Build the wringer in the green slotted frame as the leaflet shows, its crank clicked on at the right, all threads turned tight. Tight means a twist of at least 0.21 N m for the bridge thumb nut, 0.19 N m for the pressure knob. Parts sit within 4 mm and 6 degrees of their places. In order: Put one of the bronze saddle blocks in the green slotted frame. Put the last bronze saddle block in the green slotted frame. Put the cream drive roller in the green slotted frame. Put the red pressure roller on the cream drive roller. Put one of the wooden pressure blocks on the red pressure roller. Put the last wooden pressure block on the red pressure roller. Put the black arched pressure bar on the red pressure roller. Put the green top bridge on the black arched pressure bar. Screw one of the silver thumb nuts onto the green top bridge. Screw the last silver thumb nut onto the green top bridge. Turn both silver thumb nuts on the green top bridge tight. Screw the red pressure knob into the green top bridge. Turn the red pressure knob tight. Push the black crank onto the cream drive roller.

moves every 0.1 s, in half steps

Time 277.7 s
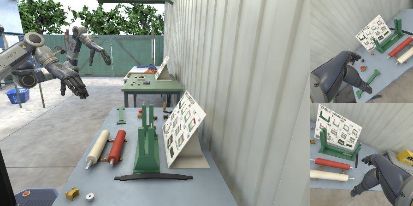C518 R413550432507599510595496470096t515488623i521606624m504606625r487607622l472604602e362535368 L409529543505600493401506516096t515512623i521394624m504394625r487393622l472396602e344541579

R497498499 L497498499
hold
Li501500500r500511501l500502501
Li502500500m501500500r500542494l502524507
Li502500500m502500500r502563467l506554496
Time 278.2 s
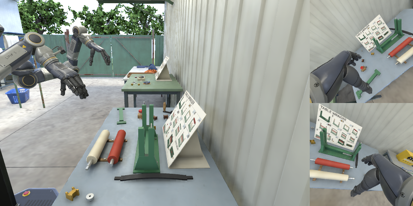C518 R413549432507599510595497470096t515488623i521606624m504606625r487607622l472604602e362535368 L409529543505600493401506516096t515512623i523395624m505394625r487424620l473412608e344541579

Lr503550448l507560468
Ll505537455
Ll501510465
Ll500500486
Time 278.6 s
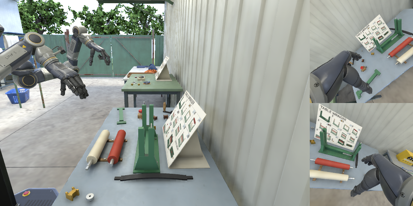C518 R413549432507599510595496470096t515488623i521606624m504606625r487607622l472604602e362535368 L409529543505600493401506516096t515512623i523394624m506394625r490461571l478461564e344541579

Lr500499495l500499495
R497496499 L497496499l501500497
R497486499e500488500 L497486499r500500498e502488499
R497474499e500474500 L497472499r500500499l500500499e502474499
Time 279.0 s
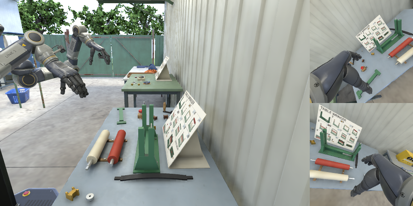C518 R413547432507599510595497470096t515488623i521606624m504606625r487607622l472604602e362533368 L409527543505600493401506516096t515512623i523394624m506394625r490460567l479461560e344540579

R497462499e500464500 L496460497e502462499
R497452499e502460504 L496452497e503456496
R499454498e502462504 L497456499e503458496
R499464498e501468502 L497464499e504466498
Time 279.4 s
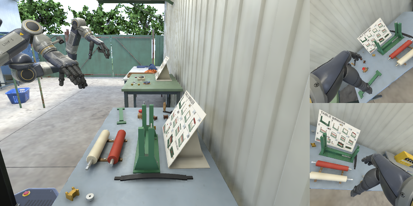C518 R414538432507599510595497470096t515488623i521606624m504606625r487607622l472604602e362525369 L409517543505600493401506516096t515512623i523394624m506394625r490460566l479461560e344531579

R497468499e502470499 L499468498e502468499
R497464499e502464499 L499464498e502464499
R497456499e500458500 L497456499e502458499
R496456497e500460500 L496454500e502458499
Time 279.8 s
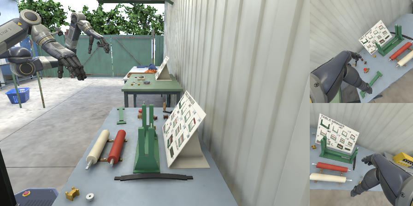C518 R414529432507599510595497470096t515488623i521606624m504606625r487607622l472604602e362516368 L409509543505600493401506516096t515512623i523394624m506394625r490460566l479461560e345522579

R496458497e500462500 L497458499e502460499
R497460499e501462502 L497460499e502462499
R497462499e501464502 L497462499e502464499
R497464499e501466502 L497462499e502464499
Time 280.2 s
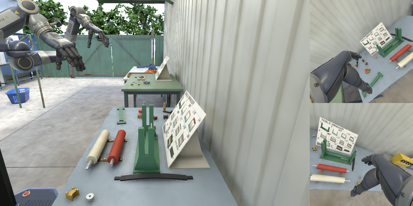C518 R413521432507599510595497470096t515488623i521606624m504606625r487607622l472604602e362508369 L409500543505600493401506516096t515512623i523394624m506394625r490460566l479461560e344514579

R497466499e500466500 L496466497e502466499
R497466499e500466500 L496466497e502468499
R497466499e503468501 L497466499e502468499
R497468499e502468499 L497468499e501468502
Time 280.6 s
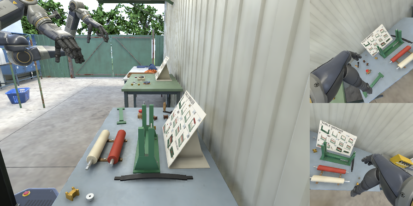C518 R413513432507599510595496470096t515488623i521606624m504606625r487607622l472604602e362500368 L409493543505600493401506516096t515512623i523394624m506394625r490460566l479461560e345506579

R497478499e501474497 L497478499e499476503
hold
hold
hold
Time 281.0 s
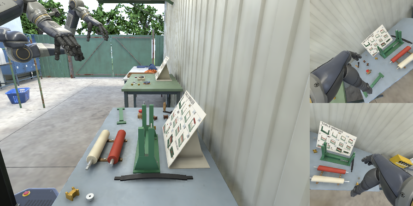C518 R413512432507599510595497470096t515488623i521606624m504606625r487607622l472604602e362497368 L409491543505600493401506515096t515512623i523394624m506394625r490460566l479461560e344503579

hold
L496496497
hold
Le519510488
Le540526472
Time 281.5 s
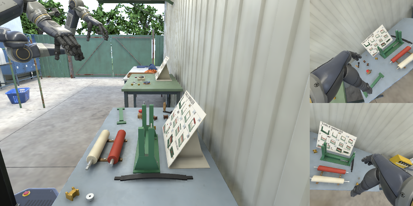C518 R413512432507599510595496470096t515488623i521606624m504606625r487607622l472604602e362497368 L409491543505600493401506516096t515512623i523394624m506394625r490460566l479461560e346504578

R499498498 Le544530468
Le540526468
hold
hold
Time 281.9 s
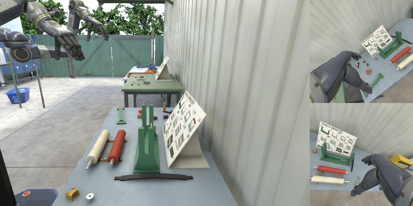C518 R414512432507599510595497470096t515488623i521606624m504606625r487607622l472604602e362497368 L409491543505600493401506516096t515512623i523394624m506394625r490460566l479461560e353510573

hold
hold
hold
hold
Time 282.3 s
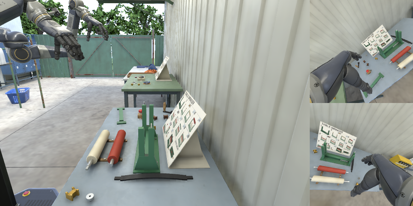C518 R413512432507599510595496470096t515488623i521606624m504606625r487607622l472604602e362497368 L409491543505600493401506516096t515512623i523394624m506394625r490460566l479461560e353509573

Re510518506
Re519534515
Re520536517
hold
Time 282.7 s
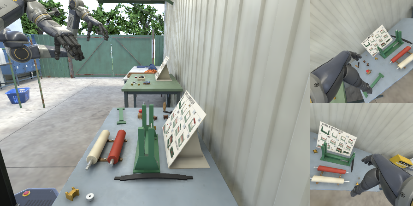C518 R414512432507599510595497470096t515488623i521606624m504606625r487607622l472604602e365502370 L409491543505600493401506516096t515512623i523394624m506394625r490460566l479461560e353509573

hold
hold
hold
B502501499
B509504495
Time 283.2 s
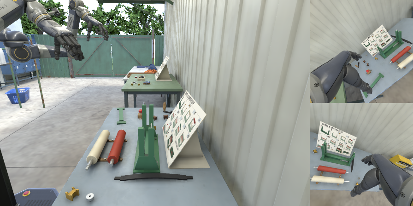C518 R413512432507599510595496470096t515488623i521606624m504606625r487607622l472604602e366503371 L409491543505600493401506516096t515512623i523394624m506394625r490460566l479461560e353509573

B519508489
B529513483
B537517477
B543519473
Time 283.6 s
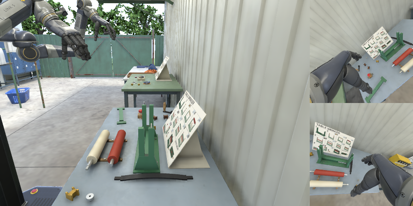C518 R423512431508599510594496465096t515488623i521606624m504606625r487607622l472604602e373503372 L424491541505600493402506521096t515512623i523394624m506394625r490460566l479461560e370509575

B548521472
B550522471
B549521470
B546519472
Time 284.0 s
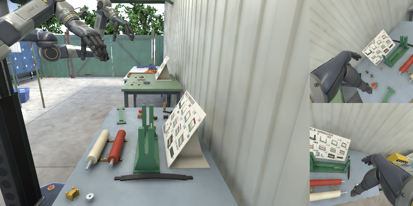C518 R442512428508599509590497457096t515488623i521606624m504606625r487607622l472604602e385503374 L453491538503600492405505529096t515512623i523394624m506394625r490460566l479461560e401509576

B541518476
B533515480
B524511485
B515507491
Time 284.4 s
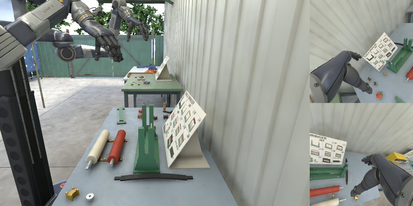C518 R455512425508599509587497451096t515488623i521606624m504606625r487607622l472604602e394503374 L473491534503600492407505535096t515512623i523394624m506394625r490460566l479461560e423509575

hold
hold
hold
hold
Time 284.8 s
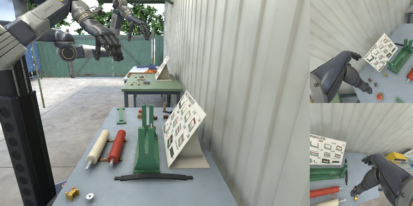C518 R454511424509599509587496451096t515488623i521606624m504606625r487607622l472604602e395502374 L473490534503600492407506536096t515512623i523394624m506394625r490460566l479461560e425509575

hold
hold
hold
hold
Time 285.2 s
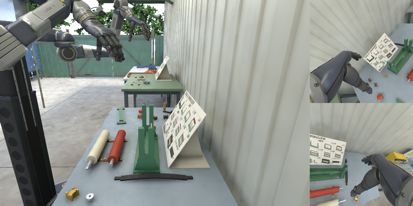C518 R456512425509599509587497451096t515488623i521606624m504606625r487607622l472604602e395503374 L474491534503600492407505536096t515512623i523394624m506394625r490460566l479461560e425509575

hold
hold
L499512498498496496500t500495501i500509501m500506500e494510510
L502532499497492495500t500488501i500515501m500512500e481522528
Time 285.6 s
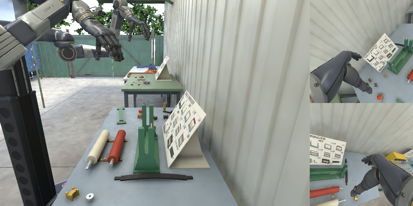C518 R455512424509599509587496451096t515488623i521606624m504606625r487607622l472604602e395502374 L474492533504600492406507535096t515511623i523397625m506395625r490460566l479461560e424510576

L502556499493484490500t500488501i501514500m500512500e470548536
L504576498490478485500t500487500i501511500m500512500e471582527
L504596498489474479500t500495500i500505500m500510500e465612516
L505614497489468474500t500494500i500503500m500505500e452634507
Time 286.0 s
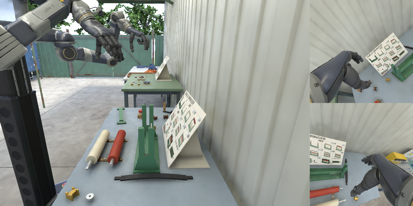C518 R455512425509599509587497451096t515488623i521606624m504606625r487607622l472604602e395503374 L475508533517598487404519519069t515496624i524414625m506411625r490460566l479461560e417527582

L505618497490466472500t500495500i500502500e437638497
L503620496490468473500t500484500i499508500m500505500r500500498l500500498e424638481
L503620496489468479500t500496500i500502500m500503500r499500500l501500500e417632463
L503620496487468484500t500502500i500498500m500501500r500500501e412624445
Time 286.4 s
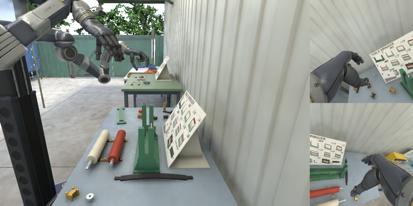C518 R455512425509599509587497451096t515488623i521606624m504606625r487607622l472604602e395502374 L478535533538591486408538492053t515485625i523419625m506416625r490460565l479461559e401557578

L505620497484470491500r500500501l500500501e410610432
L508620498479472495500t500504500e410594423
L511620499473474501500e412576420
L511620499466476504500e420558418
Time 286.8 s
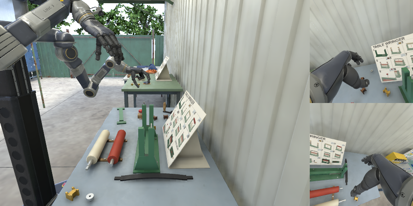C518 R455512424509599509587497451096t515488623i521606624m504606625r487607622l472604602e395503374 L480561532546587481414538466061t515491624i524415625m506415625r490460566l478461560e381578561

L512620498461478507500e428542420
L513622495456478507500e441528427
L513622495454480506500
L514620493455482506500
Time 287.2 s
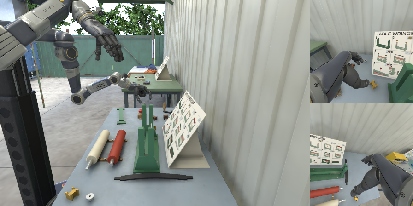C518 R455512424509599509587497451096t515488623i521606624m504606625r487607622l472604602e395503374 L484588530546579460420518444062t515491624i524415625m506415625r490460566l478461560e367585545

L516618492462482504500
L517616489470486502500
L514602488480490501500
L513584491488492502500
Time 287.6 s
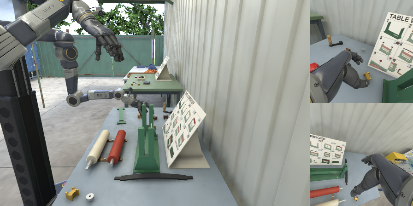C518 R455512424509599509587497451096t515488623i521606624m504606625r487607622l472604602e395503374 L488613527549570448426502433062t515491624i524415625m506415625r490460566l478461560e364586539

L510558493
L504536495
L502516499
hold
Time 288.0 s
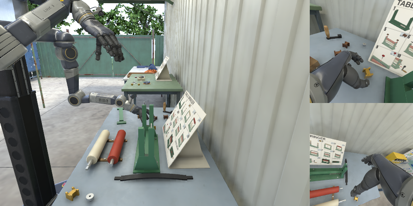C518 R455512424509599509587497451096t515488623i521606624m504606625r487607622l472604602e395503374 L490622525550568447427500432062t515491624i524415625m506415625r490460566l478461560e366586541

L498498501499500498500
hold
hold
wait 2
L496498502
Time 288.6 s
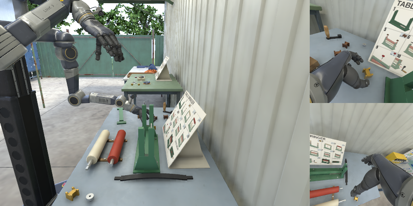C518 R455512424509599509587497451096t515488623i521606624m504606625r487607622l472604602e395503374 L490622525550568446427500432062t515491624i524415625m506415625r490460566l478461560e366586541

L496496502
hold
hold
hold
L507514492t500492500i500508500m500508500
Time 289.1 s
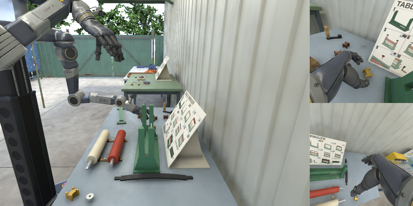C518 R455512424509599509587497451096t515488623i521606624m504606625r487607622l472604602e395503374 L490622526550568446427500432062t515491624i524415625m506415625r490460566l478461560e366586540

L517526482503502501500t500488500i500512500m500512500
L522528477t500488500i500512500m501512500
L518524479500500500500t500489500i500512500m501512500
L510516485t500492500i500505500m500505500
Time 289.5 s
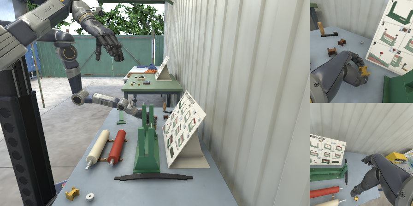C518 R455512424509599509587497451096t515488623i521606624m504606625r487607622l472604602e395503374 L494628521549569447426500432034t515478625i524429626m507429626r490460566l478461560e372585543

L505508493t500497500i500505500m500504500
L501504497t500494498i500504499m500504498
Lt502477493i499512497m499512496r500500498l501499498
Lt504464486i498518494m499518493r500500497
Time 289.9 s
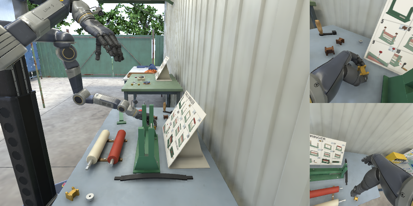C518 R455512424509599509587496451096t515488623i521606624m504606625r487607622l472604602e395503374 L495629520549569447426500432028t515476624i524432625m507432625r490460566l479461559e373585544

Lt503466487m499517493r500500497l501500497
Lt503467488r500500497l500500497
Lt503470489i497516495m499515494r500500497
Lt502474491i497514496m499513495r500500497l500500498
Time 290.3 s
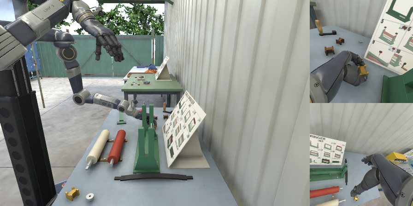C518 R455512424509599509587497451096t515488623i521606624m504606625r487607622l472604602e395503374 L495629520549569447427500432027t515475624i524433625m506433625r490460561l479460555e373585544

Lt502478493i498512497m499511496r500500497l501499498
Lt501481495i499510498m500510497l501499498
Lt501483496i499509498m500509498r500499497l500499498
L498496501t501485497m500508498l500500498
L498490501t501486497i499507498m500507498l500499498e503498510
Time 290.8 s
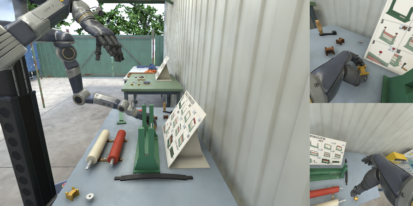C518 R455512424509599509587497451096t515488623i521606624m504606625r487607622l472604602e395503374 L495629520549569447427500432028t515476624i524433626m507433626r490459557l479459552e373585544

L498476501t501487497r500499499
L498462501t501488498i499505499m500505498l500499499
L497454499t501489498r499499499
L498452501t501488497m499506498r499499499
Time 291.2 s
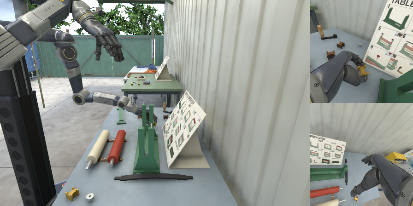C518 R455512424509599509587497451096t515488623i521606624m504606625r487607622l472604602e395503374 L495621520549569447427500432029t515476625i523433626m507433626r490458556l478458551e373585545

L500460500r499498499
L499472498
L497486499t501486497i500507498m500507498r500499500
L498494501t502483496i499509498m500508497
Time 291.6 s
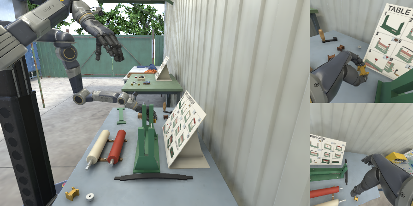C518 R455512424509599509587497451096t515488623i521606624m504606625r487607622l472604602e395503374 L495617520549569447427500432028t515476624i524433626m506433626r490457556l478458551e373585545

Lt502482495i499509497m500509496
Lm500509497
L497496499m500508497
L496484497500494500500t502479495i499510498m500509497
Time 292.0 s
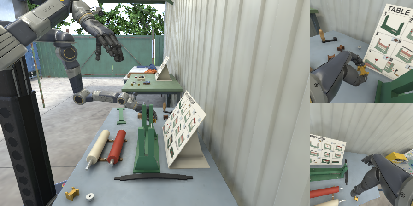C518 R455512424509599509587497451096t515488623i521606624m504606625r487607622l472604602e395503374 L495616520550569447427500432028t515476624i523433625m507433625r490457556l478458551e373585545

L494470494501488502500t502477493i499511497m499511496
L494446489503478505500
L493424483504468507500t502479494i499510497m499510496
L493402479505456504500t503480495e563486507
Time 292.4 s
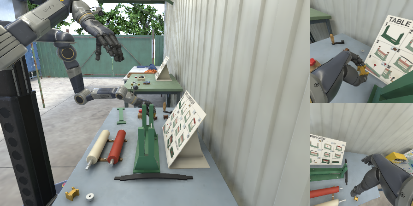C518 R455512424509599509587497451096t515488623i521606624m504606625r487607622l472604602e395503374 L494603517556572459442499419028t514476624i524433625m506433625r490457556l478458551e376585543

L490390473504450503500t503481495e591476506
L488384465503448501500t502482496i499509498m500509497
L486386457501446497500t502483496m500508497
L483400443500448496500i499508498
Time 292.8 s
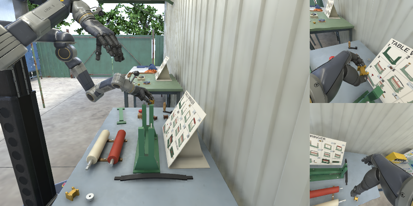C518 R455512424509599509587497451096t515488623i521606624m504606625r487607622l472604602e395503374 L492579510568572485478500402028t515476624i524433626m506433625r490457556l478458551e397578541

L481420433499454494500t502484496
L479444430498462492500i499507498m500507498
L480466436496472493500t502485497
L484486452498484496500
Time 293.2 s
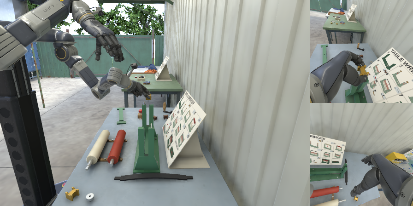C518 R455512424509599509587497451096t515488623i521606624m504606625r487607622l472604602e395503374 L489569496573568502503499400028t515476624i524433625m507433626r490457556l478458551e412569526

L489498470499492498500e504492464
L494502485t501486496e497500477
Lt501486497m499506498
Lt501487497
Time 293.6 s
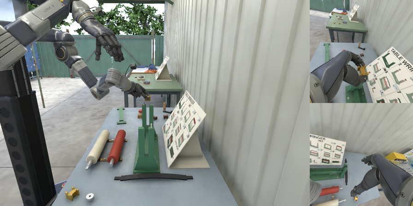C518 R455512424509599509587497451096t515488623i521606624m504606625r487607622l472604602e395503374 L488570493573568503506499400028t515476624i524433625m506433626r490457556l478458551e412568521

Lt502484496m500507497
Lt502483496i499508498m500508497
L499510503500502504500t502482496e493504495
L499522503501504506500e484510491
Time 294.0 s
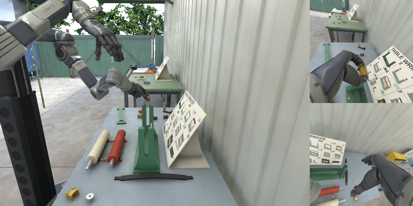C518 R455512424509599509587497451096t515488623i521606624m504606625r487607622l472604602e395503374 L488571493572569503505499400028t515476624i524433625m507433625r490457556l478458551e412569521

L497524499511502503500e488508490
L497522495519500501500t502483496
L498516492522500499500
L498508492522500499500t502485496
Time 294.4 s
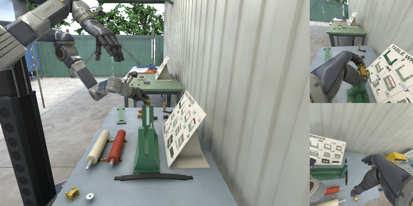C518 R455512424509599509587497451096t515488623i521606624m504606625r487607622l472604602e395503374 L488576492571569512504513401028t515476624i524433625m507433625r490457556l478458551e410569519

L498506496i499507498m500507497
L498506501m500507498
L498504508500498500500t502484496
L497500511497496499500t503481495i499509498m499508497
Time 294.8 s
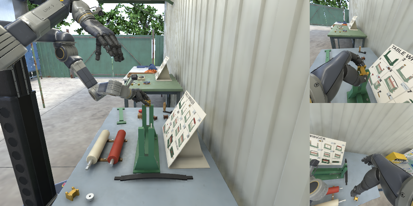C518 R455512424509599509587497451096t515488623i521606624m504606625r487607622l472604602e395503374 L488577493571569515505516401028t515476624i524433625m507433626r490457556l478458551e410569518

L497500511488494499500t503480495m499509497
L498502510479494500500
L499502512479506500500t502481495
L498502513485518501500t502482495m500508497
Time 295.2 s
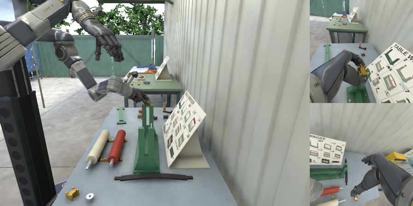C518 R455512424509599509587497451096t515488623i521606624m504606625r487607622l472604602e395503374 L488578494571570505503503400028t516476624i524433626m506433625r490457556l478458551e409571520

L498502508489508501500t501483496i498508497m500507497
L496500502493494499500t501484496i498508498
L497500499t500483496
Lt501480495i499509498m499508497
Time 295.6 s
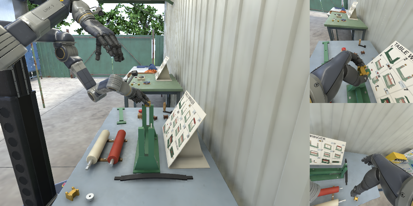C518 R455512424509599509587497451096t515488623i521606624m504606625r487607622l472604602e395503374 L488579494571570502504499400028t515476624i523433625m507433625r490457556l478458551e407572521

Lt501479494
Lt502480495
Lt502481495m500508497
hold
L499498503
L500498504
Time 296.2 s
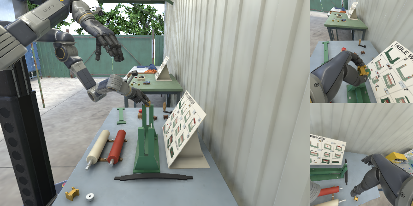C518 R455512424509599509587497451096t515488623i521606624m504606625r487607622l472604602e395503374 L488579494571570502504499400028t515476624i523433626m506433625r490457556l478458551e407572521

hold
L497498504
hold
Lt502482496
L497506504
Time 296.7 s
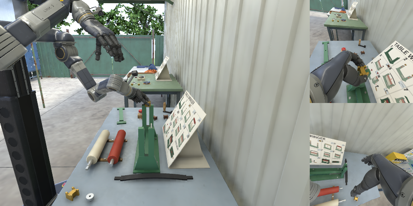C518 R455512424509599509587497451096t515488623i521606624m504606625r487607622l472604602e395503374 L488579494571570502504499400028t515476624i523434626m506433625r490457556l478458551e407572521

L497518504
L497536504
L498554501t501483496i499507498m500506498
L498566501
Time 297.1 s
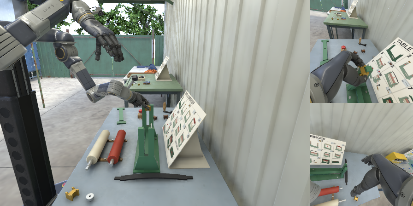C518 R455512424509599509587497451096t515488623i521606624m504606625r487607622l472604602e395503374 L488586494571570502504499400028t514477624i523434625m506434625r490457556l478458551e405574522

L498570501t502484496
L498568501
L496566502
L496560502t502483496e498502501
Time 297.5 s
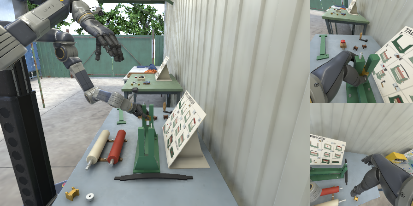C518 R455512424509599509587497451096t515488623i521606624m504606625r487607622l472604602e395503374 L488602494571570502504499400028t514477624i523434625m506433625r490457556l478458551e401576522

L498548501
L499530503500500500500
L496516502t503482496m500507498
L498506501
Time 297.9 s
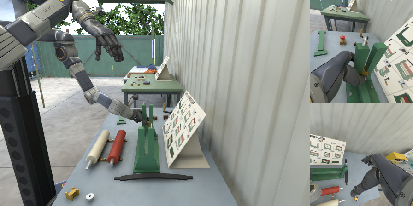C518 R455512424509599509587497451096t515488623i521606624m504606625r487607622l472604602e395503374 L488610494571570502504499400028t514477624i523434625m507433625r490457556l478458551e401576522

hold
Lt502484496
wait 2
Lt501492499i500504499m500503499
Lt500499500i500500501m500501500
Lt500501500i500498500m500499500
Lt500502500i500497500m500497500
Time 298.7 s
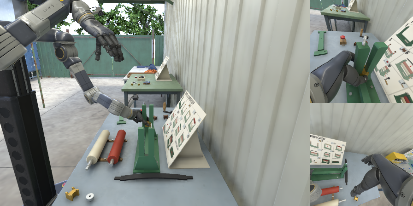C518 R455512424509599509587497451096t515488623i521606624m504606625r487607622l472604602e395503374 L488610494571570502504499400032t515478625i523432626m507432626r490457556l478458551e401576522

Lt500503500i500496500m500496500
Lt500507500i500492500m500492500r500501502l500501501
Lt500505500r500500504l501503503
Lt500502500r500501504l500501504
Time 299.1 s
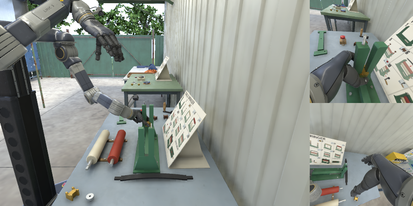C518 R455512424509599509587497451096t515488623i521606624m504606625r487607622l472604602e395503374 L488610494571570502504499400045t515484625i523424626m507424626r490458559l479460553e401576522

Lm499499500r500503504l500501503
Lr500502504l500499504
Lr500501505l501501504
Lr500499503l501501504
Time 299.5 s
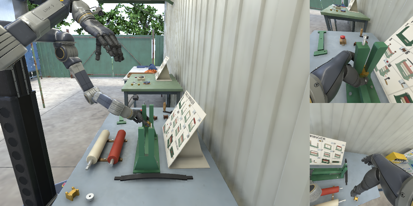C518 R455512424509599509587497451096t515488623i521606624m504606625r487607622l472604602e395503374 L488610494571570502504499400045t515483625i523423626m506423626r490460564l479461558e401576522

Lr500500502
Lr500500501
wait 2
Ri501500500r500492501l500499501
Ri502500500m501500500r500462496l502480507
Rm502500500r502438471l505448498
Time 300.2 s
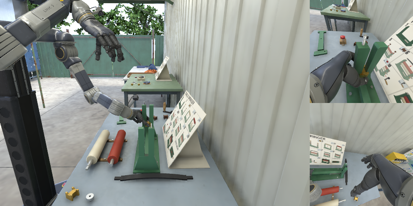C518 R455512424509599509587497451096t515488623i523605624m505606625r487579621l473591608e395503374 L488610494571570502504499400045t515483625i523423626m506423626r490460566l479461560e401576522

Ri502500500m502500500r502448450l507438471
Rr503475452l505460452
hold
Rl500501483
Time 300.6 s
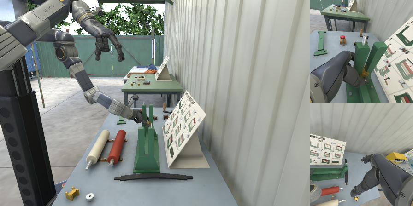C518 R455512424509599509587497451096t515488623i524605624m506606625r490540568l478538563e395503374 L488610494571570502504499400045t515483625i523423626m506423626r490460566l479461560e401576522

Rl501500498
Rr500500499l501500498 L495496503
L492492502
L482484500
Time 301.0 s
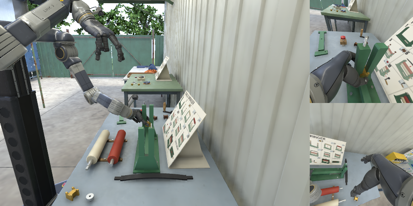C518 R455512424509599509587497451096t515488623i524605624m506606625r490540566l479539560e395503374 L487609494571570502504499400045t515483625i523423626m506423626r490460566l479461560e400577522

L469470501
L456456503501502502500
L449444507504506503500
L453440514509516504500
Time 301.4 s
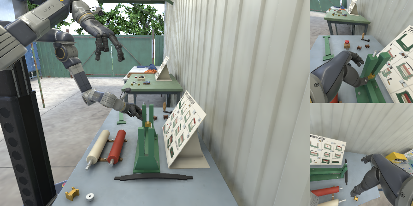C518 R455512424509599509587497451096t515488623i524605624m506606625r490540566l479539560e395503374 L478599494570571501500501400045t515483625i523423626m506423626r490460566l479461560e396579525

L463438524515528508500
L479438534523544510500
L494440544529556512500
L503444548530564514500
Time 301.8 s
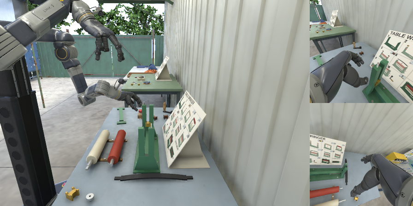C518 R455512424509599509587497451096t515488623i524605624m506606625r490540566l479539560e395503374 L474586502562578490464517408045t515483625i523423626m506423626r490460566l479461560e386583533

L505444547529568512500
L506444549528570506500
L506442549526572502500
L505444547521572500500
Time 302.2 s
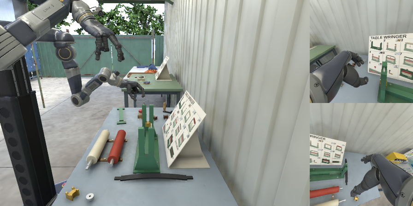C518 R455512424509599509587497451096t515488623i524605624m506606625r490540566l479539560e395503374 L475574512548585476422529445045t515483625i523423626m506423626r490460566l479461560e373586537

L505446547517570498500e504496525
L506450549514566497500
L507454551511564494500
L505458552508562494500
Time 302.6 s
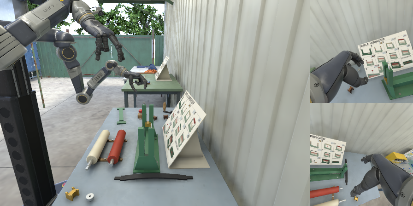C518 R455512424509599509587497451096t515488623i524605624m506606625r490540566l479539560e395503374 L476563522535586464407535491045t515483625i523423626m506423626r490460566l479461560e377584545

L503462553506554494500
L504468550503546494500
L502476542500530496500
L500486530499516498500
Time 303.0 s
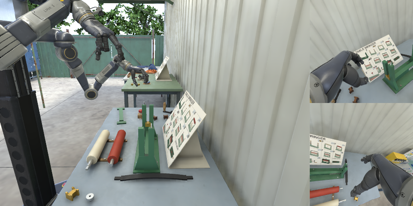C518 R455512425509599509587497451096t515488623i524605624m506606625r490540566l479539560e395503374 L477557532527586457409538518045t515483625i523423626m506423626r490460566l479461560e385579556

L499494514
hold
hold
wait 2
L498500496
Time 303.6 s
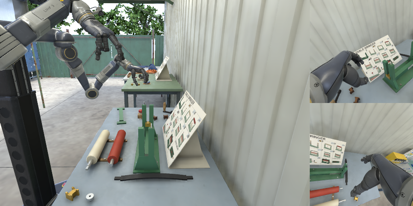C518 R455512424509599509587497451096t515488623i524605624m506606625r490540566l479539560e395503374 L477557533526586456410538520045t515483625i523423626m506423626r490460566l479461560e386578558

hold
hold
hold
B496499500
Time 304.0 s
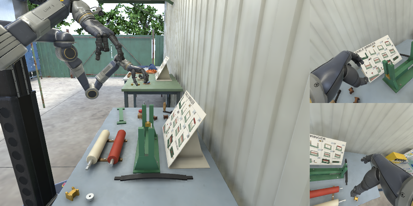C518 R455512424509599509587497451096t515488623i524605624m506606625r490540566l479539560e395503374 L477557533526586456410538520045t515483625i523423626m506423626r490460566l479461560e386578558

B484496500
B470492500
B462489499
B465490499
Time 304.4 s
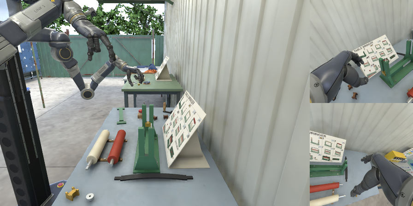C518 R444512424509599508587497451096t515488623i524605624m506606625r490540566l479539560e384502373 L466557532526586456410538520045t515483625i523423626m506423626r490460566l479461560e374578556

B476493500
hold
L521512500
hold
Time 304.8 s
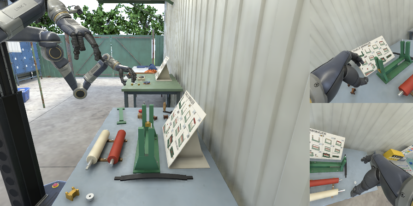C518 R436511423509599509587496451096t515488623i524605624m506606625r490540566l479539560e377503373 L458556531527586456410538520045t515483625i523423626m506423626r490460566l479461560e368578556

hold
hold
hold
hold
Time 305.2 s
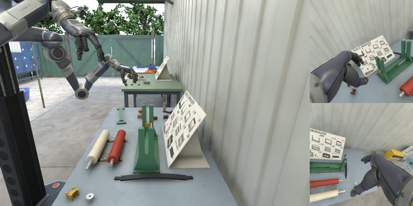C518 R437511423509599509587496451096t515488623i524605624m506606625r490540566l479539560e378502373 L459557531527586456410538520045t515483625i523423626m506423626r490460566l479461560e368578556

hold
hold
hold
R502500487502500499500t500506501i500490501m500493500e487496489
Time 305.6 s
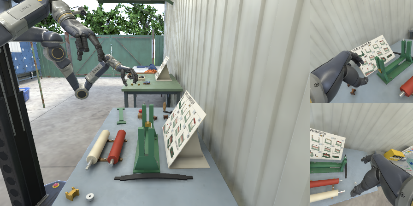C518 R438512423509599509587497451096t515488623i524605624m506606625r490540566l479539560e378503373 L460557531526586456410538520045t515483625i523423626m506423626r490460566l479461560e369578556

R507500471505498497500t500512501i500485501m500488500e478504480
R518506448509496495500t500513501i500487500m500488500e473526474
R530514428511496494500t500513500i500490500m500488500e465538469
R540522409514496493500t500505500i500495500m500490500
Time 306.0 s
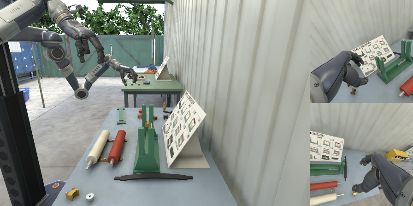C518 R442513413511598514588497452073t515502624i524589625m506592625r490540566l479539560e371507367 L459557531526586456410538520045t515483625i523423626m506423626r490460566l479461560e368578556

R541530399518494491500t500506500i500497500m500495500
R535540395517494489500t500505500i500498500m500499500
R527550397517494489500t500515500i499493500m500495500r500501498l500501498e450568479
R518564402517494489500t500503500i500498500m500498500r500501500l500501500
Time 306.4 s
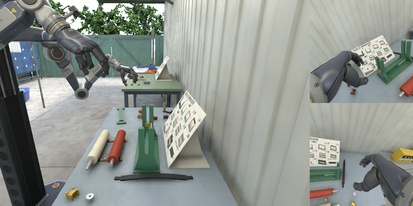C518 R452522391516595528590497456059t515511624i524584625m506586625r490540566l479539559e361521361 L459557531526586456410538520045t515483625i523423626m506423626r490460566l479461560e368578556

R509576409517496489500t500497500i500502500
R498588424517496489500l500500501
R487598437515498490500i500502500m500501500e448584509
R477604451511508492500e442580515
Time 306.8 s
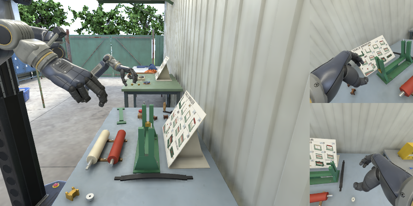C518 R452542373522589540591496459061t515509624i524585625m506585625r490541566l479539560e350539361 L459557531526586456410538520045t515483625i523423626m506423626r490460566l479461560e368578556

R468606465506518494500
R459606483499534498500
R455608497494550501500
R455606508492562502500
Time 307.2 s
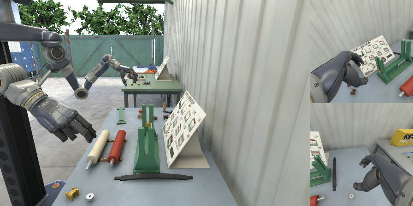C518 R445566368533588534578495438062t515508624i524585625m506585625r490541566l479539560e336558369 L459557531526586456410538520045t515483625i523423626m506423626r490460566l479461560e368578556

R452604516491570500500e460590582
R449602523493574495500e463590606
R447602528495574491500e468586628
R447602533499572485500e469574647
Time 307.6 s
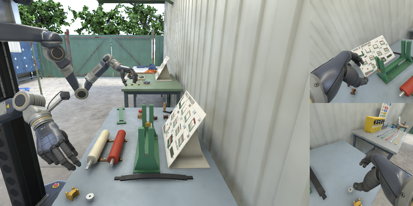C518 R434589371548587508534490407062t515508624i524585625m506585625r490541566l479539560e327578392 L459557531526586456410538520045t515483625i523423626m506423626r490460566l479461560e369578556

R444602536501572481500e471554658
R445600541503570476500
R446598544504568473500
R452590541506558472500
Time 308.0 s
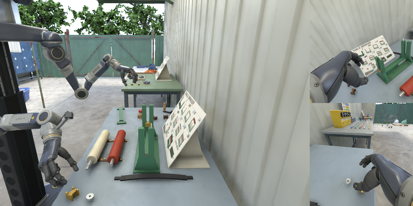C518 R424610379561577481481491402062t515508624i524585625m506585625r490541566l479539560e321586428 L459557531526586456410538520045t515483625i523423626m506423626r490460566l479461560e369578556

R458574536505548475500e495492589
R468554526504534482500
R479532516502520487500
R488516507502510492500
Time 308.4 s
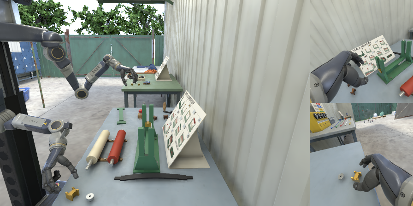C518 R417621384565569467455499411062t515508624i524585625m506585625r490541566l479539560e320585442 L459557531526586456410538520045t515483625i523423626m506423626r490460566l479461560e369578556

hold
hold
R497500499
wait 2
R496500497
R495500498
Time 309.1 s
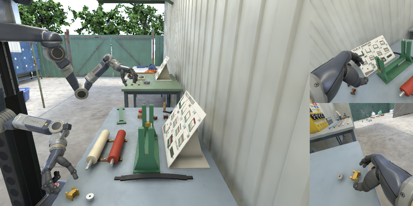C518 R417622384565568466454500411062t515508624i524585625m506585625r490541566l479539560e320585442 L459557531526586456410538520045t515483625i523423626m506423626r490460566l479461560e369578556

hold
hold
hold
R510510493t500509500i500492500m500492500e510506472
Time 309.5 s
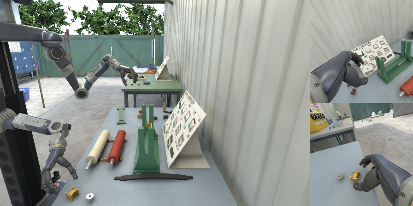C518 R417622385565568466454500411062t515508624i524585625m506585625r490541566l479539560e320585443 L459557531526586456410538520045t515483625i523423626m506423626r490460566l479461560e369578556

R519522485501500502500t500512500i500488500m500488500e522508464
R520528483t500512500i500488500m500488500e531502495
R521526484t500510500i500488500m500488500
R518518491t500508500i500495500m500495500
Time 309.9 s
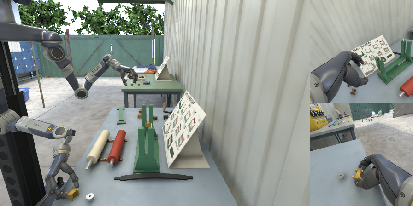C518 R422628381564569467454500411034t515521625i524571626m506571626r490541566l479539560e326585441 L459557531526586456410538520045t515483625i523423626m506423626r490460566l479461560e369578556

R511510494t500503500i500495500m500495500
Rt501507498i499495499m500496498r500500499l500500499e514496518
Rt502523492i498487496m500488495r500500497l500500497
Rt503535486i498482494m499483493
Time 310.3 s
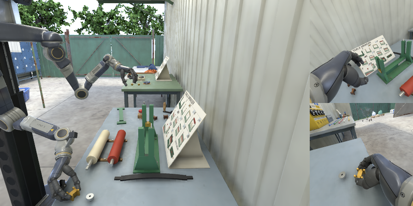C518 R423629381565569467454500411028t515524624i523567625m506568625r490541565l479539559e329584445 L459557531526586456410538520045t515483625i523423626m506423626r490460566l479461560e368578556

Rt503532488i498484495m499485494r500500497l501500497
R497500499t503533488i498482495m499483494r500500497l501501498
Rt503531489i498483495m500484494l501501498
Rt503528491i499485496m500486495r500500497l500500498
Rt502523493i499488496m500489496l500500498
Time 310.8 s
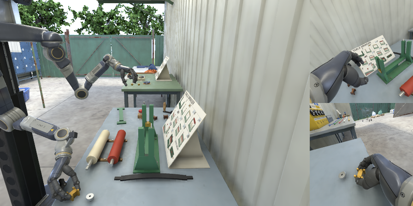C518 R423629381565569467454500411027t515525624i524567625m506567625r491540560l479540554e329584445 L459557531526586456410538520045t515483625i523423626m506423626r490460566l479461560e369578556

Rt501518495i499490497m500491497r500500497l500500498
Rt501514497i499492498m500493498l500501498
R499496498t501513497i499493498m499494498r499501498l500501498
R499490498t501513497e504496512
R497478499t501515496m499493497r500501499l500501499e503496514
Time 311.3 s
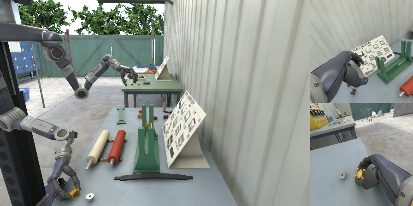C518 R423629381564569467454500411028t515524624i524567625m506567625r490541557l478541552e329584446 L459557531526586456410538520045t515483625i523423626m506423626r490460566l479461560e369578556

R498464501t502518495i499491498m500491497r500501499
R498456501t502521494i498490497m500490496
R497454499t502524493i498488497m500489496r500501499
R497462499r500501499
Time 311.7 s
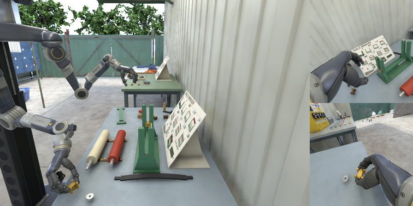C518 R423620381565569467454500411027t515524624i523567625m506567625r490542556l478542551e329583448 L459557531526586456410538520045t515483625i523423626m506423626r490460566l479461560e368578556

R497472499
R497484499t503523493
hold
Rt503521494i499489497m499490496
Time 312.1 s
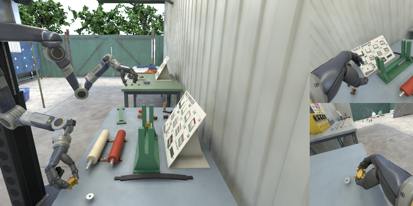C518 R423616381565569467454500411027t515524624i523567625m506567625r490543556l478542551e329583449 L459557531526586456410538520045t515483625i523423626m506423626r490460566l479461560e369578556

hold
R497498499t502519495i499490497m500491497
R494488497497494504500m500491497
R487472493493486508500
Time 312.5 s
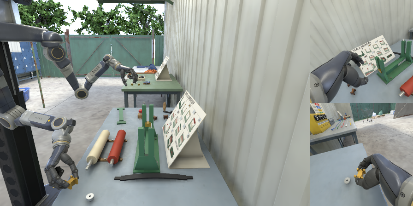C518 R423615380564569467456499410027t515524624i524567625m506567625r490543556l478542551e328583448 L459557531526586456410538520045t515483625i523423626m506423626r490460566l479461560e369578556

R481448490490474515500i499491497
R480424488488464520500
R487402489485452526500
R496390493481444528500t502521494i499490497
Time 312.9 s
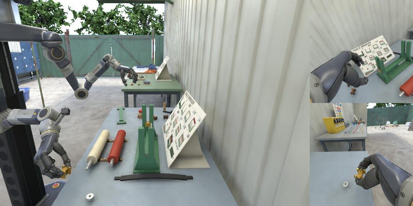C518 R420600379561576477482485403028t515524624i524567625m506567625r490543556l478542551e321585442 L459557531526586456410538520045t515483625i523423626m506423626r490460566l479461560e368578556

R514390501482442525500t503522494i499489497m499490496
R529400512484442525500e513508349
R545412521486442521500m500489496e535492330
R564418532488442515500
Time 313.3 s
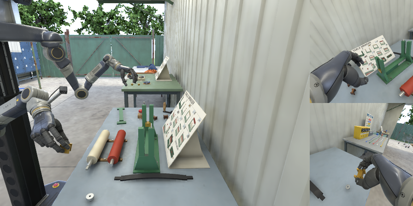C518 R426578382553584492528474408027t515524624i524567625m506567625r490543556l478542551e324586415 L459557531526586456410538520045t515483625i523423626m506423626r490460566l479461560e369578556

R576428541492454511500i498489497
R587440549497472504500
R595454556504492495500
R598468557512512489500e612452477
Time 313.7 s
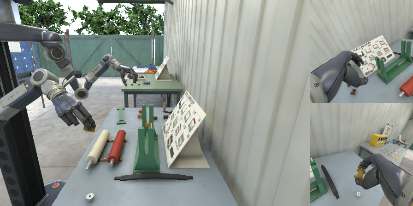C518 R445566392551586502549473417027t516524624i523567625m507567625r490543556l478542551e345575391 L459557531526586456410538520045t515483625i523423626m506423626r490460566l479461560e369578556

R599482559518528483500e612456506
R602494559522536482500e609458531
R602506559524538481500e602460548
R599516559524536481500e591460561
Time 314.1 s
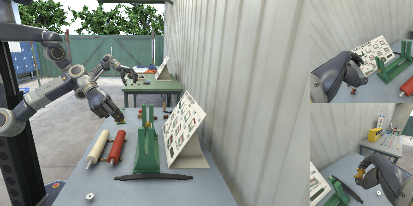C518 R468564406561579502525483405027t516524624i523567625m507567625r490543556l478542551e369565397 L459557531526586456410538520045t515483625i523423626m506423626r490460566l479461560e368578556

R590522554522534482500e578460565
R576524546521530484500e565462563
R559522534518522486500e548468552
R538516521512514489500
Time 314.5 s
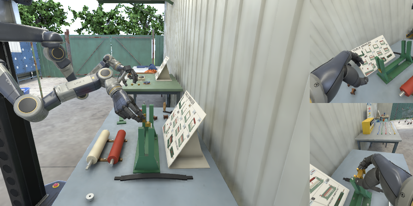C518 R487569417570571499502497400027t516524624i523567625m507567625r490543556l478542551e383557410 L459557531526586456410538520045t515483625i523423626m506423626r490460566l479461560e368578556

R518508509506508494500
R504504500
hold
Rt501522493
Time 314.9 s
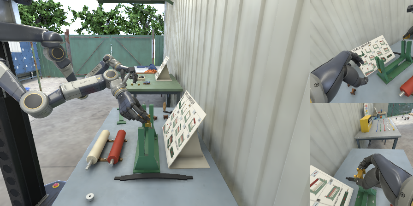C518 R490570418572570498498500400027t516524624i523567625m507567625r490543556l478542551e385555413 L459557531526586456410538520045t515483625i523423626m506423626r490460566l479461560e368578556

hold
R497498499
hold
R497496499
Rt502523493m499489496
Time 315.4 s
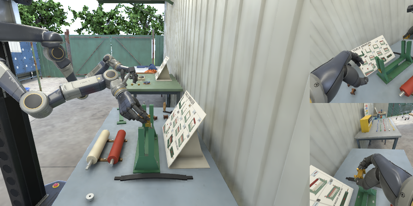C518 R490570418572570498498499400027t515524624i523567625m507567625r490543556l478542551e385555413 L459557531526586456410538520045t515483625i523423626m506423626r490460566l479461560e368578556

hold
hold
R496508497502500499500
R496520497502498499500
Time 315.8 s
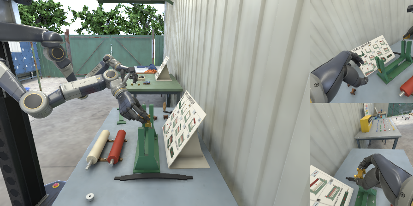C518 R490571418572570499498500400027t515524624i523567625m506567625r490543556l478542551e385555413 L459557531526586456410538520045t515483625i523423626m506423626r490460566l479461560e368578556

R497524499493498499500
R498522505482500500500
R496516509478500501500
R496508509479500500500
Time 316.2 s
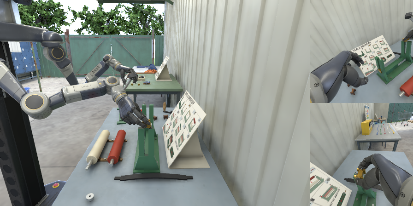C518 R490576419572569492499489401027t515524624i523567625m506567625r490543556l478542551e385557414 L459557531526586456410538520045t515483625i523423626m506423626r490460566l479461560e368578556

R497506504488500499500
R497506499
R497504495500498500500
R497500490503496501500
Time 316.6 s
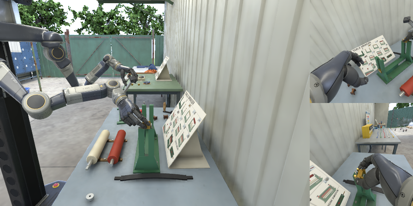C518 R490577419572568489500484401027t515524624i523567625m506567625r490543556l478542551e384557415 L459557531526586456410538520045t515483625i523423626m506423626r490460566l479461560e368578556

R498502488512494501500
R498502488521494500500
R496500493521506500500
R495500496515518499500
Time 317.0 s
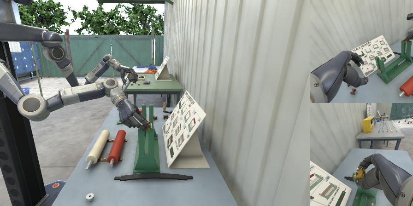C518 R490578418572570498501496400027t515524624i523567625m506567625r490543556l478542551e383558413 L459557531526586456410538520045t515483625i523423626m506423626r490460566l479461560e368578556

R496500497511510499500
R498500496506496499500
R498500496503492501500
hold
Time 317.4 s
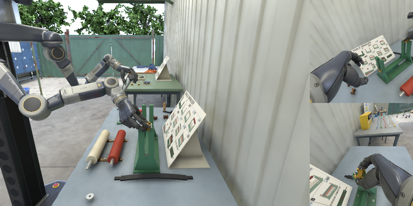C518 R490578417572570500499501400027t515524624i523567625m506567625r490543556l478542551e383558413 L459557531526586456410538520045t515483625i523423626m506423626r490460566l479461560e368578556

Rt502522494i499489497m500490496
hold
R497500499
R497512499
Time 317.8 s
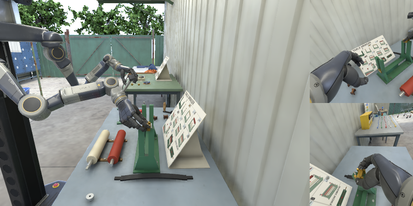C518 R490579417571570500499501400027t515524624i524567625m506567625r490543556l478542551e383558413 L459557531526586456410538520045t515483625i523423626m506423626r490460566l479461560e368578556

R497528499t502521494i499490497
R497546499
R497560499e495508503
R497568499
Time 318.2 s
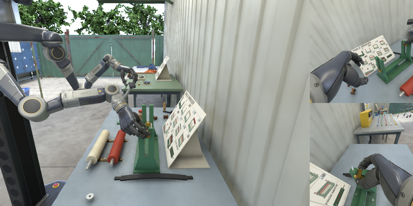C518 R490588417571570500499501400027t515524624i524566625m507567625r490543556l478542551e382560414 L459557531526586456410538520045t515483625i523423626m506423626r490460566l479461560e368578556

R497568499
R496566502
R498562501
R498552501
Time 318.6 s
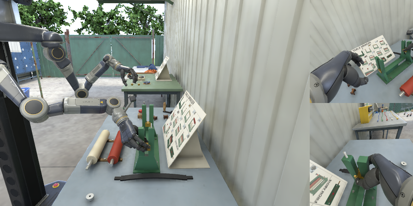C518 R490604418572570500499501400027t515524624i524566625m507567625r490543556l478542551e381562417 L459557531526586456410538520045t515483625i523423626m506423626r490460566l479461560e368578556

R497540499
R497524499
R497510499
R497502499
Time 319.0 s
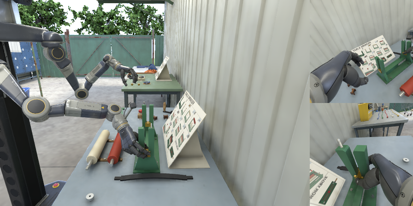C518 R490610418572570500500501400027t515524624i524566625m507567625r490543556l478542551e381562418 L459557531526586456410538520045t515483625i523423626m506423626r490460566l479461560e368578556

hold
R497500499t503522494
hold
Rt502517496i499492498m499492497
Rt500506499i500497499m500497499
Rt500499500i500501500m500501500
Rt500498500i500502500m500502500
Rt500497500i500503500m500503500
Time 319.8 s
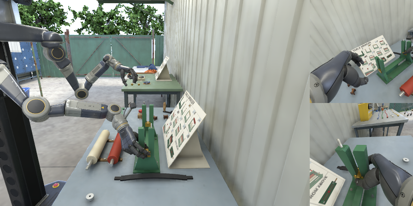C518 R490610418572570500500501400031t515522624i524568625m507569625r490543556l478542551e381562419 L459557531526586456410538520045t515483625i523423626m506423626r490460566l479461560e368578556

Rt500496500i500504500m500504500
Rt500495500i500507500m500507500r500500503l501498502
Rt500497500r500499504l500499503
Rr500498507l500498506
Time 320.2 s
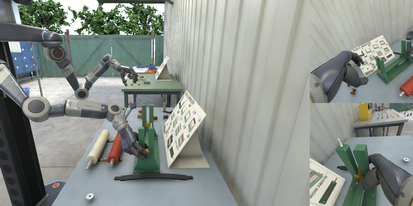C518 R490610418571570500500501400042t515518624i524575625m507576625r490542558l479541553e381562419 L459557531526586456410538520045t515483625i523423626m506423626r490460566l479461560e368578556

Rr500499504
Rr500500504l500500502
Rr500500502l500500502
Rr500500502
Rr500500502
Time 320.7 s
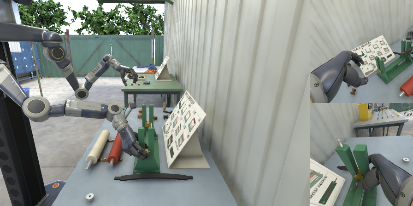C518 R490610418572570500500501400044t515517624i524576625m507577625r490541565l478539558e381562419 L459557531526586456410538520045t515483625i523423626m506423626r490460566l479461560e368578556

Rl501500501
Rr500499501 L496500497t500503500i500497500m500496500
R493494499 L491504487502498499500t500512500i500488500m500488500
R486488499 L482512471505496497500t500516500i500484500m500484500
R476478497 L469520446509492495500
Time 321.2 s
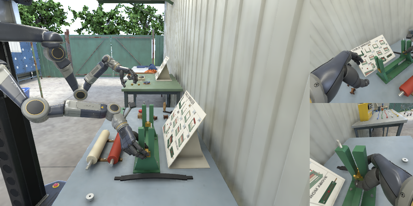C518 R488609418571570500499501400044t515517624i524576625m507577625r490540566l479539559e380563417 L458559528528586458410538519066t515493625i523412626m506412626r490460566l479461560e366580553

R465466498 L456524426512490493500m500494499
R450450495498496501500e462526466 L443524406516486492500
R439436492494490501500e451530458 L435522394516484492500
R435426485487480505500e443530456 L432518389511486492500
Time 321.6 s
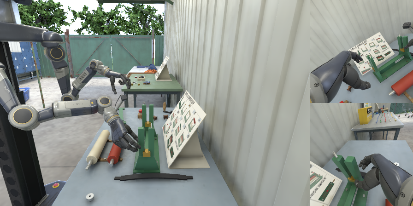C518 R479599417571570502503499400044t515517624i524576625m507577625r490540566l479539559e371569410 L447564509536589470410541514078t515500625i523407626m506407625r490460566l479461560e352586538

R435422476480468509500e437528454 L433518391507486492500
R438418465472456510500e431524451 L438526395506486494500
R440418459465446512500e425518449 L439538399505488497500
R439420453464438512500e421512449 L445552405504488500500
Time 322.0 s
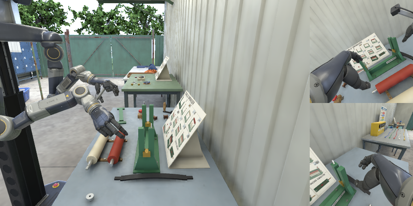C518 R465581410564577508534481408044t515517624i524576625m507577625r490540566l479539559e356575399 L433570485542588478411544507078t515500625i523407626m506407625r490460566l479461560e336586530

R437422450464434510500e420504447 L453568412507488501500
R434428449470434507500e421494440 L462582423512486501500
R432434448475434504500e422478430 L469592433513486500500
R430444444479436502500e423470432 L476598442513488500500
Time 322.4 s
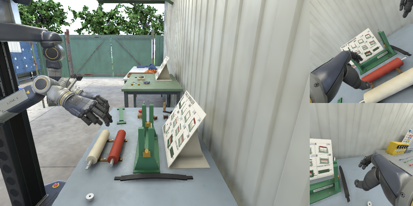C518 R450566399553583519574466442044t515517624i524576625m507577625r490540566l479539559e338573386 L425588468543590489410544502078t515500625i523407626m506407625r490460566l479461560e335586532

R429454443483440502500e433474454 L481602451512488498500
R431464446489448501500e449486477 L488598464512490496500
R436472452493458499500e458486481 L492590472508492498500
R449482464496472500500 L494570480
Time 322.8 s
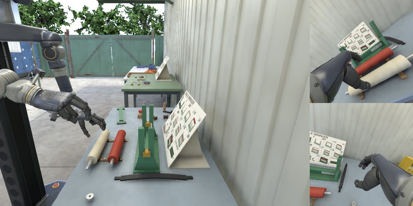C518 R435558387543585529590462478044t515517624i524576625m507577625r490540566l479539559e325570379 L422610459546589500411546499078t515500625i523407626m506407625r490460566l479461560e357586535

R463490472498486501500 L495546487500498500500
R478496484500494500500 L494524494
L498508501
R499500503
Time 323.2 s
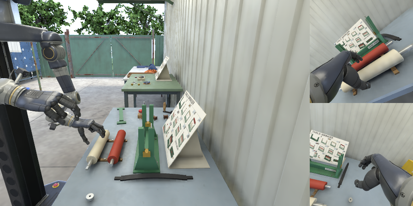C518 R430557383542585531591461484044t515517624i524576625m507577625r490540566l479539559e322569378 L421616456546589501411546499078t515500625i523407626m506407625r490460566l479461560e361585534

hold
hold
L498498501
hold
R498500505
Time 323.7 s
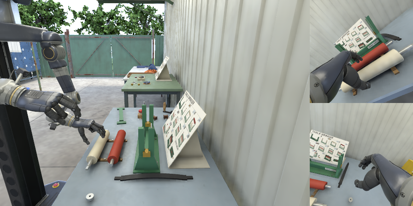C518 R430557383541586531591462484044t515517624i524576625m507577625r490540566l479539559e322569378 L421616456546589501411546499078t515500625i523407626m506407625r490460566l479461560e361585534

hold
hold
hold
L505514502t500496500i500504500m500506501
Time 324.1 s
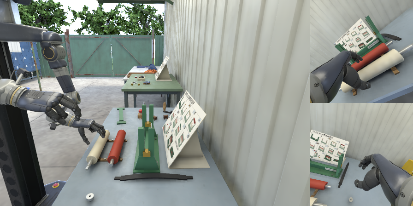C518 R430557383541586531591462484044t515517624i524576625m507577625r490540566l479539559e322569378 L422617456546589501411546499078t515500625i523407626m506407625r490460566l479461560e361585534

L513530502t500489500i500510500m500512501
L516536505i500510500m500512500
L515532503t500490500i500510500m500512500
L513522502t500491500i500511500m500512500
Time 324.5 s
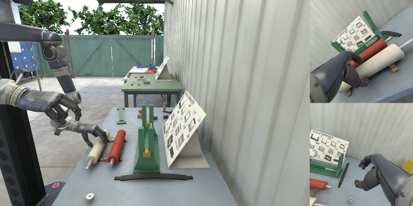C518 R430557383541586531591462484044t515517624i524576625m507577625r490540566l479539559e322569378 L425624457546589501411546499052t515487625i523420626m506422626r490460566l479461560e362585534

L505514502t500491500i500511500m500505500
Lt500501500i500506500m500500499
L499504503502500499500t501494499i500504499m500506498
Lt502476495i499513497m500515496r500500498l500499498
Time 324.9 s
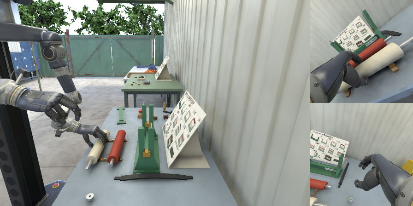C518 R430557383541586531591462484044t515517624i524576625m507577625r490540566l479539559e322569379 L426625457546589501411546499046t515485625i524425626m506425625r490460566l479461559e363585533

L499502503500500500500t504459487i498521494m499522492r500500497l501500497
Lt504455484i498523493m499523491r500500497l501500497
Lt505454483i498525493m499525491r500500497l501500497
Lr500500497
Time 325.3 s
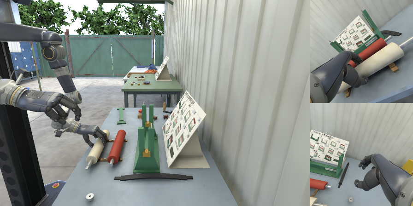C518 R430557383541586531591462484044t515517624i524576625m507577625r490540566l479539559e322569379 L426625457546589501411546499043t515484624i524426625m506426625r490460562l479461556e363585533

Lt504457484i497524494m499524492r500500497l500500498
Lt503461487i497521495m499521493r500500497l500500498
Lt503467491i498518496m500519495l500499498
Lt502473493i499516496m500516495r500499497l500499498
Lt502476495i499514497m500515496l500499498
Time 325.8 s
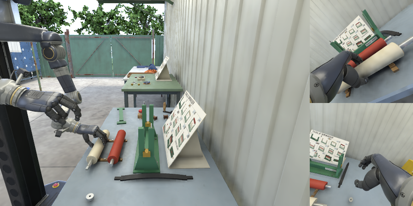C518 R430557383541586531591462484044t515517624i524576625m507577625r490540566l479539559e322569378 L426625457546589501411546499044t515484624i524425625m506425626r490459558l479460552e363585533

L499498503t501479496i499513498m500513497
L497492504i499512498r500499499l500499499
L496478502t502476495i499513497m499514496
L496462502t502471493i498514497m499515495r499498499
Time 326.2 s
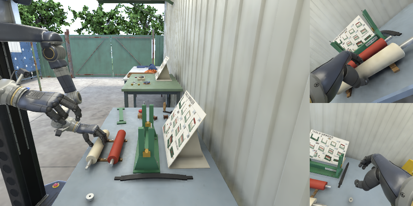C518 R430557383541586531591462484044t515517624i524576625m507577625r490540566l479539559e322569378 L426624457546589502411546499044t515487625i524428625m506428626r490458556l478459551e363585534

L498446501t502468492i498514497
R495496503 L499442503t502465491m500514495
L496446502
L496460502t502467492
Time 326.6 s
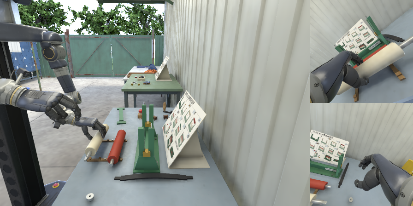C518 R430557383541586531591462484044t515517624i524576625m507577625r490540566l479539559e322569378 L426614457546589501411546499044t515486625i523428626m507428626r490457556l478459551e362585534

L497478499t501468492
L498488501t501470493i499512497m499513496
Lt501471494i499511497m499512496
Lt501472494m499511496
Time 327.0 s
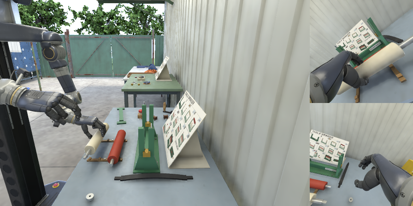C518 R430557383541586531591462484044t515517624i524576625m507577625r490540566l479539559e322569378 L426613457546589501411546499044t515487625i523428625m506428626r490457556l478459551e363585534

Lt501474495i499510498
L505482502
L517468502t501472494
L534448500e542488494
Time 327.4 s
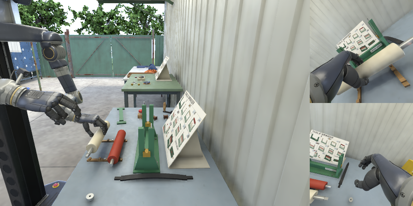C518 R430557383541586531591462484044t515517624i524576625m507577625r490540566l479539559e322569379 L429609457546589501411546499044t515487625i523428625m506428626r490457556l478459551e364584533

L547434500499500498500t501470493i499511497m500512496e556482491
L562416501501500497500t501468493i499512497
L571406501501500497500t501469493
L577400500
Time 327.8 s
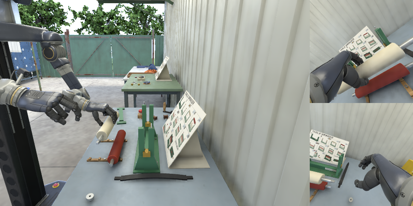C518 R430557383541586531591462484044t515517624i524576625m507577625r490540566l479539559e322569379 L444592456548588502412548499044t514487625i523428625m506428626r490457556l478459551e377580531

L579402499501500497500t502469493
L581404500e574454481
L584408501500500496500e572448482
L589412501e565446481
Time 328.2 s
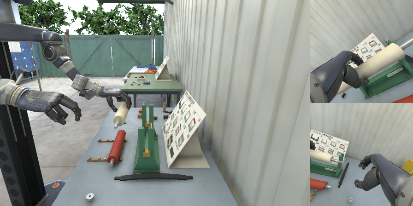C518 R430557383541586531591462484044t515517624i524576625m507577625r490540566l479539559e322569379 L463573456549587503413549499044t514487625i523428625m506428626r490457556l478459551e393570527

L590424500500500496500e558446481
L590448500e546452485
L584474501e534462487
L569502502e520474491
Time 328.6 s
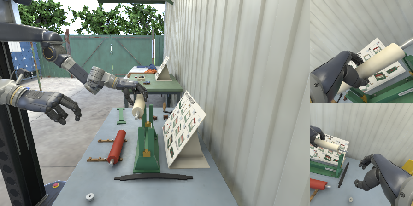C518 R430557383541586531591462484044t515517624i524576625m507577625r490540566l479539559e322569379 L483565456550587503413550499044t514487625i524428625m506428626r490457556l478459551e403560523

L551522502498500496500e511486494
L529528503
L513522502
L501510502
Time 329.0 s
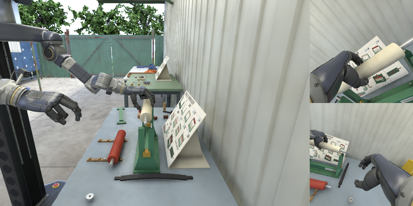C518 R430557383541586531591462484044t515517624i524576625m507577625r490540566l479539559e322569379 L490572456551586503414551499044t514487625i524428625m506428626r490457556l478459551e404559523

hold
hold
hold
hold
Lt503470493i499511497
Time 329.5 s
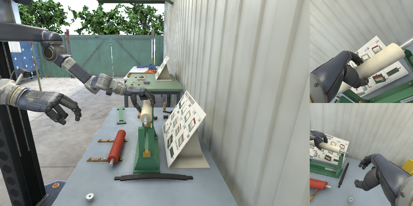C518 R430557383541586531591462484044t515517624i524576625m507577625r490540566l479539559e322569379 L490572455551586502414551499044t514487625i523428625m506428626r490457556l478459551e404559523

L494490506
hold
L494490506t502469493
hold
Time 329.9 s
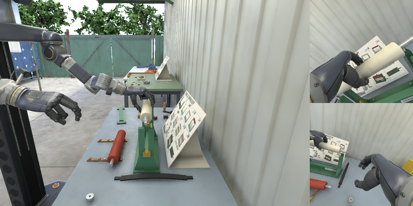C518 R430557383541586531591462484044t515517624i524576625m507577625r490540566l479539559e322569379 L490572456551586502414551499044t515487625i524428625m506428626r490457556l478459551e403559523

hold
L497494499503500501500
L497496495505498502500
L496502497
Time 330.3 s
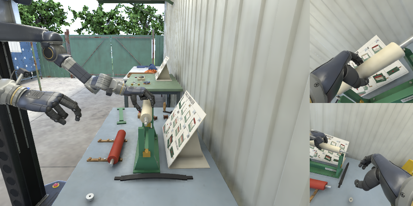C518 R430557383541586531591462484044t515517624i524576625m507577625r490540566l479539559e322569379 L490573455550586505414550500044t515487625i524428625m506428626r490457556l478459551e404559522

L496512500
L496526505t501468493m500513496
L495534503
L495542503
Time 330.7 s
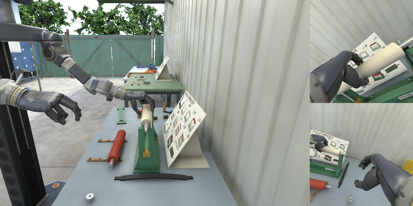C518 R430557383541586531591462484044t515517624i524576625m507577625r490540566l479539559e322569379 L490579455550586505414550499044t515487625i524428625m507428626r490457556l478459551e402561522

L496546502
L495558503
L496562505t502469493i499511498m499512496
L496552505
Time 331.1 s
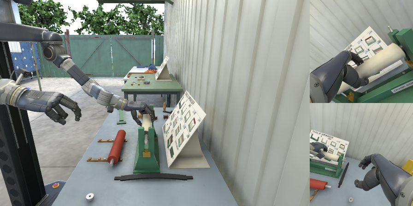C518 R430557383541586531591462484044t515517624i524576625m507577625r490540566l479539559e322569379 L490593455550586505414550500044t515487625i524428625m507428626r490457556l478459551e399564521

L496534505e499500498
L495516503504502498500t502471494i499510498
L496506505506500499500
L496502502504500500500t501472494m499511496
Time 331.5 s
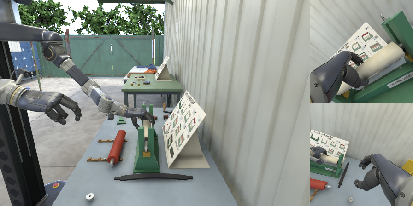C518 R430557383541586531591462484044t515517624i524576625m507577625r490540566l479539559e322569379 L490600456551586507414551501044t516487625i524428626m507428626r490457556l478459551e399564521

L496500500
L496498497i499509498m500510497
L495498496
L496496497498500501500
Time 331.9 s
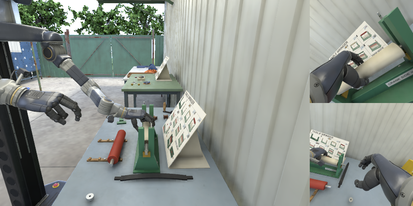C518 R430557383541586531591462484044t515517624i524576625m507577625r490540566l479539559e322569379 L490602455551586508414551502044t515487625i524428626m507428626r490457556l478459551e399564519

L496498500496500500500
L496504505496500500500
L497510506496500500500t501473495
L497508506
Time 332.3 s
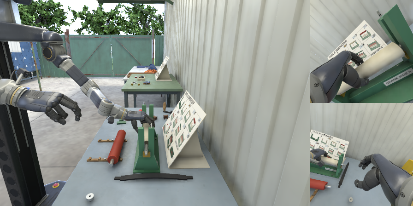C518 R430557383541586531591462484044t515517624i524576625m507577625r490540566l479539559e322569379 L490604455550586505414550500044t516487625i524428626m507428626r490457556l478459551e398565520

L496504505
L496498502
hold
hold
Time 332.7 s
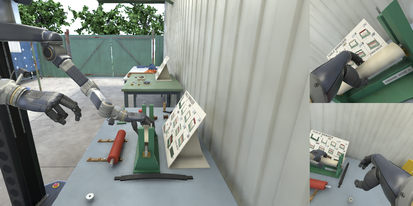C518 R430557383541586531591462484044t515517624i524576625m507577625r490540566l479539559e322569379 L490606455550586505414551500044t515487625i524428626m507428626r490457556l478459551e398565519

L496498502t500486498i499505499m499505498
Lt500501500i500501500m500501500
Lt500501500i500498500m500498500
Lt500502500i500497500m500497500
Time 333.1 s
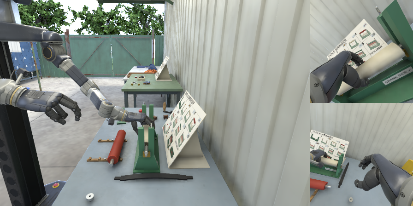C518 R430557383541586531591462484044t515517624i524576625m507577625r490540566l479539559e322569379 L490606455551586505414551500049t515490625i524426626m507427626r490457556l478459551e398565519

Lt500502500i500496500m500496500
Lt500506500i500491500m500490500r500501502l500501501
Li500490500m500489500r501503503l501503503
Lt500501500r500502506l501502505
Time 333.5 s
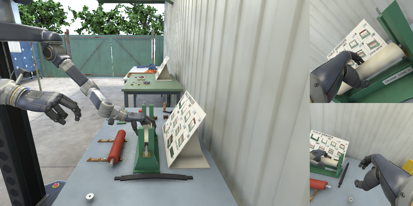C518 R430557383541586531591462484044t515517624i524576625m507577625r490540566l479539559e322569379 L490606455551586505414551500064t515495625i524417626m507416626r490459558l478461553e398565519

Lt500498500r500501504
Lt500497500m500500499l500500502
Lr500500502l500500502
Lr500500502
Lr500500502
Lr500500502l501500502
Lr500500502
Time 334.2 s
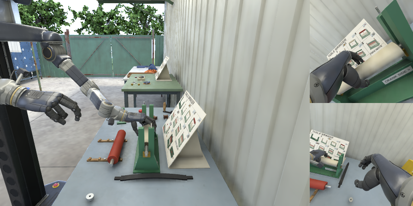C518 R430557383541586531591462484044t515517624i524576625m507577625r490540566l479539559e322569379 L490606455550586505414550500062t515492625i524415626m507415625r490460565l479461559e398565519

Lr500500502
Ll500500501
hold
L500498500
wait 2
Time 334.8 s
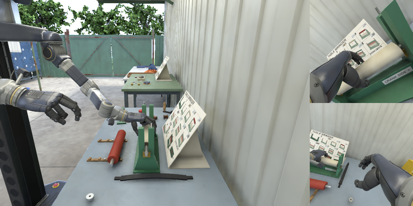C518 R430557383541586531591462484044t515517624i524576625m507577625r490540566l479539559e322569379 L490606455550586505414551500062t515492625i524415626m507415625r490460566l479461560e398565519

L497498504
Lt500505500i500495500m500495500
L495494503t500507500i500492500m500492500
L492488502
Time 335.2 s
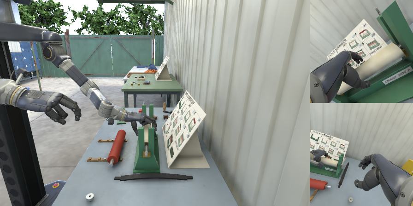C518 R430557383541586531591462484044t515517624i524576625m507577625r490540566l479539559e322569379 L489605455550586505414551500074t515497625i524409626m507409625r490460566l479461560e398565519

L485476501
L476462501
L462454502
L451456501
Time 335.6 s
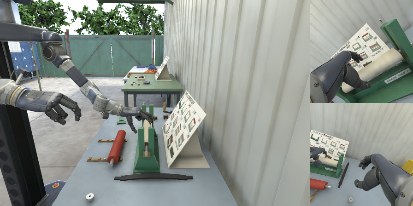C518 R430557383541586531591462484044t515517624i524576625m507577625r490540566l479539559e322569379 L483597455551586505414551500077t515499625i524407626m507407625r490460566l479461560e396567522

L434472503498500501500e481520519
L420490506e471526522
L409514507497500504500e458534520
L403534509497500504500e447538519
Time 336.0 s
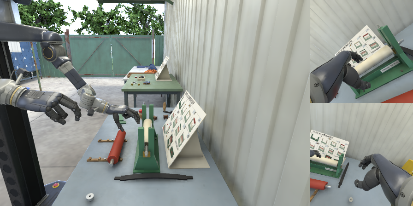C518 R430557383541586531591462484044t515517624i524576625m507577625r490540566l479539559e322569379 L465597456549587503413549499077t515499625i524407626m507407625r490460566l479461560e389573527

L405552509497500504500e441538520
L414562509497500504500
L432562509
L451558506499500503500
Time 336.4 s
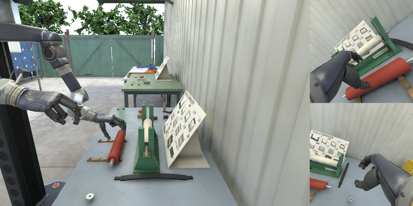C518 R430557383541586531591462484044t515517624i524576625m507577625r490540566l479539559e322569379 L448610457547588502412548499077t515499625i524407626m507407625r490460566l479461560e376580531

L472546506
L484532504
L493516504
hold
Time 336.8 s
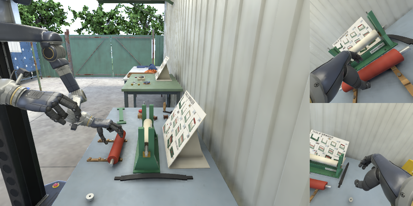C518 R430557383541586531591462484044t515517624i524576625m507577625r490540566l479539559e322569379 L445616457547588502412547499077t515499625i524407626m507407625r490460566l479461560e372582531

hold
hold
L508516502497500499500t500493500i500507500m500509500
L515532503t500490500i500511500m500512500
L517536502t500490500i500511500m500512500
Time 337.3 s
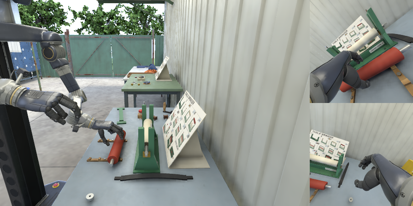C518 R430557383541586531591462484044t515517624i524576625m507577625r490540566l479539559e322569379 L447620457547588501412547498065t515494625i524414626m507415625r490460566l479461560e373582531

L516532501t500490500i500511500m500512500
L512522501t500491500i500512500m500510500
L506512503t500491500i500505500m500505500
L502508504t500501500m500501500
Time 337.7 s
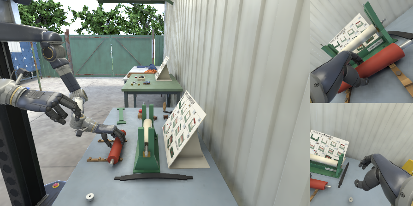C518 R430557383541586531591462484044t515517624i524576625m507577625r490540566l479539559e322569379 L450625457547588501412547498047t515486625i524424626m507424626r490460566l479461560e374581530

Lt501484497i499509498m499508498r500500499l500500499
Lt502467491i498518496m499517495r500500497l501500497
Lt504455484i497523494m499522492
Li497523494r500500497l501499497
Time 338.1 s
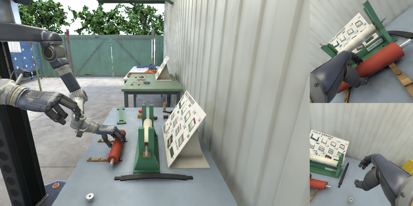C518 R430557383541586531591462484044t515517624i524576625m507577625r490540566l479539559e322569379 L450626457547588501412547498043t515483624i524425625m506425625r490460563l479461557e374581530

Lt505455483i497526493m499525491r500500497l501500497
Lt504456484i498526493l500500498
Lt504460486i498524494m499523492r500500497l500500498
Lt503464489i498521495m500520494l500500498
Lt502470492i498517496m500516495r500499497l500499498
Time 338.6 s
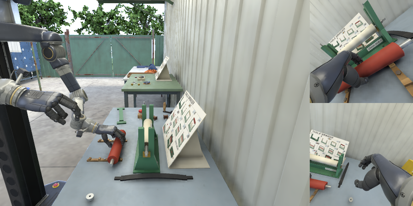C518 R430557383541586531591462484044t515517624i524576625m507577625r490540566l479539559e322569379 L450625457547588501412547498043t515483625i524426625m507425625r490460559l479461553e374581530

Lt502474494i499515497m500514496l500499498
Lt501477495i499513497m499513496r500499498
L496498502t501479496i499512498m499512497r500499498l500499499
L496492502
L496478502t502472494i498515497m499515496r499499499l500499499
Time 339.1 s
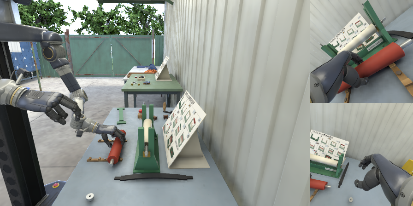C518 R430557383541586531591462484044t515517624i524576625m507577625r490540566l479539559e322569379 L450625457547588501412547498044t515485625i524426626m506426625r490458556l478459551e374581530

L496462502t502467491i498518496m499517495r499498499e506498508
L498446501t503464490
L501440502t502465490i498515496
L498446501t502466491m500514495
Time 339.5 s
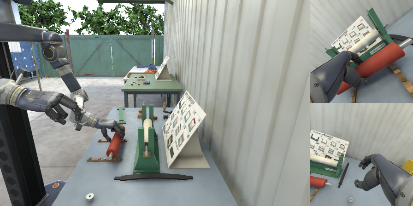C518 R430557383541586531591462484044t515517624i524576625m507577625r490540566l479539559e322569378 L450616457547588501412547498044t515486625i523428625m506428626r490457556l478458551e375581531

L498458501
L496476502t502468492i499513497m500513495
L496488502t501470493i499512497m500512496
Lt501472494i499511498m500511496
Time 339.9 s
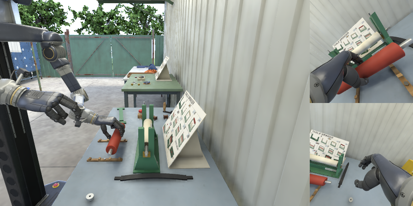C518 R430557383541586531591462484044t515517624i524576625m507577625r490540566l479539559e322569378 L450613457547588501412547498044t515486625i524428625m506427626r490457556l478458551e375581532

Lt501473495i499510498
L498490501t501475495m500510497
L501480502
L507464501t501475495i499509498m499509497
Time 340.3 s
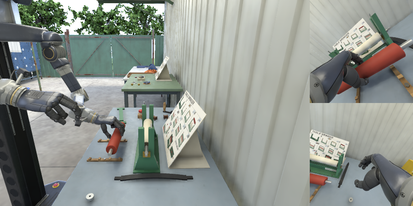C518 R430557383541586531591462484044t515517624i524576625m507577625r490540566l479539559e322569378 L450611457547588501412547498044t515487625i524428626m507427626r490457556l478458551e375581531

L516440501t501472494i499511498m499511496
L525416500t502469493m499512496
L532398501t502467492i499512497e550474492
L538386500t502469493e561464486
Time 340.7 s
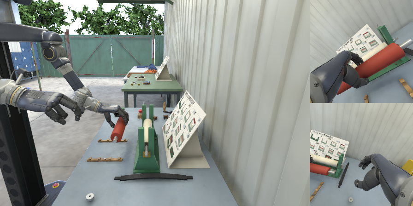C518 R430557383541586531591462484044t515517624i524576625m507577625r490540566l479539559e322569378 L457593457547588501412547498044t515486625i524428626m506428626r490457556l478458551e382577530

L545380499502500499500t501470493e564458480
L548382497e565452477
L555390498e565448477
L564404498500500500500e560444477
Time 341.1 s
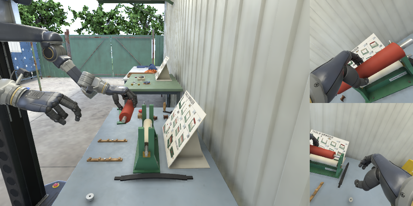C518 R430557383541586531591462484044t515517624i524576625m507577625r490540566l479539559e322569379 L470570456547588502412547499044t515486625i524428625m506428626r490457556l478458551e396568526

L572434498
L574466499502500499500
L565502499
L554522499
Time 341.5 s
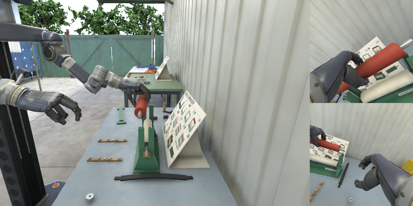C518 R430557383541586531591462484044t515517624i524576625m507577625r490540566l479539559e322569379 L486567455546589503411546499044t515486625i524428625m506428626r490457556l478458551e404559522

L534530500
L516522501
L503510501
hold
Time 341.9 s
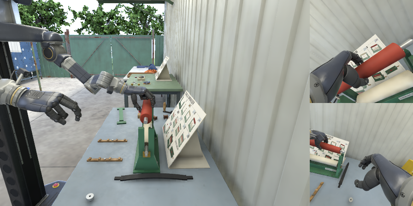C518 R430557383541586531591462484044t515517624i524576625m507577625r490540566l479539559e322569379 L490572455547588503412547499044t515486625i524428625m506428626r490457556l478458551e404559521

L495492503
hold
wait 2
L496494505
L497496506498498501500
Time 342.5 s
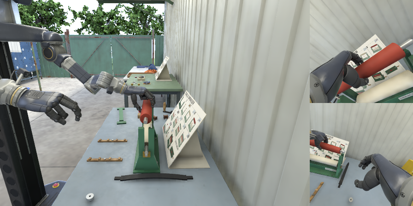C518 R430557383541586531591462484044t515517624i524576625m507577625r490540566l479539559e322569379 L490573455547588503412547499044t515486625i524428625m506428626r490457556l478458551e404559521

L496504505
L496512502
L496526502
L496536502
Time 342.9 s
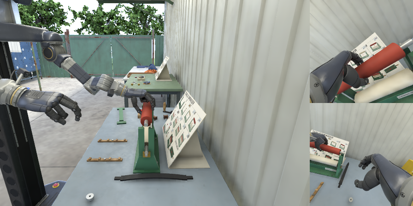C518 R430557383541586531591462484044t515517624i524576625m507577625r490540566l479539559e322569379 L490577455547588502412547498044t515486625i524428625m506428626r490457556l478458551e402560521

L495544503e492508502
L495546503e494506501
L496548505e493508499
L495542503e494508497
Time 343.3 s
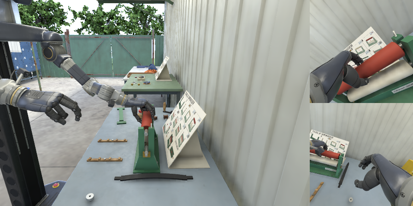C518 R430557383541586531591462484044t515517624i524576625m507577625r490540566l479539559e322569379 L490589456546589502411546498044t515486625i524428625m506428626r490457556l478458551e400563522

L496526502
L496510502t502469493m500513495
hold
hold
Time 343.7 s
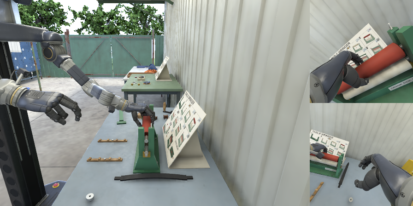C518 R430557383541586531591462484044t515517624i524576625m507577625r490540566l479539559e322569379 L490594455547588502412547498044t515486625i524428625m506428625r490457556l478458551e399564521

hold
hold
hold
hold
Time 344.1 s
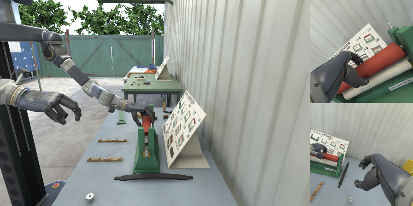C518 R430557383541586531591462484044t515517624i524576625m507577625r490540566l479539559e322569379 L490594455546589502411546498044t515487625i524428625m506428625r490457556l478458551e399564521

L495490503
hold
hold
L497496504t501477496i499509498m500509497
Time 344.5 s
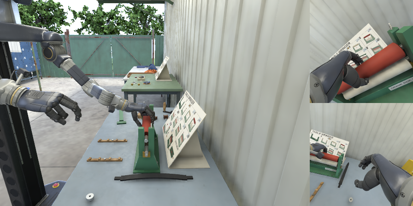C518 R430557383541586531591462484044t515517624i524576625m507577625r490540566l479539559e322569379 L490594456546589502412547498044t515487625i524428625m506428625r490457556l478458551e399564521

Lt500492499i500503499m500503499
Lt500501500i500499500m500499500
Lt500502500i500498500m500498500
Lt500502500i500496500m500496500
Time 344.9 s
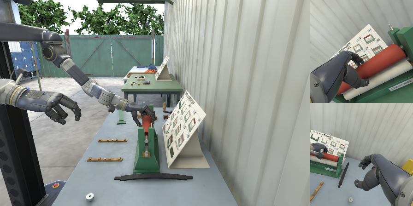C518 R430557383541586531591462484044t515517624i524576625m507577625r490540566l479539559e322569379 L490593455547588502412547498049t515490625i524426625m506426626r490457556l478458551e399564521

Lt500503500i500495500m500496500
Lt500507499i500489500m500489500r500502504l500501504
Lt500504500m500491500l500501503
Lt500500499r500502507l501502505
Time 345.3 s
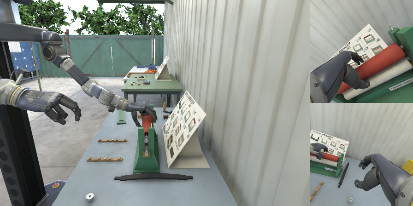C518 R430557383541586531591462484044t515517624i524576625m507577625r490540566l479539559e322569379 L490593456547588502412547498065t515495624i524415625m507415626r490459559l478460554e399564521

Lt500497500r500500504l500500503
Lr500500504l500500503
Ll500500502
Lr500500502
Lr500500502l501500501
Ll501500501
Lr500501501
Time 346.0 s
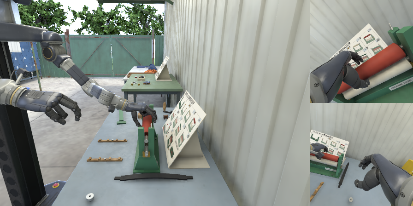C518 R430557383541586531591462484044t515517624i524576625m507577625r490540566l479539559e322569379 L490594456546589502411547498063t515492624i524415625m507415626r490460566l479460559e399564521

Ll500500501
Ll500501501
L498500501
hold
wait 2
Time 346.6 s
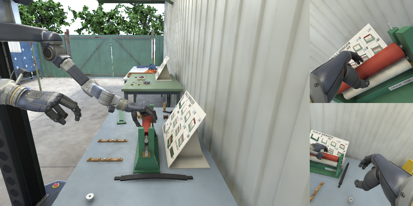C518 R430557383541586531591462484044t515517624i524576625m507577625r490540566l479539559e322569379 L490594455546589502412547498063t515492624i524415625m507415626r490460566l478461560e399564521

L495492503
L490484503
L484470504
L476456506
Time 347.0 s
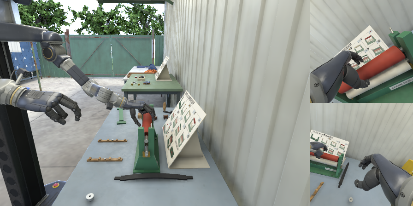C518 R430557383541586531591462484044t515517624i524576625m507577625r490540566l479539559e322569379 L487589456547588502412547498063t515492624i524415625m507415626r490460566l478461560e399564522

L470442516
L468434533
L470436559501502502500e492510545
L476442583e487514557
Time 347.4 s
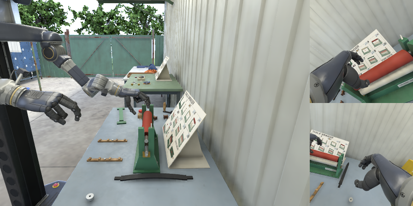C518 R430557383541586531591462484044t515517624i524576625m507577625r490540566l479539559e322569379 L481575465546589502411546499063t515492624i524414625m507415626r490460566l478461560e397566528

L480450603502502504500e479518563
L483456613e473518564
L486458618505502504500
L487458616505502504500
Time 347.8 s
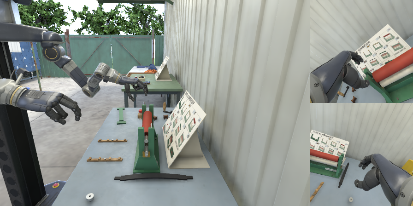C518 R430557384541586531591462484044t515517624i524576625m507577625r490540566l479539559e322569379 L477566489544590503410544501063t515492624i524414625m507415626r490460566l478461560e391570542

L487462604505500504500
L489468587
L493476563504500503500e491496530
L494484540e496494522
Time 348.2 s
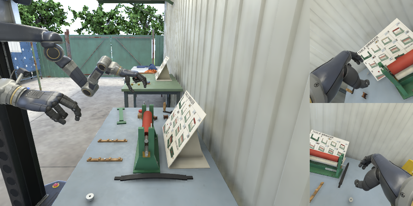C518 R430557384541586531591462484044t515517624i524576625m507577625r490540566l479539559e322569379 L475559506542590505409542502063t515492624i524414625m507415626r490460566l478461560e387571550

L497492520
L497498506
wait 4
L498500501
hold
hold
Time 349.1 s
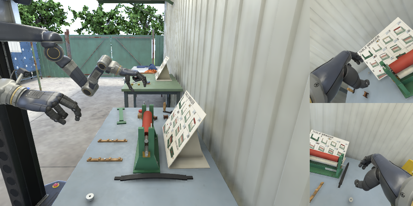C518 R430557384541586531591462484044t515517624i524576625m507577625r490540566l479539559e322569379 L475559507542590506409542502063t515492624i524414625m507415626r490460566l478461560e386571552

B502499501
B508498503
L500500500 B517495506
B526493510
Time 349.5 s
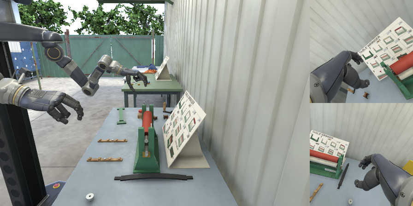C518 R433557383541585531591461485044t515517624i524576625m507577625r490540566l479539559e327569377 L477559507542590506409542501063t515492624i524414625m507415626r490460566l478461560e389571551

B534491513
B541489516
B547487518
B551486520
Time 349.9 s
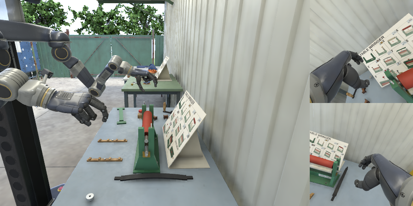C518 R455557381540586533592462489044t515517624i524576625m507577625r490540566l479539559e348569370 L493559507542590508409542497063t515492624i524414625m507415626r490460566l478461560e402571546

B554486521
B556485522
B557485522
B555485522
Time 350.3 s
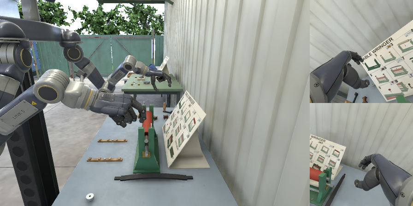C518 R485557379537586536592462496044t515517624i524576625m507577625r490540566l479539559e378569361 L514559508541590511410542491063t515492624i524414625m507415626r490460566l478461560e421571541

B553486521
B549487519
B543489517
B536490515
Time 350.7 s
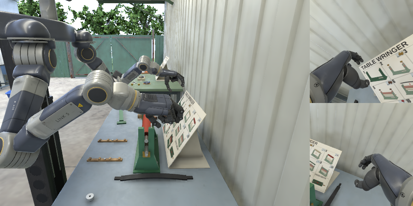C518 R511557380535586538592462501044t515517624i524576625m507577625r490540566l479539559e405569356 L533559509540591513410542486063t515492624i524414625m507415626r490460566l478461560e437571537

B530492512
B522494508
B512496505
hold
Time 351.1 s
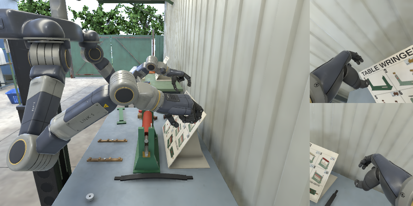C518 R523558381534586539592462504044t515517624i524576625m507577625r490540566l479539559e418569353 L541560511540591514411542483063t515492624i524414625m507415626r490460566l478461560e445571536

hold
hold
hold
hold
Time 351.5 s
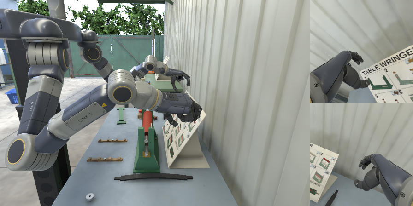C518 R522557381534586539592462504044t515517624i524576625m507577625r490540566l479539559e418569353 L540559511540590514411542483063t515492624i524414625m507415626r490460566l478461560e445571536

hold
hold
hold
hold
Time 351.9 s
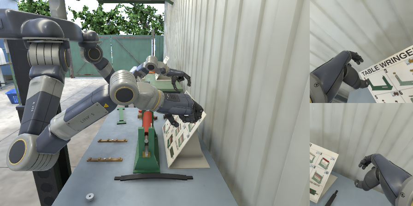C518 R523557381534586539592462504044t515517624i524576625m507577625r490540566l479539559e418569353 L541559511540590514411542483063t515492624i524414625m507415626r490460566l478461560e445571536

hold
L495498512501500502500
L490496528503500505500
L482498548507498510500
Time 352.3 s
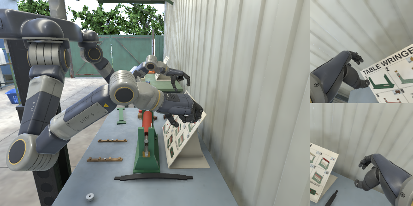C518 R523557381534586539592462504044t515517624i524576625m507577625r490540566l479539559e418569353 L540559514538591515410541484063t515492624i524414625m507415626r490460566l478461560e444571537

L476506565508498511500
L471522578509498513500
L471540586513498516500
L473562582514498518500e452514512
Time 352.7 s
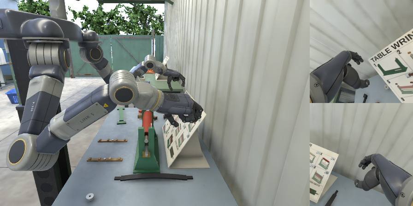C518 R523557381534586539592462504044t515517624i524576625m507577625r490540566l479539559e418569353 L534564530528593523406532485063t515492624i524414625m507415626r490460566l478461560e438572540

L476578574514498518500e451518506
L477590564516498521500e460518496
L480596556517496527500e475512495
L482600552519494531500e490504498
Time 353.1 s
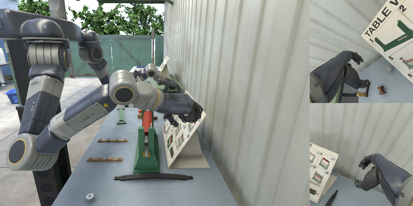C518 R523557381534586539592462504044t515517624i524576625m507577625r490540566l479539559e418569353 L528584545512593534402517486063t515492624i524414625m507415626r490460566l478461560e429576540

L485602549520494534500
L487604543518494534500
L488602541516496530500
L487592536514496522500
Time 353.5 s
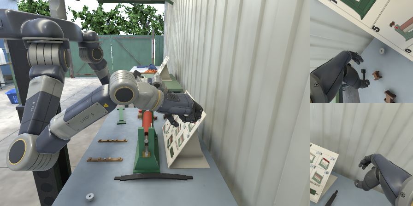C518 R523557381534586539592462504044t515517624i524576625m507577625r490540566l479539559e418569353 L525607556487588547402494483063t515492624i524414625m507415626r490460566l478461560e430576540

L488574529510498515500
L491552518e501498502
L495534512501500502500
L495516507
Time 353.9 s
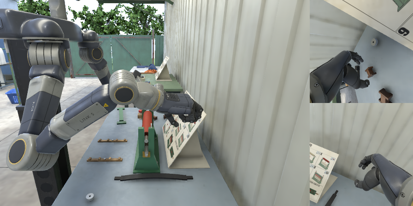C518 R523557381534586539592462504044t515517624i524576625m507577625r490540566l479539559e418569353 L523619561480584550402488482063t515492624i524414625m507415626r490460566l478461560e430576540

hold
hold
hold
L496512509t500495500i500504500m500504500
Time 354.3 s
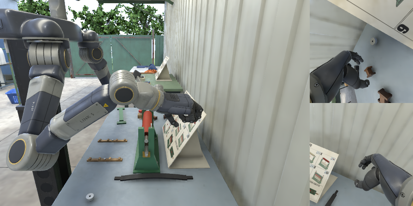C518 R523557381534586539592462504044t515517624i524576625m507577625r490540566l479539559e418569353 L522620561480584550402488482062t515492624i524415625m507415626r490460566l478461560e429576539

L493528517500498500500t500488500i500512500m500512500
L491534521t500488500i500512500m500512500
L490530519t500489500i500512500m500513500
L492522515t500490500i500505500m500506500
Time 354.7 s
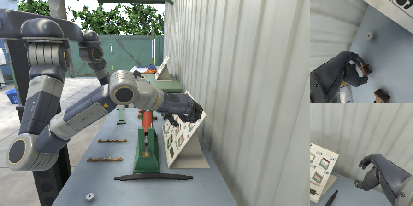C518 R523557381534586539592462504044t515517624i524576625m507577625r490540566l479539559e418569353 L521627565479584550403488481034t515478624i524429625m507430626r490460566l478461560e428577539

L496512509i500505500m500506500
Lt500502500i499502500m500501500
L496502502t501486496i499509498m499509497r500500499l501499499
Lt503469489i498516495m499516493r500500497l501500497
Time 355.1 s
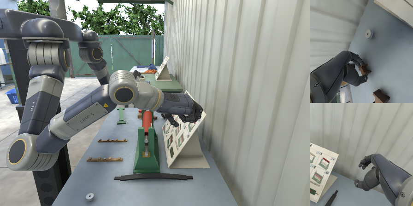C518 R523557381534586539592462504044t515517624i524576625m507577625r490540566l479539559e418569353 L521628566480584550403488481029t515476624i524432625m506433625r490460565l479461559e428577539

Lt505460483i498520493m499519491l501500497
Lt504462484r500500497l501500497
Lt504462484i497520494m499520492r500500497l501499497
Lt504464485i497519494m499519492
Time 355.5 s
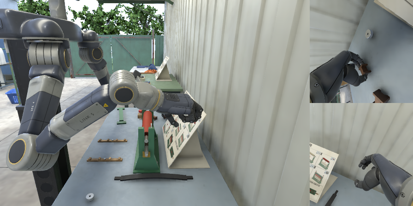C518 R523557381534586539592462504044t515517624i524576625m507577625r490540566l479539559e418569353 L520628566480584550403488481027t515474624i524432625m506433625r490460561l479460555e427577539

Lt504468488i498517495m500517494r500500497l500500498
Lt503474491i498515496m500514495r500499497l500500498
Lt502478494i499512497m500512496l500500498
L498496501t501482495i499510497m499510496r500499498l500499498
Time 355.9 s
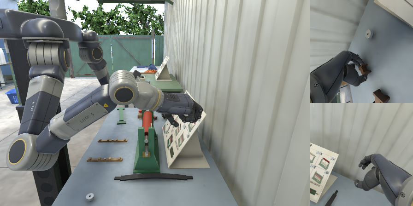C518 R523557381534586539592462504044t515517624i524576625m507577625r490540566l479539559e418569353 L520628566480584550403488481028t515475624i524432625m506433625r490459558l479460552e427577539

L498490501t501485496i499509498m500509497r500499498
L498476501t501487497i499507499m500508498l500499499
L498464501t502482496i499509498m500509497r500499499l500499499
L499456498t502477494i498512497m499512496r500499499
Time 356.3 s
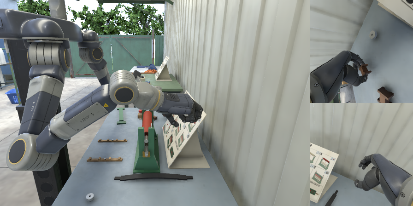C518 R523557381534586539592462504044t515517624i524576625m507577625r490540566l479539559e418569353 L520623566479584550403488481028t515476624i524432626m507433626r490458557l478459551e427577539

L497456499i498511497r499499499
L498462501t502479494m499511496r499499499
L498472501t502480494i499510497
L500486500t502481495m500510496r500499500
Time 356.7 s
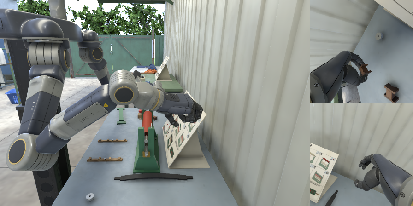C518 R523557381534586539592462504044t515517624i524576625m507577625r490540566l479539559e418569353 L520616566480584550403488481028t515476624i524432626m506433626r490457556l478458551e428576540

hold
Lt502480494
hold
L496496497t502478494i499511497m500511496
L494486489498506501500
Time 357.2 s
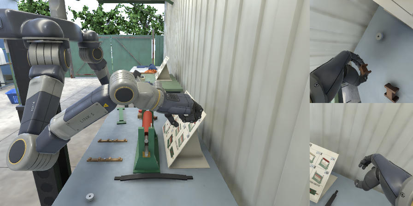C518 R523557381534586539592462504044t515517624i524576625m507577625r490540566l479539559e418569353 L520615566480584550403488481028t515476624i524432625m507433626r490457556l478458551e428576540

L493474479496512500500t502477493e493498508
L488456461492518502500
L483438446489526501500t502478494
L480424427488532502500
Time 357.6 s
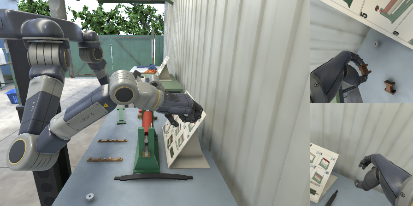C518 R523557381534586539592462504044t515517624i524576625m507577625r490540566l479539559e418569353 L518604556487587547401487499028t515476624i524432625m507433626r490457556l478458551e425576541

L477414415486538503500
L476414408485542501500e507490514
L475418405487542500500e514486518
L473424401489542501500t502479494e522484516
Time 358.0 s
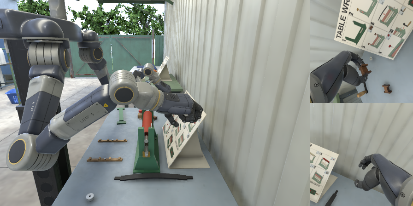C518 R523557381534586539592462504044t515517624i524576625m507577625r490540566l479539559e418569353 L514586535501591541406488531028t515476624i524432625m507433626r490457556l478458551e426575543

L473428397491542500500e532484513
L471432393490542498500e537484510
L472438391492542498500e541482505
L471446389495544498500e547480500
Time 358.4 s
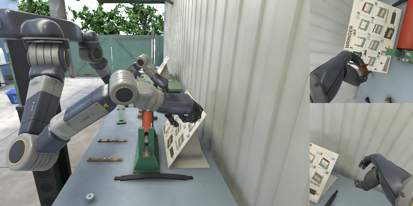C518 R523557381534586539592462504044t515517624i524576625m507577625r490540566l479539559e418569353 L509572511515593533420491560028t515476624i524433625m507433626r490457556l478458551e433571545

L469452385496544497500e554478494
L470458383497542495500e555478489
L469466381499542494500e559478483
L469474381501544493500e559478475
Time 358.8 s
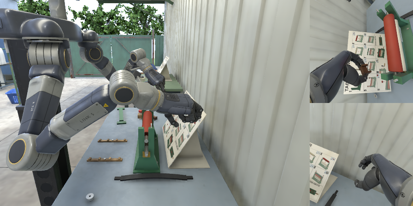C518 R523557381534586539592462504044t515517624i524576625m507577625r490540566l479539559e418569353 L503564484528592526444494582028t515476624i524433625m507433626r490457556l478458551e446566543

L469480381501542493500
L468486379502542492500
L468494379504542491500
L468502379505540488500
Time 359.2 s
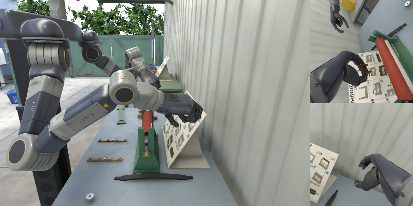C518 R523557381534586539592462504044t515517624i524576625m507577625r490540566l479539559e418569353 L497561457541589518472494596028t515476624i524433625m507433626r490457556l478458551e459561534

L469508378505538488500
L470516380506534490500e542478435
L470522384504526491500e536480431
L474526396502516495500
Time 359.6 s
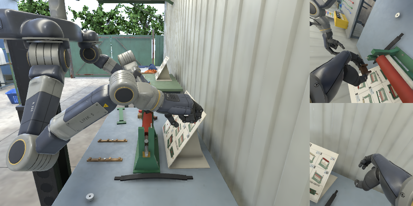C518 R523557381534586539592462504044t515517624i524576625m507577625r490540566l479539559e418569353 L492565430551585512494490599028t515476624i524433625m507433626r490457556l478458551e469556518

L479526414501510497500
L484520440
L489512463
L494506485
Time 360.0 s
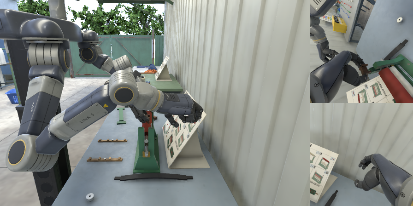C518 R523557381534586539592462504044t515517624i524576625m507577625r490540566l479539559e418569353 L489569417552585511497489599028t515476624i524433625m507433626r490457556l478458551e471555507

hold
hold
L499498503499500498500
hold
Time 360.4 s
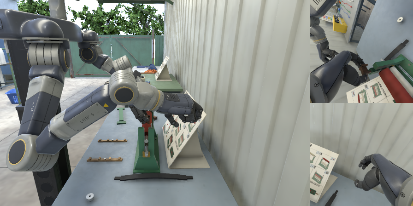C518 R523557381534586539592462504044t515517624i524576625m507577625r490540566l479539559e418569353 L489569418552585510497490599028t515476624i524433625m507433626r490457556l478458551e471556507

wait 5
L497498504
hold
hold
hold
L499508503499500498500
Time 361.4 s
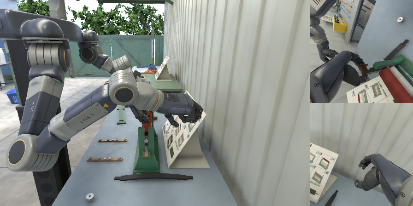C518 R523557381534586539592462504044t515517624i524576625m507577625r490540566l479539559e418569353 L489569418552585510497490599028t515476624i524433625m507433626r490457556l478458551e471556507

L500518504495500496500
L500522509488500495500
L499522512481500499500
L498516513478500501500
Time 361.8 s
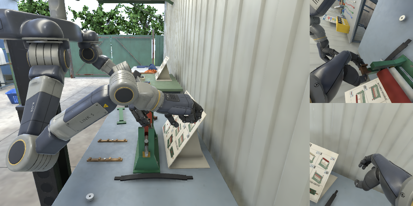C518 R523557381534586539592462504044t515517624i524576625m507577625r490540566l479539559e418569353 L489574419554584503496498600028t515476624i524433625m507433626r490457556l478458551e465562513

L497510511479500500500
L497508506486500499500
L497508504
L498504496500498500500
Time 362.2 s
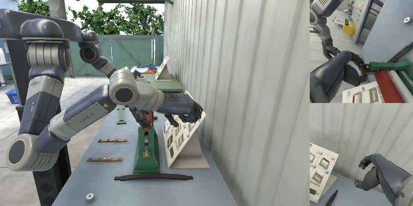C518 R523557381534586539592462504044t515517624i524576625m507577625r490540566l479539559e418569353 L489576420554584494496509600028t515476624i524433625m507433626r490457556l478458551e459567518

L498502492503496501500
L500502491512494501500
L500502491521494500500
L497500495520506499500
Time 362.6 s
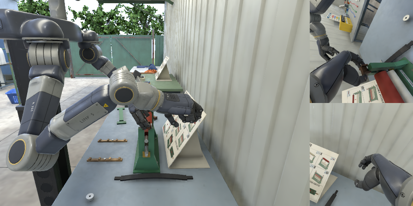C518 R523557381534586539592462504044t515517624i524576625m507577625r490540566l479539559e418569353 L489577418554584504493500600028t515476624i524433625m507433626r490457556l478458551e463564512

L496500497515516499500t504479494i498510497e526472493
L497500499511508499500
L498502501504496500500
L498500501503494501500t502478494
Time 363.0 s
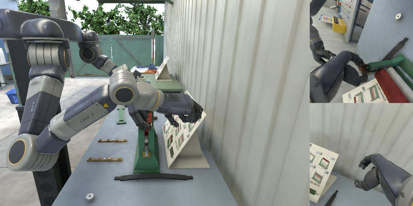C518 R523557381534586539592462504044t515517624i524576625m507577625r490540566l479539559e418569353 L489577418554583509497492600028t516476624i524433625m507434625r490457556l478458551e467560510

Lt502477493i499511497
hold
hold
L497506504496500500500
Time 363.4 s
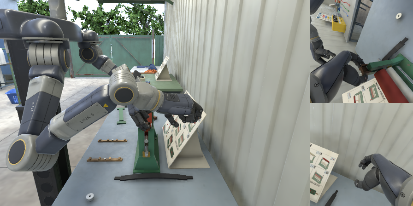C518 R523557381534586539592462504044t515517624i524576625m507577625r490540566l479539559e418569353 L490577418554584510496491599028t516476624i524433625m507433625r490457556l478458551e467560509

L497516504491500500500
L497522504490500498500
L496526502491500500500
L496526502497500499500
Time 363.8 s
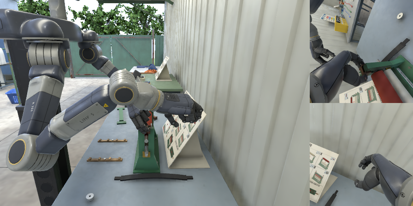C518 R523557381534586539592462504044t515517624i524576625m507577625r490540566l479539559e418569353 L489582418554584505496497600028t515476624i524433625m507433626r490457556l478458551e462565513

L498524501504500498500
L498518501509500500500
L498512501510500502500
hold
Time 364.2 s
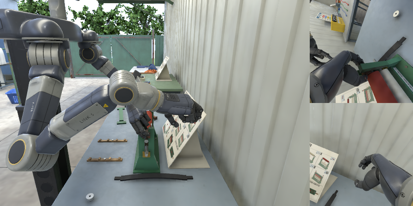C518 R523557381534586539592462504044t515517624i524576625m507577625r490540566l479539559e418569353 L489586418554584509496492600028t515476624i524433625m507433626r490457556l478458551e463565512

hold
hold
L499500503500500500500t502489498i499505499m499506498
L499498503t500501500i500501500m500501500
Lt500502500i500499500m500499500
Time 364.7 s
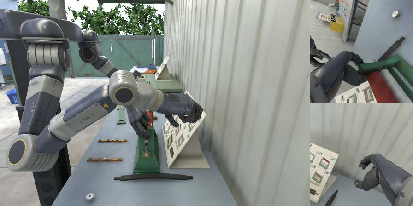C518 R523557381534586539592462504044t515517624i524576625m507577625r490540566l479539559e418569353 L489586418554584510496491600030t515477624i524432626m506433626r490457556l478458551e463564512

Lt500502500i500497500m500497500
Lt500503500i500496500m500496500
Lt500506500i500493500m500492500r500501502l500501501
Lt500504500r500500504l501502505
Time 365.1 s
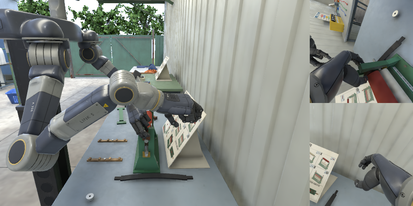C518 R523557381534586539592462504044t515517624i524576625m507577625r490540566l479539559e418569353 L489586418554584510496491600039t515481624i524427626m507428626r490457556l478459551e463564512

Lm500496499r500501504l500501504
L496498502r500503504l501502504
L494494501i499500500r500502504l500501504
L489486501r500501505l501500504
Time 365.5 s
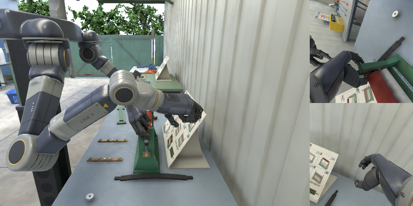C518 R523557381534586539592462504044t515517624i524576625m507577625r490540566l479539559e418569353 L489586418554584510496491600044t515483624i524424626m507424625r490460562l479461557e463564512

L485472506497498499500
L481458512493496499500
L485442531487490500500l500500501
L492432554479482502500e486508537
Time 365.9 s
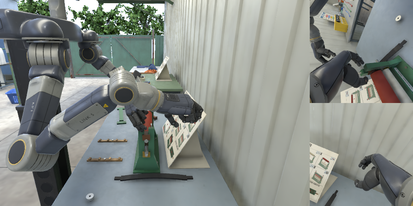C518 R523557381534586539592462504044t515517624i524576625m507577625r490540566l479539559e418569353 L486577421554584507492497600044t515483624i523424626m507424625r490460566l479461559e463565513

L505432579469476505500e461524564
L516434598461472507500e431540575
L521438609456468507500e407548572
L524442614456466507500e394548556
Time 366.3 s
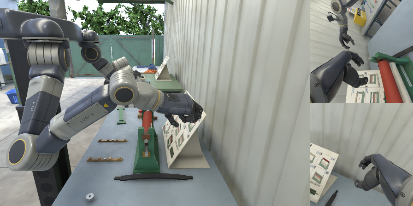C518 R523557381534586539592462504044t515517624i524576625m507577625r490540566l479539559e418569353 L489563440550586493472524593044t515483624i523424626m507424625r490460566l479461560e448572528

L525446616460466505500e394542536
L525452616466464504500e405532517
L526458617472462503500e426522505
L526462617477462503500e447512503
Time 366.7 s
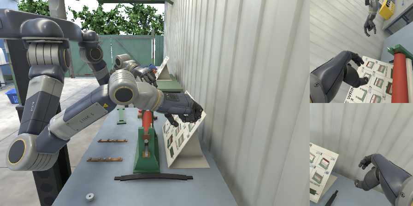C518 R523557381534586539592462504044t515517624i524576625m507577625r490540566l479539559e418569353 L494551465551585483448546572044t515483624i523424626m507424625r490460566l479461560e427580532

L527468619482460505500e468504508
L528474621483460507500
L529480623482460509500
L529486623480460513500
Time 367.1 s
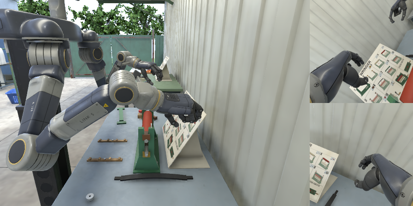C518 R523557381534586539592462504044t515517624i524576625m507577625r490540566l479539559e418569353 L500546492551585486428551546044t515483624i523424626m507424625r490460566l479461560e421580534

L530492625475462513500
L528498626470464516500e491490525
L528506626466466518500e493488526
L528516626466466518500e496490522
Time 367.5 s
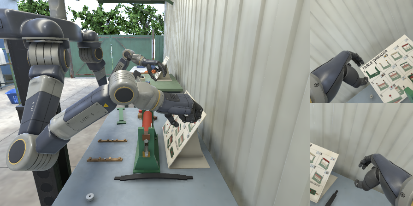C518 R523557381534586539592462504044t515517624i524576625m507577625r490540566l479539559e418569353 L507545519545587480413548512044t515483624i523424626m507424625r490460566l479461560e419578539

L529526623470470516500e496492518
L526532617475476513500e497492515
L522534601481484508500e496494514
L518534585488490504500
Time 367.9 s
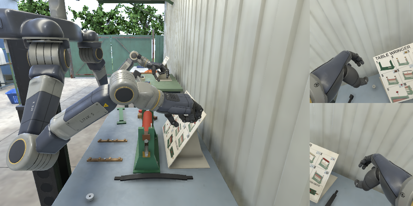C518 R523557381534586539592462504044t515517624i524576625m507577625r490540566l479539559e418569353 L513552544541586470409539487044t515483624i523424626m507424625r490460566l479461560e419576543

L511528560496494502500
L506518537
L502508517
hold
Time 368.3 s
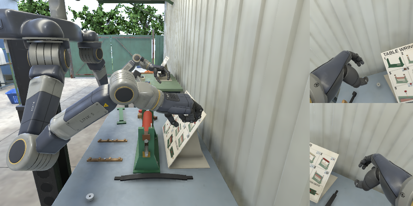C518 R523557381534586539592462504044t515517624i524576625m507577625r490540566l479539559e418569353 L515557553541586469409538484044t515483624i523424626m507424625r490460566l479461560e418576544

hold
hold
hold
hold
L498498496
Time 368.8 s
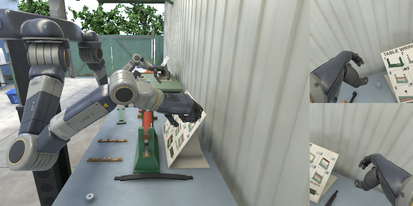C518 R523557381534586539592462504044t515517624i524576625m507577625r490540566l479539559e418569353 L515557553541586469409538484044t515483624i523424626m507424625r490460566l479461560e418576544

hold
hold
hold
B499504504
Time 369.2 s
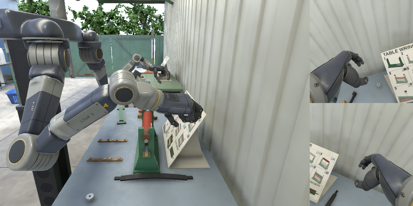C518 R523557381534586539592462504044t515517624i524576625m507577625r490540566l479539559e418569353 L515557553541586470409538484044t515483624i523424626m507424625r490460566l479461560e418576544

B496515514
B491530527
B486542539
L491504518 B484549545
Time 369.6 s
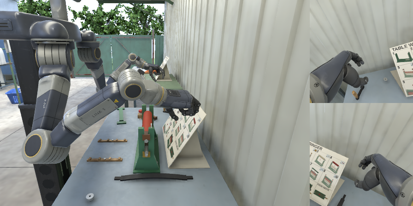C518 R524558401531585542592462510044t515517624i524576625m507577625r490540566l479539559e422569367 L503556572543586473410538478044t515483624i523424626m507424625r490460566l479461560e407576557

B484549546
B486544541
B490533531
B495518517
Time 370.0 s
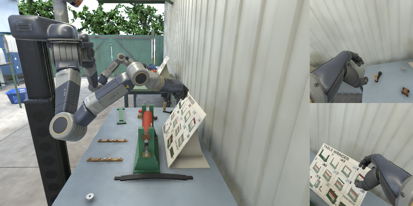C518 R521556440526586544590462522044t515517624i524576625m507577625r490540566l479539559e425569390 L479557607547586478414538466044t515483624i523424626m507424625r490460566l479461560e388576577

hold
hold
hold
hold
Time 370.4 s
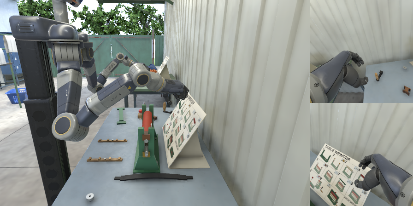C518 R523558439525585545590462522044t515517624i524576625m507577625r490540566l479539559e426569392 L479556606546586479414538466044t515483624i523424626m507424625r490460566l479461560e387576578

hold
hold
hold
hold
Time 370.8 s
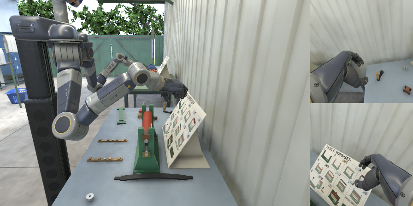C518 R522557441525586545590462523044t515517624i524576625m507577625r490540566l479539559e426569392 L478557608547586479414538466044t515483624i523424626m507424625r490460566l479461560e386576578

hold
hold
R494504514500502500500t500491500i499509500m500508500
R490512532501506502500m500509500
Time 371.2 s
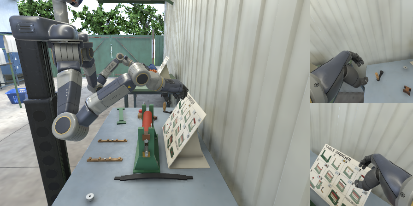C518 R522558441525586545590462522047t515516624i524578625m507578625r490540566l479539559e425569393 L479557607546586479414538466044t515483624i523424626m507424625r490460566l479461560e386576578

R484520556502512504500
R479526579501518502500i500502500
R472528601500522500500
R469526616500526500500
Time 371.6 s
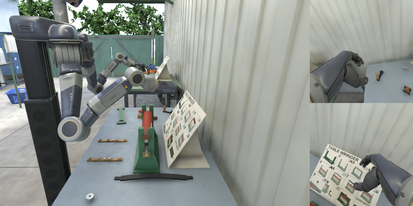C518 R518563458529586543592463510061t515509624i523585625m507585625r490540566l479539559e424577404 L479557607546586479414538466044t515483624i523424626m507424625r490460566l479461560e386576578

R467520622500528500500e508530575
R464516621503528501500e520518564
R465514618507526501500e538508555
R468516619511524503500e557498549
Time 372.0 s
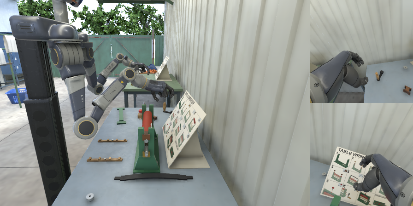C518 R510567485536585538593464491062t515508624i524585625m507585625r490540566l479539559e428582419 L479557607546586479414538466044t515483624i523424626m507424625r490460566l479461560e386576578

R470522618514522509500e574488549
R471528617518522513500e576482557
R472538614521520518500e566480565
R472548610521518523500e551480570
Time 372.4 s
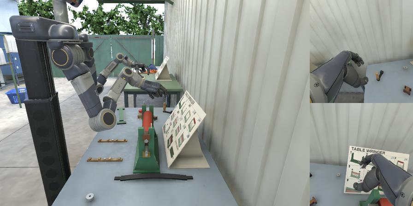C518 R504574511535584542593476471062t515508624i524585625m507585625r490540566l479539559e443578432 L479557607546586479414538466044t515483624i523424626m507424625r490460566l479461560e386576578

R476560603521516523500e535482570
R477570598519516524500e524484567
R481578592519518524500
R484588585518518522500
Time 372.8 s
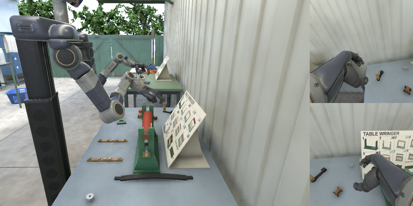C518 R499590534526582550590498457062t515508624i524585625m507585625r490540566l479539559e448575447 L479557607546586479414538466044t515483624i523424626m507424625r490460566l479461560e386576578

R487596577514516518500
R489598569510512515500
R490592557507508510500
R493580547506506506500e502482546
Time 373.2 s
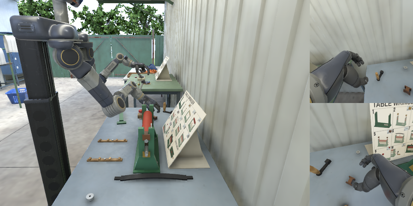C518 R497611550522581554585511448062t515508624i524585625m507585625r490540566l479539559e447572460 L479557607546586479414538466044t515483624i523424626m507424625r490460566l479461560e386576578

R496558531
R498534517
R497516506
hold
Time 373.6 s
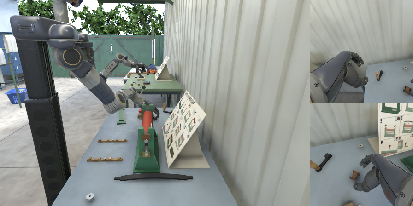C518 R496620555522581554584513447062t515508624i524585625m507585625r490540566l479539559e447570465 L479557607546586479414538466044t515483624i523424626m507424625r490460566l479461560e386576578

hold
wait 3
R500500496
hold
hold
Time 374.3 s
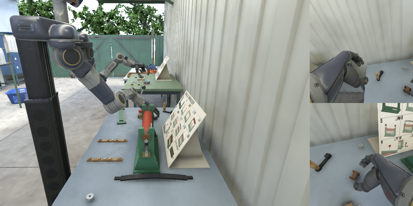C518 R496620555522581555584513447062t515508624i524585625m507585625r490540566l479539559e447570465 L479557607546586479414538466044t515483624i523424626m507424625r490460566l479461560e386576578

hold
R503512510t500510500i500491500m500492500
R509526520500502500500t500513500i500488500m500488500
R509530522t500512500i500488500m500488500
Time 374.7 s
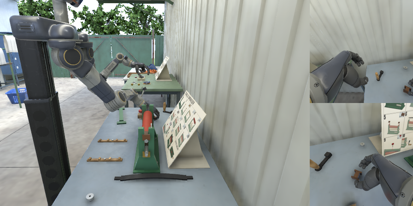C518 R497624558522581554583513446042t515518624i524575625m507576625r490540566l479539559e447568468 L479557607546586479414538466044t515483624i523424626m507424625r490460566l479461560e386576578

R508526519t500510500i500488500m500488500
R504520512t500508500i500495500m500495500
R501512506t500502500i500495500m500495500
Rt501506499i500496499m500496499
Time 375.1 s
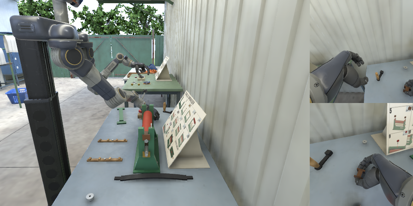C518 R499628561523581554583513446031t515523625i524568626m507569626r490540566l479539559e446566474 L479557607546586479414538466044t515483624i523424626m507424625r490460566l479461560e386576578

Rt502523492i499488496m499488495r500500498l500500498
R499500498t504539484i497481494m499482492r500500497
Rt504539483i497481494m499481492l501500497
Rt504540483i497479493m499480492r500500497
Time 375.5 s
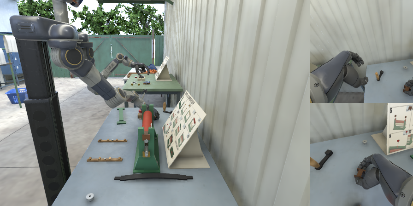C518 R499628561523581554583513446027t515526624i523567625m507568625r490540563l479540556e446566474 L479557607546586479414538466044t515483624i523424626m507424625r490460566l479461560e386576578

Rt504538484r500500497l501501498
Rt503534486i498481494m499482493r500500497l500500498
Rt503529489i499484495m499485494r500500497l500500498
Rt502524492i499487496m499488495l500500498
R499498498t502520494i499489497m499489496r500501497l500501498
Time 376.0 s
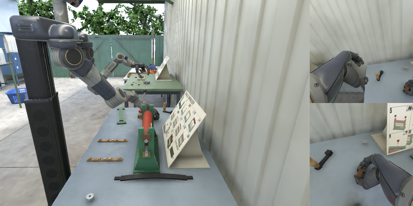C518 R499628561523581554583513446027t515525624i524567625m506568625r491540559l479540553e446566474 L479557607546586479414538466044t515483624i523424626m507424625r490460566l479461560e386576578

R499496498t501518495i499490498m499491497l500501498
R499490498t501517496i499491498r499501498
R499476498t501520495i498490498m500490497r499501499l500501499
R499464498t502523493i498489496m500489496
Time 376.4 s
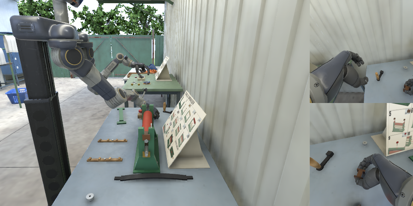C518 R499625561522581554583513446028t515524624i523567626m506568625r490541557l478541551e447566473 L479557607546586479414538466044t515483624i523424626m507424625r490460566l479461560e386576578

R499456498t502524493i498488497r500502499
R498454496
R498462496t502527491i499487496m499487495
R499472498
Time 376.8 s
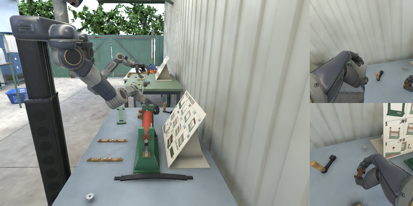C518 R499617561522581554583513446027t515525624i523567625m506568625r490543556l478542551e448566471 L479557607546586479414538466044t515483624i523424626m507424625r490460566l479461560e386576578

Rt502526492
R499494498t503525492m500488495
hold
hold
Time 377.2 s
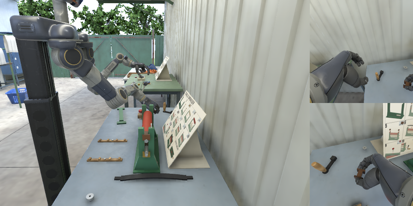C518 R499615561522581554583513446027t515524624i524567625m506568625r490543556l478542551e449566471 L479557607546586479414538466044t515483624i523424626m507424625r490460566l479461560e386576578

R498490492496492500500t502524493i498488497m499488496
R498478488492484498500
R498464479486472496500e520504465
R496450471479458495500
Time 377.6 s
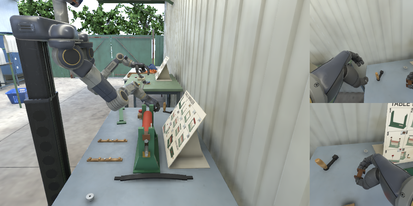C518 R498610558515585550591507460027t515525624i523567626m506568625r490543556l478542551e451567467 L479557607546586478414538466044t515483624i523424626m507424625r490460566l479461560e386576578

R496438462475446495500t502522493m500489496
R497430456475438495500t502522494i499489497
R497428452477434499500t502521494m500490496
R495430448479430500500e535488438
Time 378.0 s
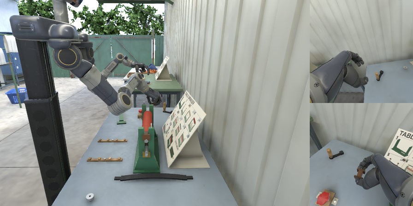C518 R497595548497593537600501505028t515524624i523567626m506568625r490543556l478542551e456568453 L479557607546586478414538466044t515483624i523424626m507424625r490460566l479461560e386576578

R493432445483428502500e539480436
R494434442485428506500
R494438438489428510500
R495444435493428513500
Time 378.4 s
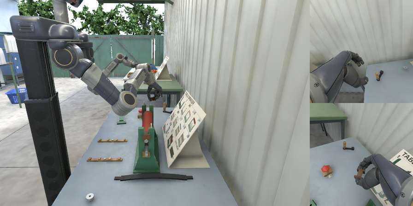C518 R495582534477595520583508556028t515525624i523567626m506568625r490543556l478542551e464563441 L479557607546586478414538466044t515483624i523424626m507424625r490460566l479461560e386576578

R493448431497428515500
R492452430501430520500
R492460425505430522500
R493466422509432525500
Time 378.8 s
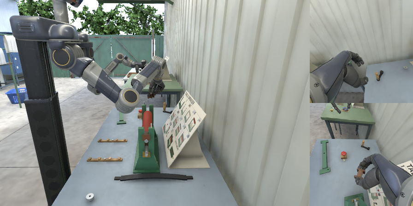C518 R493572518457590503541516590028t515525624i523567626m506568625r490543556l478542551e469557433 L479557607546586479414538466044t515483624i523424626m507424625r490460566l479461560e386576578

R491474419510438527500
R489480415510446524500
R491488419509458520500e507486478
R489496429507470517500e504490478
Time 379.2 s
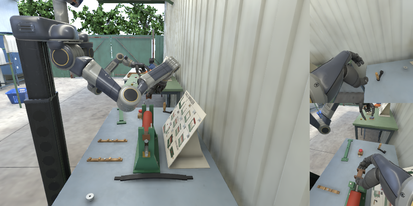C518 R490569500445583491503512599028t515525624i523567626m506568625r490543556l478542551e471554429 L479557607546586479414538466044t515483624i523424626m507424625r490460566l479461560e386576578

R492500446503484510500e500492475
R494500463500494504500e501490472
R496498480e502492483
hold
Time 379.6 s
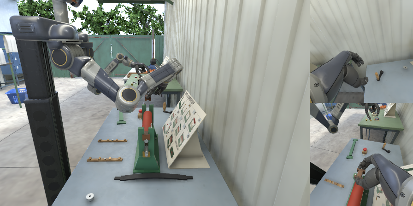C518 R489569493443581489498512599028t515525624i523567626m506568625r490543556l478542551e470553423 L479557607546586479414538466044t515483624i523424626m507424625r490460566l479461560e386576578

hold
hold
hold
R497512499502498499500
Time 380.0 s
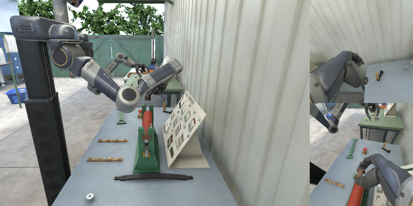C518 R490569493443581489498512599028t515525624i523567626m506568625r490543556l478542551e471553423 L479557607546586479414538466044t515483624i523424626m507424625r490460566l479461560e386576578

R497522499504498498500
R497526495511498499500
R499524489520500499500
R498516488523500501500
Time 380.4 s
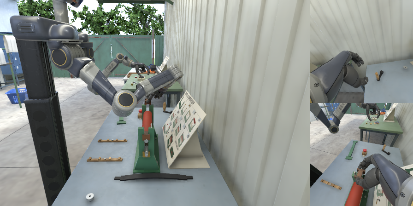C518 R489575492443582497497501600028t515525624i523567626m506568625r490543556l478542551e467557422 L479557607546586479414538466044t515483624i523424626m507424625r490460566l479461560e386576578

R498508488521500500500
R499506494513500500500
R499508498
R497506504500498500500
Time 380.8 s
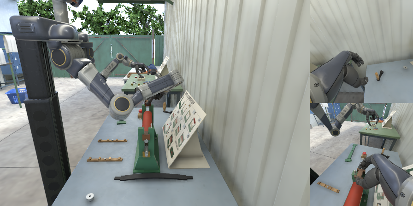C518 R490576492443582504497493600028t515525624i523567626m506568625r490543556l478542551e464560421 L479557607546586479414538466044t515483624i523424626m507424625r490460566l479461560e386576578

R498502508497496499500
R497502511488494499500
R498502510479494500500
R499502507479506500500
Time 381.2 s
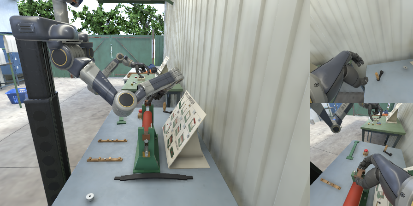C518 R490577494443582493493504600028t516524624i523567626m506567625r490543556l478542551e467558423 L479557607546586479414538466044t515483624i523424626m507424625r490460566l479461560e386576578

R497502504484518499500t501522493i499488496
R497502499490510498500
R497502499496496500500t501524493m500489496
Rt502527492i498486496m500488496
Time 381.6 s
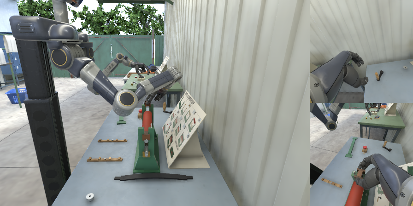C518 R489578494443581490497511599027t515524624i524566625m507567625r490543556l478542551e468557424 L479557607546586479414538466044t515483624i523424626m507424625r490460566l479461560e386576578

R498498501500498500500t502528491m499487495
R497498499
Rt502527492
R499500498t502525493i498487496m500489496
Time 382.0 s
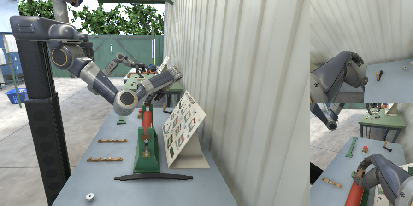C518 R489577494443581490497511599027t515524624i523566625m506567625r490543556l478542551e468557424 L479557607546586479414538466044t515483624i523424626m507424625r490460566l479461560e386576578

R499506498504500498500
R499514498508500498500t502523493i499488496
R498522496509500500500t502522494i499489497m499490497e490510494
R499526498507500501500e490508494
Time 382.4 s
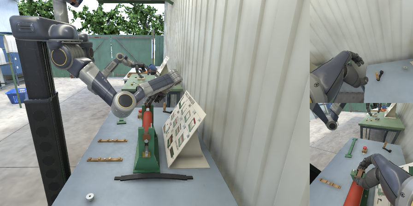C518 R489581494443582494497506600028t515524624i524566625m506567625r490543556l478542551e466558423 L479557607546586479414538466044t515483624i523424626m507424625r490460566l479461560e386576578

R497528499
R497524499497500499500t501521494
R497518499493500499500m500491496
R497512499491500500500t501520495i499490497
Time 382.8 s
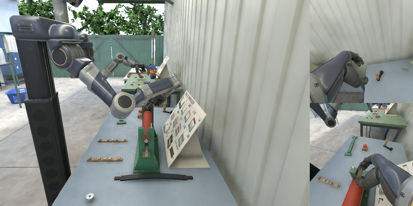C518 R489586494443582491497508600028t515524624i523567625m506567625r490543556l478542551e465560423 L479557607546586479414538466044t515483624i523424626m507424625r490460566l479461560e386576578

R499504498493500499500t502521494i499489497
Rt501523493i499488496m500490496
Rt501524493m499489496
Rt501525493i498487496
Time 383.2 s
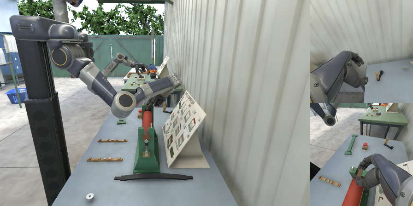C518 R489586494443582489497511599027t515524624i524567625m506567625r490543556l478542551e466559423 L479557607546586479414538466044t515483624i523424626m507424625r490460566l479461560e386576578

Rt501519495i498490497m499491497
Rt500507499i500497499m500497499
R499498498t500499500i501501500m501501500
Rt500498500i500502500m501502500
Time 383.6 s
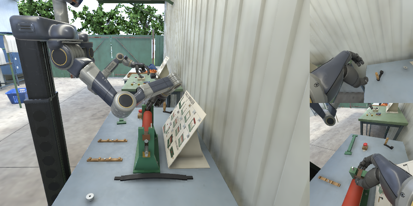C518 R490586494443582489497511599031t515522624i524568625m507569626r490543556l478542551e466559424 L479557607546586479414538466044t515483624i523424626m507424625r490460566l479461560e386576578

Rt500497500i500503500m500503500
Rt500496500i500504500m500504500
Rt500494500i500507500m500507500r500500503l501498502
Rt500497500r500499504l500498505
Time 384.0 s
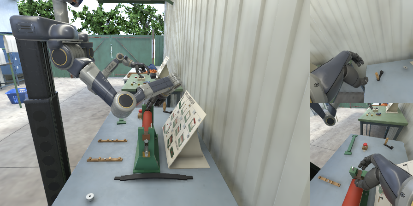C518 R490586494443582489497511599042t515517624i524574625m507575626r490542558l479540552e466559423 L479557607546586479414538466044t515483624i523424626m507424625r490460566l479461560e386576578

Rr500498507l501498505
Rt500498500i500504500m499503500r500499504l500499502
R501494497t500494500i500506500m499506500r500501503l500500502
R506488499r500500502l500500502
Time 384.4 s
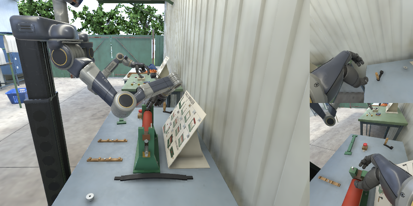C518 R490585494443582489497511599051t515514624i524580625m506580626r490542563l478539557e466559423 L479557607546586479414538466044t515483624i523424626m507424625r490460566l479461560e386576578

R519474501
R534460505502500495500r500500502l500500502
R553448506504500486500r500499502
R569442502507500478500
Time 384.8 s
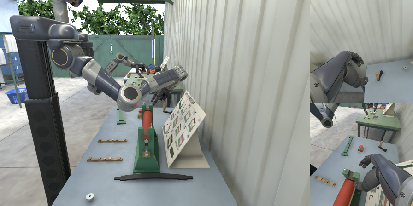C518 R500576495449586491498509600056t515511624i524582625m506582626r490541566l478539559e471552426 L479557607546586479414538466044t515483624i523424626m507424625r490460566l479461560e386576578

R585442494509500470500
R594446482510500463500e530442498
R592456460511500460500e518454479
R584470440512502458500e505474463
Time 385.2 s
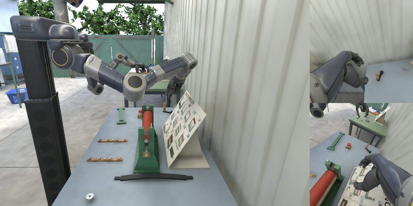C518 R521566490474597499499501600056t515511624i524582625m506582626r490540566l478539559e477541425 L479557607546586479414538466044t515483624i523424626m507424625r490460566l479461560e386576578

R568488419512502458500
R550504401512500458500
R526524391510500459500
R506538388509500461500
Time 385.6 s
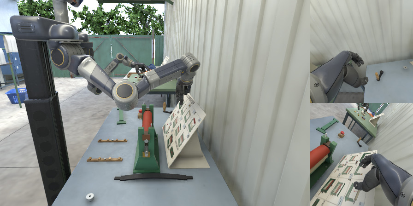C518 R532569468505600507499493600056t515511624i524582625m506582626r490540566l478539559e471546411 L479557607546586479414538466044t515483624i523424626m507424625r490460566l479461560e386576578

R490548387508500468500e423560436
R479556391507500478500e425554449
R471562398e434544465
R466568402e446530474
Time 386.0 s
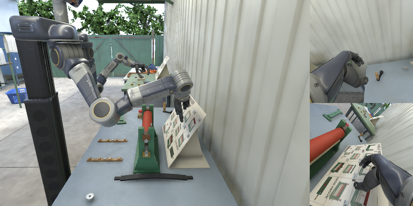C518 R529582445519598511498489599056t515511624i524582625m506582626r490540566l478539559e454558400 L479556607546586479414538466044t515483624i523424626m507424625r490460566l479461560e386576578

R464570406498498508500
R459572409498498513500
R455572411498500513500
R452574414498500513500
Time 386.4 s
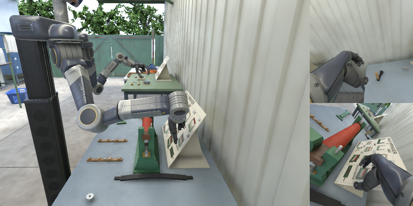C518 R519598425511599510498490599056t515511624i524582625m506582626r490540566l478539559e445563396 L479557607546586479414538466044t515483624i523424626m507424625r490460566l479461560e386576578

R450576418495498512500
R448576423495498512500
R453570432497500511500
R459558445498500510500
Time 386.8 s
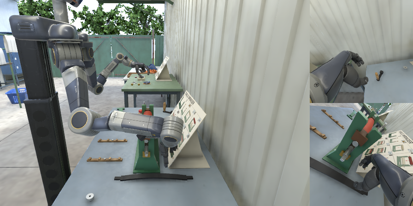C518 R509615409503600508498492600056t515511624i524582625m506582626r490540566l478539559e439565394 L479557607546586479414538466044t515483624i523424626m507424625r490460566l479461560e386576578

R470542461499500507500
R480526475497500504500
R489510488
R496502497
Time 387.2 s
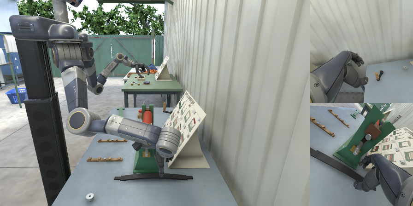C518 R505620404500600507498493600056t515511624i524582625m506582626r490540566l478539559e437565393 L479557607546586479414538466044t515483624i523424626m507424625r490460566l479461560e386576578

hold
hold
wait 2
R498498501e502494492
R499498503e501496493
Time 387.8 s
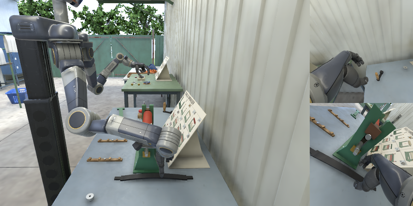C518 R505620404500600507498493600056t515511624i524582625m506582626r490540566l478539559e437564392 L479557607546586479414538466044t515483624i523424626m507424625r490460566l479461560e386576578

hold
hold
hold
R496514500501500502500t500509500i500492500m500491500
R493532499t500512500i500488500m500488500
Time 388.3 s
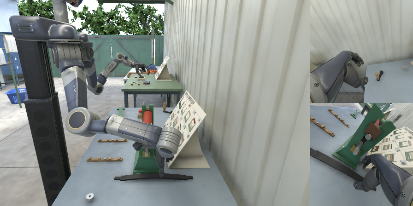C518 R505621404499600507498493600052t515513624i524580625m506580626r490540566l478539559e437565392 L479557607546586479414538466044t515483624i523424626m507424625r490460566l479461560e386576578

R496538500t500512500i500488500m500488500
R497536504t500510500i500488500m500487500
R497526504t500510500i500495500m500494500
R498516501t500508500i500495500m500494500
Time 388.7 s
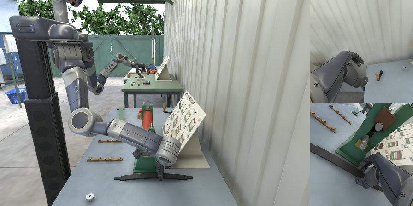C518 R505629405499600508498492600023t515527625i524566626m506565626r490540566l478539559e439565394 L479557607546586479414538466044t515483624i523424626m507424625r490460566l479461560e386576578

Rt500499500i500498500m500498499
Rt501515495i498490497m500490496r500500499l501500499
Rt503531487i497483494m499482492r500500497l501500497
Rt505539481i497479492m499479490
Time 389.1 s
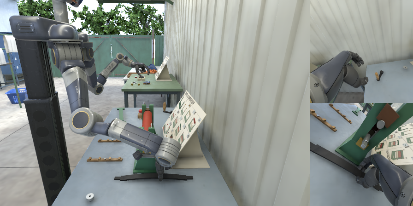C518 R505630405499600507498493600020t515529624i523564625m506564625r490540564l479539557e439565394 L479557607546586479414538466044t515483624i523424626m507424625r490460566l479461560e386576578

Rr500500497l501500497
Rt505538482i497478492m500478490r500500497
Rt504537483i496479492m500479490l500501498
Rt504534485i496481493m498481491r500500497l500500498
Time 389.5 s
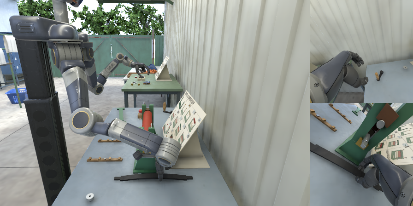C518 R505630405499600507498493600019t516529624i524563625m510563625r491540561l479540554e439565394 L479557607546586479414538466044t515483624i523424626m507424625r490460566l479461560e386576578

Rt502530488i497484494m495484493l500500498
Rt502525491i498486496m496486494r500500497l500501498
Rt502522492i498488496m498487495l500501498
Rt502521493m499488495r499501498
R500496500t502519494i498489496l500501499
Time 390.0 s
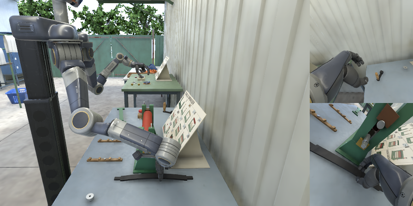C518 R505629404499600507498493600020t515528624i523563625m506564626r490541557l479541552e439565394 L479557607546586479414538466044t515483624i523424626m507424625r490460566l479461560e386576578

R500490500t503523493i499488496m499487495
R498476501t503527491i499487496m499486494r500502499
R497462499t503529490
R498454501
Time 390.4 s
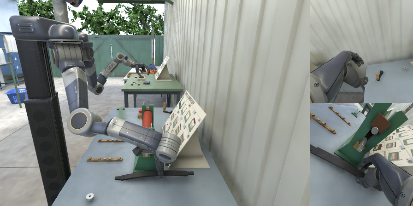C518 R505624404499600507498493600020t515528624i524563626m506563625r490542556l478542551e438566394 L479557607546586479414538466044t515483624i523424626m507424625r490460566l479461560e386576578

R498450501t503527490r500501499
R498458501t503525491m500488495
R497470499t503524492i498488496
R497484499i498489496
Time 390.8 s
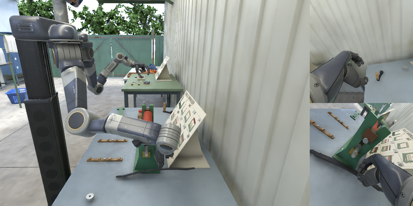C518 R505616404499600507498493600000t517544619i523554623m506554622r490543556l478542551e437565392 L479557607546586479414538466044t515483624i523424626m507424625r490460566l479461560e386576578

R498496501t501511496i499497499
Rt498487505i501507503m500509504r500498507l501498506
Rm500509504
hold
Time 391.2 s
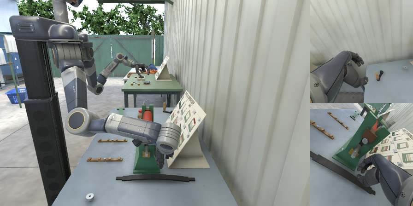C518 R505617404499600507498493600010t515535624i524560625m506560625r490541562l479539556e437565392 L479557607546586479414538466044t515483624i523424626m507424625r490460566l479461560e386576578

R497500499t500492501i500505500m500505501r500500502
R495502498t500487500i500512499m500512500r500500502l500500502
R492506498497502499500t500485500i500514500m500514500r500500502
R488510495495502498500i500511500m500511500r500500502l500500502
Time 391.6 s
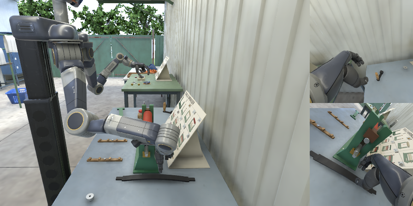C518 R504618404500600506499494600038t515521624i524573625m506573625r490541564l479539558e436565392 L479557607546586479414538466044t515483624i523424626m507424625r490460566l479461560e386576578

R486512494495502498500
R486514494496504500500r500499501
R486514494496504500500r500499501
R486514494493502499500
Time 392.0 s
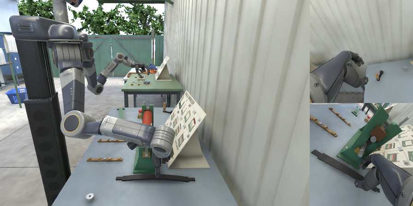C518 R501621402500600502501498600044t515517624i524576625m506576625r490540566l479539559e432568393 L479557607546586479414538466044t515483624i523424626m507424625r490460566l479461560e386576578

R486514496e487504498
R491516496
R496516497498502501500
R498516501
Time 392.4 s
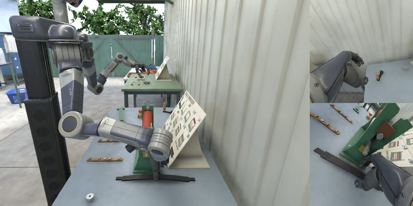C518 R500625402500600500502500600044t515517624i524576625m506576625r490540566l479539559e431568393 L479557607546586479414538466044t515483624i523424626m507424625r490460566l479461560e386576578

R498518501500500500500
R497518499
R497516499
R498514501
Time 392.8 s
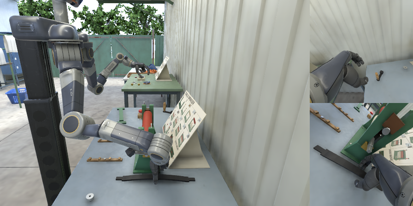C518 R500629402500600500502500600044t515517624i524576625m506576625r490540566l479539559e431569394 L479557607546586479414538466044t515483624i523424626m507424625r490460566l479461560e386576578

R498510501
hold
hold
hold
Rt500508500i500492500m500491500
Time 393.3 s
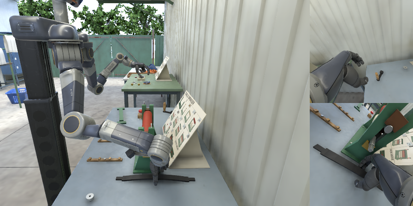C518 R500630402500600500502500600044t515517624i524576625m506576625r490540566l479539559e431569394 L479557607546586479414538466044t515483624i523424626m507424625r490460566l479461560e386576578

Rt500512500i500488500m500488500
Rt500511500i500488500m500488500
R499500498t500504500i499500500m500499499
Rt501506498i499498499m500498498r500500499l500500499
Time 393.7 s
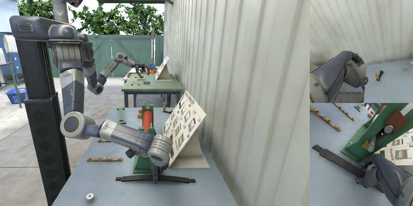C518 R500630402500600500502500600025t515527624i524567625m506567625r490540566l479539559e431569394 L479557607546586479414538466044t515483624i523424626m507424625r490460566l479461560e386576578

Rt502523492i498490496m499490495r500500497l500500498
Rt504536483i498481493m499481491l501500497
Rt504536482i498481493m499481491r500500497
Rt505538481i498478492m499478490r500500497l501501498
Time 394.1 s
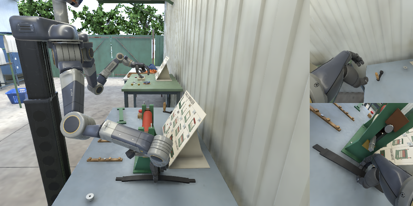C518 R500630401500600500502500600019t515531623i524566625m505566624r490540562l479539556e431569394 L479557607546586479414538466044t515483624i523424626m507424625r490460566l479461560e386576578

R499496503i497478492r500500497l500500498
R498496505r500500497l500500498
Rr500500497l500500498
R499498503
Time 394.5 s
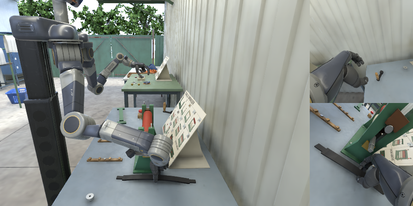C518 R500630402500600500502500600019t515530624i522565625m503564624r490540559l479540554e431569394 L479557607546586479414538466044t515483624i523424626m507424625r490460566l479461560e386576578

R498498501m502480491r500501498l500501498
hold
Rt504538481m502481491l500501498
Rt503537481i499480492r499501499
hold
R498496501t503536483i498480493m500482492r499501499
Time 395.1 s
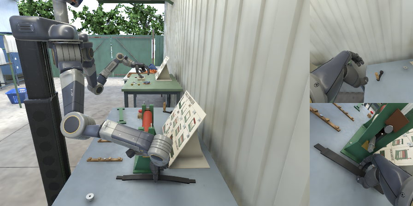C518 R500630402500600500502500600019t516530623i524565625m505564625r490541557l478541551e431569395 L479557607546586479414538466044t515483624i523424626m507424625r490460566l479461560e386576578

R498494501
R498488501t502535483i497481493r500502499l500501500
R497480499t503534484
R497472499t502533485i498482493m501483492
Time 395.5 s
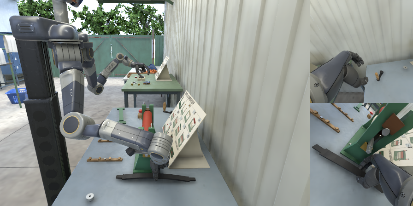C518 R500627402500600500502500600019t515530623i523565625m505565625r490543556l478542551e431569394 L479557607546586479414538466044t515483624i523424626m507424625r490460566l479461560e386576578

R498460501t503532486i498483494
R498456501
R498458501t503531486
R498466501t503531487i498484494m499484493
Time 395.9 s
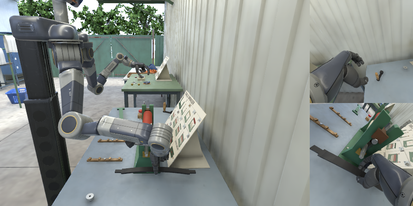C518 R500619402500600500502500600020t514530623i524565625m507565625r490543556l478542551e430569393 L479557607546586479414538466044t515483624i523424626m507424625r490460566l479461560e386576578

R497474499t503530487
R497484499
hold
hold
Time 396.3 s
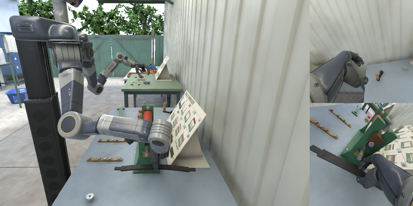C518 R500617402500600500502500600020t514530623i524564625m507565625r490543556l478542551e430568393 L479557607546586479414538466044t515483624i523424626m507424625r490460566l479461560e386576578

Rt504531486m498483492
hold
R497494499
R497488495t504533485i497483494
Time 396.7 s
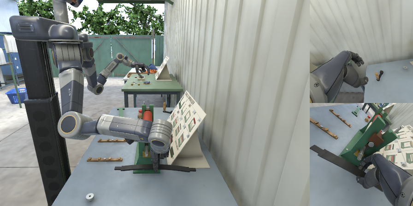C518 R500616402500600500502500600020t514530623i524564625m506565625r490543556l478542551e430568393 L479557607546586479414538466044t515483624i523424626m507424625r490460566l479461560e386576578

R498478488
R499470480e504484482
R499458476e504478478
R498444474
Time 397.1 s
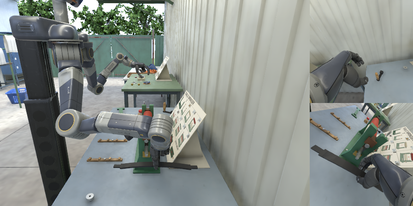C518 R500609397500600500502500600020t514530623i523565625m506565625r490543556l478542551e430565389 L479557607546586479414538466044t515483624i523424626m507424625r490460566l479461560e386576578

R499428476
R499416480
R498406488500504500500e501460463
R496400497500514500500e485448451
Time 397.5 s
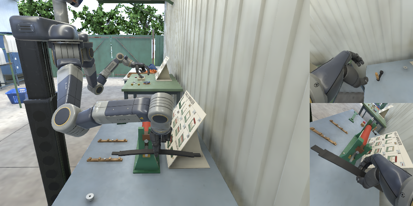C518 R500591394500600500505500600020t514530623i523565625m506565625r490543556l478542551e432559384 L479557607546586479414538466044t515483624i523424626m507424625r490460566l479461560e386576578

R492400511499528498500e471454454
R491402530499544498500e465478473
R487412552502558499500e465506494
R485422574501568497500e466524509
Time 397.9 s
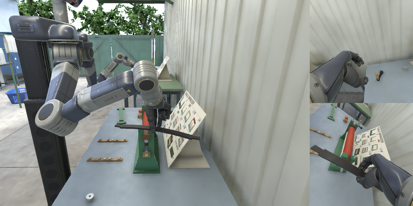C518 R498571402501600499540501592020t514530623i523565625m506565625r490543556l478542551e424554377 L479557607546586479414538466044t515483624i523424626m507424625r490460566l479461560e386576578

R482438591501574497500e471532518
R480452603501578497500e483530523
R479468611501578497500e501526522
R479480615501576497500
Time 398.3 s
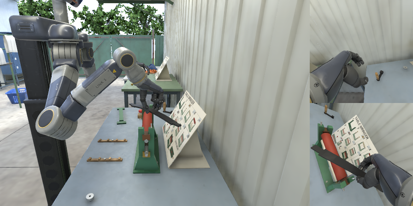C518 R494563424502600497584500554020t514530623i523565625m506565625r490543556l478542551e420560382 L479557607546586479414538466044t515483624i523424626m507424625r490460566l479461560e386576578

R479492615503574496500
R478506613503570496500
R482518602503560496500
R486526584503548496500
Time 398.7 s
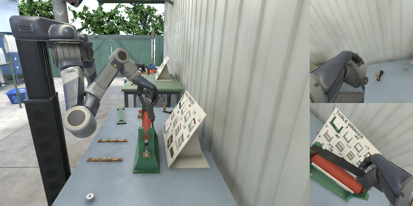C518 R490565448503600497600497509020t514530623i523565625m506565625r490543556l478542551e435563390 L479557607546586479414538466044t515483624i523424626m507424625r490460566l479461560e386576578

R487528561501534497500
R490524537501518497500
R493516517e507504510
Re504498500
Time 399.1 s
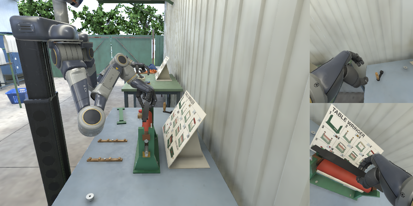C518 R489570456504600497600496497020t514530623i523565625m506565625r490543556l478542551e442565396 L479557607546586479414538466044t515483624i523424626m507424625r490460566l479461560e386576578

hold
hold
hold
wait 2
R497498499500502500500
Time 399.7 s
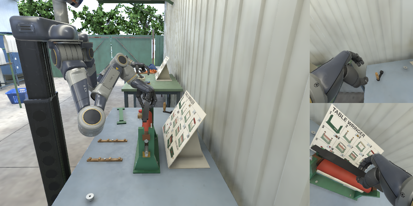C518 R489570455504600497600496497020t514530623i523565625m506565625r490543556l478542551e442565396 L479557607546586479414538466044t515483624i523424626m507424625r490460566l479461560e386576578

hold
hold
Rt505533485i498482493m500482492
hold
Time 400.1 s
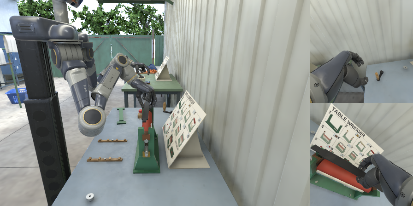C518 R489571456504600497600496497020t515530623i523564625m507565625r490543556l478542551e442565397 L479557607546586479414538466044t515483624i523424626m507424625r490460566l479461560e386576578

R498496496501498502500
R500498496502496504500
R503502496504494507500
R500520500507494505500
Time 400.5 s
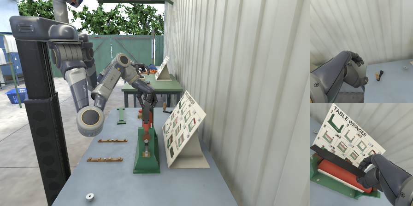C518 R490571455500600499600500500020t515530623i523564625m508565625r490543556l478542551e441566396 L479557607546586479414538466044t515483624i523424626m507424625r490460566l479461560e386576578

R498534501507498501500
R497530499504500500500
R497516499
R497504495502500499500
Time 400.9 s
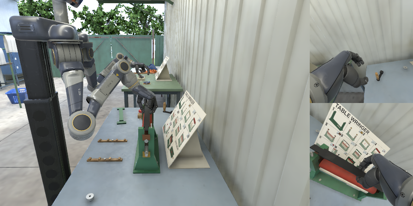C518 R489578455500600502600500500020t515530623i523564625m508565625r490543556l478542551e433570396 L479557607546586479414538466044t515483624i523424626m507424625r490460566l479461560e386576578

R498502492
R499502494499500498500
R497506499496500500500
R498510501496500500500
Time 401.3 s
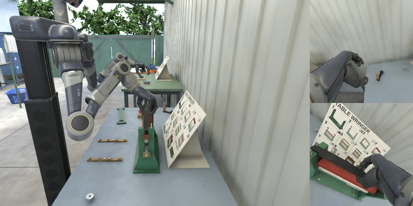C518 R489579455500600500600500500020t516530623i524564625m508565625r490543556l478542551e432570396 L479557607546586479414538466044t515483624i523424626m507424625r490460566l479461560e386576578

R498514501496500500500
R496518502t504533486i498483494m498483493e492498498
R496518502e489500497
hold
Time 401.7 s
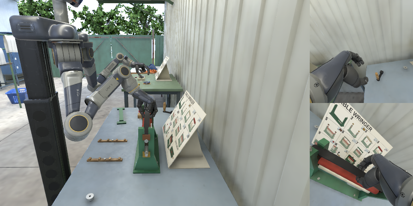C518 R489583455500600499600500500020t516530624i524564625m508565625r490543556l478542551e430570395 L479557607546586479414538466044t515483624i523424626m507424625r490460566l479461560e386576578

R497500499
Rt503531487m498484493
hold
R497500499t502524491i498488496m498488495
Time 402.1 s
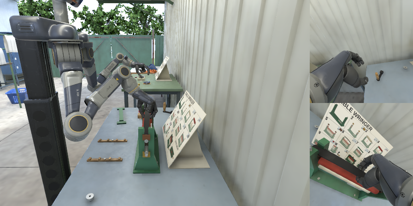C518 R489583455500600499600500500020t516530624i524564625m507565625r490543556l478542551e429570395 L479557607546586479414538466044t515483624i523424626m507424625r490460566l479461560e386576578

Rt501508498i499496499m500496499
R499498498t500499500i500501500m501501500
Rt500498500i500502500m501502500
Rt500497500i500503500m500503500
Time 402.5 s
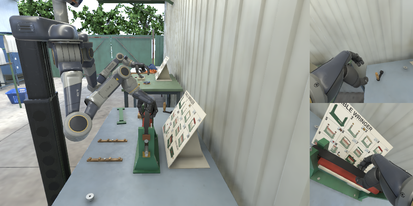C518 R489583455500600499600500500025t516527624i524567625m508567626r490543556l478542551e429570395 L479557607546586479414538466044t515483624i523424626m507424625r490460566l479461560e386576578

Rt500497500i500504500m500504500
Rt500493500i500507500m500506500r500498503l501498503
Ri500504500m499505499l500499503
Rt499496500i499503500r500498507l500499504
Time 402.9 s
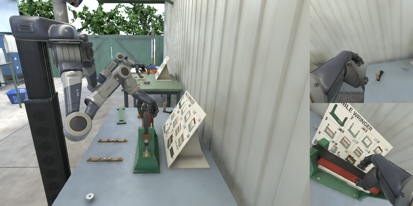C518 R489583455500600499600500500037t516521624i524573625m507573625r490541559l478541554e429570395 L479557607546586479414538466044t515483624i523424626m507424625r490460566l479461560e386576578

Rm499501500r500500504l500499502
Rr500500503l501498504
Rr500500502l501499504
Rr500500502l501499503
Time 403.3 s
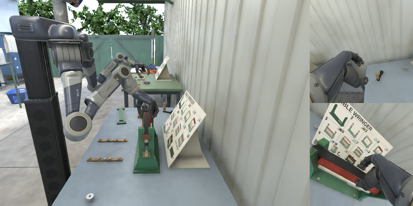C518 R489583455500600499600500500038t515520624i523573625m506573625r490541564l479539558e429570395 L479557607546586479414538466044t515483624i523424626m507424625r490460566l479461560e386576578

Rr500500502l500500502
Rr500500502
R497498499t500495500i500505500m500505500 L497496499
R497494499t500490500i500511500m500511500r500499501 L497486499
R497486499 L497472499
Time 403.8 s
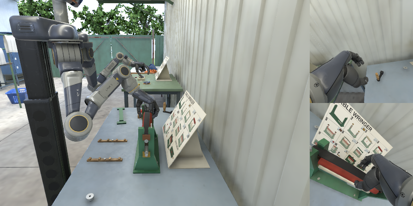C518 R489582455500600499600500500053t515513624i523581625m507581625r490540566l478539560e430570396 L479555607546586479414538466044t515483624i523424626m507424625r490460566l479461560e387576579

R496472502 L497452499
R493458508502498499500 L498434501
R484448525505496497500 L497426499
R474444541507496496500 L496428500
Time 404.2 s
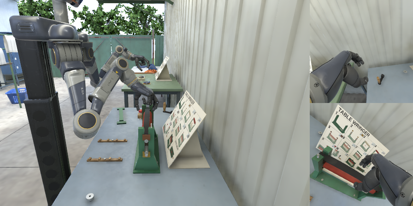C518 R487573459502600502600498502059t515510624i523584625m507584625r490540566l478539560e437569398 L478541607546586479414538466044t515483624i523424626m507424625r490460566l479461560e389569588

R462452561510494493500e560490532 L496444500
R451466578514490488500e549496542 L497464499
R444482591518490486500e533508550 L497482499
R441498597520490487500e521516557
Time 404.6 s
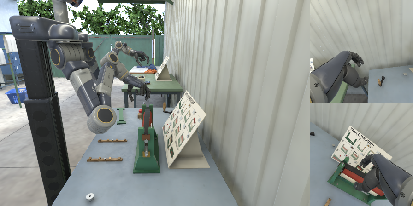C518 R477567478510599513599489508059t515510624i523584625m507584625r490540566l478539560e448568407 L478534608546586479414538466044t515483624i523424626m507424625r490460566l479461560e391564593

R440508600519490490500e514520561
R439516598520488494500e509516561
R441524597515488499500 L499498498
R444532595513488502500
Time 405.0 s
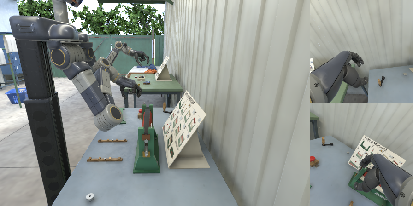C518 R464571500512596526598484515059t515510624i523584625m507584625r490540566l478539560e451572421 L478534608546586479414538466044t515483624i523424626m507424625r490460566l479461560e391564593

R446540594510488506500e496514561
R448548591507488510500e495510555
R453556586506488511500e489512544
R456566580505488509500e485512531
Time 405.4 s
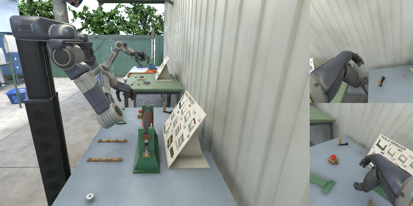C518 R452583521503595531597490523059t515510624i523584625m507584625r490540566l478539560e449575434 L478534608546586479414538466044t515483624i523424626m507424625r490460566l479461560e391564593

R460580566506488506500e479514511
R467588554506490503500e477514499
R478584539505494502500e478512493
R486574525e482508491
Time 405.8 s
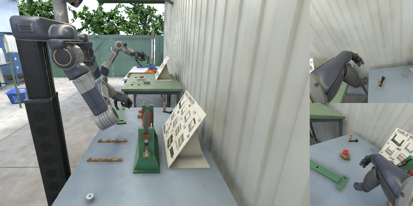C518 R446601532499594534595491528059t515510624i523584625m507584625r490540566l478539560e444578435 L478534608546586479414538466044t515483624i523424626m507424625r490460566l479461560e391564593

R493556513503498501500e488506490
R496538505e493504490
R497518499
hold
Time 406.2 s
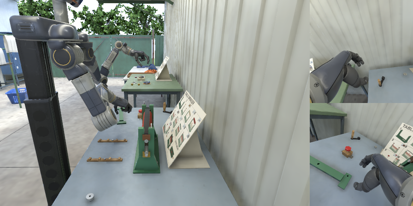C518 R445608534498594535595491529059t515510624i523584625m507584625r490540566l478539560e442579434 L478534608546586479414538466044t515483624i523424626m507424625r490460566l479461560e391564593

R501500497
hold
B500501499
B498508492
B494522479
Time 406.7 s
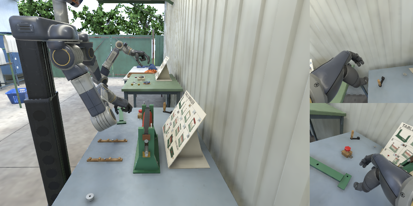C518 R445608534498594535596491527059t515510624i523584625m507584625r490540566l478539560e441579435 L480534607546586478413538468044t515483624i523424626m507424625r490460566l479461560e392564594

B491535465
B489545456
B488549453
B489546456
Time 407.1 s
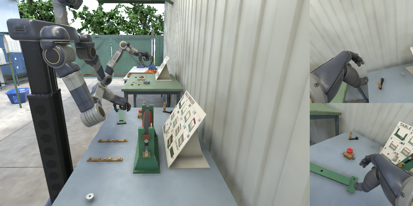C518 R442608544503594534599491514059t515510624i523584625m507584625r490540566l478539560e427579444 L485534613543586472410538479044t515483624i523424626m507424625r490460566l479461560e397564609

B491537463
B494525475
B497510489
hold
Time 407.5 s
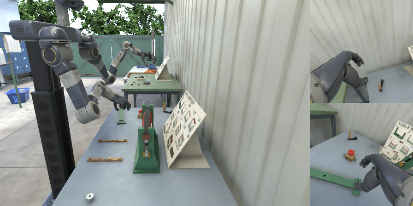C518 R442608548505594534599491508059t515510624i523584625m507584625r490540566l478539560e418579451 L490534614541586469409538485044t515483624i523424626m507424625r490460566l479461560e402564618

hold
hold
hold
hold
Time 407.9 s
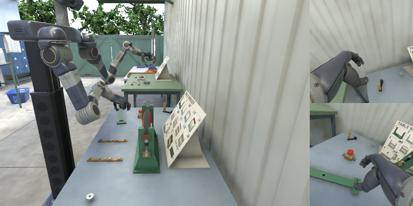C518 R442608548505594534599491508059t515510624i523584625m507584625r490540566l478539560e418579451 L489534613541586469409538485044t515483624i523424626m507424625r490460566l479461560e402564617

hold
hold
hold
hold
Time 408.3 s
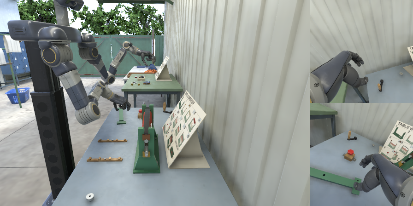C518 R442608548505594534599491508059t515510624i523584625m507584625r490540566l478539560e418579451 L489534613541586469409538485044t515483624i523424626m507424625r490460566l479461560e402564617

R494502510500498500500
R491504525501496502500
R485506544502496504500
R480512560501494506500e521494552
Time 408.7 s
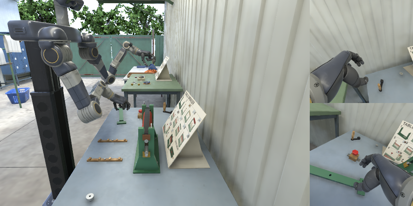C518 R439610555502594535599494511059t515510624i523584625m507584625r490540566l478539560e419579456 L489534613541586469409538485044t515483624i523424626m507424625r490460566l479461560e402564617

R476522574502490508500e531486563
R475530581504490507500e528484566
R478536573504492507500e520486559
R483534559503494505500e512486548
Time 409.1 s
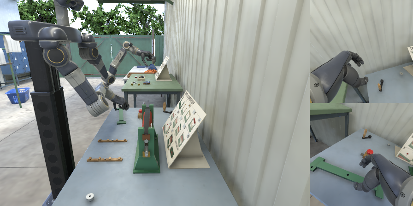C518 R434617572495593535598499517059t515510624i523584625m507584625r490540566l478539560e424576470 L490534613541586469409538485044t515483624i523424626m507424625r490460566l479461560e402564617

R488528538504496503500e505490531
R492522520504496503500
R496512509
R498502501500500500500
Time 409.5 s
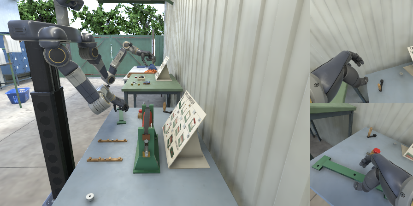C518 R433621577492593537598500520059t515510624i523584625m507584625r490540566l478539560e425575475 L489534613541586469409538485044t515483624i523424626m507424625r490460566l479461560e402564617

hold
hold
R499498498
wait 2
R501498497
hold
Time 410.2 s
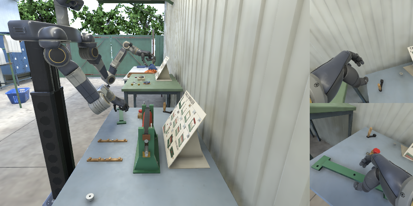C518 R433621576493593536598500519059t515510624i523584625m507584625r490540566l478539560e425575475 L489534613541586469409538485044t515483624i523424626m507424625r490460566l479461560e402564617

hold
hold
R494516506t500510500i500491500m500492500
R493534513502500499500t500514500i500488500m500488500
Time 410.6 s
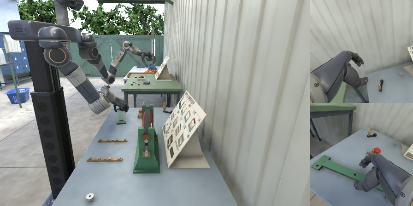C518 R433623577493593536598500519050t515515624i524579625m507580625r490540566l478539560e425575475 L489534613541586469409538485044t515483624i523424626m507424625r490460566l479461560e402564617

R494538514i500488500m500488500
R495532512t500510500i500488500m500488500
R496522509t500508500i500490500m500493500
R497514504t500507500i500495500m500495500
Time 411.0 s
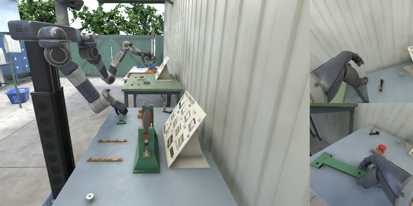C518 R432630580493593537598500519027t515526624i524567626m507568626r490540566l478539560e423575478 L490534613541586469409538485044t515483624i523424626m507424625r490460566l479461560e402564617

R496508500t501504499i500497499m500496499
Rt502521493i498488496m499488495r500501498l501500498
Rt504537484i497480493m499481491r500500497
Rt505541480i497478492m499479490r500500497l501500497
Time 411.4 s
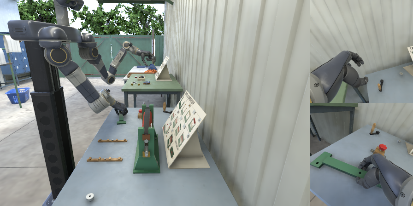C518 R432630580493593537598500519024t515528624i523566625m507566625r490540564l479539558e423575479 L489534613541586469409538485044t515483624i523424626m507424625r490460566l479461560e402564617

Rt505541480i497476491m499478490r500500497
Rr500500497l501500497
Rt505539481i497477492r500500497
Rt504536484i497479493m497480492r500500497l500500498
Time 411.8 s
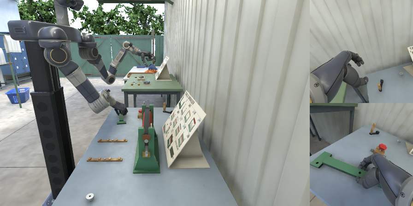C518 R432630580493593537598500519023t515528624i524566625m508566625r490540560l479539555e423575479 L489534613541586469409538485044t515483624i523424626m507424625r490460566l479461560e402564617

Rt504533486i497481494m497482493r500501497l500500498
R497500499t503531487i498482494m498483493l500501498
R497498499t503528489i498483495m499484494r500501498l500501498
R497492499t503526490i498484495m499485494
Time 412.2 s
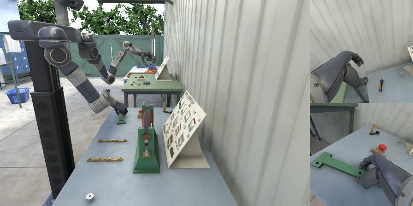C518 R432630580493593537598500519024t515527624i524566625m507566625r490541558l479540552e423575479 L489534613541586469409538485044t515483624i523424626m507424625r490460566l479461560e402564617

R497478499t503525491i498485495m499486495r499501498l500501499
R497462499t503524492i499486496m499487495
R499450498i499487496r500501499l500501499e516490501
R500446496t503523492m499488495r500502499
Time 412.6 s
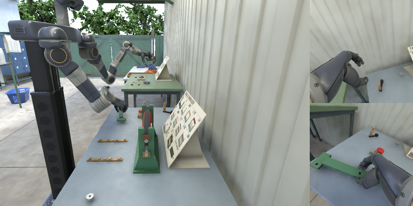C518 R432622580493593537598500519024t514527624i524566625m506566625r490542556l478541551e424574479 L489534613541586469409538485044t515483624i523424626m507424625r490460566l479461560e402564617

R500456496t503523493i498488497m499488496
R499470498t503524492i498488496
R499484498t504526491i498486496m499487495
R497492499
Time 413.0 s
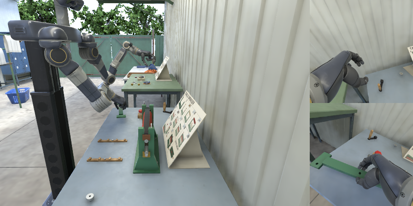C518 R432617580493593537598500519024t515526624i524566626m506566626r490543556l478541551e426573479 L490534613541586469409538485044t515483624i523424626m507424625r490460566l479461560e402564617

hold
hold
R502486490t503525492i498487496
R507472478
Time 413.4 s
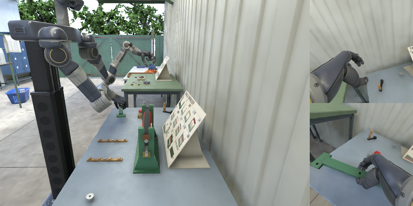C518 R432616579493593537598500519024t515526624i524566626m506566626r490543556l478541551e426573478 L489534613541586469409538485044t515483624i523424626m507424625r490460566l479461560e402564617

R514454466500502500500
R518438452500504500500e510500468
R526424439500504500500e512500458
R530416428500504500500e511500451
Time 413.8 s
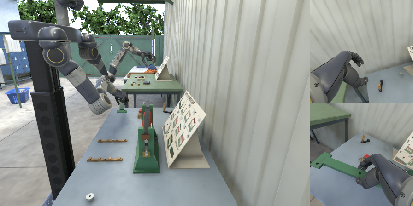C518 R438602568494593537599500517024t514526624i524566626m506566626r490543556l478541551e427574470 L490534613541586469409538485044t515483624i523424626m507424625r490460566l479461560e402564617

R532414420500504500500e508500451
R535418416498504501500t504524492m500488495e508498451
R536422413498504501500e506496452
R536424411499504498500e505494450
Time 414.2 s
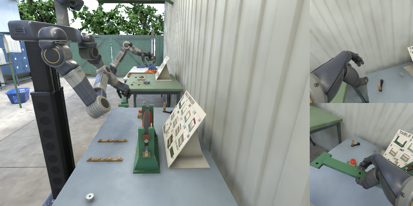C518 R446585550495593537599500513024t515526624i524566626m506566626r490543556l478541551e428574459 L490534613541586469409538485044t515483624i523424626m507424625r490460566l479461560e402564617

R539430407499506498500e504492448
R542436403498506501500e501492445
R542442401498504501500e495492444
R541448399500504500500e490492442
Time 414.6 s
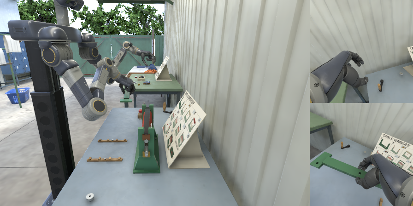C518 R455572529496593537600500510024t515526624i524566626m506566626r490543556l478541551e428573447 L490534613541586469409538485044t515483624i523424626m507424625r490460566l479461560e401564617

R542454396500506500500e484494440
R546460394e478494441
R545466392499504498500e472494442
R545474392499506498500e465496446
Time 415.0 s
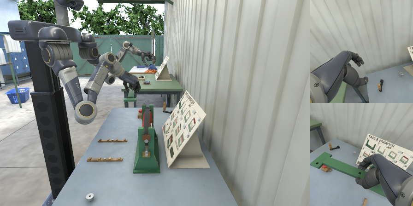C518 R466564506498593537600500506024t515526624i524566626m506566626r490543556l478541551e422572434 L490534613541586469409538485044t515483624i523424626m507424625r490460566l479461560e401564617

R546482390e461498453
R548490389498504501500e460500458
R546498390498506501500e459500465
R547504392500506500500e460500471
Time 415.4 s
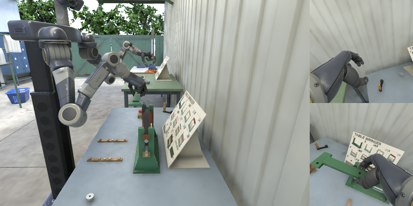C518 R477563482499593537600500502024t515526624i524566626m506566626r490543556l478541551e413572425 L490534613541586469409538485044t515483624i523424626m507424625r490460566l479461560e401564617

R545512392499504498500e463502477
R542518396499504498500e467500481
R537522408e476498485
R532520424e485496488
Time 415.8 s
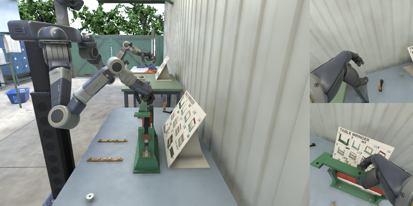C518 R487568461500593537600500500024t515526624i524566626m506566626r490543556l478541551e405572421 L490534613541586469409538485044t515483624i523424626m507424625r490460566l479461560e401564617

R521516446e493496490
R512508467
R505502484
hold
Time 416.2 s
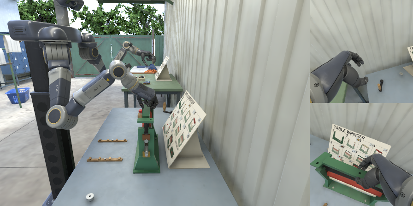C518 R490571454500593537600500500024t515526624i524566626m506566626r490543556l478541551e404571419 L490534613541586469409538485044t515483624i523424626m507424625r490460566l479461560e401564617

hold
hold
hold
R496496502t502524492
hold
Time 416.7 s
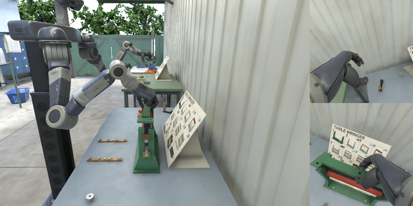C518 R490571455500593537600500500024t515526624i524566626m506566626r490543556l478541551e404572419 L490534613541586469409538485044t515483624i523424626m507424625r490460566l479461560e401564617

hold
R496496500
hold
hold
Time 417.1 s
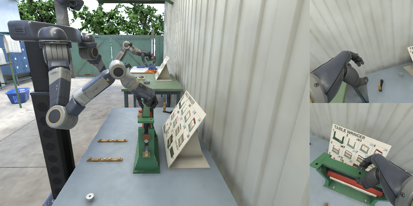C518 R489571455500593537600500500024t514526624i524566626m506566626r490543556l478541551e404572420 L490534613541586469409538485044t515483624i523424626m507424625r490460566l479461560e401564617

R499498498502500499500
R499500498504500500500
R497502499
R497504499
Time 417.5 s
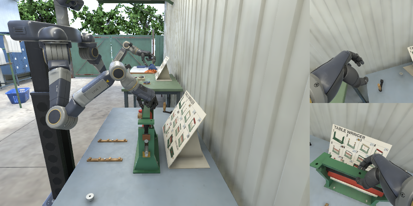C518 R490572455500592538600500500024t514526624i524566626m506566626r490543556l478541551e403572420 L490534613541586469409538485044t515483624i523424626m507424625r490460566l479461560e401564617

R497504499
R497504499
R497504499
R497504499
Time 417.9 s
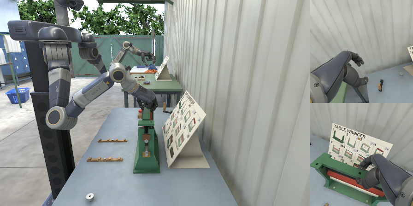C518 R490573455500592539600500500024t514526624i524566626m506566626r490543556l478541551e402573421 L490534613541586469409538485044t515483624i523424626m507424625r490460566l479461560e401564617

hold
hold
hold
R497500499
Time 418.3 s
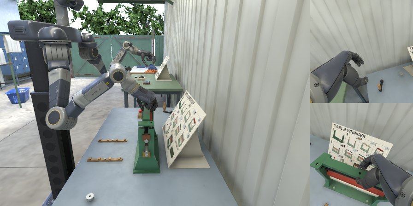C518 R490574455500592538600500500024t514526624i524566626m506566626r490543556l478541551e402573422 L490534613541586469409538485044t515483624i523424626m507424625r490460566l479461560e401564617

R497504499
R497510499
R497512499
R498508501
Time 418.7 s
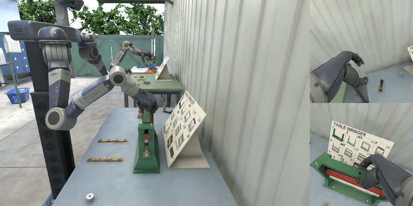C518 R490577455500592538600500500024t514526624i524566626m506566626r490543556l478541551e401575423 L490534613541586469409538485044t515483624i523424626m507424625r490460566l479461560e401564617

R498504501
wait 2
R497500499t503518495i499490497m500491497
Rt501506499i500497499m500497499
Rt500499500i500501500m500501500
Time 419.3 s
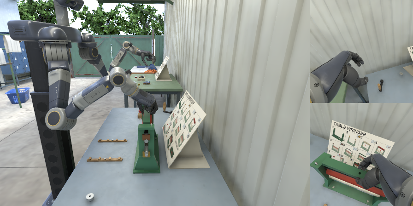C518 R490577455500592538600500500026t515525624i524566626m507566626r490543556l478541551e400575424 L489534613541586469409538485044t515483624i523424626m507424625r490460566l479461560e402564617

Rt500498500i500502500m500502500
Rt500497500i500503500m500503500
Rt500496500i500504500m500504500
Rt500493500i500508500m500507500r500498504l500500503
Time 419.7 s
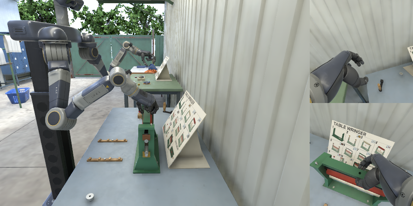C518 R490577455500592538600500500034t514522624i524570626m507571626r490543556l478541551e400575424 L489534613541586469409538485044t515483624i523424626m507424625r490460566l479461560e402564617

Rt500495500i500506500l500499503
Rt501498500r500498507l501498506
Rr500500504l500499503
Rr500500504l500500503
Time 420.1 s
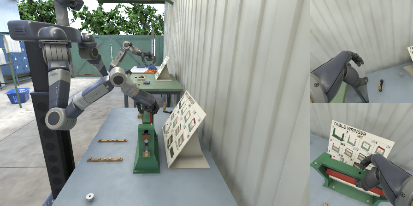C518 R490578455500592538600500500042t515518624i524575626m507575626r490541563l478540556e400575424 L489534613541586469409538485044t515483624i523424626m507424625r490460566l479461560e402564617

Rl500500502
Rr500500502
Rr500500502
Rl501500501
Rr500499501
hold
Rl500499501
R499498498
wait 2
R497500499
hold
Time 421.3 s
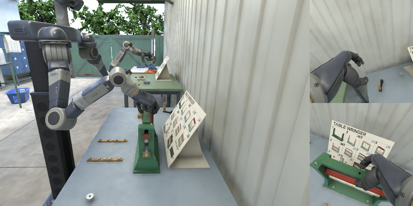C518 R490577455500592538600500500042t515518624i524575626m507575626r490540566l479539560e400575424 L489534613541586469409538485044t515483624i523424626m507424625r490460566l479461560e402564617

R496496497 L502504495t500505500i500495500m500495500
R497492495 L507514487503500501500
R499480489501500497500 L516528471508500502500
R501466484499500494500 L528544456514500504500
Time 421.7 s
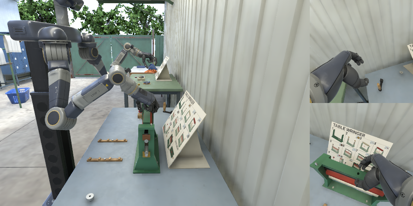C518 R490574453501592539600498500042t515518624i524575626m507575626r490540566l479539560e401574423 L493539609540588473408537486054t515487624i523419626m507419625r490460566l479461560e402566615

R506452472500500487500 L539558441518498504500
R511440460500498475500 L546570428522496502500
R515438456499496464500e487496489 L551574421522496499500
R519446454499496460500e481502499 L553576420520498496500
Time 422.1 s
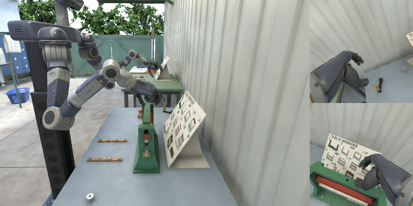C518 R494562445520590538597478502042t515518624i524575626m507575626r490540566l479539560e400573420 L504555594539591488408538490054t515488624i523419626m507419625r490460566l479461560e405572607

R518458461500498466500 L553578420516498496500
R514474475499498476500 L554578422511500499500
R508486485499498485500 L555578424506500503500e524506473
L556580425503500510500
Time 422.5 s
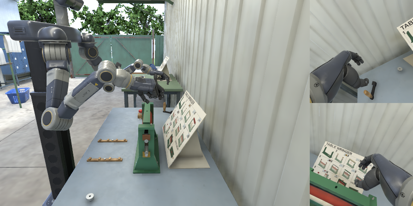C518 R497557440534586538593462504042t515518624i524575626m507575626r490540566l479539560e398574421 L516572577537593494407537493054t515488624i523419626m507419625r490460566l479461560e408576598

L556580427501502515500
L556580427501502522500
R498498501 L556582430502502529500
R498498501 L555586433502502530500
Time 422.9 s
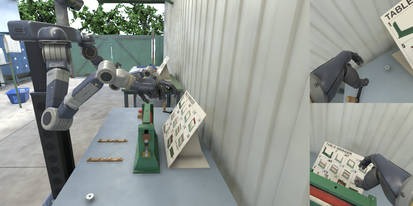C518 R497557440534586538593462504042t515518624i524575626m507575626r490540566l479539560e398574421 L528591561519598495402518496054t515488624i523419626m507419625r490460566l479461560e422571594

L553588433504502529500
L550588437506500524500
L544584443505500518500
L536576452504500512500
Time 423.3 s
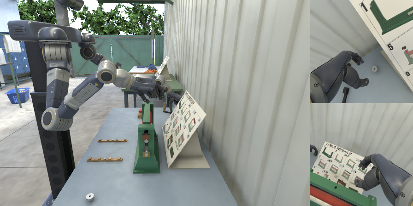C518 R497557440533586538593462504042t515518624i524575626m507575626r490540566l479539560e398574421 L538611547501600500400501498054t515488624i523419626m507419625r490460566l479461560e438562583

L527560465
L517540480500498500500
L509520491
hold
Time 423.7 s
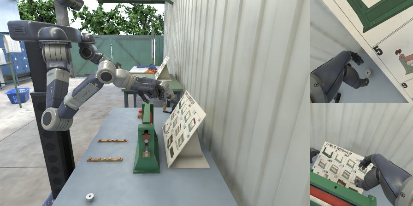C518 R497557440534586538593462504042t515518624i524575626m507575626r490540566l479539560e398574421 L542619543500600501400500497054t515488624i523419626m507419625r490460566l479461560e444558574

L498500501
hold
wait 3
R497498504 L498498505
hold
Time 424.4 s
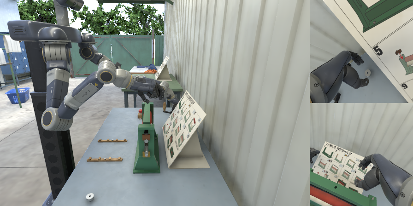C518 R497557440534586538593462504042t515518624i524575626m507575626r490540566l479539560e398574421 L542619543500600500400500497054t515488624i523419626m507419625r490460566l479461560e444558574

R497498504
hold
hold
L496516500t500494500i500504500m500504500
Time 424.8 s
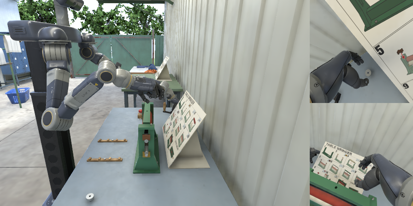C518 R497557440533586538593462504042t515518624i524575626m507575626r490540566l479539560e398574421 L542620543500600500400500497054t515488624i523419626m507419625r490460566l479461560e444558574

L496534500498500501500t500487500i500512500m500512500
L496540502t500487500i500512500
L498534501t500489500i500513500m500512500
L496526502t500492500i500506500m500505500
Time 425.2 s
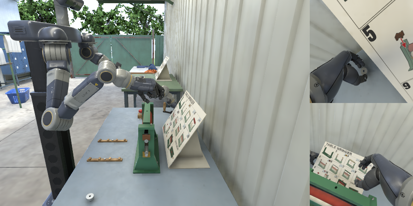C518 R497557440533586538593462504042t515518624i524575626m507575626r490540566l479539560e398574421 L542628543499600500400499497025t515473624i524434626m507433625r490460566l479461560e444558571

L496514500t500497500i500505500m500505500
L496506502t501498499i500503499m499501499
Lt501491497i499507498m499505498r500500498l500500498
Lt502482494i499509497m499508497r500500497l501500497
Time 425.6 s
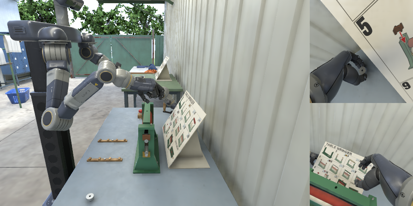C518 R497557440534586538593462504042t515518624i524575626m507575626r490540566l479539560e398574421 L542630543500600500400500497021t515472624i524436625m506435624r490460565l478461559e444557570

Lt502481494i499510497m500508497r500500497
Lt502481494i498511497m500509497r500500497l501499497
Lr500500497
Ll500500498
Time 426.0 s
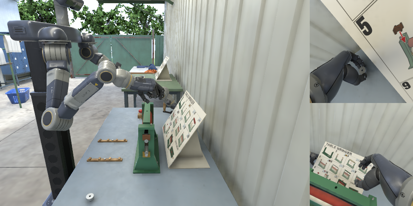C518 R497557440533586538593462504042t515518624i524575626m507575626r490540566l479539560e398574421 L542630543500600500400500497020t515471624i523437625m506436624r490460561l479460555e444558570

Lr500500497l500500498
hold
Lr500499497l500499498
L496496502
L498488501
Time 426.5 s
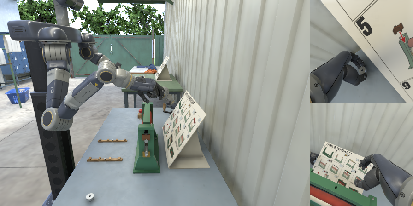C518 R497557440533586538593462504042t515518624i524575626m507575626r490540566l479539560e398574421 L542629543500600500400500497020t515471624i523437625m506436625r490459557l478459553e444558570

L498476501t501481494r500499499l500499498e504494512
L498462501
L496454502
L496454502r499499499
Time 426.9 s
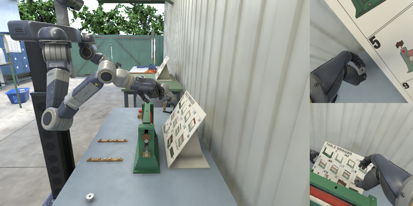C518 R497557440533586538593462504042t515518624i524575626m507575626r490540566l479539560e398574421 L542622543500600500400500497020t514471624i523437625m506436625r490458557l478458551e444557574

L498462501
L498472501
L498484501
hold
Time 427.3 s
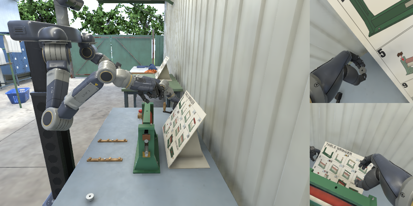C518 R497557440533586538593462504042t515518624i524575626m507575626r490540566l479539560e398574421 L542617543500600500400500497020t514471624i523437625m506436625r490458556l478458551e444557576

hold
hold
R496496502 L496496502
R496486502e502488499 L496488502e502486499
R498474501e500474500 L496476502e504472498
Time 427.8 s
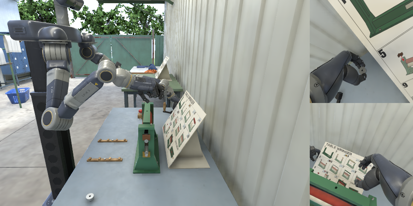C518 R497555440533586538593462504042t515518624i524575626m507575626r490540566l479539560e398573421 L542616543499600500400499497020t514471624i523437625m506436625r490458556l478458551e444556576

R499464503e500462500 L498462501e503460496
R496456502e504456498 L496454502e504456498
R496446502e506452494 L496446502e503454501
R498446501e506452494 L498446501e503454501
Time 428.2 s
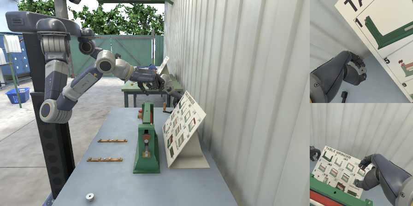C518 R497546440534586538593462504042t515518624i524575626m507575626r490540566l479539560e398564420 L542606543500600500400500497020t514471624i523437625m506436625r490458556l478458551e444547576

R499454503e504456498 L498452501e503456496
R497458504e500458500 L498458501e503456496
R496458502e500458500 L497460499e503456496
R498458501e502458499 L496458502e504456498
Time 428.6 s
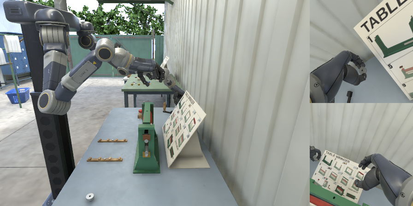C518 R497536440533586538593462504042t515518624i524575626m507575626r490540566l479539560e398554420 L542596543500600500400500497020t514471624i523437625m506436625r490458556l478458551e444538576

R498458501e502458499 L496456502e502458499
R496458502e502460499 L496458502e501458497
R496458502e501460502 L496460502e503458496
R496458502e501458502 L498458501e503456496
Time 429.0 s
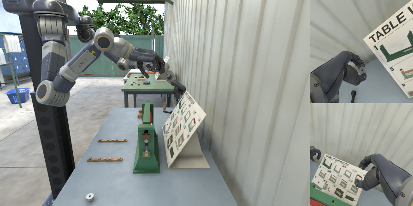C518 R497527440534586538593462504042t515518624i524575626m507575626r490540566l479539560e398545420 L542587543500600500400500497020t514471624i523437625m506436625r490458556l478458551e444529576

R497460504e500458500 L498458501e503456496
R498458501e502458499 L496456502e504456498
R498456501e502458499 L496456502e502456499
R496462502e499460503 L496462502e503456496
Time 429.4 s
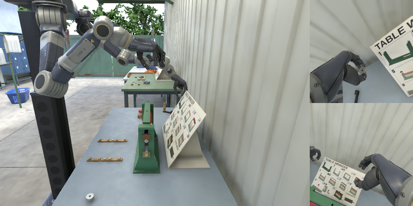C518 R497518440534586538593462504042t515518624i524575626m507575626r490540566l479539560e398536420 L542578543500600500400500497020t514471624i523437625m506436625r490458556l478458551e444520576

R496474502e497468506 L498474501t503481494i498512496r500499500e502462492
R498488501e498484505 L498486501e503478494
R498496501e503496501
Re504498498
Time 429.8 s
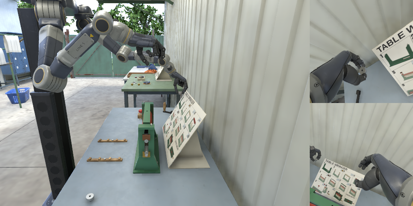C518 R497515440533586538593462504042t515518624i524575626m507575626r490540566l479539560e398532421 L542575543500600500400500497020t514471624i523437625m506436625r490457556l478458551e444515576

hold
hold
L486496494499494498500
L470494482499484498500
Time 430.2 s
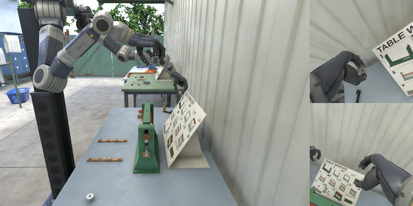C518 R497515440533586538593462504042t515518624i524575626m507575626r490540566l479539560e398532421 L541574542500600499400500495020t514471624i523437625m506436625r490457556l478458551e443516576

L453490466498472496500
L438486451496460493500
L422482437494448489500
L411476430494440489500
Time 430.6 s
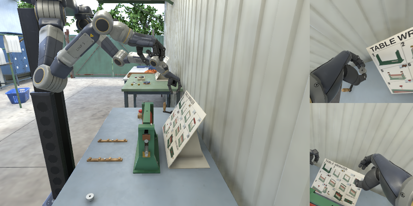C518 R497515440533586538593462504042t515518624i524575626m507575626r490540566l479539560e398532421 L529572532506600497406504466020t514471624i523437625m506436625r490457556l478458551e437523573

L406474425494436494500
L407474423493436499500
L407478423496436505500
L407484423498436510500
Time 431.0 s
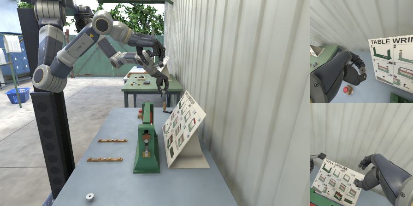C518 R497515440533586538593462504042t515518624i524575626m507575626r490540566l479539560e398532421 L509567515510599497433504426020t514471624i523437625m506436625r490457556l478458551e436524558

L407494423500440513500e511462397
L411502425501446515500
L420510434502456512500
L431514446502468508500
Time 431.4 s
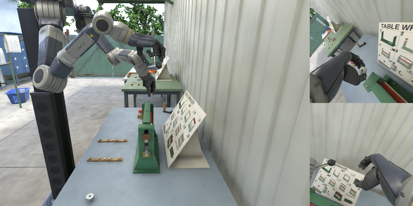C518 R497515440533586538593462504042t515518624i524575626m507575626r490540566l479539560e398532421 L491567499502600500467500406020t514471624i523437625m506436625r490457556l478458551e436517538

L450514465500482504500
L468512478
L485506492498498501500
hold
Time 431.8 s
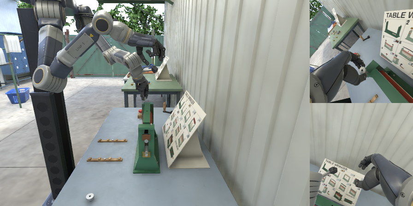C518 R497515440533586538593462504042t515518624i524575626m507575626r490540566l479539560e398532421 L483570493501600500475500403020t514471624i523437625m506436625r490457556l478458551e433515531

L496500502
hold
R496498502
L498498501
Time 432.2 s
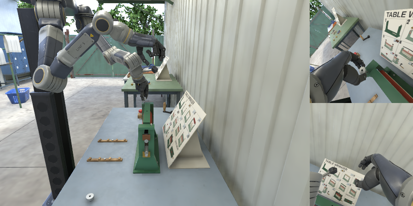C518 R497515440533586538593462504042t515518624i524575626m507575626r490540566l479539560e398532421 L483570493500600500476500403020t514471624i523437625m506436625r490457556l478458551e433515531

L501502502501500502500
L501506502
L499508503
L496508502
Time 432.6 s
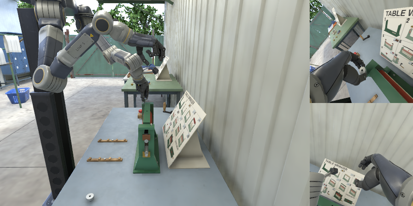C518 R497515440533586538593462504042t515518624i524575626m507575626r490540566l479539560e398532421 L484572493499600500476500403020t514471624i523437625m506436625r490457556l478458551e433514530

L496508502
L497508504
L496510502t502482494
hold
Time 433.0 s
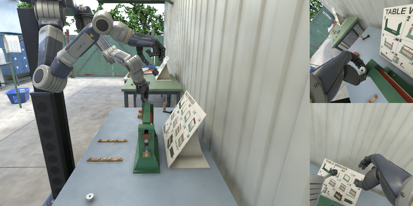C518 R497515440533586538593462504042t515518624i524575626m507575626r490540566l479539560e398532421 L484574493499600500476500403020t514471624i523437625m506436625r490457556l478458551e433514530

hold
L498502501500538500500
L498502501500578500500
L496502502498596501500
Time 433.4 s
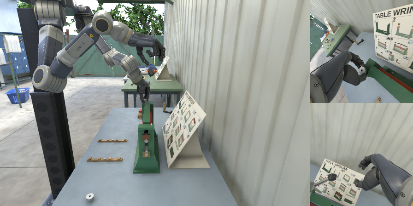C518 R497515440533586538593462504042t515518624i524575626m507575626r490540566l479539560e398532421 L484574493500600501450500414020t514471624i523437625m506436625r490457556l478458551e432521537

L496504502498606501500e489552603
L496504502500610500500
L496504502500612500500
L495502503500612500500
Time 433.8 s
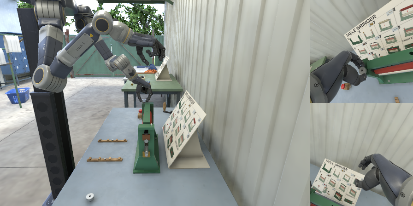C518 R497515440534586538593462504042t515518624i524575626m507575626r490540566l479539560e398532421 L484574493499600501403500477020t514472624i523438625m506437624r490457556l478458551e427531559

L495502503500612500500e473520589
L495504503498610501500
L495502503498604501500
L496502502498600501500e525478555
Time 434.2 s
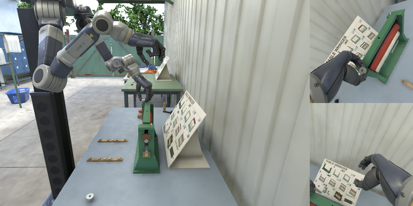C518 R497515440534586538593462504042t515518624i524575626m507575626r490540566l479539560e398532421 L483574493500600501416499555020t514472624i523438625m506436624r490457556l478458551e424533575

L497504504500598500500
L496504505500594500500t502480494m501507498
L498504505498592501500
L498504505499592503500
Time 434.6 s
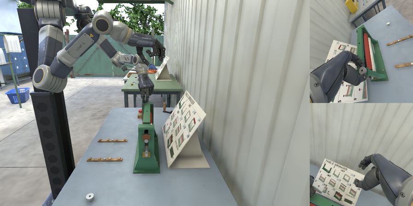C518 R497515440534586538593462504042t515518624i524575626m507575626r490540566l479539560e398532421 L483574493500600501473499596020t514472624i523438625m507436624r490457556l478458551e434524582

L498504505501596502500
L500504504500602500500
L500504504498602501500
L500502504498594501500
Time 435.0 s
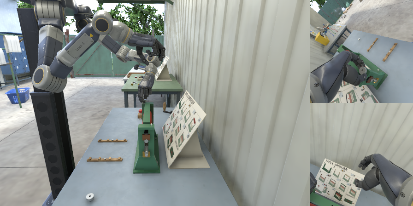C518 R497515440534586538593462504042t515518624i524575626m507575626r490540566l479539560e398532421 L483574493500600501545499589020t515472624i523438625m507436625r490457556l478458551e446514569

L499502503500584500500
L499502503500554500500
hold
L499500503500504500500
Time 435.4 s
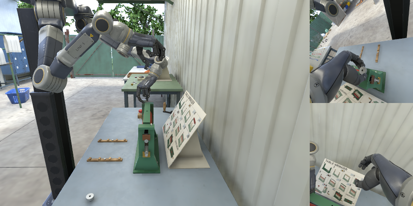C518 R497515440534586538593462504042t515518624i524575626m507575626r490540566l479539560e398532421 L483574493500600500576500564020t515472624i523437625m507436625r490457556l478458551e450506555

hold
Lt500481494
L499502503t500485496i499509497m499506498
Lt500494499i500504499m500502499
Lt500501500i500499500m500499500
Lt500502500i499498500m501498500
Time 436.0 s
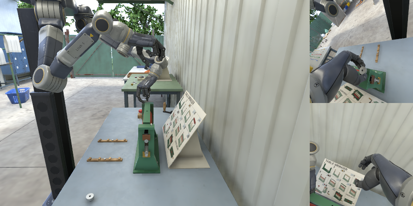C518 R497515440534586538593462504042t515518624i524575626m507575626r490540566l479539560e398532421 L483574493500600500577500564022t516473624i524437625m507436625r490457556l478458551e450506554

Lt500503500i499497500m500497500
Lt500504500i499496500m500496500
Lt500505500i500493500m500494500r500500503l500501501
Lt500503500m500495500r500501504l501502505
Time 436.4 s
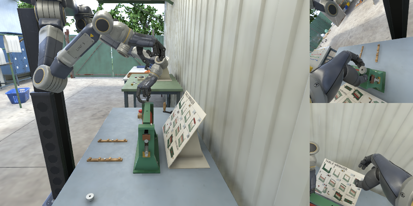C518 R497515440533586538593462504042t515518624i524575626m507575626r490540566l479539560e398532421 L484574493500600500577500564031t515477624i523431626m507431625r490457557l478458551e450506554

Lr501504505l500501504
Lr500502505l501501506
Lm499500501r500499504
L496498502r500499503l501501504
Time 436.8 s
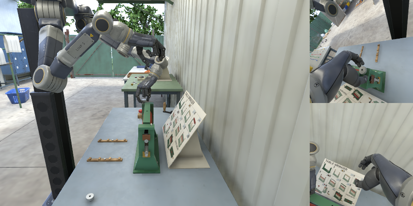C518 R497515440534586538593462504042t515518624i524575626m507575626r490540566l479539560e398532421 L484574493500600500577500564036t515478624i523427626m507428625r490459563l479460557e450506554

Lr500500502
hold
Lr500501501
Rt500497500i500503499m500503499
R492508498498502501500t500494500i500506499m500506499 L496492502
R485520490496502502500i500505500m500505500 L497486504
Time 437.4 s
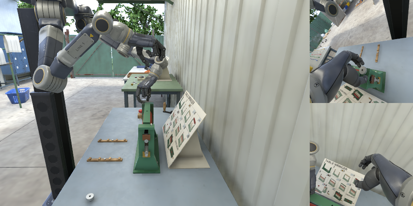C518 R497516439533586538593463503047t515516624i524578625m507578625r490540566l479539560e397532421 L484574493500600500577500564036t515478624i523427626m506428626r490460566l479461560e450506555

R473538478489502501500 L498474513499492498500
R463556468483504502500 L499464523495484496500e502508564
R454570461478506501500 L502458542492470493500
R447578456472506499500 L501458558486456491500
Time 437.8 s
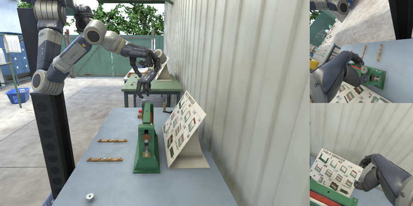C518 R490528431534590527593464505053t515513624i524581625m507581625r490540566l479539560e389538431 L484567497503600498568499573036t515478624i523427626m506428626r490460566l479461560e449508569

R443584451470508498500 L502464576483444489500
R443584449467510497500 L503468587479436486500
R441586445467508497500 L506474592475430486500e388568605
R441588443470506500500 L507480594475428486500
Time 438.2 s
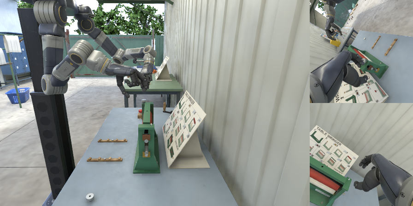C518 R478547419537593503592463507053t515512624i524581625m507581625r490540566l479539560e382544456 L486560515517598487526508596036t515478624i523427626m506428626r490460566l479461560e430522595

R442590442477506503500 L507484594475428491500
R441592441484506508500 L509486595475428495500
R443592440494504514500 L510490596475428500500
R447592438501502520500 L510494596473430505500
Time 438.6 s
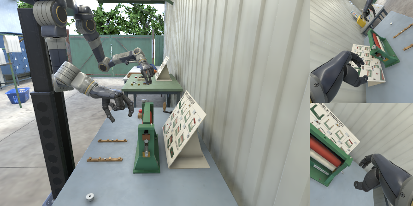C518 R465567406532594491595469508053t515512624i524581625m507581625r490540566l479539560e384544467 L489557536531593481473528592036t515478624i523427626m506428626r490460566l479461560e400537596

R448592437508502523500e499502455 L510498596473432512500
R449592439511502526500e503500446 L511500598470432516500
R451596442512502527500e504498439 L511502598466434518500
R451596442510504527500e499496439 L511504598463436520500
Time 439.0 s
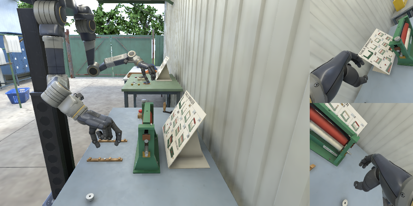C518 R454588393514599498599486505053t515512624i524581625m507581625r490540566l479539560e385544456 L491556557532591475429541557036t515478624i523427626m506428626r490460566l479461560e385543582

R454596447507504521500 L512504600463440520500
R453596450503502514500 L511502603466444518500
R458588459500500509500 L509500599473456512500
R466578466498500508500 L508498588480468509500
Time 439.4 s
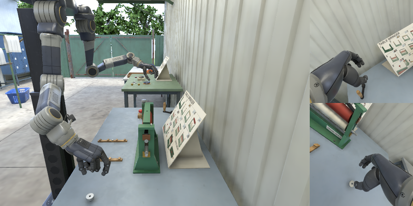C518 R444609382502600501600498503053t515512624i524581625m507581625r490540566l479539560e385543444 L494557579534587465409540512036t515478624i523427626m506428626r490460566l479461560e383544579

R476558476497502504500 L507498569488480507500e504492534
R484538486 L505498547e503492532
R490518494 L501498527500498500500e501496520
hold
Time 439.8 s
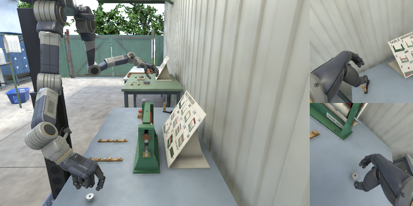C518 R440619378500600500600500503053t515512624i524581625m507581625r490540566l479539560e386541439 L495556590535586463407538502036t515478624i523427626m506428626r490460566l479461560e384542585

hold
hold
L498500501
hold
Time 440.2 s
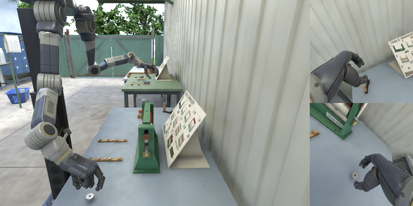C518 R440619378500600500600500502053t515512624i524581625m507581625r490540566l479539560e386541439 L495556590535586463407538502036t515478624i523427626m506428626r490460566l479461560e384542585

R500506500t500508500i500493500m500493500
R499524498t500513500i500488500m500488500
R498538496500498500500t500512500i500488500m500488500
R499540498t500510500i500488500m500488500
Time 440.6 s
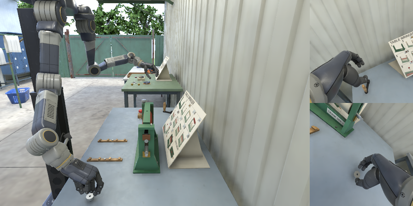C518 R440625377500600500600500503029t515524624i524569626m507569626r490540566l479539560e387540436 L495556590535586463407538502036t515478624i523427626m506428626r490460566l479461560e384542585

R499532498498500501500t500508500i500494500m500494500
R498522501t500503500i500495500m500496500
R498512501t500499500i500499500
R499508503t501507498i499495498m499496498r500500499l500501499
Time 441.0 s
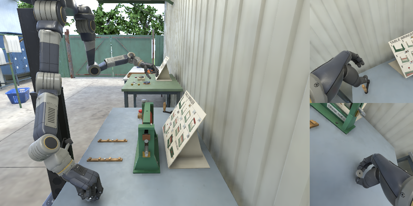C518 R441629377500600500600500503023t515526625i524565626m507564626r490540566l479539560e388539433 L495556590535586463407538502036t515478624i523427626m506428626r490460566l479461560e384542585

Rt502516496i498491498m499492497r500500497l501500498
R498500501t503522493i498489497m499490496l501500497
Rr500500497l501501497
Rt502521493i498489496m500490496r500500497l501500497
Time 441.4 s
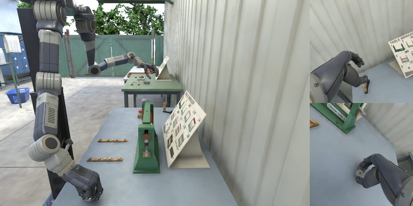C518 R441630377500600500600500503019t515529624i524563626m506563625r490540562l479540556e389539433 L495556590535586463407538502036t515478624i523427626m506428626r490460566l479461560e384542585

Rt501520494r500500497l500500498
Rt501519495i498489497m500491497r500500497l500500498
Rt501518494i499490497m500492497r500500497l500500498
Rt501517495i499491497l500501498
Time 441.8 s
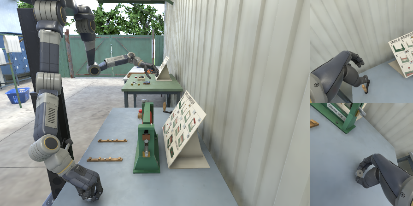C518 R441630377500600500600500503019t515528624i524563626m506563625r490540559l479539553e389539433 L495556590535586463407538502036t515478624i523427626m506428626r490460566l479461560e384542585

R498498501t501515496i499492498m500494498r500501498l500501498
R498494501t500513496i498493498
R498486501t500512497r500501499l500501499
R498472501t500511497m500495498r499501499l500501499
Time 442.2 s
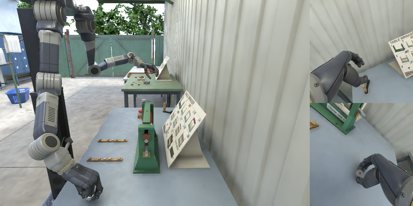C518 R441628377499600500600501503020t515528624i524564626m506563625r490541557l478541552e388539434 L495556590535586463407538502036t515478624i523427626m506428626r490460566l479461560e384542585

R498462501i499493498
R498456501r500501499l500501499
R498456501t501512497r500502499
R498464501
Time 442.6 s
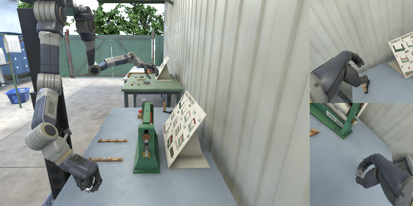C518 R441618377500600499600500503020t515528624i524563626m506563625r490543556l478542551e386541438 L495556590535586463407538502036t515478624i523427626m506428626r490460566l479461560e384542585

R498478501
R497490499
hold
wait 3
R500498500
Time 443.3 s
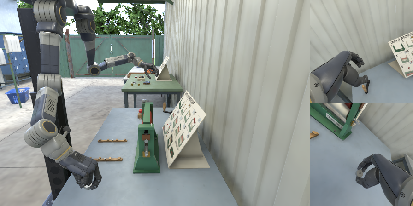C518 R441617377499600500600501503020t515528624i524563626m506563625r490543556l478542551e386541439 L495556590535586463407538502036t515478624i523427626m506428626r490460566l479461560e384542585

hold
hold
hold
R505486504499494498500
R512470510499486498500
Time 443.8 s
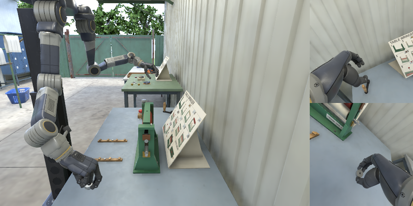C518 R441616377500600499600500505020t515528624i524563626m506563625r490543556l478542551e386541439 L495556590535586463407538502036t515478624i523427626m506428626r490460566l479461560e384542585

R521450518496476497500
R529432525493464495500e493500499
R538416534490454494500
R547404541488450495500
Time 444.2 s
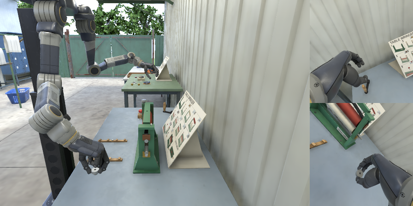C518 R448601382504600494595498530020t515528624i524564626m506563625r490543556l478542551e385541439 L495556590535586463407538502036t515478624i523427626m506428626r490460566l479461560e384542585

R556400545490446494500
R559404548493446495500
R564410548497446499500
R568416552500444504500
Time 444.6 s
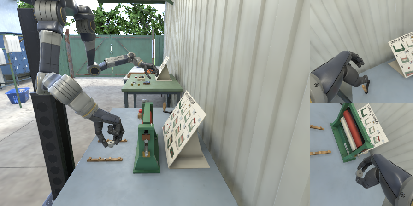C518 R461580393510599491575499566020t515528624i524564626m506563625r490543556l478542551e389539432 L495556590535586463407538502036t515478624i523427626m506428626r490460566l479461560e384542585

R575424556505446509500
R581438559507448512500
R585456562507450512500e587440438
R587474565507456510500
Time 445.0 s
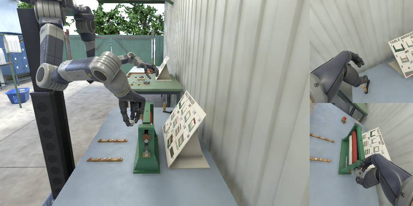C518 R479567406503600497543501590020t515528624i524564626m506563625r490543556l478542551e404528418 L495556590535586463407538502036t515478624i523427626m506428626r490460566l479461560e384542585

R577494559506466506500
R563506550504476503500
R544512536500488500500
R527512522499496498500
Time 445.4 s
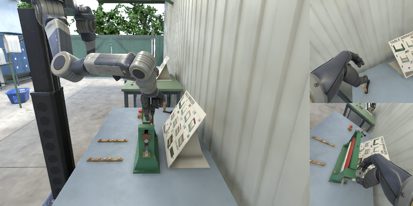C518 R494568417499600500524500597020t515528624i524563626m506563625r490543556l478542551e420520417 L496556590535586463407538502036t515478624i523427626m506428626r490460566l479461560e384542585

R510508511
hold
hold
R497498499
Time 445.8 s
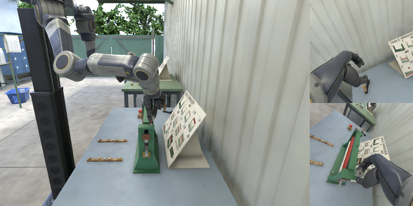C518 R495569418500600500524500597020t515528624i524563626m506563625r490543556l478542551e421520417 L495556590535586463407538502036t515478624i523427626m506428626r490460566l479461560e384542585

hold
R500504500
R501508502
R499510503
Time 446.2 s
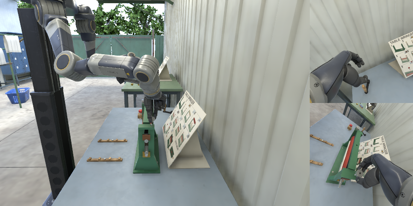C518 R496570418500600500524500597020t515528624i524563626m506563625r490543556l478542551e422519417 L495556590535586463407538502036t515478624i523427626m506428626r490460566l479461560e384542585

R498510501
R498508501
R498506501
R498508501
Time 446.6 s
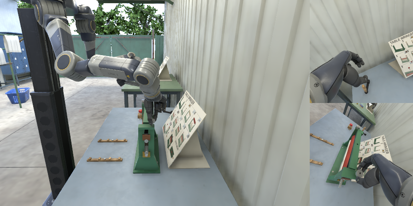C518 R496573418500600500524500597020t515528624i524563626m506563625r490543556l478542551e422520418 L495556590535586463407538502036t515478624i523427626m506428626r490460566l479461560e384542585

R496508502
R498506501
Rt500513497i498492498
hold
Rt500514496
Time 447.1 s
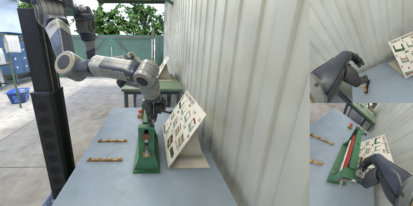C518 R495574418500600500524500597020t515528624i524564626m506563625r490543556l478542551e422520418 L495556590535586463407538502036t515478624i523427626m506428626r490460566l479461560e384542585

R499500498500508500500t500513496
R499500498500546500500t500512497
R499502498500588500500
R497500499500608500500t500513496i499491497
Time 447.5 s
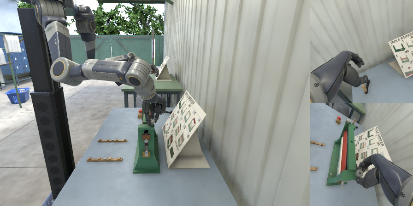C518 R495574418500600500555500584020t515528624i524564626m506563625r490543556l478542551e414527421 L495556590535586463407538502036t515478624i523427626m506428626r490460566l479461560e384542585

R497500499500612500500e422564562
R499502498500612500500
R497500499500610500500t501516496i498491497m500493498
R497500499499610498500t502519495i498490497m500492498
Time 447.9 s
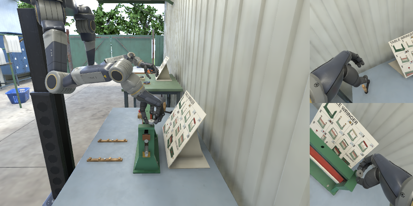C518 R495574418499600501599501515020t513528624i524563625m506563625r490543556l478542551e400539436 L495556590535586463407538502036t515478624i523427626m506428626r490460566l479461560e384542585

R497500499499608498500t503521494i498489497m500491497e490524580
R497500499500604500500t503519495i498490497m500492497e512514573
R497500499500604500500t503516496i498492497m500494497e525504557
R496500500498608501500t503513497i498493498m500495498e542498541
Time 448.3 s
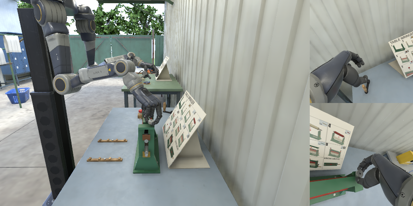C518 R495574418501600501580500439020t514528624i524563625m507563626r490543556l478542551e400543451 L495556590535586463407538502036t515478624i523427626m506428626r490460566l479461560e384542585

R496502500499610503500t502511497
R496500502501610502500i499493498m500496499
R496500502501612502500
R498500501501612502500t502512497m500495499
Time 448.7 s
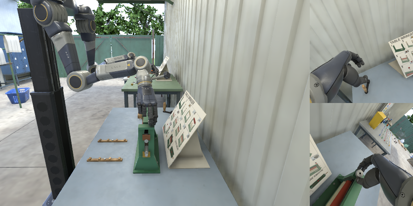C518 R495574418501600501508501400020t514528624i524563626m507563626r490543556l478542551e415539454 L495556590535586463407538502036t515478624i523427626m506428626r490460566l479461560e384542585

R498500501501610502500t502514497i498492498m499494498
R498500501501610502500
R498500501501608502500t503514497
R497500504500572500500t503512497i499493498m500495498
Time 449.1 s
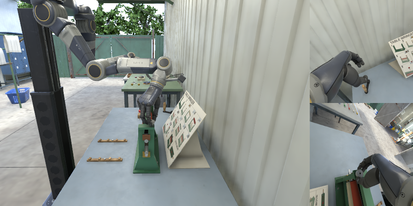C518 R495574418500600500432500427020t514528624i524563626m506563626r490543556l478542551e437525455 L495556590535586463407538502036t515478624i523427626m506428626r490460566l479461560e384542585

R497500504500528500500t503510498i499493498m500496499
Rt502508498i499493498
Rt501507498i498494498m500496499
Rt501506499i499495499m500497499l500500501
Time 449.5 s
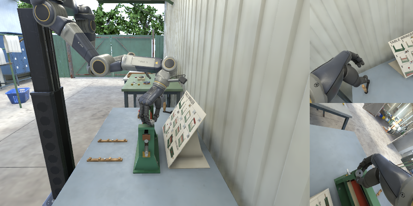C518 R495574418500600500423500436020t515528624i524564626m506563626r490543556l478542551e440522455 L495556590535586463407538502036t515478624i523427626m506428626r490460566l479461560e384542585

R498500501t500503499i500498499m500499499l500500501
Rt499500500i501500500m500501500l500500499
Rt500498500i500502500m500502500l500500499
Rt500497500i499503500m500503500
Rt500496500i499504500m500504500
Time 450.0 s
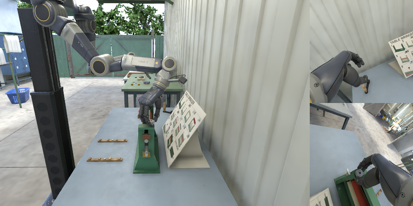C518 R495574419500600500423500436025t515526624i524567626m506566626r490543556l478542550e440522455 L495556590535586463407538502036t515478624i523427626m506428626r490460566l479461560e384542585

Rt500494500i499508500m500507500r500498503l500500501
Rt500496500i500506500r500499503l501498505
Rt500498500i500503499r500498507l501498507
Ri500499499r500500504l501499503
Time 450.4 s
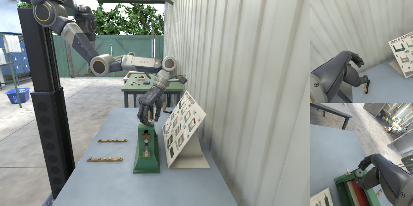C518 R495574419500600500423500436037t515521624i524573626m506573626r490541560l478540555e440522455 L495556590535586463407538502036t515478624i523427626m506428626r490460566l479461560e384542585

Rr500500502l501498503
Rm500500499r500500502l501499503
hold
Rr500500502
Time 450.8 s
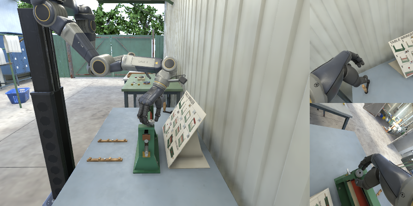C518 R495574419500600500423500436036t515521624i524572625m506573625r490541564l479539559e440522455 L495556590535586463407538502036t515478624i523427626m506428626r490460566l479461560e384542585

Rr500500502l500500501
hold
Rr500499501
Rr500499501
hold
R495498498
hold
R497500499
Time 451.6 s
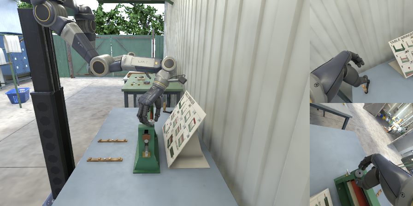C518 R495574418500600500423500436036t515521624i524572625m506573625r490540566l479539560e440522455 L495556590535586463407538502036t515478624i523427626m506428626r490460566l479461560e384542585

hold
R498496501
R497492499
R498486501500498500500
R497476504499492498500
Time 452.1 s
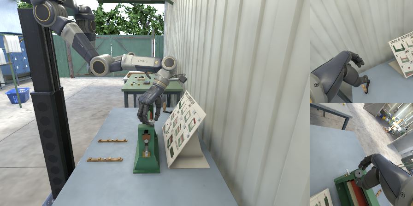C518 R495572419500600500424500435036t515521624i524572625m506573625r490540566l479539560e440522455 L495556590535586463407538502036t515478624i523427626m506428626r490460566l479461560e384542585

R495470507501484497500
R496470514500472496500
R497470520497460495500
R496476527494448494500
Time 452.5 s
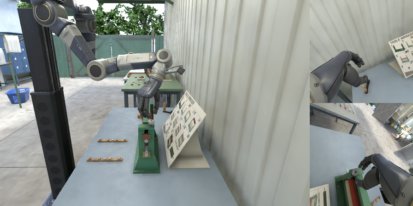C518 R495566421503600500439502421036t515521624i524572625m506573625r490540566l479539560e434528456 L495556590535586463407538502036t515478624i523427626m506428626r490460566l479461560e384542585

R496482531493438490500
R494484532493434490500
R495486534491434491500
R497486533491434491500
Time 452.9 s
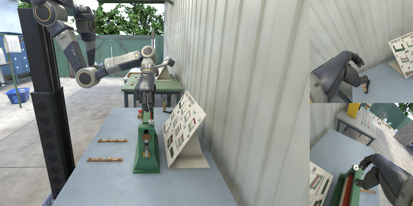C518 R495562429511599497483499401036t515521624i524572625m506573625r490540566l479539560e419537458 L495556590535586463407538502036t515478624i523427626m506428626r490460566l479461560e384542585

R497486533492440493500
R495488530492450493500
R497490524493460495500
R499492519494474497500
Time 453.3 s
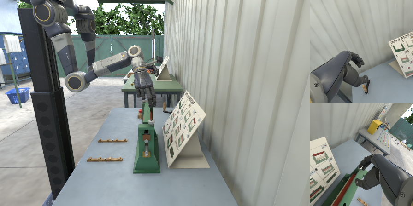C518 R495559435517599496523493403036t515521624i524572625m506573625r490540566l479539560e407542458 L495556590535586463407538502036t515478624i523427626m506428626r490460566l479461560e384542585

R498494513496486497500
hold
R498500501
hold
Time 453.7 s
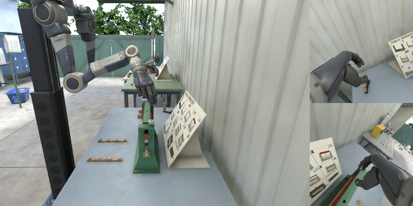C518 R495559437518598496529491405036t515521624i524572625m506573625r490540566l479539560e405542458 L495556590535586463407538502036t515478624i523427626m506428626r490460566l479461560e384542585

hold
R497498499 B500498500
B500492500
B500481500
B500470500
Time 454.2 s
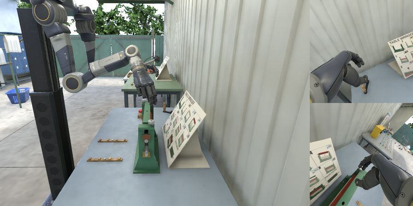C518 R495558435518598495528490405036t515521624i524572625m506573625r490540566l479539560e405542454 L495557588535586462407538501036t515478624i523427626m506428626r490460566l479461560e384542581

B500459500
B500451500
B500444500
B500440499
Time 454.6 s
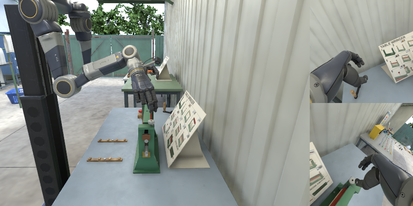C518 R495559412518598496528491405036t515521624i524572625m506573625r490540566l479539560e405542433 L496556565535586463407538502036t515478624i523427626m506428626r490460566l479461560e385542560

B500437499
B500437500
B501439500
B501442500
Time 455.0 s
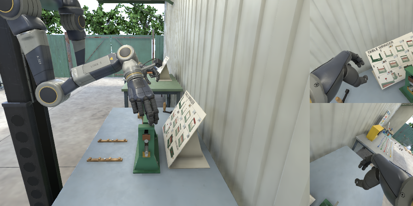C518 R495559384518598496528491405036t515521624i524572625m506573625r490540566l479539560e406542406 L496556538535586463407538502036t515478624i523427626m506428626r490460566l479461560e385542532

B500448500
B500455500
B500464499
B500474499
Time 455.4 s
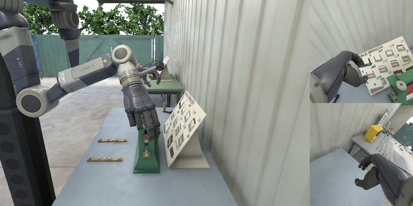C518 R496559363518598496528491404036t515521624i524572625m506573625r490540566l479539560e406542385 L497556516535586463407538502036t515478624i523427626m506428626r490460566l479461560e386542512

B500485500
hold
hold
hold
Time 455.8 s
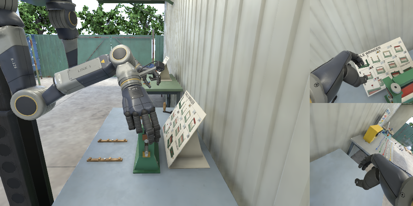C518 R496559360518598496528491404036t515521624i524572625m506573625r490540566l479539560e406542382 L497556513535586463407538502036t515478624i523427626m506428626r490460566l479461560e386542508

hold
hold
hold
hold
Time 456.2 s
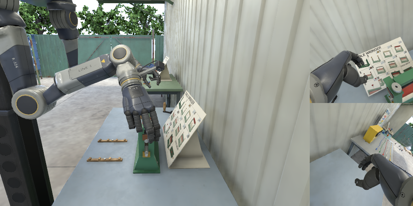C518 R496559360518598496528491404036t515521624i524572625m506573625r490540566l479539560e406542382 L497556514535586463407538502036t515478624i523427626m506428626r490460566l479461560e386542508

hold
hold
R498498505498492501500 L495500496500492504500
R498500510496480502500 L492502489499484512500
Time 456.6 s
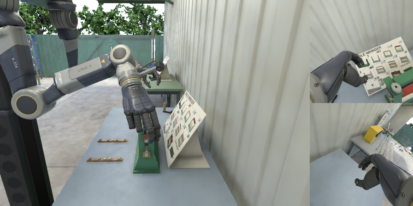C518 R496559361518598496530490405036t515521624i524572625m506573625r490540566l479539560e406542382 L497557513534587464407536500036t515478624i523427626m506428626r490460566l479461560e386543507

R497502515495466503500 L486502478499470519500
R497500524492452502500 L482502471498458526500
R496500531490440503500 L480500466501448531500
R498500535490432503500 L477500465503440535500
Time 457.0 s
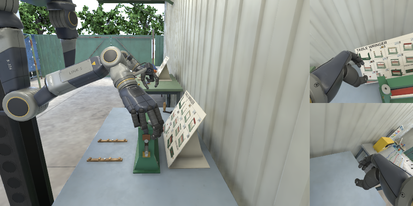C518 R496559366517599496561487422036t515521624i524572625m506573625r490540566l479539560e398544382 L493558508527592471406518471036t515478624i523427626m506428626r490460566l479461560e384544498

R498500539490428503500 L476502463503434535500
R498498539488426504500 L478506462504430534500
R499498541488426504500 L480510466509428529500
R499498541490426503500 L481516469510428528500
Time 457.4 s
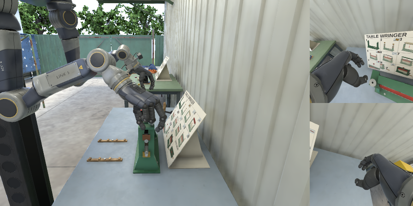C518 R496559375515599497593485468036t515521624i524572625m506573625r490540566l479539560e392545383 L488559500515598485431499428036t515478624i523427626m506428626r490460566l479461560e392543504

R498496539490424503500 L482524471511432526500
R497496538490424503500 L485530472514436522500e595474513
R497496538490424503500 L486534478511448517500e574478499
R497496538490424503500 L489536483508460511500
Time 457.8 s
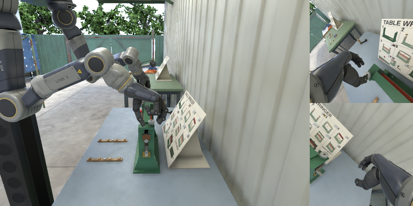C518 R496559384514599498596487525036t515521624i524572625m506573625r490540566l479539560e394544381 L485566495503600498472499404036t515478624i523427626m506428626r490460566l479461560e410538508

R496498540491424505500 L493536490504474507500
R497498542491424505500 L494530497502486504500
R497498542492424506500 L495520498501492502500
R498498539493426508500 L497512499
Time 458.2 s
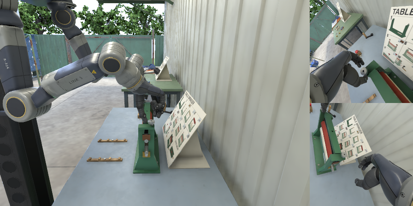C518 R495558393512599499567493574036t515521624i524572625m506573625r490540566l479539560e406542377 L483573493500600500486500401036t515478624i523427626m506428626r490460566l479461560e414538505

R498500539495426507500
R498502539495424507500
R498504539495424507500
R499506541497426506500
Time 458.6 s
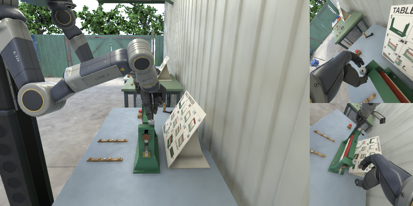C518 R495559402506600499515500599036t515521624i524572625m506573625r490540566l479539560e421536372 L484573493500600500486500401036t515478624i523427626m506428626r490460566l479461560e414538505

R498510539497426506500
R498512539497426506500
R499518541498430505500
R500526543500438504500
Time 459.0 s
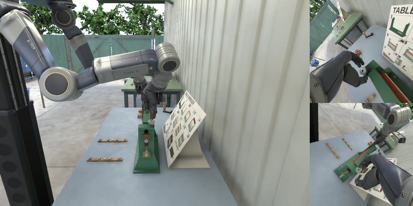C518 R495562411502600500460501592036t515521624i524572625m506573625r490540566l479539560e436526373 L484573493500600500486500401036t515478624i523427626m506428626r490460566l479461560e413538505

R498532539499450503500
R497536533501462502500
R496534522500474500500
R498528513500484500500
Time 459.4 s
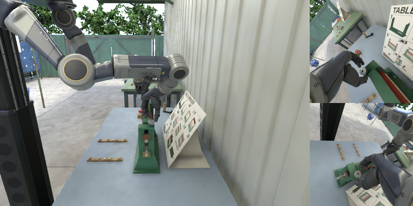C518 R495570418500600500434500575036t515521624i524572625m506573625r490540566l479539560e444520379 L484573493500600500486500401036t515478624i523427626m506428626r490460566l479461560e413538505

R497518504500492500500
R496510500500496500500
R497504499
hold
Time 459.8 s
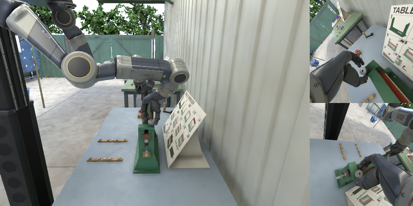C518 R495573418499600500431500572036t515521624i524572625m506573625r490540566l479539560e445518381 L484573493500600500486500401036t515478624i523427626m506428626r490460566l479461560e413538505

hold
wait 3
L498498496
hold
L497500499
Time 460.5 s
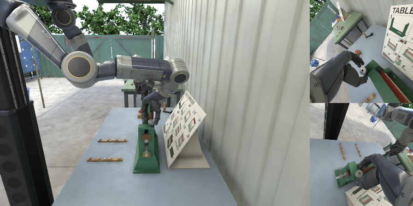C518 R495573419499600500431500573036t515521624i524572625m506573625r490540566l479539560e445518381 L484573493500600500486500401036t515478624i523427626m506428626r490460566l479461560e414538505

hold
hold
Rt500505500i500493500m500493500 Lt500494501i500505500m500506500
Ri500490500m500490500 Lt500491501
Rt500505500i500496500m500496500 Lt500496500i500505500m500506499
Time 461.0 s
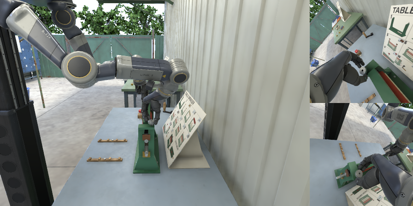C518 R495573419499600500431500573027t515524624i524566625m506567625r490540566l479539560e445518381 L484573493500600500486500401027t515474625i523431626m506432626r490460566l479461560e414538505

Rt500504500i500496500m500496500 L498498501500502500500i500506500m500505500
R497498499502502499500t500504500i499500500 L498498501t500497499i500501500m500501500
R497498499502510499500t500504499i500498500 L498498501500508500500t500488498i500503499m500504499r500500499l500500499
R496500500500544500500t501511497i499495498m500496498r500500497l500501498 L497500499500544500500t501485496i500504498m500505497r500500497l500500497
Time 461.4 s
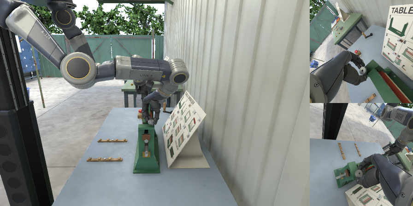C518 R495573418500600500434500575023t515527625i524565626m506564625r490540566l479539560e444519380 L484573493499600500483500402023t515473625i523435625m506435626r490460566l479461559e413538505

R496500500497582499500t502517495i499491497m500493497l501500497 L496500502500582500500l501500497
R496498500499598498500t502514496i499492498m500495498r500500497l501501497 L496500502497596499500t501485496m500506497r500500497e401524501
R496498502502600499500t503516495i499491498m500494497r500500497l501501497 L496500502499596498500t500482495i499505499m500507497r500500497l501499497
R496498502500594500500t504518494i498491497m500492496r500500497 L498498501499594498500t500481494i499506498m500508497
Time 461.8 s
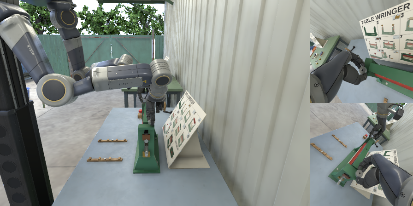C518 R495573418500600500496500600020t514528624i524564625m506563625r490540562l479540556e427533377 L483574493499600499426499433020t517471624i524436625m506436625r490460562l479461556e393543504

R496498502500588500500t504519494i498491497r500500497l500500498 L498498501500590500500t499480493i499508498m500509497r500500497l500500498
R496498502500588500500m499492497r500500497l500500498 L500498500501588497500r500499497l500500498
R496498502500590500500l500500498 L501498502500588496500l500500498e485500492
R497498504500594500500t505519494r500501497l500501498 L499498503499592498500i498507498r500499498l500499498
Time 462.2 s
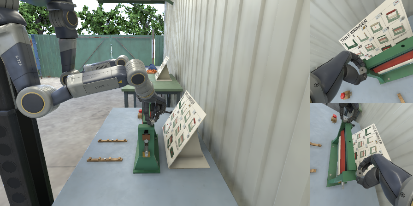C518 R495573418499600500560500580020t514529624i524564625m506563625r490540559l479540553e410541380 L483574493499600500400499494020t516471624i524437624m506436625r491459558l479460553e383544495

R497498504500598500500 L499498503499596498500
R498498505499600498500e457510530 L498498501499600498500t500479493i499506498r499499499l500499499
R498498505497600499500t504518495i499490497r499501499l500501499e473506539 L498498501500602500500
R497498504497602499500e494500544 L498500501500602500500
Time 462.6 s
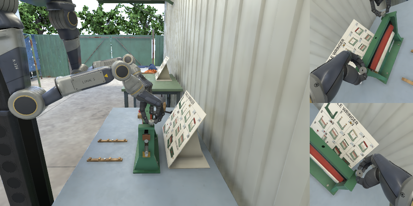C518 R495573418499600500598501517019t515529624i524564625m505563625r490541557l478541552e400544386 L483574493500600501423499564020t516471624i524436625m506436625r490459557l478459552e390539518

R497498504500604500500 L500498500498604501500r500499499l500499499
R498498505500606500500i498490497r500502499 L500498500498606501500
R500498504498608501500 L500498500498606501500
R500498504498608501500 L499496498500606500500
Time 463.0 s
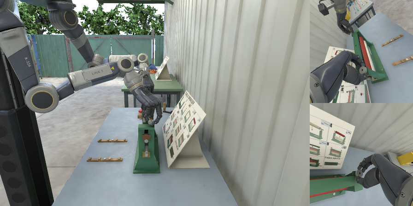C518 R495573418500600501581501441019t515529624i524564625m505563625r490543556l478542551e407541395 L483574493500600500491500600020t517470624i524436625m506436625r490458556l478458551e410526533

R499498503498608501500 L499498498500608500500e614430505
R499498503498608501500 L499498498501608502500
R499498503498608501500 L499496498501608502500
R499496503499604503500 L498496496501604502500e587446454
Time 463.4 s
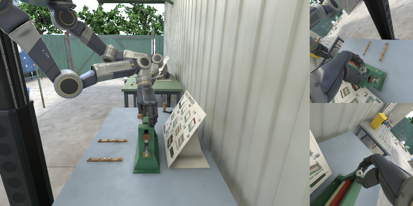C518 R495573418501600500511500401019t514529624i524564625m505563625r490543556l478542551e422532409 L484574493500600500566500575020t516470624i524436625m506435625r490458556l478458551e432513531

R499496503499570503500 L498496496501570502500
R499496503500528500500 L498496496500528500500
R496496502 Lt499481494i498508498m500510496r500499500
hold
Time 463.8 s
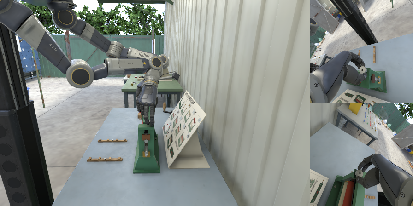C518 R495573418501600500479500402019t514529624i524564625m505563625r490543556l478542551e429525414 L484574493500600499586500551020t516470624i524435625m506435625r490458556l478458551e439509527

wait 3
L497496495
hold
hold
R500496500501492502500t502510497i499493498m500495498 L498496496500494500500t499488497i499505499m500506498
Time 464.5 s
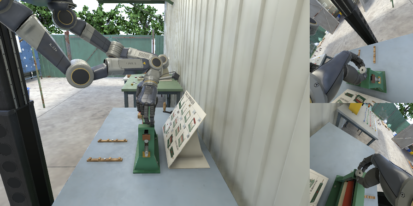C518 R495573418500600500479500402019t515529624i524565625m505563625r490543556l478542551e429525414 L484574493500600500586500551020t516470624i523435625m506435625r490457556l478458551e439509527

R500496500501480502500t500502500i500499500m500499500 L498496496500482500500t500498500i500501500m500501500
R500498500500446500500t500499500i500501500m500501500 L498496496500448500500t500501500i500499500m500499500
R500498500499412498500t500498500i500503500m500503500 L496496497502414499500t500502500i500497500m500498500
R496498500500396500500t500497500i500504500m500503500e427560448 L496498497502398499500t500503500i500497500m500497500e417546540
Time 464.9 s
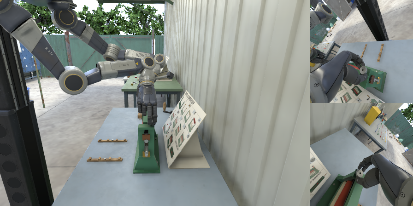C518 R496573418500600500518500402023t515527624i524566625m505566625r490543556l478542551e421532408 L484573493500600500561500579025t516473625i524433625m507433626r490457556l478458551e431514531

R495498498500392500500t500495500i500504500m500504500r500499501l500499501 L495498498500394500500t500503500i500496500m500496500
R496500497499392498500t500496500m501504500r500499502l500500503 L496500500500396500500i500499500
R496500497501394497500r500498506l500499504 L497500499500396500500t500502500i500499500r500502503l500501503e399556497
R496500497502396499500i500501500r500499504l501497504 L498500496500398500500t499502500r500503504
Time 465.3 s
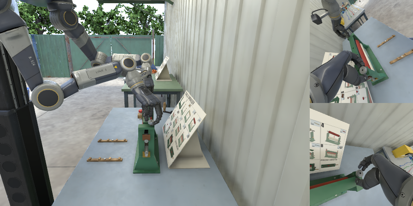C518 R495573419500600500584500446032t515523624i524570625m506571625r490542559l478541554e406542395 L483573493500600500486500599031t516476625i524431625m507430626r490458557l478458551e409526535

R499500498500398500500r500499507l501498505 L498498496500400500500i500499500r500502506l501502506
R499500498500398500500r500499505 L498500496500400500500r500500504l500501503
R499498498502398499500r500499503e495502464 L498500496500400500500r500500503l500500503
R501498497502398499500r500500501l500500501e518496457 L498498496500402500500r500500502l500500502
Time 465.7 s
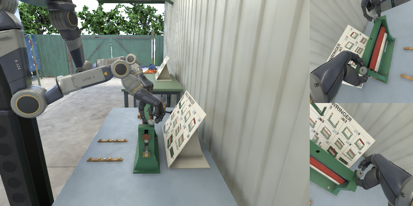C518 R495573419500600500598500520033t515523624i524571625m506571625r490540565l479539559e399544387 L483574493500600499421500561033t515477625i524430625m507430626r490459563l478460556e390538521

R500500496500400500500r500500501 L498498496502402499500r500500502
R500502496500400500500 L498500496503402501500r500500502
R498500496502400499500 L496500497501404502500r500500502l501500501
R499498498503406501500 L495502498502408504500e506504468
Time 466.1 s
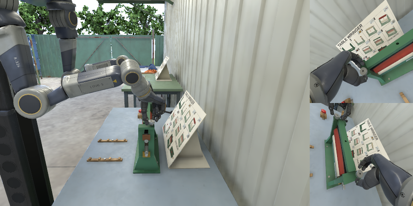C518 R495573418501600500557500582033t515523624i524571625m506571625r490540566l478539559e409541382 L484573493501600499400500491033t515477625i524430625m507430626r490460565l478460558e383544496

R500498500501410502500 L496504500502412504500
R498498501498412501500 L496504500501416502500l500501501
R498498501498410501500 L497502504501412502500
R497498499500406500500 L498500501503406501500
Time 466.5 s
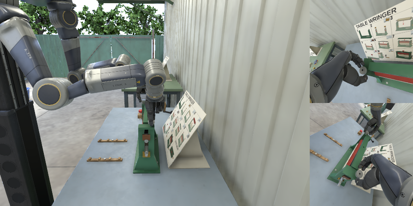C518 R495573419501600499492501600033t515523624i524571625m506571625r490540566l478539559e427533379 L483573493500600499427499432033t515477625i524430625m507430626r490460566l479461559e393543504

R499498498500400500500 L500498500503402501500
R499500498500398500500 L499498498501400502500
R497498499501432502500 L497496495501430502500
R496496500500474500500
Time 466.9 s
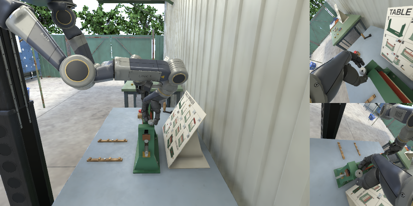C518 R496573418500600500432500573033t515523624i524571625m506571625r490540566l478539559e444520382 L484573493501600500485500401033t515477625i524430625m507430626r490460566l479461560e413538505

L495498498499496503500
hold
R496498497
hold
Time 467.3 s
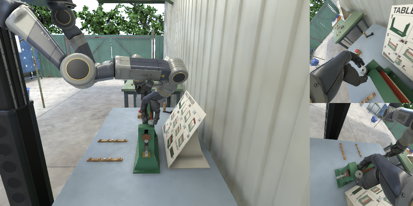C518 R495573418501600500430500572033t515523624i524571625m506571625r490540566l478539559e444519382 L483573493500600500487500401033t515477625i524430625m507430626r490460566l479461560e414538505

R502500499 L501502502
R502502499 L500504504
hold
hold
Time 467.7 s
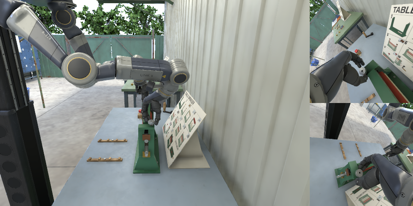C518 R496573418501600500430500572033t515523624i524571625m506571625r490540566l478539559e444519382 L484574493500600500486500401033t515477625i524430625m507430626r490460566l479461560e413538505

L497498499
hold
Rt500503500i500496500m500497500 Lt500496500i500503500m500504500
Rt500505500i500495500m500495500 Lt500494500i500505500m500506500
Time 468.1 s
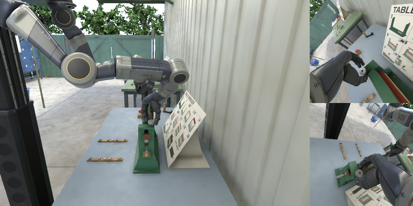C518 R496573418501600500430500572032t515523624i524570625m506570625r490540566l478539559e444519382 L484574493500600500486500401031t515476625i524430625m507430626r490460566l479461560e414538505

R497498499i500495500m500495500 Lt500494500i500505500m500506500
R497498499500502500500t500504500i500495500m500495500 Lt500499500i500505500m500504500
Rt500504500i500499500m500496500 L496498502500502500500t500494499i500501500m500502499
Rt500505499i499496499m500497499r500500499 Lt501487496i499503498m499505497r500500497l500499498
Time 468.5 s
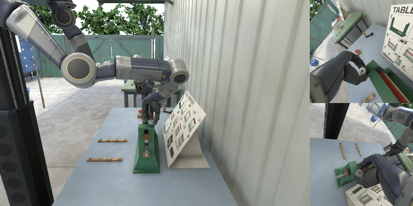C518 R496573418500600500431500572023t515527625i524566626m506565626r490540566l478539559e444519382 L484574493500600500486500401024t515474625i524436625m507435626r490460566l479461560e413538505

R497498499500506500500t501513496i498493497m500494497r500500497l501500498 L497500499500506500500t501480494i499506498m499507496l501500497
R497498499500540500500t501515496i498492498 L498500501500540500500t501478493i499507498m499508497r500500497l501499497e469508514
R497498499500580500500t502513496r500500497l501501497 L497498504499578498500i499507498m500509496r500500497l501499498
R496498500502598499500t502513497i499491498m500493498r500500497e420568477 L495498503499596498500t501479493i499507498m500510497r500500497l500500498
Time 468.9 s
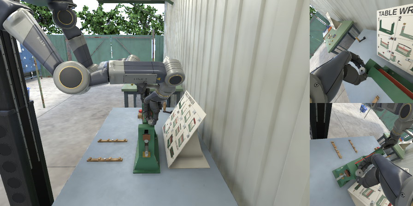C518 R496574418500600500456500590020t515530624i524566626m506565625r490540563l479539557e437526379 L484574493499600499457499410020t516472624i523438624m506436625r490460562l479460556e405540507

R496498500502600499500t502514496i499489497m500492497r500500497l501500498 L495500503500598500500i499506498r500500497l500500498
R496498502500594500500t503517495m499491497r500500497l500500498 L496500502500594500500t498479493i499507498r500500497l500500498
R498498501500590500500t504520494i498489497m499490496r500500497l500500498 L499498503499590498500
R498498501500588500500l500500498 L499498503501588497500r500499497l500499498e454504456
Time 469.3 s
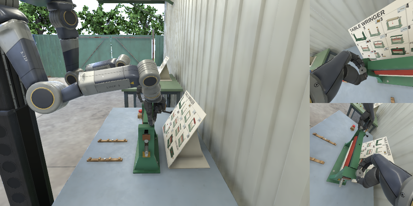C518 R495573418500600500527500596020t514529624i524564625m506564625r490540559l479540554e418538379 L484574493498600499408498460019t518471624i524437625m506436625r490460559l479460554e386544498

R498498501500590500500r500501498l500501498 L499498503500588496500
R499498503500592500500t503519494r500501498l500501498 L500498504498592496500e502496538
R499498503500596500500 L500498504499596498500t497480494m500510496r499499499l500499499
R499498503500600500500t503517495m500492497r499501499l500501499e453510531 L500498504499600498500
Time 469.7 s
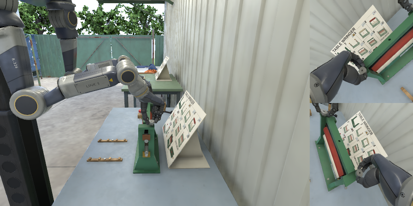C518 R495573418500600500583500556019t514530624i524565626m506564625r490541557l478541552e403543382 L483574493499600500404499527019t517471624i524437625m506436625r490459557l478459552e385543505

R501498502502602499500e469506539 L500500504499602498500
R501498502500604500500t503516495i498491497m500493497r500502499e488500542 L500500504499602498500
R500498500500604500500t503516495 L502500504499602498500t496480493r500499499l500500499
R500500500500604500500t503515496i499492498m500494498 L502498504497602499500
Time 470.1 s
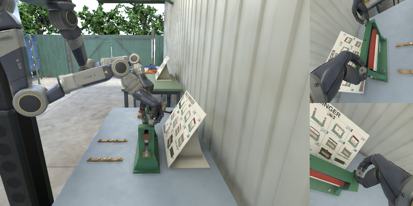C518 R495573418500600501598500481020t514529624i524564625m506564625r490543556l478542551e400543391 L483574493500600501450499587019t517471624i524437625m506436625r490458556l478458551e398533528

R500500500500604500500 L504498503497602499500
R500498500499608503500t504517495e564474566 L504498503500604500500
R500498500499610503500t504516495 L504498500500606500500e614432505
R500500500499610503500 L504498500499608498500
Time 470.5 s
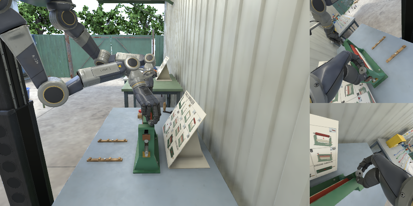C518 R495573418501600501555500416020t514529624i524563626m506564625r490543556l478542551e412538403 L483574493499600500526500596019t516470624i524437625m506435625r490457556l478458551e421519534

R502498499501608502500t504514496i498494498m500495498 L502498499499608498500e600438470
R499498498501608502500t505513496i498495498 L503496496500606500500
R497498499499580503500 L503496496500578500500
R497496499499536503500t505515496i499494498 L503496496500536500500
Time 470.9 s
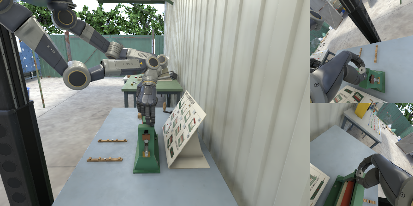C518 R496574418501600499484500401020t514529624i523564625m506564625r490543556l478542551e427526415 L484574494500600499583501555019t515470624i524436625m506434626r490457556l478458551e438509527

Rt505519494i499491497m500492496 L500496496
Rt506520494m500491496 Lt498483494i498509497m500513494
Rt505520494i498490497m500490497 Lm500513495
R499498498501496502500t502510498i499495499m500496499 L500496496500496500500t499492498i499504499m500506498
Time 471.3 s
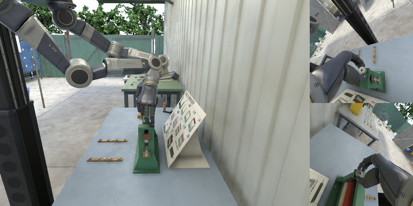C518 R495573418501600499481499402019t515529624i524564625m506564625r490543556l478542551e428525416 L483574494499600500586501552020t514470624i523437625m506434625r490457556l478458551e439509527

R499498498503490501500t499500500i499500500m500501500 L500496496500490500500t501500500i501500500m500500501
R499498498503464501500t499498500i500502500m500502500 L500498496501464497500t500501500i500498500m500498500
R499498498500424500500t500497500i500503500m500503500 L500498496501426497500t500502500i500497500m500497500e449526536
R496500497500400500500t500497500i500504500m500503500 L498498496500402500500t499503500i499497500m500497500
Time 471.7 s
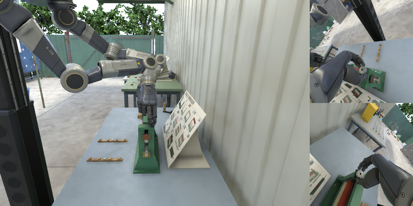C518 R496573418501600500511500401025t514526624i524566625m506567625r490543556l478542551e422531411 L484574493500600500567500575024t515472624i524433625m506432626r490457556l478458551e433512531

R493500499498394501500t500497500m500503500 L496498497500396500500t500505500i500496500m500497500r500501502l501501502
R493500499500394500500i500503500r500500501l500500501 L496498497499396498500i500496500r500501503l500501503e400554521
R495500498500394500500m500502500r500498503l500500503 L496498497500396500500i500498500m500499499r500502507l501502506
R498500496500396500500t501499500r500498506l500499504 L501498497500396500500m499501499r500500505
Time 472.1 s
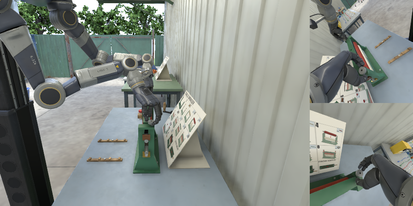C518 R495573419500600500580500439031t514524624i524570626m506570625r490542557l478542552e406541397 L482574493499600500494500600034t515476624i524429625m508427626r490459559l478460554e411524535

R500500496500398500500i500501500r500499504l500499504 L508498498501398497500m498503498r500500503l500500503
R503502496502398499500r500500502 L514500501503398496500t500501500r500500502l500500502e414552453
R505502497502398499500r500500502l500500502e484506465 L506504499501400502500m499501500r500500502
R501500497502400499500e509502461 L499500498500400500500r500500502
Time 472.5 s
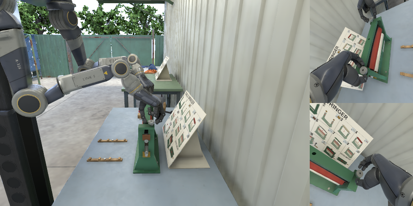C518 R495573418500600500599501513032t515523624i524571626m506571625r490541562l478541556e399544388 L484574493499600499426500568033t515477624i524430625m506429625r490459564l478460558e392535525

R496498497502400499500r500500502l500500502e529496464 L495498498502400499500r500500502l501500501
R495498496502398499500r500499503l501498503 L494498497502400499500
R497500495500400500500 L495500496503402501500r500501501l500500501
R501500497501404502500l501499501 L496502497502406504500r500501501e500510432
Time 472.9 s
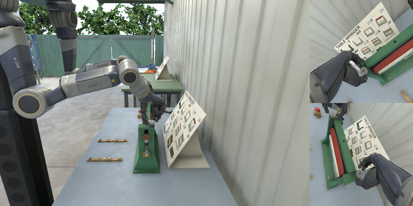C518 R495573418501600499563500578032t515523624i524571626m506571625r490540565l479539560e408542383 L484573493501600499400501498033t515477624i524429625m506429625r490459565l479460559e383544499

R502500499501408502500 L496504497502412504500
R500498500501412502500 L496506497502416504500
R498498501501412502500 L496504502503414501500
R498498501501408502500 L496500502502408499500
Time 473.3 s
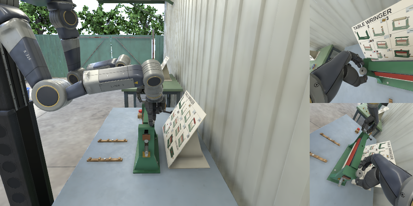C518 R495574418500600500499500600032t515523624i524571626m506571625r490540566l479539560e425534380 L484574493500600499422499437033t515477624i524429625m506429625r490460566l478461559e391543504

R497498499500402500500 L498498501500404500500
R497498499500398500500 L499496498501400502500
R499496498500416500500 L498496496501416502500
R499496498502458499500 L495498496501456502500
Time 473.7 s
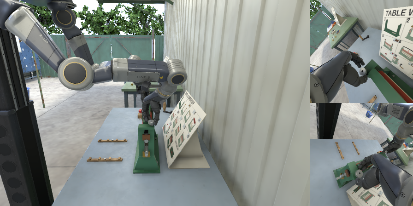C518 R496573418500600500434500575032t515523624i524571626m506571625r490540566l479539560e443520382 L484574493501600500481500402033t515477624i524429625m506429625r490460566l478461559e412538506

R495498498
R492498498500500500500
hold
R498498501
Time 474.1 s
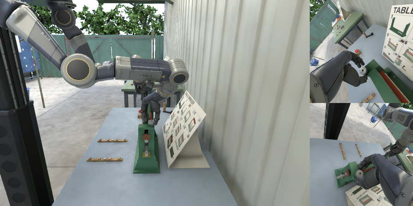C518 R495573418500600500431500572032t515523624i524571626m506571625r490540566l479539560e444520382 L483573493500600500486500401033t515477624i524429625m506429625r490460566l478461559e413538505

hold
hold
R496498502
L497498499
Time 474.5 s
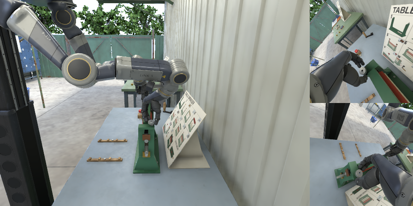C518 R496573418500600500431500572032t515523624i524571626m506571625r490540566l479539560e444519383 L484574493500600500486500401033t515477624i524429625m506429625r490460566l478461559e413538505

hold
hold
hold
Rt500503500i500496500m500496500 Lt500497500i500503500m500503500
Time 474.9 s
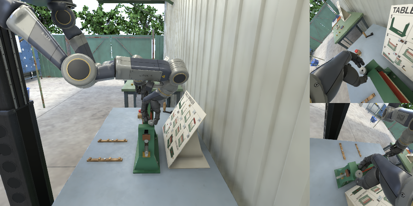C518 R495573418500600500431500572032t515523624i524571626m506571625r490540566l479539560e444519383 L484574493500600500486500401033t515477624i524429625m506429625r490460566l478461559e413538505

Rt500505500i500494500m500495500 Lt500496500i500504500m500505500
Ri500494500m500495500 L498498501500502500500t500496500i500504500
R497498499500502500500t500504500i500495500m501495500 Lt500496500i500504500m500505500
Rt501504499i500498499m500498499 Lt500496500i500504500
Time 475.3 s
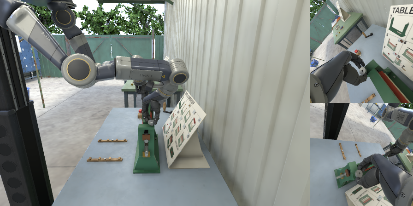C518 R495573418500600500431500573023t515527625i524565626m506564626r490540566l479539560e444520383 L484574493500600500485500401024t515473624i524435625m506435625r490460566l478461559e413538505

R498500501500508500500t501511497i499495498m500496498r500501498l500500498 L496500500500508500500t501494499i499502500m500502499r500500499
R498500501500544500500t502518495i498492497m500494497r500500497 L497500499500544500500t501489497i499503499m500505498r500500497l501500498e463510515
R496498500500582500500i498491497l501500497 L498500501500582500500t501486496i499504498m500506497
R494498501500598500500t502519494i498489497m500492497r500500497 L495500503500596500500t500486496i500505498m500507497r500500497l501499497
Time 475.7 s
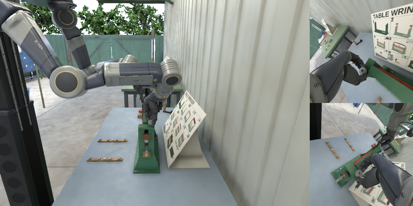C518 R495573418500600500467500594020t514529624i523564625m506563624r491540563l479539557e436527380 L484574493499600500446499416021t516472624i523437624m506435625r490460563l479460557e404540507

R496498502500600500500t503520494i499489497r500500497l501501497 L494500501500596500500t500483495i499505498m500508497r500500497e397522477
R496498502500594500500 L496500502499592498500t499482494i499507498r500500497l500500498
R496498502500590500500m499492497r499500497l500500498 L498500501499588498500r500500497l500500498
R496498502500588500500l500500498 L498498501499588498500r500500497l500500498
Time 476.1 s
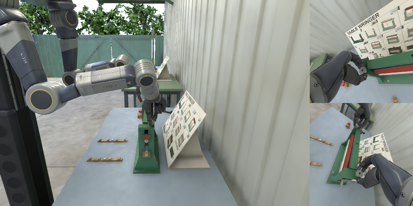C518 R495573418499600500537500593019t513529624i524564625m506563625r490540559l479540554e418538381 L483574493499600500405499469020t516471624i523437624m506435625r490460560l479460555e385544497

R497498504500590500500 L499498503499590498500l500499498e487500498
R497498504500592500500t505520494r500501498l500501498 L499498503501592497500m499509496r500499498l500499498
R497498504499596498500 L499498503501596497500
R498498505499600498500e453510527 L499500503500600500500i499506498m500508497r500499498l500499498e539468633
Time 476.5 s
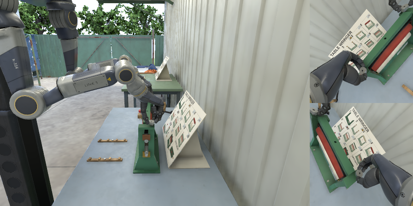C518 R495573418500600501589500546019t514529624i524564625m506564625r490541557l479541552e403543384 L483574493500600501408500539020t516472624i523437624m506436624r490459558l478459552e385543505

R498498505500602500500i498489497r500501499l500501499e470504538 L499500503498602501500
R498498505498604501500e492500545 L499498503498602501500
R497500504498604501500 L499498503498602501500t498482494r499498499
R497498504498606501500t505518494m500492497r500502499 L501498502498604501500
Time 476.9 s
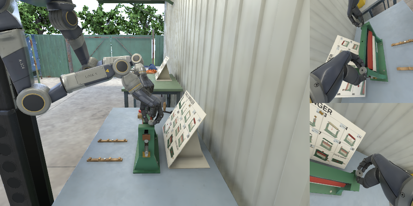C518 R495573418500600501595501469019t514529624i524564626m506564625r490541556l478542551e400543392 L483574493500600500461500592020t516471623i524436624m506435625r490458556l478458551e399532530

R499498503498608501500 L500498500498606501500
R500500504498608501500t504517495i498490497m500493498 L502498499500608500500
R500498504498608501500e568458577 L502496499500608500500e615430503
R499498503498608501500t504517495 L502496499500608500500
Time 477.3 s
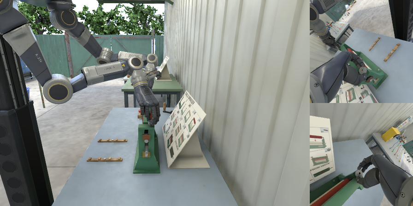C518 R495573418501600501542501409019t515529624i524564625m506563625r490543556l478542551e412538405 L483574493501600500540500592020t515470623i524436624m506435625r490457556l478458551e421518535

R499498503498608501500t504516495m500494498 L502496499501606502500
R499498503499604503500i498491497 L501496497501604502500e588446453
R499498503501570502500 L501496497501572502500t499484495m499510496
R499496503501528502500
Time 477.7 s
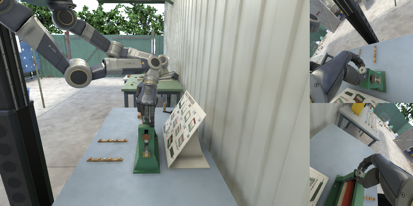C518 R495573418500600500481500402020t515529624i524564625m506563625r490543556l478542551e426525417 L484574494500600499585501552020t515470623i524436625m506435625r490457556l478458551e438508528

Rt504517495i498490497m500493497 L498494496502506499500
Rt504518495i498489497
Rt503518494 Lt499486495i499507498
R498498501500498500500t503515495i499490497 Lt498492498i500504499m500506498
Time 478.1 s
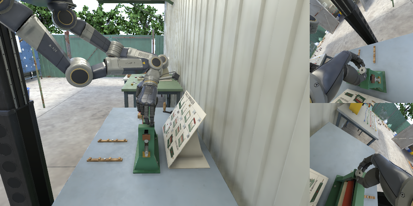C518 R495573418500600500480500402019t515530624i524565626m506564625r490543556l478542551e427524417 L484574494500600499586500551020t515470623i524436625m505435625r490457556l478458551e439508527

R498498501500494500500t501506499i499495499m500497499 L500496496501496502500t499497499i500502500m500503499
R498498501500486500500t500499500i500501500m500501500 L500496496500486500500t500501500i500499500m500499500
R500498500500454500500t500498500i500502500m500502500 L498498496500456500500t500502500i499498500m500498500
R500500500500416500500t500497500i500503500m500503500 L497498499500420500500t500503500i499497500m500497500
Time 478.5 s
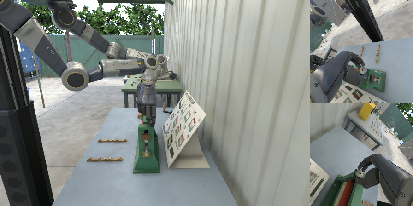C518 R496573418500600500505500400024t515527624i524567626m506566625r490543556l478542551e424528415 L484574493500600500571500570025t515472624i524433625m506433625r490457556l478458551e436510529

R497500499500398500500t500496500i500504500m500503500 L497498499502400499500m500497500e420542542
R496498500500394500500t500496500i500504500m500504500r500499504l501498502 L495498498502396499500t500502500i500499500
R496498497500392500500m501504500l501497503 L495498498500396500500
R498500496500392500500r500498507l500498505 L498498496500394500500e399556501
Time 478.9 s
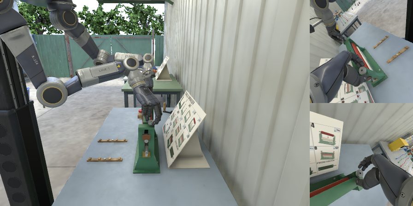C518 R495573419500600500576500435032t515523624i524571626m506571625r490542559l479539554e409540401 L482574493499600500500500600030t515474623i524431625m507428626r490457556l478458551e415521536

R499500498500394500500m500501500 L504500498500394500500i500501500
R501502497500394500500r499500503l500499503 L510502502501394497500
R503502496502396499500r500500502l501500502 L503504496500398500500t500502500i500499500r500502503l500500502
R501498497502398499500r500500502e492504464 L498500496500400500500l500500503
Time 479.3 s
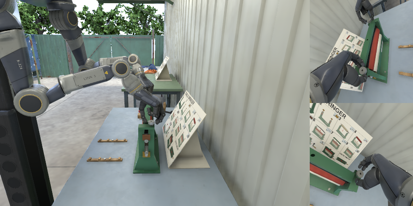C518 R495574419499600499600501509033t515523624i524571626m506571625r490541564l479539558e399544391 L484574493500600499429500570029t515475623i524433625m506430625r490459557l478458552e394534528

R499498498502400499500l500500502e517498459 L500498500502400499500m500499500l500501501
R500500496502400499500r500500502 L498498496503400501500i500498500r500500502l501502503
R500500496502400499500l500500501 L498500496503402501500t500501501m501499500r500500502l500501503
R500500496501400502500 L496500497503404501500r500499504l500500503
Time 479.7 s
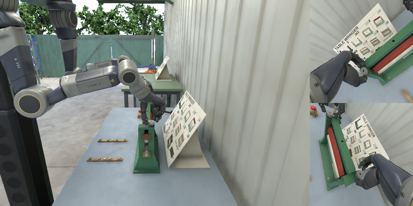C518 R495574419501600499566500575033t515523624i524571626m506571625r490541566l479538559e405543385 L484573493500600499400500502032t514477624i524430625m506429625r490459560l478460556e384543503

R501498497501404502500 L495502498502408504500r500500504l501502503e502508449
R500498500501410502500 L495504498502412504500r500499503l501501503
R498498501501414502500 L495506498501414502500r500500502
R497498499501410502500r500499500 L496502502503412501500r500500502
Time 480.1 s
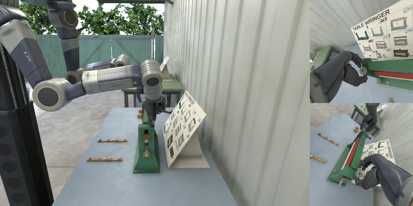C518 R495574419500600500503500600033t515523624i524571626m506571625r490541566l479539559e422536383 L484574493500600499420499439033t514477624i524430625m507429625r490459564l478461559e388544501

R497498499500406500500 L498500501503408501500l501500501
R499498498500402500500 L500498500501402502500r500501501
R499498498500398500500 L499498498501400502500
R499496498500426500500 L497496495501428502500
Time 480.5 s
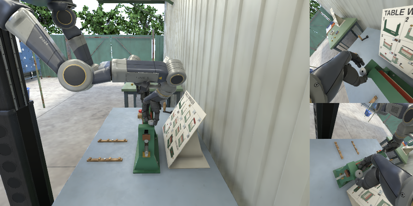C518 R496574419500600500435500576033t515523624i524571626m506571625r490540566l479539559e441523383 L484574493501600500479500402033t514477624i524430625m507429625r490460566l479461560e409539506

R497496499500470500500 L495498496501470502500t501500500
R493498499
hold
hold
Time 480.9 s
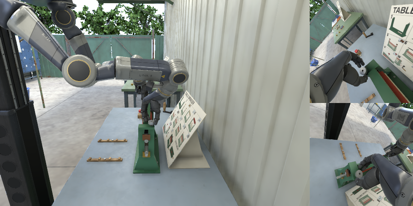C518 R495573418500600500430500572033t515523624i524571626m506571625r490540566l479539559e443520384 L483574493500600500486500401033t515477625i524430625m507429625r490460566l479461560e413538505

hold
hold
R499500498
L497498499
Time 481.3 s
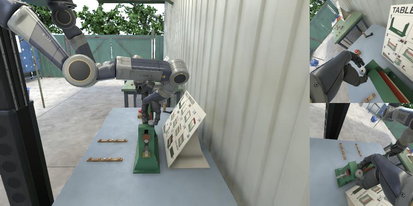C518 R496574418500600500431500572033t515523624i524571626m506571625r490540566l479539559e444520384 L484574493500600500486500401033t515477625i524430625m507429625r490460566l479461560e413538505

L496498500500498500500
L496498500
hold
Rt500504500i500494500m500495500 Lt500494500i500503500m500505500
L498498501500502500500
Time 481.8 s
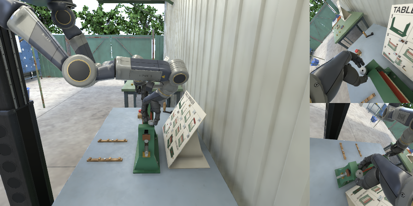C518 R495574418500600500431500572031t515524624i524570626m506570625r490540566l479539559e443520384 L484574493500600500487500401031t515476625i524431625m507430625r490460566l479461560e414538505

Rt500504500i500493500m500495500 Lt500495500i500503500m500505500
Rt500504500m500495500 L497500499t500500499i500503500m500504500
R497498499500502500500i500499499 Li500503500
Rt500503499i499495498m500499499 L498500501500502500500i500503501m499500500
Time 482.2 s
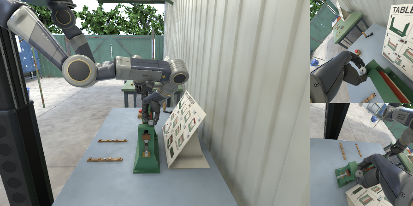C518 R495574418500600500431500572023t515527625i524565626m506565626r490540566l479539559e443520384 L484574493500600500486500401025t515474624i524435625m507435625r490460566l479461560e413538505

R497498499500514500500t501510497i499492498m500497498r500500498l500501498 L498498501500516500500t500493499i499500500m500502499e494500510
R497500499500554500500t501514496i499490498m500494497r500500497l501500497 L497498499500552500500t501485497i499503499m500506498r500500498l500500498
R497498499502588499500r500500497l501501497 L496500500500586500500t501480495i499506498m500509497r500500497
R496498500502598499500t502515496i498489497m500493498r500500497l501501497 L494500501500598500500t501480494i500506498m499509496r500500497l501500497e398524495
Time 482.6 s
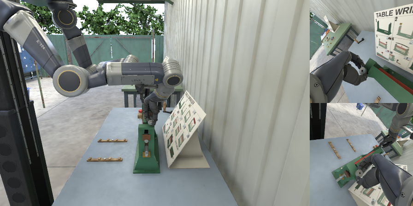C518 R495574418500600500462500592020t515529624i525564626m506564625r490540564l479539556e435528382 L484574493499600500451499413021t517472624i523436625m506436625r490460564l479461558e403541507

R496498502500598500500t502518495i497488496m500492497r500500497 L496500502500596500500t500480494i499507498m499510496r500500497
R498498501500594500500t503520494m500491497r500500497l500500498 L496500502499592498500t498481494r500500497l501500498
R498498501500588500500r500500497l500500498 L498500501499588498500r500500497l500500498
R498498501500588500500t504520494l500500498 L498498501499586498500t497482494i499508497r500500497l500500498
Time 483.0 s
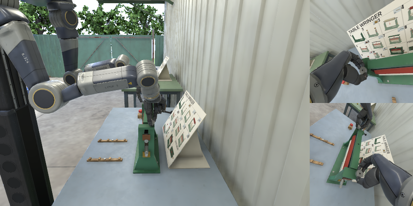C518 R495574418500600500532500595020t514529624i524563626m506564625r490540560l479540554e417539383 L483574493499600500407499465020t518471624i523436625m505436625r490460561l479461555e385544497

R498498501500588500500r500501497l500501498 L499498503499588498500e489500506
R498498501500590500500 L499498503499590498500r500499497l500499498
R498498501500596500500 L499498503499594498500e524482605
R498498501500600500500t503518495m500492497r499501499l500501499e456508523 L499500503499600498500
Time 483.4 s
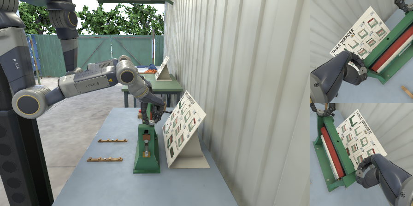C518 R495574418500600500585500552020t515529624i524564626m506564625r491541557l479541552e402543386 L483574493499600500405499532020t517471624i523437624m505437625r490459557l479460553e386543507

R498498501498602501500e473502535 L499500503497602499500t497481494m501508497r500499499l500499498
R498498501498604501500e493498542 L499500503497602499500
R498500501500606500500t502516495i498489497m499493497r500502499 L499498503498602501500
R498500501500606500500i498490497m499494497 L500498500498604501500t497481494i499507498m500509496r499499499
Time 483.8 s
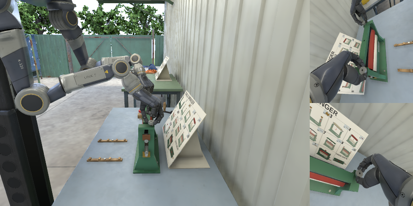C518 R495574418500600501597500476020t516528624i524564626m506563625r490542556l478542551e400543393 L483574493499600501454499589020t516471624i523436624m506436625r490459557l478459551e400531530

R498498501498608501500t502515495 L500498500497606499500
R498498501498610501500i499491497m500495498e563468573 L500498500497608499500
R498498501499610503500t502517495i499490497m500494498 L502498499500608500500e613432499
R498498501499608503500t503520494i498489497m500493498 L501498497500606500500
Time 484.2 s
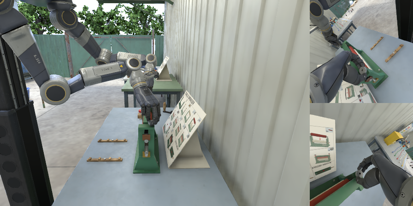C518 R495574418501600500549500413020t515528624i524563625m505563625r490543556l478542551e412537407 L483574493500600500533500594020t516470624i523436624m507435625r490458556l478459551e422518535

R498498501499608503500t504521494m500492497 L501496497500606500500e598440462
R497498499501604502500 L501496497500602500500
R497498499501568502500t504519494 L501496497500566500500
Rt504518495i499490497m500493497 L498496496501526502500
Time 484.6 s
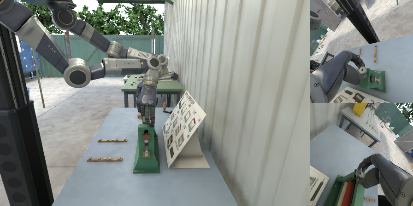C518 R495574418501600500482500402019t514529624i524563626m505564625r490543556l478542551e426525418 L484574493500600500585500553020t515470624i524435625m507435625r490458556l478459551e438508528

R496496500501504502500t504516495
Rt504515496i499491497m500494498 L498496496500500500500t499485495i499507498r500499500
Rt503512497i498493498m500495498 Lt499491498i499504499m500507498
R497498499501496502500t500505499i499497499m500498499 L498496496500494500500t499497499i500502499m500503499
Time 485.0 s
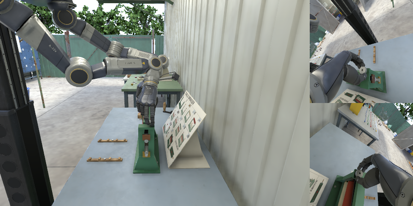C518 R495574418500600500480500402020t516529624i524564626m505564625r490543556l478542551e426524418 L484574493500600500586500551020t515470624i524435625m507435625r490457556l478459551e439508527

R499498498501486502500t499499500i500501500m500501500 L499496498500484500500t500501500i500499500m500499500r500501500
R499498498500450500500t499498500i500501500m500502500 L499498498500452500500t500501500i500498500m500498500
R497498499502414499500t499497500i500503500m500503500 L496498497502416499500t500503500i500497500m500497500e442532540
R496500500500398500500t500496500i500504500m500504500 L495498498502400499500t500503500i500498500m500497500
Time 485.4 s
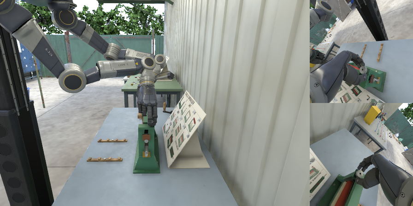C518 R496574418500600500517500401025t515526624i524566626m505567625r490543556l478542551e419532413 L484574493500600500562500579026t515472624i524432625m507432625r490458556l478459551e431512532

R495500498500394500500t500495500i500506500m500505500r500500503l500499501 L495498498500396500500i500498500
R496500497500394500500t500498500m501503500r500499504l501498505 L496500497500396500500t500503500r500500502l500501501e402554516
R498500496500394500500r500498507l500499504 L498500496500396500500r500500504l500501503
R498500496502394499500i499500499r500499504l500499503 L501500497502396499500
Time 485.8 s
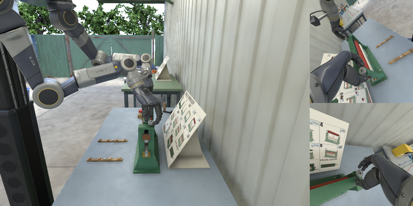C518 R495573419499600500583500444033t515523624i524571626m506571625r490542561l479540555e404541399 L482574493499600500488500599032t515476624i524430625m509428626r490458558l478460552e409524536

R500500496502394499500r500500503l501498503 L507500501501394497500r500500503e405554466
R504502498502396499500r500500502l501498503 L514502504503394496500m496502499l501500502
R506502499500398500500e496504463 L505504497500398500500r500501503l501501503
R501500497502398499500r500500502e520498460 L500500496500400500500r500502503
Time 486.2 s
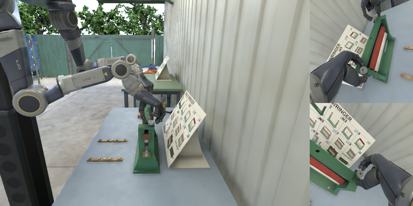C518 R495574419499600499598501520033t515523624i523571625m506571625r490541564l479538558e399544390 L484574493500600499421500561031t515476624i524431625m506430625r490459561l478460555e390536524

R497498495502400499500r500499501l500501501 L496498497503402501500i500498500m500499500r500501503l500501502
R497498495502402499500r500499501 L494498497503404501500i500499501l500500502
R498500496503404501500r500499501l500501501 L494500497503406501500r500500502
R500500496501408502500 L495504498502410504500l501500502
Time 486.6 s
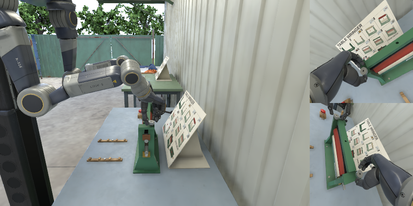C518 R495574418500600500558500582033t515523624i523571625m506571625r490540566l479539559e409541386 L484573493500600499400500492032t515477624i524429626m506429625r490460565l478461558e383544499

R501498497501412502500 L496506497502414504500
R500498500501414502500 L496504502503416501500
R498498501500410500500 L496502502503412501500
R496498500500406500500 L498500501501408502500
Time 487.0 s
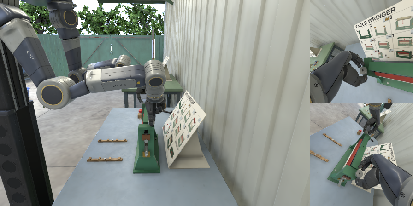C518 R495574419500600500494500600033t515523624i523571625m506571625r490540566l479539559e426534384 L483574493500600499426499433032t515477624i524430626m506429625r490460566l479461559e393543505

R497498499500402500500 L499496498503402501500e616472522
R499498498500398500500 L498498496503400501500
R499498498502426499500 L498496496501428502500
R497498499503470501500 L496498497499470503500
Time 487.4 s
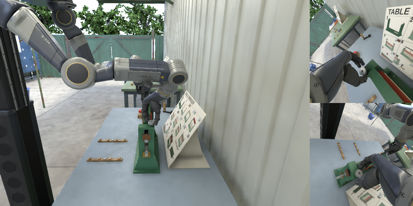C518 R496574418500600500432500574033t515523624i523571625m506571625r490540566l479539559e443520385 L484574493500600500483500401032t515477624i524430626m506429625r490460566l479461559e413538506

R493498499500494500500 L493498499500494500500
hold
Rt500501500m500498500 Li500503500m500501501
Rt500505500i500496500m500495500 Lt500496501i500506500m500504501
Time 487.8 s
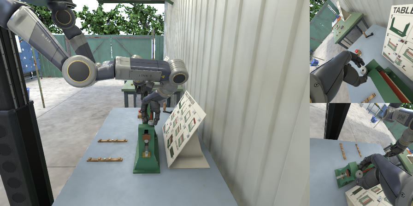C518 R495574418500600500430500572032t515523624i523571625m506570625r490540566l479539559e443520385 L483573493500600500486500401032t515477624i524430626m506429625r490460566l479461559e413538506

R502500499500502500500m500495500 Lt500496500i500506499m500505500
Rt500504500i500496500m500495500 L500500500t500496500i500505500m500506500
R498498501500502500500t500499500i500496500m500496500 Li500501500m500501500
Ri500496500m500499500 L496498500500502500500t501490498i499505499m500504498r500500499l500500499
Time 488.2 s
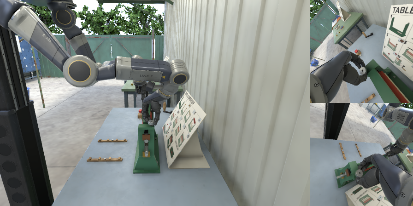C518 R496574418500600500431500572024t515527624i523566625m506565626r490540566l479539559e443520385 L484574493500600500486500401024t515474624i524436626m506434626r490460566l479461559e414538506

R496498500500502500500t500505499i500499500m500498499 L497500499500504500500t502482495i498508497m500507496r500500497l500500497
R497498499500532500500t501512498i500497499m500495498r500500497l500500498 L498500501500532500500t502479493i498510496m500509496
R497498499500574500500t501517496i499495498m500493497l501500497 L498500501500572500500r500500497l501499497e436518520
R495498498500596500500t502515496i499493498m500493497r500500497 L496500502500594500500t502479493i499510497r500500497l501499498
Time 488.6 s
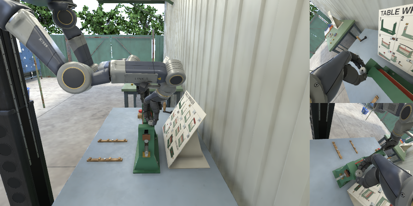C518 R496574418500600500453500588021t514528624i524565625m506564625r490540564l479539557e437526384 L484574493499600500460500408020t515471624i523437625m506436624r490460562l479461556e406540508

R494498501500600500500t503516495i499492498m499492497r500500497l501501497 L495500503500598500500l501499498
R496498500500596500500t504519494i499491497m499491496r500500497 L496500502500594500500r500500497l500500498e405518466
R496498502500590500500r500500497l500500498 L498500501500590500500
R496498502500588500500t505520494i498490497m500489496r500500497l500500498 L498498501499586498500t500480494i498511497m500508498r500499497l500500498
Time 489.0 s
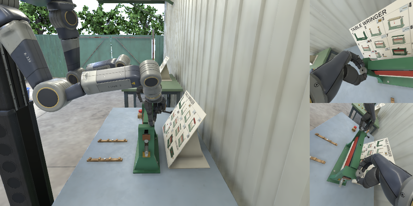C518 R495574418499600500524500597019t513529624i524564625m506563625r490540560l479540554e419538384 L483574493498600500409499457020t516471624i524437625m506436624r490460559l479460553e386544501

R496498502500590500500l500500498 L498498501499588498500e474500489
R496498502500592500500 L498498501499592498500
R497498504500596500500r500501498l500501498 L498500501499596498500m500507497r500499499l500499499
R497498504497600499500e449512518 L496502502499598498500t501481494i499509497
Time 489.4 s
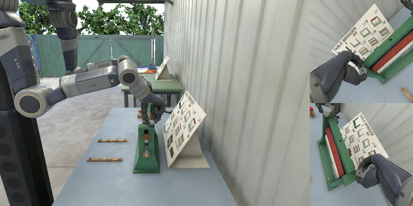C518 R495574418499600501581500558019t514529624i524565625m506563625r491540558l479540552e403543386 L484574493500600500403500525020t515472624i524438625m506436625r490459557l479460552e384542509

R497498504497602499500e464506530 L496502502498600501500t501482495i499508498m500505498r500499499l500499499
R497498504500602500500r499501499l500501499e483500541 L499500503499602503500t501483495r499499499
R499498503500604500500 L499500503499604503500
R499500503498606501500e527490551 L498502501498604501500r500499499
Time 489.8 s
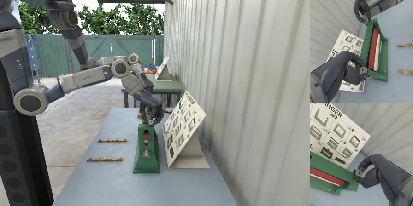C518 R495574418499600501599501484019t514529624i524565625m506563625r490541556l478542551e399543393 L483574493499600501448499585020t515471624i525437626m506435625r490458556l478459551e398530533

R499500503498608501500m500490496r500502499 L500500500498606501500t501485496i498509497
R500498504498608501500 L500498500500608500500
R500498504498608501500 L500498500500608500500
R501498502498608501500t504520494m500492497 L500498500500606500500e610440478
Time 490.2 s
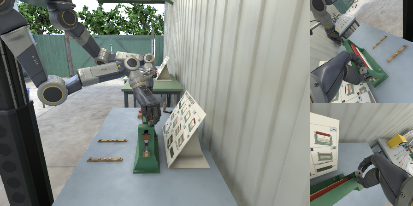C518 R495574418500600501556501417019t514529624i523564625m506563625r490543556l478542550e409538407 L483574493501600500525500597020t515471624i524436626m506435625r490457556l478459551e420518536

R501498502498608501500 L499498498501606502500
R500498500498608501500i499492498 L499498498501608502500t501484495i498510497m500507498
R498498501499584503500 L501498497501584502500
R498496501499540503500t505519495 L501496497501540502500t501489497i499508498m500505499
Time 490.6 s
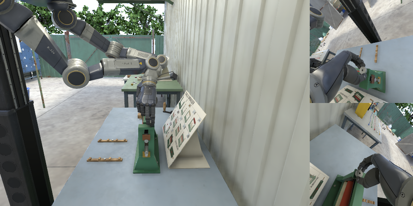C518 R495574418500600500484500401020t514529624i524564625m506563625r490543556l478542550e425525419 L484574493500600499584501555020t515470624i524436626m506435625r490457556l478459551e438508528

Rt505518495i499492498 Lt501489497m500506498
Rt505517495i499493498 Lt501487496i498510497m500507497
Rt504516495m500492497
R500498500500496500500t502508498i499496499m500496499 L499498498502496499500t501493499i499505499m500503499
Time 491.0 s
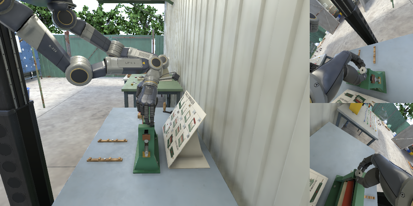C518 R495574418499600500480500402020t515529624i524564625m506563625r490543556l478542550e426524420 L484574493499600499586501551020t515470624i524436626m506435625r490457556l478459551e439508527

R500498500502490499500t499500500i500499500m500499500 L499498498502490499500t500499500i501500500m500500501
R500498500502466499500t499498500i500501500m500501500 L497498499500466500500t500501500i500498500m500498500
R500500500500428500500t500498500i500503500m500503500 L496500497500430500500t500503500i500497500m500497500e453522536
R500500500499400498500t500497500i500504500m500504500 L496500497500404500500t500504500i500496500m500496500
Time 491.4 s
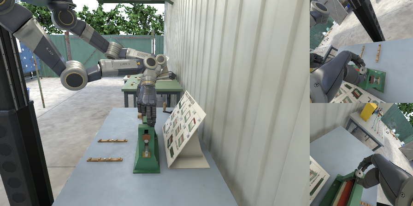C518 R496574418500600500508500400025t514526625i524566625m506566626r490543556l478542550e420529417 L484574493499600500568500573025t514472624i525434626m506432626r490457556l478459551e434510532

R496498500499392498500t501495500i500505500m500506499r500499502l500499501 L495498498500396500500t501505500i500494500m500496500r500501502l500501501
R493498499500394500500t501497500r500496503l501498505 L495498498500396500500i499496500m500498500r500502506l501503503
R494498497500394500500m500503500r500498506l500499504 L495498496502396499500r500501505l501502505e398552513
R497500495500394500500r500499504l501498504 L498498496502396499500r500501503
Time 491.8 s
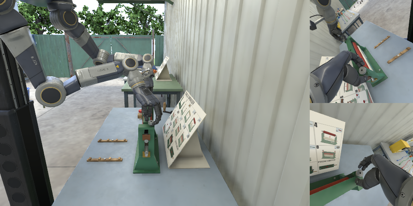C518 R495573419500600500578500438033t515523625i524571625m506571625r490540559l478540554e405541402 L482574493499600500496500600034t515477624i524429626m508428626r490459560l479461554e412522537

R501502497500394500500m500499500r500500503l500499504 L504500498501394497500i500501499m498502499r500500502l500500502
R504502498500394500500r500500502l501499504 L510500502501394497500m498502499r500500502l500500502
R505502497502398499500r500500502e487506462 L512504505502396499500m497501500r500500502
R504500498502400499500r500500502e509500461 L504504498501400502500r500500502l500500502
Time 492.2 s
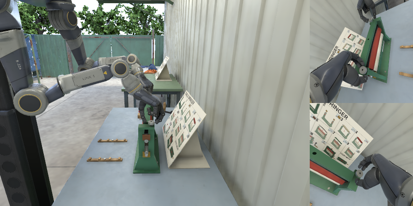C518 R495574419500600499599501512033t515522625i524571625m506571625r490540563l479539558e398544392 L483574493499600499426500567033t515477624i524430625m506429625r490459563l479461557e392534528

R496500497502398499500r500500502l500500501 L498500496503402501500m499500500r500500502l500500502
R495498496502400499500r500500502e547492482 L494500497502402499500i499498501m500499500r500500502
R498498496501402502500r500500502 L494500497502402499500l500500501
R500500496501404502500 L496500497504406503500m501500500
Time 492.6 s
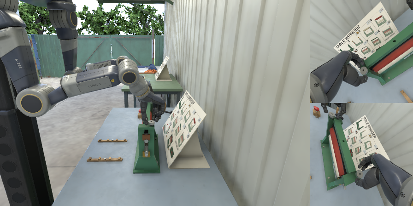C518 R495573418500600499564501577033t515522625i524571625m506571625r490540565l479539559e407542387 L484573493501600498400501499034t515477624i523429626m506429625r490459565l478461559e383544501

R501500497501408502500 L496504497503412505500r500500501
R500500500501412502500 L496504500502414504500
R498498501501410502500 L496504502503412501500
R497496499500408500500 L498500501503408501500
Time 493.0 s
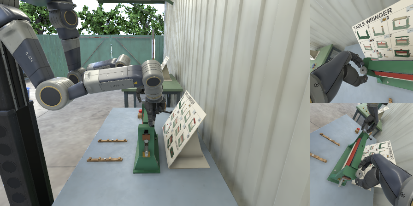C518 R495574419500600500499500600033t515522625i524571625m506571625r490540566l479539559e425535385 L483574493499600499423499437034t515477624i523429626m507429625r490459566l478461559e391543505

R497498499500404500500 L497498499503404501500e612474529
R497500499500398500500 L498498496503400501500
R499498498500416500500 L498496496501416502500
R498496496501458502500 L497496495501458502500
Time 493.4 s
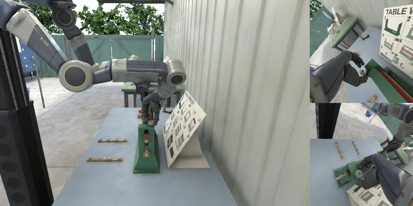C518 R495574418500600500435500576033t515522625i524571625m506571625r490540566l479539559e442522386 L484574493500600500482500402034t515477624i523429626m507429625r490459566l478461559e412538507

R496496500500488500500 L495498498
hold
L493498499500500500500
L497500499
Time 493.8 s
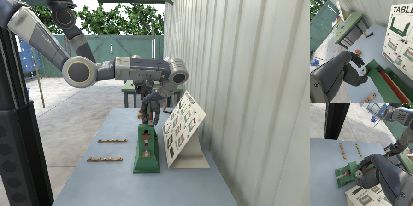C518 R495573418500600500431500572033t515522625i524571625m506571625r490540566l479539559e443521386 L483574493500600500486500401034t515477624i523429626m507429625r490459566l478461559e414538506

R499500498
Rt500506500i500495500m500495500 Lt500495500i501506500m500505500
hold
R496498500500502500500t500505500i500494500m500495500 L496498500500502500500t500495500i500506500m500505500
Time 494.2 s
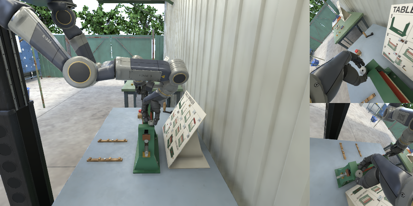C518 R495574418500600500431500572025t515526625i524567626m506567625r490540566l479539559e443521386 L484574493500600500486500401026t515474624i524433626m507433625r490459566l478461559e414537506

Rt500501500i499499500m500499500 L496498500t500496500i500504500m500504500
Rt501508498i499497499m500498499r500500499l500500499 Lt500494499i499504499m500503499r500500499
R497500499500502500500t501516495i499494498m500494497r500500497l501500497 Lt501486496i499507497m499506497r500500497l501499498
R497500499500522500500t502522493i499491497m499491496 L498500501500522500500t502479493i498510496m499509496
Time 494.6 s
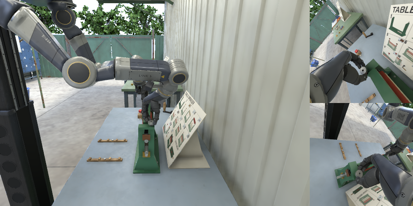C518 R495574418500600500432500573021t515528624i524565625m506565625r490540565l479539558e443521386 L483574493500600500485500401022t515472624i524436625m506435625r490459565l479461559e414538506

R496498502500562500500t502520493r500500497l501501497 L498500501498562501500r500500497l501499497e448514521
R496498502502590499500t502520494i498490497m499491497r500500497l501500497 L496498502498588501500t501479493i499510497m500509497r500500497
R496498502502596499500r500500497l500500498 L494500501499594498500l500500498
R496498502500594500500r500500497l500500498 L496500500499594498500r499500497l500500498e401520475
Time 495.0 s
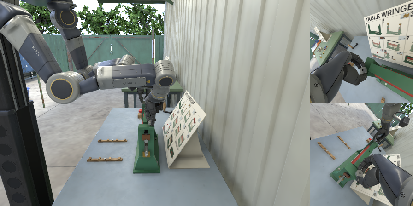C518 R495574418500600500483500599020t514529624i523564625m505564624r490540561l479539555e429532384 L483574493499600499434499425020t516471624i524436625m506436625r491459561l479460555e397542507

R496498502500592500500r500500497l500500498 L496500500500590500500
R498498501499588498500 L498500501500586500500t500481494i498511497r500500497l500499498
R498498501499588498500r500501498l500501498 L498498501499586498500
R498498501500592500500 L498498501499590498500r500499498l500499498e488494529
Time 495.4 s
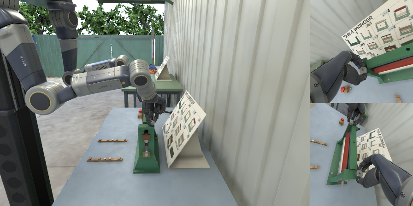C518 R495574418500600500549500587019t514529624i523564625m505564625r491540558l479539552e411541386 L483574493499600500402499482020t515471624i524436625m506436625r490459558l478459553e383544499

R498498501500596500500 L498500501499594498500
R499498503499598498500r499501499l500501499e443512517 L496500502497598499500
R499498503499600498500e456506528 L496500500498600501500t501479493r500499499l500499499
R500498500499602498500e474502536 L495502498498602501500
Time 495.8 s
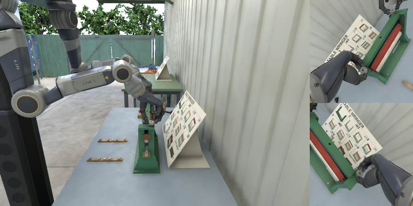C518 R495574418499600500595501531019t513530624i523564625m505565625r490541557l478541551e399544390 L483574493500600500415500552020t516471624i524436625m506436625r490458557l478458552e388537522

R500498500499604498500t505519494i499490497m500490496r500502499l500501500e495496546 L496502500498602501500t500480494r500499499
R499498498500606500500 L496502500499604503500
R499500498498608501500 L497500499501606502500
R499498498498610501500 L497498499500608500500t500482494
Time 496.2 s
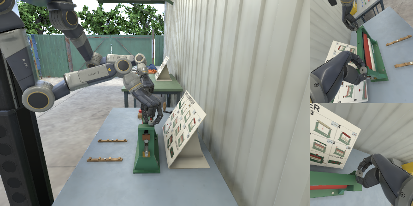C518 R495574418500600501589501454020t513529624i524564625m506564625r490543556l478542551e401542400 L483574493500600500476500597020t516470624i524435625m506436625r490458556l478458551e406524537

R497498499498610501500 L496498497498608501500
R497498499498610501500t507520493 L496498497499608503500
R497498499498610501500 L496498497501608502500e609442467
R496500497498610501500t510519494 L496498497501608502500t496483494
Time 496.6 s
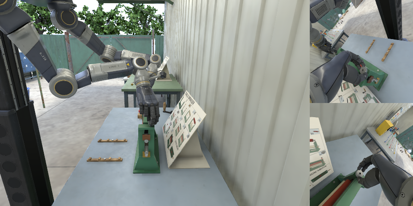C518 R495574418500600500526500403018t509530623i524563625m505564625r490543556l478542551e415533415 L484574493500600499554500584019t520470624i524436625m505437624r490458556l478458551e429512534

R497498499500598500500 L496496500501596502500
R497496499500558500500t514519495i497490497 L496496500501558502500t493481493i498512496
Li498509497m501509496
Rt515518494i497488496 L498496496502504499500t491482493
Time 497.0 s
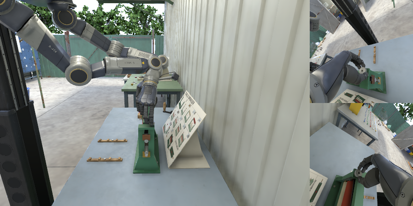C518 R494573418500600499480499402015t509532623i524565625m505561623r490543556l478542551e425524421 L483574494499600499585501552018t520470624i524438625m506436625r490458556l478458551e439507528

Rt514516495m500496499
Rt513514496i498490497m501498500
Rt503508498i499493498
Rt502508497i499493498m500498498 Lt490481494i499507498
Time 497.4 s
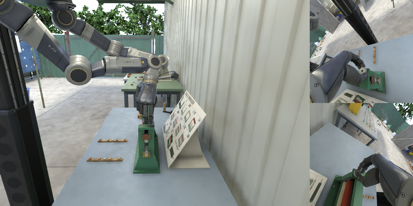C518 R494573419500600499480499402010t515537622i523564625m506560624r490543556l478542551e426523421 L483574494500600500585500552018t520470624i523438625m506436625r490458556l478458551e439507528

Rt501506498i500494499m500499499 L500496496
Rt501504499i500495499 L501494493t489481493
Rt502505499
Lt489483494i500507498m500509497
Rt502504499m501499500
Rt502502499i499495499m501500500 Lt489484494
Ri499496499 Lt493489497i499504499m500506498
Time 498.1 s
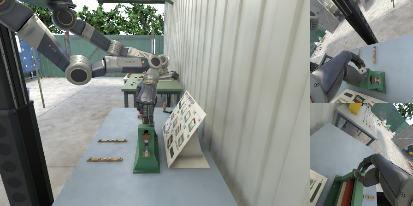C518 R494573419500600499479499402011t514537622i524564625m506561624r490543556l478542551e426523421 L483574493499600500585500552019t519470624i524438625m506436625r490458556l478458551e439507528

Rt501497500i499499499m500503500r500499502l501499502 L499496494500496500500t498497500i499501500m500501500
Rt501490502i500504500m500507501r500499504l501499503 L499496494500478500500t500501500i500499500m500499500
Rt502486502i500507500m500509501r500498509l501498507 L499496494499442498500t500502500i500498500m500497500e462518531
R502504499t503485503m500507501 L500498496499410498500t499503499i500496499m500496499
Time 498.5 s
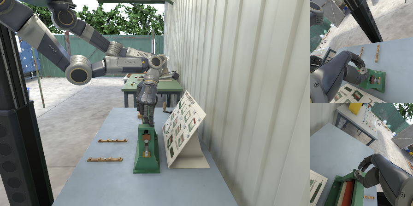C518 R495573418500600499479499402018t512534622i523568625m506568625r490541561l479540555e426523421 L483573493500600500572500569023t520473625i524436625m506434625r490458556l478458551e435509531

R500500500t503484503l500499504 L499500498500398500500t499504500i499494500m500495500r500500501l500500501
R498494501t503486502r500500502l500500502 L497500499500396500500t497504499i500494500m500496500r500500503l501502503e406548532
R496482497t500497500 L497498499500396500500t496503500r500501503l501503504
R495472491501496497500t500502500l500500501 L496498497500396500500r500502507l500501504
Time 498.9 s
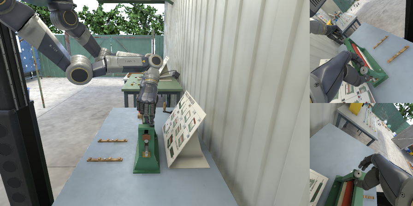C518 R495571418500600500480499402038t516518625i523571625m506571625r490541566l479540559e426523421 L484574493499600500502500600033t517478624i524429625m506429625r490458559l479460554e414520538

R493464474502490495500t499504500 L495500496500396500500l500501502e400554487
R490458455503480489500e463534486 L495500496500396500500r500500504l500500502
R486458435502470483500 L496500497502396499500r500500502l500500502
R483456416500462475500 L498498496503396501500r500500502l500500502
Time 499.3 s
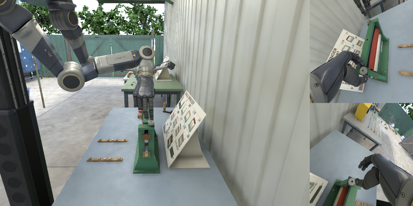C518 R494562410508600502494502400034t515522625i523571625m506571625r490541566l479539560e417531417 L483574493500600500430500571034t516478624i524429625m506429625r490459565l478460557e393532531

R481454399498454470500 L498498496501396502500
R478454390493450470500 L498500496500396500500t499499500l501500501
R478456385490450472500 L498500496503396501500l501500501
R480460389486452473500 L496500497504398503500
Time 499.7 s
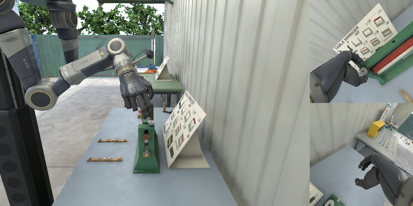C518 R490553387528596505531496405034t515522625i523571625m506571625r490541566l479539560e399543398 L484573493500600499400500500034t515478624i524429625m506429625r490460566l479460559e384543506

R482466397484456479500 L495504498502406504500l500501501
R482472406484458486500 L496506500502412504500
R483478405485458490500 L497504504503410501500
R482484398488458490500 L500502504503406501500e598480539
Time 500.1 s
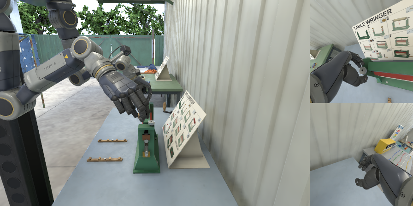C518 R487547364537593506559481422034t515522625i523571625m506571625r490541566l479539560e385545386 L483574492500600499424499436034t515477624i524429625m506429625r490460566l479461560e393543506

R482490397490458489500 L500502500503408501500
R482498401493460488500 L499502498503412501500
R482508401495460487500 L496502497501424502500
R482520398495462487500 L497500499501456502500
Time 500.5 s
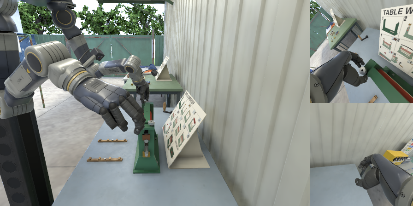C518 R484546342541590514578472444034t515522625i523571625m506571625r490541566l479539560e386544388 L484574493500600500478500402034t515477624i524429625m506429625r490460566l479461560e412538506

R483530400494466485500 L497500499
R484532414495474487500
R486532431494482489500 L496500502498500501500
R490528451496488493500
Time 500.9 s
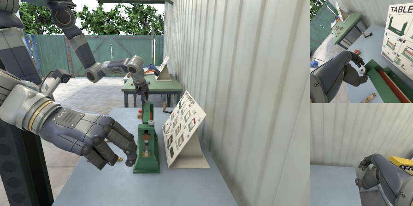C518 R482553323547586520585463462034t515522625i523571625m506571625r490541566l479539560e405543387 L484574492500600500484500401034t515477624i524429625m506429625r490460566l479461560e414538506

R493520470e536490488
R495510487
hold
hold
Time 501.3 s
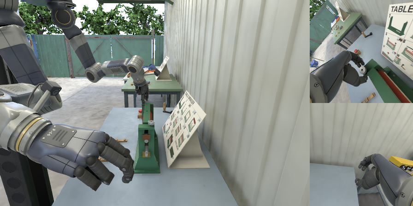C518 R481557318547586521585462464034t515522625i523571625m506571625r490541566l479539560e410541385 L484574492499600500484499401034t515477624i524429625m506429625r490460566l479461560e414538506

hold
hold
hold
R496498502 L497500504
L497502506
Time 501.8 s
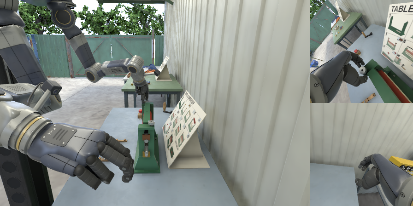C518 R481556319547586520585462464034t515522625i523571625m506571625r490541566l479539560e410541385 L484574493499600500484499401034t515477624i524429625m506429625r490460566l479461560e414538506

hold
hold
hold
R498498501 Lt500495500i500504500m500505500
hold
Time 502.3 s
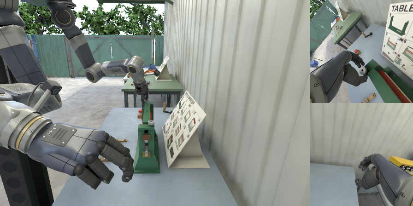C518 R481556319547586520585462464034t515522625i523571625m506571625r490541566l479539560e410541385 L483575493499600500484499401029t515475624i524431625m506431625r490460566l479461560e413538506

Lt500495500i500504500m500505500
Lt500496500i500504500m500505500
Lt500501500i500504500m500505500
Li499504500m500500499
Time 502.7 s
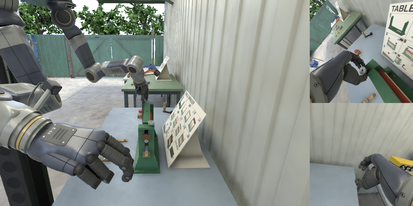C518 R481556319547586520585462464034t515522625i523571625m506571625r490541566l479539560e410541385 L483575493499600500484500401024t515474625i524435625m506435626r490460566l479461560e413538506

Lt500495499i499501500m500502499
Lt501482495i499505498m500507497r500500498l500499498
Lt502473492i499509497m499512496r500500497l501500497
Lt502479493i499508497m499510496l501499497
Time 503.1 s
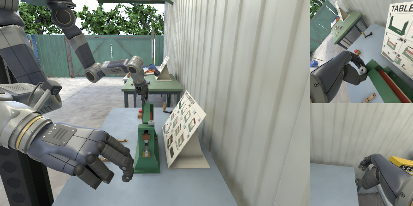C518 R481556319547586520585462464034t515522625i523571625m506571625r490541566l479539560e410541385 L483575493499600500484499401020t515471624i524436625m506436625r490460564l479461557e413538506

L496498502500514500500t501480494r500500497l501499497e492502511
L497498504500544500500t501478493i498510497m500511496r500500497
L497498504499566498500t500479493l500500498
L497500504499574498500t500478492r500500497l500500498
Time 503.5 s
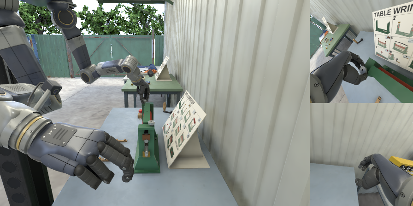C518 R481556319547586520585462464034t515522625i523571625m506571625r490541566l479539560e410541385 L483575493499600499451499413019t517471624i523436625m505438625r491460561l479460554e405540508

L498500501499574498500t499476492i499511497l500500498e422516494
L500500500500574500500t497474490i499513496r500499497l500499498
L500500500500576500500t495473489i498514495m501508496l500499498
L501500497499576498500t492473489r499499498
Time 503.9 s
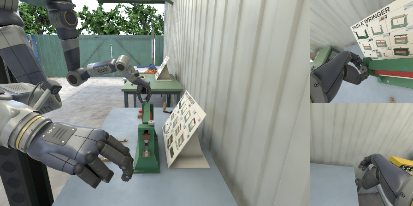C518 R481556319547586520585462464034t515522625i523571625m506571625r490541566l479539560e410541385 L483575494499600499412498452017t523470624i524435625m505440624r491459558l479459552e388543503

L501498497499562498500t490474490i498515495l500499499
L501498497501534497500
Lt487474490r500499499
L500498496
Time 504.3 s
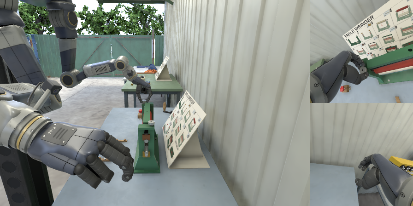C518 R481556319547586520585462464034t515522625i523571625m506571625r490541566l479539560e410541385 L484575493500600500404500472018t521470624i524438625m506437625r490458556l478458551e383544496

Lt487474489i498512496m500511496r500498499
hold
L497500506500498500500t494485495i499505498m500507497r500499500
L497500506500492500500t500499500i500501500m500501499r500501500
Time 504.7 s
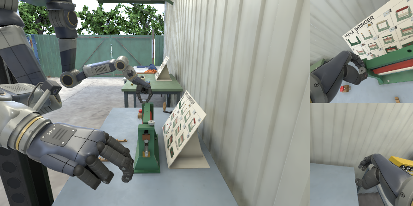C518 R481556319547586520585462464034t515522625i523571625m506571625r490541566l479539560e410541385 L484575493500600500404500471018t520470624i524438624m506436625r490457556l478458551e383544496

L497500506499476503500t501501500i500499500m500499500
L496502505499448503500t500502500i500498500m500498500r500501500
L496502505501424502500t500503500i500497500m500497500
L497500504502412499500t499506500i500494500m500494500r500501502l500501501
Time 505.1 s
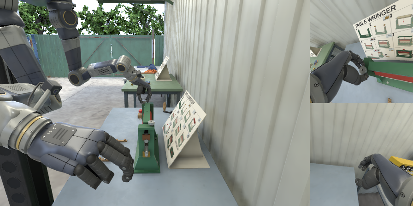C518 R481556319547586520585462464034t515522625i523571625m506571625r490541566l479539560e410541385 L483575493499600500426499433025t520474624i524434625m506433625r490458556l478458551e390543504

L500496500502408499500t497505500i499493500r500501504l501502503e606476534
L500498500500406500500t496503500i499496500m501497500l501503504
L499498498500414500500t496501500r500501506l500501505
L496498497500448500500
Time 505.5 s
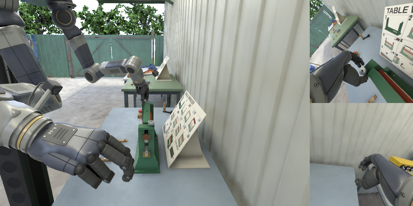C518 R481556319547586520585462464034t515522625i523571625m506571625r490541566l479539560e410541385 L484575493500600500481500402034t516478624i523429625m506429625r490460562l478461556e411538507

Lr500500504l500501502
L496498502r500500502l500500502
Lr500500502
Lt499495500i500503501m500505500l501500502
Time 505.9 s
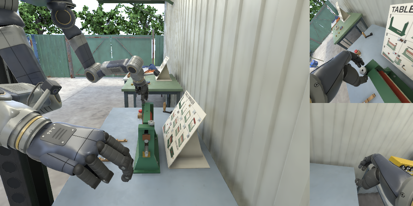C518 R481556319547586520585462464034t515522625i523571625m506571625r490541566l479539560e410541385 L483574493500600500484500401034t515478624i523429625m507429625r490460566l478461559e413538506

hold
Lt500495500i500504500m500505500
Lt500495500i500506500m500505500
Lt501500500i500506500m500505500
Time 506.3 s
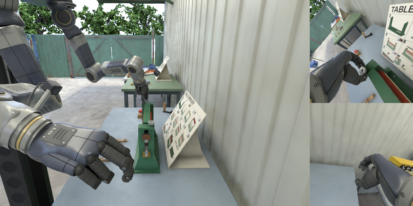C518 R481556319547586520585462464034t515522625i523571625m506571625r490541566l479539560e410541385 L484575493500600500484500401023t515473625i523435626m507435626r490460566l479461560e413538506

Lt500501500i500506500m499500500
Lt501493499i500503499m500503499
Lt501481495i499507498m500508497r500500498l500499498
Lt502477493i499509497m500510496r500500497l500500497
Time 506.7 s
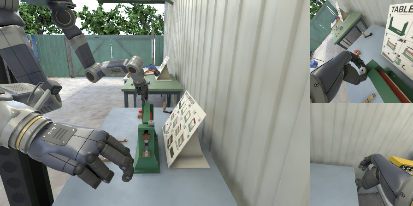C518 R481556319547586520585462464034t515522625i523571625m506571625r490541566l479539560e410541385 L484575493500600500484500401020t515472625i524437626m507436625r490460565l479461558e413538506

Ll501500497
L498500501500506500500t502479493i498510496m499511495r500500497l501500497
L497500504500534500500m499511496r500500497e473506514
L497500504500562500500i498510497r500500497l500500498
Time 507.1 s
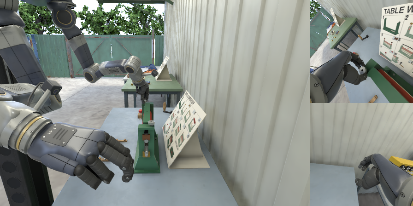C518 R481556319547586520585462464034t515522625i523571625m506571625r490541566l479539560e410541385 L483575493500600500467500406019t517471624i523437625m506437625r490460561l479461555e410538507

L497500504500572500500r500500497l500500498
L498500501500574500500t498477493i499511497l500500498
L500500500500576500500t494475491i498514495r500499497l500499498e420516481
L499500498500576500500t491473490i498516495m500509496
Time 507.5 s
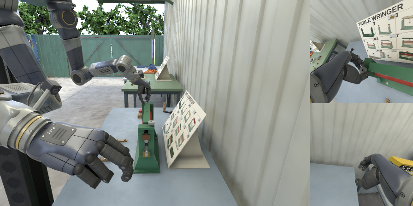C518 R481556319547586520585462464034t515522625i523571625m506571625r490541566l479539560e410541385 L484575493499600500422499438017t524469624i523437625m505438625r491460558l479460552e394542506

L498500501500576500500t490473489i498515495m500512495l500499499
L496500502499568498500t488474489r499499499l500499499e452508453
L496498505499540498500t486476490m501514494
hold
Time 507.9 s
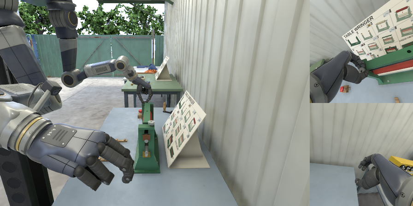C518 R481556318547586520585462464034t515522625i523571625m506571625r490541566l479539560e410541385 L484575492500600500404500472012t524466623i524441624m505437626r490459557l478459551e383544498

L493498508500502500500t494477491m501514494r500499499l500499499
L493500513
hold
Lt494479491i498509497m499516493r500499500
Lt494481492
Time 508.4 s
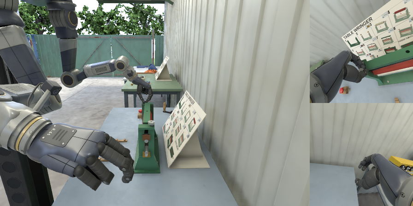C518 R481556318547586520585462464034t515522625i523571625m506571625r490541566l479539560e409541385 L484575491501600500404501473005t526460622i523444624m506437626r490457556l478458550e383544497

Lt494491497i499502499m499509496r500501502l501501502
Lt491508501i501491501m500498499r500501504l501501503
Lt490518502i501484501m500491499r500502508l501502505
Lt489519502i501484501m501490499
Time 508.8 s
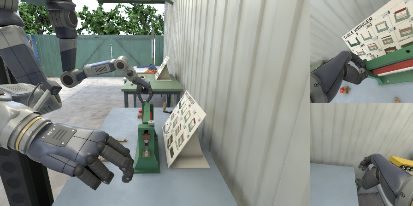C518 R481556319547586520585462464034t515522625i523571625m506571625r490541566l479539560e409541385 L484574492501600500404501473026t521473624i523432625m506431625r490459562l479460555e383544497

Lt488517501r500500504
Lt494508500i500497500r500500502l500500502
Lt499501500r500500502
L497500499t502497500m500501500l500500502
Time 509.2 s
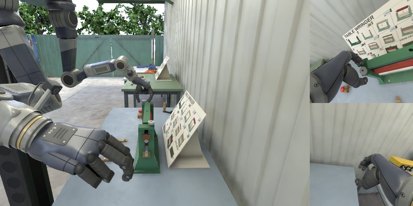C518 R481556319547586520585462464034t515522625i523571625m506571625r490541566l479539560e410541385 L484575493500600500404500472041t513482624i524426625m507426625r490460566l479460557e383544497

L496494500l500500502
L496488500
L496478497
L500470491500498500500l500501501
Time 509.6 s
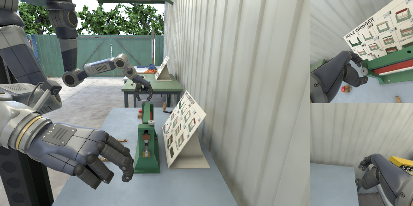C518 R481556319547586520585462464034t515522625i523571625m506571625r490541566l479539560e410541385 L484571492500600500404500472039t515480624i524426625m507427625r490459566l479460559e384544500

L503464471499492498500
L504460448499488494500
L508458421497482490500
L511462401497478490500e591480531
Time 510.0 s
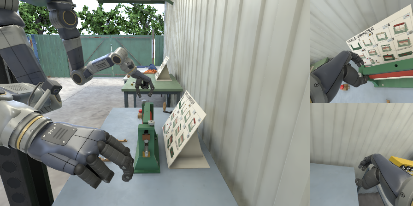C518 R481556319547586520585462464034t515522625i523571625m506571625r490541566l479539560e410541385 L486563479505600499408504462039t515480624i524426625m507427625r490460566l478461560e393542507

L513470391495476491500e614472519
L514478389494476494500e618470487
L514488389495476498500e617466456
L514494386496476502500e610460430
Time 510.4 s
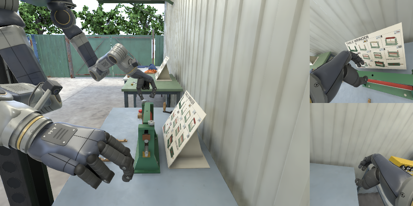C518 R481556319547586520585462464034t515522625i523571625m506571625r490541566l479539560e410541385 L490559455509600498417506445039t515480624i524426625m507427625r490460566l478461560e419536505

L516504381499476507500e598454407
L514514377499476512500e582448389
L512526383501480511500e557450386
L511536397502484508500e534454394
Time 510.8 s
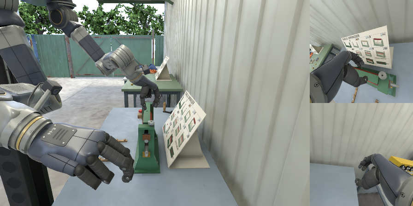C518 R481556319547586520585462464034t515522625i523571625m506571625r490541566l479539560e409541385 L494563429501600500427501431039t515480624i524426625m507427625r490460566l478461560e437525483

L508542421500490504500
L504542448498494501500
L500538475
L499528494
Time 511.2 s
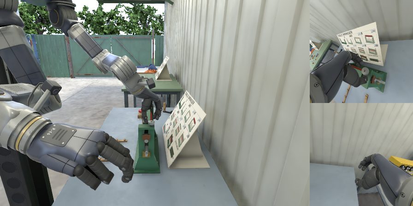C518 R481556319547586520585462464034t515522625i523571625m506571625r490541566l479539560e409541385 L495572418500600500431500428039t515480624i524426625m507427625r490460566l478461560e438519468

L498520501
L498512501
L498506501
hold
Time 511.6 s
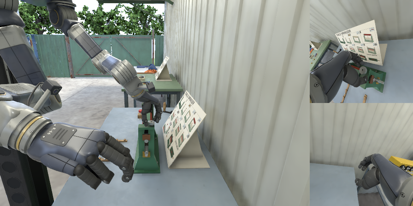C518 R481556319547586520585462464034t515522625i523571625m506571625r490541566l479539560e409541385 L495575418500600500430500428039t515480624i524426625m507427625r490460566l478461560e438520468

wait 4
L497498504
hold
hold
Lt500499500i500501500
Lt500495500i500504500m500504500
Li500504500
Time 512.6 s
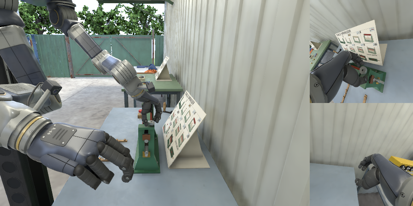C518 R481556319547586520585462464034t515522625i523571625m506571625r490541566l479539560e409541385 L495574418500600500430500428036t515479624i524428625m507428625r490460566l478461560e438520468

Lt500495500i500504500m500504500
Lt500496500i500504500m500504500
Lt500496500i500504500m500504500
Lt500496500i500504500m500504500
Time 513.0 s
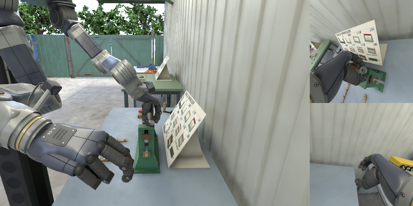C518 R481556319547586520585462464034t515522625i523571625m506571625r490541566l479539560e409541385 L495575418500600500430500428025t515473624i524433625m507433625r490460566l478461560e438520468

Lt500501500i500504500m500504500
Lt500498500i500501500m499500500
Lt501487496i499505498m499505498r500500498l501499499
Lt502476492i499509497m499509496r500500497l501500497
Lt503471489i498513496m500512495l501500497
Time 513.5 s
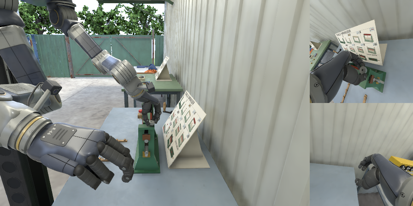C518 R481556319547586520585462464034t515522625i523571625m506571625r490541566l479539560e409541385 L495575418500600500430500428020t515471624i524435625m506435625r490460564l479461558e438520468

Lt503473490r500500497l501500497
L500498504500522500500t503474491m500512495r500500497l501500497
L500498504500554500500t502482494i499510497m500508497
L499498503500570500500t502479493i499510497m500508497r500500497l500500498
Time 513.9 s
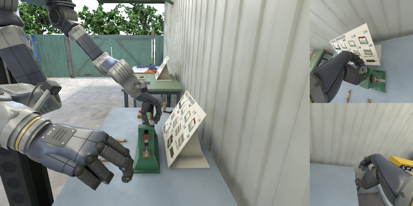C518 R481556319547586520585462464034t515522625i523571625m506571625r490541566l479539560e409541385 L495575418500600500414500449020t517471624i524435625m506437624r491460561l480461555e437523474

L499498503500574500500t500476491i498512496m500509496l500500498e491524573
L498498501500576500500t498473490i498513496m500510496r500499497
L498498501500576500500l500499498
L499498498497576499500t493474490i499514495m500507497r499499498e489510565
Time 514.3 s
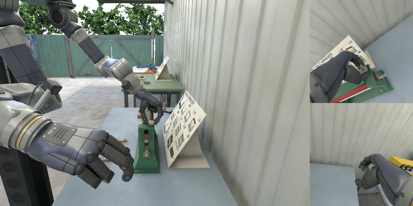C518 R481556319547586520585462464034t515522625i523571625m506571625r490541566l479539560e410541385 L495575419499600501400499502018t524469624i523435625m505439624r491459558l479460552e434528489

L499498498497574499500t491474490
L496498497499554498500
L497498499500524500500t488475490r500499499l500499499
Lt487476490i498512496m501510496
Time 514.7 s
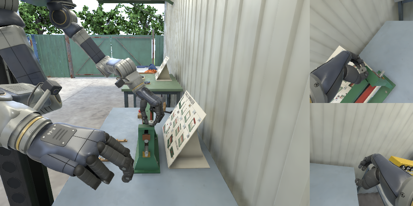C518 R481556319547586520585462464034t515522625i523571625m506571625r490541566l479539560e410541385 L495574418500600500405500533017t523468624i524437624m505437624r490458556l478459551e433528497

hold
Lt492478492i498510497r500499500l500499500
Lt494490497i499505499m500505498
L497498504t500501500i501500500m499500500r500501500l500501500
Lt500502500i500499500m500498500r500501500l500501500
Lt499503500i500497500m500497500
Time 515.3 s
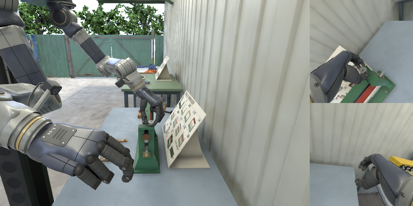C518 R481556319547586520585462464034t515522625i523571625m506571625r490541566l479539560e410541385 L495574418500600500405500532020t525470624i524435625m505436625r490459556l478459551e433528497

Lt498503500i500496500m500496500
Lt495507500i500493500m500493500r500500503l501501502
Lt494507500i500495500m501495500r500501504l501501505
Lt494505500i500498500r499499505l501501504
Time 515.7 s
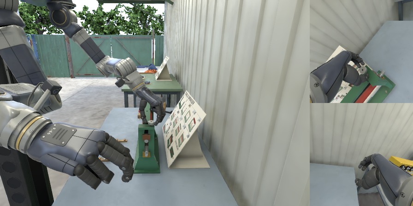C518 R481556319547586520585462464034t515522625i523571625m506571625r490541566l479539560e410541385 L495574418500600500405500533033t520477624i524428625m505429625r490459559l478460553e433528497

Lt496502500r500501505
Li500500501m500499501r500501505l500500502
Lt498500501
Lt498500500r500500502l500500502
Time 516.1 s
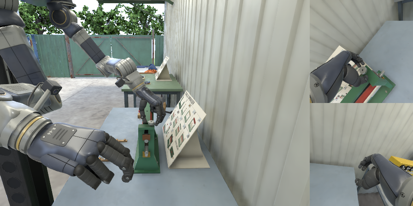C518 R481556319547586520585462464034t515522625i523571625m506571625r490541566l479539560e410541385 L495574418500600500406500533036t516478624i524428626m506427625r490460565l478460557e433528497

Lr500500501l500500502
hold
Lt498500500i500501500m500501500l500500502
L499500503500496500500l501500501
L499498503500490500500
L497498504500462500500
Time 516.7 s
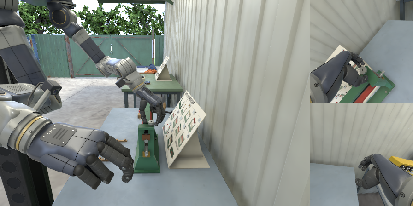C518 R481556319547586520585462464034t515522625i523571625m506571625r490541566l479539560e410541385 L495574418499600500404499529034t515478624i524429626m506428626r490460566l479461559e433528496

L499500503500430500500e510494447
L498500501500410500500
L500498500502404499500t501500500
L497498499502404499500
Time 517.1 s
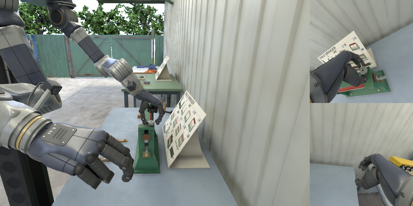C518 R481556319547586520585462464034t515522625i523571625m506571625r490541566l479539560e410541385 L495575419499600500405499468035t514478624i524429626m506428626r490460566l479461559e435526482

L498498501502406499500e519456404
L496498502502434499500
L496496502
L496498502500496500500
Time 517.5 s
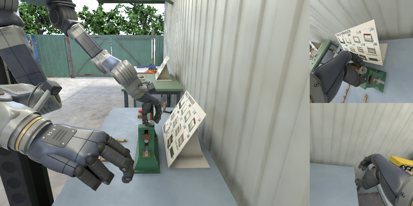C518 R481556318547586520585462464034t515522625i523571625m506571625r490541566l479539560e409541385 L495575418499600500430500428034t515478624i524429626m506428626r490460566l479461559e438520468

L497498504
Lt500499500i500503500m500502500
Lt500496500i500507500m500505500
Lm500505500
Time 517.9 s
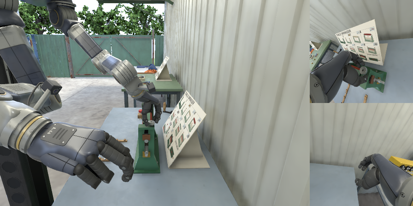C518 R481556319547586520585462464034t515522625i523571625m506571625r490541566l479539560e409541385 L495575419499600500430500428031t515477624i524432626m506430626r490460566l479461559e438520468

Lt500496500i500507499m501505499
Lt500496500i500507499m501505499
Lt500496500i500502500m500505500
Lt500501500m500501501
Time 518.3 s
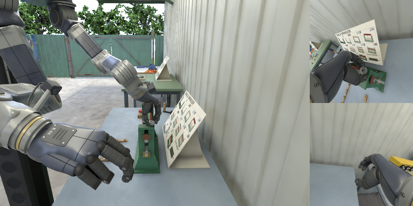C518 R481556319547586520585462464034t515522625i523571625m506571625r490541566l479539560e409541385 L495575419499600500430500428022t515474625i525437626m507436625r490460566l479461559e438520468

Lt500492498i498505498m500502499
Lt501481494i498511496m499507496r500500497l500500498
Lt502472490i497516494m499512494
Lr500500497l501500497
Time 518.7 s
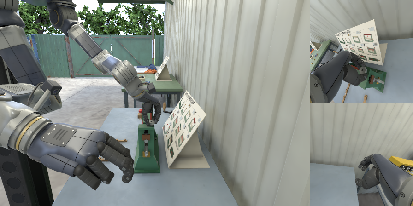C518 R481556319547586520585462464034t515522625i523571625m506571625r490541566l479539560e409541385 L495575418499600500430500428019t515471624i524437625m506437624r490460563l479460557e438520468

L497498504500518500500t503473490r500500497
L497498504500542500500m500511495r500500497l501500498
L497498504499556498500i498516494r500500497l500500498
L499498503497558499500
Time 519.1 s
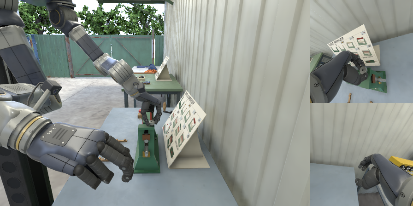C518 R481556319547586520585462464034t515522625i523571625m506571625r490541566l479539560e409541385 L495575419500600500411500454019t521471624i524436626m506439624r490460560l479460555e437524476

L500498500500542500500t496473490i498517494m500509496r500499497l500500498
L499498498500518500500
L497498499500504500500t491474490l500499498
hold
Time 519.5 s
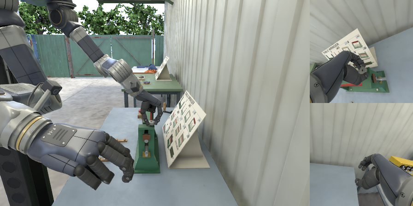C518 R481556318547586520585462464034t515522625i523571625m506571625r490541566l479539560e410541385 L495575418500600500406500465018t521471624i525438625m506438624r491459558l479460552e435526480

L497498504500502500500t492474490i497515495r499499499
L497498504500520500500
L497498504500542500500t492474490i497514495l500499499e497508542
L496498505498538501500t491474490r500499499
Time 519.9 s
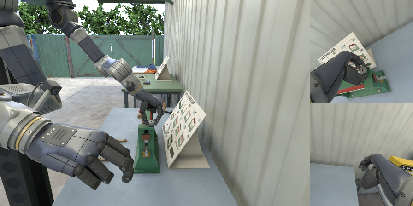C518 R481556319547586520585462464034t515522625i523571625m506571625r490541566l479539560e409542385 L495575418500600501401500484018t518471624i525437626m505438624r490459557l478459552e435527485

L497498504497518499500
hold
hold
L498498501500526500500
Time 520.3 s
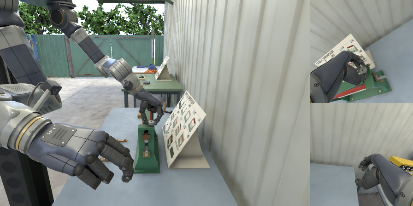C518 R481556319547586520585462464034t515522625i523571625m506571625r490541566l479539560e410542385 L495575418500600500401500490019t518471624i524437626m505438624r490458556l478458551e434527487

L499498503500548500500
L499498503500536500500
L498498501500514500500t491474490i497517494m501509497r500499499
hold
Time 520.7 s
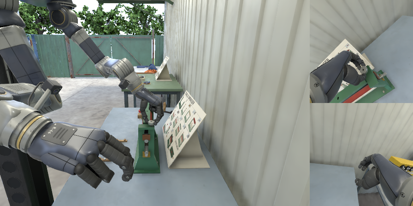C518 R481556319547586520585462464034t515522625i523571625m506571625r490541566l479539560e410542385 L495575419500600500400500510018t513471624i524436626m506440624r490457556l478458551e433528492

Lt498475491i497518494m500506498
L496498497500506500500
L496498497500528500500
L497500499498546501500
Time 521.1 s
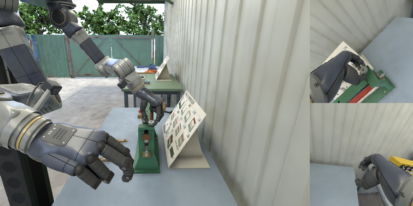C518 R481556319547586520585462464034t515522625i523571625m506571625r490541566l479539560e410542385 L495575419500600500403500523018t514471624i525437626m505439624r490457556l478458551e433529494

L497500499498534501500
Lt497474490m501509496
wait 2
Lt498486496i498509497m500505498
Lt499500500i500500501m499500500
Lt500501500i500498500m499499500
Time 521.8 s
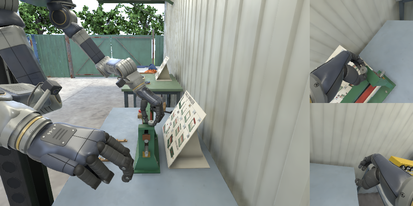C518 R481556319547586520585462464034t515522625i523571625m506571625r490541566l479539560e410542385 L495575419499600500405499532020t515472624i525436626m506438625r490457556l478458551e432529496

Lt499502500i500498500m500497500
Lt499503500i500497499m500496500
Lt499508500i500491499m500491500r500501502l500501501
Lt500509500i499492499m501491500r500502506l501503503
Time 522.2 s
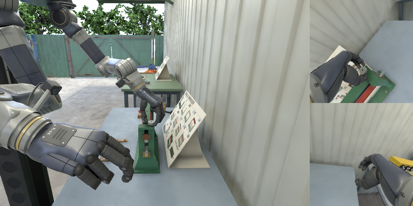C518 R481556319547586520585462464034t515522625i523571625m506571625r490541566l479539560e410542385 L495575418499600500405499532028t515475624i525432626m505433625r490458556l478459551e432529497

L497498504t499509500m501494500r500501504l501502505
Lt499507500r500501503l500501503
Lt498506500r500501505l500500502
Ll500500502
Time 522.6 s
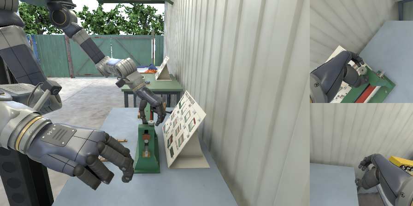C518 R481556319547586520585462464034t515522625i523571625m506571625r490541566l479539560e410542385 L495575418499600500405499532040t517481624i524426625m506427625r490460562l478461556e432529497

Lt497504500r500500504
Li500501500l500500502
Lt496503500
L497496504t495503501l501500502
L497492504
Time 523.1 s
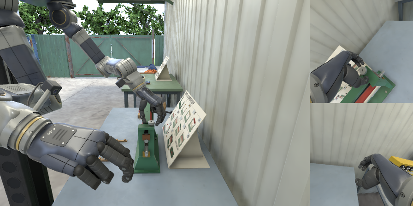C518 R481556319547586520585462464034t515522625i523571625m506571625r490541566l479539560e410542385 L495574418499600500405499532040t517482624i524427625m506427625r490460566l478461558e432529497

L498484505e509492504
L498476508500498500500t495502500e510490506
L496468518499488498500t501497499
L494462535498476496500t503496499
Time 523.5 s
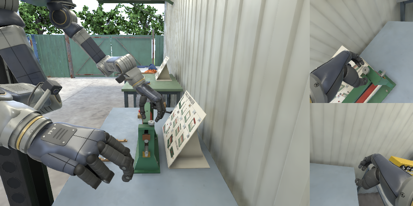C518 R481556319547586520585462464034t515522625i523571625m506571625r490541566l479539560e410541385 L495570420500600500404500528042t512483624i524427625m506427625r490460566l479461559e433528498

L490460553497460495500t503496500
L485462574494446494500
L482466591494434492500
L484472601494426492500e461522512
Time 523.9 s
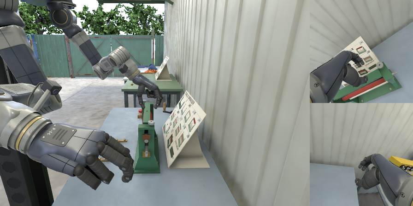C518 R481556319547586520585462464034t515522625i523571625m506571625r490541566l479539560e410541385 L493562435505600497401505490038t515480624i524427625m506427625r490460566l479461559e425533501

L483478604493424495500e466518509
L482486607495424498500e472514503
L482494607497424504500e484508499
L484500606499424507500e496502497
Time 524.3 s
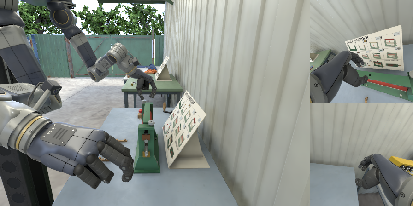C518 R481556319547586520585462464034t515522625i523571625m506571625r490541566l479539560e410541385 L489558458509599496422505437038t515479624i524427625m506427625r490460566l479461559e419536502

L484510606501424511500
L485520605502426512500
L485528601501436511500
L485536592500448509500
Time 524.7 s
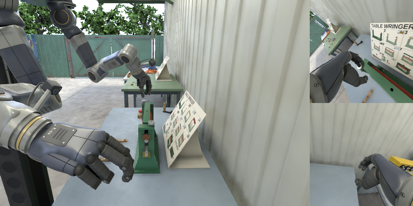C518 R481556319547586520585462464034t515522625i523571625m506571625r490541566l479539560e410541385 L486562480503600499465500406038t515479624i524427625m506427625r490460566l479461559e417537502

L488542576501462506500
L491542555502478504500
L493536533
L495528516502498499500
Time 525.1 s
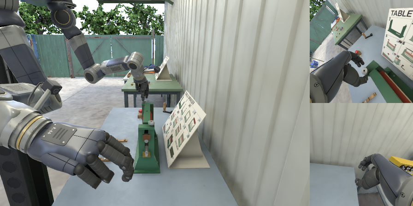C518 R481556319547586520585462464034t515522625i523571625m506571625r490541566l479539560e410541385 L484571493499600499484499401038t515479624i524427625m506427625r490460566l479461559e413539503

L496520505
L498514501
hold
L498502501
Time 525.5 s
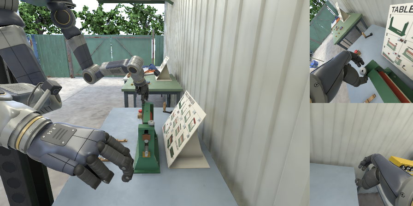C518 R481556319547586520585462464034t515522625i523571625m506571625r490541566l479539560e410541385 L484575494500600500484500401038t515479624i524427625m506427625r490460566l479461559e411539502

Le506496506
hold
hold
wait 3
L497498499
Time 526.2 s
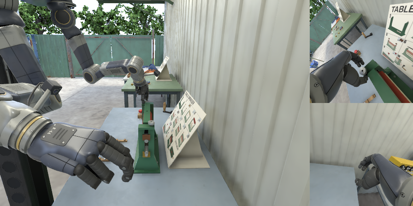C518 R481556319547586520585462464034t515522625i523571625m506571625r490541566l479539560e410541385 L484575493500600500484500401038t515479624i524427625m506427625r490460566l479461559e411539503

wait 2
L498500501
hold
Lt500496500i500503500m500504500
Lt500495500i500504500
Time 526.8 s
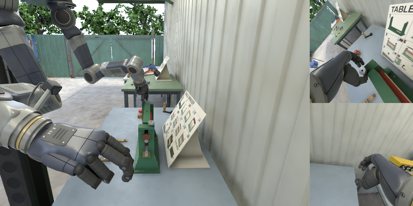C518 R481556319547586520585462464034t515522625i523571625m506571625r490541566l479539560e410541385 L484575493500600500484500401034t515477624i524429625m506429625r490460566l479461559e411539503

Li500504500m500504500
Lt500496500i500504500m500504500
Lt500496500i500504500m500504500
Lt500496500i500504500m500504500
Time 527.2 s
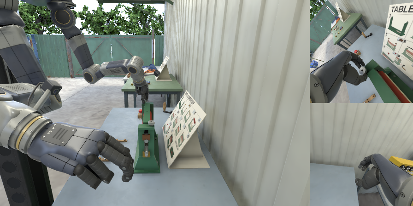C518 R481556319547586520585462464034t515522625i523571625m506571625r490541566l479539560e410541385 L484575493500600500484500401025t515474625i524434625m506434625r490460566l479461559e412539503

Lt500501500i500504500m500504500
Li500504500m500504500
Li500504500m500499500
Lt500492498i499502499m500502499
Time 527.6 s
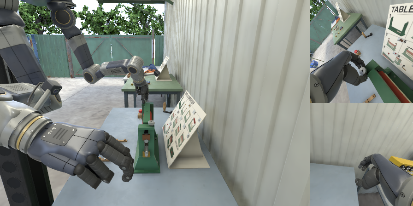C518 R481556319547586520585462464034t515522625i523571625m506571625r490541566l479539560e410541385 L484575493500600500484500401024t515475625i524437625m506435625r490460566l479461559e412539503

Lt501480495i499506498m500507497r500500498l500500498
Lt502477493i498508497m500509496r500500497
L498498501500504500500t502480494l501500497
L499498503500528500500t502480494i498509497m499510496r500500497
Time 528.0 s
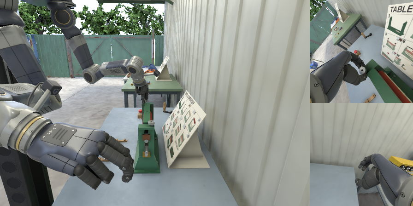C518 R481556319547586520585462464034t515522625i523571625m506571625r490541566l479539560e410541385 L484575493499600500480500402020t515471624i523437625m506436625r490460563l479461557e411539503

L499498503497554499500r500500497l501499498
L496498502499566498500l500500498
L498500501500564500500t499477492i499511496r500500497l500500498
L500498500500540500500t496474491i499513496m500509497l500500498
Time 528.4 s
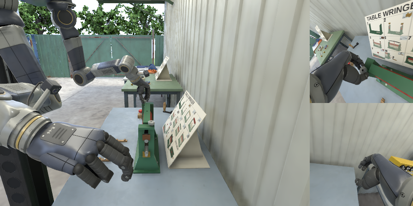C518 R480556319547586520585462464034t515522625i523571625m506571625r490541566l479539560e410541385 L483575493499600499440499420018t522471624i523436625m505439624r491460560l479461554e398543502

L502498499501516497500t493473490i499515495m501509496r500499497l500499498
Lt492473490l500499498
L496500502500500500500i498512496m500511495
L495500503500506500500t493473489i498510496r499499499l500499499
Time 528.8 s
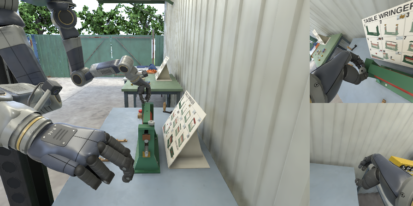C518 R481556319547586520585462464034t515522625i523571625m506571625r490541566l479539560e410541385 L484575493500600500437500423017t520470624i524439625m505437625r491459557l479460552e396543501

L495500503498536501500
L495500503498560501500t492474489r499499499l500499499
L496498505500544500500
L497498504502518499500t488476490i499512496m501512494r500499499
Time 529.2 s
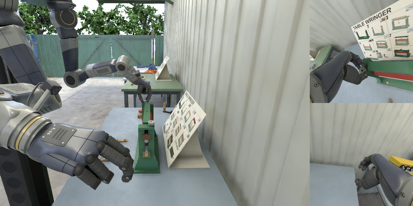C518 R481556319547586520585462464034t515522625i523571625m506571625r490541566l479539560e410541385 L484575493500600500417500445016t523468623i523438625m504437625r490458556l478458551e388544497

hold
Lt485477491m501514494
L494498510500506500500i498507498
L494498510500532500500
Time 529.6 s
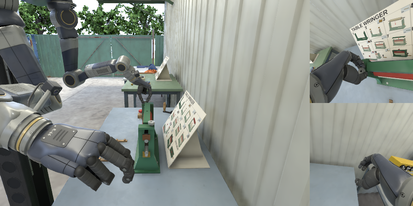C518 R481556318547586520585462464034t515522625i523571625m506571625r490541566l479539560e410541385 L484575492500600500413500450014t520468624i523442624m505436625r490457556l478458551e387544496

L494498510500556500500
L493498513500542500500t486478490m500515493
Lm500517492
hold
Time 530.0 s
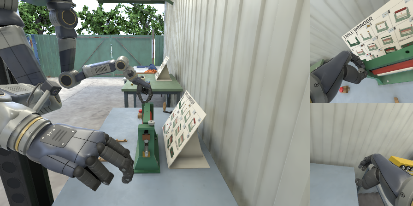C518 R481556318547586521585462464034t515522625i523571625m506571625r490541566l479539560e409541385 L484575491500600500404500472011t521465623i522443624m506436625r490457556l478458551e383544492

Lt497476490i499509497m500515494
hold
L495498512500498500500t496485494i500503498m500510496r500500502l500501501
L496500509500492500500t492504501i501493501m500500499r500501503l501502506
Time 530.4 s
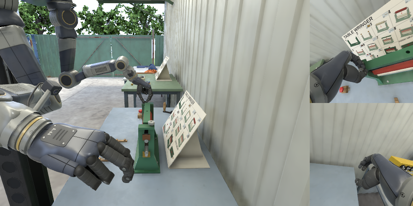C518 R481556319547586520585462464034t515522625i523571625m506571625r490541566l479539560e409541385 L484575491501600500404500471007t525462622i523443623m506436625r490458557l478459551e383544492

L494500510501484502500t490515503i501486502m500493500r500502508l501502505
L494500514501474502500t490517502i501486502m500493500r500501505l500501503
L495502512499450503500t489515501m500494500l500500502
L497502504498428501500t494508500i500497500m500498500r500500502e556496554
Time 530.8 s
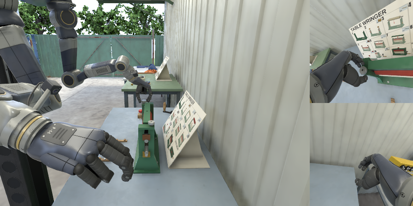C518 R481556319547586520585462464034t515522625i523571625m506571625r490541566l479539560e410541385 L483575493499600499417499445036t514479624i524428626m506428625r490459563l478461557e386544495

L500500500500416500500t499501500l500500502
L499500503501410502500t502498500r500500502l500500502
L500498500500408500500t502497500r500500502
L499496498500414500500l501500501
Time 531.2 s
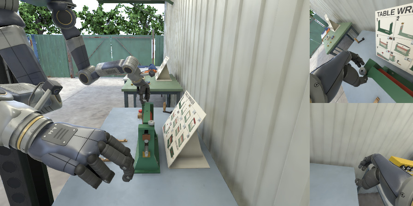C518 R481556319547586520585462464034t515522625i523571625m506571625r490541566l479539560e410541385 L484575493501600499469500405035t515478624i524428625m506428625r490459566l478461559e404541504

L496496497501446502500l501500501
hold
hold
hold
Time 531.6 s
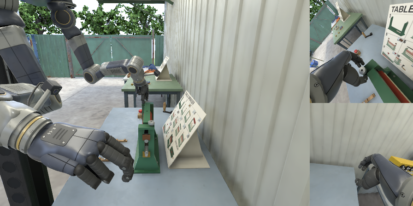C518 R481556319547586520585462464034t515522625i523571625m506571625r490541566l479539560e410541385 L484575493500600500484500401035t515478624i524428625m506428625r490459566l479461559e412539503

hold
hold
hold
L499502503
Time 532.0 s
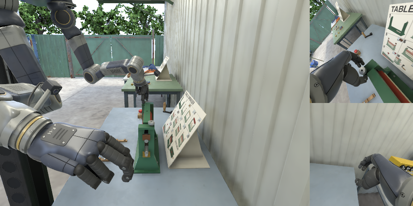C518 R481556319547586520585462464034t515522625i523571625m506571625r490541566l479539560e410541385 L484575493500600500484500401035t515478624i524428625m506428625r490459566l479461559e412539503

hold
hold
hold
Lt500495500i500505500m500505500
hold
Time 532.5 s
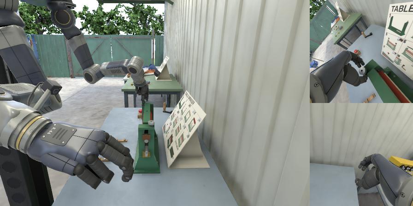C518 R481556319547586520585462464034t515522625i523571625m506571625r490541566l479539560e410541385 L484575493500600500484500401030t515476624i524431626m506431625r490459566l479461559e412539503

Lt500495500i500506500m500505500
Lt500495500i500506500m500505500
Lt500501500i500506500m500505500
Lt500501500i500506500m500502500
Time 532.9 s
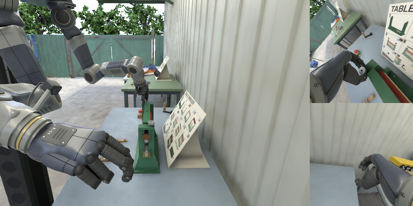C518 R481556319547586520585462464034t515522625i523571625m506571625r490541566l479539560e410541385 L484575493500600500484500401023t515474625i524437626m506435626r490459566l479461559e412539503

Lt501493498i499503499m500502499
Lt502481495i499506497m500507497r500500498l500500498
L497498499t502476493i498508497m499509496r500500497
Ll501500497
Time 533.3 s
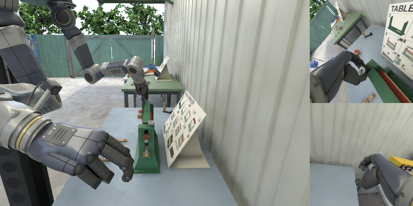C518 R481556319547586520585462464034t515522625i523571625m506571625r490541566l479539560e410541385 L484575493500600500484500401020t515471624i524438625m506436625r490459564l479461558e412539503

L498498501499508498500t502479494i498509497r500500497
L497498504499522498500t502480494i498510497r500500497l501500498
L496498505500532500500m500510496r500500497l500500498
L495498503500536500500t502479493r500500497l500500498
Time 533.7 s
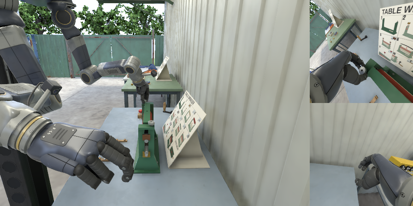C518 R481556319547586520585462464034t515522625i523571625m506571625r490541566l479539560e410541385 L484575493500600500467499406019t517472625i523437626m505437625r490460561l479461555e407540503

L496498502500536500500t500476492i499512496m500510496l500500498
L497500504500536500500t498473490i499514495m500510496r500499497l500499498e463508504
L497498504500538500500t497472489i498515494m500510495l500499498
L497498504499538498500t495472489r500499498
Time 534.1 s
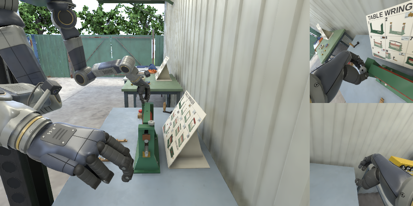C518 R481556319547586520585462464034t515522625i523571625m506571625r490541566l479539560e410541385 L483575493499600499442499419018t522471624i524437625m505439624r490459558l479460552e399542503

L497498504499528498500t493472490m501509496l500499499
L497498504502514499500t492473489i498514495r499499499l500499499
hold
L496498505500500500500t490473489
hold
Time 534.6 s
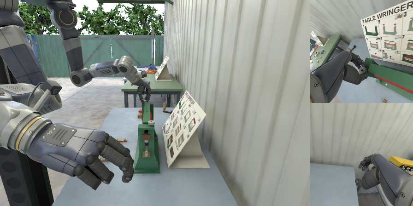C518 R481556319547586520585462464034t515522625i523571625m506571625r490541566l479539560e410541385 L484575493500600500434500424017t521470624i524438625m506438625r490458557l478459551e394543502

hold
L494498506500514500500t489474489m500511495r500499499
L495500507500528500500
L493500508500532500500t487474489i498513496
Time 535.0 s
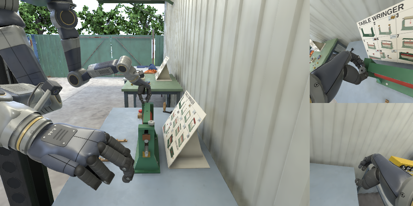C518 R481556319547586520585462464034t515522625i523571625m506571625r490541566l479539560e410541385 L484575493500600500425500434017t522470624i524438625m506438625r490457556l478459551e391544500

L494498510500530500500
L494498510500518500500
hold
hold
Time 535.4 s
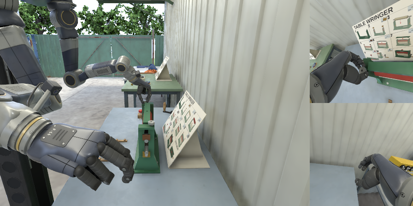C518 R481556318547586520585462464034t515522625i523571625m506571625r490541566l479539560e410541385 L484575493500600500418500442016t523469624i525438625m505438625r490457556l478459551e387544497

L497498506500496500500t490480493i498510497m500508497
L499498503500490500500t495493498i499503499m500503499
Lt500501500i500499500m500499500
Lt500502500i500497500m500498500
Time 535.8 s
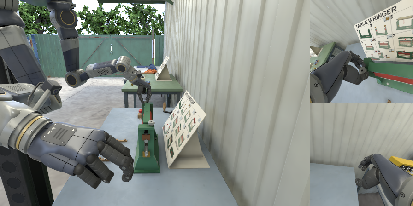C518 R481556319547586520585462464034t515522625i523571625m506571625r490541566l479539560e410541385 L484575493500600500421500438019t525471624i525437625m505437625r490457556l478459551e389544498

Lt499503500i500496500m500496500
Lt499503500i500496500m500496500
Lt494509500i500491500m501492500r500502504l500500503
Lt491509500i499493500r500501503l500501503
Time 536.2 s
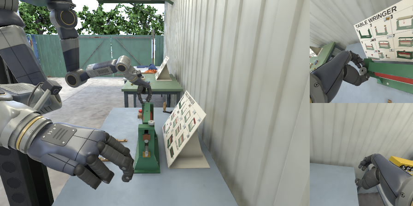C518 R481556319547586520585462464034t515522625i523571625m506571625r490541566l479539560e410541385 L484575493500600500421500438033t521477624i525430625m505430625r490458558l478459553e389544498

Lt493505500r500502507l501502506
hold
Lt499499500r500500504l500500503
Lt499499500r500500502l500500502
L497498499r500500502
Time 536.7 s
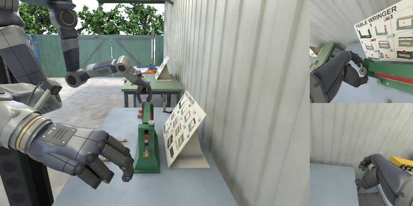C518 R481556319547586520585462464034t515522625i523571625m506571625r490541566l479539560e410541385 L484575493500600500421500439038t516480624i524427625m506427625r490459564l478460558e389544498

hold
Ll501500501
Lr500500501
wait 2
L498494501t500509500i500491500m500491500
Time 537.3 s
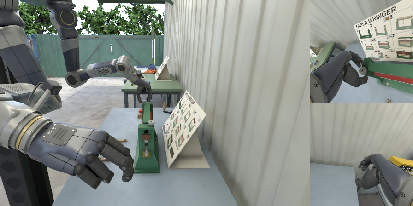C518 R481556319547586520585462464034t515522625i523571625m506571625r490541566l479539560e410541385 L484575493500600500421500439038t515480624i524427625m506427625r490460566l479461559e389544498

L496486502t500514500i500486500m500485500
L494474514500502500500
L494464531500506500500
L489464556502512495500
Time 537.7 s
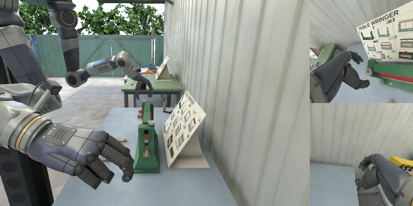C518 R481556319547586520585462464034t515522625i523571625m506571625r490541566l479539560e410541385 L483569498501600500419501441065t515493624i524413625m506413625r490460566l479461559e389544498

L486470580503518489500
L481488601505522488500
L479508615509526486500
L480530617511528487500
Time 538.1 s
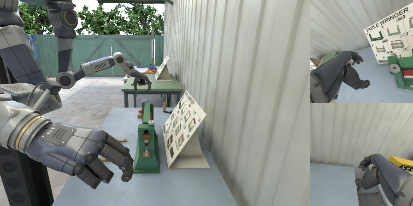C518 R481556319547586520585462464034t515522625i523571625m506571625r490541566l479539560e410541385 L480568520510599504411511457066t515494624i524413625m506412625r490460566l479461559e381544487

L481546614511528490500
L482558611508526498500
L485566608506526506500
L486574602501528511500
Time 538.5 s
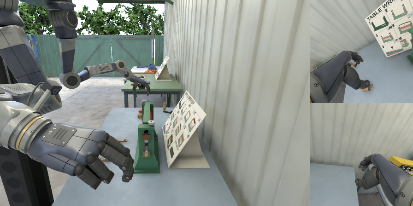C518 R481556319547586520585462464034t515522625i523571625m506571625r490541566l479539560e410541385 L476581544510599506404511476066t515494624i524413625m506412625r490460566l479461559e384545490

L486578598496528514500e525492598
L486582593494526514500
L484586590496522514500
L488578576498518508500
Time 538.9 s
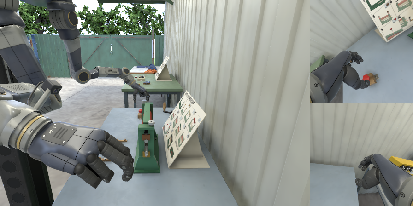C518 R481556319547586520585462464034t515522625i523571625m506571625r490541566l479539560e410541385 L473600565501600501400501494066t515494624i524413625m506412625r490460566l479461559e389541512

L490568562497512504500
L492550540498506501500
L494530523
L496514509
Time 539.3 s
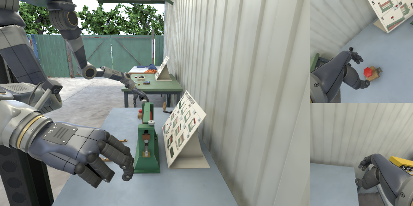C518 R481556319547586520585462464034t515522625i523571625m506571625r490541566l479539560e410541385 L472610573500600499400500498066t515494624i524413625m506412625r490460566l479461559e395536523

hold
hold
hold
L500518500t500494500i500504500m500504500
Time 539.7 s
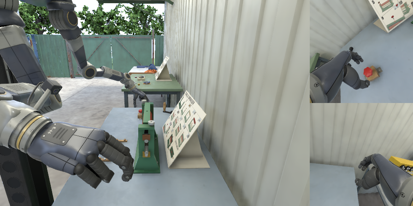C518 R481556319547586520585462464034t515522625i523571625m506571625r490541566l479539560e410541385 L472610573500600499400500498066t515493624i524413625m506412625r490460566l479461559e395536523

L502534499503502501500t500486500i500512500m500512500
L502538499i500512500m500512500
L500536500t500489500i500512500m500512500
L498526501t499500500i500501500m501500500
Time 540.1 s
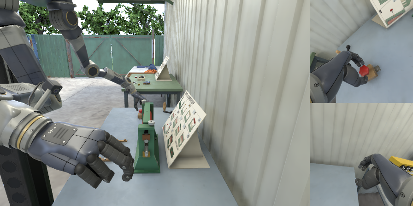C518 R481556319547586520585462464034t515522625i523571625m506571625r490541566l479539560e410541385 L472619573499600500400499499038t515479624i524427626m506427625r490460566l479461559e399535525

L497514499t500493499i499504499m500503499r500500498l500500499
L497506499t501484497i499508498m500507498r500500497l500500497
Lt502479495i499511498m500511498r500500497
Lm500509498r500500497l501500497
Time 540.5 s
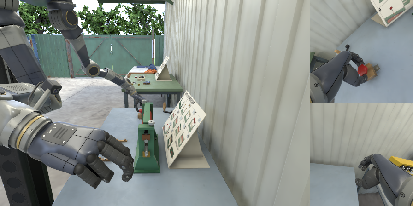C518 R481556319547586520585462464034t515522625i523571625m506571625r490541566l479539560e410541385 L472620573499600501400499499033t515476624i524429625m506428625r490460563l479460557e400534526

Lt502481495i499511498m500510498r500500497
Lr500500497l501500498
Lt501481495r500500497l500500498
Ll500500498
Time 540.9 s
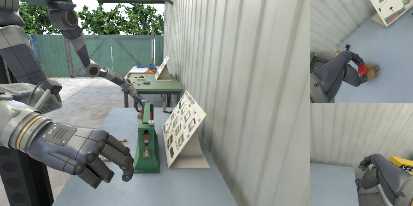C518 R481556319547586520585462464034t515522625i523571625m506571625r490541566l479539560e410541385 L472620573499600501400499499033t515476624i524429625m506428625r490460560l479460554e400534525

Lr500499497l500500498
L499496498
L499490498
L498476501t502480495r500499499l500499499
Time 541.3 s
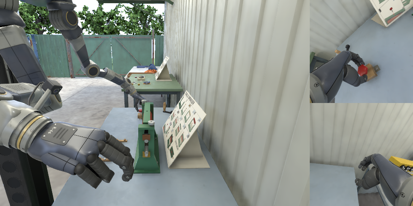C518 R481556319547586520585462464034t515522625i523571625m506571625r490541566l479539560e410541385 L472619573499600500400499499033t515477624i524429625m506428625r490459557l479460552e400535525

L498464501
L497456499
L498454496r499499499l500499499
L499460498
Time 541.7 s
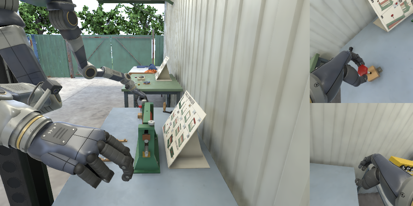C518 R481556319547586520585462464034t515522625i523571625m506571625r490541566l479539560e410541385 L472610573499600501400499499033t515477624i524429625m506428625r490458556l478459551e396536523

L499472498e488500504
L498486501
hold
hold
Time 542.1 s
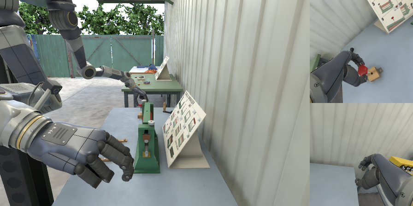C518 R481556319547586520585462464034t515522625i523571625m506571625r490541566l479539560e410541385 L472607573499600501400499499033t515477624i524429625m506428625r490458556l478459551e394536523

hold
hold
hold
L499496498
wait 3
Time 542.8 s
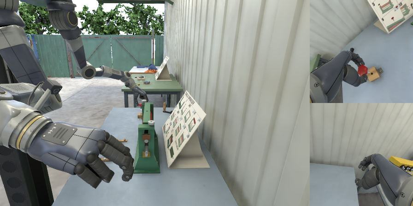C518 R481556319547586520585462464034t515522625i523571625m506571625r490541566l479539560e410541385 L473607573499600501400499499033t515477624i524429625m506428625r490458556l478459551e394536523

L500486491499498498500
L501472481501494497500
L500454466504490495500
L502436452505486493500
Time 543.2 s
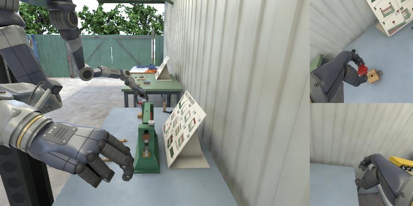C518 R481556319547586520585462464034t515522625i523571625m506571625r490541566l479539560e410541385 L473602569501600502400501495033t515477624i524429625m506428625r490458556l478459551e391539518

L505418436507482487500
L506408426509480484500
L505406420509480479500
L504408418508480477500
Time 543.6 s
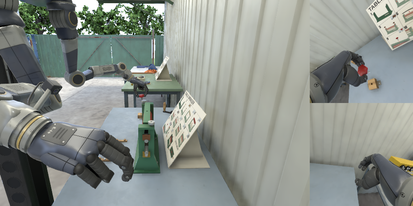C518 R481556319547586520585462464034t515522625i523571625m506571625r490541566l479539560e410541385 L475582554513599509403514481033t515477624i524429625m506428625r490458556l478459551e385544497

L507410415506480477500
L508414412501480477500
L509420409497480481500
L509426407493482488500t503480495m499510496r500499499
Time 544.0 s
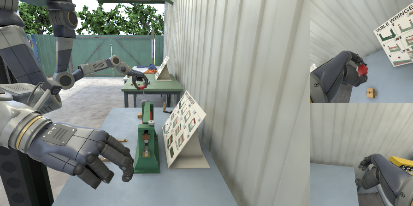C518 R481556319547586520585462464034t515522625i523571625m506571625r490541566l479539560e410541385 L478563535527595514411530467033t515477624i524429625m506428625r490458556l478459551e380543477

L512430403488482495500e488494477
L514438402485482501500
L513450409486482507500
L511462415487484514500
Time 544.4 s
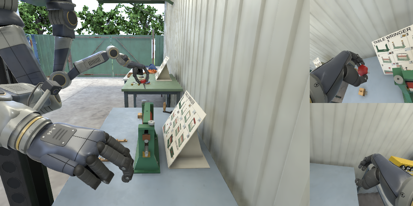C518 R481556319547586520585462464034t515522625i523571625m506571625r490541566l479539560e410541385 L481550513525596509416527452033t516477624i524429625m506429624r490457556l478458551e379544480

L510470420488484515500e573502663
L512478419491482518500e614482655
L516482410494482519500e646464608
L519490399495482521500e654456547
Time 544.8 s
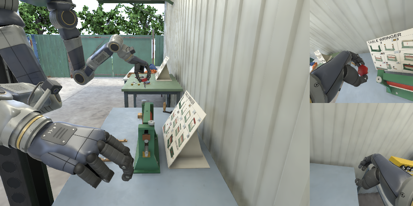C518 R481556319547586520585462464034t515522625i523571625m506571625r490541566l479539560e410541385 L484545494513599506421513440033t516477624i524429625m506429624r490457556l478458551e400541509

L519500386497480520500e644454494
L516516381499482516500e614460458
L514530386499484512500e582470441
L510540404498488505500e551482443
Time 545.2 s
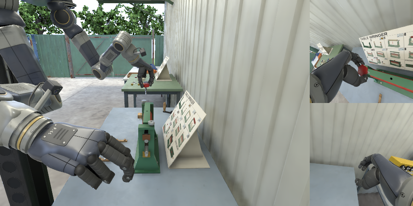C518 R481556319547586520585462464034t515522625i523571625m506571625r490541566l479539560e409541385 L488548469500600506429504430033t516477624i524429625m506429624r490457556l478458551e425532503

L506542422499494503500
L505534445t501480495i498510498
L503524467
L501514486
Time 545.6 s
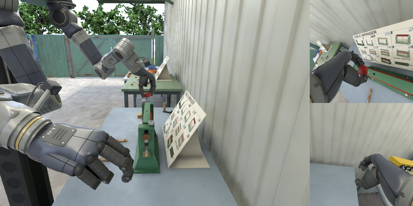C518 R481556319547586520585462464034t515522625i523571625m506571625r490541566l479539560e410541385 L489556456498600506431503428033t516477624i524429625m505429624r490457556l478458551e430531495

hold
L496500502
hold
hold
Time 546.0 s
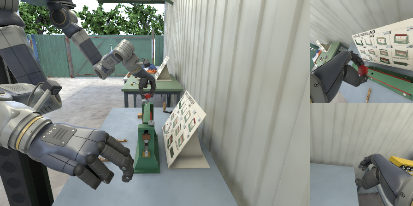C518 R481556319547586520585462464034t515522625i523571625m506571625r490541566l479539560e410541385 L489557455498600506431503428033t516477624i523429625m505429624r490457556l478458551e430531494

Lt500480495m501509498
hold
L498498505
hold
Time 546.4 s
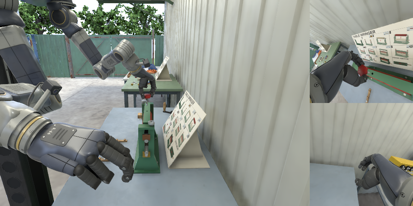C518 R481556319547586520585462464034t515522625i523571625m506571625r490541566l479539560e410541385 L489557455498600506431503428033t514477624i523429625m507428625r490457556l478458551e429531494

hold
hold
L497502499499500498500
L496506497498498496500
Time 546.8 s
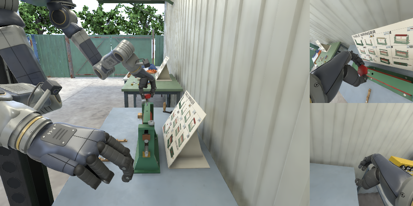C518 R481556319547586520585462464034t515522625i523571625m506571625r490541566l479539560e410541385 L489557455499600505431503428033t514477624i524429625m507428625r490457556l478458551e429531495

L497514499498500496500
L496522502
L496524502
L498524501
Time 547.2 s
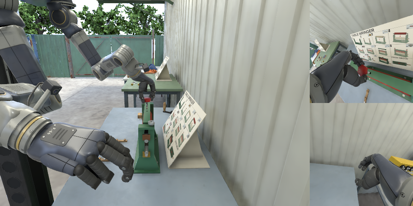C518 R481556319547586520585462464034t515522625i523571625m506571625r490541566l479539560e410541385 L489562455500600505431503428033t514477624i524429625m507428625r490457556l478458551e427533495

L498518501
L496512502
L497506504
L497506504
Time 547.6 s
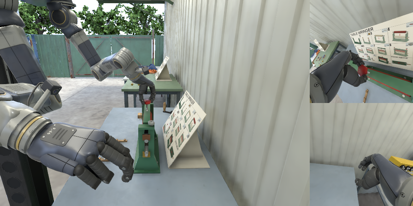C518 R481556319547586520585462464034t515522625i523571625m506571625r490541566l479539560e410541385 L489564455500600505431504428033t514477624i523429625m507428625r490457556l478458551e426533495

hold
hold
hold
hold
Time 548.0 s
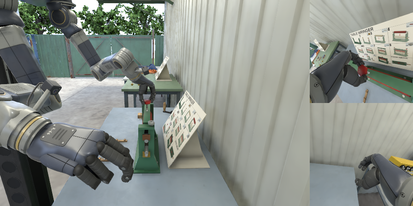C518 R481556319547586520585462464034t515522625i523571625m506571625r490541566l479539560e410541385 L489564455501600505431504428033t514477624i523429625m507428625r490457556l478458551e426533495

L498504501t503480495m500510496
L501504497
L503504496
L503504501
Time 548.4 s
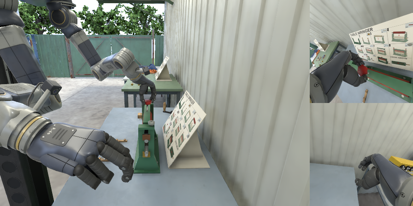C518 R481556319547586520585462464034t515522625i523571625m506571625r490541566l479539560e410541385 L490564454500600505431504428033t514477624i523430625m507428624r490457556l478458551e427533494

L502504508
L499504512
L498504513
L494500510
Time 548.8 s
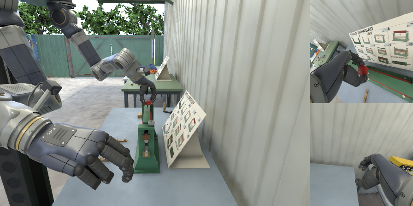C518 R481556319547586520585462464034t515522625i523571625m506571625r490541566l479539560e410541385 L490565455500600504431503428033t515477624i523430625m507429624r490457556l478458551e426533495

L491498509
L491498505
L491498500
L490498498
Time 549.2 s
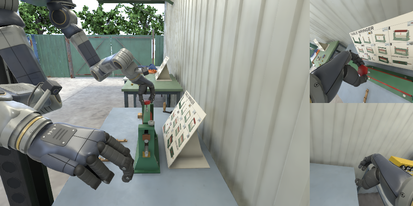C518 R481556319547586520585462464034t515522625i523571625m506571625r490541566l479539560e410541385 L489565455500600504431503428033t515477624i524430625m507428624r490457556l478458551e425534495

L493498495
L495500491
L498500492
L501498493
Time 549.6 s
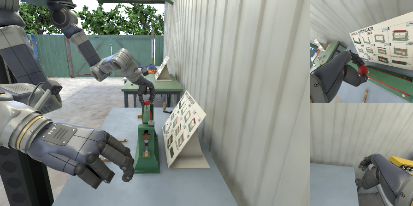C518 R481556319547586520585462464034t515522625i523571625m506571625r490541566l479539560e410541385 L489565454501600505431504428033t515477624i524429625m507428624r490457556l478458551e425534494

L502498495
L504500498
L505498502
L505498504
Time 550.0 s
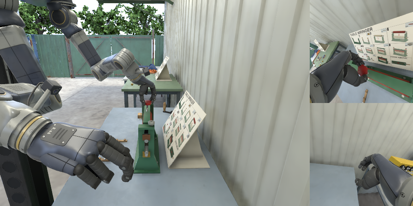C518 R481556319547586520585462464034t515522625i523571625m506571625r490541566l479539560e410541385 L490565454500600505431504428033t515477624i524429625m507428624r490457556l478458551e426533494

L502500508
L497500506
L491502505e501500506
hold
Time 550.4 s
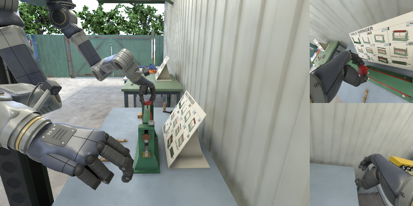C518 R481556319547586520585462464034t515522625i523571625m506571625r490541566l479539560e410541385 L489566455500600505431503428033t515477624i524429625m507428624r490457556l478458551e426533495

L496498502
hold
hold
L496498502
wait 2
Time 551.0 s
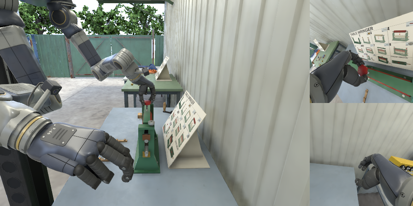C518 R481556319547586520585462464034t515522625i523571625m506571625r490541566l479539560e410542385 L489565455500600505431503428033t515477624i524429625m507428624r490457556l478458551e426533495

L497504504
L496508502500498500500
L498512501
L498514501
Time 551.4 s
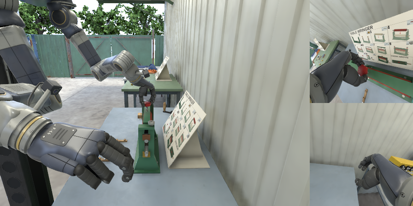C518 R481556319547586520585462464034t515522625i523571625m506571625r490541566l479539560e410542385 L489567455500600505432503427033t515477624i524429625m507428624r490457556l478458551e426534495

L498512501
L497506504
L497502504
hold
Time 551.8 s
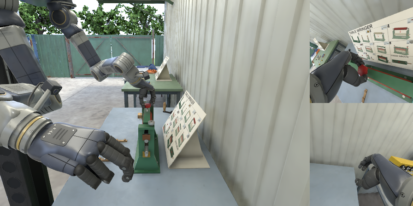C518 R481556319547586520585462464034t515522625i523571625m506571625r490541566l479539560e410542385 L489569455500600505432503427033t515477624i524429625m507428624r490457556l478458551e425534495

hold
L496500500500546500500
L496500500500590500500
L495500503499606498500e418524564
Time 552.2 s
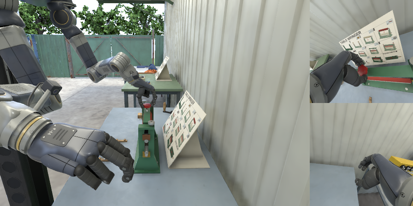C518 R481556319547586521585462464034t515522625i523571625m506571625r490541566l479539560e410542385 L489569455501600504407503462033t515477624i523429625m507428624r490457556l478458551e418537501

L493500504499608498500
L495500503500606500500e439508551
L495500503500606500500
L495500503500604500500e508472570
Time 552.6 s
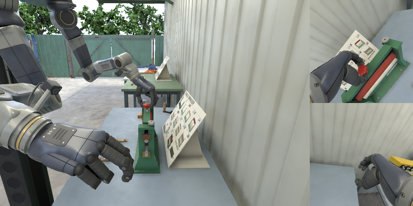C518 R481556319547586520585462464034t515522625i523571625m506571625r490541566l479539560e410541385 L489569455504600502409503541033t516476624i523429625m507428624r490457556l478458551e405538513

L495500503500600500500
L496500505498596501500
L496500505498596501500
L496500505501600502500
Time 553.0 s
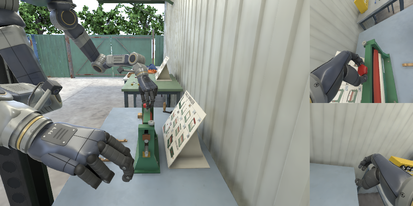C518 R481556319547586520585462464034t515522625i523571625m506571625r490541566l479539560e410541385 L489569456505600499460503592033t515476624i523429626m507427624r490457556l478458551e416527528

L498500505501604502500
L498500505499606503500
L500500504499608503500
L500498504500608500500
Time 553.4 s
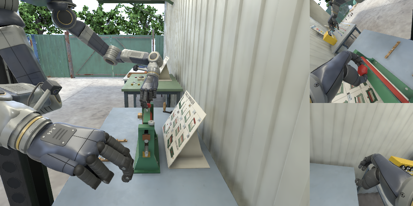C518 R481556319547586520585462464034t515522625i523571625m506571625r490541566l479539560e409541385 L489569456502600496538503592033t515476624i523429626m507428624r490457556l478458551e435515524

L499498503500608500500
L499498503501608502500e583436400
L501498502501606502500
L501498502502606499500
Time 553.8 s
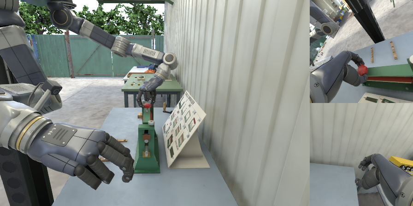C518 R481556319547586520585462464034t515522625i523571625m506571625r490541566l479539560e409541385 L490569456498600496593503536033t515476624i523429626m507427624r490457556l478458551e452503504

L500498500502606499500
L498496501500578500500
L499496503500536500500
hold
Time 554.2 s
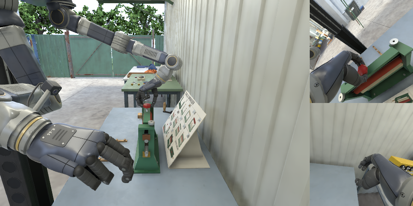C518 R481556319547586520585462464034t515522625i523571625m506571625r490541566l479539560e409541385 L490569456496600497599503490033t516476624i523429626m507428625r490457556l478458551e456498488

hold
L497496504500498500500t500482495i499511497m499510497
L497496504500492500500t500491498i500505499m499505499
L496498502502482499500t501500500i500499500m501500500
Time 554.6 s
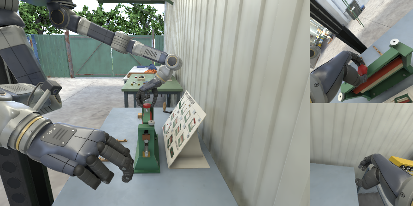C518 R481556319547586520585462464034t515522625i523571625m506571625r490541566l479539560e409541385 L490569456496600498600503494034t514476624i524428625m506427625r490457556l478458551e456498487

L496498502502448499500t501502500i500498500m501499500e496506540
L496498502504412498500t501503500i499497500m501498500
L494498501504398498500t501504500i499497500m500497500
L494498501502394499500t500505500i500496500m499496500r500502502l500501502e456544609
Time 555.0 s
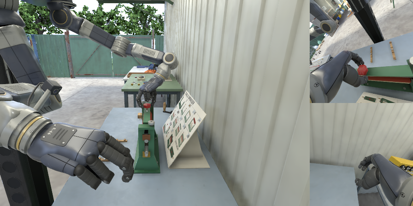C518 R481556319547586520585462464034t515522625i523571625m506571625r490541566l479539560e409541385 L490569456499600499584501555041t516480624i523424626m507424625r490457556l478459551e453502503

L496498500501394497500t500504500r500501504l500501503
L495498498501394497500i500499500m499500500r500503505l501503504
L495498498501394497500m500501500r500501506l501501505e421550578
L496498500499396498500
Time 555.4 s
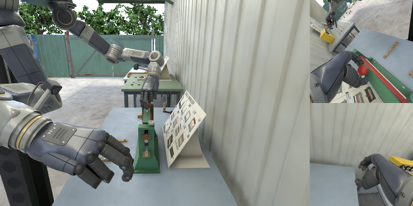C518 R481556319547586520585462464034t515522625i523571625m506571625r490541566l479539560e410541385 L489569456500600501519499598046t515483624i523423626m506422625r490460562l479461556e438513523

L496498500499396498500r500500504l500500503
L497498499500396500500
L497498499498398501500r500500502l500500502e432542513
L497500499497400499500
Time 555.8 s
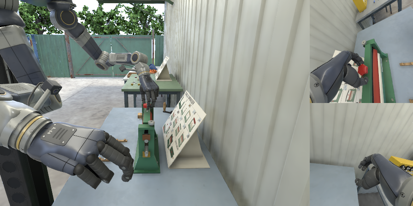C518 R481556319547586520585462464034t515522625i523571625m506571625r490541566l479539560e410541385 L489569456500600500444500583046t515483624i523423626m506422625r490460565l478461559e420523530

L498498496499398498500
L498498496500396500500
L498500501500394500500
L498502501503394501500
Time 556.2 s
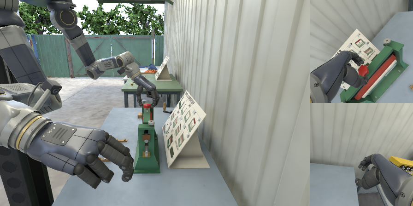C518 R481556319547586520585462464034t515522625i523571625m506571625r490541566l479539560e410541385 L489568455500600499402500519046t515483624i523423626m506422625r490460566l478461559e410535518

L496502502503394501500e529512435
L496502502503394501500
L499502503503396501500
L498502501503400501500e570478436
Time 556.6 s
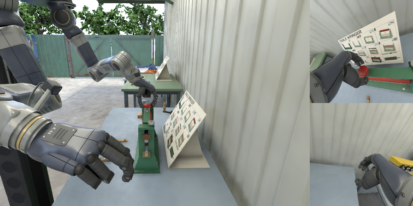C518 R481556319547586520585462464034t515522625i523571625m506571625r490541566l479539560e410541385 L490569456500600499418500443046t515483624i523423626m506422625r490460566l478461559e418536504

L496498500503434501500
hold
L495500503501496502500
hold
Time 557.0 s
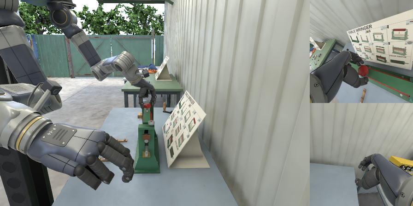C518 R481556319547586520585462464034t515522625i523571625m506571625r490541566l479539560e410541385 L489569455500600500431500428046t515483624i523423626m506422625r490460566l478461559e425534498

Lt500497500i500504500m500503500
Lt500495500i500505500m500505500
L498500501500502500500i500505500
Lt500496500i500505500m500505500
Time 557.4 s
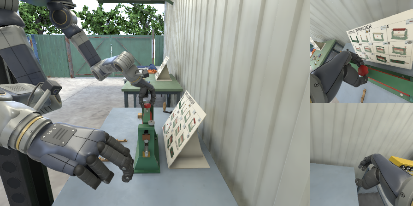C518 R481556319547586520585462464034t515522625i523571625m506571625r490541566l479539560e410541385 L489569455500600500430500429037t515480624i523428626m506427625r490460566l478461559e425534498

L498498501500506500500t500501500i500501500m500500501
L499500503500540500500t500493499i500504499m500502499r500500499l501500499
L497500504500580500500t501484497i499507498m500506498r500500497l501500497
L496500505500600500500t501479495i499510498m500509497e434516564
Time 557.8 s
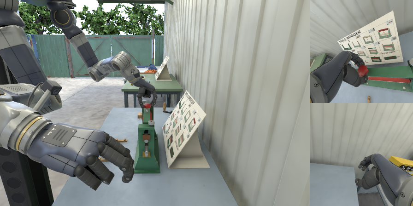C518 R481556319547586521585462464034t515522625i523571625m506571625r490541566l479539560e410541385 L489569455500600500408500462034t517478624i523430625m506429625r490460564l479461557e419536504

L497498504500606500500i499509498r500500497l501500497
L497498504500608500500t499479495i499511498m499510497r500500497e459496563
L497498504499608498500l501499498
L499498503497606499500r500500497l500500498e516460577
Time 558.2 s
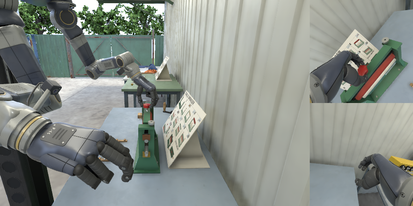C518 R481556319547586520585462464034t515522625i523571625m506571625r490541566l479539560e410541385 L489569455500600501409500541033t516477624i523430625m506429625r490460561l479460555e410535517

L499500503498602501500m500511497l500500498
L498500505500602500500r500499497l500500498
L498500505500602500500
L500500504498602501500t499481495m500510497r500499498l500499498
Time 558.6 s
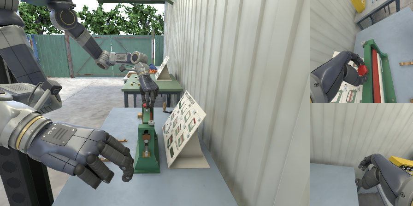C518 R481556319547586520585462464034t515522625i523571625m506571625r490541566l479539560e410541385 L489569455500600501463499593033t516477624i524430626m506429625r490459558l479460552e421522530

L500500504498606501500
L499498503498608501500
L501498502500608500500t499482495i499510497r500499499l500499499
L501498502500608500500
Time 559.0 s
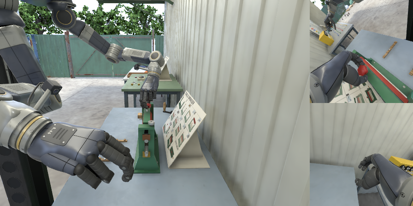C518 R481556319547586520585462464034t515522625i523571625m506571625r490541566l479539560e410541385 L489569456501600500542499591033t516477624i524430625m506429625r490458556l478459551e438512523

L500498500500606500500r499498499e580444412
L500498500501606502500t499481495i499511498
L500496500501608502500t499480495
L497496499500608500500
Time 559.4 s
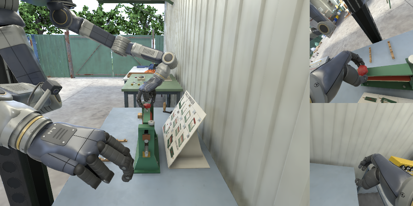C518 R481556319547586520585462464034t515522625i523571625m506571625r490541566l479539560e409541385 L489569456500600500594500533033t516477624i524430625m506429625r490457556l478458550e453502503

L497496499500606500500
L497496499500576500500
L497496499502532499500
Lt499482495i499510497m500510497
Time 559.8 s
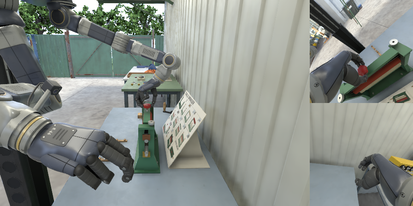C518 R481556319547586520585462464034t515522625i523571625m506571625r490541566l479539560e409541385 L489569456501600500599499490033t516477624i524430626m506429625r490457556l478458550e456498490

hold
Lt498486497i499507499m500508498
Lt499487497m500507498
Lt499491498i499505499m500505499
L497496499500494500500t500498499i500502499m500501499e504492498
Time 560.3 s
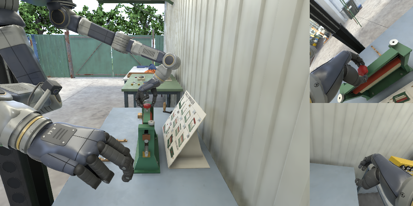C518 R481556319547586520585462464034t515522625i523571625m506571625r490541566l479539560e409541385 L489569456500600500600500491034t515478624i524430626m506428625r490457556l478458550e456498490

L497496499500476500500t500501500i500499500m500499500
L496498500500440500500t500502500i500498500m500498500
L496500502498410501500t500503500i500497500m500497500
L496500505498398501500t500505500i500495500m500495500r500501501l500500501e469534596
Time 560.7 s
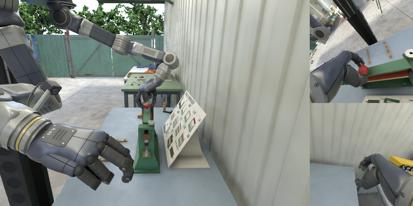C518 R481556318547586520585462464034t515522625i523571625m506571625r490541566l479539560e410541385 L490569455500600500592500540040t515481624i525427626m506425625r490457556l478458551e454500499

L496500505499394498500m500497500r500502504l500501503
L496500505500394500500i499497500l501503504
L497500504498394501500r500501506l500501504e430548587
L496500502499396498500r500501505l501500502
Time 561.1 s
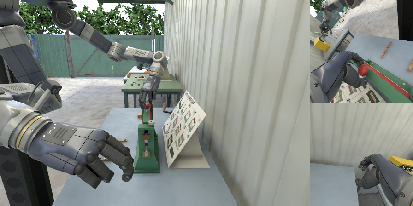C518 R481556319547586520585462464034t515522625i523571625m506571625r490541566l479539560e410541385 L489569456500600500535500594046t515484624i524423626m506423625r490459562l478460555e442510520

L496500500500396500500r500501504l501500502
L496500500500398500500r500500502l501500502e423542547
L496500502500400500500r500500502
L497498499500402500500r500500502l500500502
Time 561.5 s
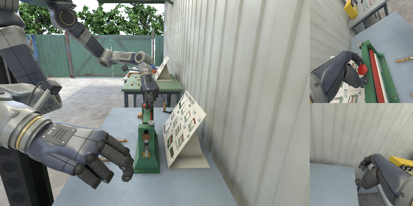C518 R481556319547586520585462464034t515522625i523571625m506571625r490541566l479539560e410542385 L489569456499600501459499591047t515484624i524423626m506423625r490460565l479460557e425520531

L496498497500404500500
L497498499499404498500l500500502
L499500498500402500500
L500500500502398499500
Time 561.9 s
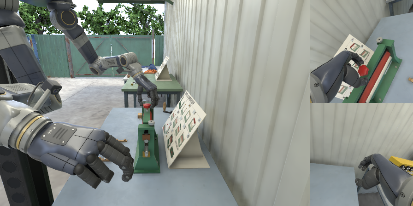C518 R481556319547586520585462464034t515522625i523571625m506571625r490541566l479539560e410542385 L489569455500600499409500540047t515484624i524423626m506423625r490460566l478460559e413531525

L498500501503394501500
L496502502503394501500l501501500e520520426
L496504502503394501500t500499500
L497502504503394501500e565488434
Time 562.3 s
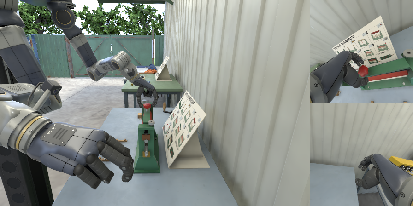C518 R481556319547586520585462464034t515522625i523571625m506571625r490541566l479539560e410541385 L489569455500600499407500462046t515484624i524423626m506423625r490460566l479461559e415536509

L496502502503398501500
L496500500503430501500
L493500499503472501500
L495500503
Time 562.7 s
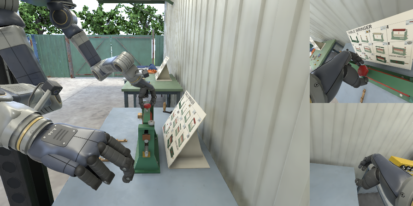C518 R481556319547586520585462464034t515522625i523571625m506571625r490541566l479539560e410541385 L489569455501600500430500428046t515484624i524423626m506423625r490460566l479461559e424534499

L496500505501500502500
Lt500498500i500503500m500503500
L498500501t500495500i500506500m500505500
Lm500505500
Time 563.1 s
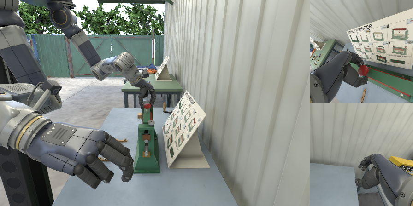C518 R481556319547586520585462464034t515522625i523571625m506571625r490541566l479539560e410541385 L489569456500600500430500428039t515481624i524427626m506427625r490460566l479461559e425534499

L498498501500502500500t500496500i500506500m500505500
L498498501500504500500t500501500i500501500m500501500
L496500502500536500500t500493499i500504499m500503499r500500499
L496500502498578501500t501485497i499507498m500506498r500500497l500500498e455514556
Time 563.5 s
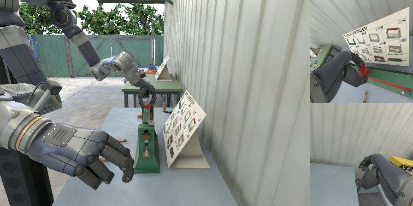C518 R481556319547586521585462464034t515522625i523571625m506571625r490541566l479539560e410541385 L489569455500600500417500444035t515479624i524429625m506429625r490460566l479461559e423534501

L497500504498598501500t502479495i499511498m500510497l501500497
L497498504500604500500t501480495i499510498r500500497e441508563
L496498502499606498500t500479495i499512497m499510497r500500497l501499497e459494564
L498498501499606498500r500500497
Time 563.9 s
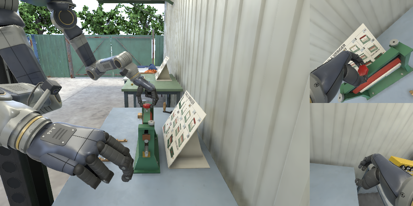C518 R481556319547586520585462464034t515522625i523571625m506571625r490541566l479539560e410541385 L489569455500600500402500519033t516477624i524430625m506430625r490460562l479461555e411536515

L496498502500604500500r500500497l500500498
L496500502498602501500m500510497r500500497l500500498
L496500502498598501500
L497500504498596501500t501481495r500499498l500499498
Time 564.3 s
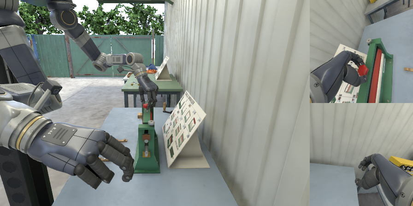C518 R481556319547586520585462464034t515522625i523571625m506571625r490541566l479539560e410541385 L489569455500600501442500581033t515477624i524430625m506430625r490460559l479460553e417525529

L497500504499598503500
L497500504499598503500
L497498504498600501500t500482496m500510497r500499499l500499499
L497498504500604500500
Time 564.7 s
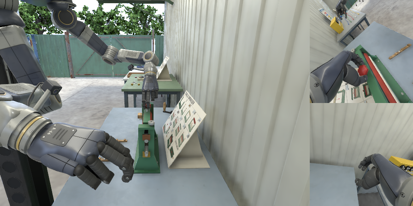C518 R481556319547586520585462464034t515522625i523571625m506571625r490541566l479539560e410541385 L489569456501600500513500599033t515477624i524430625m506430625r490459557l478459552e432515528

L497498504501606502500e588446431
L499498503501606502500r499499499l500499499
L498498501501606502500t502482496i498511498
L496498502501606502500r500499499
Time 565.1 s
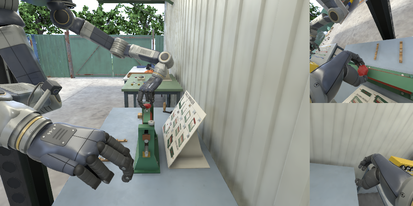C518 R481556319547586520585462464034t515522625i523571625m506571625r490541566l479539560e409541385 L489569456500600500580500559033t515477624i524430626m506430625r490458556l478458551e449505511

L496498502501606502500t501483496m500509497r500499499e548454391
L498498501500606500500
L498496501500586500500t501484496i499509497m500508497
L496496502500544500500t501485497i499509498r500499500
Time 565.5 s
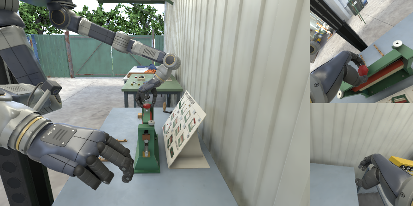C518 R481556319547586520585462464034t515522625i523571625m506571625r490541566l479539560e410542385 L489569456500600500600500496033t515478624i523430625m506430625r490457556l478458550e456497492

Lm500507498
Lt500483496i499510498m500508498
hold
hold
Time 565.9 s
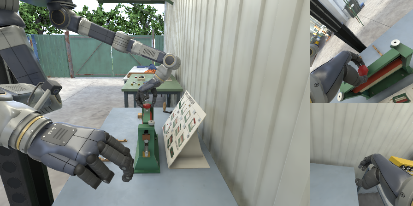C518 R481556319547586520585462464034t515522625i523571625m506571625r490541566l479539560e410542385 L489569456500600500600500494033t515478624i523430626m506430626r490457556l478458551e456497491

Lt501484496i499509498
L496496502t501485497
Lm500507498
Lt500486497
Li499508498
hold
Lt500489498i500506499m500505498
L496496502500496500500t500496499i500502499m500502499
L496496502500486500500t500501500i500499500m500499500
L496496502500452500500t500502500i499498500m500498500
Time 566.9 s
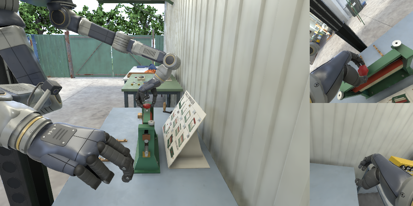C518 R481556319547586520585462464034t515522625i523571625m506571625r490541566l479539560e410542385 L489569456500600500600500499035t514479624i524429626m506429626r490457556l478458551e456497492

L496498502500416500500t500503500i499497500m500497500e486518568
L496500505500400500500t501504500i500496500m500496500
L496500505500398500500t501504500i500495500m500495500r500500503l500501501
L496500502500396500500r500503506l501502505e446544594
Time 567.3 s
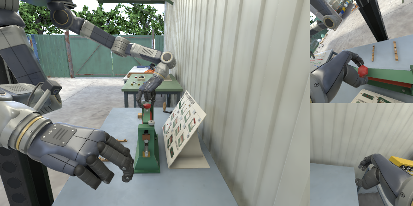C518 R481556319547586520585462464034t515522625i523571625m506571625r490541566l479539560e410541385 L489569456500600501577500563044t515483624i523424626m506424626r490457556l478458551e450504510

L496500502500396500500t500501500i500498500r500501504l500502504
L496500502500396500500r500502506l501502506e427544580
L497500499499396498500r500501505
L497500499499398498500r500502503l501500504
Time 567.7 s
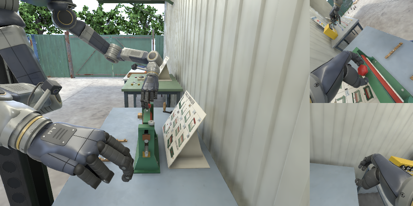C518 R481556319547586520585462464034t515522625i523571625m506571625r490541566l479539560e410541385 L489569456499600501509499600047t515484624i523423626m506422626r490460564l479461557e434514527

L496500500500400500500r500500502l500500502
L496498500500404500500t500499500e441530522
L497498499500408500500
L497500499500408500500
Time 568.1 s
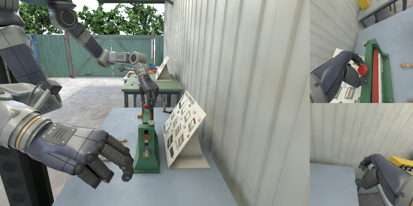C518 R481556319547586520585462464034t515522625i523571625m506571625r490541566l479539560e410541385 L489569456499600500440499580047t515484624i523423626m506422626r490460566l479461559e420522532

L499500498500404500500
L499498498502400499500
L498500501503398501500
L496502502503396501500
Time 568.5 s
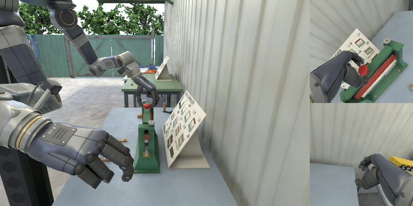C518 R481556319547586520585462464034t515522625i523571625m506571625r490541566l479539560e410541385 L489569455499600499402499518046t515484624i523423626m506422626r490460566l479461559e413534519

L496502502503396501500e536512427
L496502502503396501500
L497502504503394501500e568482428
L496502502504414503500
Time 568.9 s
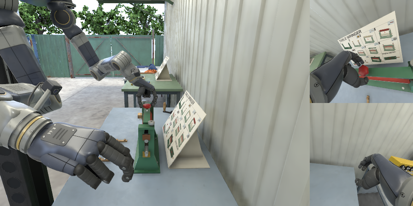C518 R481556319547586520585462464034t515522625i523571625m506571625r490541566l479539560e410541385 L489569456500600498418499443046t515484624i523423626m506422626r490460566l479461559e422534504

L496500500504456503500
hold
hold
hold
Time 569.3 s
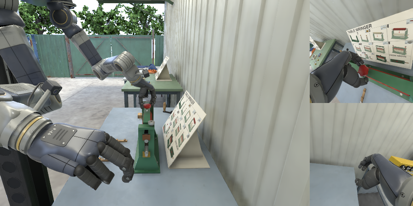C518 R481556319547586520585462464034t515522625i523571625m506571625r490541566l479539560e410541385 L489569456499600500431499428046t515484624i523423626m506422626r490460566l479461559e426533500

hold
hold
L500502500
hold
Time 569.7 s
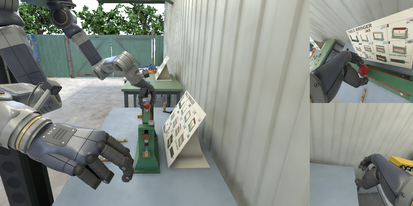C518 R481556319547586520585462464034t515522625i523571625m506571625r490541566l479539560e410541385 L489569456499600500430499428046t515484624i523423626m506422626r490460566l479461559e426533499

L499500503
hold
hold
Lt500497500i500504500m500504500
Lt500495500i500505500m500506500
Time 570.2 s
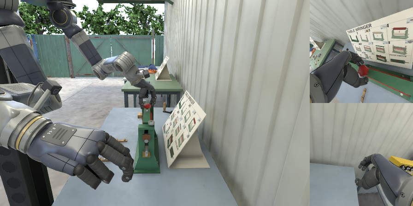C518 R481556319547586520585462464034t515522625i523571625m506571625r490541566l479539560e410541385 L489569456499600500430499428045t515483625i523423626m506423626r490460566l479461559e426532499

L496498502500502500500t500495500i500506500
L496498502500510500500t500495500i500505500m501505500
L499500503499544498500t500498499i500501499m500501499
L499500503499580498500t500490498i500504499m500504498r500500498l500500499e451516557
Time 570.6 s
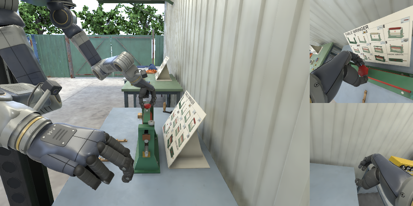C518 R481556319547586520585462464034t515522625i523571625m506571625r490541566l479539560e410541385 L490569456499600500420499439036t516480625i523429626m506429626r490460566l479461559e423534502

L496500502500598500500t501482496i499507498m500507497r500500497l501500497
L496498502498604501500t500479495i499509498m500509497r500500497e447504567
L497498504497604499500t500479495i499511498m500510497r500500497l501499497e465490571
L497498504499604498500r500500497
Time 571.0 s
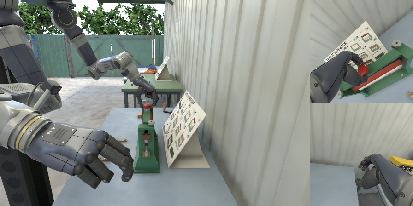C518 R481556319547586520585462464034t515522625i523571625m506571625r490541566l479539560e410541385 L489570456499600500401499511033t516477624i523429625m506429625r490460562l479461556e413534517

L496498502499602498500r500500497l500500498
L496500502498600501500m500511497r500500497l500500498
L497500504498598501500
L497500504498596501500t500481495r500499497l500499498
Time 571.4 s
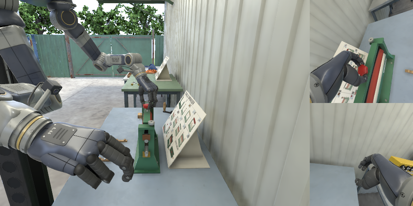C518 R481556319547586520585462464034t515522625i523571625m506571625r490541566l479539560e410541385 L489570456500600501436499576033t516477624i524429625m506429625r490460559l479460554e419523531

L497500504499596503500
L497500504499598503500
L499498503498600501500r499499499l500499499
L499498503498602501500
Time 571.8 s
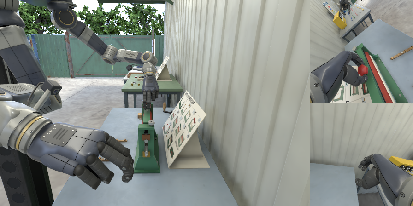C518 R481556319547586520585462464034t515522625i523571625m506571625r490541566l479539560e410542385 L489570456500600501503499600033t515477624i524429625m506429625r490459557l478459552e433514528

L496498502498604501500e582452429
L496498502498606501500r500499499l500499499
L498498501500606500500
L498498501500604500500
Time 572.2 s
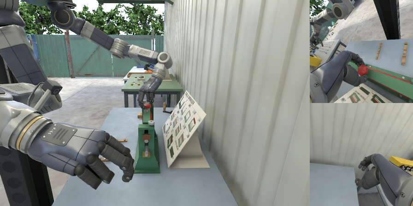C518 R481556319547586520585462464034t515522625i523571625m506571625r490541566l479539560e409541385 L489570456500600500574500567033t515477624i524429625m506429625r490458556l478458551e449504511

L496496502500602500500
L496496502500602500500e532460397
L496496502500576500500
L496496502500534500500
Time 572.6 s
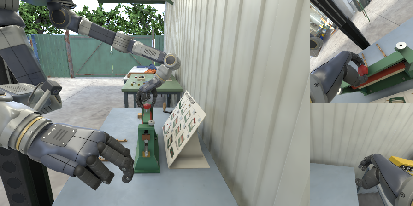C518 R481556318547586520585462464034t515522625i523571625m506571625r490541566l479539560e409541385 L489570456499600500600501504033t515477624i524430625m506429625r490458556l478458551e456497492

hold
hold
Lt502482496i499509498m499509497r500499500
L496496502500494500500t501491498i499504499m500504499
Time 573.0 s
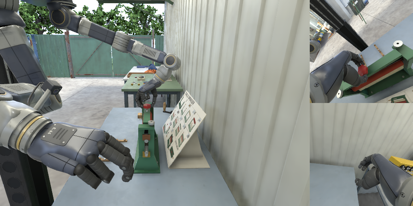C518 R481556319547586520585462464034t515522625i523571625m506571625r490541566l479539560e409541385 L489570456499600500600501501033t515477624i524430625m506429625r490457556l478458551e456497491

L496496502500482500500t500501500i500499500m501500500r500501500
L496498502500450500500t500502500i500498500m500499500r500501500
L496498502500416500500t500503500i500497500m500498500
L497498504499400498500t501503500i500497500m500496500e469532600
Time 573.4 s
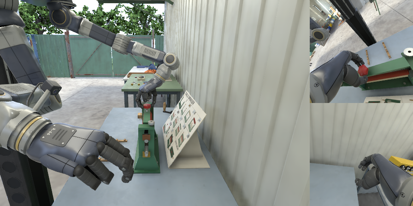C518 R481556318547586521585462464034t515522625i523571625m506571625r490541566l479539560e409541385 L489569455499600500593501537038t514480624i524427626m506428626r490458556l478458551e454500500

L497500506499398498500t501504500i500495500m500495500r500501502l500501502
L496500505500398500500r500501503l500501503
L496498500499398498500i500498500r500501507l500501504e433542587
L497498499499398498500r500501506l501502505
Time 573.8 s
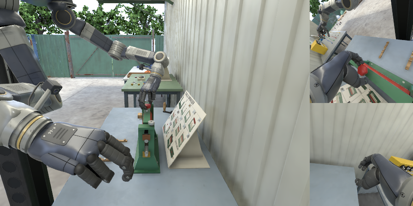C518 R481556319547586520585462464034t515522625i523571625m506571625r490541566l479539560e410541385 L489570456500600501541499591046t515484624i524423626m506423626r490459560l478459554e442509522

L497500499500398500500l501502504
L497500499500402500500r500500502l500500502e430534548
L496498500499406498500r500500502l500500502
L496498500499408498500r500500502
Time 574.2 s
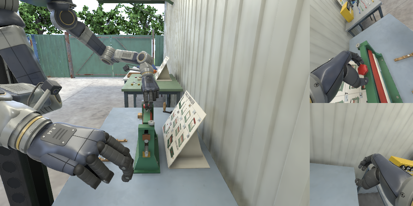C518 R481556319547586520585462464034t515522625i523571625m506571625r490541566l479539560e410542385 L489570456500600501468499595047t515484624i524423626m506423626r490460564l478460558e426517533

L496500497498410501500
L497500499500410500500
L497498499500406500500l501500501
L500498500500402500500
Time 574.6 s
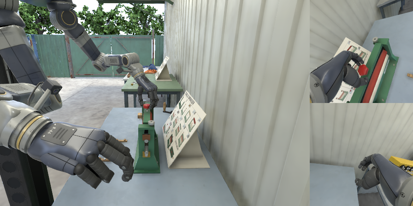C518 R481556319547586520585462464034t515522625i523571625m506571625r490541566l479539560e410541385 L489569456500600499415500552047t515484624i524423626m506423626r490460566l478461559e415527528

L498502501503400501500
L498502501503398501500e511530422
L496502502503396501500
L497502504503396501500e555498428
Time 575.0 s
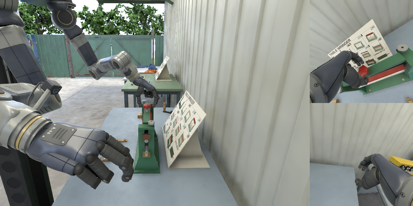C518 R481556319547586520585462464034t515522625i523571625m506571625r490541566l479539560e410541385 L489569456500600499402500478047t515484624i524423626m506423626r490460566l479461560e416535512

L496504502503396501500
L496500502503416501500
L496500500503458501500
hold
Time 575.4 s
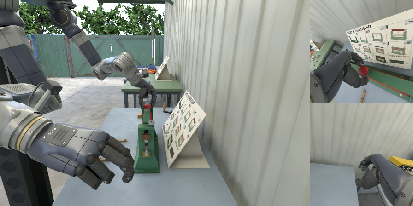C518 R481556319547586520585462464034t515522625i523571625m506571625r490541566l479539560e410541385 L490569455501600499430500429047t515484624i524423626m506423626r490460566l479461560e425533500

hold
L495498503501500502500
hold
L498500501t500495500i500505500m500506500
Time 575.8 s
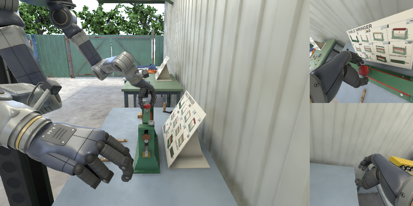C518 R481556319547586520585462464034t515522625i523571625m506571625r490541566l479539560e410541385 L489569456500600500430500428047t515484624i524423626m506423626r490460566l479461560e426533499

hold
L499500503500502500500t500495500i500506500m500506500
Lt500496500i500505500m500504500
L496500502500520500500t500498499i500502499m500502499
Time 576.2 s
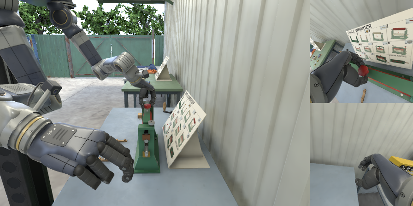C518 R481556319547586520585462464034t515522625i523571625m506571625r490541566l479539560e410541385 L489569456500600500430500429036t515480625i524429626m506429626r490460566l479461560e426533500

L496500502500560500500t500489498i499504499m500505498r500500498l500500498e468508546
L497500504498590501500t501481496i499508498m500508497r500500497
L496498502498600501500t501479495i499510498m500509497r500500497l500500497e444508570
L496498502499602498500t500479495i499511498m500511497r500500497
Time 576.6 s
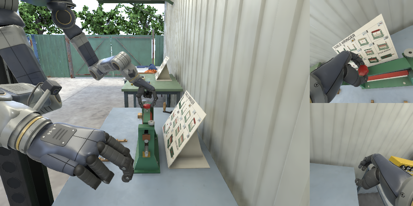C518 R481556319547586520585462464034t515522625i523571625m506571625r490541566l479539560e410541385 L489569456499600500402499479033t517478624i524429625m506430625r490460563l479460557e416535512

L498498501499602498500r500500497l501500498e476482574
L498498501500602500500r500500497l501499498
L496500502498600501500r500500497l501499498
L496500502498598501500l500500498
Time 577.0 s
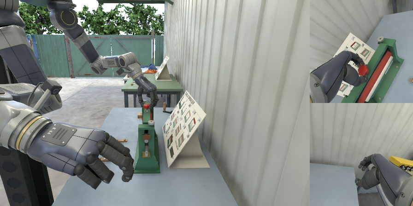C518 R481556319547586520585462464034t515522625i523571625m506571625r490541566l479539560e410541385 L489570456500600501415500553033t516477624i524430625m507430625r490460560l479460555e415528527

L496500502498594501500t500481495r500499497l500500498
L497500504499590503500
L497500504501590502500l500499498
L497498504500592500500
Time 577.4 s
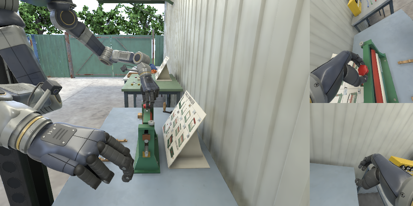C518 R481556319547586520585462464034t515522625i523571625m506571625r490541566l479539560e410541385 L489570456500600501469499595033t516477624i524430626m507430625r491459557l479459552e427516533

L497498504498598501500t500482496m499510497r499499499
L497498504499602503500l500499499
L497498504501604502500t500483496i499510498r499499499e582454427
L497498504501604502500r500498499
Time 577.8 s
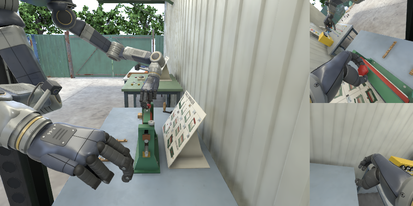C518 R481556319547586520585462464034t515522625i523571625m506571625r490541566l479539560e410542385 L489570456500600500543500590033t515477624i524430626m506430626r490458556l478458551e442508522

L497498504501604502500
L496498502500602500500t501485497m500510497e558456395
L496498502500602500500i499509498
L497498504502600499500m500509497
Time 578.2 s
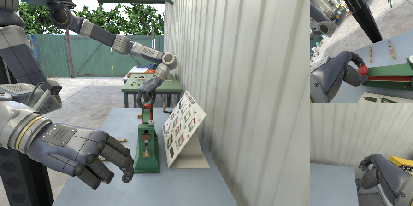C518 R481556319547586520585462464034t515522625i523571625m506571625r490541566l479539560e409541385 L489570456500600499594500534033t515478624i524430626m506430626r490457556l478458551e455499501

L496496502503568501500t501485497i499508498
L498496501501526502500
L497498504500506500500m500508497
Lt500486497
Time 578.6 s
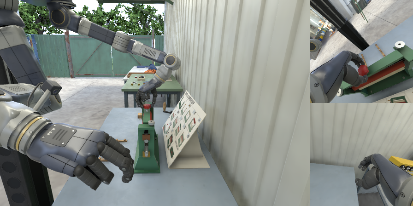C518 R481556319547586520585462464034t515522625i523571625m506571625r490541566l479539560e409541385 L489570455499600500600501504033t515478624i524430626m506430625r490457556l478458551e456497492

hold
L497496504500498500500t500488497i499507498m500507498
L497496504500494500500t500495499i500503499m500503499
L497498504500486500500t500501500i500499500m500499500
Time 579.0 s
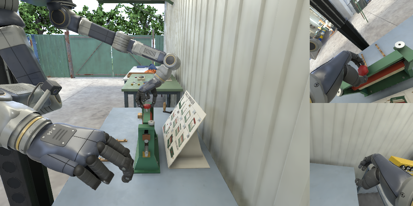C518 R481556319547586520585462464034t515522625i523571625m506571625r490541566l479539560e410541385 L489570456500600500600500505034t514478624i524430625m506429626r490457556l478458551e456497493

L497498504500456500500t501502500i500498500m500498500e495506534
L496498502500422500500t501503500i500497500m500498500
L496500502499404498500t501504500i500496500m500497500
L496500502499400498500t500504500i500495500m500495500r500502504l500501503e458536599
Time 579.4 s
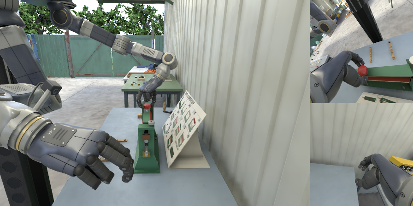C518 R481556319547586520585462464034t515522625i523571625m506571625r490541566l479539560e410541385 L489570456500600501585500553040t515481624i524426625m506426626r490457556l478458551e452502507

L496498502500398500500
L496498500498398501500t500501500r500502507l501502506
L497498499497398499500r500500504l500501503e428540579
L497498499499398498500r500500504l500500503
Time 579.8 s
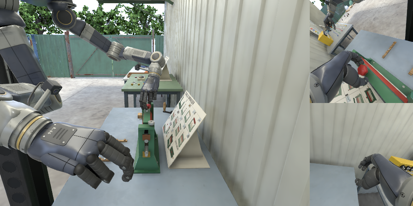C518 R481556319547586520585462464034t515522625i523571625m506571625r490541566l479539560e410541385 L489570456500600501523500597047t515484624i524423625m506422626r490459562l478460556e438510526

L496500500500402500500l500500502
L497500499500406500500r500500502
L497498499500410500500r500500502e451522523
L497498499500412500500l500500501
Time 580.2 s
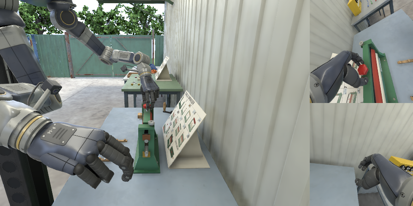C518 R481556319547586520585462464034t515522625i523571625m506571625r490541566l479539560e410541385 L489570456499600501453499588047t515484624i524423625m506422626r490459565l478460558e425516534

L497500499500410500500r500501501
L499498498499406498500
L500498500502404499500l501501501
L498500501503400501500
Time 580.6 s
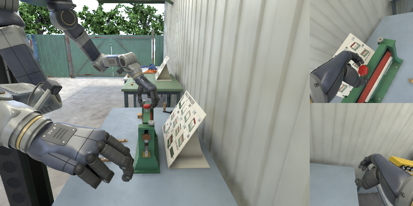C518 R481556319547586520585462464034t515522625i523571625m506571625r490541566l479539560e410541385 L489569456499600499407500538047t515484624i524423625m506422626r490460566l478460559e416528526

L498502501503398501500
L496502502503398501500e528520424
L497502504503398501500
L497500504504398500500
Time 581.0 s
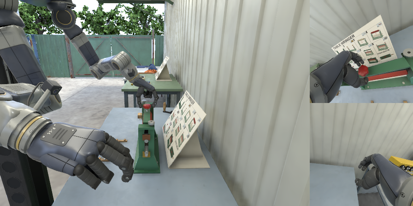C518 R481556319547586520585462464034t515522625i523571625m506571625r490541566l479539560e410542385 L490569456500600499407499463047t515484624i524423625m506422626r490460566l479461560e420534510

L496500502503410501500e556484430
L496500500503450501500
L496500500503484501500
L495500503
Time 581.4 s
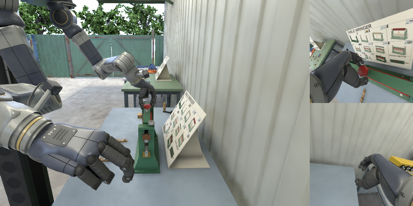C518 R481556319547586520585462464034t515522625i523571625m506571625r490541566l479539560e410541385 L490569455500600500430500428047t515484624i524423625m506422626r490460566l479461560e427532500

hold
hold
Lt500498500i500502500m501502500
L498500501500502500500t500495500i500505500m501506500
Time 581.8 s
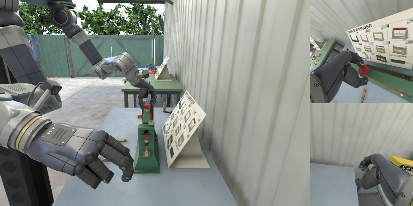C518 R481556319547586520585462464034t515522625i523571625m506571625r490541566l479539560e410541385 L489569456500600500431500428046t515484624i524423625m506422626r490460566l479461560e427532500

Lt500495500
L496500502500508500500t500495500i500505500m500506500
L497500504500546500500t500499500i500505500m500504500
L499500503498586501500t500495499i499502500m500503499l500500499e453512565
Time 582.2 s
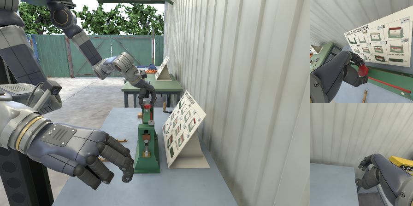C518 R481556319547586520585462464034t515522625i523571625m506571625r490541566l479539560e410541385 L489570456500600500420500440036t515480625i524429625m507429626r490460566l479461560e424533504

L496498502498604501500t501486497i499505499m499506498r500500497l500500498
L496498502500608500500t501478495i499508498m499509497l501500497e453496577
L496498502500608500500i499509498m500509497r500500497
L498498501498608501500t500479494i499512497m500511496r500500497l501499497e499458584
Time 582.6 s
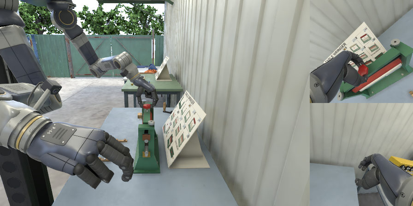C518 R481556319547586520585462464034t515522625i523571625m506571625r490541566l479539560e410541385 L489570456499600501401499516033t516477624i524429625m506430626r490460563l479461557e414532520

L498498501498604501500m500512496r500500497
L496498502498598501500r500500497l500500498
L496498502498592501500r500500497l500500498
L497498504498588501500
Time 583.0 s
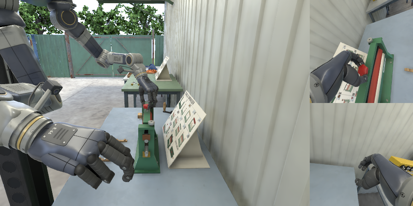C518 R481556319547586520585462464034t515522625i523571625m506571625r490541566l479539560e410541385 L489570456500600501439499579033t516477624i524429625m506430625r490460560l479460554e422519534

L497498504498590501500t500480495r500499498l500499498
L497498504499594503500
L496498502499598503500
L496498502499604503500t500480495r499499499l500499499e578462438
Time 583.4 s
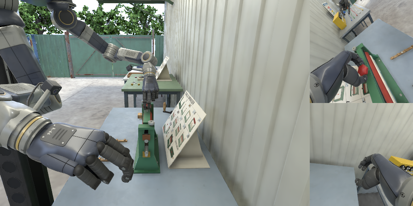C518 R481556319547586520585462464034t515522625i523571625m506571625r490541566l479539560e410541385 L489570456500600501504499600033t515477624i524429625m506429625r491459558l479459552e434511530

L496498502498608501500
L496496502500610500500
L496496502501610502500t501481495r500499499
L498496501501610502500e561452380
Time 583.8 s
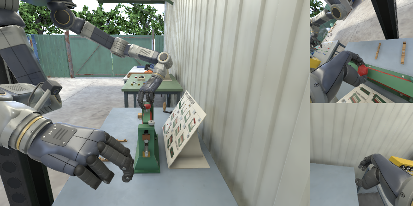C518 R481556319547586520585462464034t515522625i523571625m506571625r490541566l479539560e409541385 L489570456500600500576500565033t514477624i524429625m506429626r490459557l478459551e450503511

L498496501500602500500
L496494502500564500500
Lt501482496i498510498m500511497r500499499
hold
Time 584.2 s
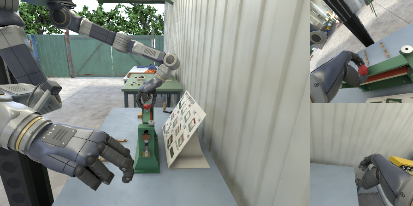C518 R481556318547586520585462464034t515522625i523571625m506571625r490541566l479539560e409541385 L489570456500600500598500521033t514477624i524430625m506430626r490458556l478459551e456498497

Li499510498
Lt501486497i499507498m500508497
L496496502500494500500t501495499i500502499m500503499
L496496502500482500500t500501500i500499500m500499500
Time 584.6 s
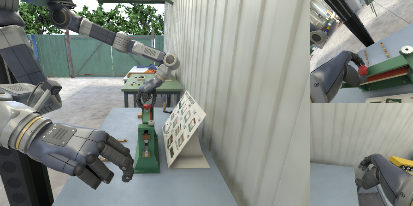C518 R481556319547586520585462464034t515522625i523571625m506571625r490541566l479539560e409541385 L489570456500600500597500523034t514478624i524429625m506429626r490457556l478459551e456498497

L497498504500448500500t500502500i500498500m500498500
L497500504500412500500t501503500i500497500m500497500e472526587
L497500504500396500500t501504500i500496500m500496500
L496500502500392500500t501504500i500495500m500495499r500502504l500501502
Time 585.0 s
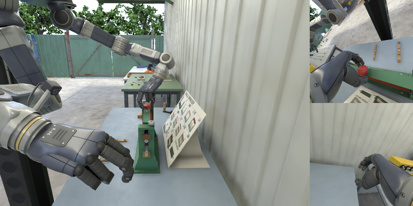C518 R481556319547586520585462464034t515522625i523571625m506571625r490541566l479539560e410542385 L489570456499600501570500572041t514481624i524426625m506425626r490457556l478459551e449503513

L497500499499392498500i500497500m500497499r500501504l500502505e429540592
L497498499499392498500r500502507l500501504
L496498500499396498500
L496500500499402498500r500500504l500500502
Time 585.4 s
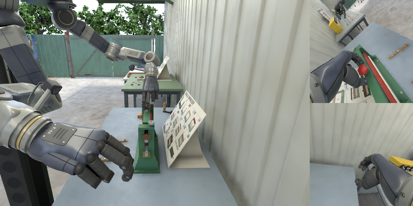C518 R481556319547586520585462464034t515522625i523571625m506571625r490541566l479539560e410541385 L489570456499600501496499600046t515484624i524423625m506422625r490460563l478460556e433512531

L497500499500406500500r500500502e437540522
L497498499500408500500r500500502
L496498497500410500500r500500502l501500502
L498500496500408500500
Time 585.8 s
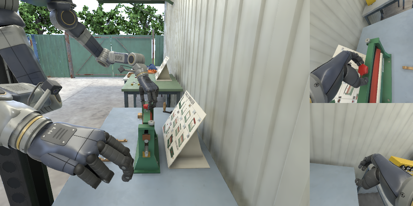C518 R481556319547586520585462464034t515522625i523571625m506571625r490541566l479539560e410541385 L489570456499600500432499574046t515484624i524423625m506422625r490460565l478460558e420520533

L499500498502406499500
L498498501502400499500l500501501
L498500501502394499500
L496502502503392501500e520528415
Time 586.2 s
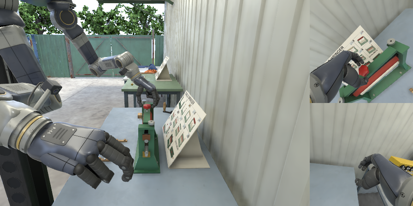C518 R481556319547586520585462464034t515522625i523571625m506571625r490541566l479539560e410541385 L490569456500600499400500507046t515484624i524423625m506422625r490460566l479461559e414533518

L496502500503392501500
L496502502503392501500e562492420
L496502500503402501500
L496500500504442500500
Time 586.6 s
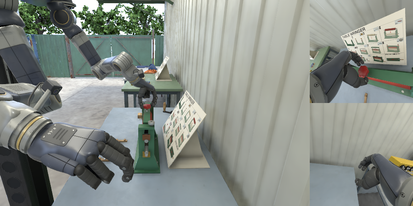C518 R481556319547586520585462464034t515522625i523571625m506571625r490541566l479539560e410541385 L490570456500600499424499434046t515484624i524423625m506422625r490460566l479461559e424533502

L494500501503480501500
L495500503
hold
Lt500495500i500505500m500505500
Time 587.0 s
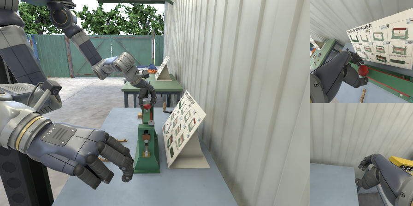C518 R481556319547586520585462464034t515522625i523571625m506571625r490541566l479539560e410541385 L489570456500600500431500428046t515484624i524423625m506422625r490460566l479461559e426533500

L498500501501502502500t500488500i500512500m500512500
Lt500498500i500502500m500503500
L499498503500502500500t501492498i499503499m500502499r500500499l500500499
Lt502479495i499508498m500506497r500500497l501500498
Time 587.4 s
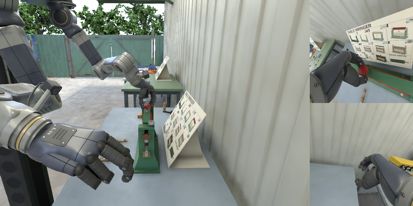C518 R481556319547586520585462464034t515522625i523571625m506571625r490541566l479539560e410541385 L489570456499600500430500429037t515479624i524428625m506428625r490460566l478461559e426532500

Lt503469490i498514496m500513495l501499497
L499498503500510500500r500500497
L499500503500546500500t503469490i498516496m499514495r500500497l501500497
L500498504498580501500t503470490r500500497l500500498e454512563
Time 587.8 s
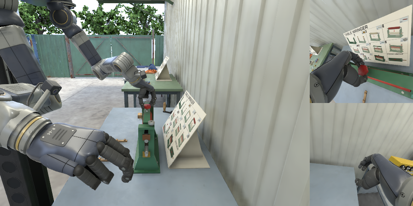C518 R481556319547586520585462464034t515522625i523571625m506571625r490541566l479539560e410541385 L489570455499600500420499440033t515477624i523429625m506430624r490460562l479460556e423534503

L500498504497596499500r500500497l500500498
L499500503499602498500m500513496r500500497l500500498e452500571
L498500501499602498500
L498500501500602500500t502469490r500499497l500499498e494468578
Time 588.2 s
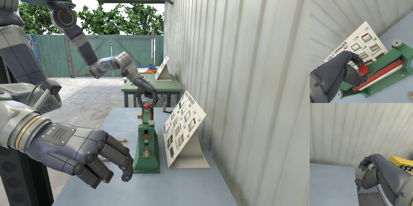C518 R481556319547586520585462464034t515522625i523571625m506571625r490541566l479539560e410541385 L489570456499600500401499511032t516477624i524429625m505430625r491460559l479461553e414534518

L498500501498600501500
L496500502498598501500
L496500502498594501500t501470490r499499499l500499499
L496500502498590501500
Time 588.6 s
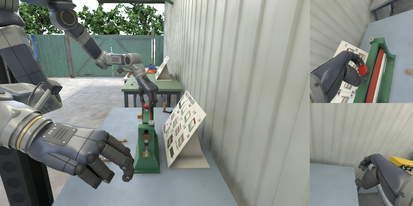C518 R481556319547586520585462464034t515522625i523571625m506571625r490541566l479539560e410541385 L489570456499600501434499575032t516477624i524429625m505430625r490459557l478459552e420521532

L497500504498588501500
L497500504498590501500r500499499
L498500501498596501500
L498500501498600501500
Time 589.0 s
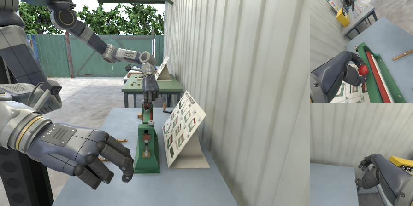C518 R481556319547586520585462464034t515522625i523571625m506571625r490541566l479539560e410541385 L490570456500600500496500600032t517476624i523429625m505430625r490458556l478459551e433513530

L496500502499602503500
L494498501501602502500t496471490i499517495r500499500e578454420
L492498502500604500500
L495498503500604500500t489472490i499518495
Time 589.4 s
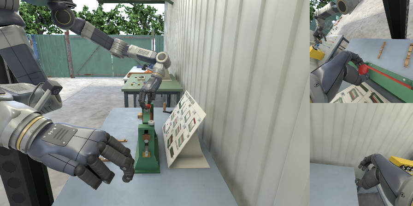C518 R481556319547586520585462464034t515522625i523571625m506571625r490541566l479539560e409541385 L490570455500600500566500575029t526474624i523429625m504431625r490457556l478459551e448504515

L496496502500582500500t485473490
L500496500500540500500t483475490i499515496m502514494
L503496496500512500500t482476490m502515494
L503496494t482476490i499510497
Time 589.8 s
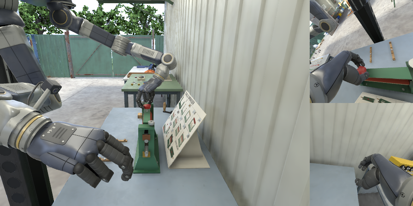C518 R481556319547586520585462464034t515522625i523571625m506571625r490541566l479539560e409541385 L489570457499600500588501547024t525471623i524435624m505429625r490457556l478459551e453501504

hold
Lt492489497i499504499m501509497
Lt501500500i499500500m500501500
Lt500502500i500499500m500499500
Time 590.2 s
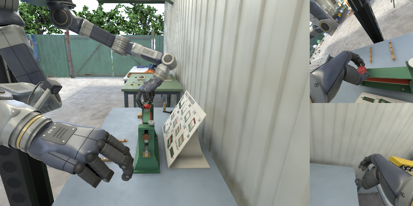C518 R481556319547586520585462464034t515522625i523571625m506571625r490541566l479539560e410541385 L489570457499600500588501547026t526471623i524433624m505428625r490457556l478459551e453501504

Lt499503500i500498500m500498500
Lt497504500i500497500m500497500
Lt495510501i499493500m500492500r500501502l500501501
L499498498t491511501i499491500m500493500r500500504l501503503
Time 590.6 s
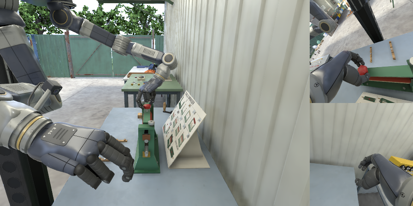C518 R481556319547586520585462464034t515522625i523571625m506571625r490541566l479539560e410541385 L489570456499600500589501546037t525477624i525428625m505424625r490457556l478459551e453501504

Lt490510501i499492501m501498500r500501504l501502505
Lt494504500i500497501
Lt497500500r500503504l500500502
Li500501500r500502504l500500502
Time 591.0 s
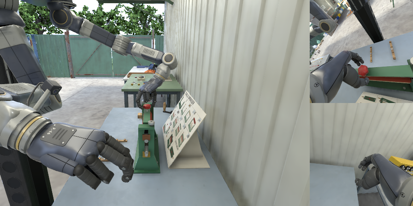C518 R481556319547586520585462464034t515522625i523571625m506571625r490541566l479539560e409541385 L489570456500600500589500546049t516486624i524421626m506422625r490459561l479461556e453501504

Lr500501504
Lr500500502l500500502
Lr500500502
Ll500500502
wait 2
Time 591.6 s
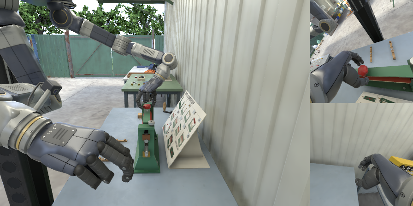C518 R481556319547586520585462464034t515522625i523571625m506571625r490541566l479539560e409541385 L489570456499600500589500546048t515485624i524422626m506422625r490460566l478461559e453501504

L496496500
hold
hold
hold
R496490514500498500500 L496494502t500502500i500498500m500498500
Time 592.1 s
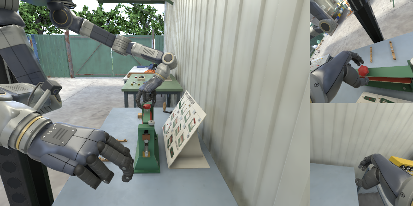C518 R481556319547586520585462464034t515522625i523571625m506571625r490541566l479539560e409541385 L489569455500600500589500546048t515485624i524422626m506422625r490460566l478461559e453501504

R494480528498494501500 L497486504
R490466550498488501500 L498474510500494500500e504486516
R489454569500482500500 L499464519499486498500
R487444586502478499500 L498460535500472496500
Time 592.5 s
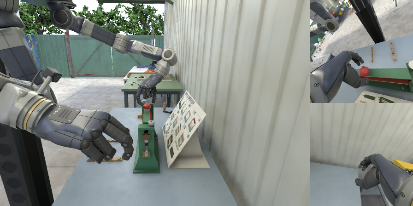C518 R479550329545586524588462471034t515522625i523571625m506571625r490541566l479539560e404543387 L489564457500600500586500551052t515487624i524420626m506420625r490460566l478461559e453499509

R486436598502478499500 L499458550498456492500
R486440593500480500500 L500466568497442490500
R488448579500484500500 L499476580495432487500e424520608
R491464557502488499500 L498480582493428483500e408522603
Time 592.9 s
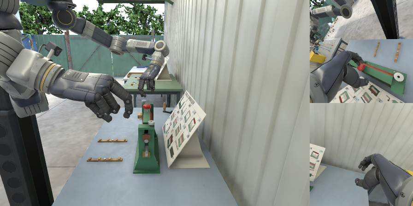C518 R477537348541586530591462484034t515522625i523571625m506571625r490541566l479539560e397544389 L490557471508600500558495582052t515487624i524420626m506420625r490460566l478461559e440501531

R494478535 L498482582492428481500e397526588
R497490515 L500486581491428482500e390532570
R496496502 L500486581491428482500e388534550
R498500496500498500500 L501488583490426485500e391534533
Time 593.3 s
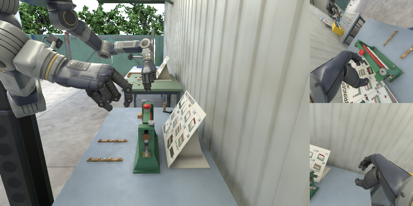C518 R476534353540586531592462486034t515522625i523571625m506571625r490541566l479539560e395544389 L491554490521598502505497600052t515487624i524420626m506420625r490460566l478461559e416508547

R499500498 L501490583489426488500e397534518
L502494585489426492500e408532506
L505498586488426495500e421530496
L505502586487426498500e434528490
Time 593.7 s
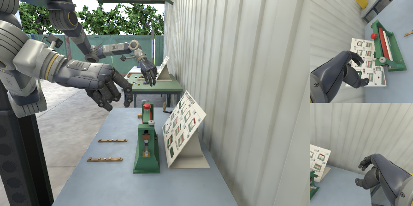C518 R476534353540586531592462487034t515522625i523571625m506571625r490541566l479539560e395544389 L492552509525596507450507586052t515487624i524420626m506420625r490460566l478461559e395515549

L504504584487426500500e446526483
L503510582488426502500e459526479
L503516582488426502500e469528476
L505522581488426502500
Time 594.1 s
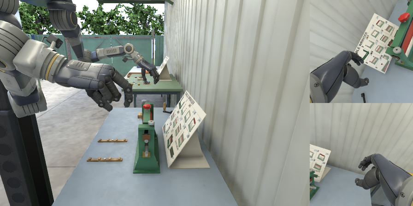C518 R476534353540586531592462487034t515522625i523571625m506571625r490541566l479539560e396544389 L493555528519598510412513545052t515487624i524420626m506420625r490460566l478461559e385521544

L505528581487426500500
L505538581488432499500
L503548578492438498500
L502552572495452498500
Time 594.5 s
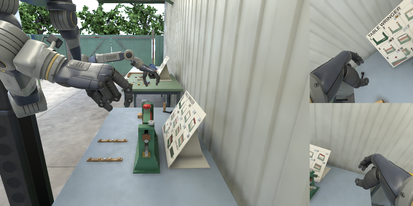C518 R476534353540586531592462487034t515522625i523571625m506571625r490541566l479539560e396544389 L494563546515598509401516493052t515487624i524420626m506420625r490460566l478461559e384529535

L501550561496468497500
L500540543499482498500
L499528528500492500500e504498503
L498512513
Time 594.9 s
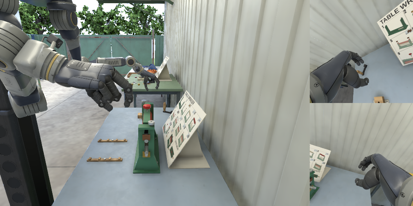C518 R476534353540586531592462487034t515522625i523571625m506571625r490541566l479539560e396544389 L494572556515599509404516477052t515487624i524420626m506420625r490460566l478461559e385531533

L499502503
R496500497
hold
hold
hold
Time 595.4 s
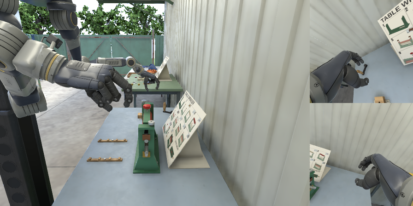C518 R476534353540586531592462487034t515522625i523571625m506571625r490541566l479539560e396544389 L494573557514599509404516477052t515487624i524420626m506420625r490460566l478461559e385531533

L498498496
hold
R498500496 L498498496
hold
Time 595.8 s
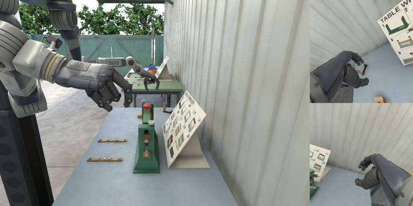C518 R476534353540586531592462487034t515522625i523571625m506571625r490541566l479539560e396544389 L494572557514598509404516477052t515487624i524420626m506420625r490460566l478461559e385531533

hold
hold
B501504497
B504514487
B509528475
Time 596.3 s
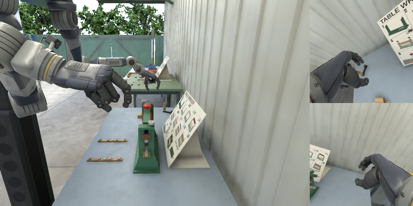C518 R475534352541586531591462486034t515522625i523571625m506571625r490541566l479539560e396544391 L497572556515598510404517478052t515487624i524420626m506420625r490460566l478461559e387531535

R500496509500500500500 B513540464
B515547458
B516549456
R499500503 B514545460
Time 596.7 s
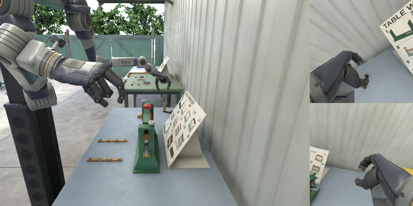C518 R471534361544586526589462475034t515522625i523571625m506571625r490541566l479539560e397544407 L517573560516599507402516490052t515487624i524420626m506420625r490460566l478461559e406531552

B511535468
B507522479
hold
hold
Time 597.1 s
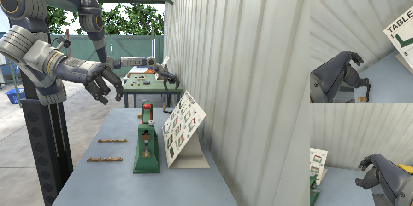C518 R469534365545586523587462469034t515522625i523571625m506571625r490541566l479539560e398544416 L529573560516599506401516497052t515487624i524420626m506420625r490460566l478461559e416531559

hold
hold
hold
hold
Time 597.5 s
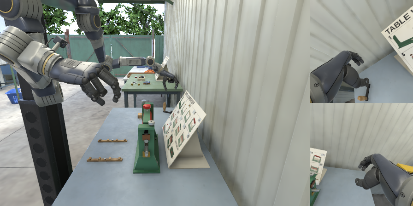C518 R468534364546586523587462469034t515522625i523571625m506571625r490541566l479539560e397544416 L528572559516598506401516497052t515487624i524420626m506420625r490460566l478461559e416531559

hold
hold
hold
hold
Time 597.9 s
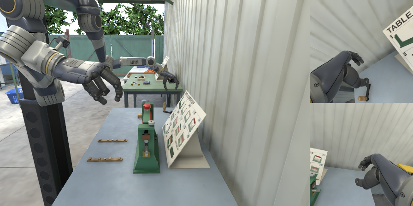C518 R469534364546586523587462469034t515522625i523571625m506571625r490541566l479539560e398544416 L528573560516599506401516497052t515487624i524420626m506420625r490460566l478461559e416531559

R497500499
R498506501e502508499 L498506501e503506501
R498518501e502518499 L498518501e503518501
R498530501e502530499 L500530500e503530501
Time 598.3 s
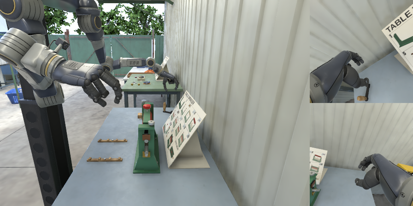C518 R469536364546586523587462469034t515522625i523571625m506571625r490541566l479539560e397546416 L528575560516599506401516497052t515487624i524420626m506420625r490460566l478461559e416533559

R499540498e498538501 L499538498e502538499
R497548499e492542502 L497546499e501542497
R497548499e492542502 L497546499e501542497
R497542499e498540501 L497542499e500542500
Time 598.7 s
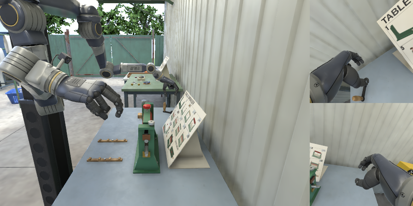C518 R469546364546586523587462469034t515522625i523571625m506571625r490541566l479539560e396555416 L528585560516599506401516497052t515487624i524420626m506420625r490460566l478461559e416542559

R497538499e502540499 L497538499e500540500
R497538499e502540499 L498538501e500540500
R497540499e500540500 L498540501e502540499
R497542499e500540500 L497540499e500540500
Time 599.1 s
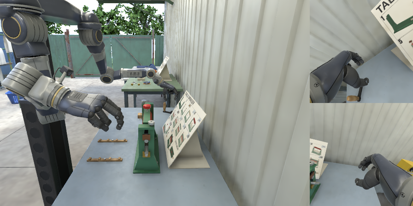C518 R469555364546586523587462469034t515522625i523571625m506571625r490541566l479539560e396564416 L528594560516599506401516497052t515487624i524420626m506420625r490460566l478461559e416551559

R497540499e500540500 L497538499e501540502
R497536499e504540500 L497534499e501540502
R497538499e503540501 L497538499e503540501
R498538501e502540499 L498538501e503540501
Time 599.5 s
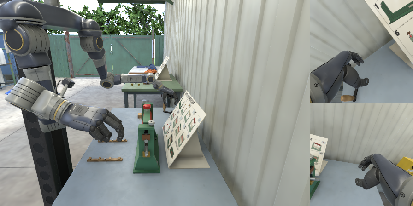C518 R469564364546586523587462469034t515522625i523571625m506571625r490541566l479539560e396573416 L528603560516598506401516497052t515487624i524420626m506420625r490460566l478461559e416560559

R498540501e500540500 L500540500e503540501
R497540499e500540500 L499538498e503540501
R497540499e502540499 L497538499e500540500
R497534499e508540498 L497532499e501540502
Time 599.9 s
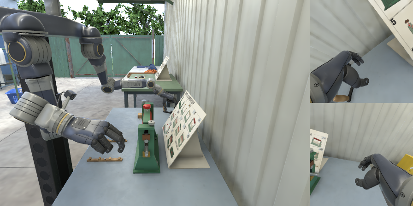C518 R469573364546586523587462469034t515522625i523571625m506571625r490541566l479539560e396582416 L528612560516599506401516497052t515487624i524420626m506420625r490460566l478461559e416569559

R497524499e516536496 L497522499e502534504
Re512520498 L498510501e502518504
hold
R497500499 L497498499
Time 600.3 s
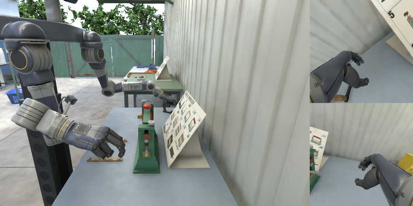C518 R469576364546586523587462469034t515522625i523571625m506571625r490541566l479539560e398587416 L528615560516598506401516497052t515487624i524420626m506420625r490460566l478461559e416573559

hold
hold
L502500508498492501500
L504498520496482502500
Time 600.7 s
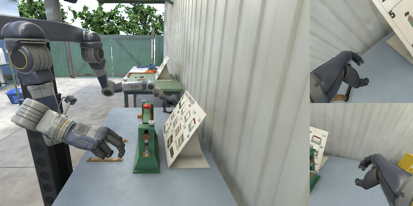C518 R469576364546586523587462469034t515522625i523571625m506571625r490541566l479539560e398586416 L528615561516599506401516494052t515487624i524420626m506420625r490460566l478461559e417573559

L507494535495470503500
L511490551491456505500
L515488567490444507500
L518490577490434507500e557480509
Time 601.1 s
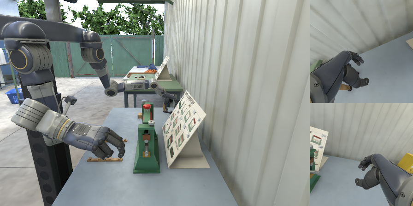C518 R469576364546586523587462469034t515522625i523571625m506571625r490541566l479539560e398586416 L531613572510599504408511463052t515487624i524420626m506420625r490460566l478461559e423573558

L519498578491432509500e565472511
L520506576493434508500e570468508
L516516564495444507500
L511522551498458505500
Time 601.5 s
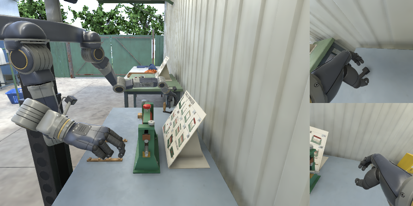C518 R469576364546586523587462469034t515522625i523571625m506571625r490541566l479539560e398587416 L534615588502600500435502424052t515487624i524420626m506420625r490460566l478461559e437566560

R497500499 L505522536500472504500
L502518521501484502500
L500508509500494500500
L499502503
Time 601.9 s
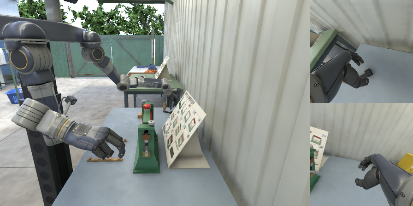C518 R469576364546586523587462469034t515522625i523571625m506571625r490541566l479539560e398587416 L536619593500600500447500415052t515487624i524420626m506420625r490460566l478461559e443563559

hold
hold
L496516497t500495500i500504500m500504500
L496534497t500488500i500512500m500512500
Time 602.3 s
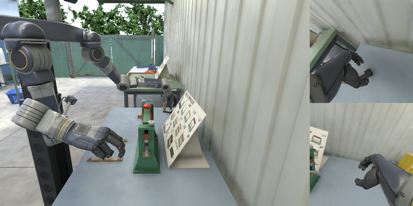C518 R469576364546586523587462469034t515522625i523571625m506571625r490541566l479539560e398587416 L536621593500600500447500415050t515486624i524421626m506421625r490460566l478461559e443564559

L496540497501500502500t500488500i500512500m500512500
L499534498t500489500i500513500m500512500
L498524501t500490500i500509500m500511500
L497514499t500491500m500505500
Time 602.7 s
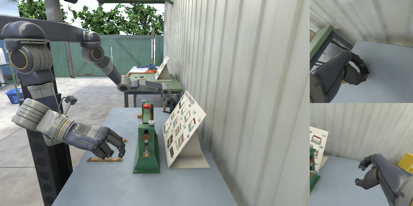C518 R469576364546586523587462469034t515522625i523571625m506571625r490541566l479539560e398587416 L536629593499600500447500415022t515473625i524436626m506436626r490460566l478461559e444564557

L497506499t500500499i500502499m500501499
Lt501486495i498508497m500506497r500500499l501500499
Lt503473490i497514495m499513494r500500497l501500497
Lt504465484i497518493m499517492
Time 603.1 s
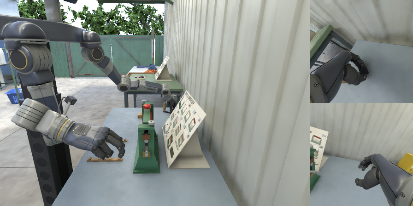C518 R469576364546586523587462469034t515522625i523571625m506571625r490541566l479539560e398587416 L536629593499600500447500415019t515471624i523438625m506437625r490460565l479461558e445564557

Lr500500497l501500497
Lt505465485i498518494r500500497l501499497
Li497518493r500500497
Lt504466485r500500497l500500498
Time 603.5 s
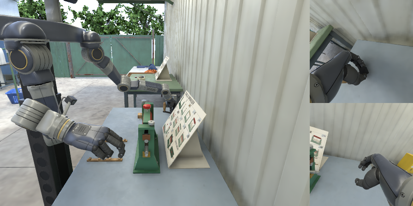C518 R469576364546586523587462469034t515522625i523571625m506571625r490541566l479539560e398587416 L536629593500600500447500415018t515471624i524438625m506438625r490460561l479460554e444564557

Lr500500497l500500498
hold
hold
Lr499499498l500499499
L497496499
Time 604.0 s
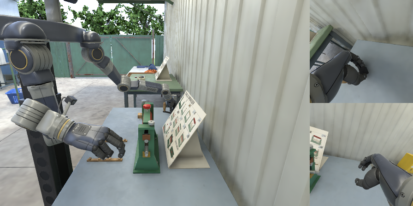C518 R469576364546586523587462469034t515522625i523571625m506571625r490541566l479539560e398587416 L536629593500600500447500415018t515471624i523438625m506438625r490460557l479460552e444564557

L497490499
L497476499r500498499l500499499
L499462498
L499454498
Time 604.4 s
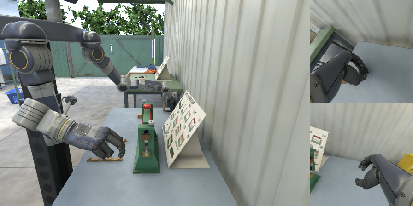C518 R469576364546586523587462469034t515522625i523571625m506571625r490541566l479539560e398587416 L535624593499600500447500415018t515470624i523438625m506438625r490458556l478459551e443564558

L497450499e496490514
L497458499
L499470498
L500484500
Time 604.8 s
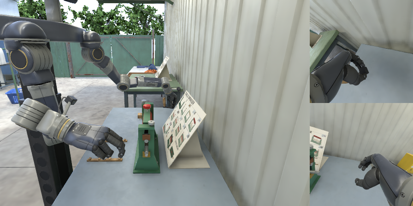C518 R469576364546586523587462469034t515522625i523571625m506571625r490541566l479539560e397586416 L535617593500600500447500415018t515470624i523438625m506438625r490458556l478459551e442563560

hold
L497496499
hold
L496496497
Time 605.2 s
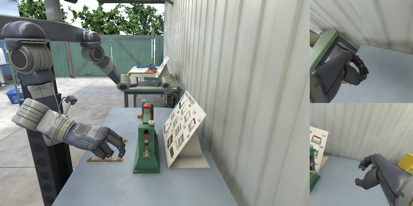C518 R469576364546586523587462469034t515522625i523571625m506571625r490541566l479539560e397586416 L535617593499600500447500415018t515470624i523438625m506438625r490458556l478459551e443563560

L491486491502508499500
L483474482502516499500
L473458467500528500500
L462440454501542502500
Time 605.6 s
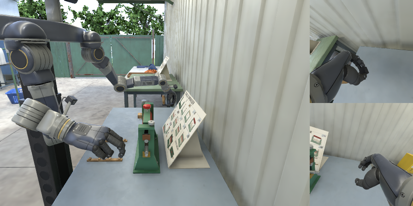C518 R469576364546586523587462469034t515522625i523571625m506571625r490541566l479539560e397586416 L532610588500600500434500425018t515470624i523438625m506438625r490458556l478459551e437566561

L450426440501554502500e438516515
L445418430499560503500e439510517
L442416424499564503500e448506514
L441418423499566503500e456500514
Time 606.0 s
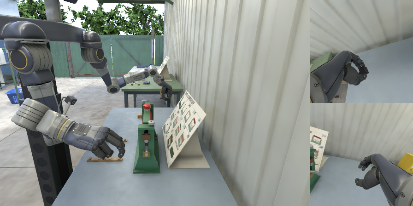C518 R469576364546586523587462469034t515522625i523571625m506571625r490541566l479539560e398587416 L520593573500600501407501462018t515470624i523438625m506438625r490458556l478459551e423569563

L440420421501566502500e465494516
L438424417499566503500e475488520
L439428415499564503500e484484522
L438430413499564503500e493480524
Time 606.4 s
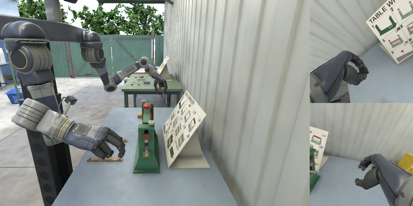C518 R469576364546586523587462469034t515522625i523571625m506571625r490541566l479539560e398586416 L507577555500600502400500510018t515470624i523438625m506438625r490458556l478459551e417567566

L437434411499566503500e501478524
L437440407499566503500e509478522
L436444405499564503500e519476519
L435448403499564503500e527476517
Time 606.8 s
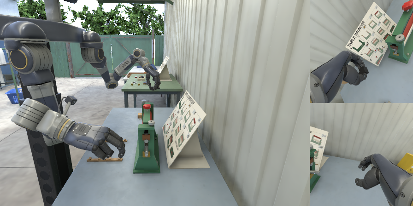C518 R469576364546586523587462469034t515522625i523571625m506571625r490541566l479539560e398586416 L494564534500600502417499556018t515470624i523438625m506438625r490458556l478459551e418563571

L436456400499566503500e537476514
L437462398499566503500e548476509
L438468395499564503500e557476501
L437474393499564503500e565478495
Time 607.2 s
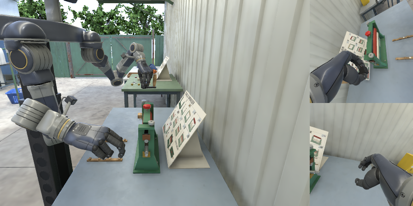C518 R469576364546586523587462469034t515522625i523571625m506571625r490541566l479539560e398586416 L480557512500600502453498588018t515470624i523438625m506438625r490458556l478459551e428558573

L436484391499566503500e574480486
L437492389501566502500e582482475
L438500388501564502500e586484461
L439508390499564503500e585488446
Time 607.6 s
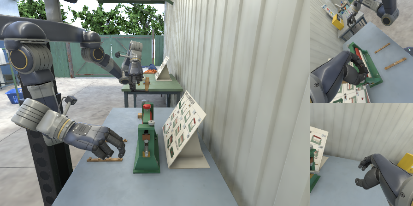C518 R469576364546586523587462469034t515522625i523571625m506571625r490541566l479539560e398586416 L467556488500600504501496600018t515470624i523438625m506438625r490458556l478459551e445553568

L442518390499564503500e583492434
L445526391499564503500e580496419
L447536392499562503500e570500411
L448544394499556503500e557502407
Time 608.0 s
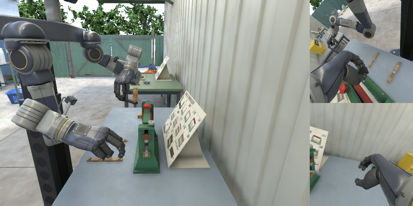C518 R469576364546586523587462469034t515522625i523571625m506571625r490541566l479539560e398587416 L456563465500600504547496588018t515470624i523438625m506438625r490458556l478459551e462552551

L452552396498546501500e542506408
L454560400498536501500e529512410
L457568403498524501500e515518417
L462574407497514499500e503522424
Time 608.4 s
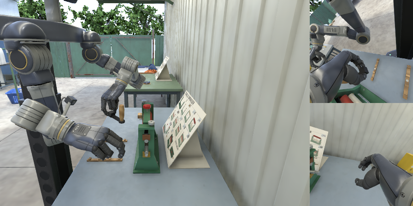C518 R469576364546586523587462469034t515522625i523571625m506571625r490541566l479539560e398587416 L447577443500600505567497574018t515470624i523438625m506438625r490458556l478459551e470554531

L465580412e494524433
L467586416e488526439
L470590418e483526441
L473594424e478524441
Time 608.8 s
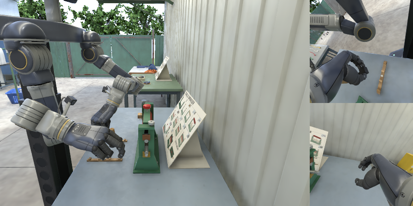C518 R469576364546586523587462469034t515522625i523571625m506571625r490541566l479539560e398587416 L440596425500600504568497573018t515470624i523438625m506438625r490458556l478459551e468559516

L478598428e475524445
L480600432e475522443
L483592441e476518450
L486576453e478512458
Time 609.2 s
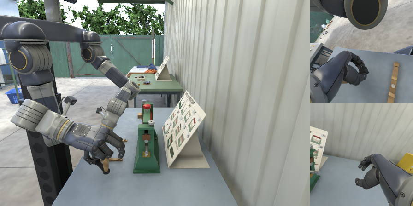C518 R469577364546586523587462469034t515522625i523571625m506571625r490541566l479539560e398587416 L436617411500600505568497573018t515470624i523438625m506438625r490458556l478459551e463563503

L492556468
L494536480
L498516492
L499504498
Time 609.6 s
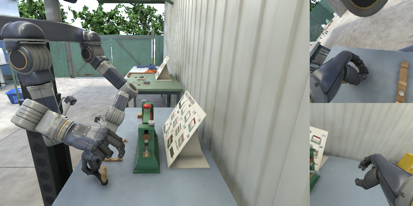C518 R469576364546586523587462469034t515522625i523571625m506571625r490541566l479539560e398587416 L435624407500600504568497574018t515470624i523438625m506438625r490458556l478459551e460564498

hold
hold
hold
hold
L500498504
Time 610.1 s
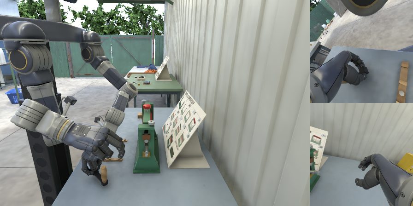C518 R469577364546586523587462469034t515522625i523571625m506571625r490541566l479539560e398587416 L435624407500600504567497574018t515470624i523438625m506438625r490458556l478459551e460564498

hold
hold
hold
L497502504495500498500
L497506504488502495500
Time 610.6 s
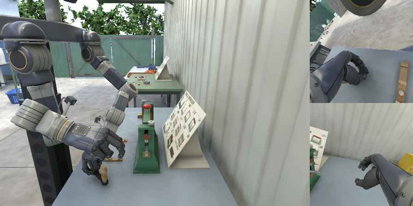C518 R469577364546586523587462469034t515522625i523571625m506571625r490541566l479539560e398587416 L435624407500600502567498574018t515470624i523438625m506438625r490458556l478459551e459565499

L497508506485504492500
L497512506485504492500
L496514505488502495500
L497514504494502497500
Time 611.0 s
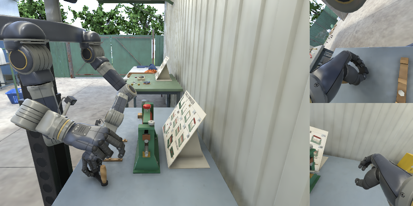C518 R469576364546586523587462469034t515522625i523571625m506571625r490541566l479539560e398587416 L435627407505600492569502572018t515470624i523438625m506438625r490458556l478459551e457568504

L498510501
L498508501
hold
hold
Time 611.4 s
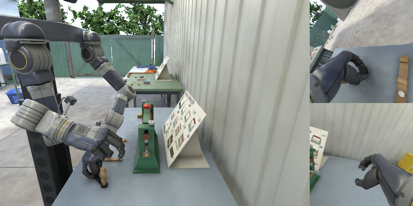C518 R469576364546586523587462469034t515522625i523571625m506571625r490541566l479539560e398587416 L435629407505599492570502572018t515470624i523438625m506438625r490458556l478459551e456569504

L499500503t503474490i499513495m499513494
Lt501491498i500505499m500505499
Lt500501500i500499500m500499500
Lt500502500i499498500m501498500
Lt500503500i499497500m500497500
Lt500504500i500496500m500496500
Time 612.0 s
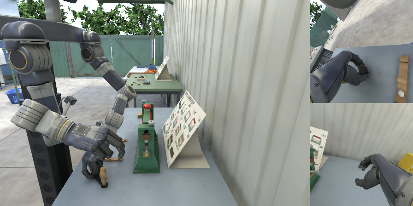C518 R469577364546586523587462469034t515522625i523571625m506571625r490541566l479539560e398587416 L435629407506599492570502572024t514473624i523435625m506435626r490458556l478459551e456569504

Lt500511500i500489500m500489500r500500503l500500503
Lt500509500i501490500r500501504l500501503
Lr500500505l501502506
Lt501501500r500500504l500501503
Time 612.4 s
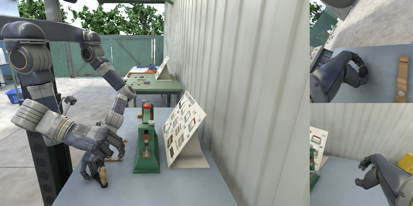C518 R469576364546586523587462469034t515522625i523571625m506571625r490541566l479539560e398587416 L435629407506599491570502572044t514483624i523424625m506424626r490458560l478460555e456569504

Lr500500503l500500503
Lr500500502l500500502
Lr500500502
hold
Lr500501501l500500501
Rt500496500i500504500m500505500 L498498501r500501501
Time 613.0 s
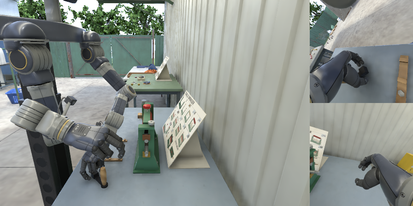C518 R469576364546586523587462469034t515522625i523572625m506571625r490541566l479539560e398587416 L435629407506599491570502572044t515483624i523424625m506424626r490459565l478460559e456569504

Rt500491500i500509500m500509500 L498492501
Rm500508500 L497484504r500501501
L499470507498498501500l501501501
R497500504 L498452510498496501500e515490515
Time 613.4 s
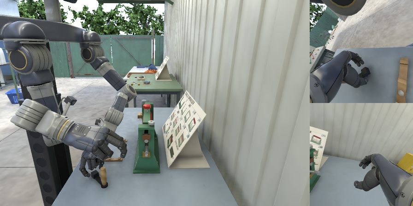C518 R469577364546586523587462469051t515514625i523580625m506580625r490541566l479539560e398587416 L435624408505599491569503572044t515483624i523424625m506424626r490460566l479461560e457569505

R491506514494494501500 L505430518496490500500
R484516525486486503500 L511414526493482499500
R469528544479474507500 L520404537488472499500
R456540562471464509500 L527400547481462499500
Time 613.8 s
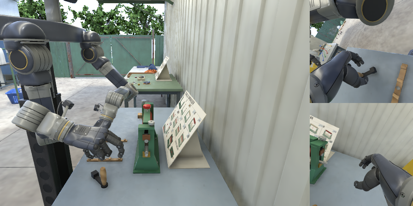C518 R463582370539590518592463487052t515513625i523580625m506580625r490541566l479539560e389587417 L439605414508598484556509583044t515483624i523424625m506424626r490460566l479461560e458568515

R446552578464454510500 L535400554475456500500
R439558589464448512500 L540402558473454501500e446528585
R436564588468444517500 L543408563473454501500
R439568586474440523500 L546412566471454502500
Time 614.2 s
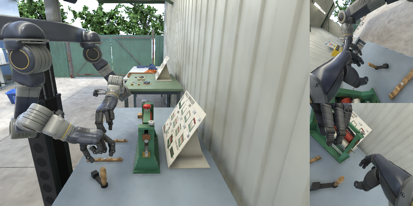C518 R450596389524597507591475533052t515513625i523580625m506580625r490541566l479539560e363582419 L448584427516593468524528593044t515483624i523424625m506424626r490460566l479461560e446575534

R446576581480442526500 L553416569474454502500
R449580575485446528500 L556422572479456502500
R456578562490456523500 L557430574483456502500
R464570548493466517500 L559436577486454503500
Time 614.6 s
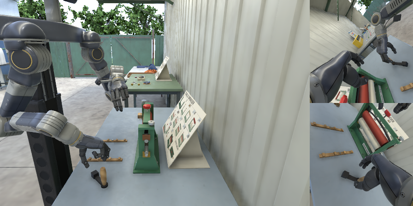C518 R438613403504600501575497566052t515513625i523580625m506580625r490541566l479539560e352577414 L461566442527587460492544590044t515483624i524424625m506424626r490460566l479461560e428579544

R475552534497480511500 L564444582489454506500
R483534520498492505500 L567452584491454509500
R491516509 L569462588493456513500
L573470590492456515500
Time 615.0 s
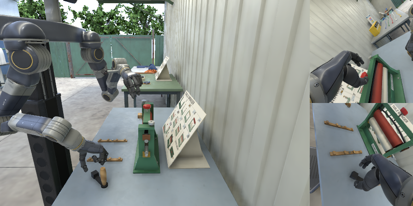C518 R435620407500600500570500571052t515513625i523580625m506580625r490541566l479539560e348575412 L476556462534587464459548578044t515483624i523424625m506424626r490460566l479461560e422579547

L575478591490456519500
L576486593487458523500
L577494595485460524500
R498498501500498500500 L577500595481460524500e496490518
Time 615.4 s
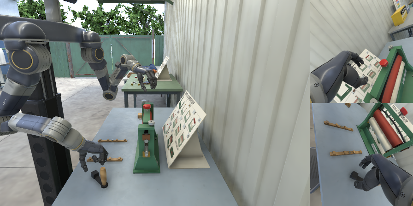C518 R435619407500600500570500571052t515513625i523580625m506580625r490541566l479539560e348575412 L493554482529589464429545554044t515483624i523424625m506424626r490460566l479461560e422578550

L576504596478460523500e494492514
R500500500500500500500 L576508596477462521500e498494513
L575510594482468517500e504490516
L572510593486476512500e509484522
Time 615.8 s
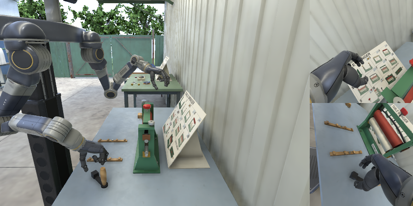C518 R436619407500600500570500571052t515513625i523580625m506580625r490541566l479539560e349576412 L510556503526587458412540527044t515483624i523424625m506424626r490460566l479461560e421576554

L564506582490484507500
L553504569495490503500
L537502548
L522500529500498500500
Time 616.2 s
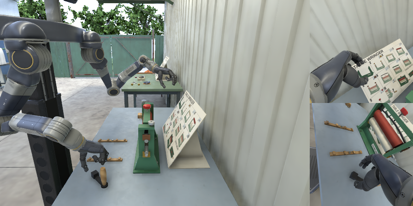C518 R436619407500600500570500571052t515513625i523580625m506580625r490541566l479539560e349576412 L521557517526586456410538520044t515483624i523424625m506424626r490460566l479461560e424572558

L509498513
hold
hold
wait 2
L496500497
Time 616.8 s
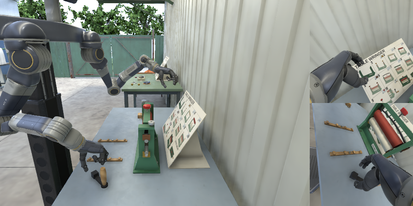C518 R436619407500600500570500571052t515513625i523580625m506580625r490541566l479539560e349575412 L521557518527586456410538519044t515483624i523424625m506424626r490460566l479461560e425571559

hold
hold
hold
R497516499t500510500i500492500m500492500
R496534500t500514500i500488500m500488500
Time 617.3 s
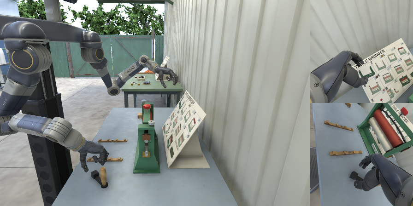C518 R436621407500600500570500571048t515515625i523579625m506578625r490541566l479539560e348575412 L521557518527586456410538519044t515483624i523424625m506424626r490460566l479461560e425572559

R496540500t500513500i500488500m500488500
R497536499t500512500i500489500m500488500
R499526498t500502500i500497500m500498500
R500516500t501509497i500496499m500496498r500500499l500500499
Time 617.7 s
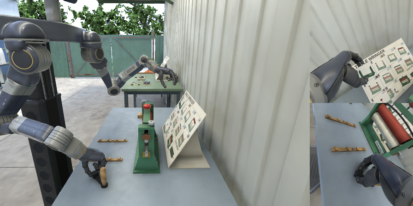C518 R435628407500600500570500571022t515529625i524565625m506565626r490541566l479539560e348575412 L521557518527586456410538519044t515483624i523424625m506424626r490460566l479461560e425572559

Rt502522492i499491497m500490495r500500497l500500497
R497502499t504533485i498485495m499484493l501500497
Rt504532485i498484494r500500497
Rt504532486i498483494m499483493r500500497l501501498 L497498499
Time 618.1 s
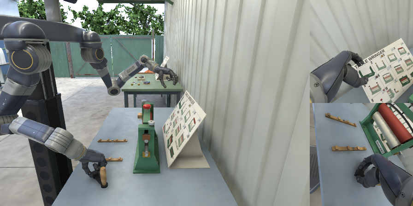C518 R435629407500600500570500572018t515532623i524565625m506565624r490541563l479539557e348575412 L521557518527586456410538520044t515483624i523424625m506424626r490460566l479461560e425572559

Rl500500498
Rr500500497l500500498
Rl500500498
Rr500501497l500501498
hold
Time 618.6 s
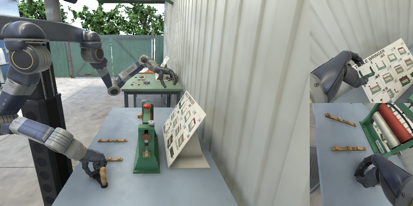C518 R435629407500600500570500571018t515531624i524564625m506564625r490541559l479540553e348575412 L521557518527586456410538519044t515483624i523424625m506424626r490460566l479461560e425572559

Rr500501498l500501498
R497496499
R497490499r499501498
R500478500
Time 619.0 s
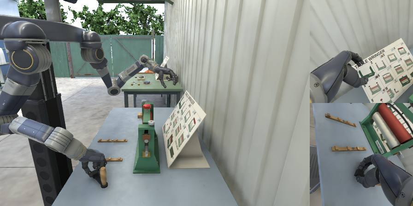C518 R435629407500600500570500571018t515531624i524564625m506564625r490542557l478541551e348575412 L521557518526586456410538519044t515483624i523424625m506424626r490460566l479461560e425572559

R500466500
R498456501
R497454499
R497462499
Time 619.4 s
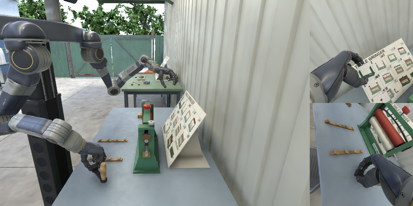C518 R435620407500600500570500571018t515531624i524564625m506564625r490542556l478541551e348575412 L521557518527586456410538519044t515483624i523424625m506424626r490460566l479461560e425572559

R500472500
R500486500
hold
R497498499
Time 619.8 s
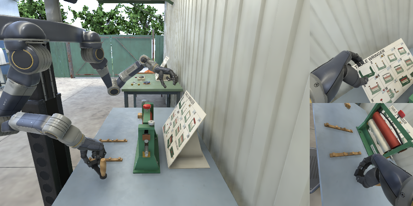C518 R435617407500600500570500571018t515531624i524564625m506564625r490542556l478541551e349576412 L521557518527586456410538519044t515483624i523424625m506424626r490460566l479461560e425572559

hold
R499498498502500499500
R508496494509504500500
R519494490518510500500
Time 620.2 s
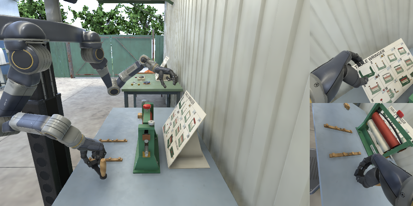C518 R436616407500600503571498571018t515531624i524564625m506564625r490542556l478541551e351577412 L521557518527586456410538519044t515483624i523424625m506424626r490460566l479461560e425572559

R537490480530518502500
R550484471543524504500
R563480460557528509500
R570480454563532512500
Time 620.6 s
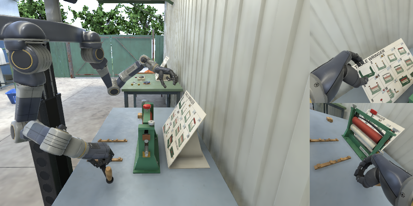C518 R447613402499594535582481554018t515531624i524564625m506564625r490542556l478541551e372585416 L521557518527586456410538519044t515483624i523424625m506424626r490460566l479461560e425572559

R573478454567532515500
R572478457567530519500
R575478458567526524500e638480470
R577482462566522526500e598476450
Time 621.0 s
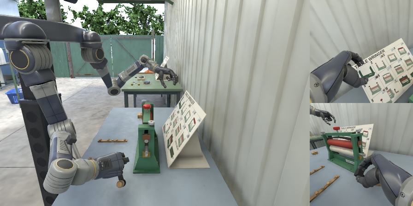C518 R464608394500563577595475521018t515531624i524564625m506564625r490542556l478541551e407585415 L521557518527586456410538519044t515483624i523424625m506424626r490460566l479461560e425572559

R580490467563518530500e577474445
R581498478562516531500
R578506493553512527500
R568512505540508520500
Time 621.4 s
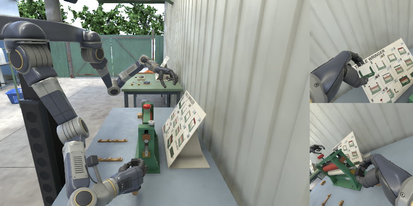C518 R482605390500521598600492502018t515531624i524564625m506564625r490542556l478541551e422579404 L521557518527586456410538519044t515483624i523424625m506424626r490460566l479461560e425572559

R550514510523504513500
R531510511511502508500
R513506507504502503500
R504502503
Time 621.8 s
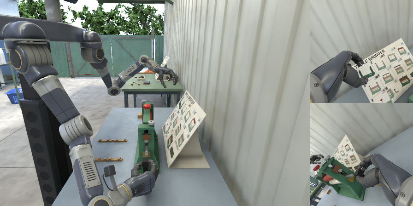C518 R490607392501509600600499499018t515531624i524564625m506564625r490542556l478541551e426576400 L521557518527586456410538519044t515483624i523424625m506424626r490460566l479461560e425572559

hold
hold
R498498508501500502500
R499498514502500504500
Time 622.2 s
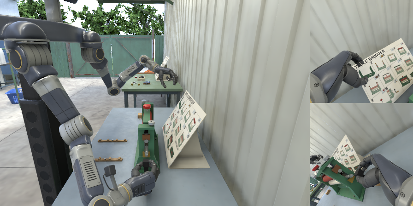C518 R490608393501509600600499499018t515531624i524564625m506564625r490542556l478541551e426576401 L521557518527586456410538519044t515483624i523424625m506424626r490460566l479461560e425572559

R498500522504500507500
R498500526504500507500
R498500526503500505500
R499498523502500504500
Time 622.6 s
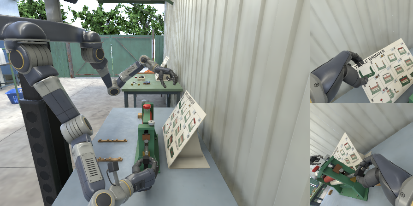C518 R490608398500507600600504499018t515531624i524564625m506564625r490542556l478541551e424578405 L521557518527586456410538519044t515483624i523424625m506424626r490460566l479461560e425572559

R498498522
R497498520
R498498517
R499498514
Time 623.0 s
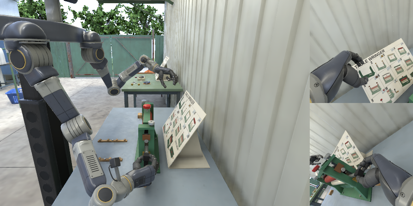C518 R490608402500506600600505499018t515531624i524564625m506564625r490542556l478541551e422579409 L521557518527586456410538519044t515483624i523424625m506424626r490460566l479461560e425572559

R498498513
R498500513
hold
hold
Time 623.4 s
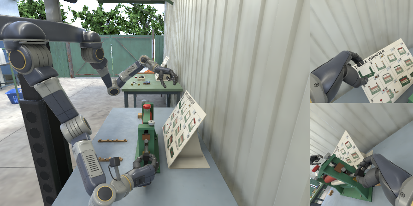C518 R490608403501506600600505499017t515531624i524564625m506564625r490542556l478541551e421580410 L521557517526586456410538520044t515483624i524424625m506424626r490460566l479461560e425572559

R499500503501496502500
R498500496503492501500
R498500496502494492500
R497498499501498484500
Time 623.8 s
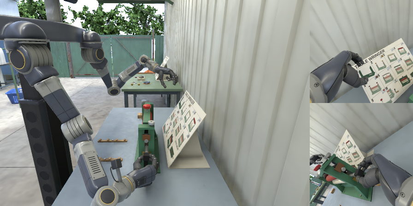C518 R490608402498505600600503502018t515531624i524564625m506564625r490542556l478541551e424578407 L521557518527586456410538519044t515483624i523424625m506424626r490460566l479461560e425572559

R497498499500500482500
R497498499501500484500i497483494r500501500l500501500
R498498501501500488500
R498498501
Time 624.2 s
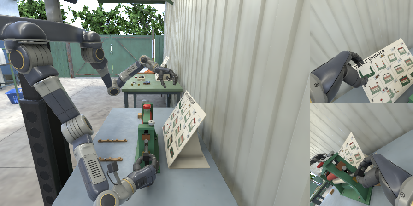C518 R490608402498504600600492502018t515531624i523564625m506564625r490543556l478542551e425578405 L521557518527586456410538519044t515483624i523424625m506424626r490460566l479461560e425572559

hold
R498498501499500503500
R497498499498500510500
R497498499499500514500
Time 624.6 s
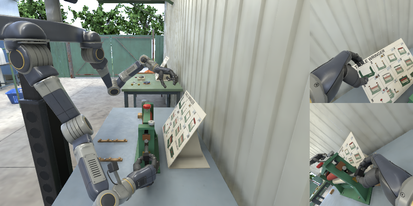C518 R490608402498505600600495502018t515531624i523564625m506564625r490543556l478542551e424578406 L521557518527586456410538519044t515483624i523424625m506424626r490460566l479461560e425572559

R498498501499500516500
R498498501500502518500
R498498501500500521500
R497498499500500521500
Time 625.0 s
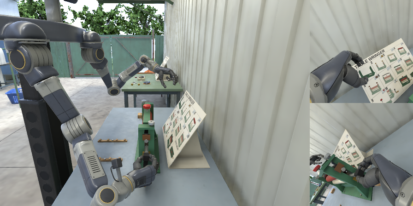C518 R490608402497505600600509502018t515531624i523564625m506564625r490543556l478542551e423579408 L521557518527586456410538519044t515483624i523424625m506424626r490460566l479461560e425572559

R497498499500500518500
R498498501501500515500
R498498501501500511500
R497498499498500505500
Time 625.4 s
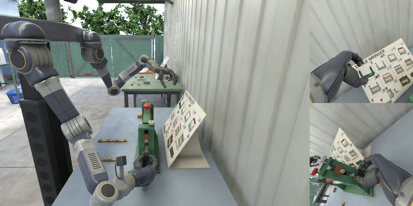C518 R490608402497504600598521502018t515531624i523564625m506564625r490543556l478542551e422579409 L521557518527586456410538519044t515483624i523424625m506424626r490460566l479461560e425572559

R497500499498500501500
R498500501500500496500
R497498499502500490500
R497498499500500487500
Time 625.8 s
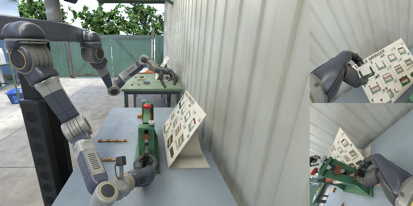C518 R490608402497504600598518502018t515531624i523564625m506564625r490543556l478542551e422579409 L521557518527586456410538519044t515483624i523424625m506424626r490460566l479461560e425572559

R498498501500500482500
R498498501501500481500
R499498503501500488500
R498498505
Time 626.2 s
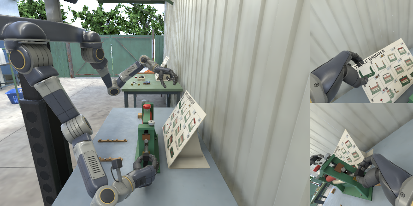C518 R490608403498504600600507502018t515531624i523564625m506564625r490543556l478542551e423579408 L521557518527586456410538519044t515483624i523424625m506424626r490460566l479461560e425572559

R498498508
R497498511t503531486
R497498511
hold
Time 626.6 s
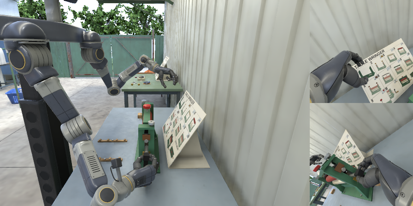C518 R490608403498505600600506501017t515531624i523564625m506564625r490543556l478542551e422579409 L521557517526586456410538520044t515483624i523424625m506424626r490460566l479461560e425572559

hold
R497498504497500499500
R496496497494500497500
R498496496495500487500
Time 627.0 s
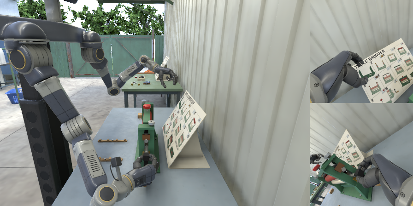C518 R490608403499507600600504501018t515531624i523564625m506564625r490543556l478542551e422579409 L521557518527586456410538519044t515483624i523424625m506424626r490460566l479461560e425572559

R499498498499500476500
R499498498501500472500
R497498499500500475500
R496498500500500482500
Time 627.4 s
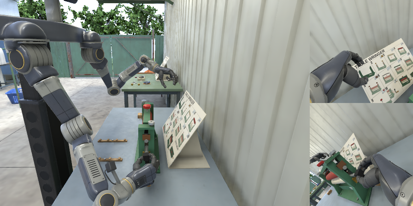C518 R490608402500507600599485501018t515531624i523564625m506564625r490543556l478542551e424578406 L521557518527586456410538519044t515483624i523424625m506424626r490460566l479461560e425572559

R494498501499500489500
R496498500499500498500
R496500502501500506500
R498500501501500515500
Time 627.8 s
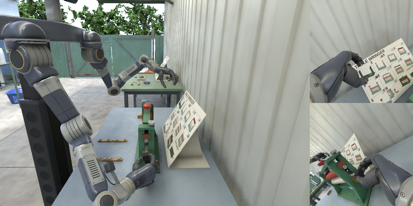C518 R490608402500507600599486501018t515531624i523564625m506564625r490543556l478542551e424578406 L521557518527586456410538519044t515483624i523424625m506424626r490460566l479461560e425572559

R498500501500500521500
R501498502500500525500
R501498502500500530500
R500496500499500532500
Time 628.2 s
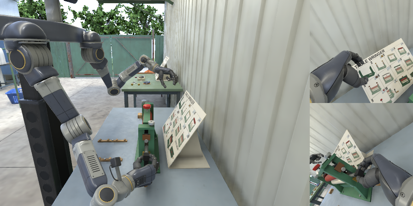C518 R490608402499507600600507501018t514531624i523564625m506564625r490543556l478542551e422579408 L521557518527586456410538519044t515483624i523424625m506424626r490460566l479461560e425572559

R497496499499500532500
R497496499501500527500
R496498500501500522500
R497500499499500516500
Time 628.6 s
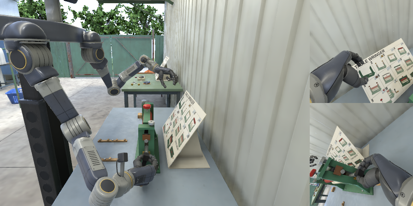C518 R490607402497507600596526501018t514531624i523564625m506564625r490543556l478542551e421580410 L521557518527586456410538519044t515483624i523424625m506424626r490460566l479461560e425572559

R497500499498500510500
R500500500501500502500
R500500500501500493500
R500498500499500485500
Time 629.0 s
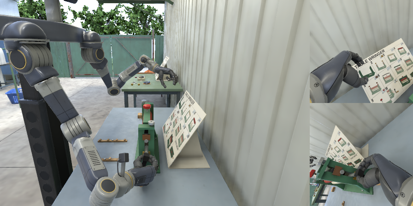C518 R490608402497507600597525501018t514531624i523564625m506564625r490543556l478542551e421580410 L521557518527586456410538519044t515483624i523424625m506424626r490460566l479461560e425572559

R500496500500500479500
R498496501500500475500
R496496500501500472500
R495498503500500482500
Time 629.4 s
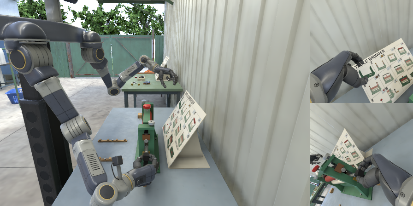C518 R490607403498507600600507501018t514531624i523564625m506564625r490543556l478542551e422579409 L521557518527586456410538519044t515483624i524424625m506424626r490460566l479461560e425572559

R497498506t505531487i498483493m500483491
R498500508
R497500511
R497498511
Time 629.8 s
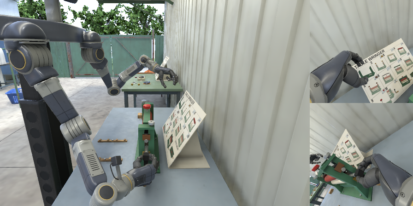C518 R490608403499508600600506500017t515531624i524563624m508563624r490543556l478542551e421580409 L521557517526586456410538520044t515483624i523424625m506424626r490460566l479461560e425572559

Rt505532486i497484494m498485493
hold
hold
R499500503504494503500
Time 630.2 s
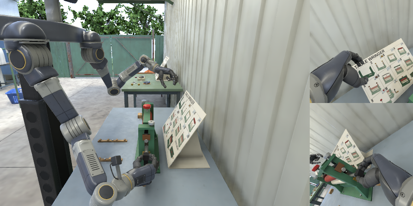C518 R490608403499507600600507501017t515531624i523563624m507564624r490543556l478542551e421580409 L521557517527586456410538520044t515483624i523424625m506424626r490460566l479461560e425572559

R500500496508490502500
R500500496504494486500
R501500497501498468500
R498498501501500463500
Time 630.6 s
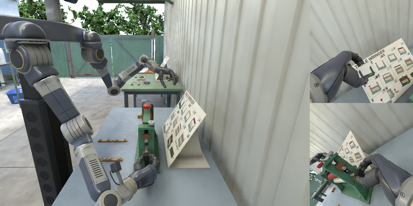C518 R490608403495504600600492505018t515531624i523563624m507563624r490543556l478542551e425577404 L521557518527586456410538519044t515483624i523424625m506424626r490460566l479461560e425572559

R497494499501500468500
R497496499499500478500
R496498500500500487500
R496500500501500497500
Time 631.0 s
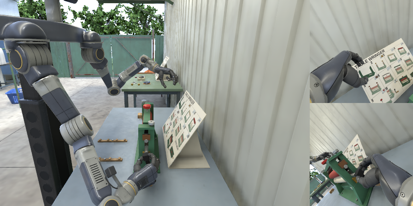C518 R490608402496505600597478505018t515531624i523563624m507563624r490543556l478542551e426576401 L521557518526586456410538519044t515483624i524424625m506424626r490460566l479461560e425572559

R496500500499500507500
R498500501499500519500
R501500502500500530500
R500498500499500537500
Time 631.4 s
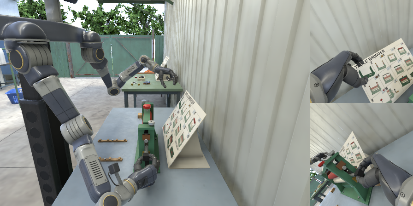C518 R490608402495504600600495505018t515531624i523563624m507563624r490543556l478542551e425577403 L521557518527586456410538519044t515483624i523424625m506424626r490460566l479461560e425572559

R500496500499500541500e499504523
R498496501500500543500
R498496501499500541500
R496498500499500537500
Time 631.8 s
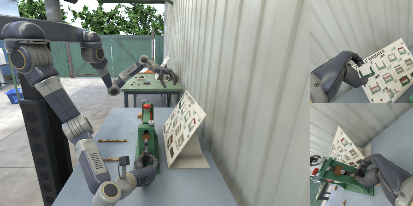C518 R490607402494504600596526505018t515531624i523563624m507564624r490543556l478542551e424578408 L521557518527586456410538519044t515483624i523424625m506424626r490460566l479461560e425572559

R496498500501500531500
R497500499501500522500
R497500499500500513500
R500500500499500503500
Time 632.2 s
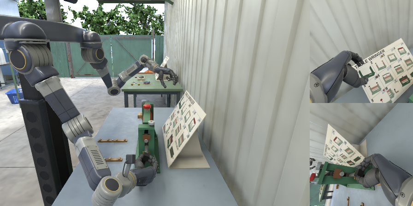C518 R490608402494502600591540505018t515531624i523563624m507564624r490543556l478542551e424578409 L521557518527586456410538519044t515483624i523424625m506424626r490460566l479461560e425572559

R500500500500500491500
R500498500500500479500
R499496498500500470500
R497494499499500464500
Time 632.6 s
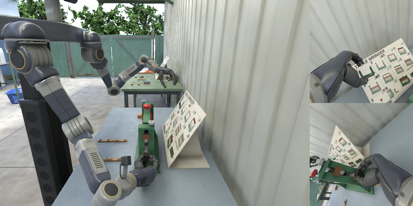C518 R490608402494503600597524505018t515531624i523563624m507564624r490543556l478542551e424578408 L521557518527586456410538519044t515483624i523424625m506424626r490460566l479461560e425572559

R496496500500500462500
R496498505500500475500
R497500506
R498500508
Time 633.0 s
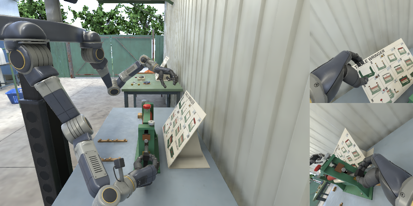C518 R490608403495504600599509505018t515531624i523563624m507564624r490543556l478542551e424578407 L521557518526586456410538520044t515483624i523424625m506424626r490460566l479461560e425572559

R498498510t506533486
R497498511
hold
hold
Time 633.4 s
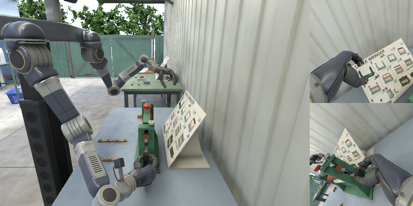C518 R490608403495504600599509504017t515531624i523563624m507563624r490543556l478542551e423578408 L521557517526586456410538520044t515483624i523424625m506424626r490460566l479461560e425572559

R497498515
R498498522502498499500
R498498526504498498500
R498498526504498498500
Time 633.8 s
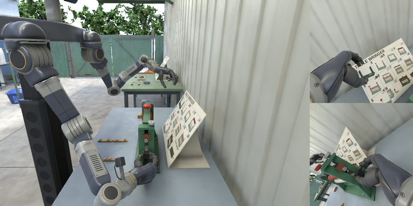C518 R490608406495503600600508505017t516531624i523563624m507563624r490543556l478542551e423579409 L521557517527586456410538520044t515483624i523424625m506424626r490460566l479461560e425572559

R498498526
R496498531501496497500
R496498536t504534485i498485495m498485494
R496498540502496499500
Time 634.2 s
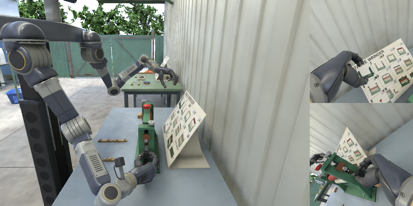C518 R490608407495502600600507505017t515531624i523563624m506563623r490543556l478542551e422579410 L521557516526586456410538520044t515483624i523424625m506424626r490460566l479461560e425572559

R496498540
R496498536
R496498527500494500500
R496498518
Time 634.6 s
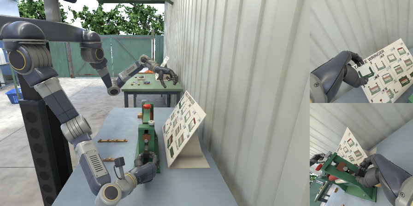C518 R490608407495501600600506505017t515531624i522563624m506563623r490543556l478542551e422579411 L521557517527586456410538520044t515483624i523424625m506424626r490460566l479461560e425572559

R498498508
R497498499
R498498492
R497498486
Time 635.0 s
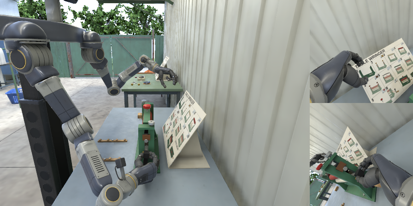C518 R490608407493501600600506507018t515531624i522564624m506563624r490543556l478542551e424578408 L521557518527586456410538519044t515483624i523424625m506424626r490460566l479461560e425572559

R498498488
hold
hold
R498498492501500493500
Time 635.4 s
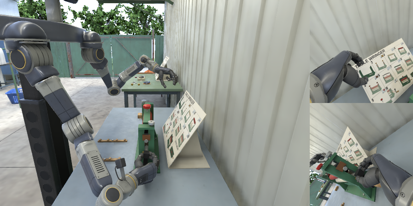C518 R490608406493501600600506507018t516531624i522564625m506563624r490543556l478542551e424578407 L521557518527586456410538519044t515483624i523424625m506424626r490460566l479461560e425572559

R498498496501500484500
R497498499500500479500
R498498501500498482500
R497496499499498489500
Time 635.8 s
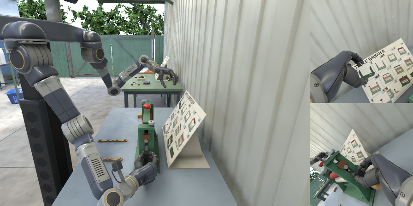C518 R490608407493502600599493507017t518530624i522564625m505562624r490543556l478542551e425578406 L521557517526586456410538520044t515483624i523424625m506424626r490460566l479461560e425572559

R496496500500500496500t500534484m500487494
hold
hold
hold
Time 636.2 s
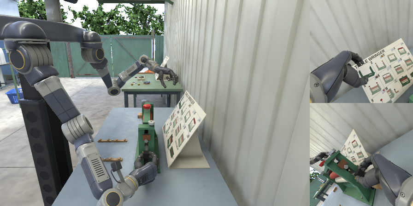C518 R490608407493502600599492507017t517531624i522564625m506562624r490543556l478542551e425578406 L521557518527586456410538520044t515483624i523424625m506424626r490460566l479461560e425572559

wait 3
Rt500520493i500491497m500492497
Rt500502500i500499500m500499500
Rt500499500i500501500m500501500
Rt500498500i499503500m500502500
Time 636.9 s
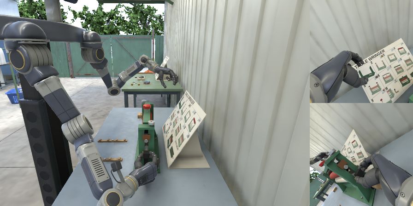C518 R490608407493502600599492507021t517528625i523565625m506563624r490543556l478542551e425578406 L521557518526586456410538519044t515483624i523424625m506424626r490460566l479461560e425572559

Rt500497499i500504500m500504500
Rt499492499i500507500m500507500r500499502l500499501
Rt499485500i501516500m500516501l500498503
Ri501512500m500512501r500498506l501498505
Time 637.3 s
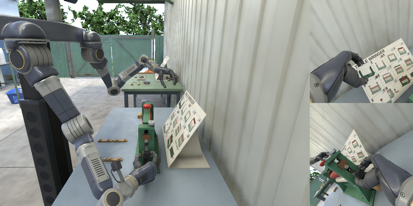C518 R490608407493502600599492507038t516520624i523575625m506572625r490542558l478541552e425578406 L521557518527586456410538519044t515483624i523424625m506424626r490460566l479461560e425572559

R499500498t499493500i501505500r500499504l501499503
Rt499498500m500502500
Rr500500502l500500502
hold
R497498499r500500502
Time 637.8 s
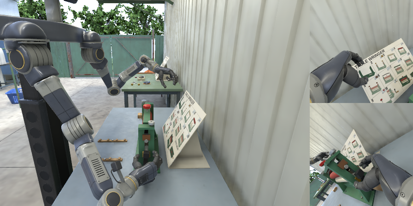C518 R490608407493502600599492507052t515513624i524580625m506580625r490541563l478540557e425578406 L521557518527586456410538519044t515483624i523424625m506424626r490460566l479461560e425572559

R499498494r500500502l500500502
R500498482r500500502
R500498466l501500501
R500494453496500497500r500499501
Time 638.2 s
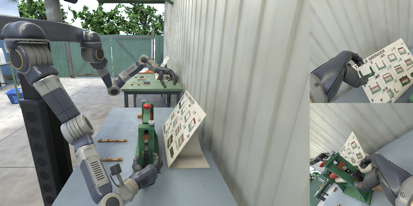C518 R491608401493503600599492507052t515513624i524580625m506580625r490541565l478540559e426576402 L521557518527586456410538519044t515483624i523424625m506424626r490460566l479461560e425572559

R500484441487502493500l501499501
R499472437476506488500
R499458442461508482500
R498446449449510477500
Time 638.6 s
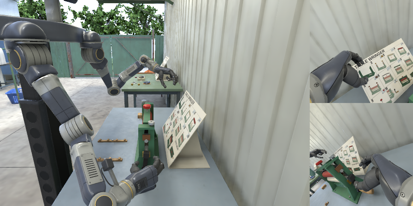C518 R491601388499526597598482505052t515513624i524580625m506580625r490540566l479539560e428574397 L521557517527586456410538520044t515483624i523424625m506424626r490460566l479461560e425572559

R495436457440512473500
R494432463436512468500
R495430464436512468500e494506523
R493436465442512472500e498504517
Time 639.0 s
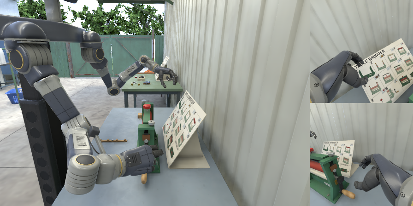C518 R491588378518566573593463510052t515513624i524580625m506580625r490540566l479539560e426576403 L521557518527586456410538520044t515483624i523424625m506424626r490460566l479461560e425572559

R494442467453508475500
R495452473465506480500
R498466479477504487500
R498480488488502495500
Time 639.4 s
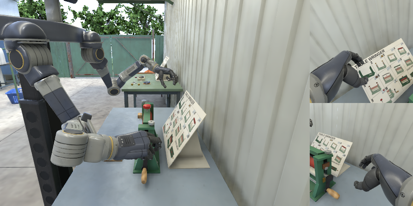C518 R491580372530578554588455516052t515513624i524580625m506580625r490540566l479539560e426577404 L521557518527586456410538519044t515483624i523424625m506424626r490460566l479461560e425572559

hold
hold
hold
hold
R498516510501502506500
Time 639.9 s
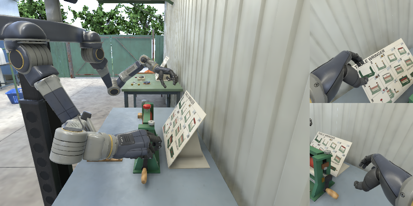C518 R491579372530579554588455516052t515513624i524580625m506580625r490540566l479539560e426576403 L521557518527586456410538519044t515483624i523424625m506424626r490460566l479461560e425572559

R500536521503504514500
R498562535503506523500
R500586547503510535500
R500600556503512539500
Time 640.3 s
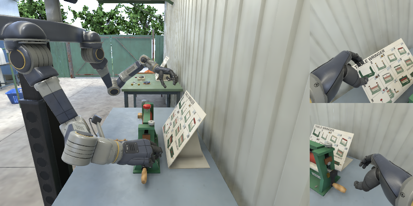C518 R491593379518582554595472510052t515513624i524580625m506580625r490540566l479539560e420580409 L521557518527586456410538519044t515483624i523424625m506424626r490460566l479461560e425572559

R501604561503512539500
R500600559503510535500
R499592555501508527500
R499574546499506514500
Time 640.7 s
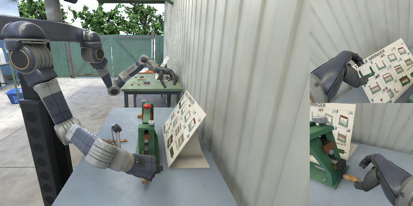C518 R491615392500584555600498503052t515513624i524580625m506580625r490540566l479539560e411584415 L521557518527586456410538519044t515483624i523424625m506424626r490460566l479461560e425572559

R498554535498502505500
R501538522
R504524516
R507512510
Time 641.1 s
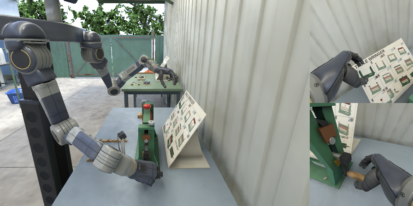C518 R491625398498584554600500502052t515513624i524580625m506580625r490540566l479539560e407585416 L521557518527586456410538519044t515483624i524424625m506424626r490460566l479461560e425572559

R511504503
R511498499
R511498499
R508498498
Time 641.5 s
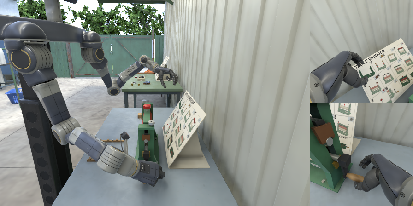C518 R494625399498584554600500502054t515511624i524580625m506580625r490540566l479539560e409584416 L521557518527586456410538519044t515483624i523424625m506424626r490460566l479461560e425572559

R504498500t500503500
R502498499t500503500
Rt500503500
Rt501503500
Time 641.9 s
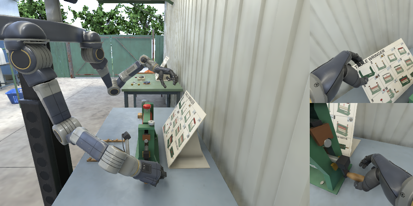C518 R495625399499584554600500502052t515513624i524580625m506580625r490540566l479539560e409584416 L521557518527586456410538519044t515483624i523424625m506424626r490460566l479461560e425572559

hold
Rt501500500
Rt500499500
hold
hold
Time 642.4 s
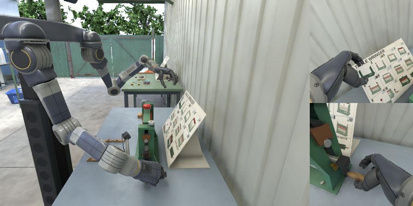C518 R495625399499584554600500502051t515514624i524580625m506580625r490540566l479539560e409584416 L521557518527586456410538519044t515483624i523424625m506424626r490460566l479461560e425572559

R493498499
R491494496
R489480488
R489462474
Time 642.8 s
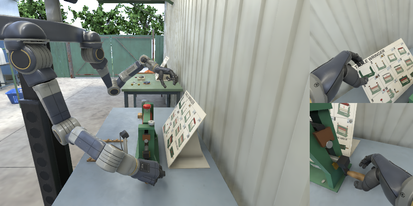C518 R493622397499584554600500502051t515514624i524580625m506580625r490540566l479539560e409584416 L521557518527586456410538519044t515483624i523424625m506424626r490460566l479461560e425572559

R491440462
R492422450e545484487
R487408441
R485402438
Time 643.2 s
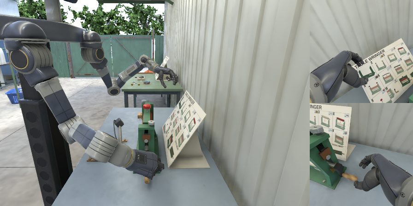C518 R491604385499584554600500502051t515514624i524580625m506580625r490540566l479539560e417581413 L521557518527586456410538519044t515483624i523424625m506424626r490460566l479461560e425572559

R482402437
R483410441
R486434457
R491458475
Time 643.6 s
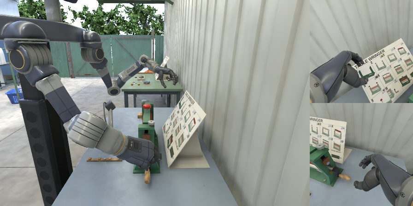C518 R488588374499584554600500502051t515514624i524580625m506580625r490540566l479539560e427576405 L521557518527586456410538519044t515483624i524424625m506424626r490460566l479461560e425572559

R494480489
hold
hold
hold
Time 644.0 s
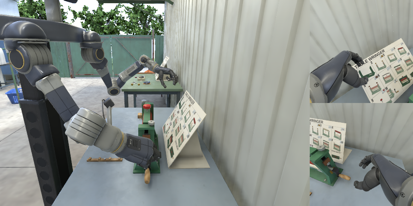C518 R488586374499584554600500502051t515514624i524580625m506580625r490540566l479539560e429575403 L521557518527586456410538519044t515483624i523424625m506424626r490460566l479461560e425572559

hold
hold
R498500501
hold
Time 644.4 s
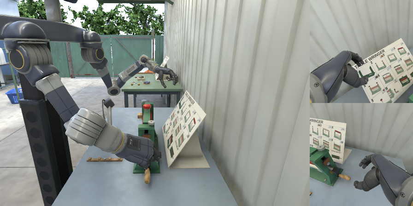C518 R488586374499584554600500502051t515514624i524580625m506580625r490540566l479539560e429575403 L521557518527586456410538519044t515483624i523424625m506424626r490460566l479461560e425572559

hold
hold
hold
hold
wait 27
done
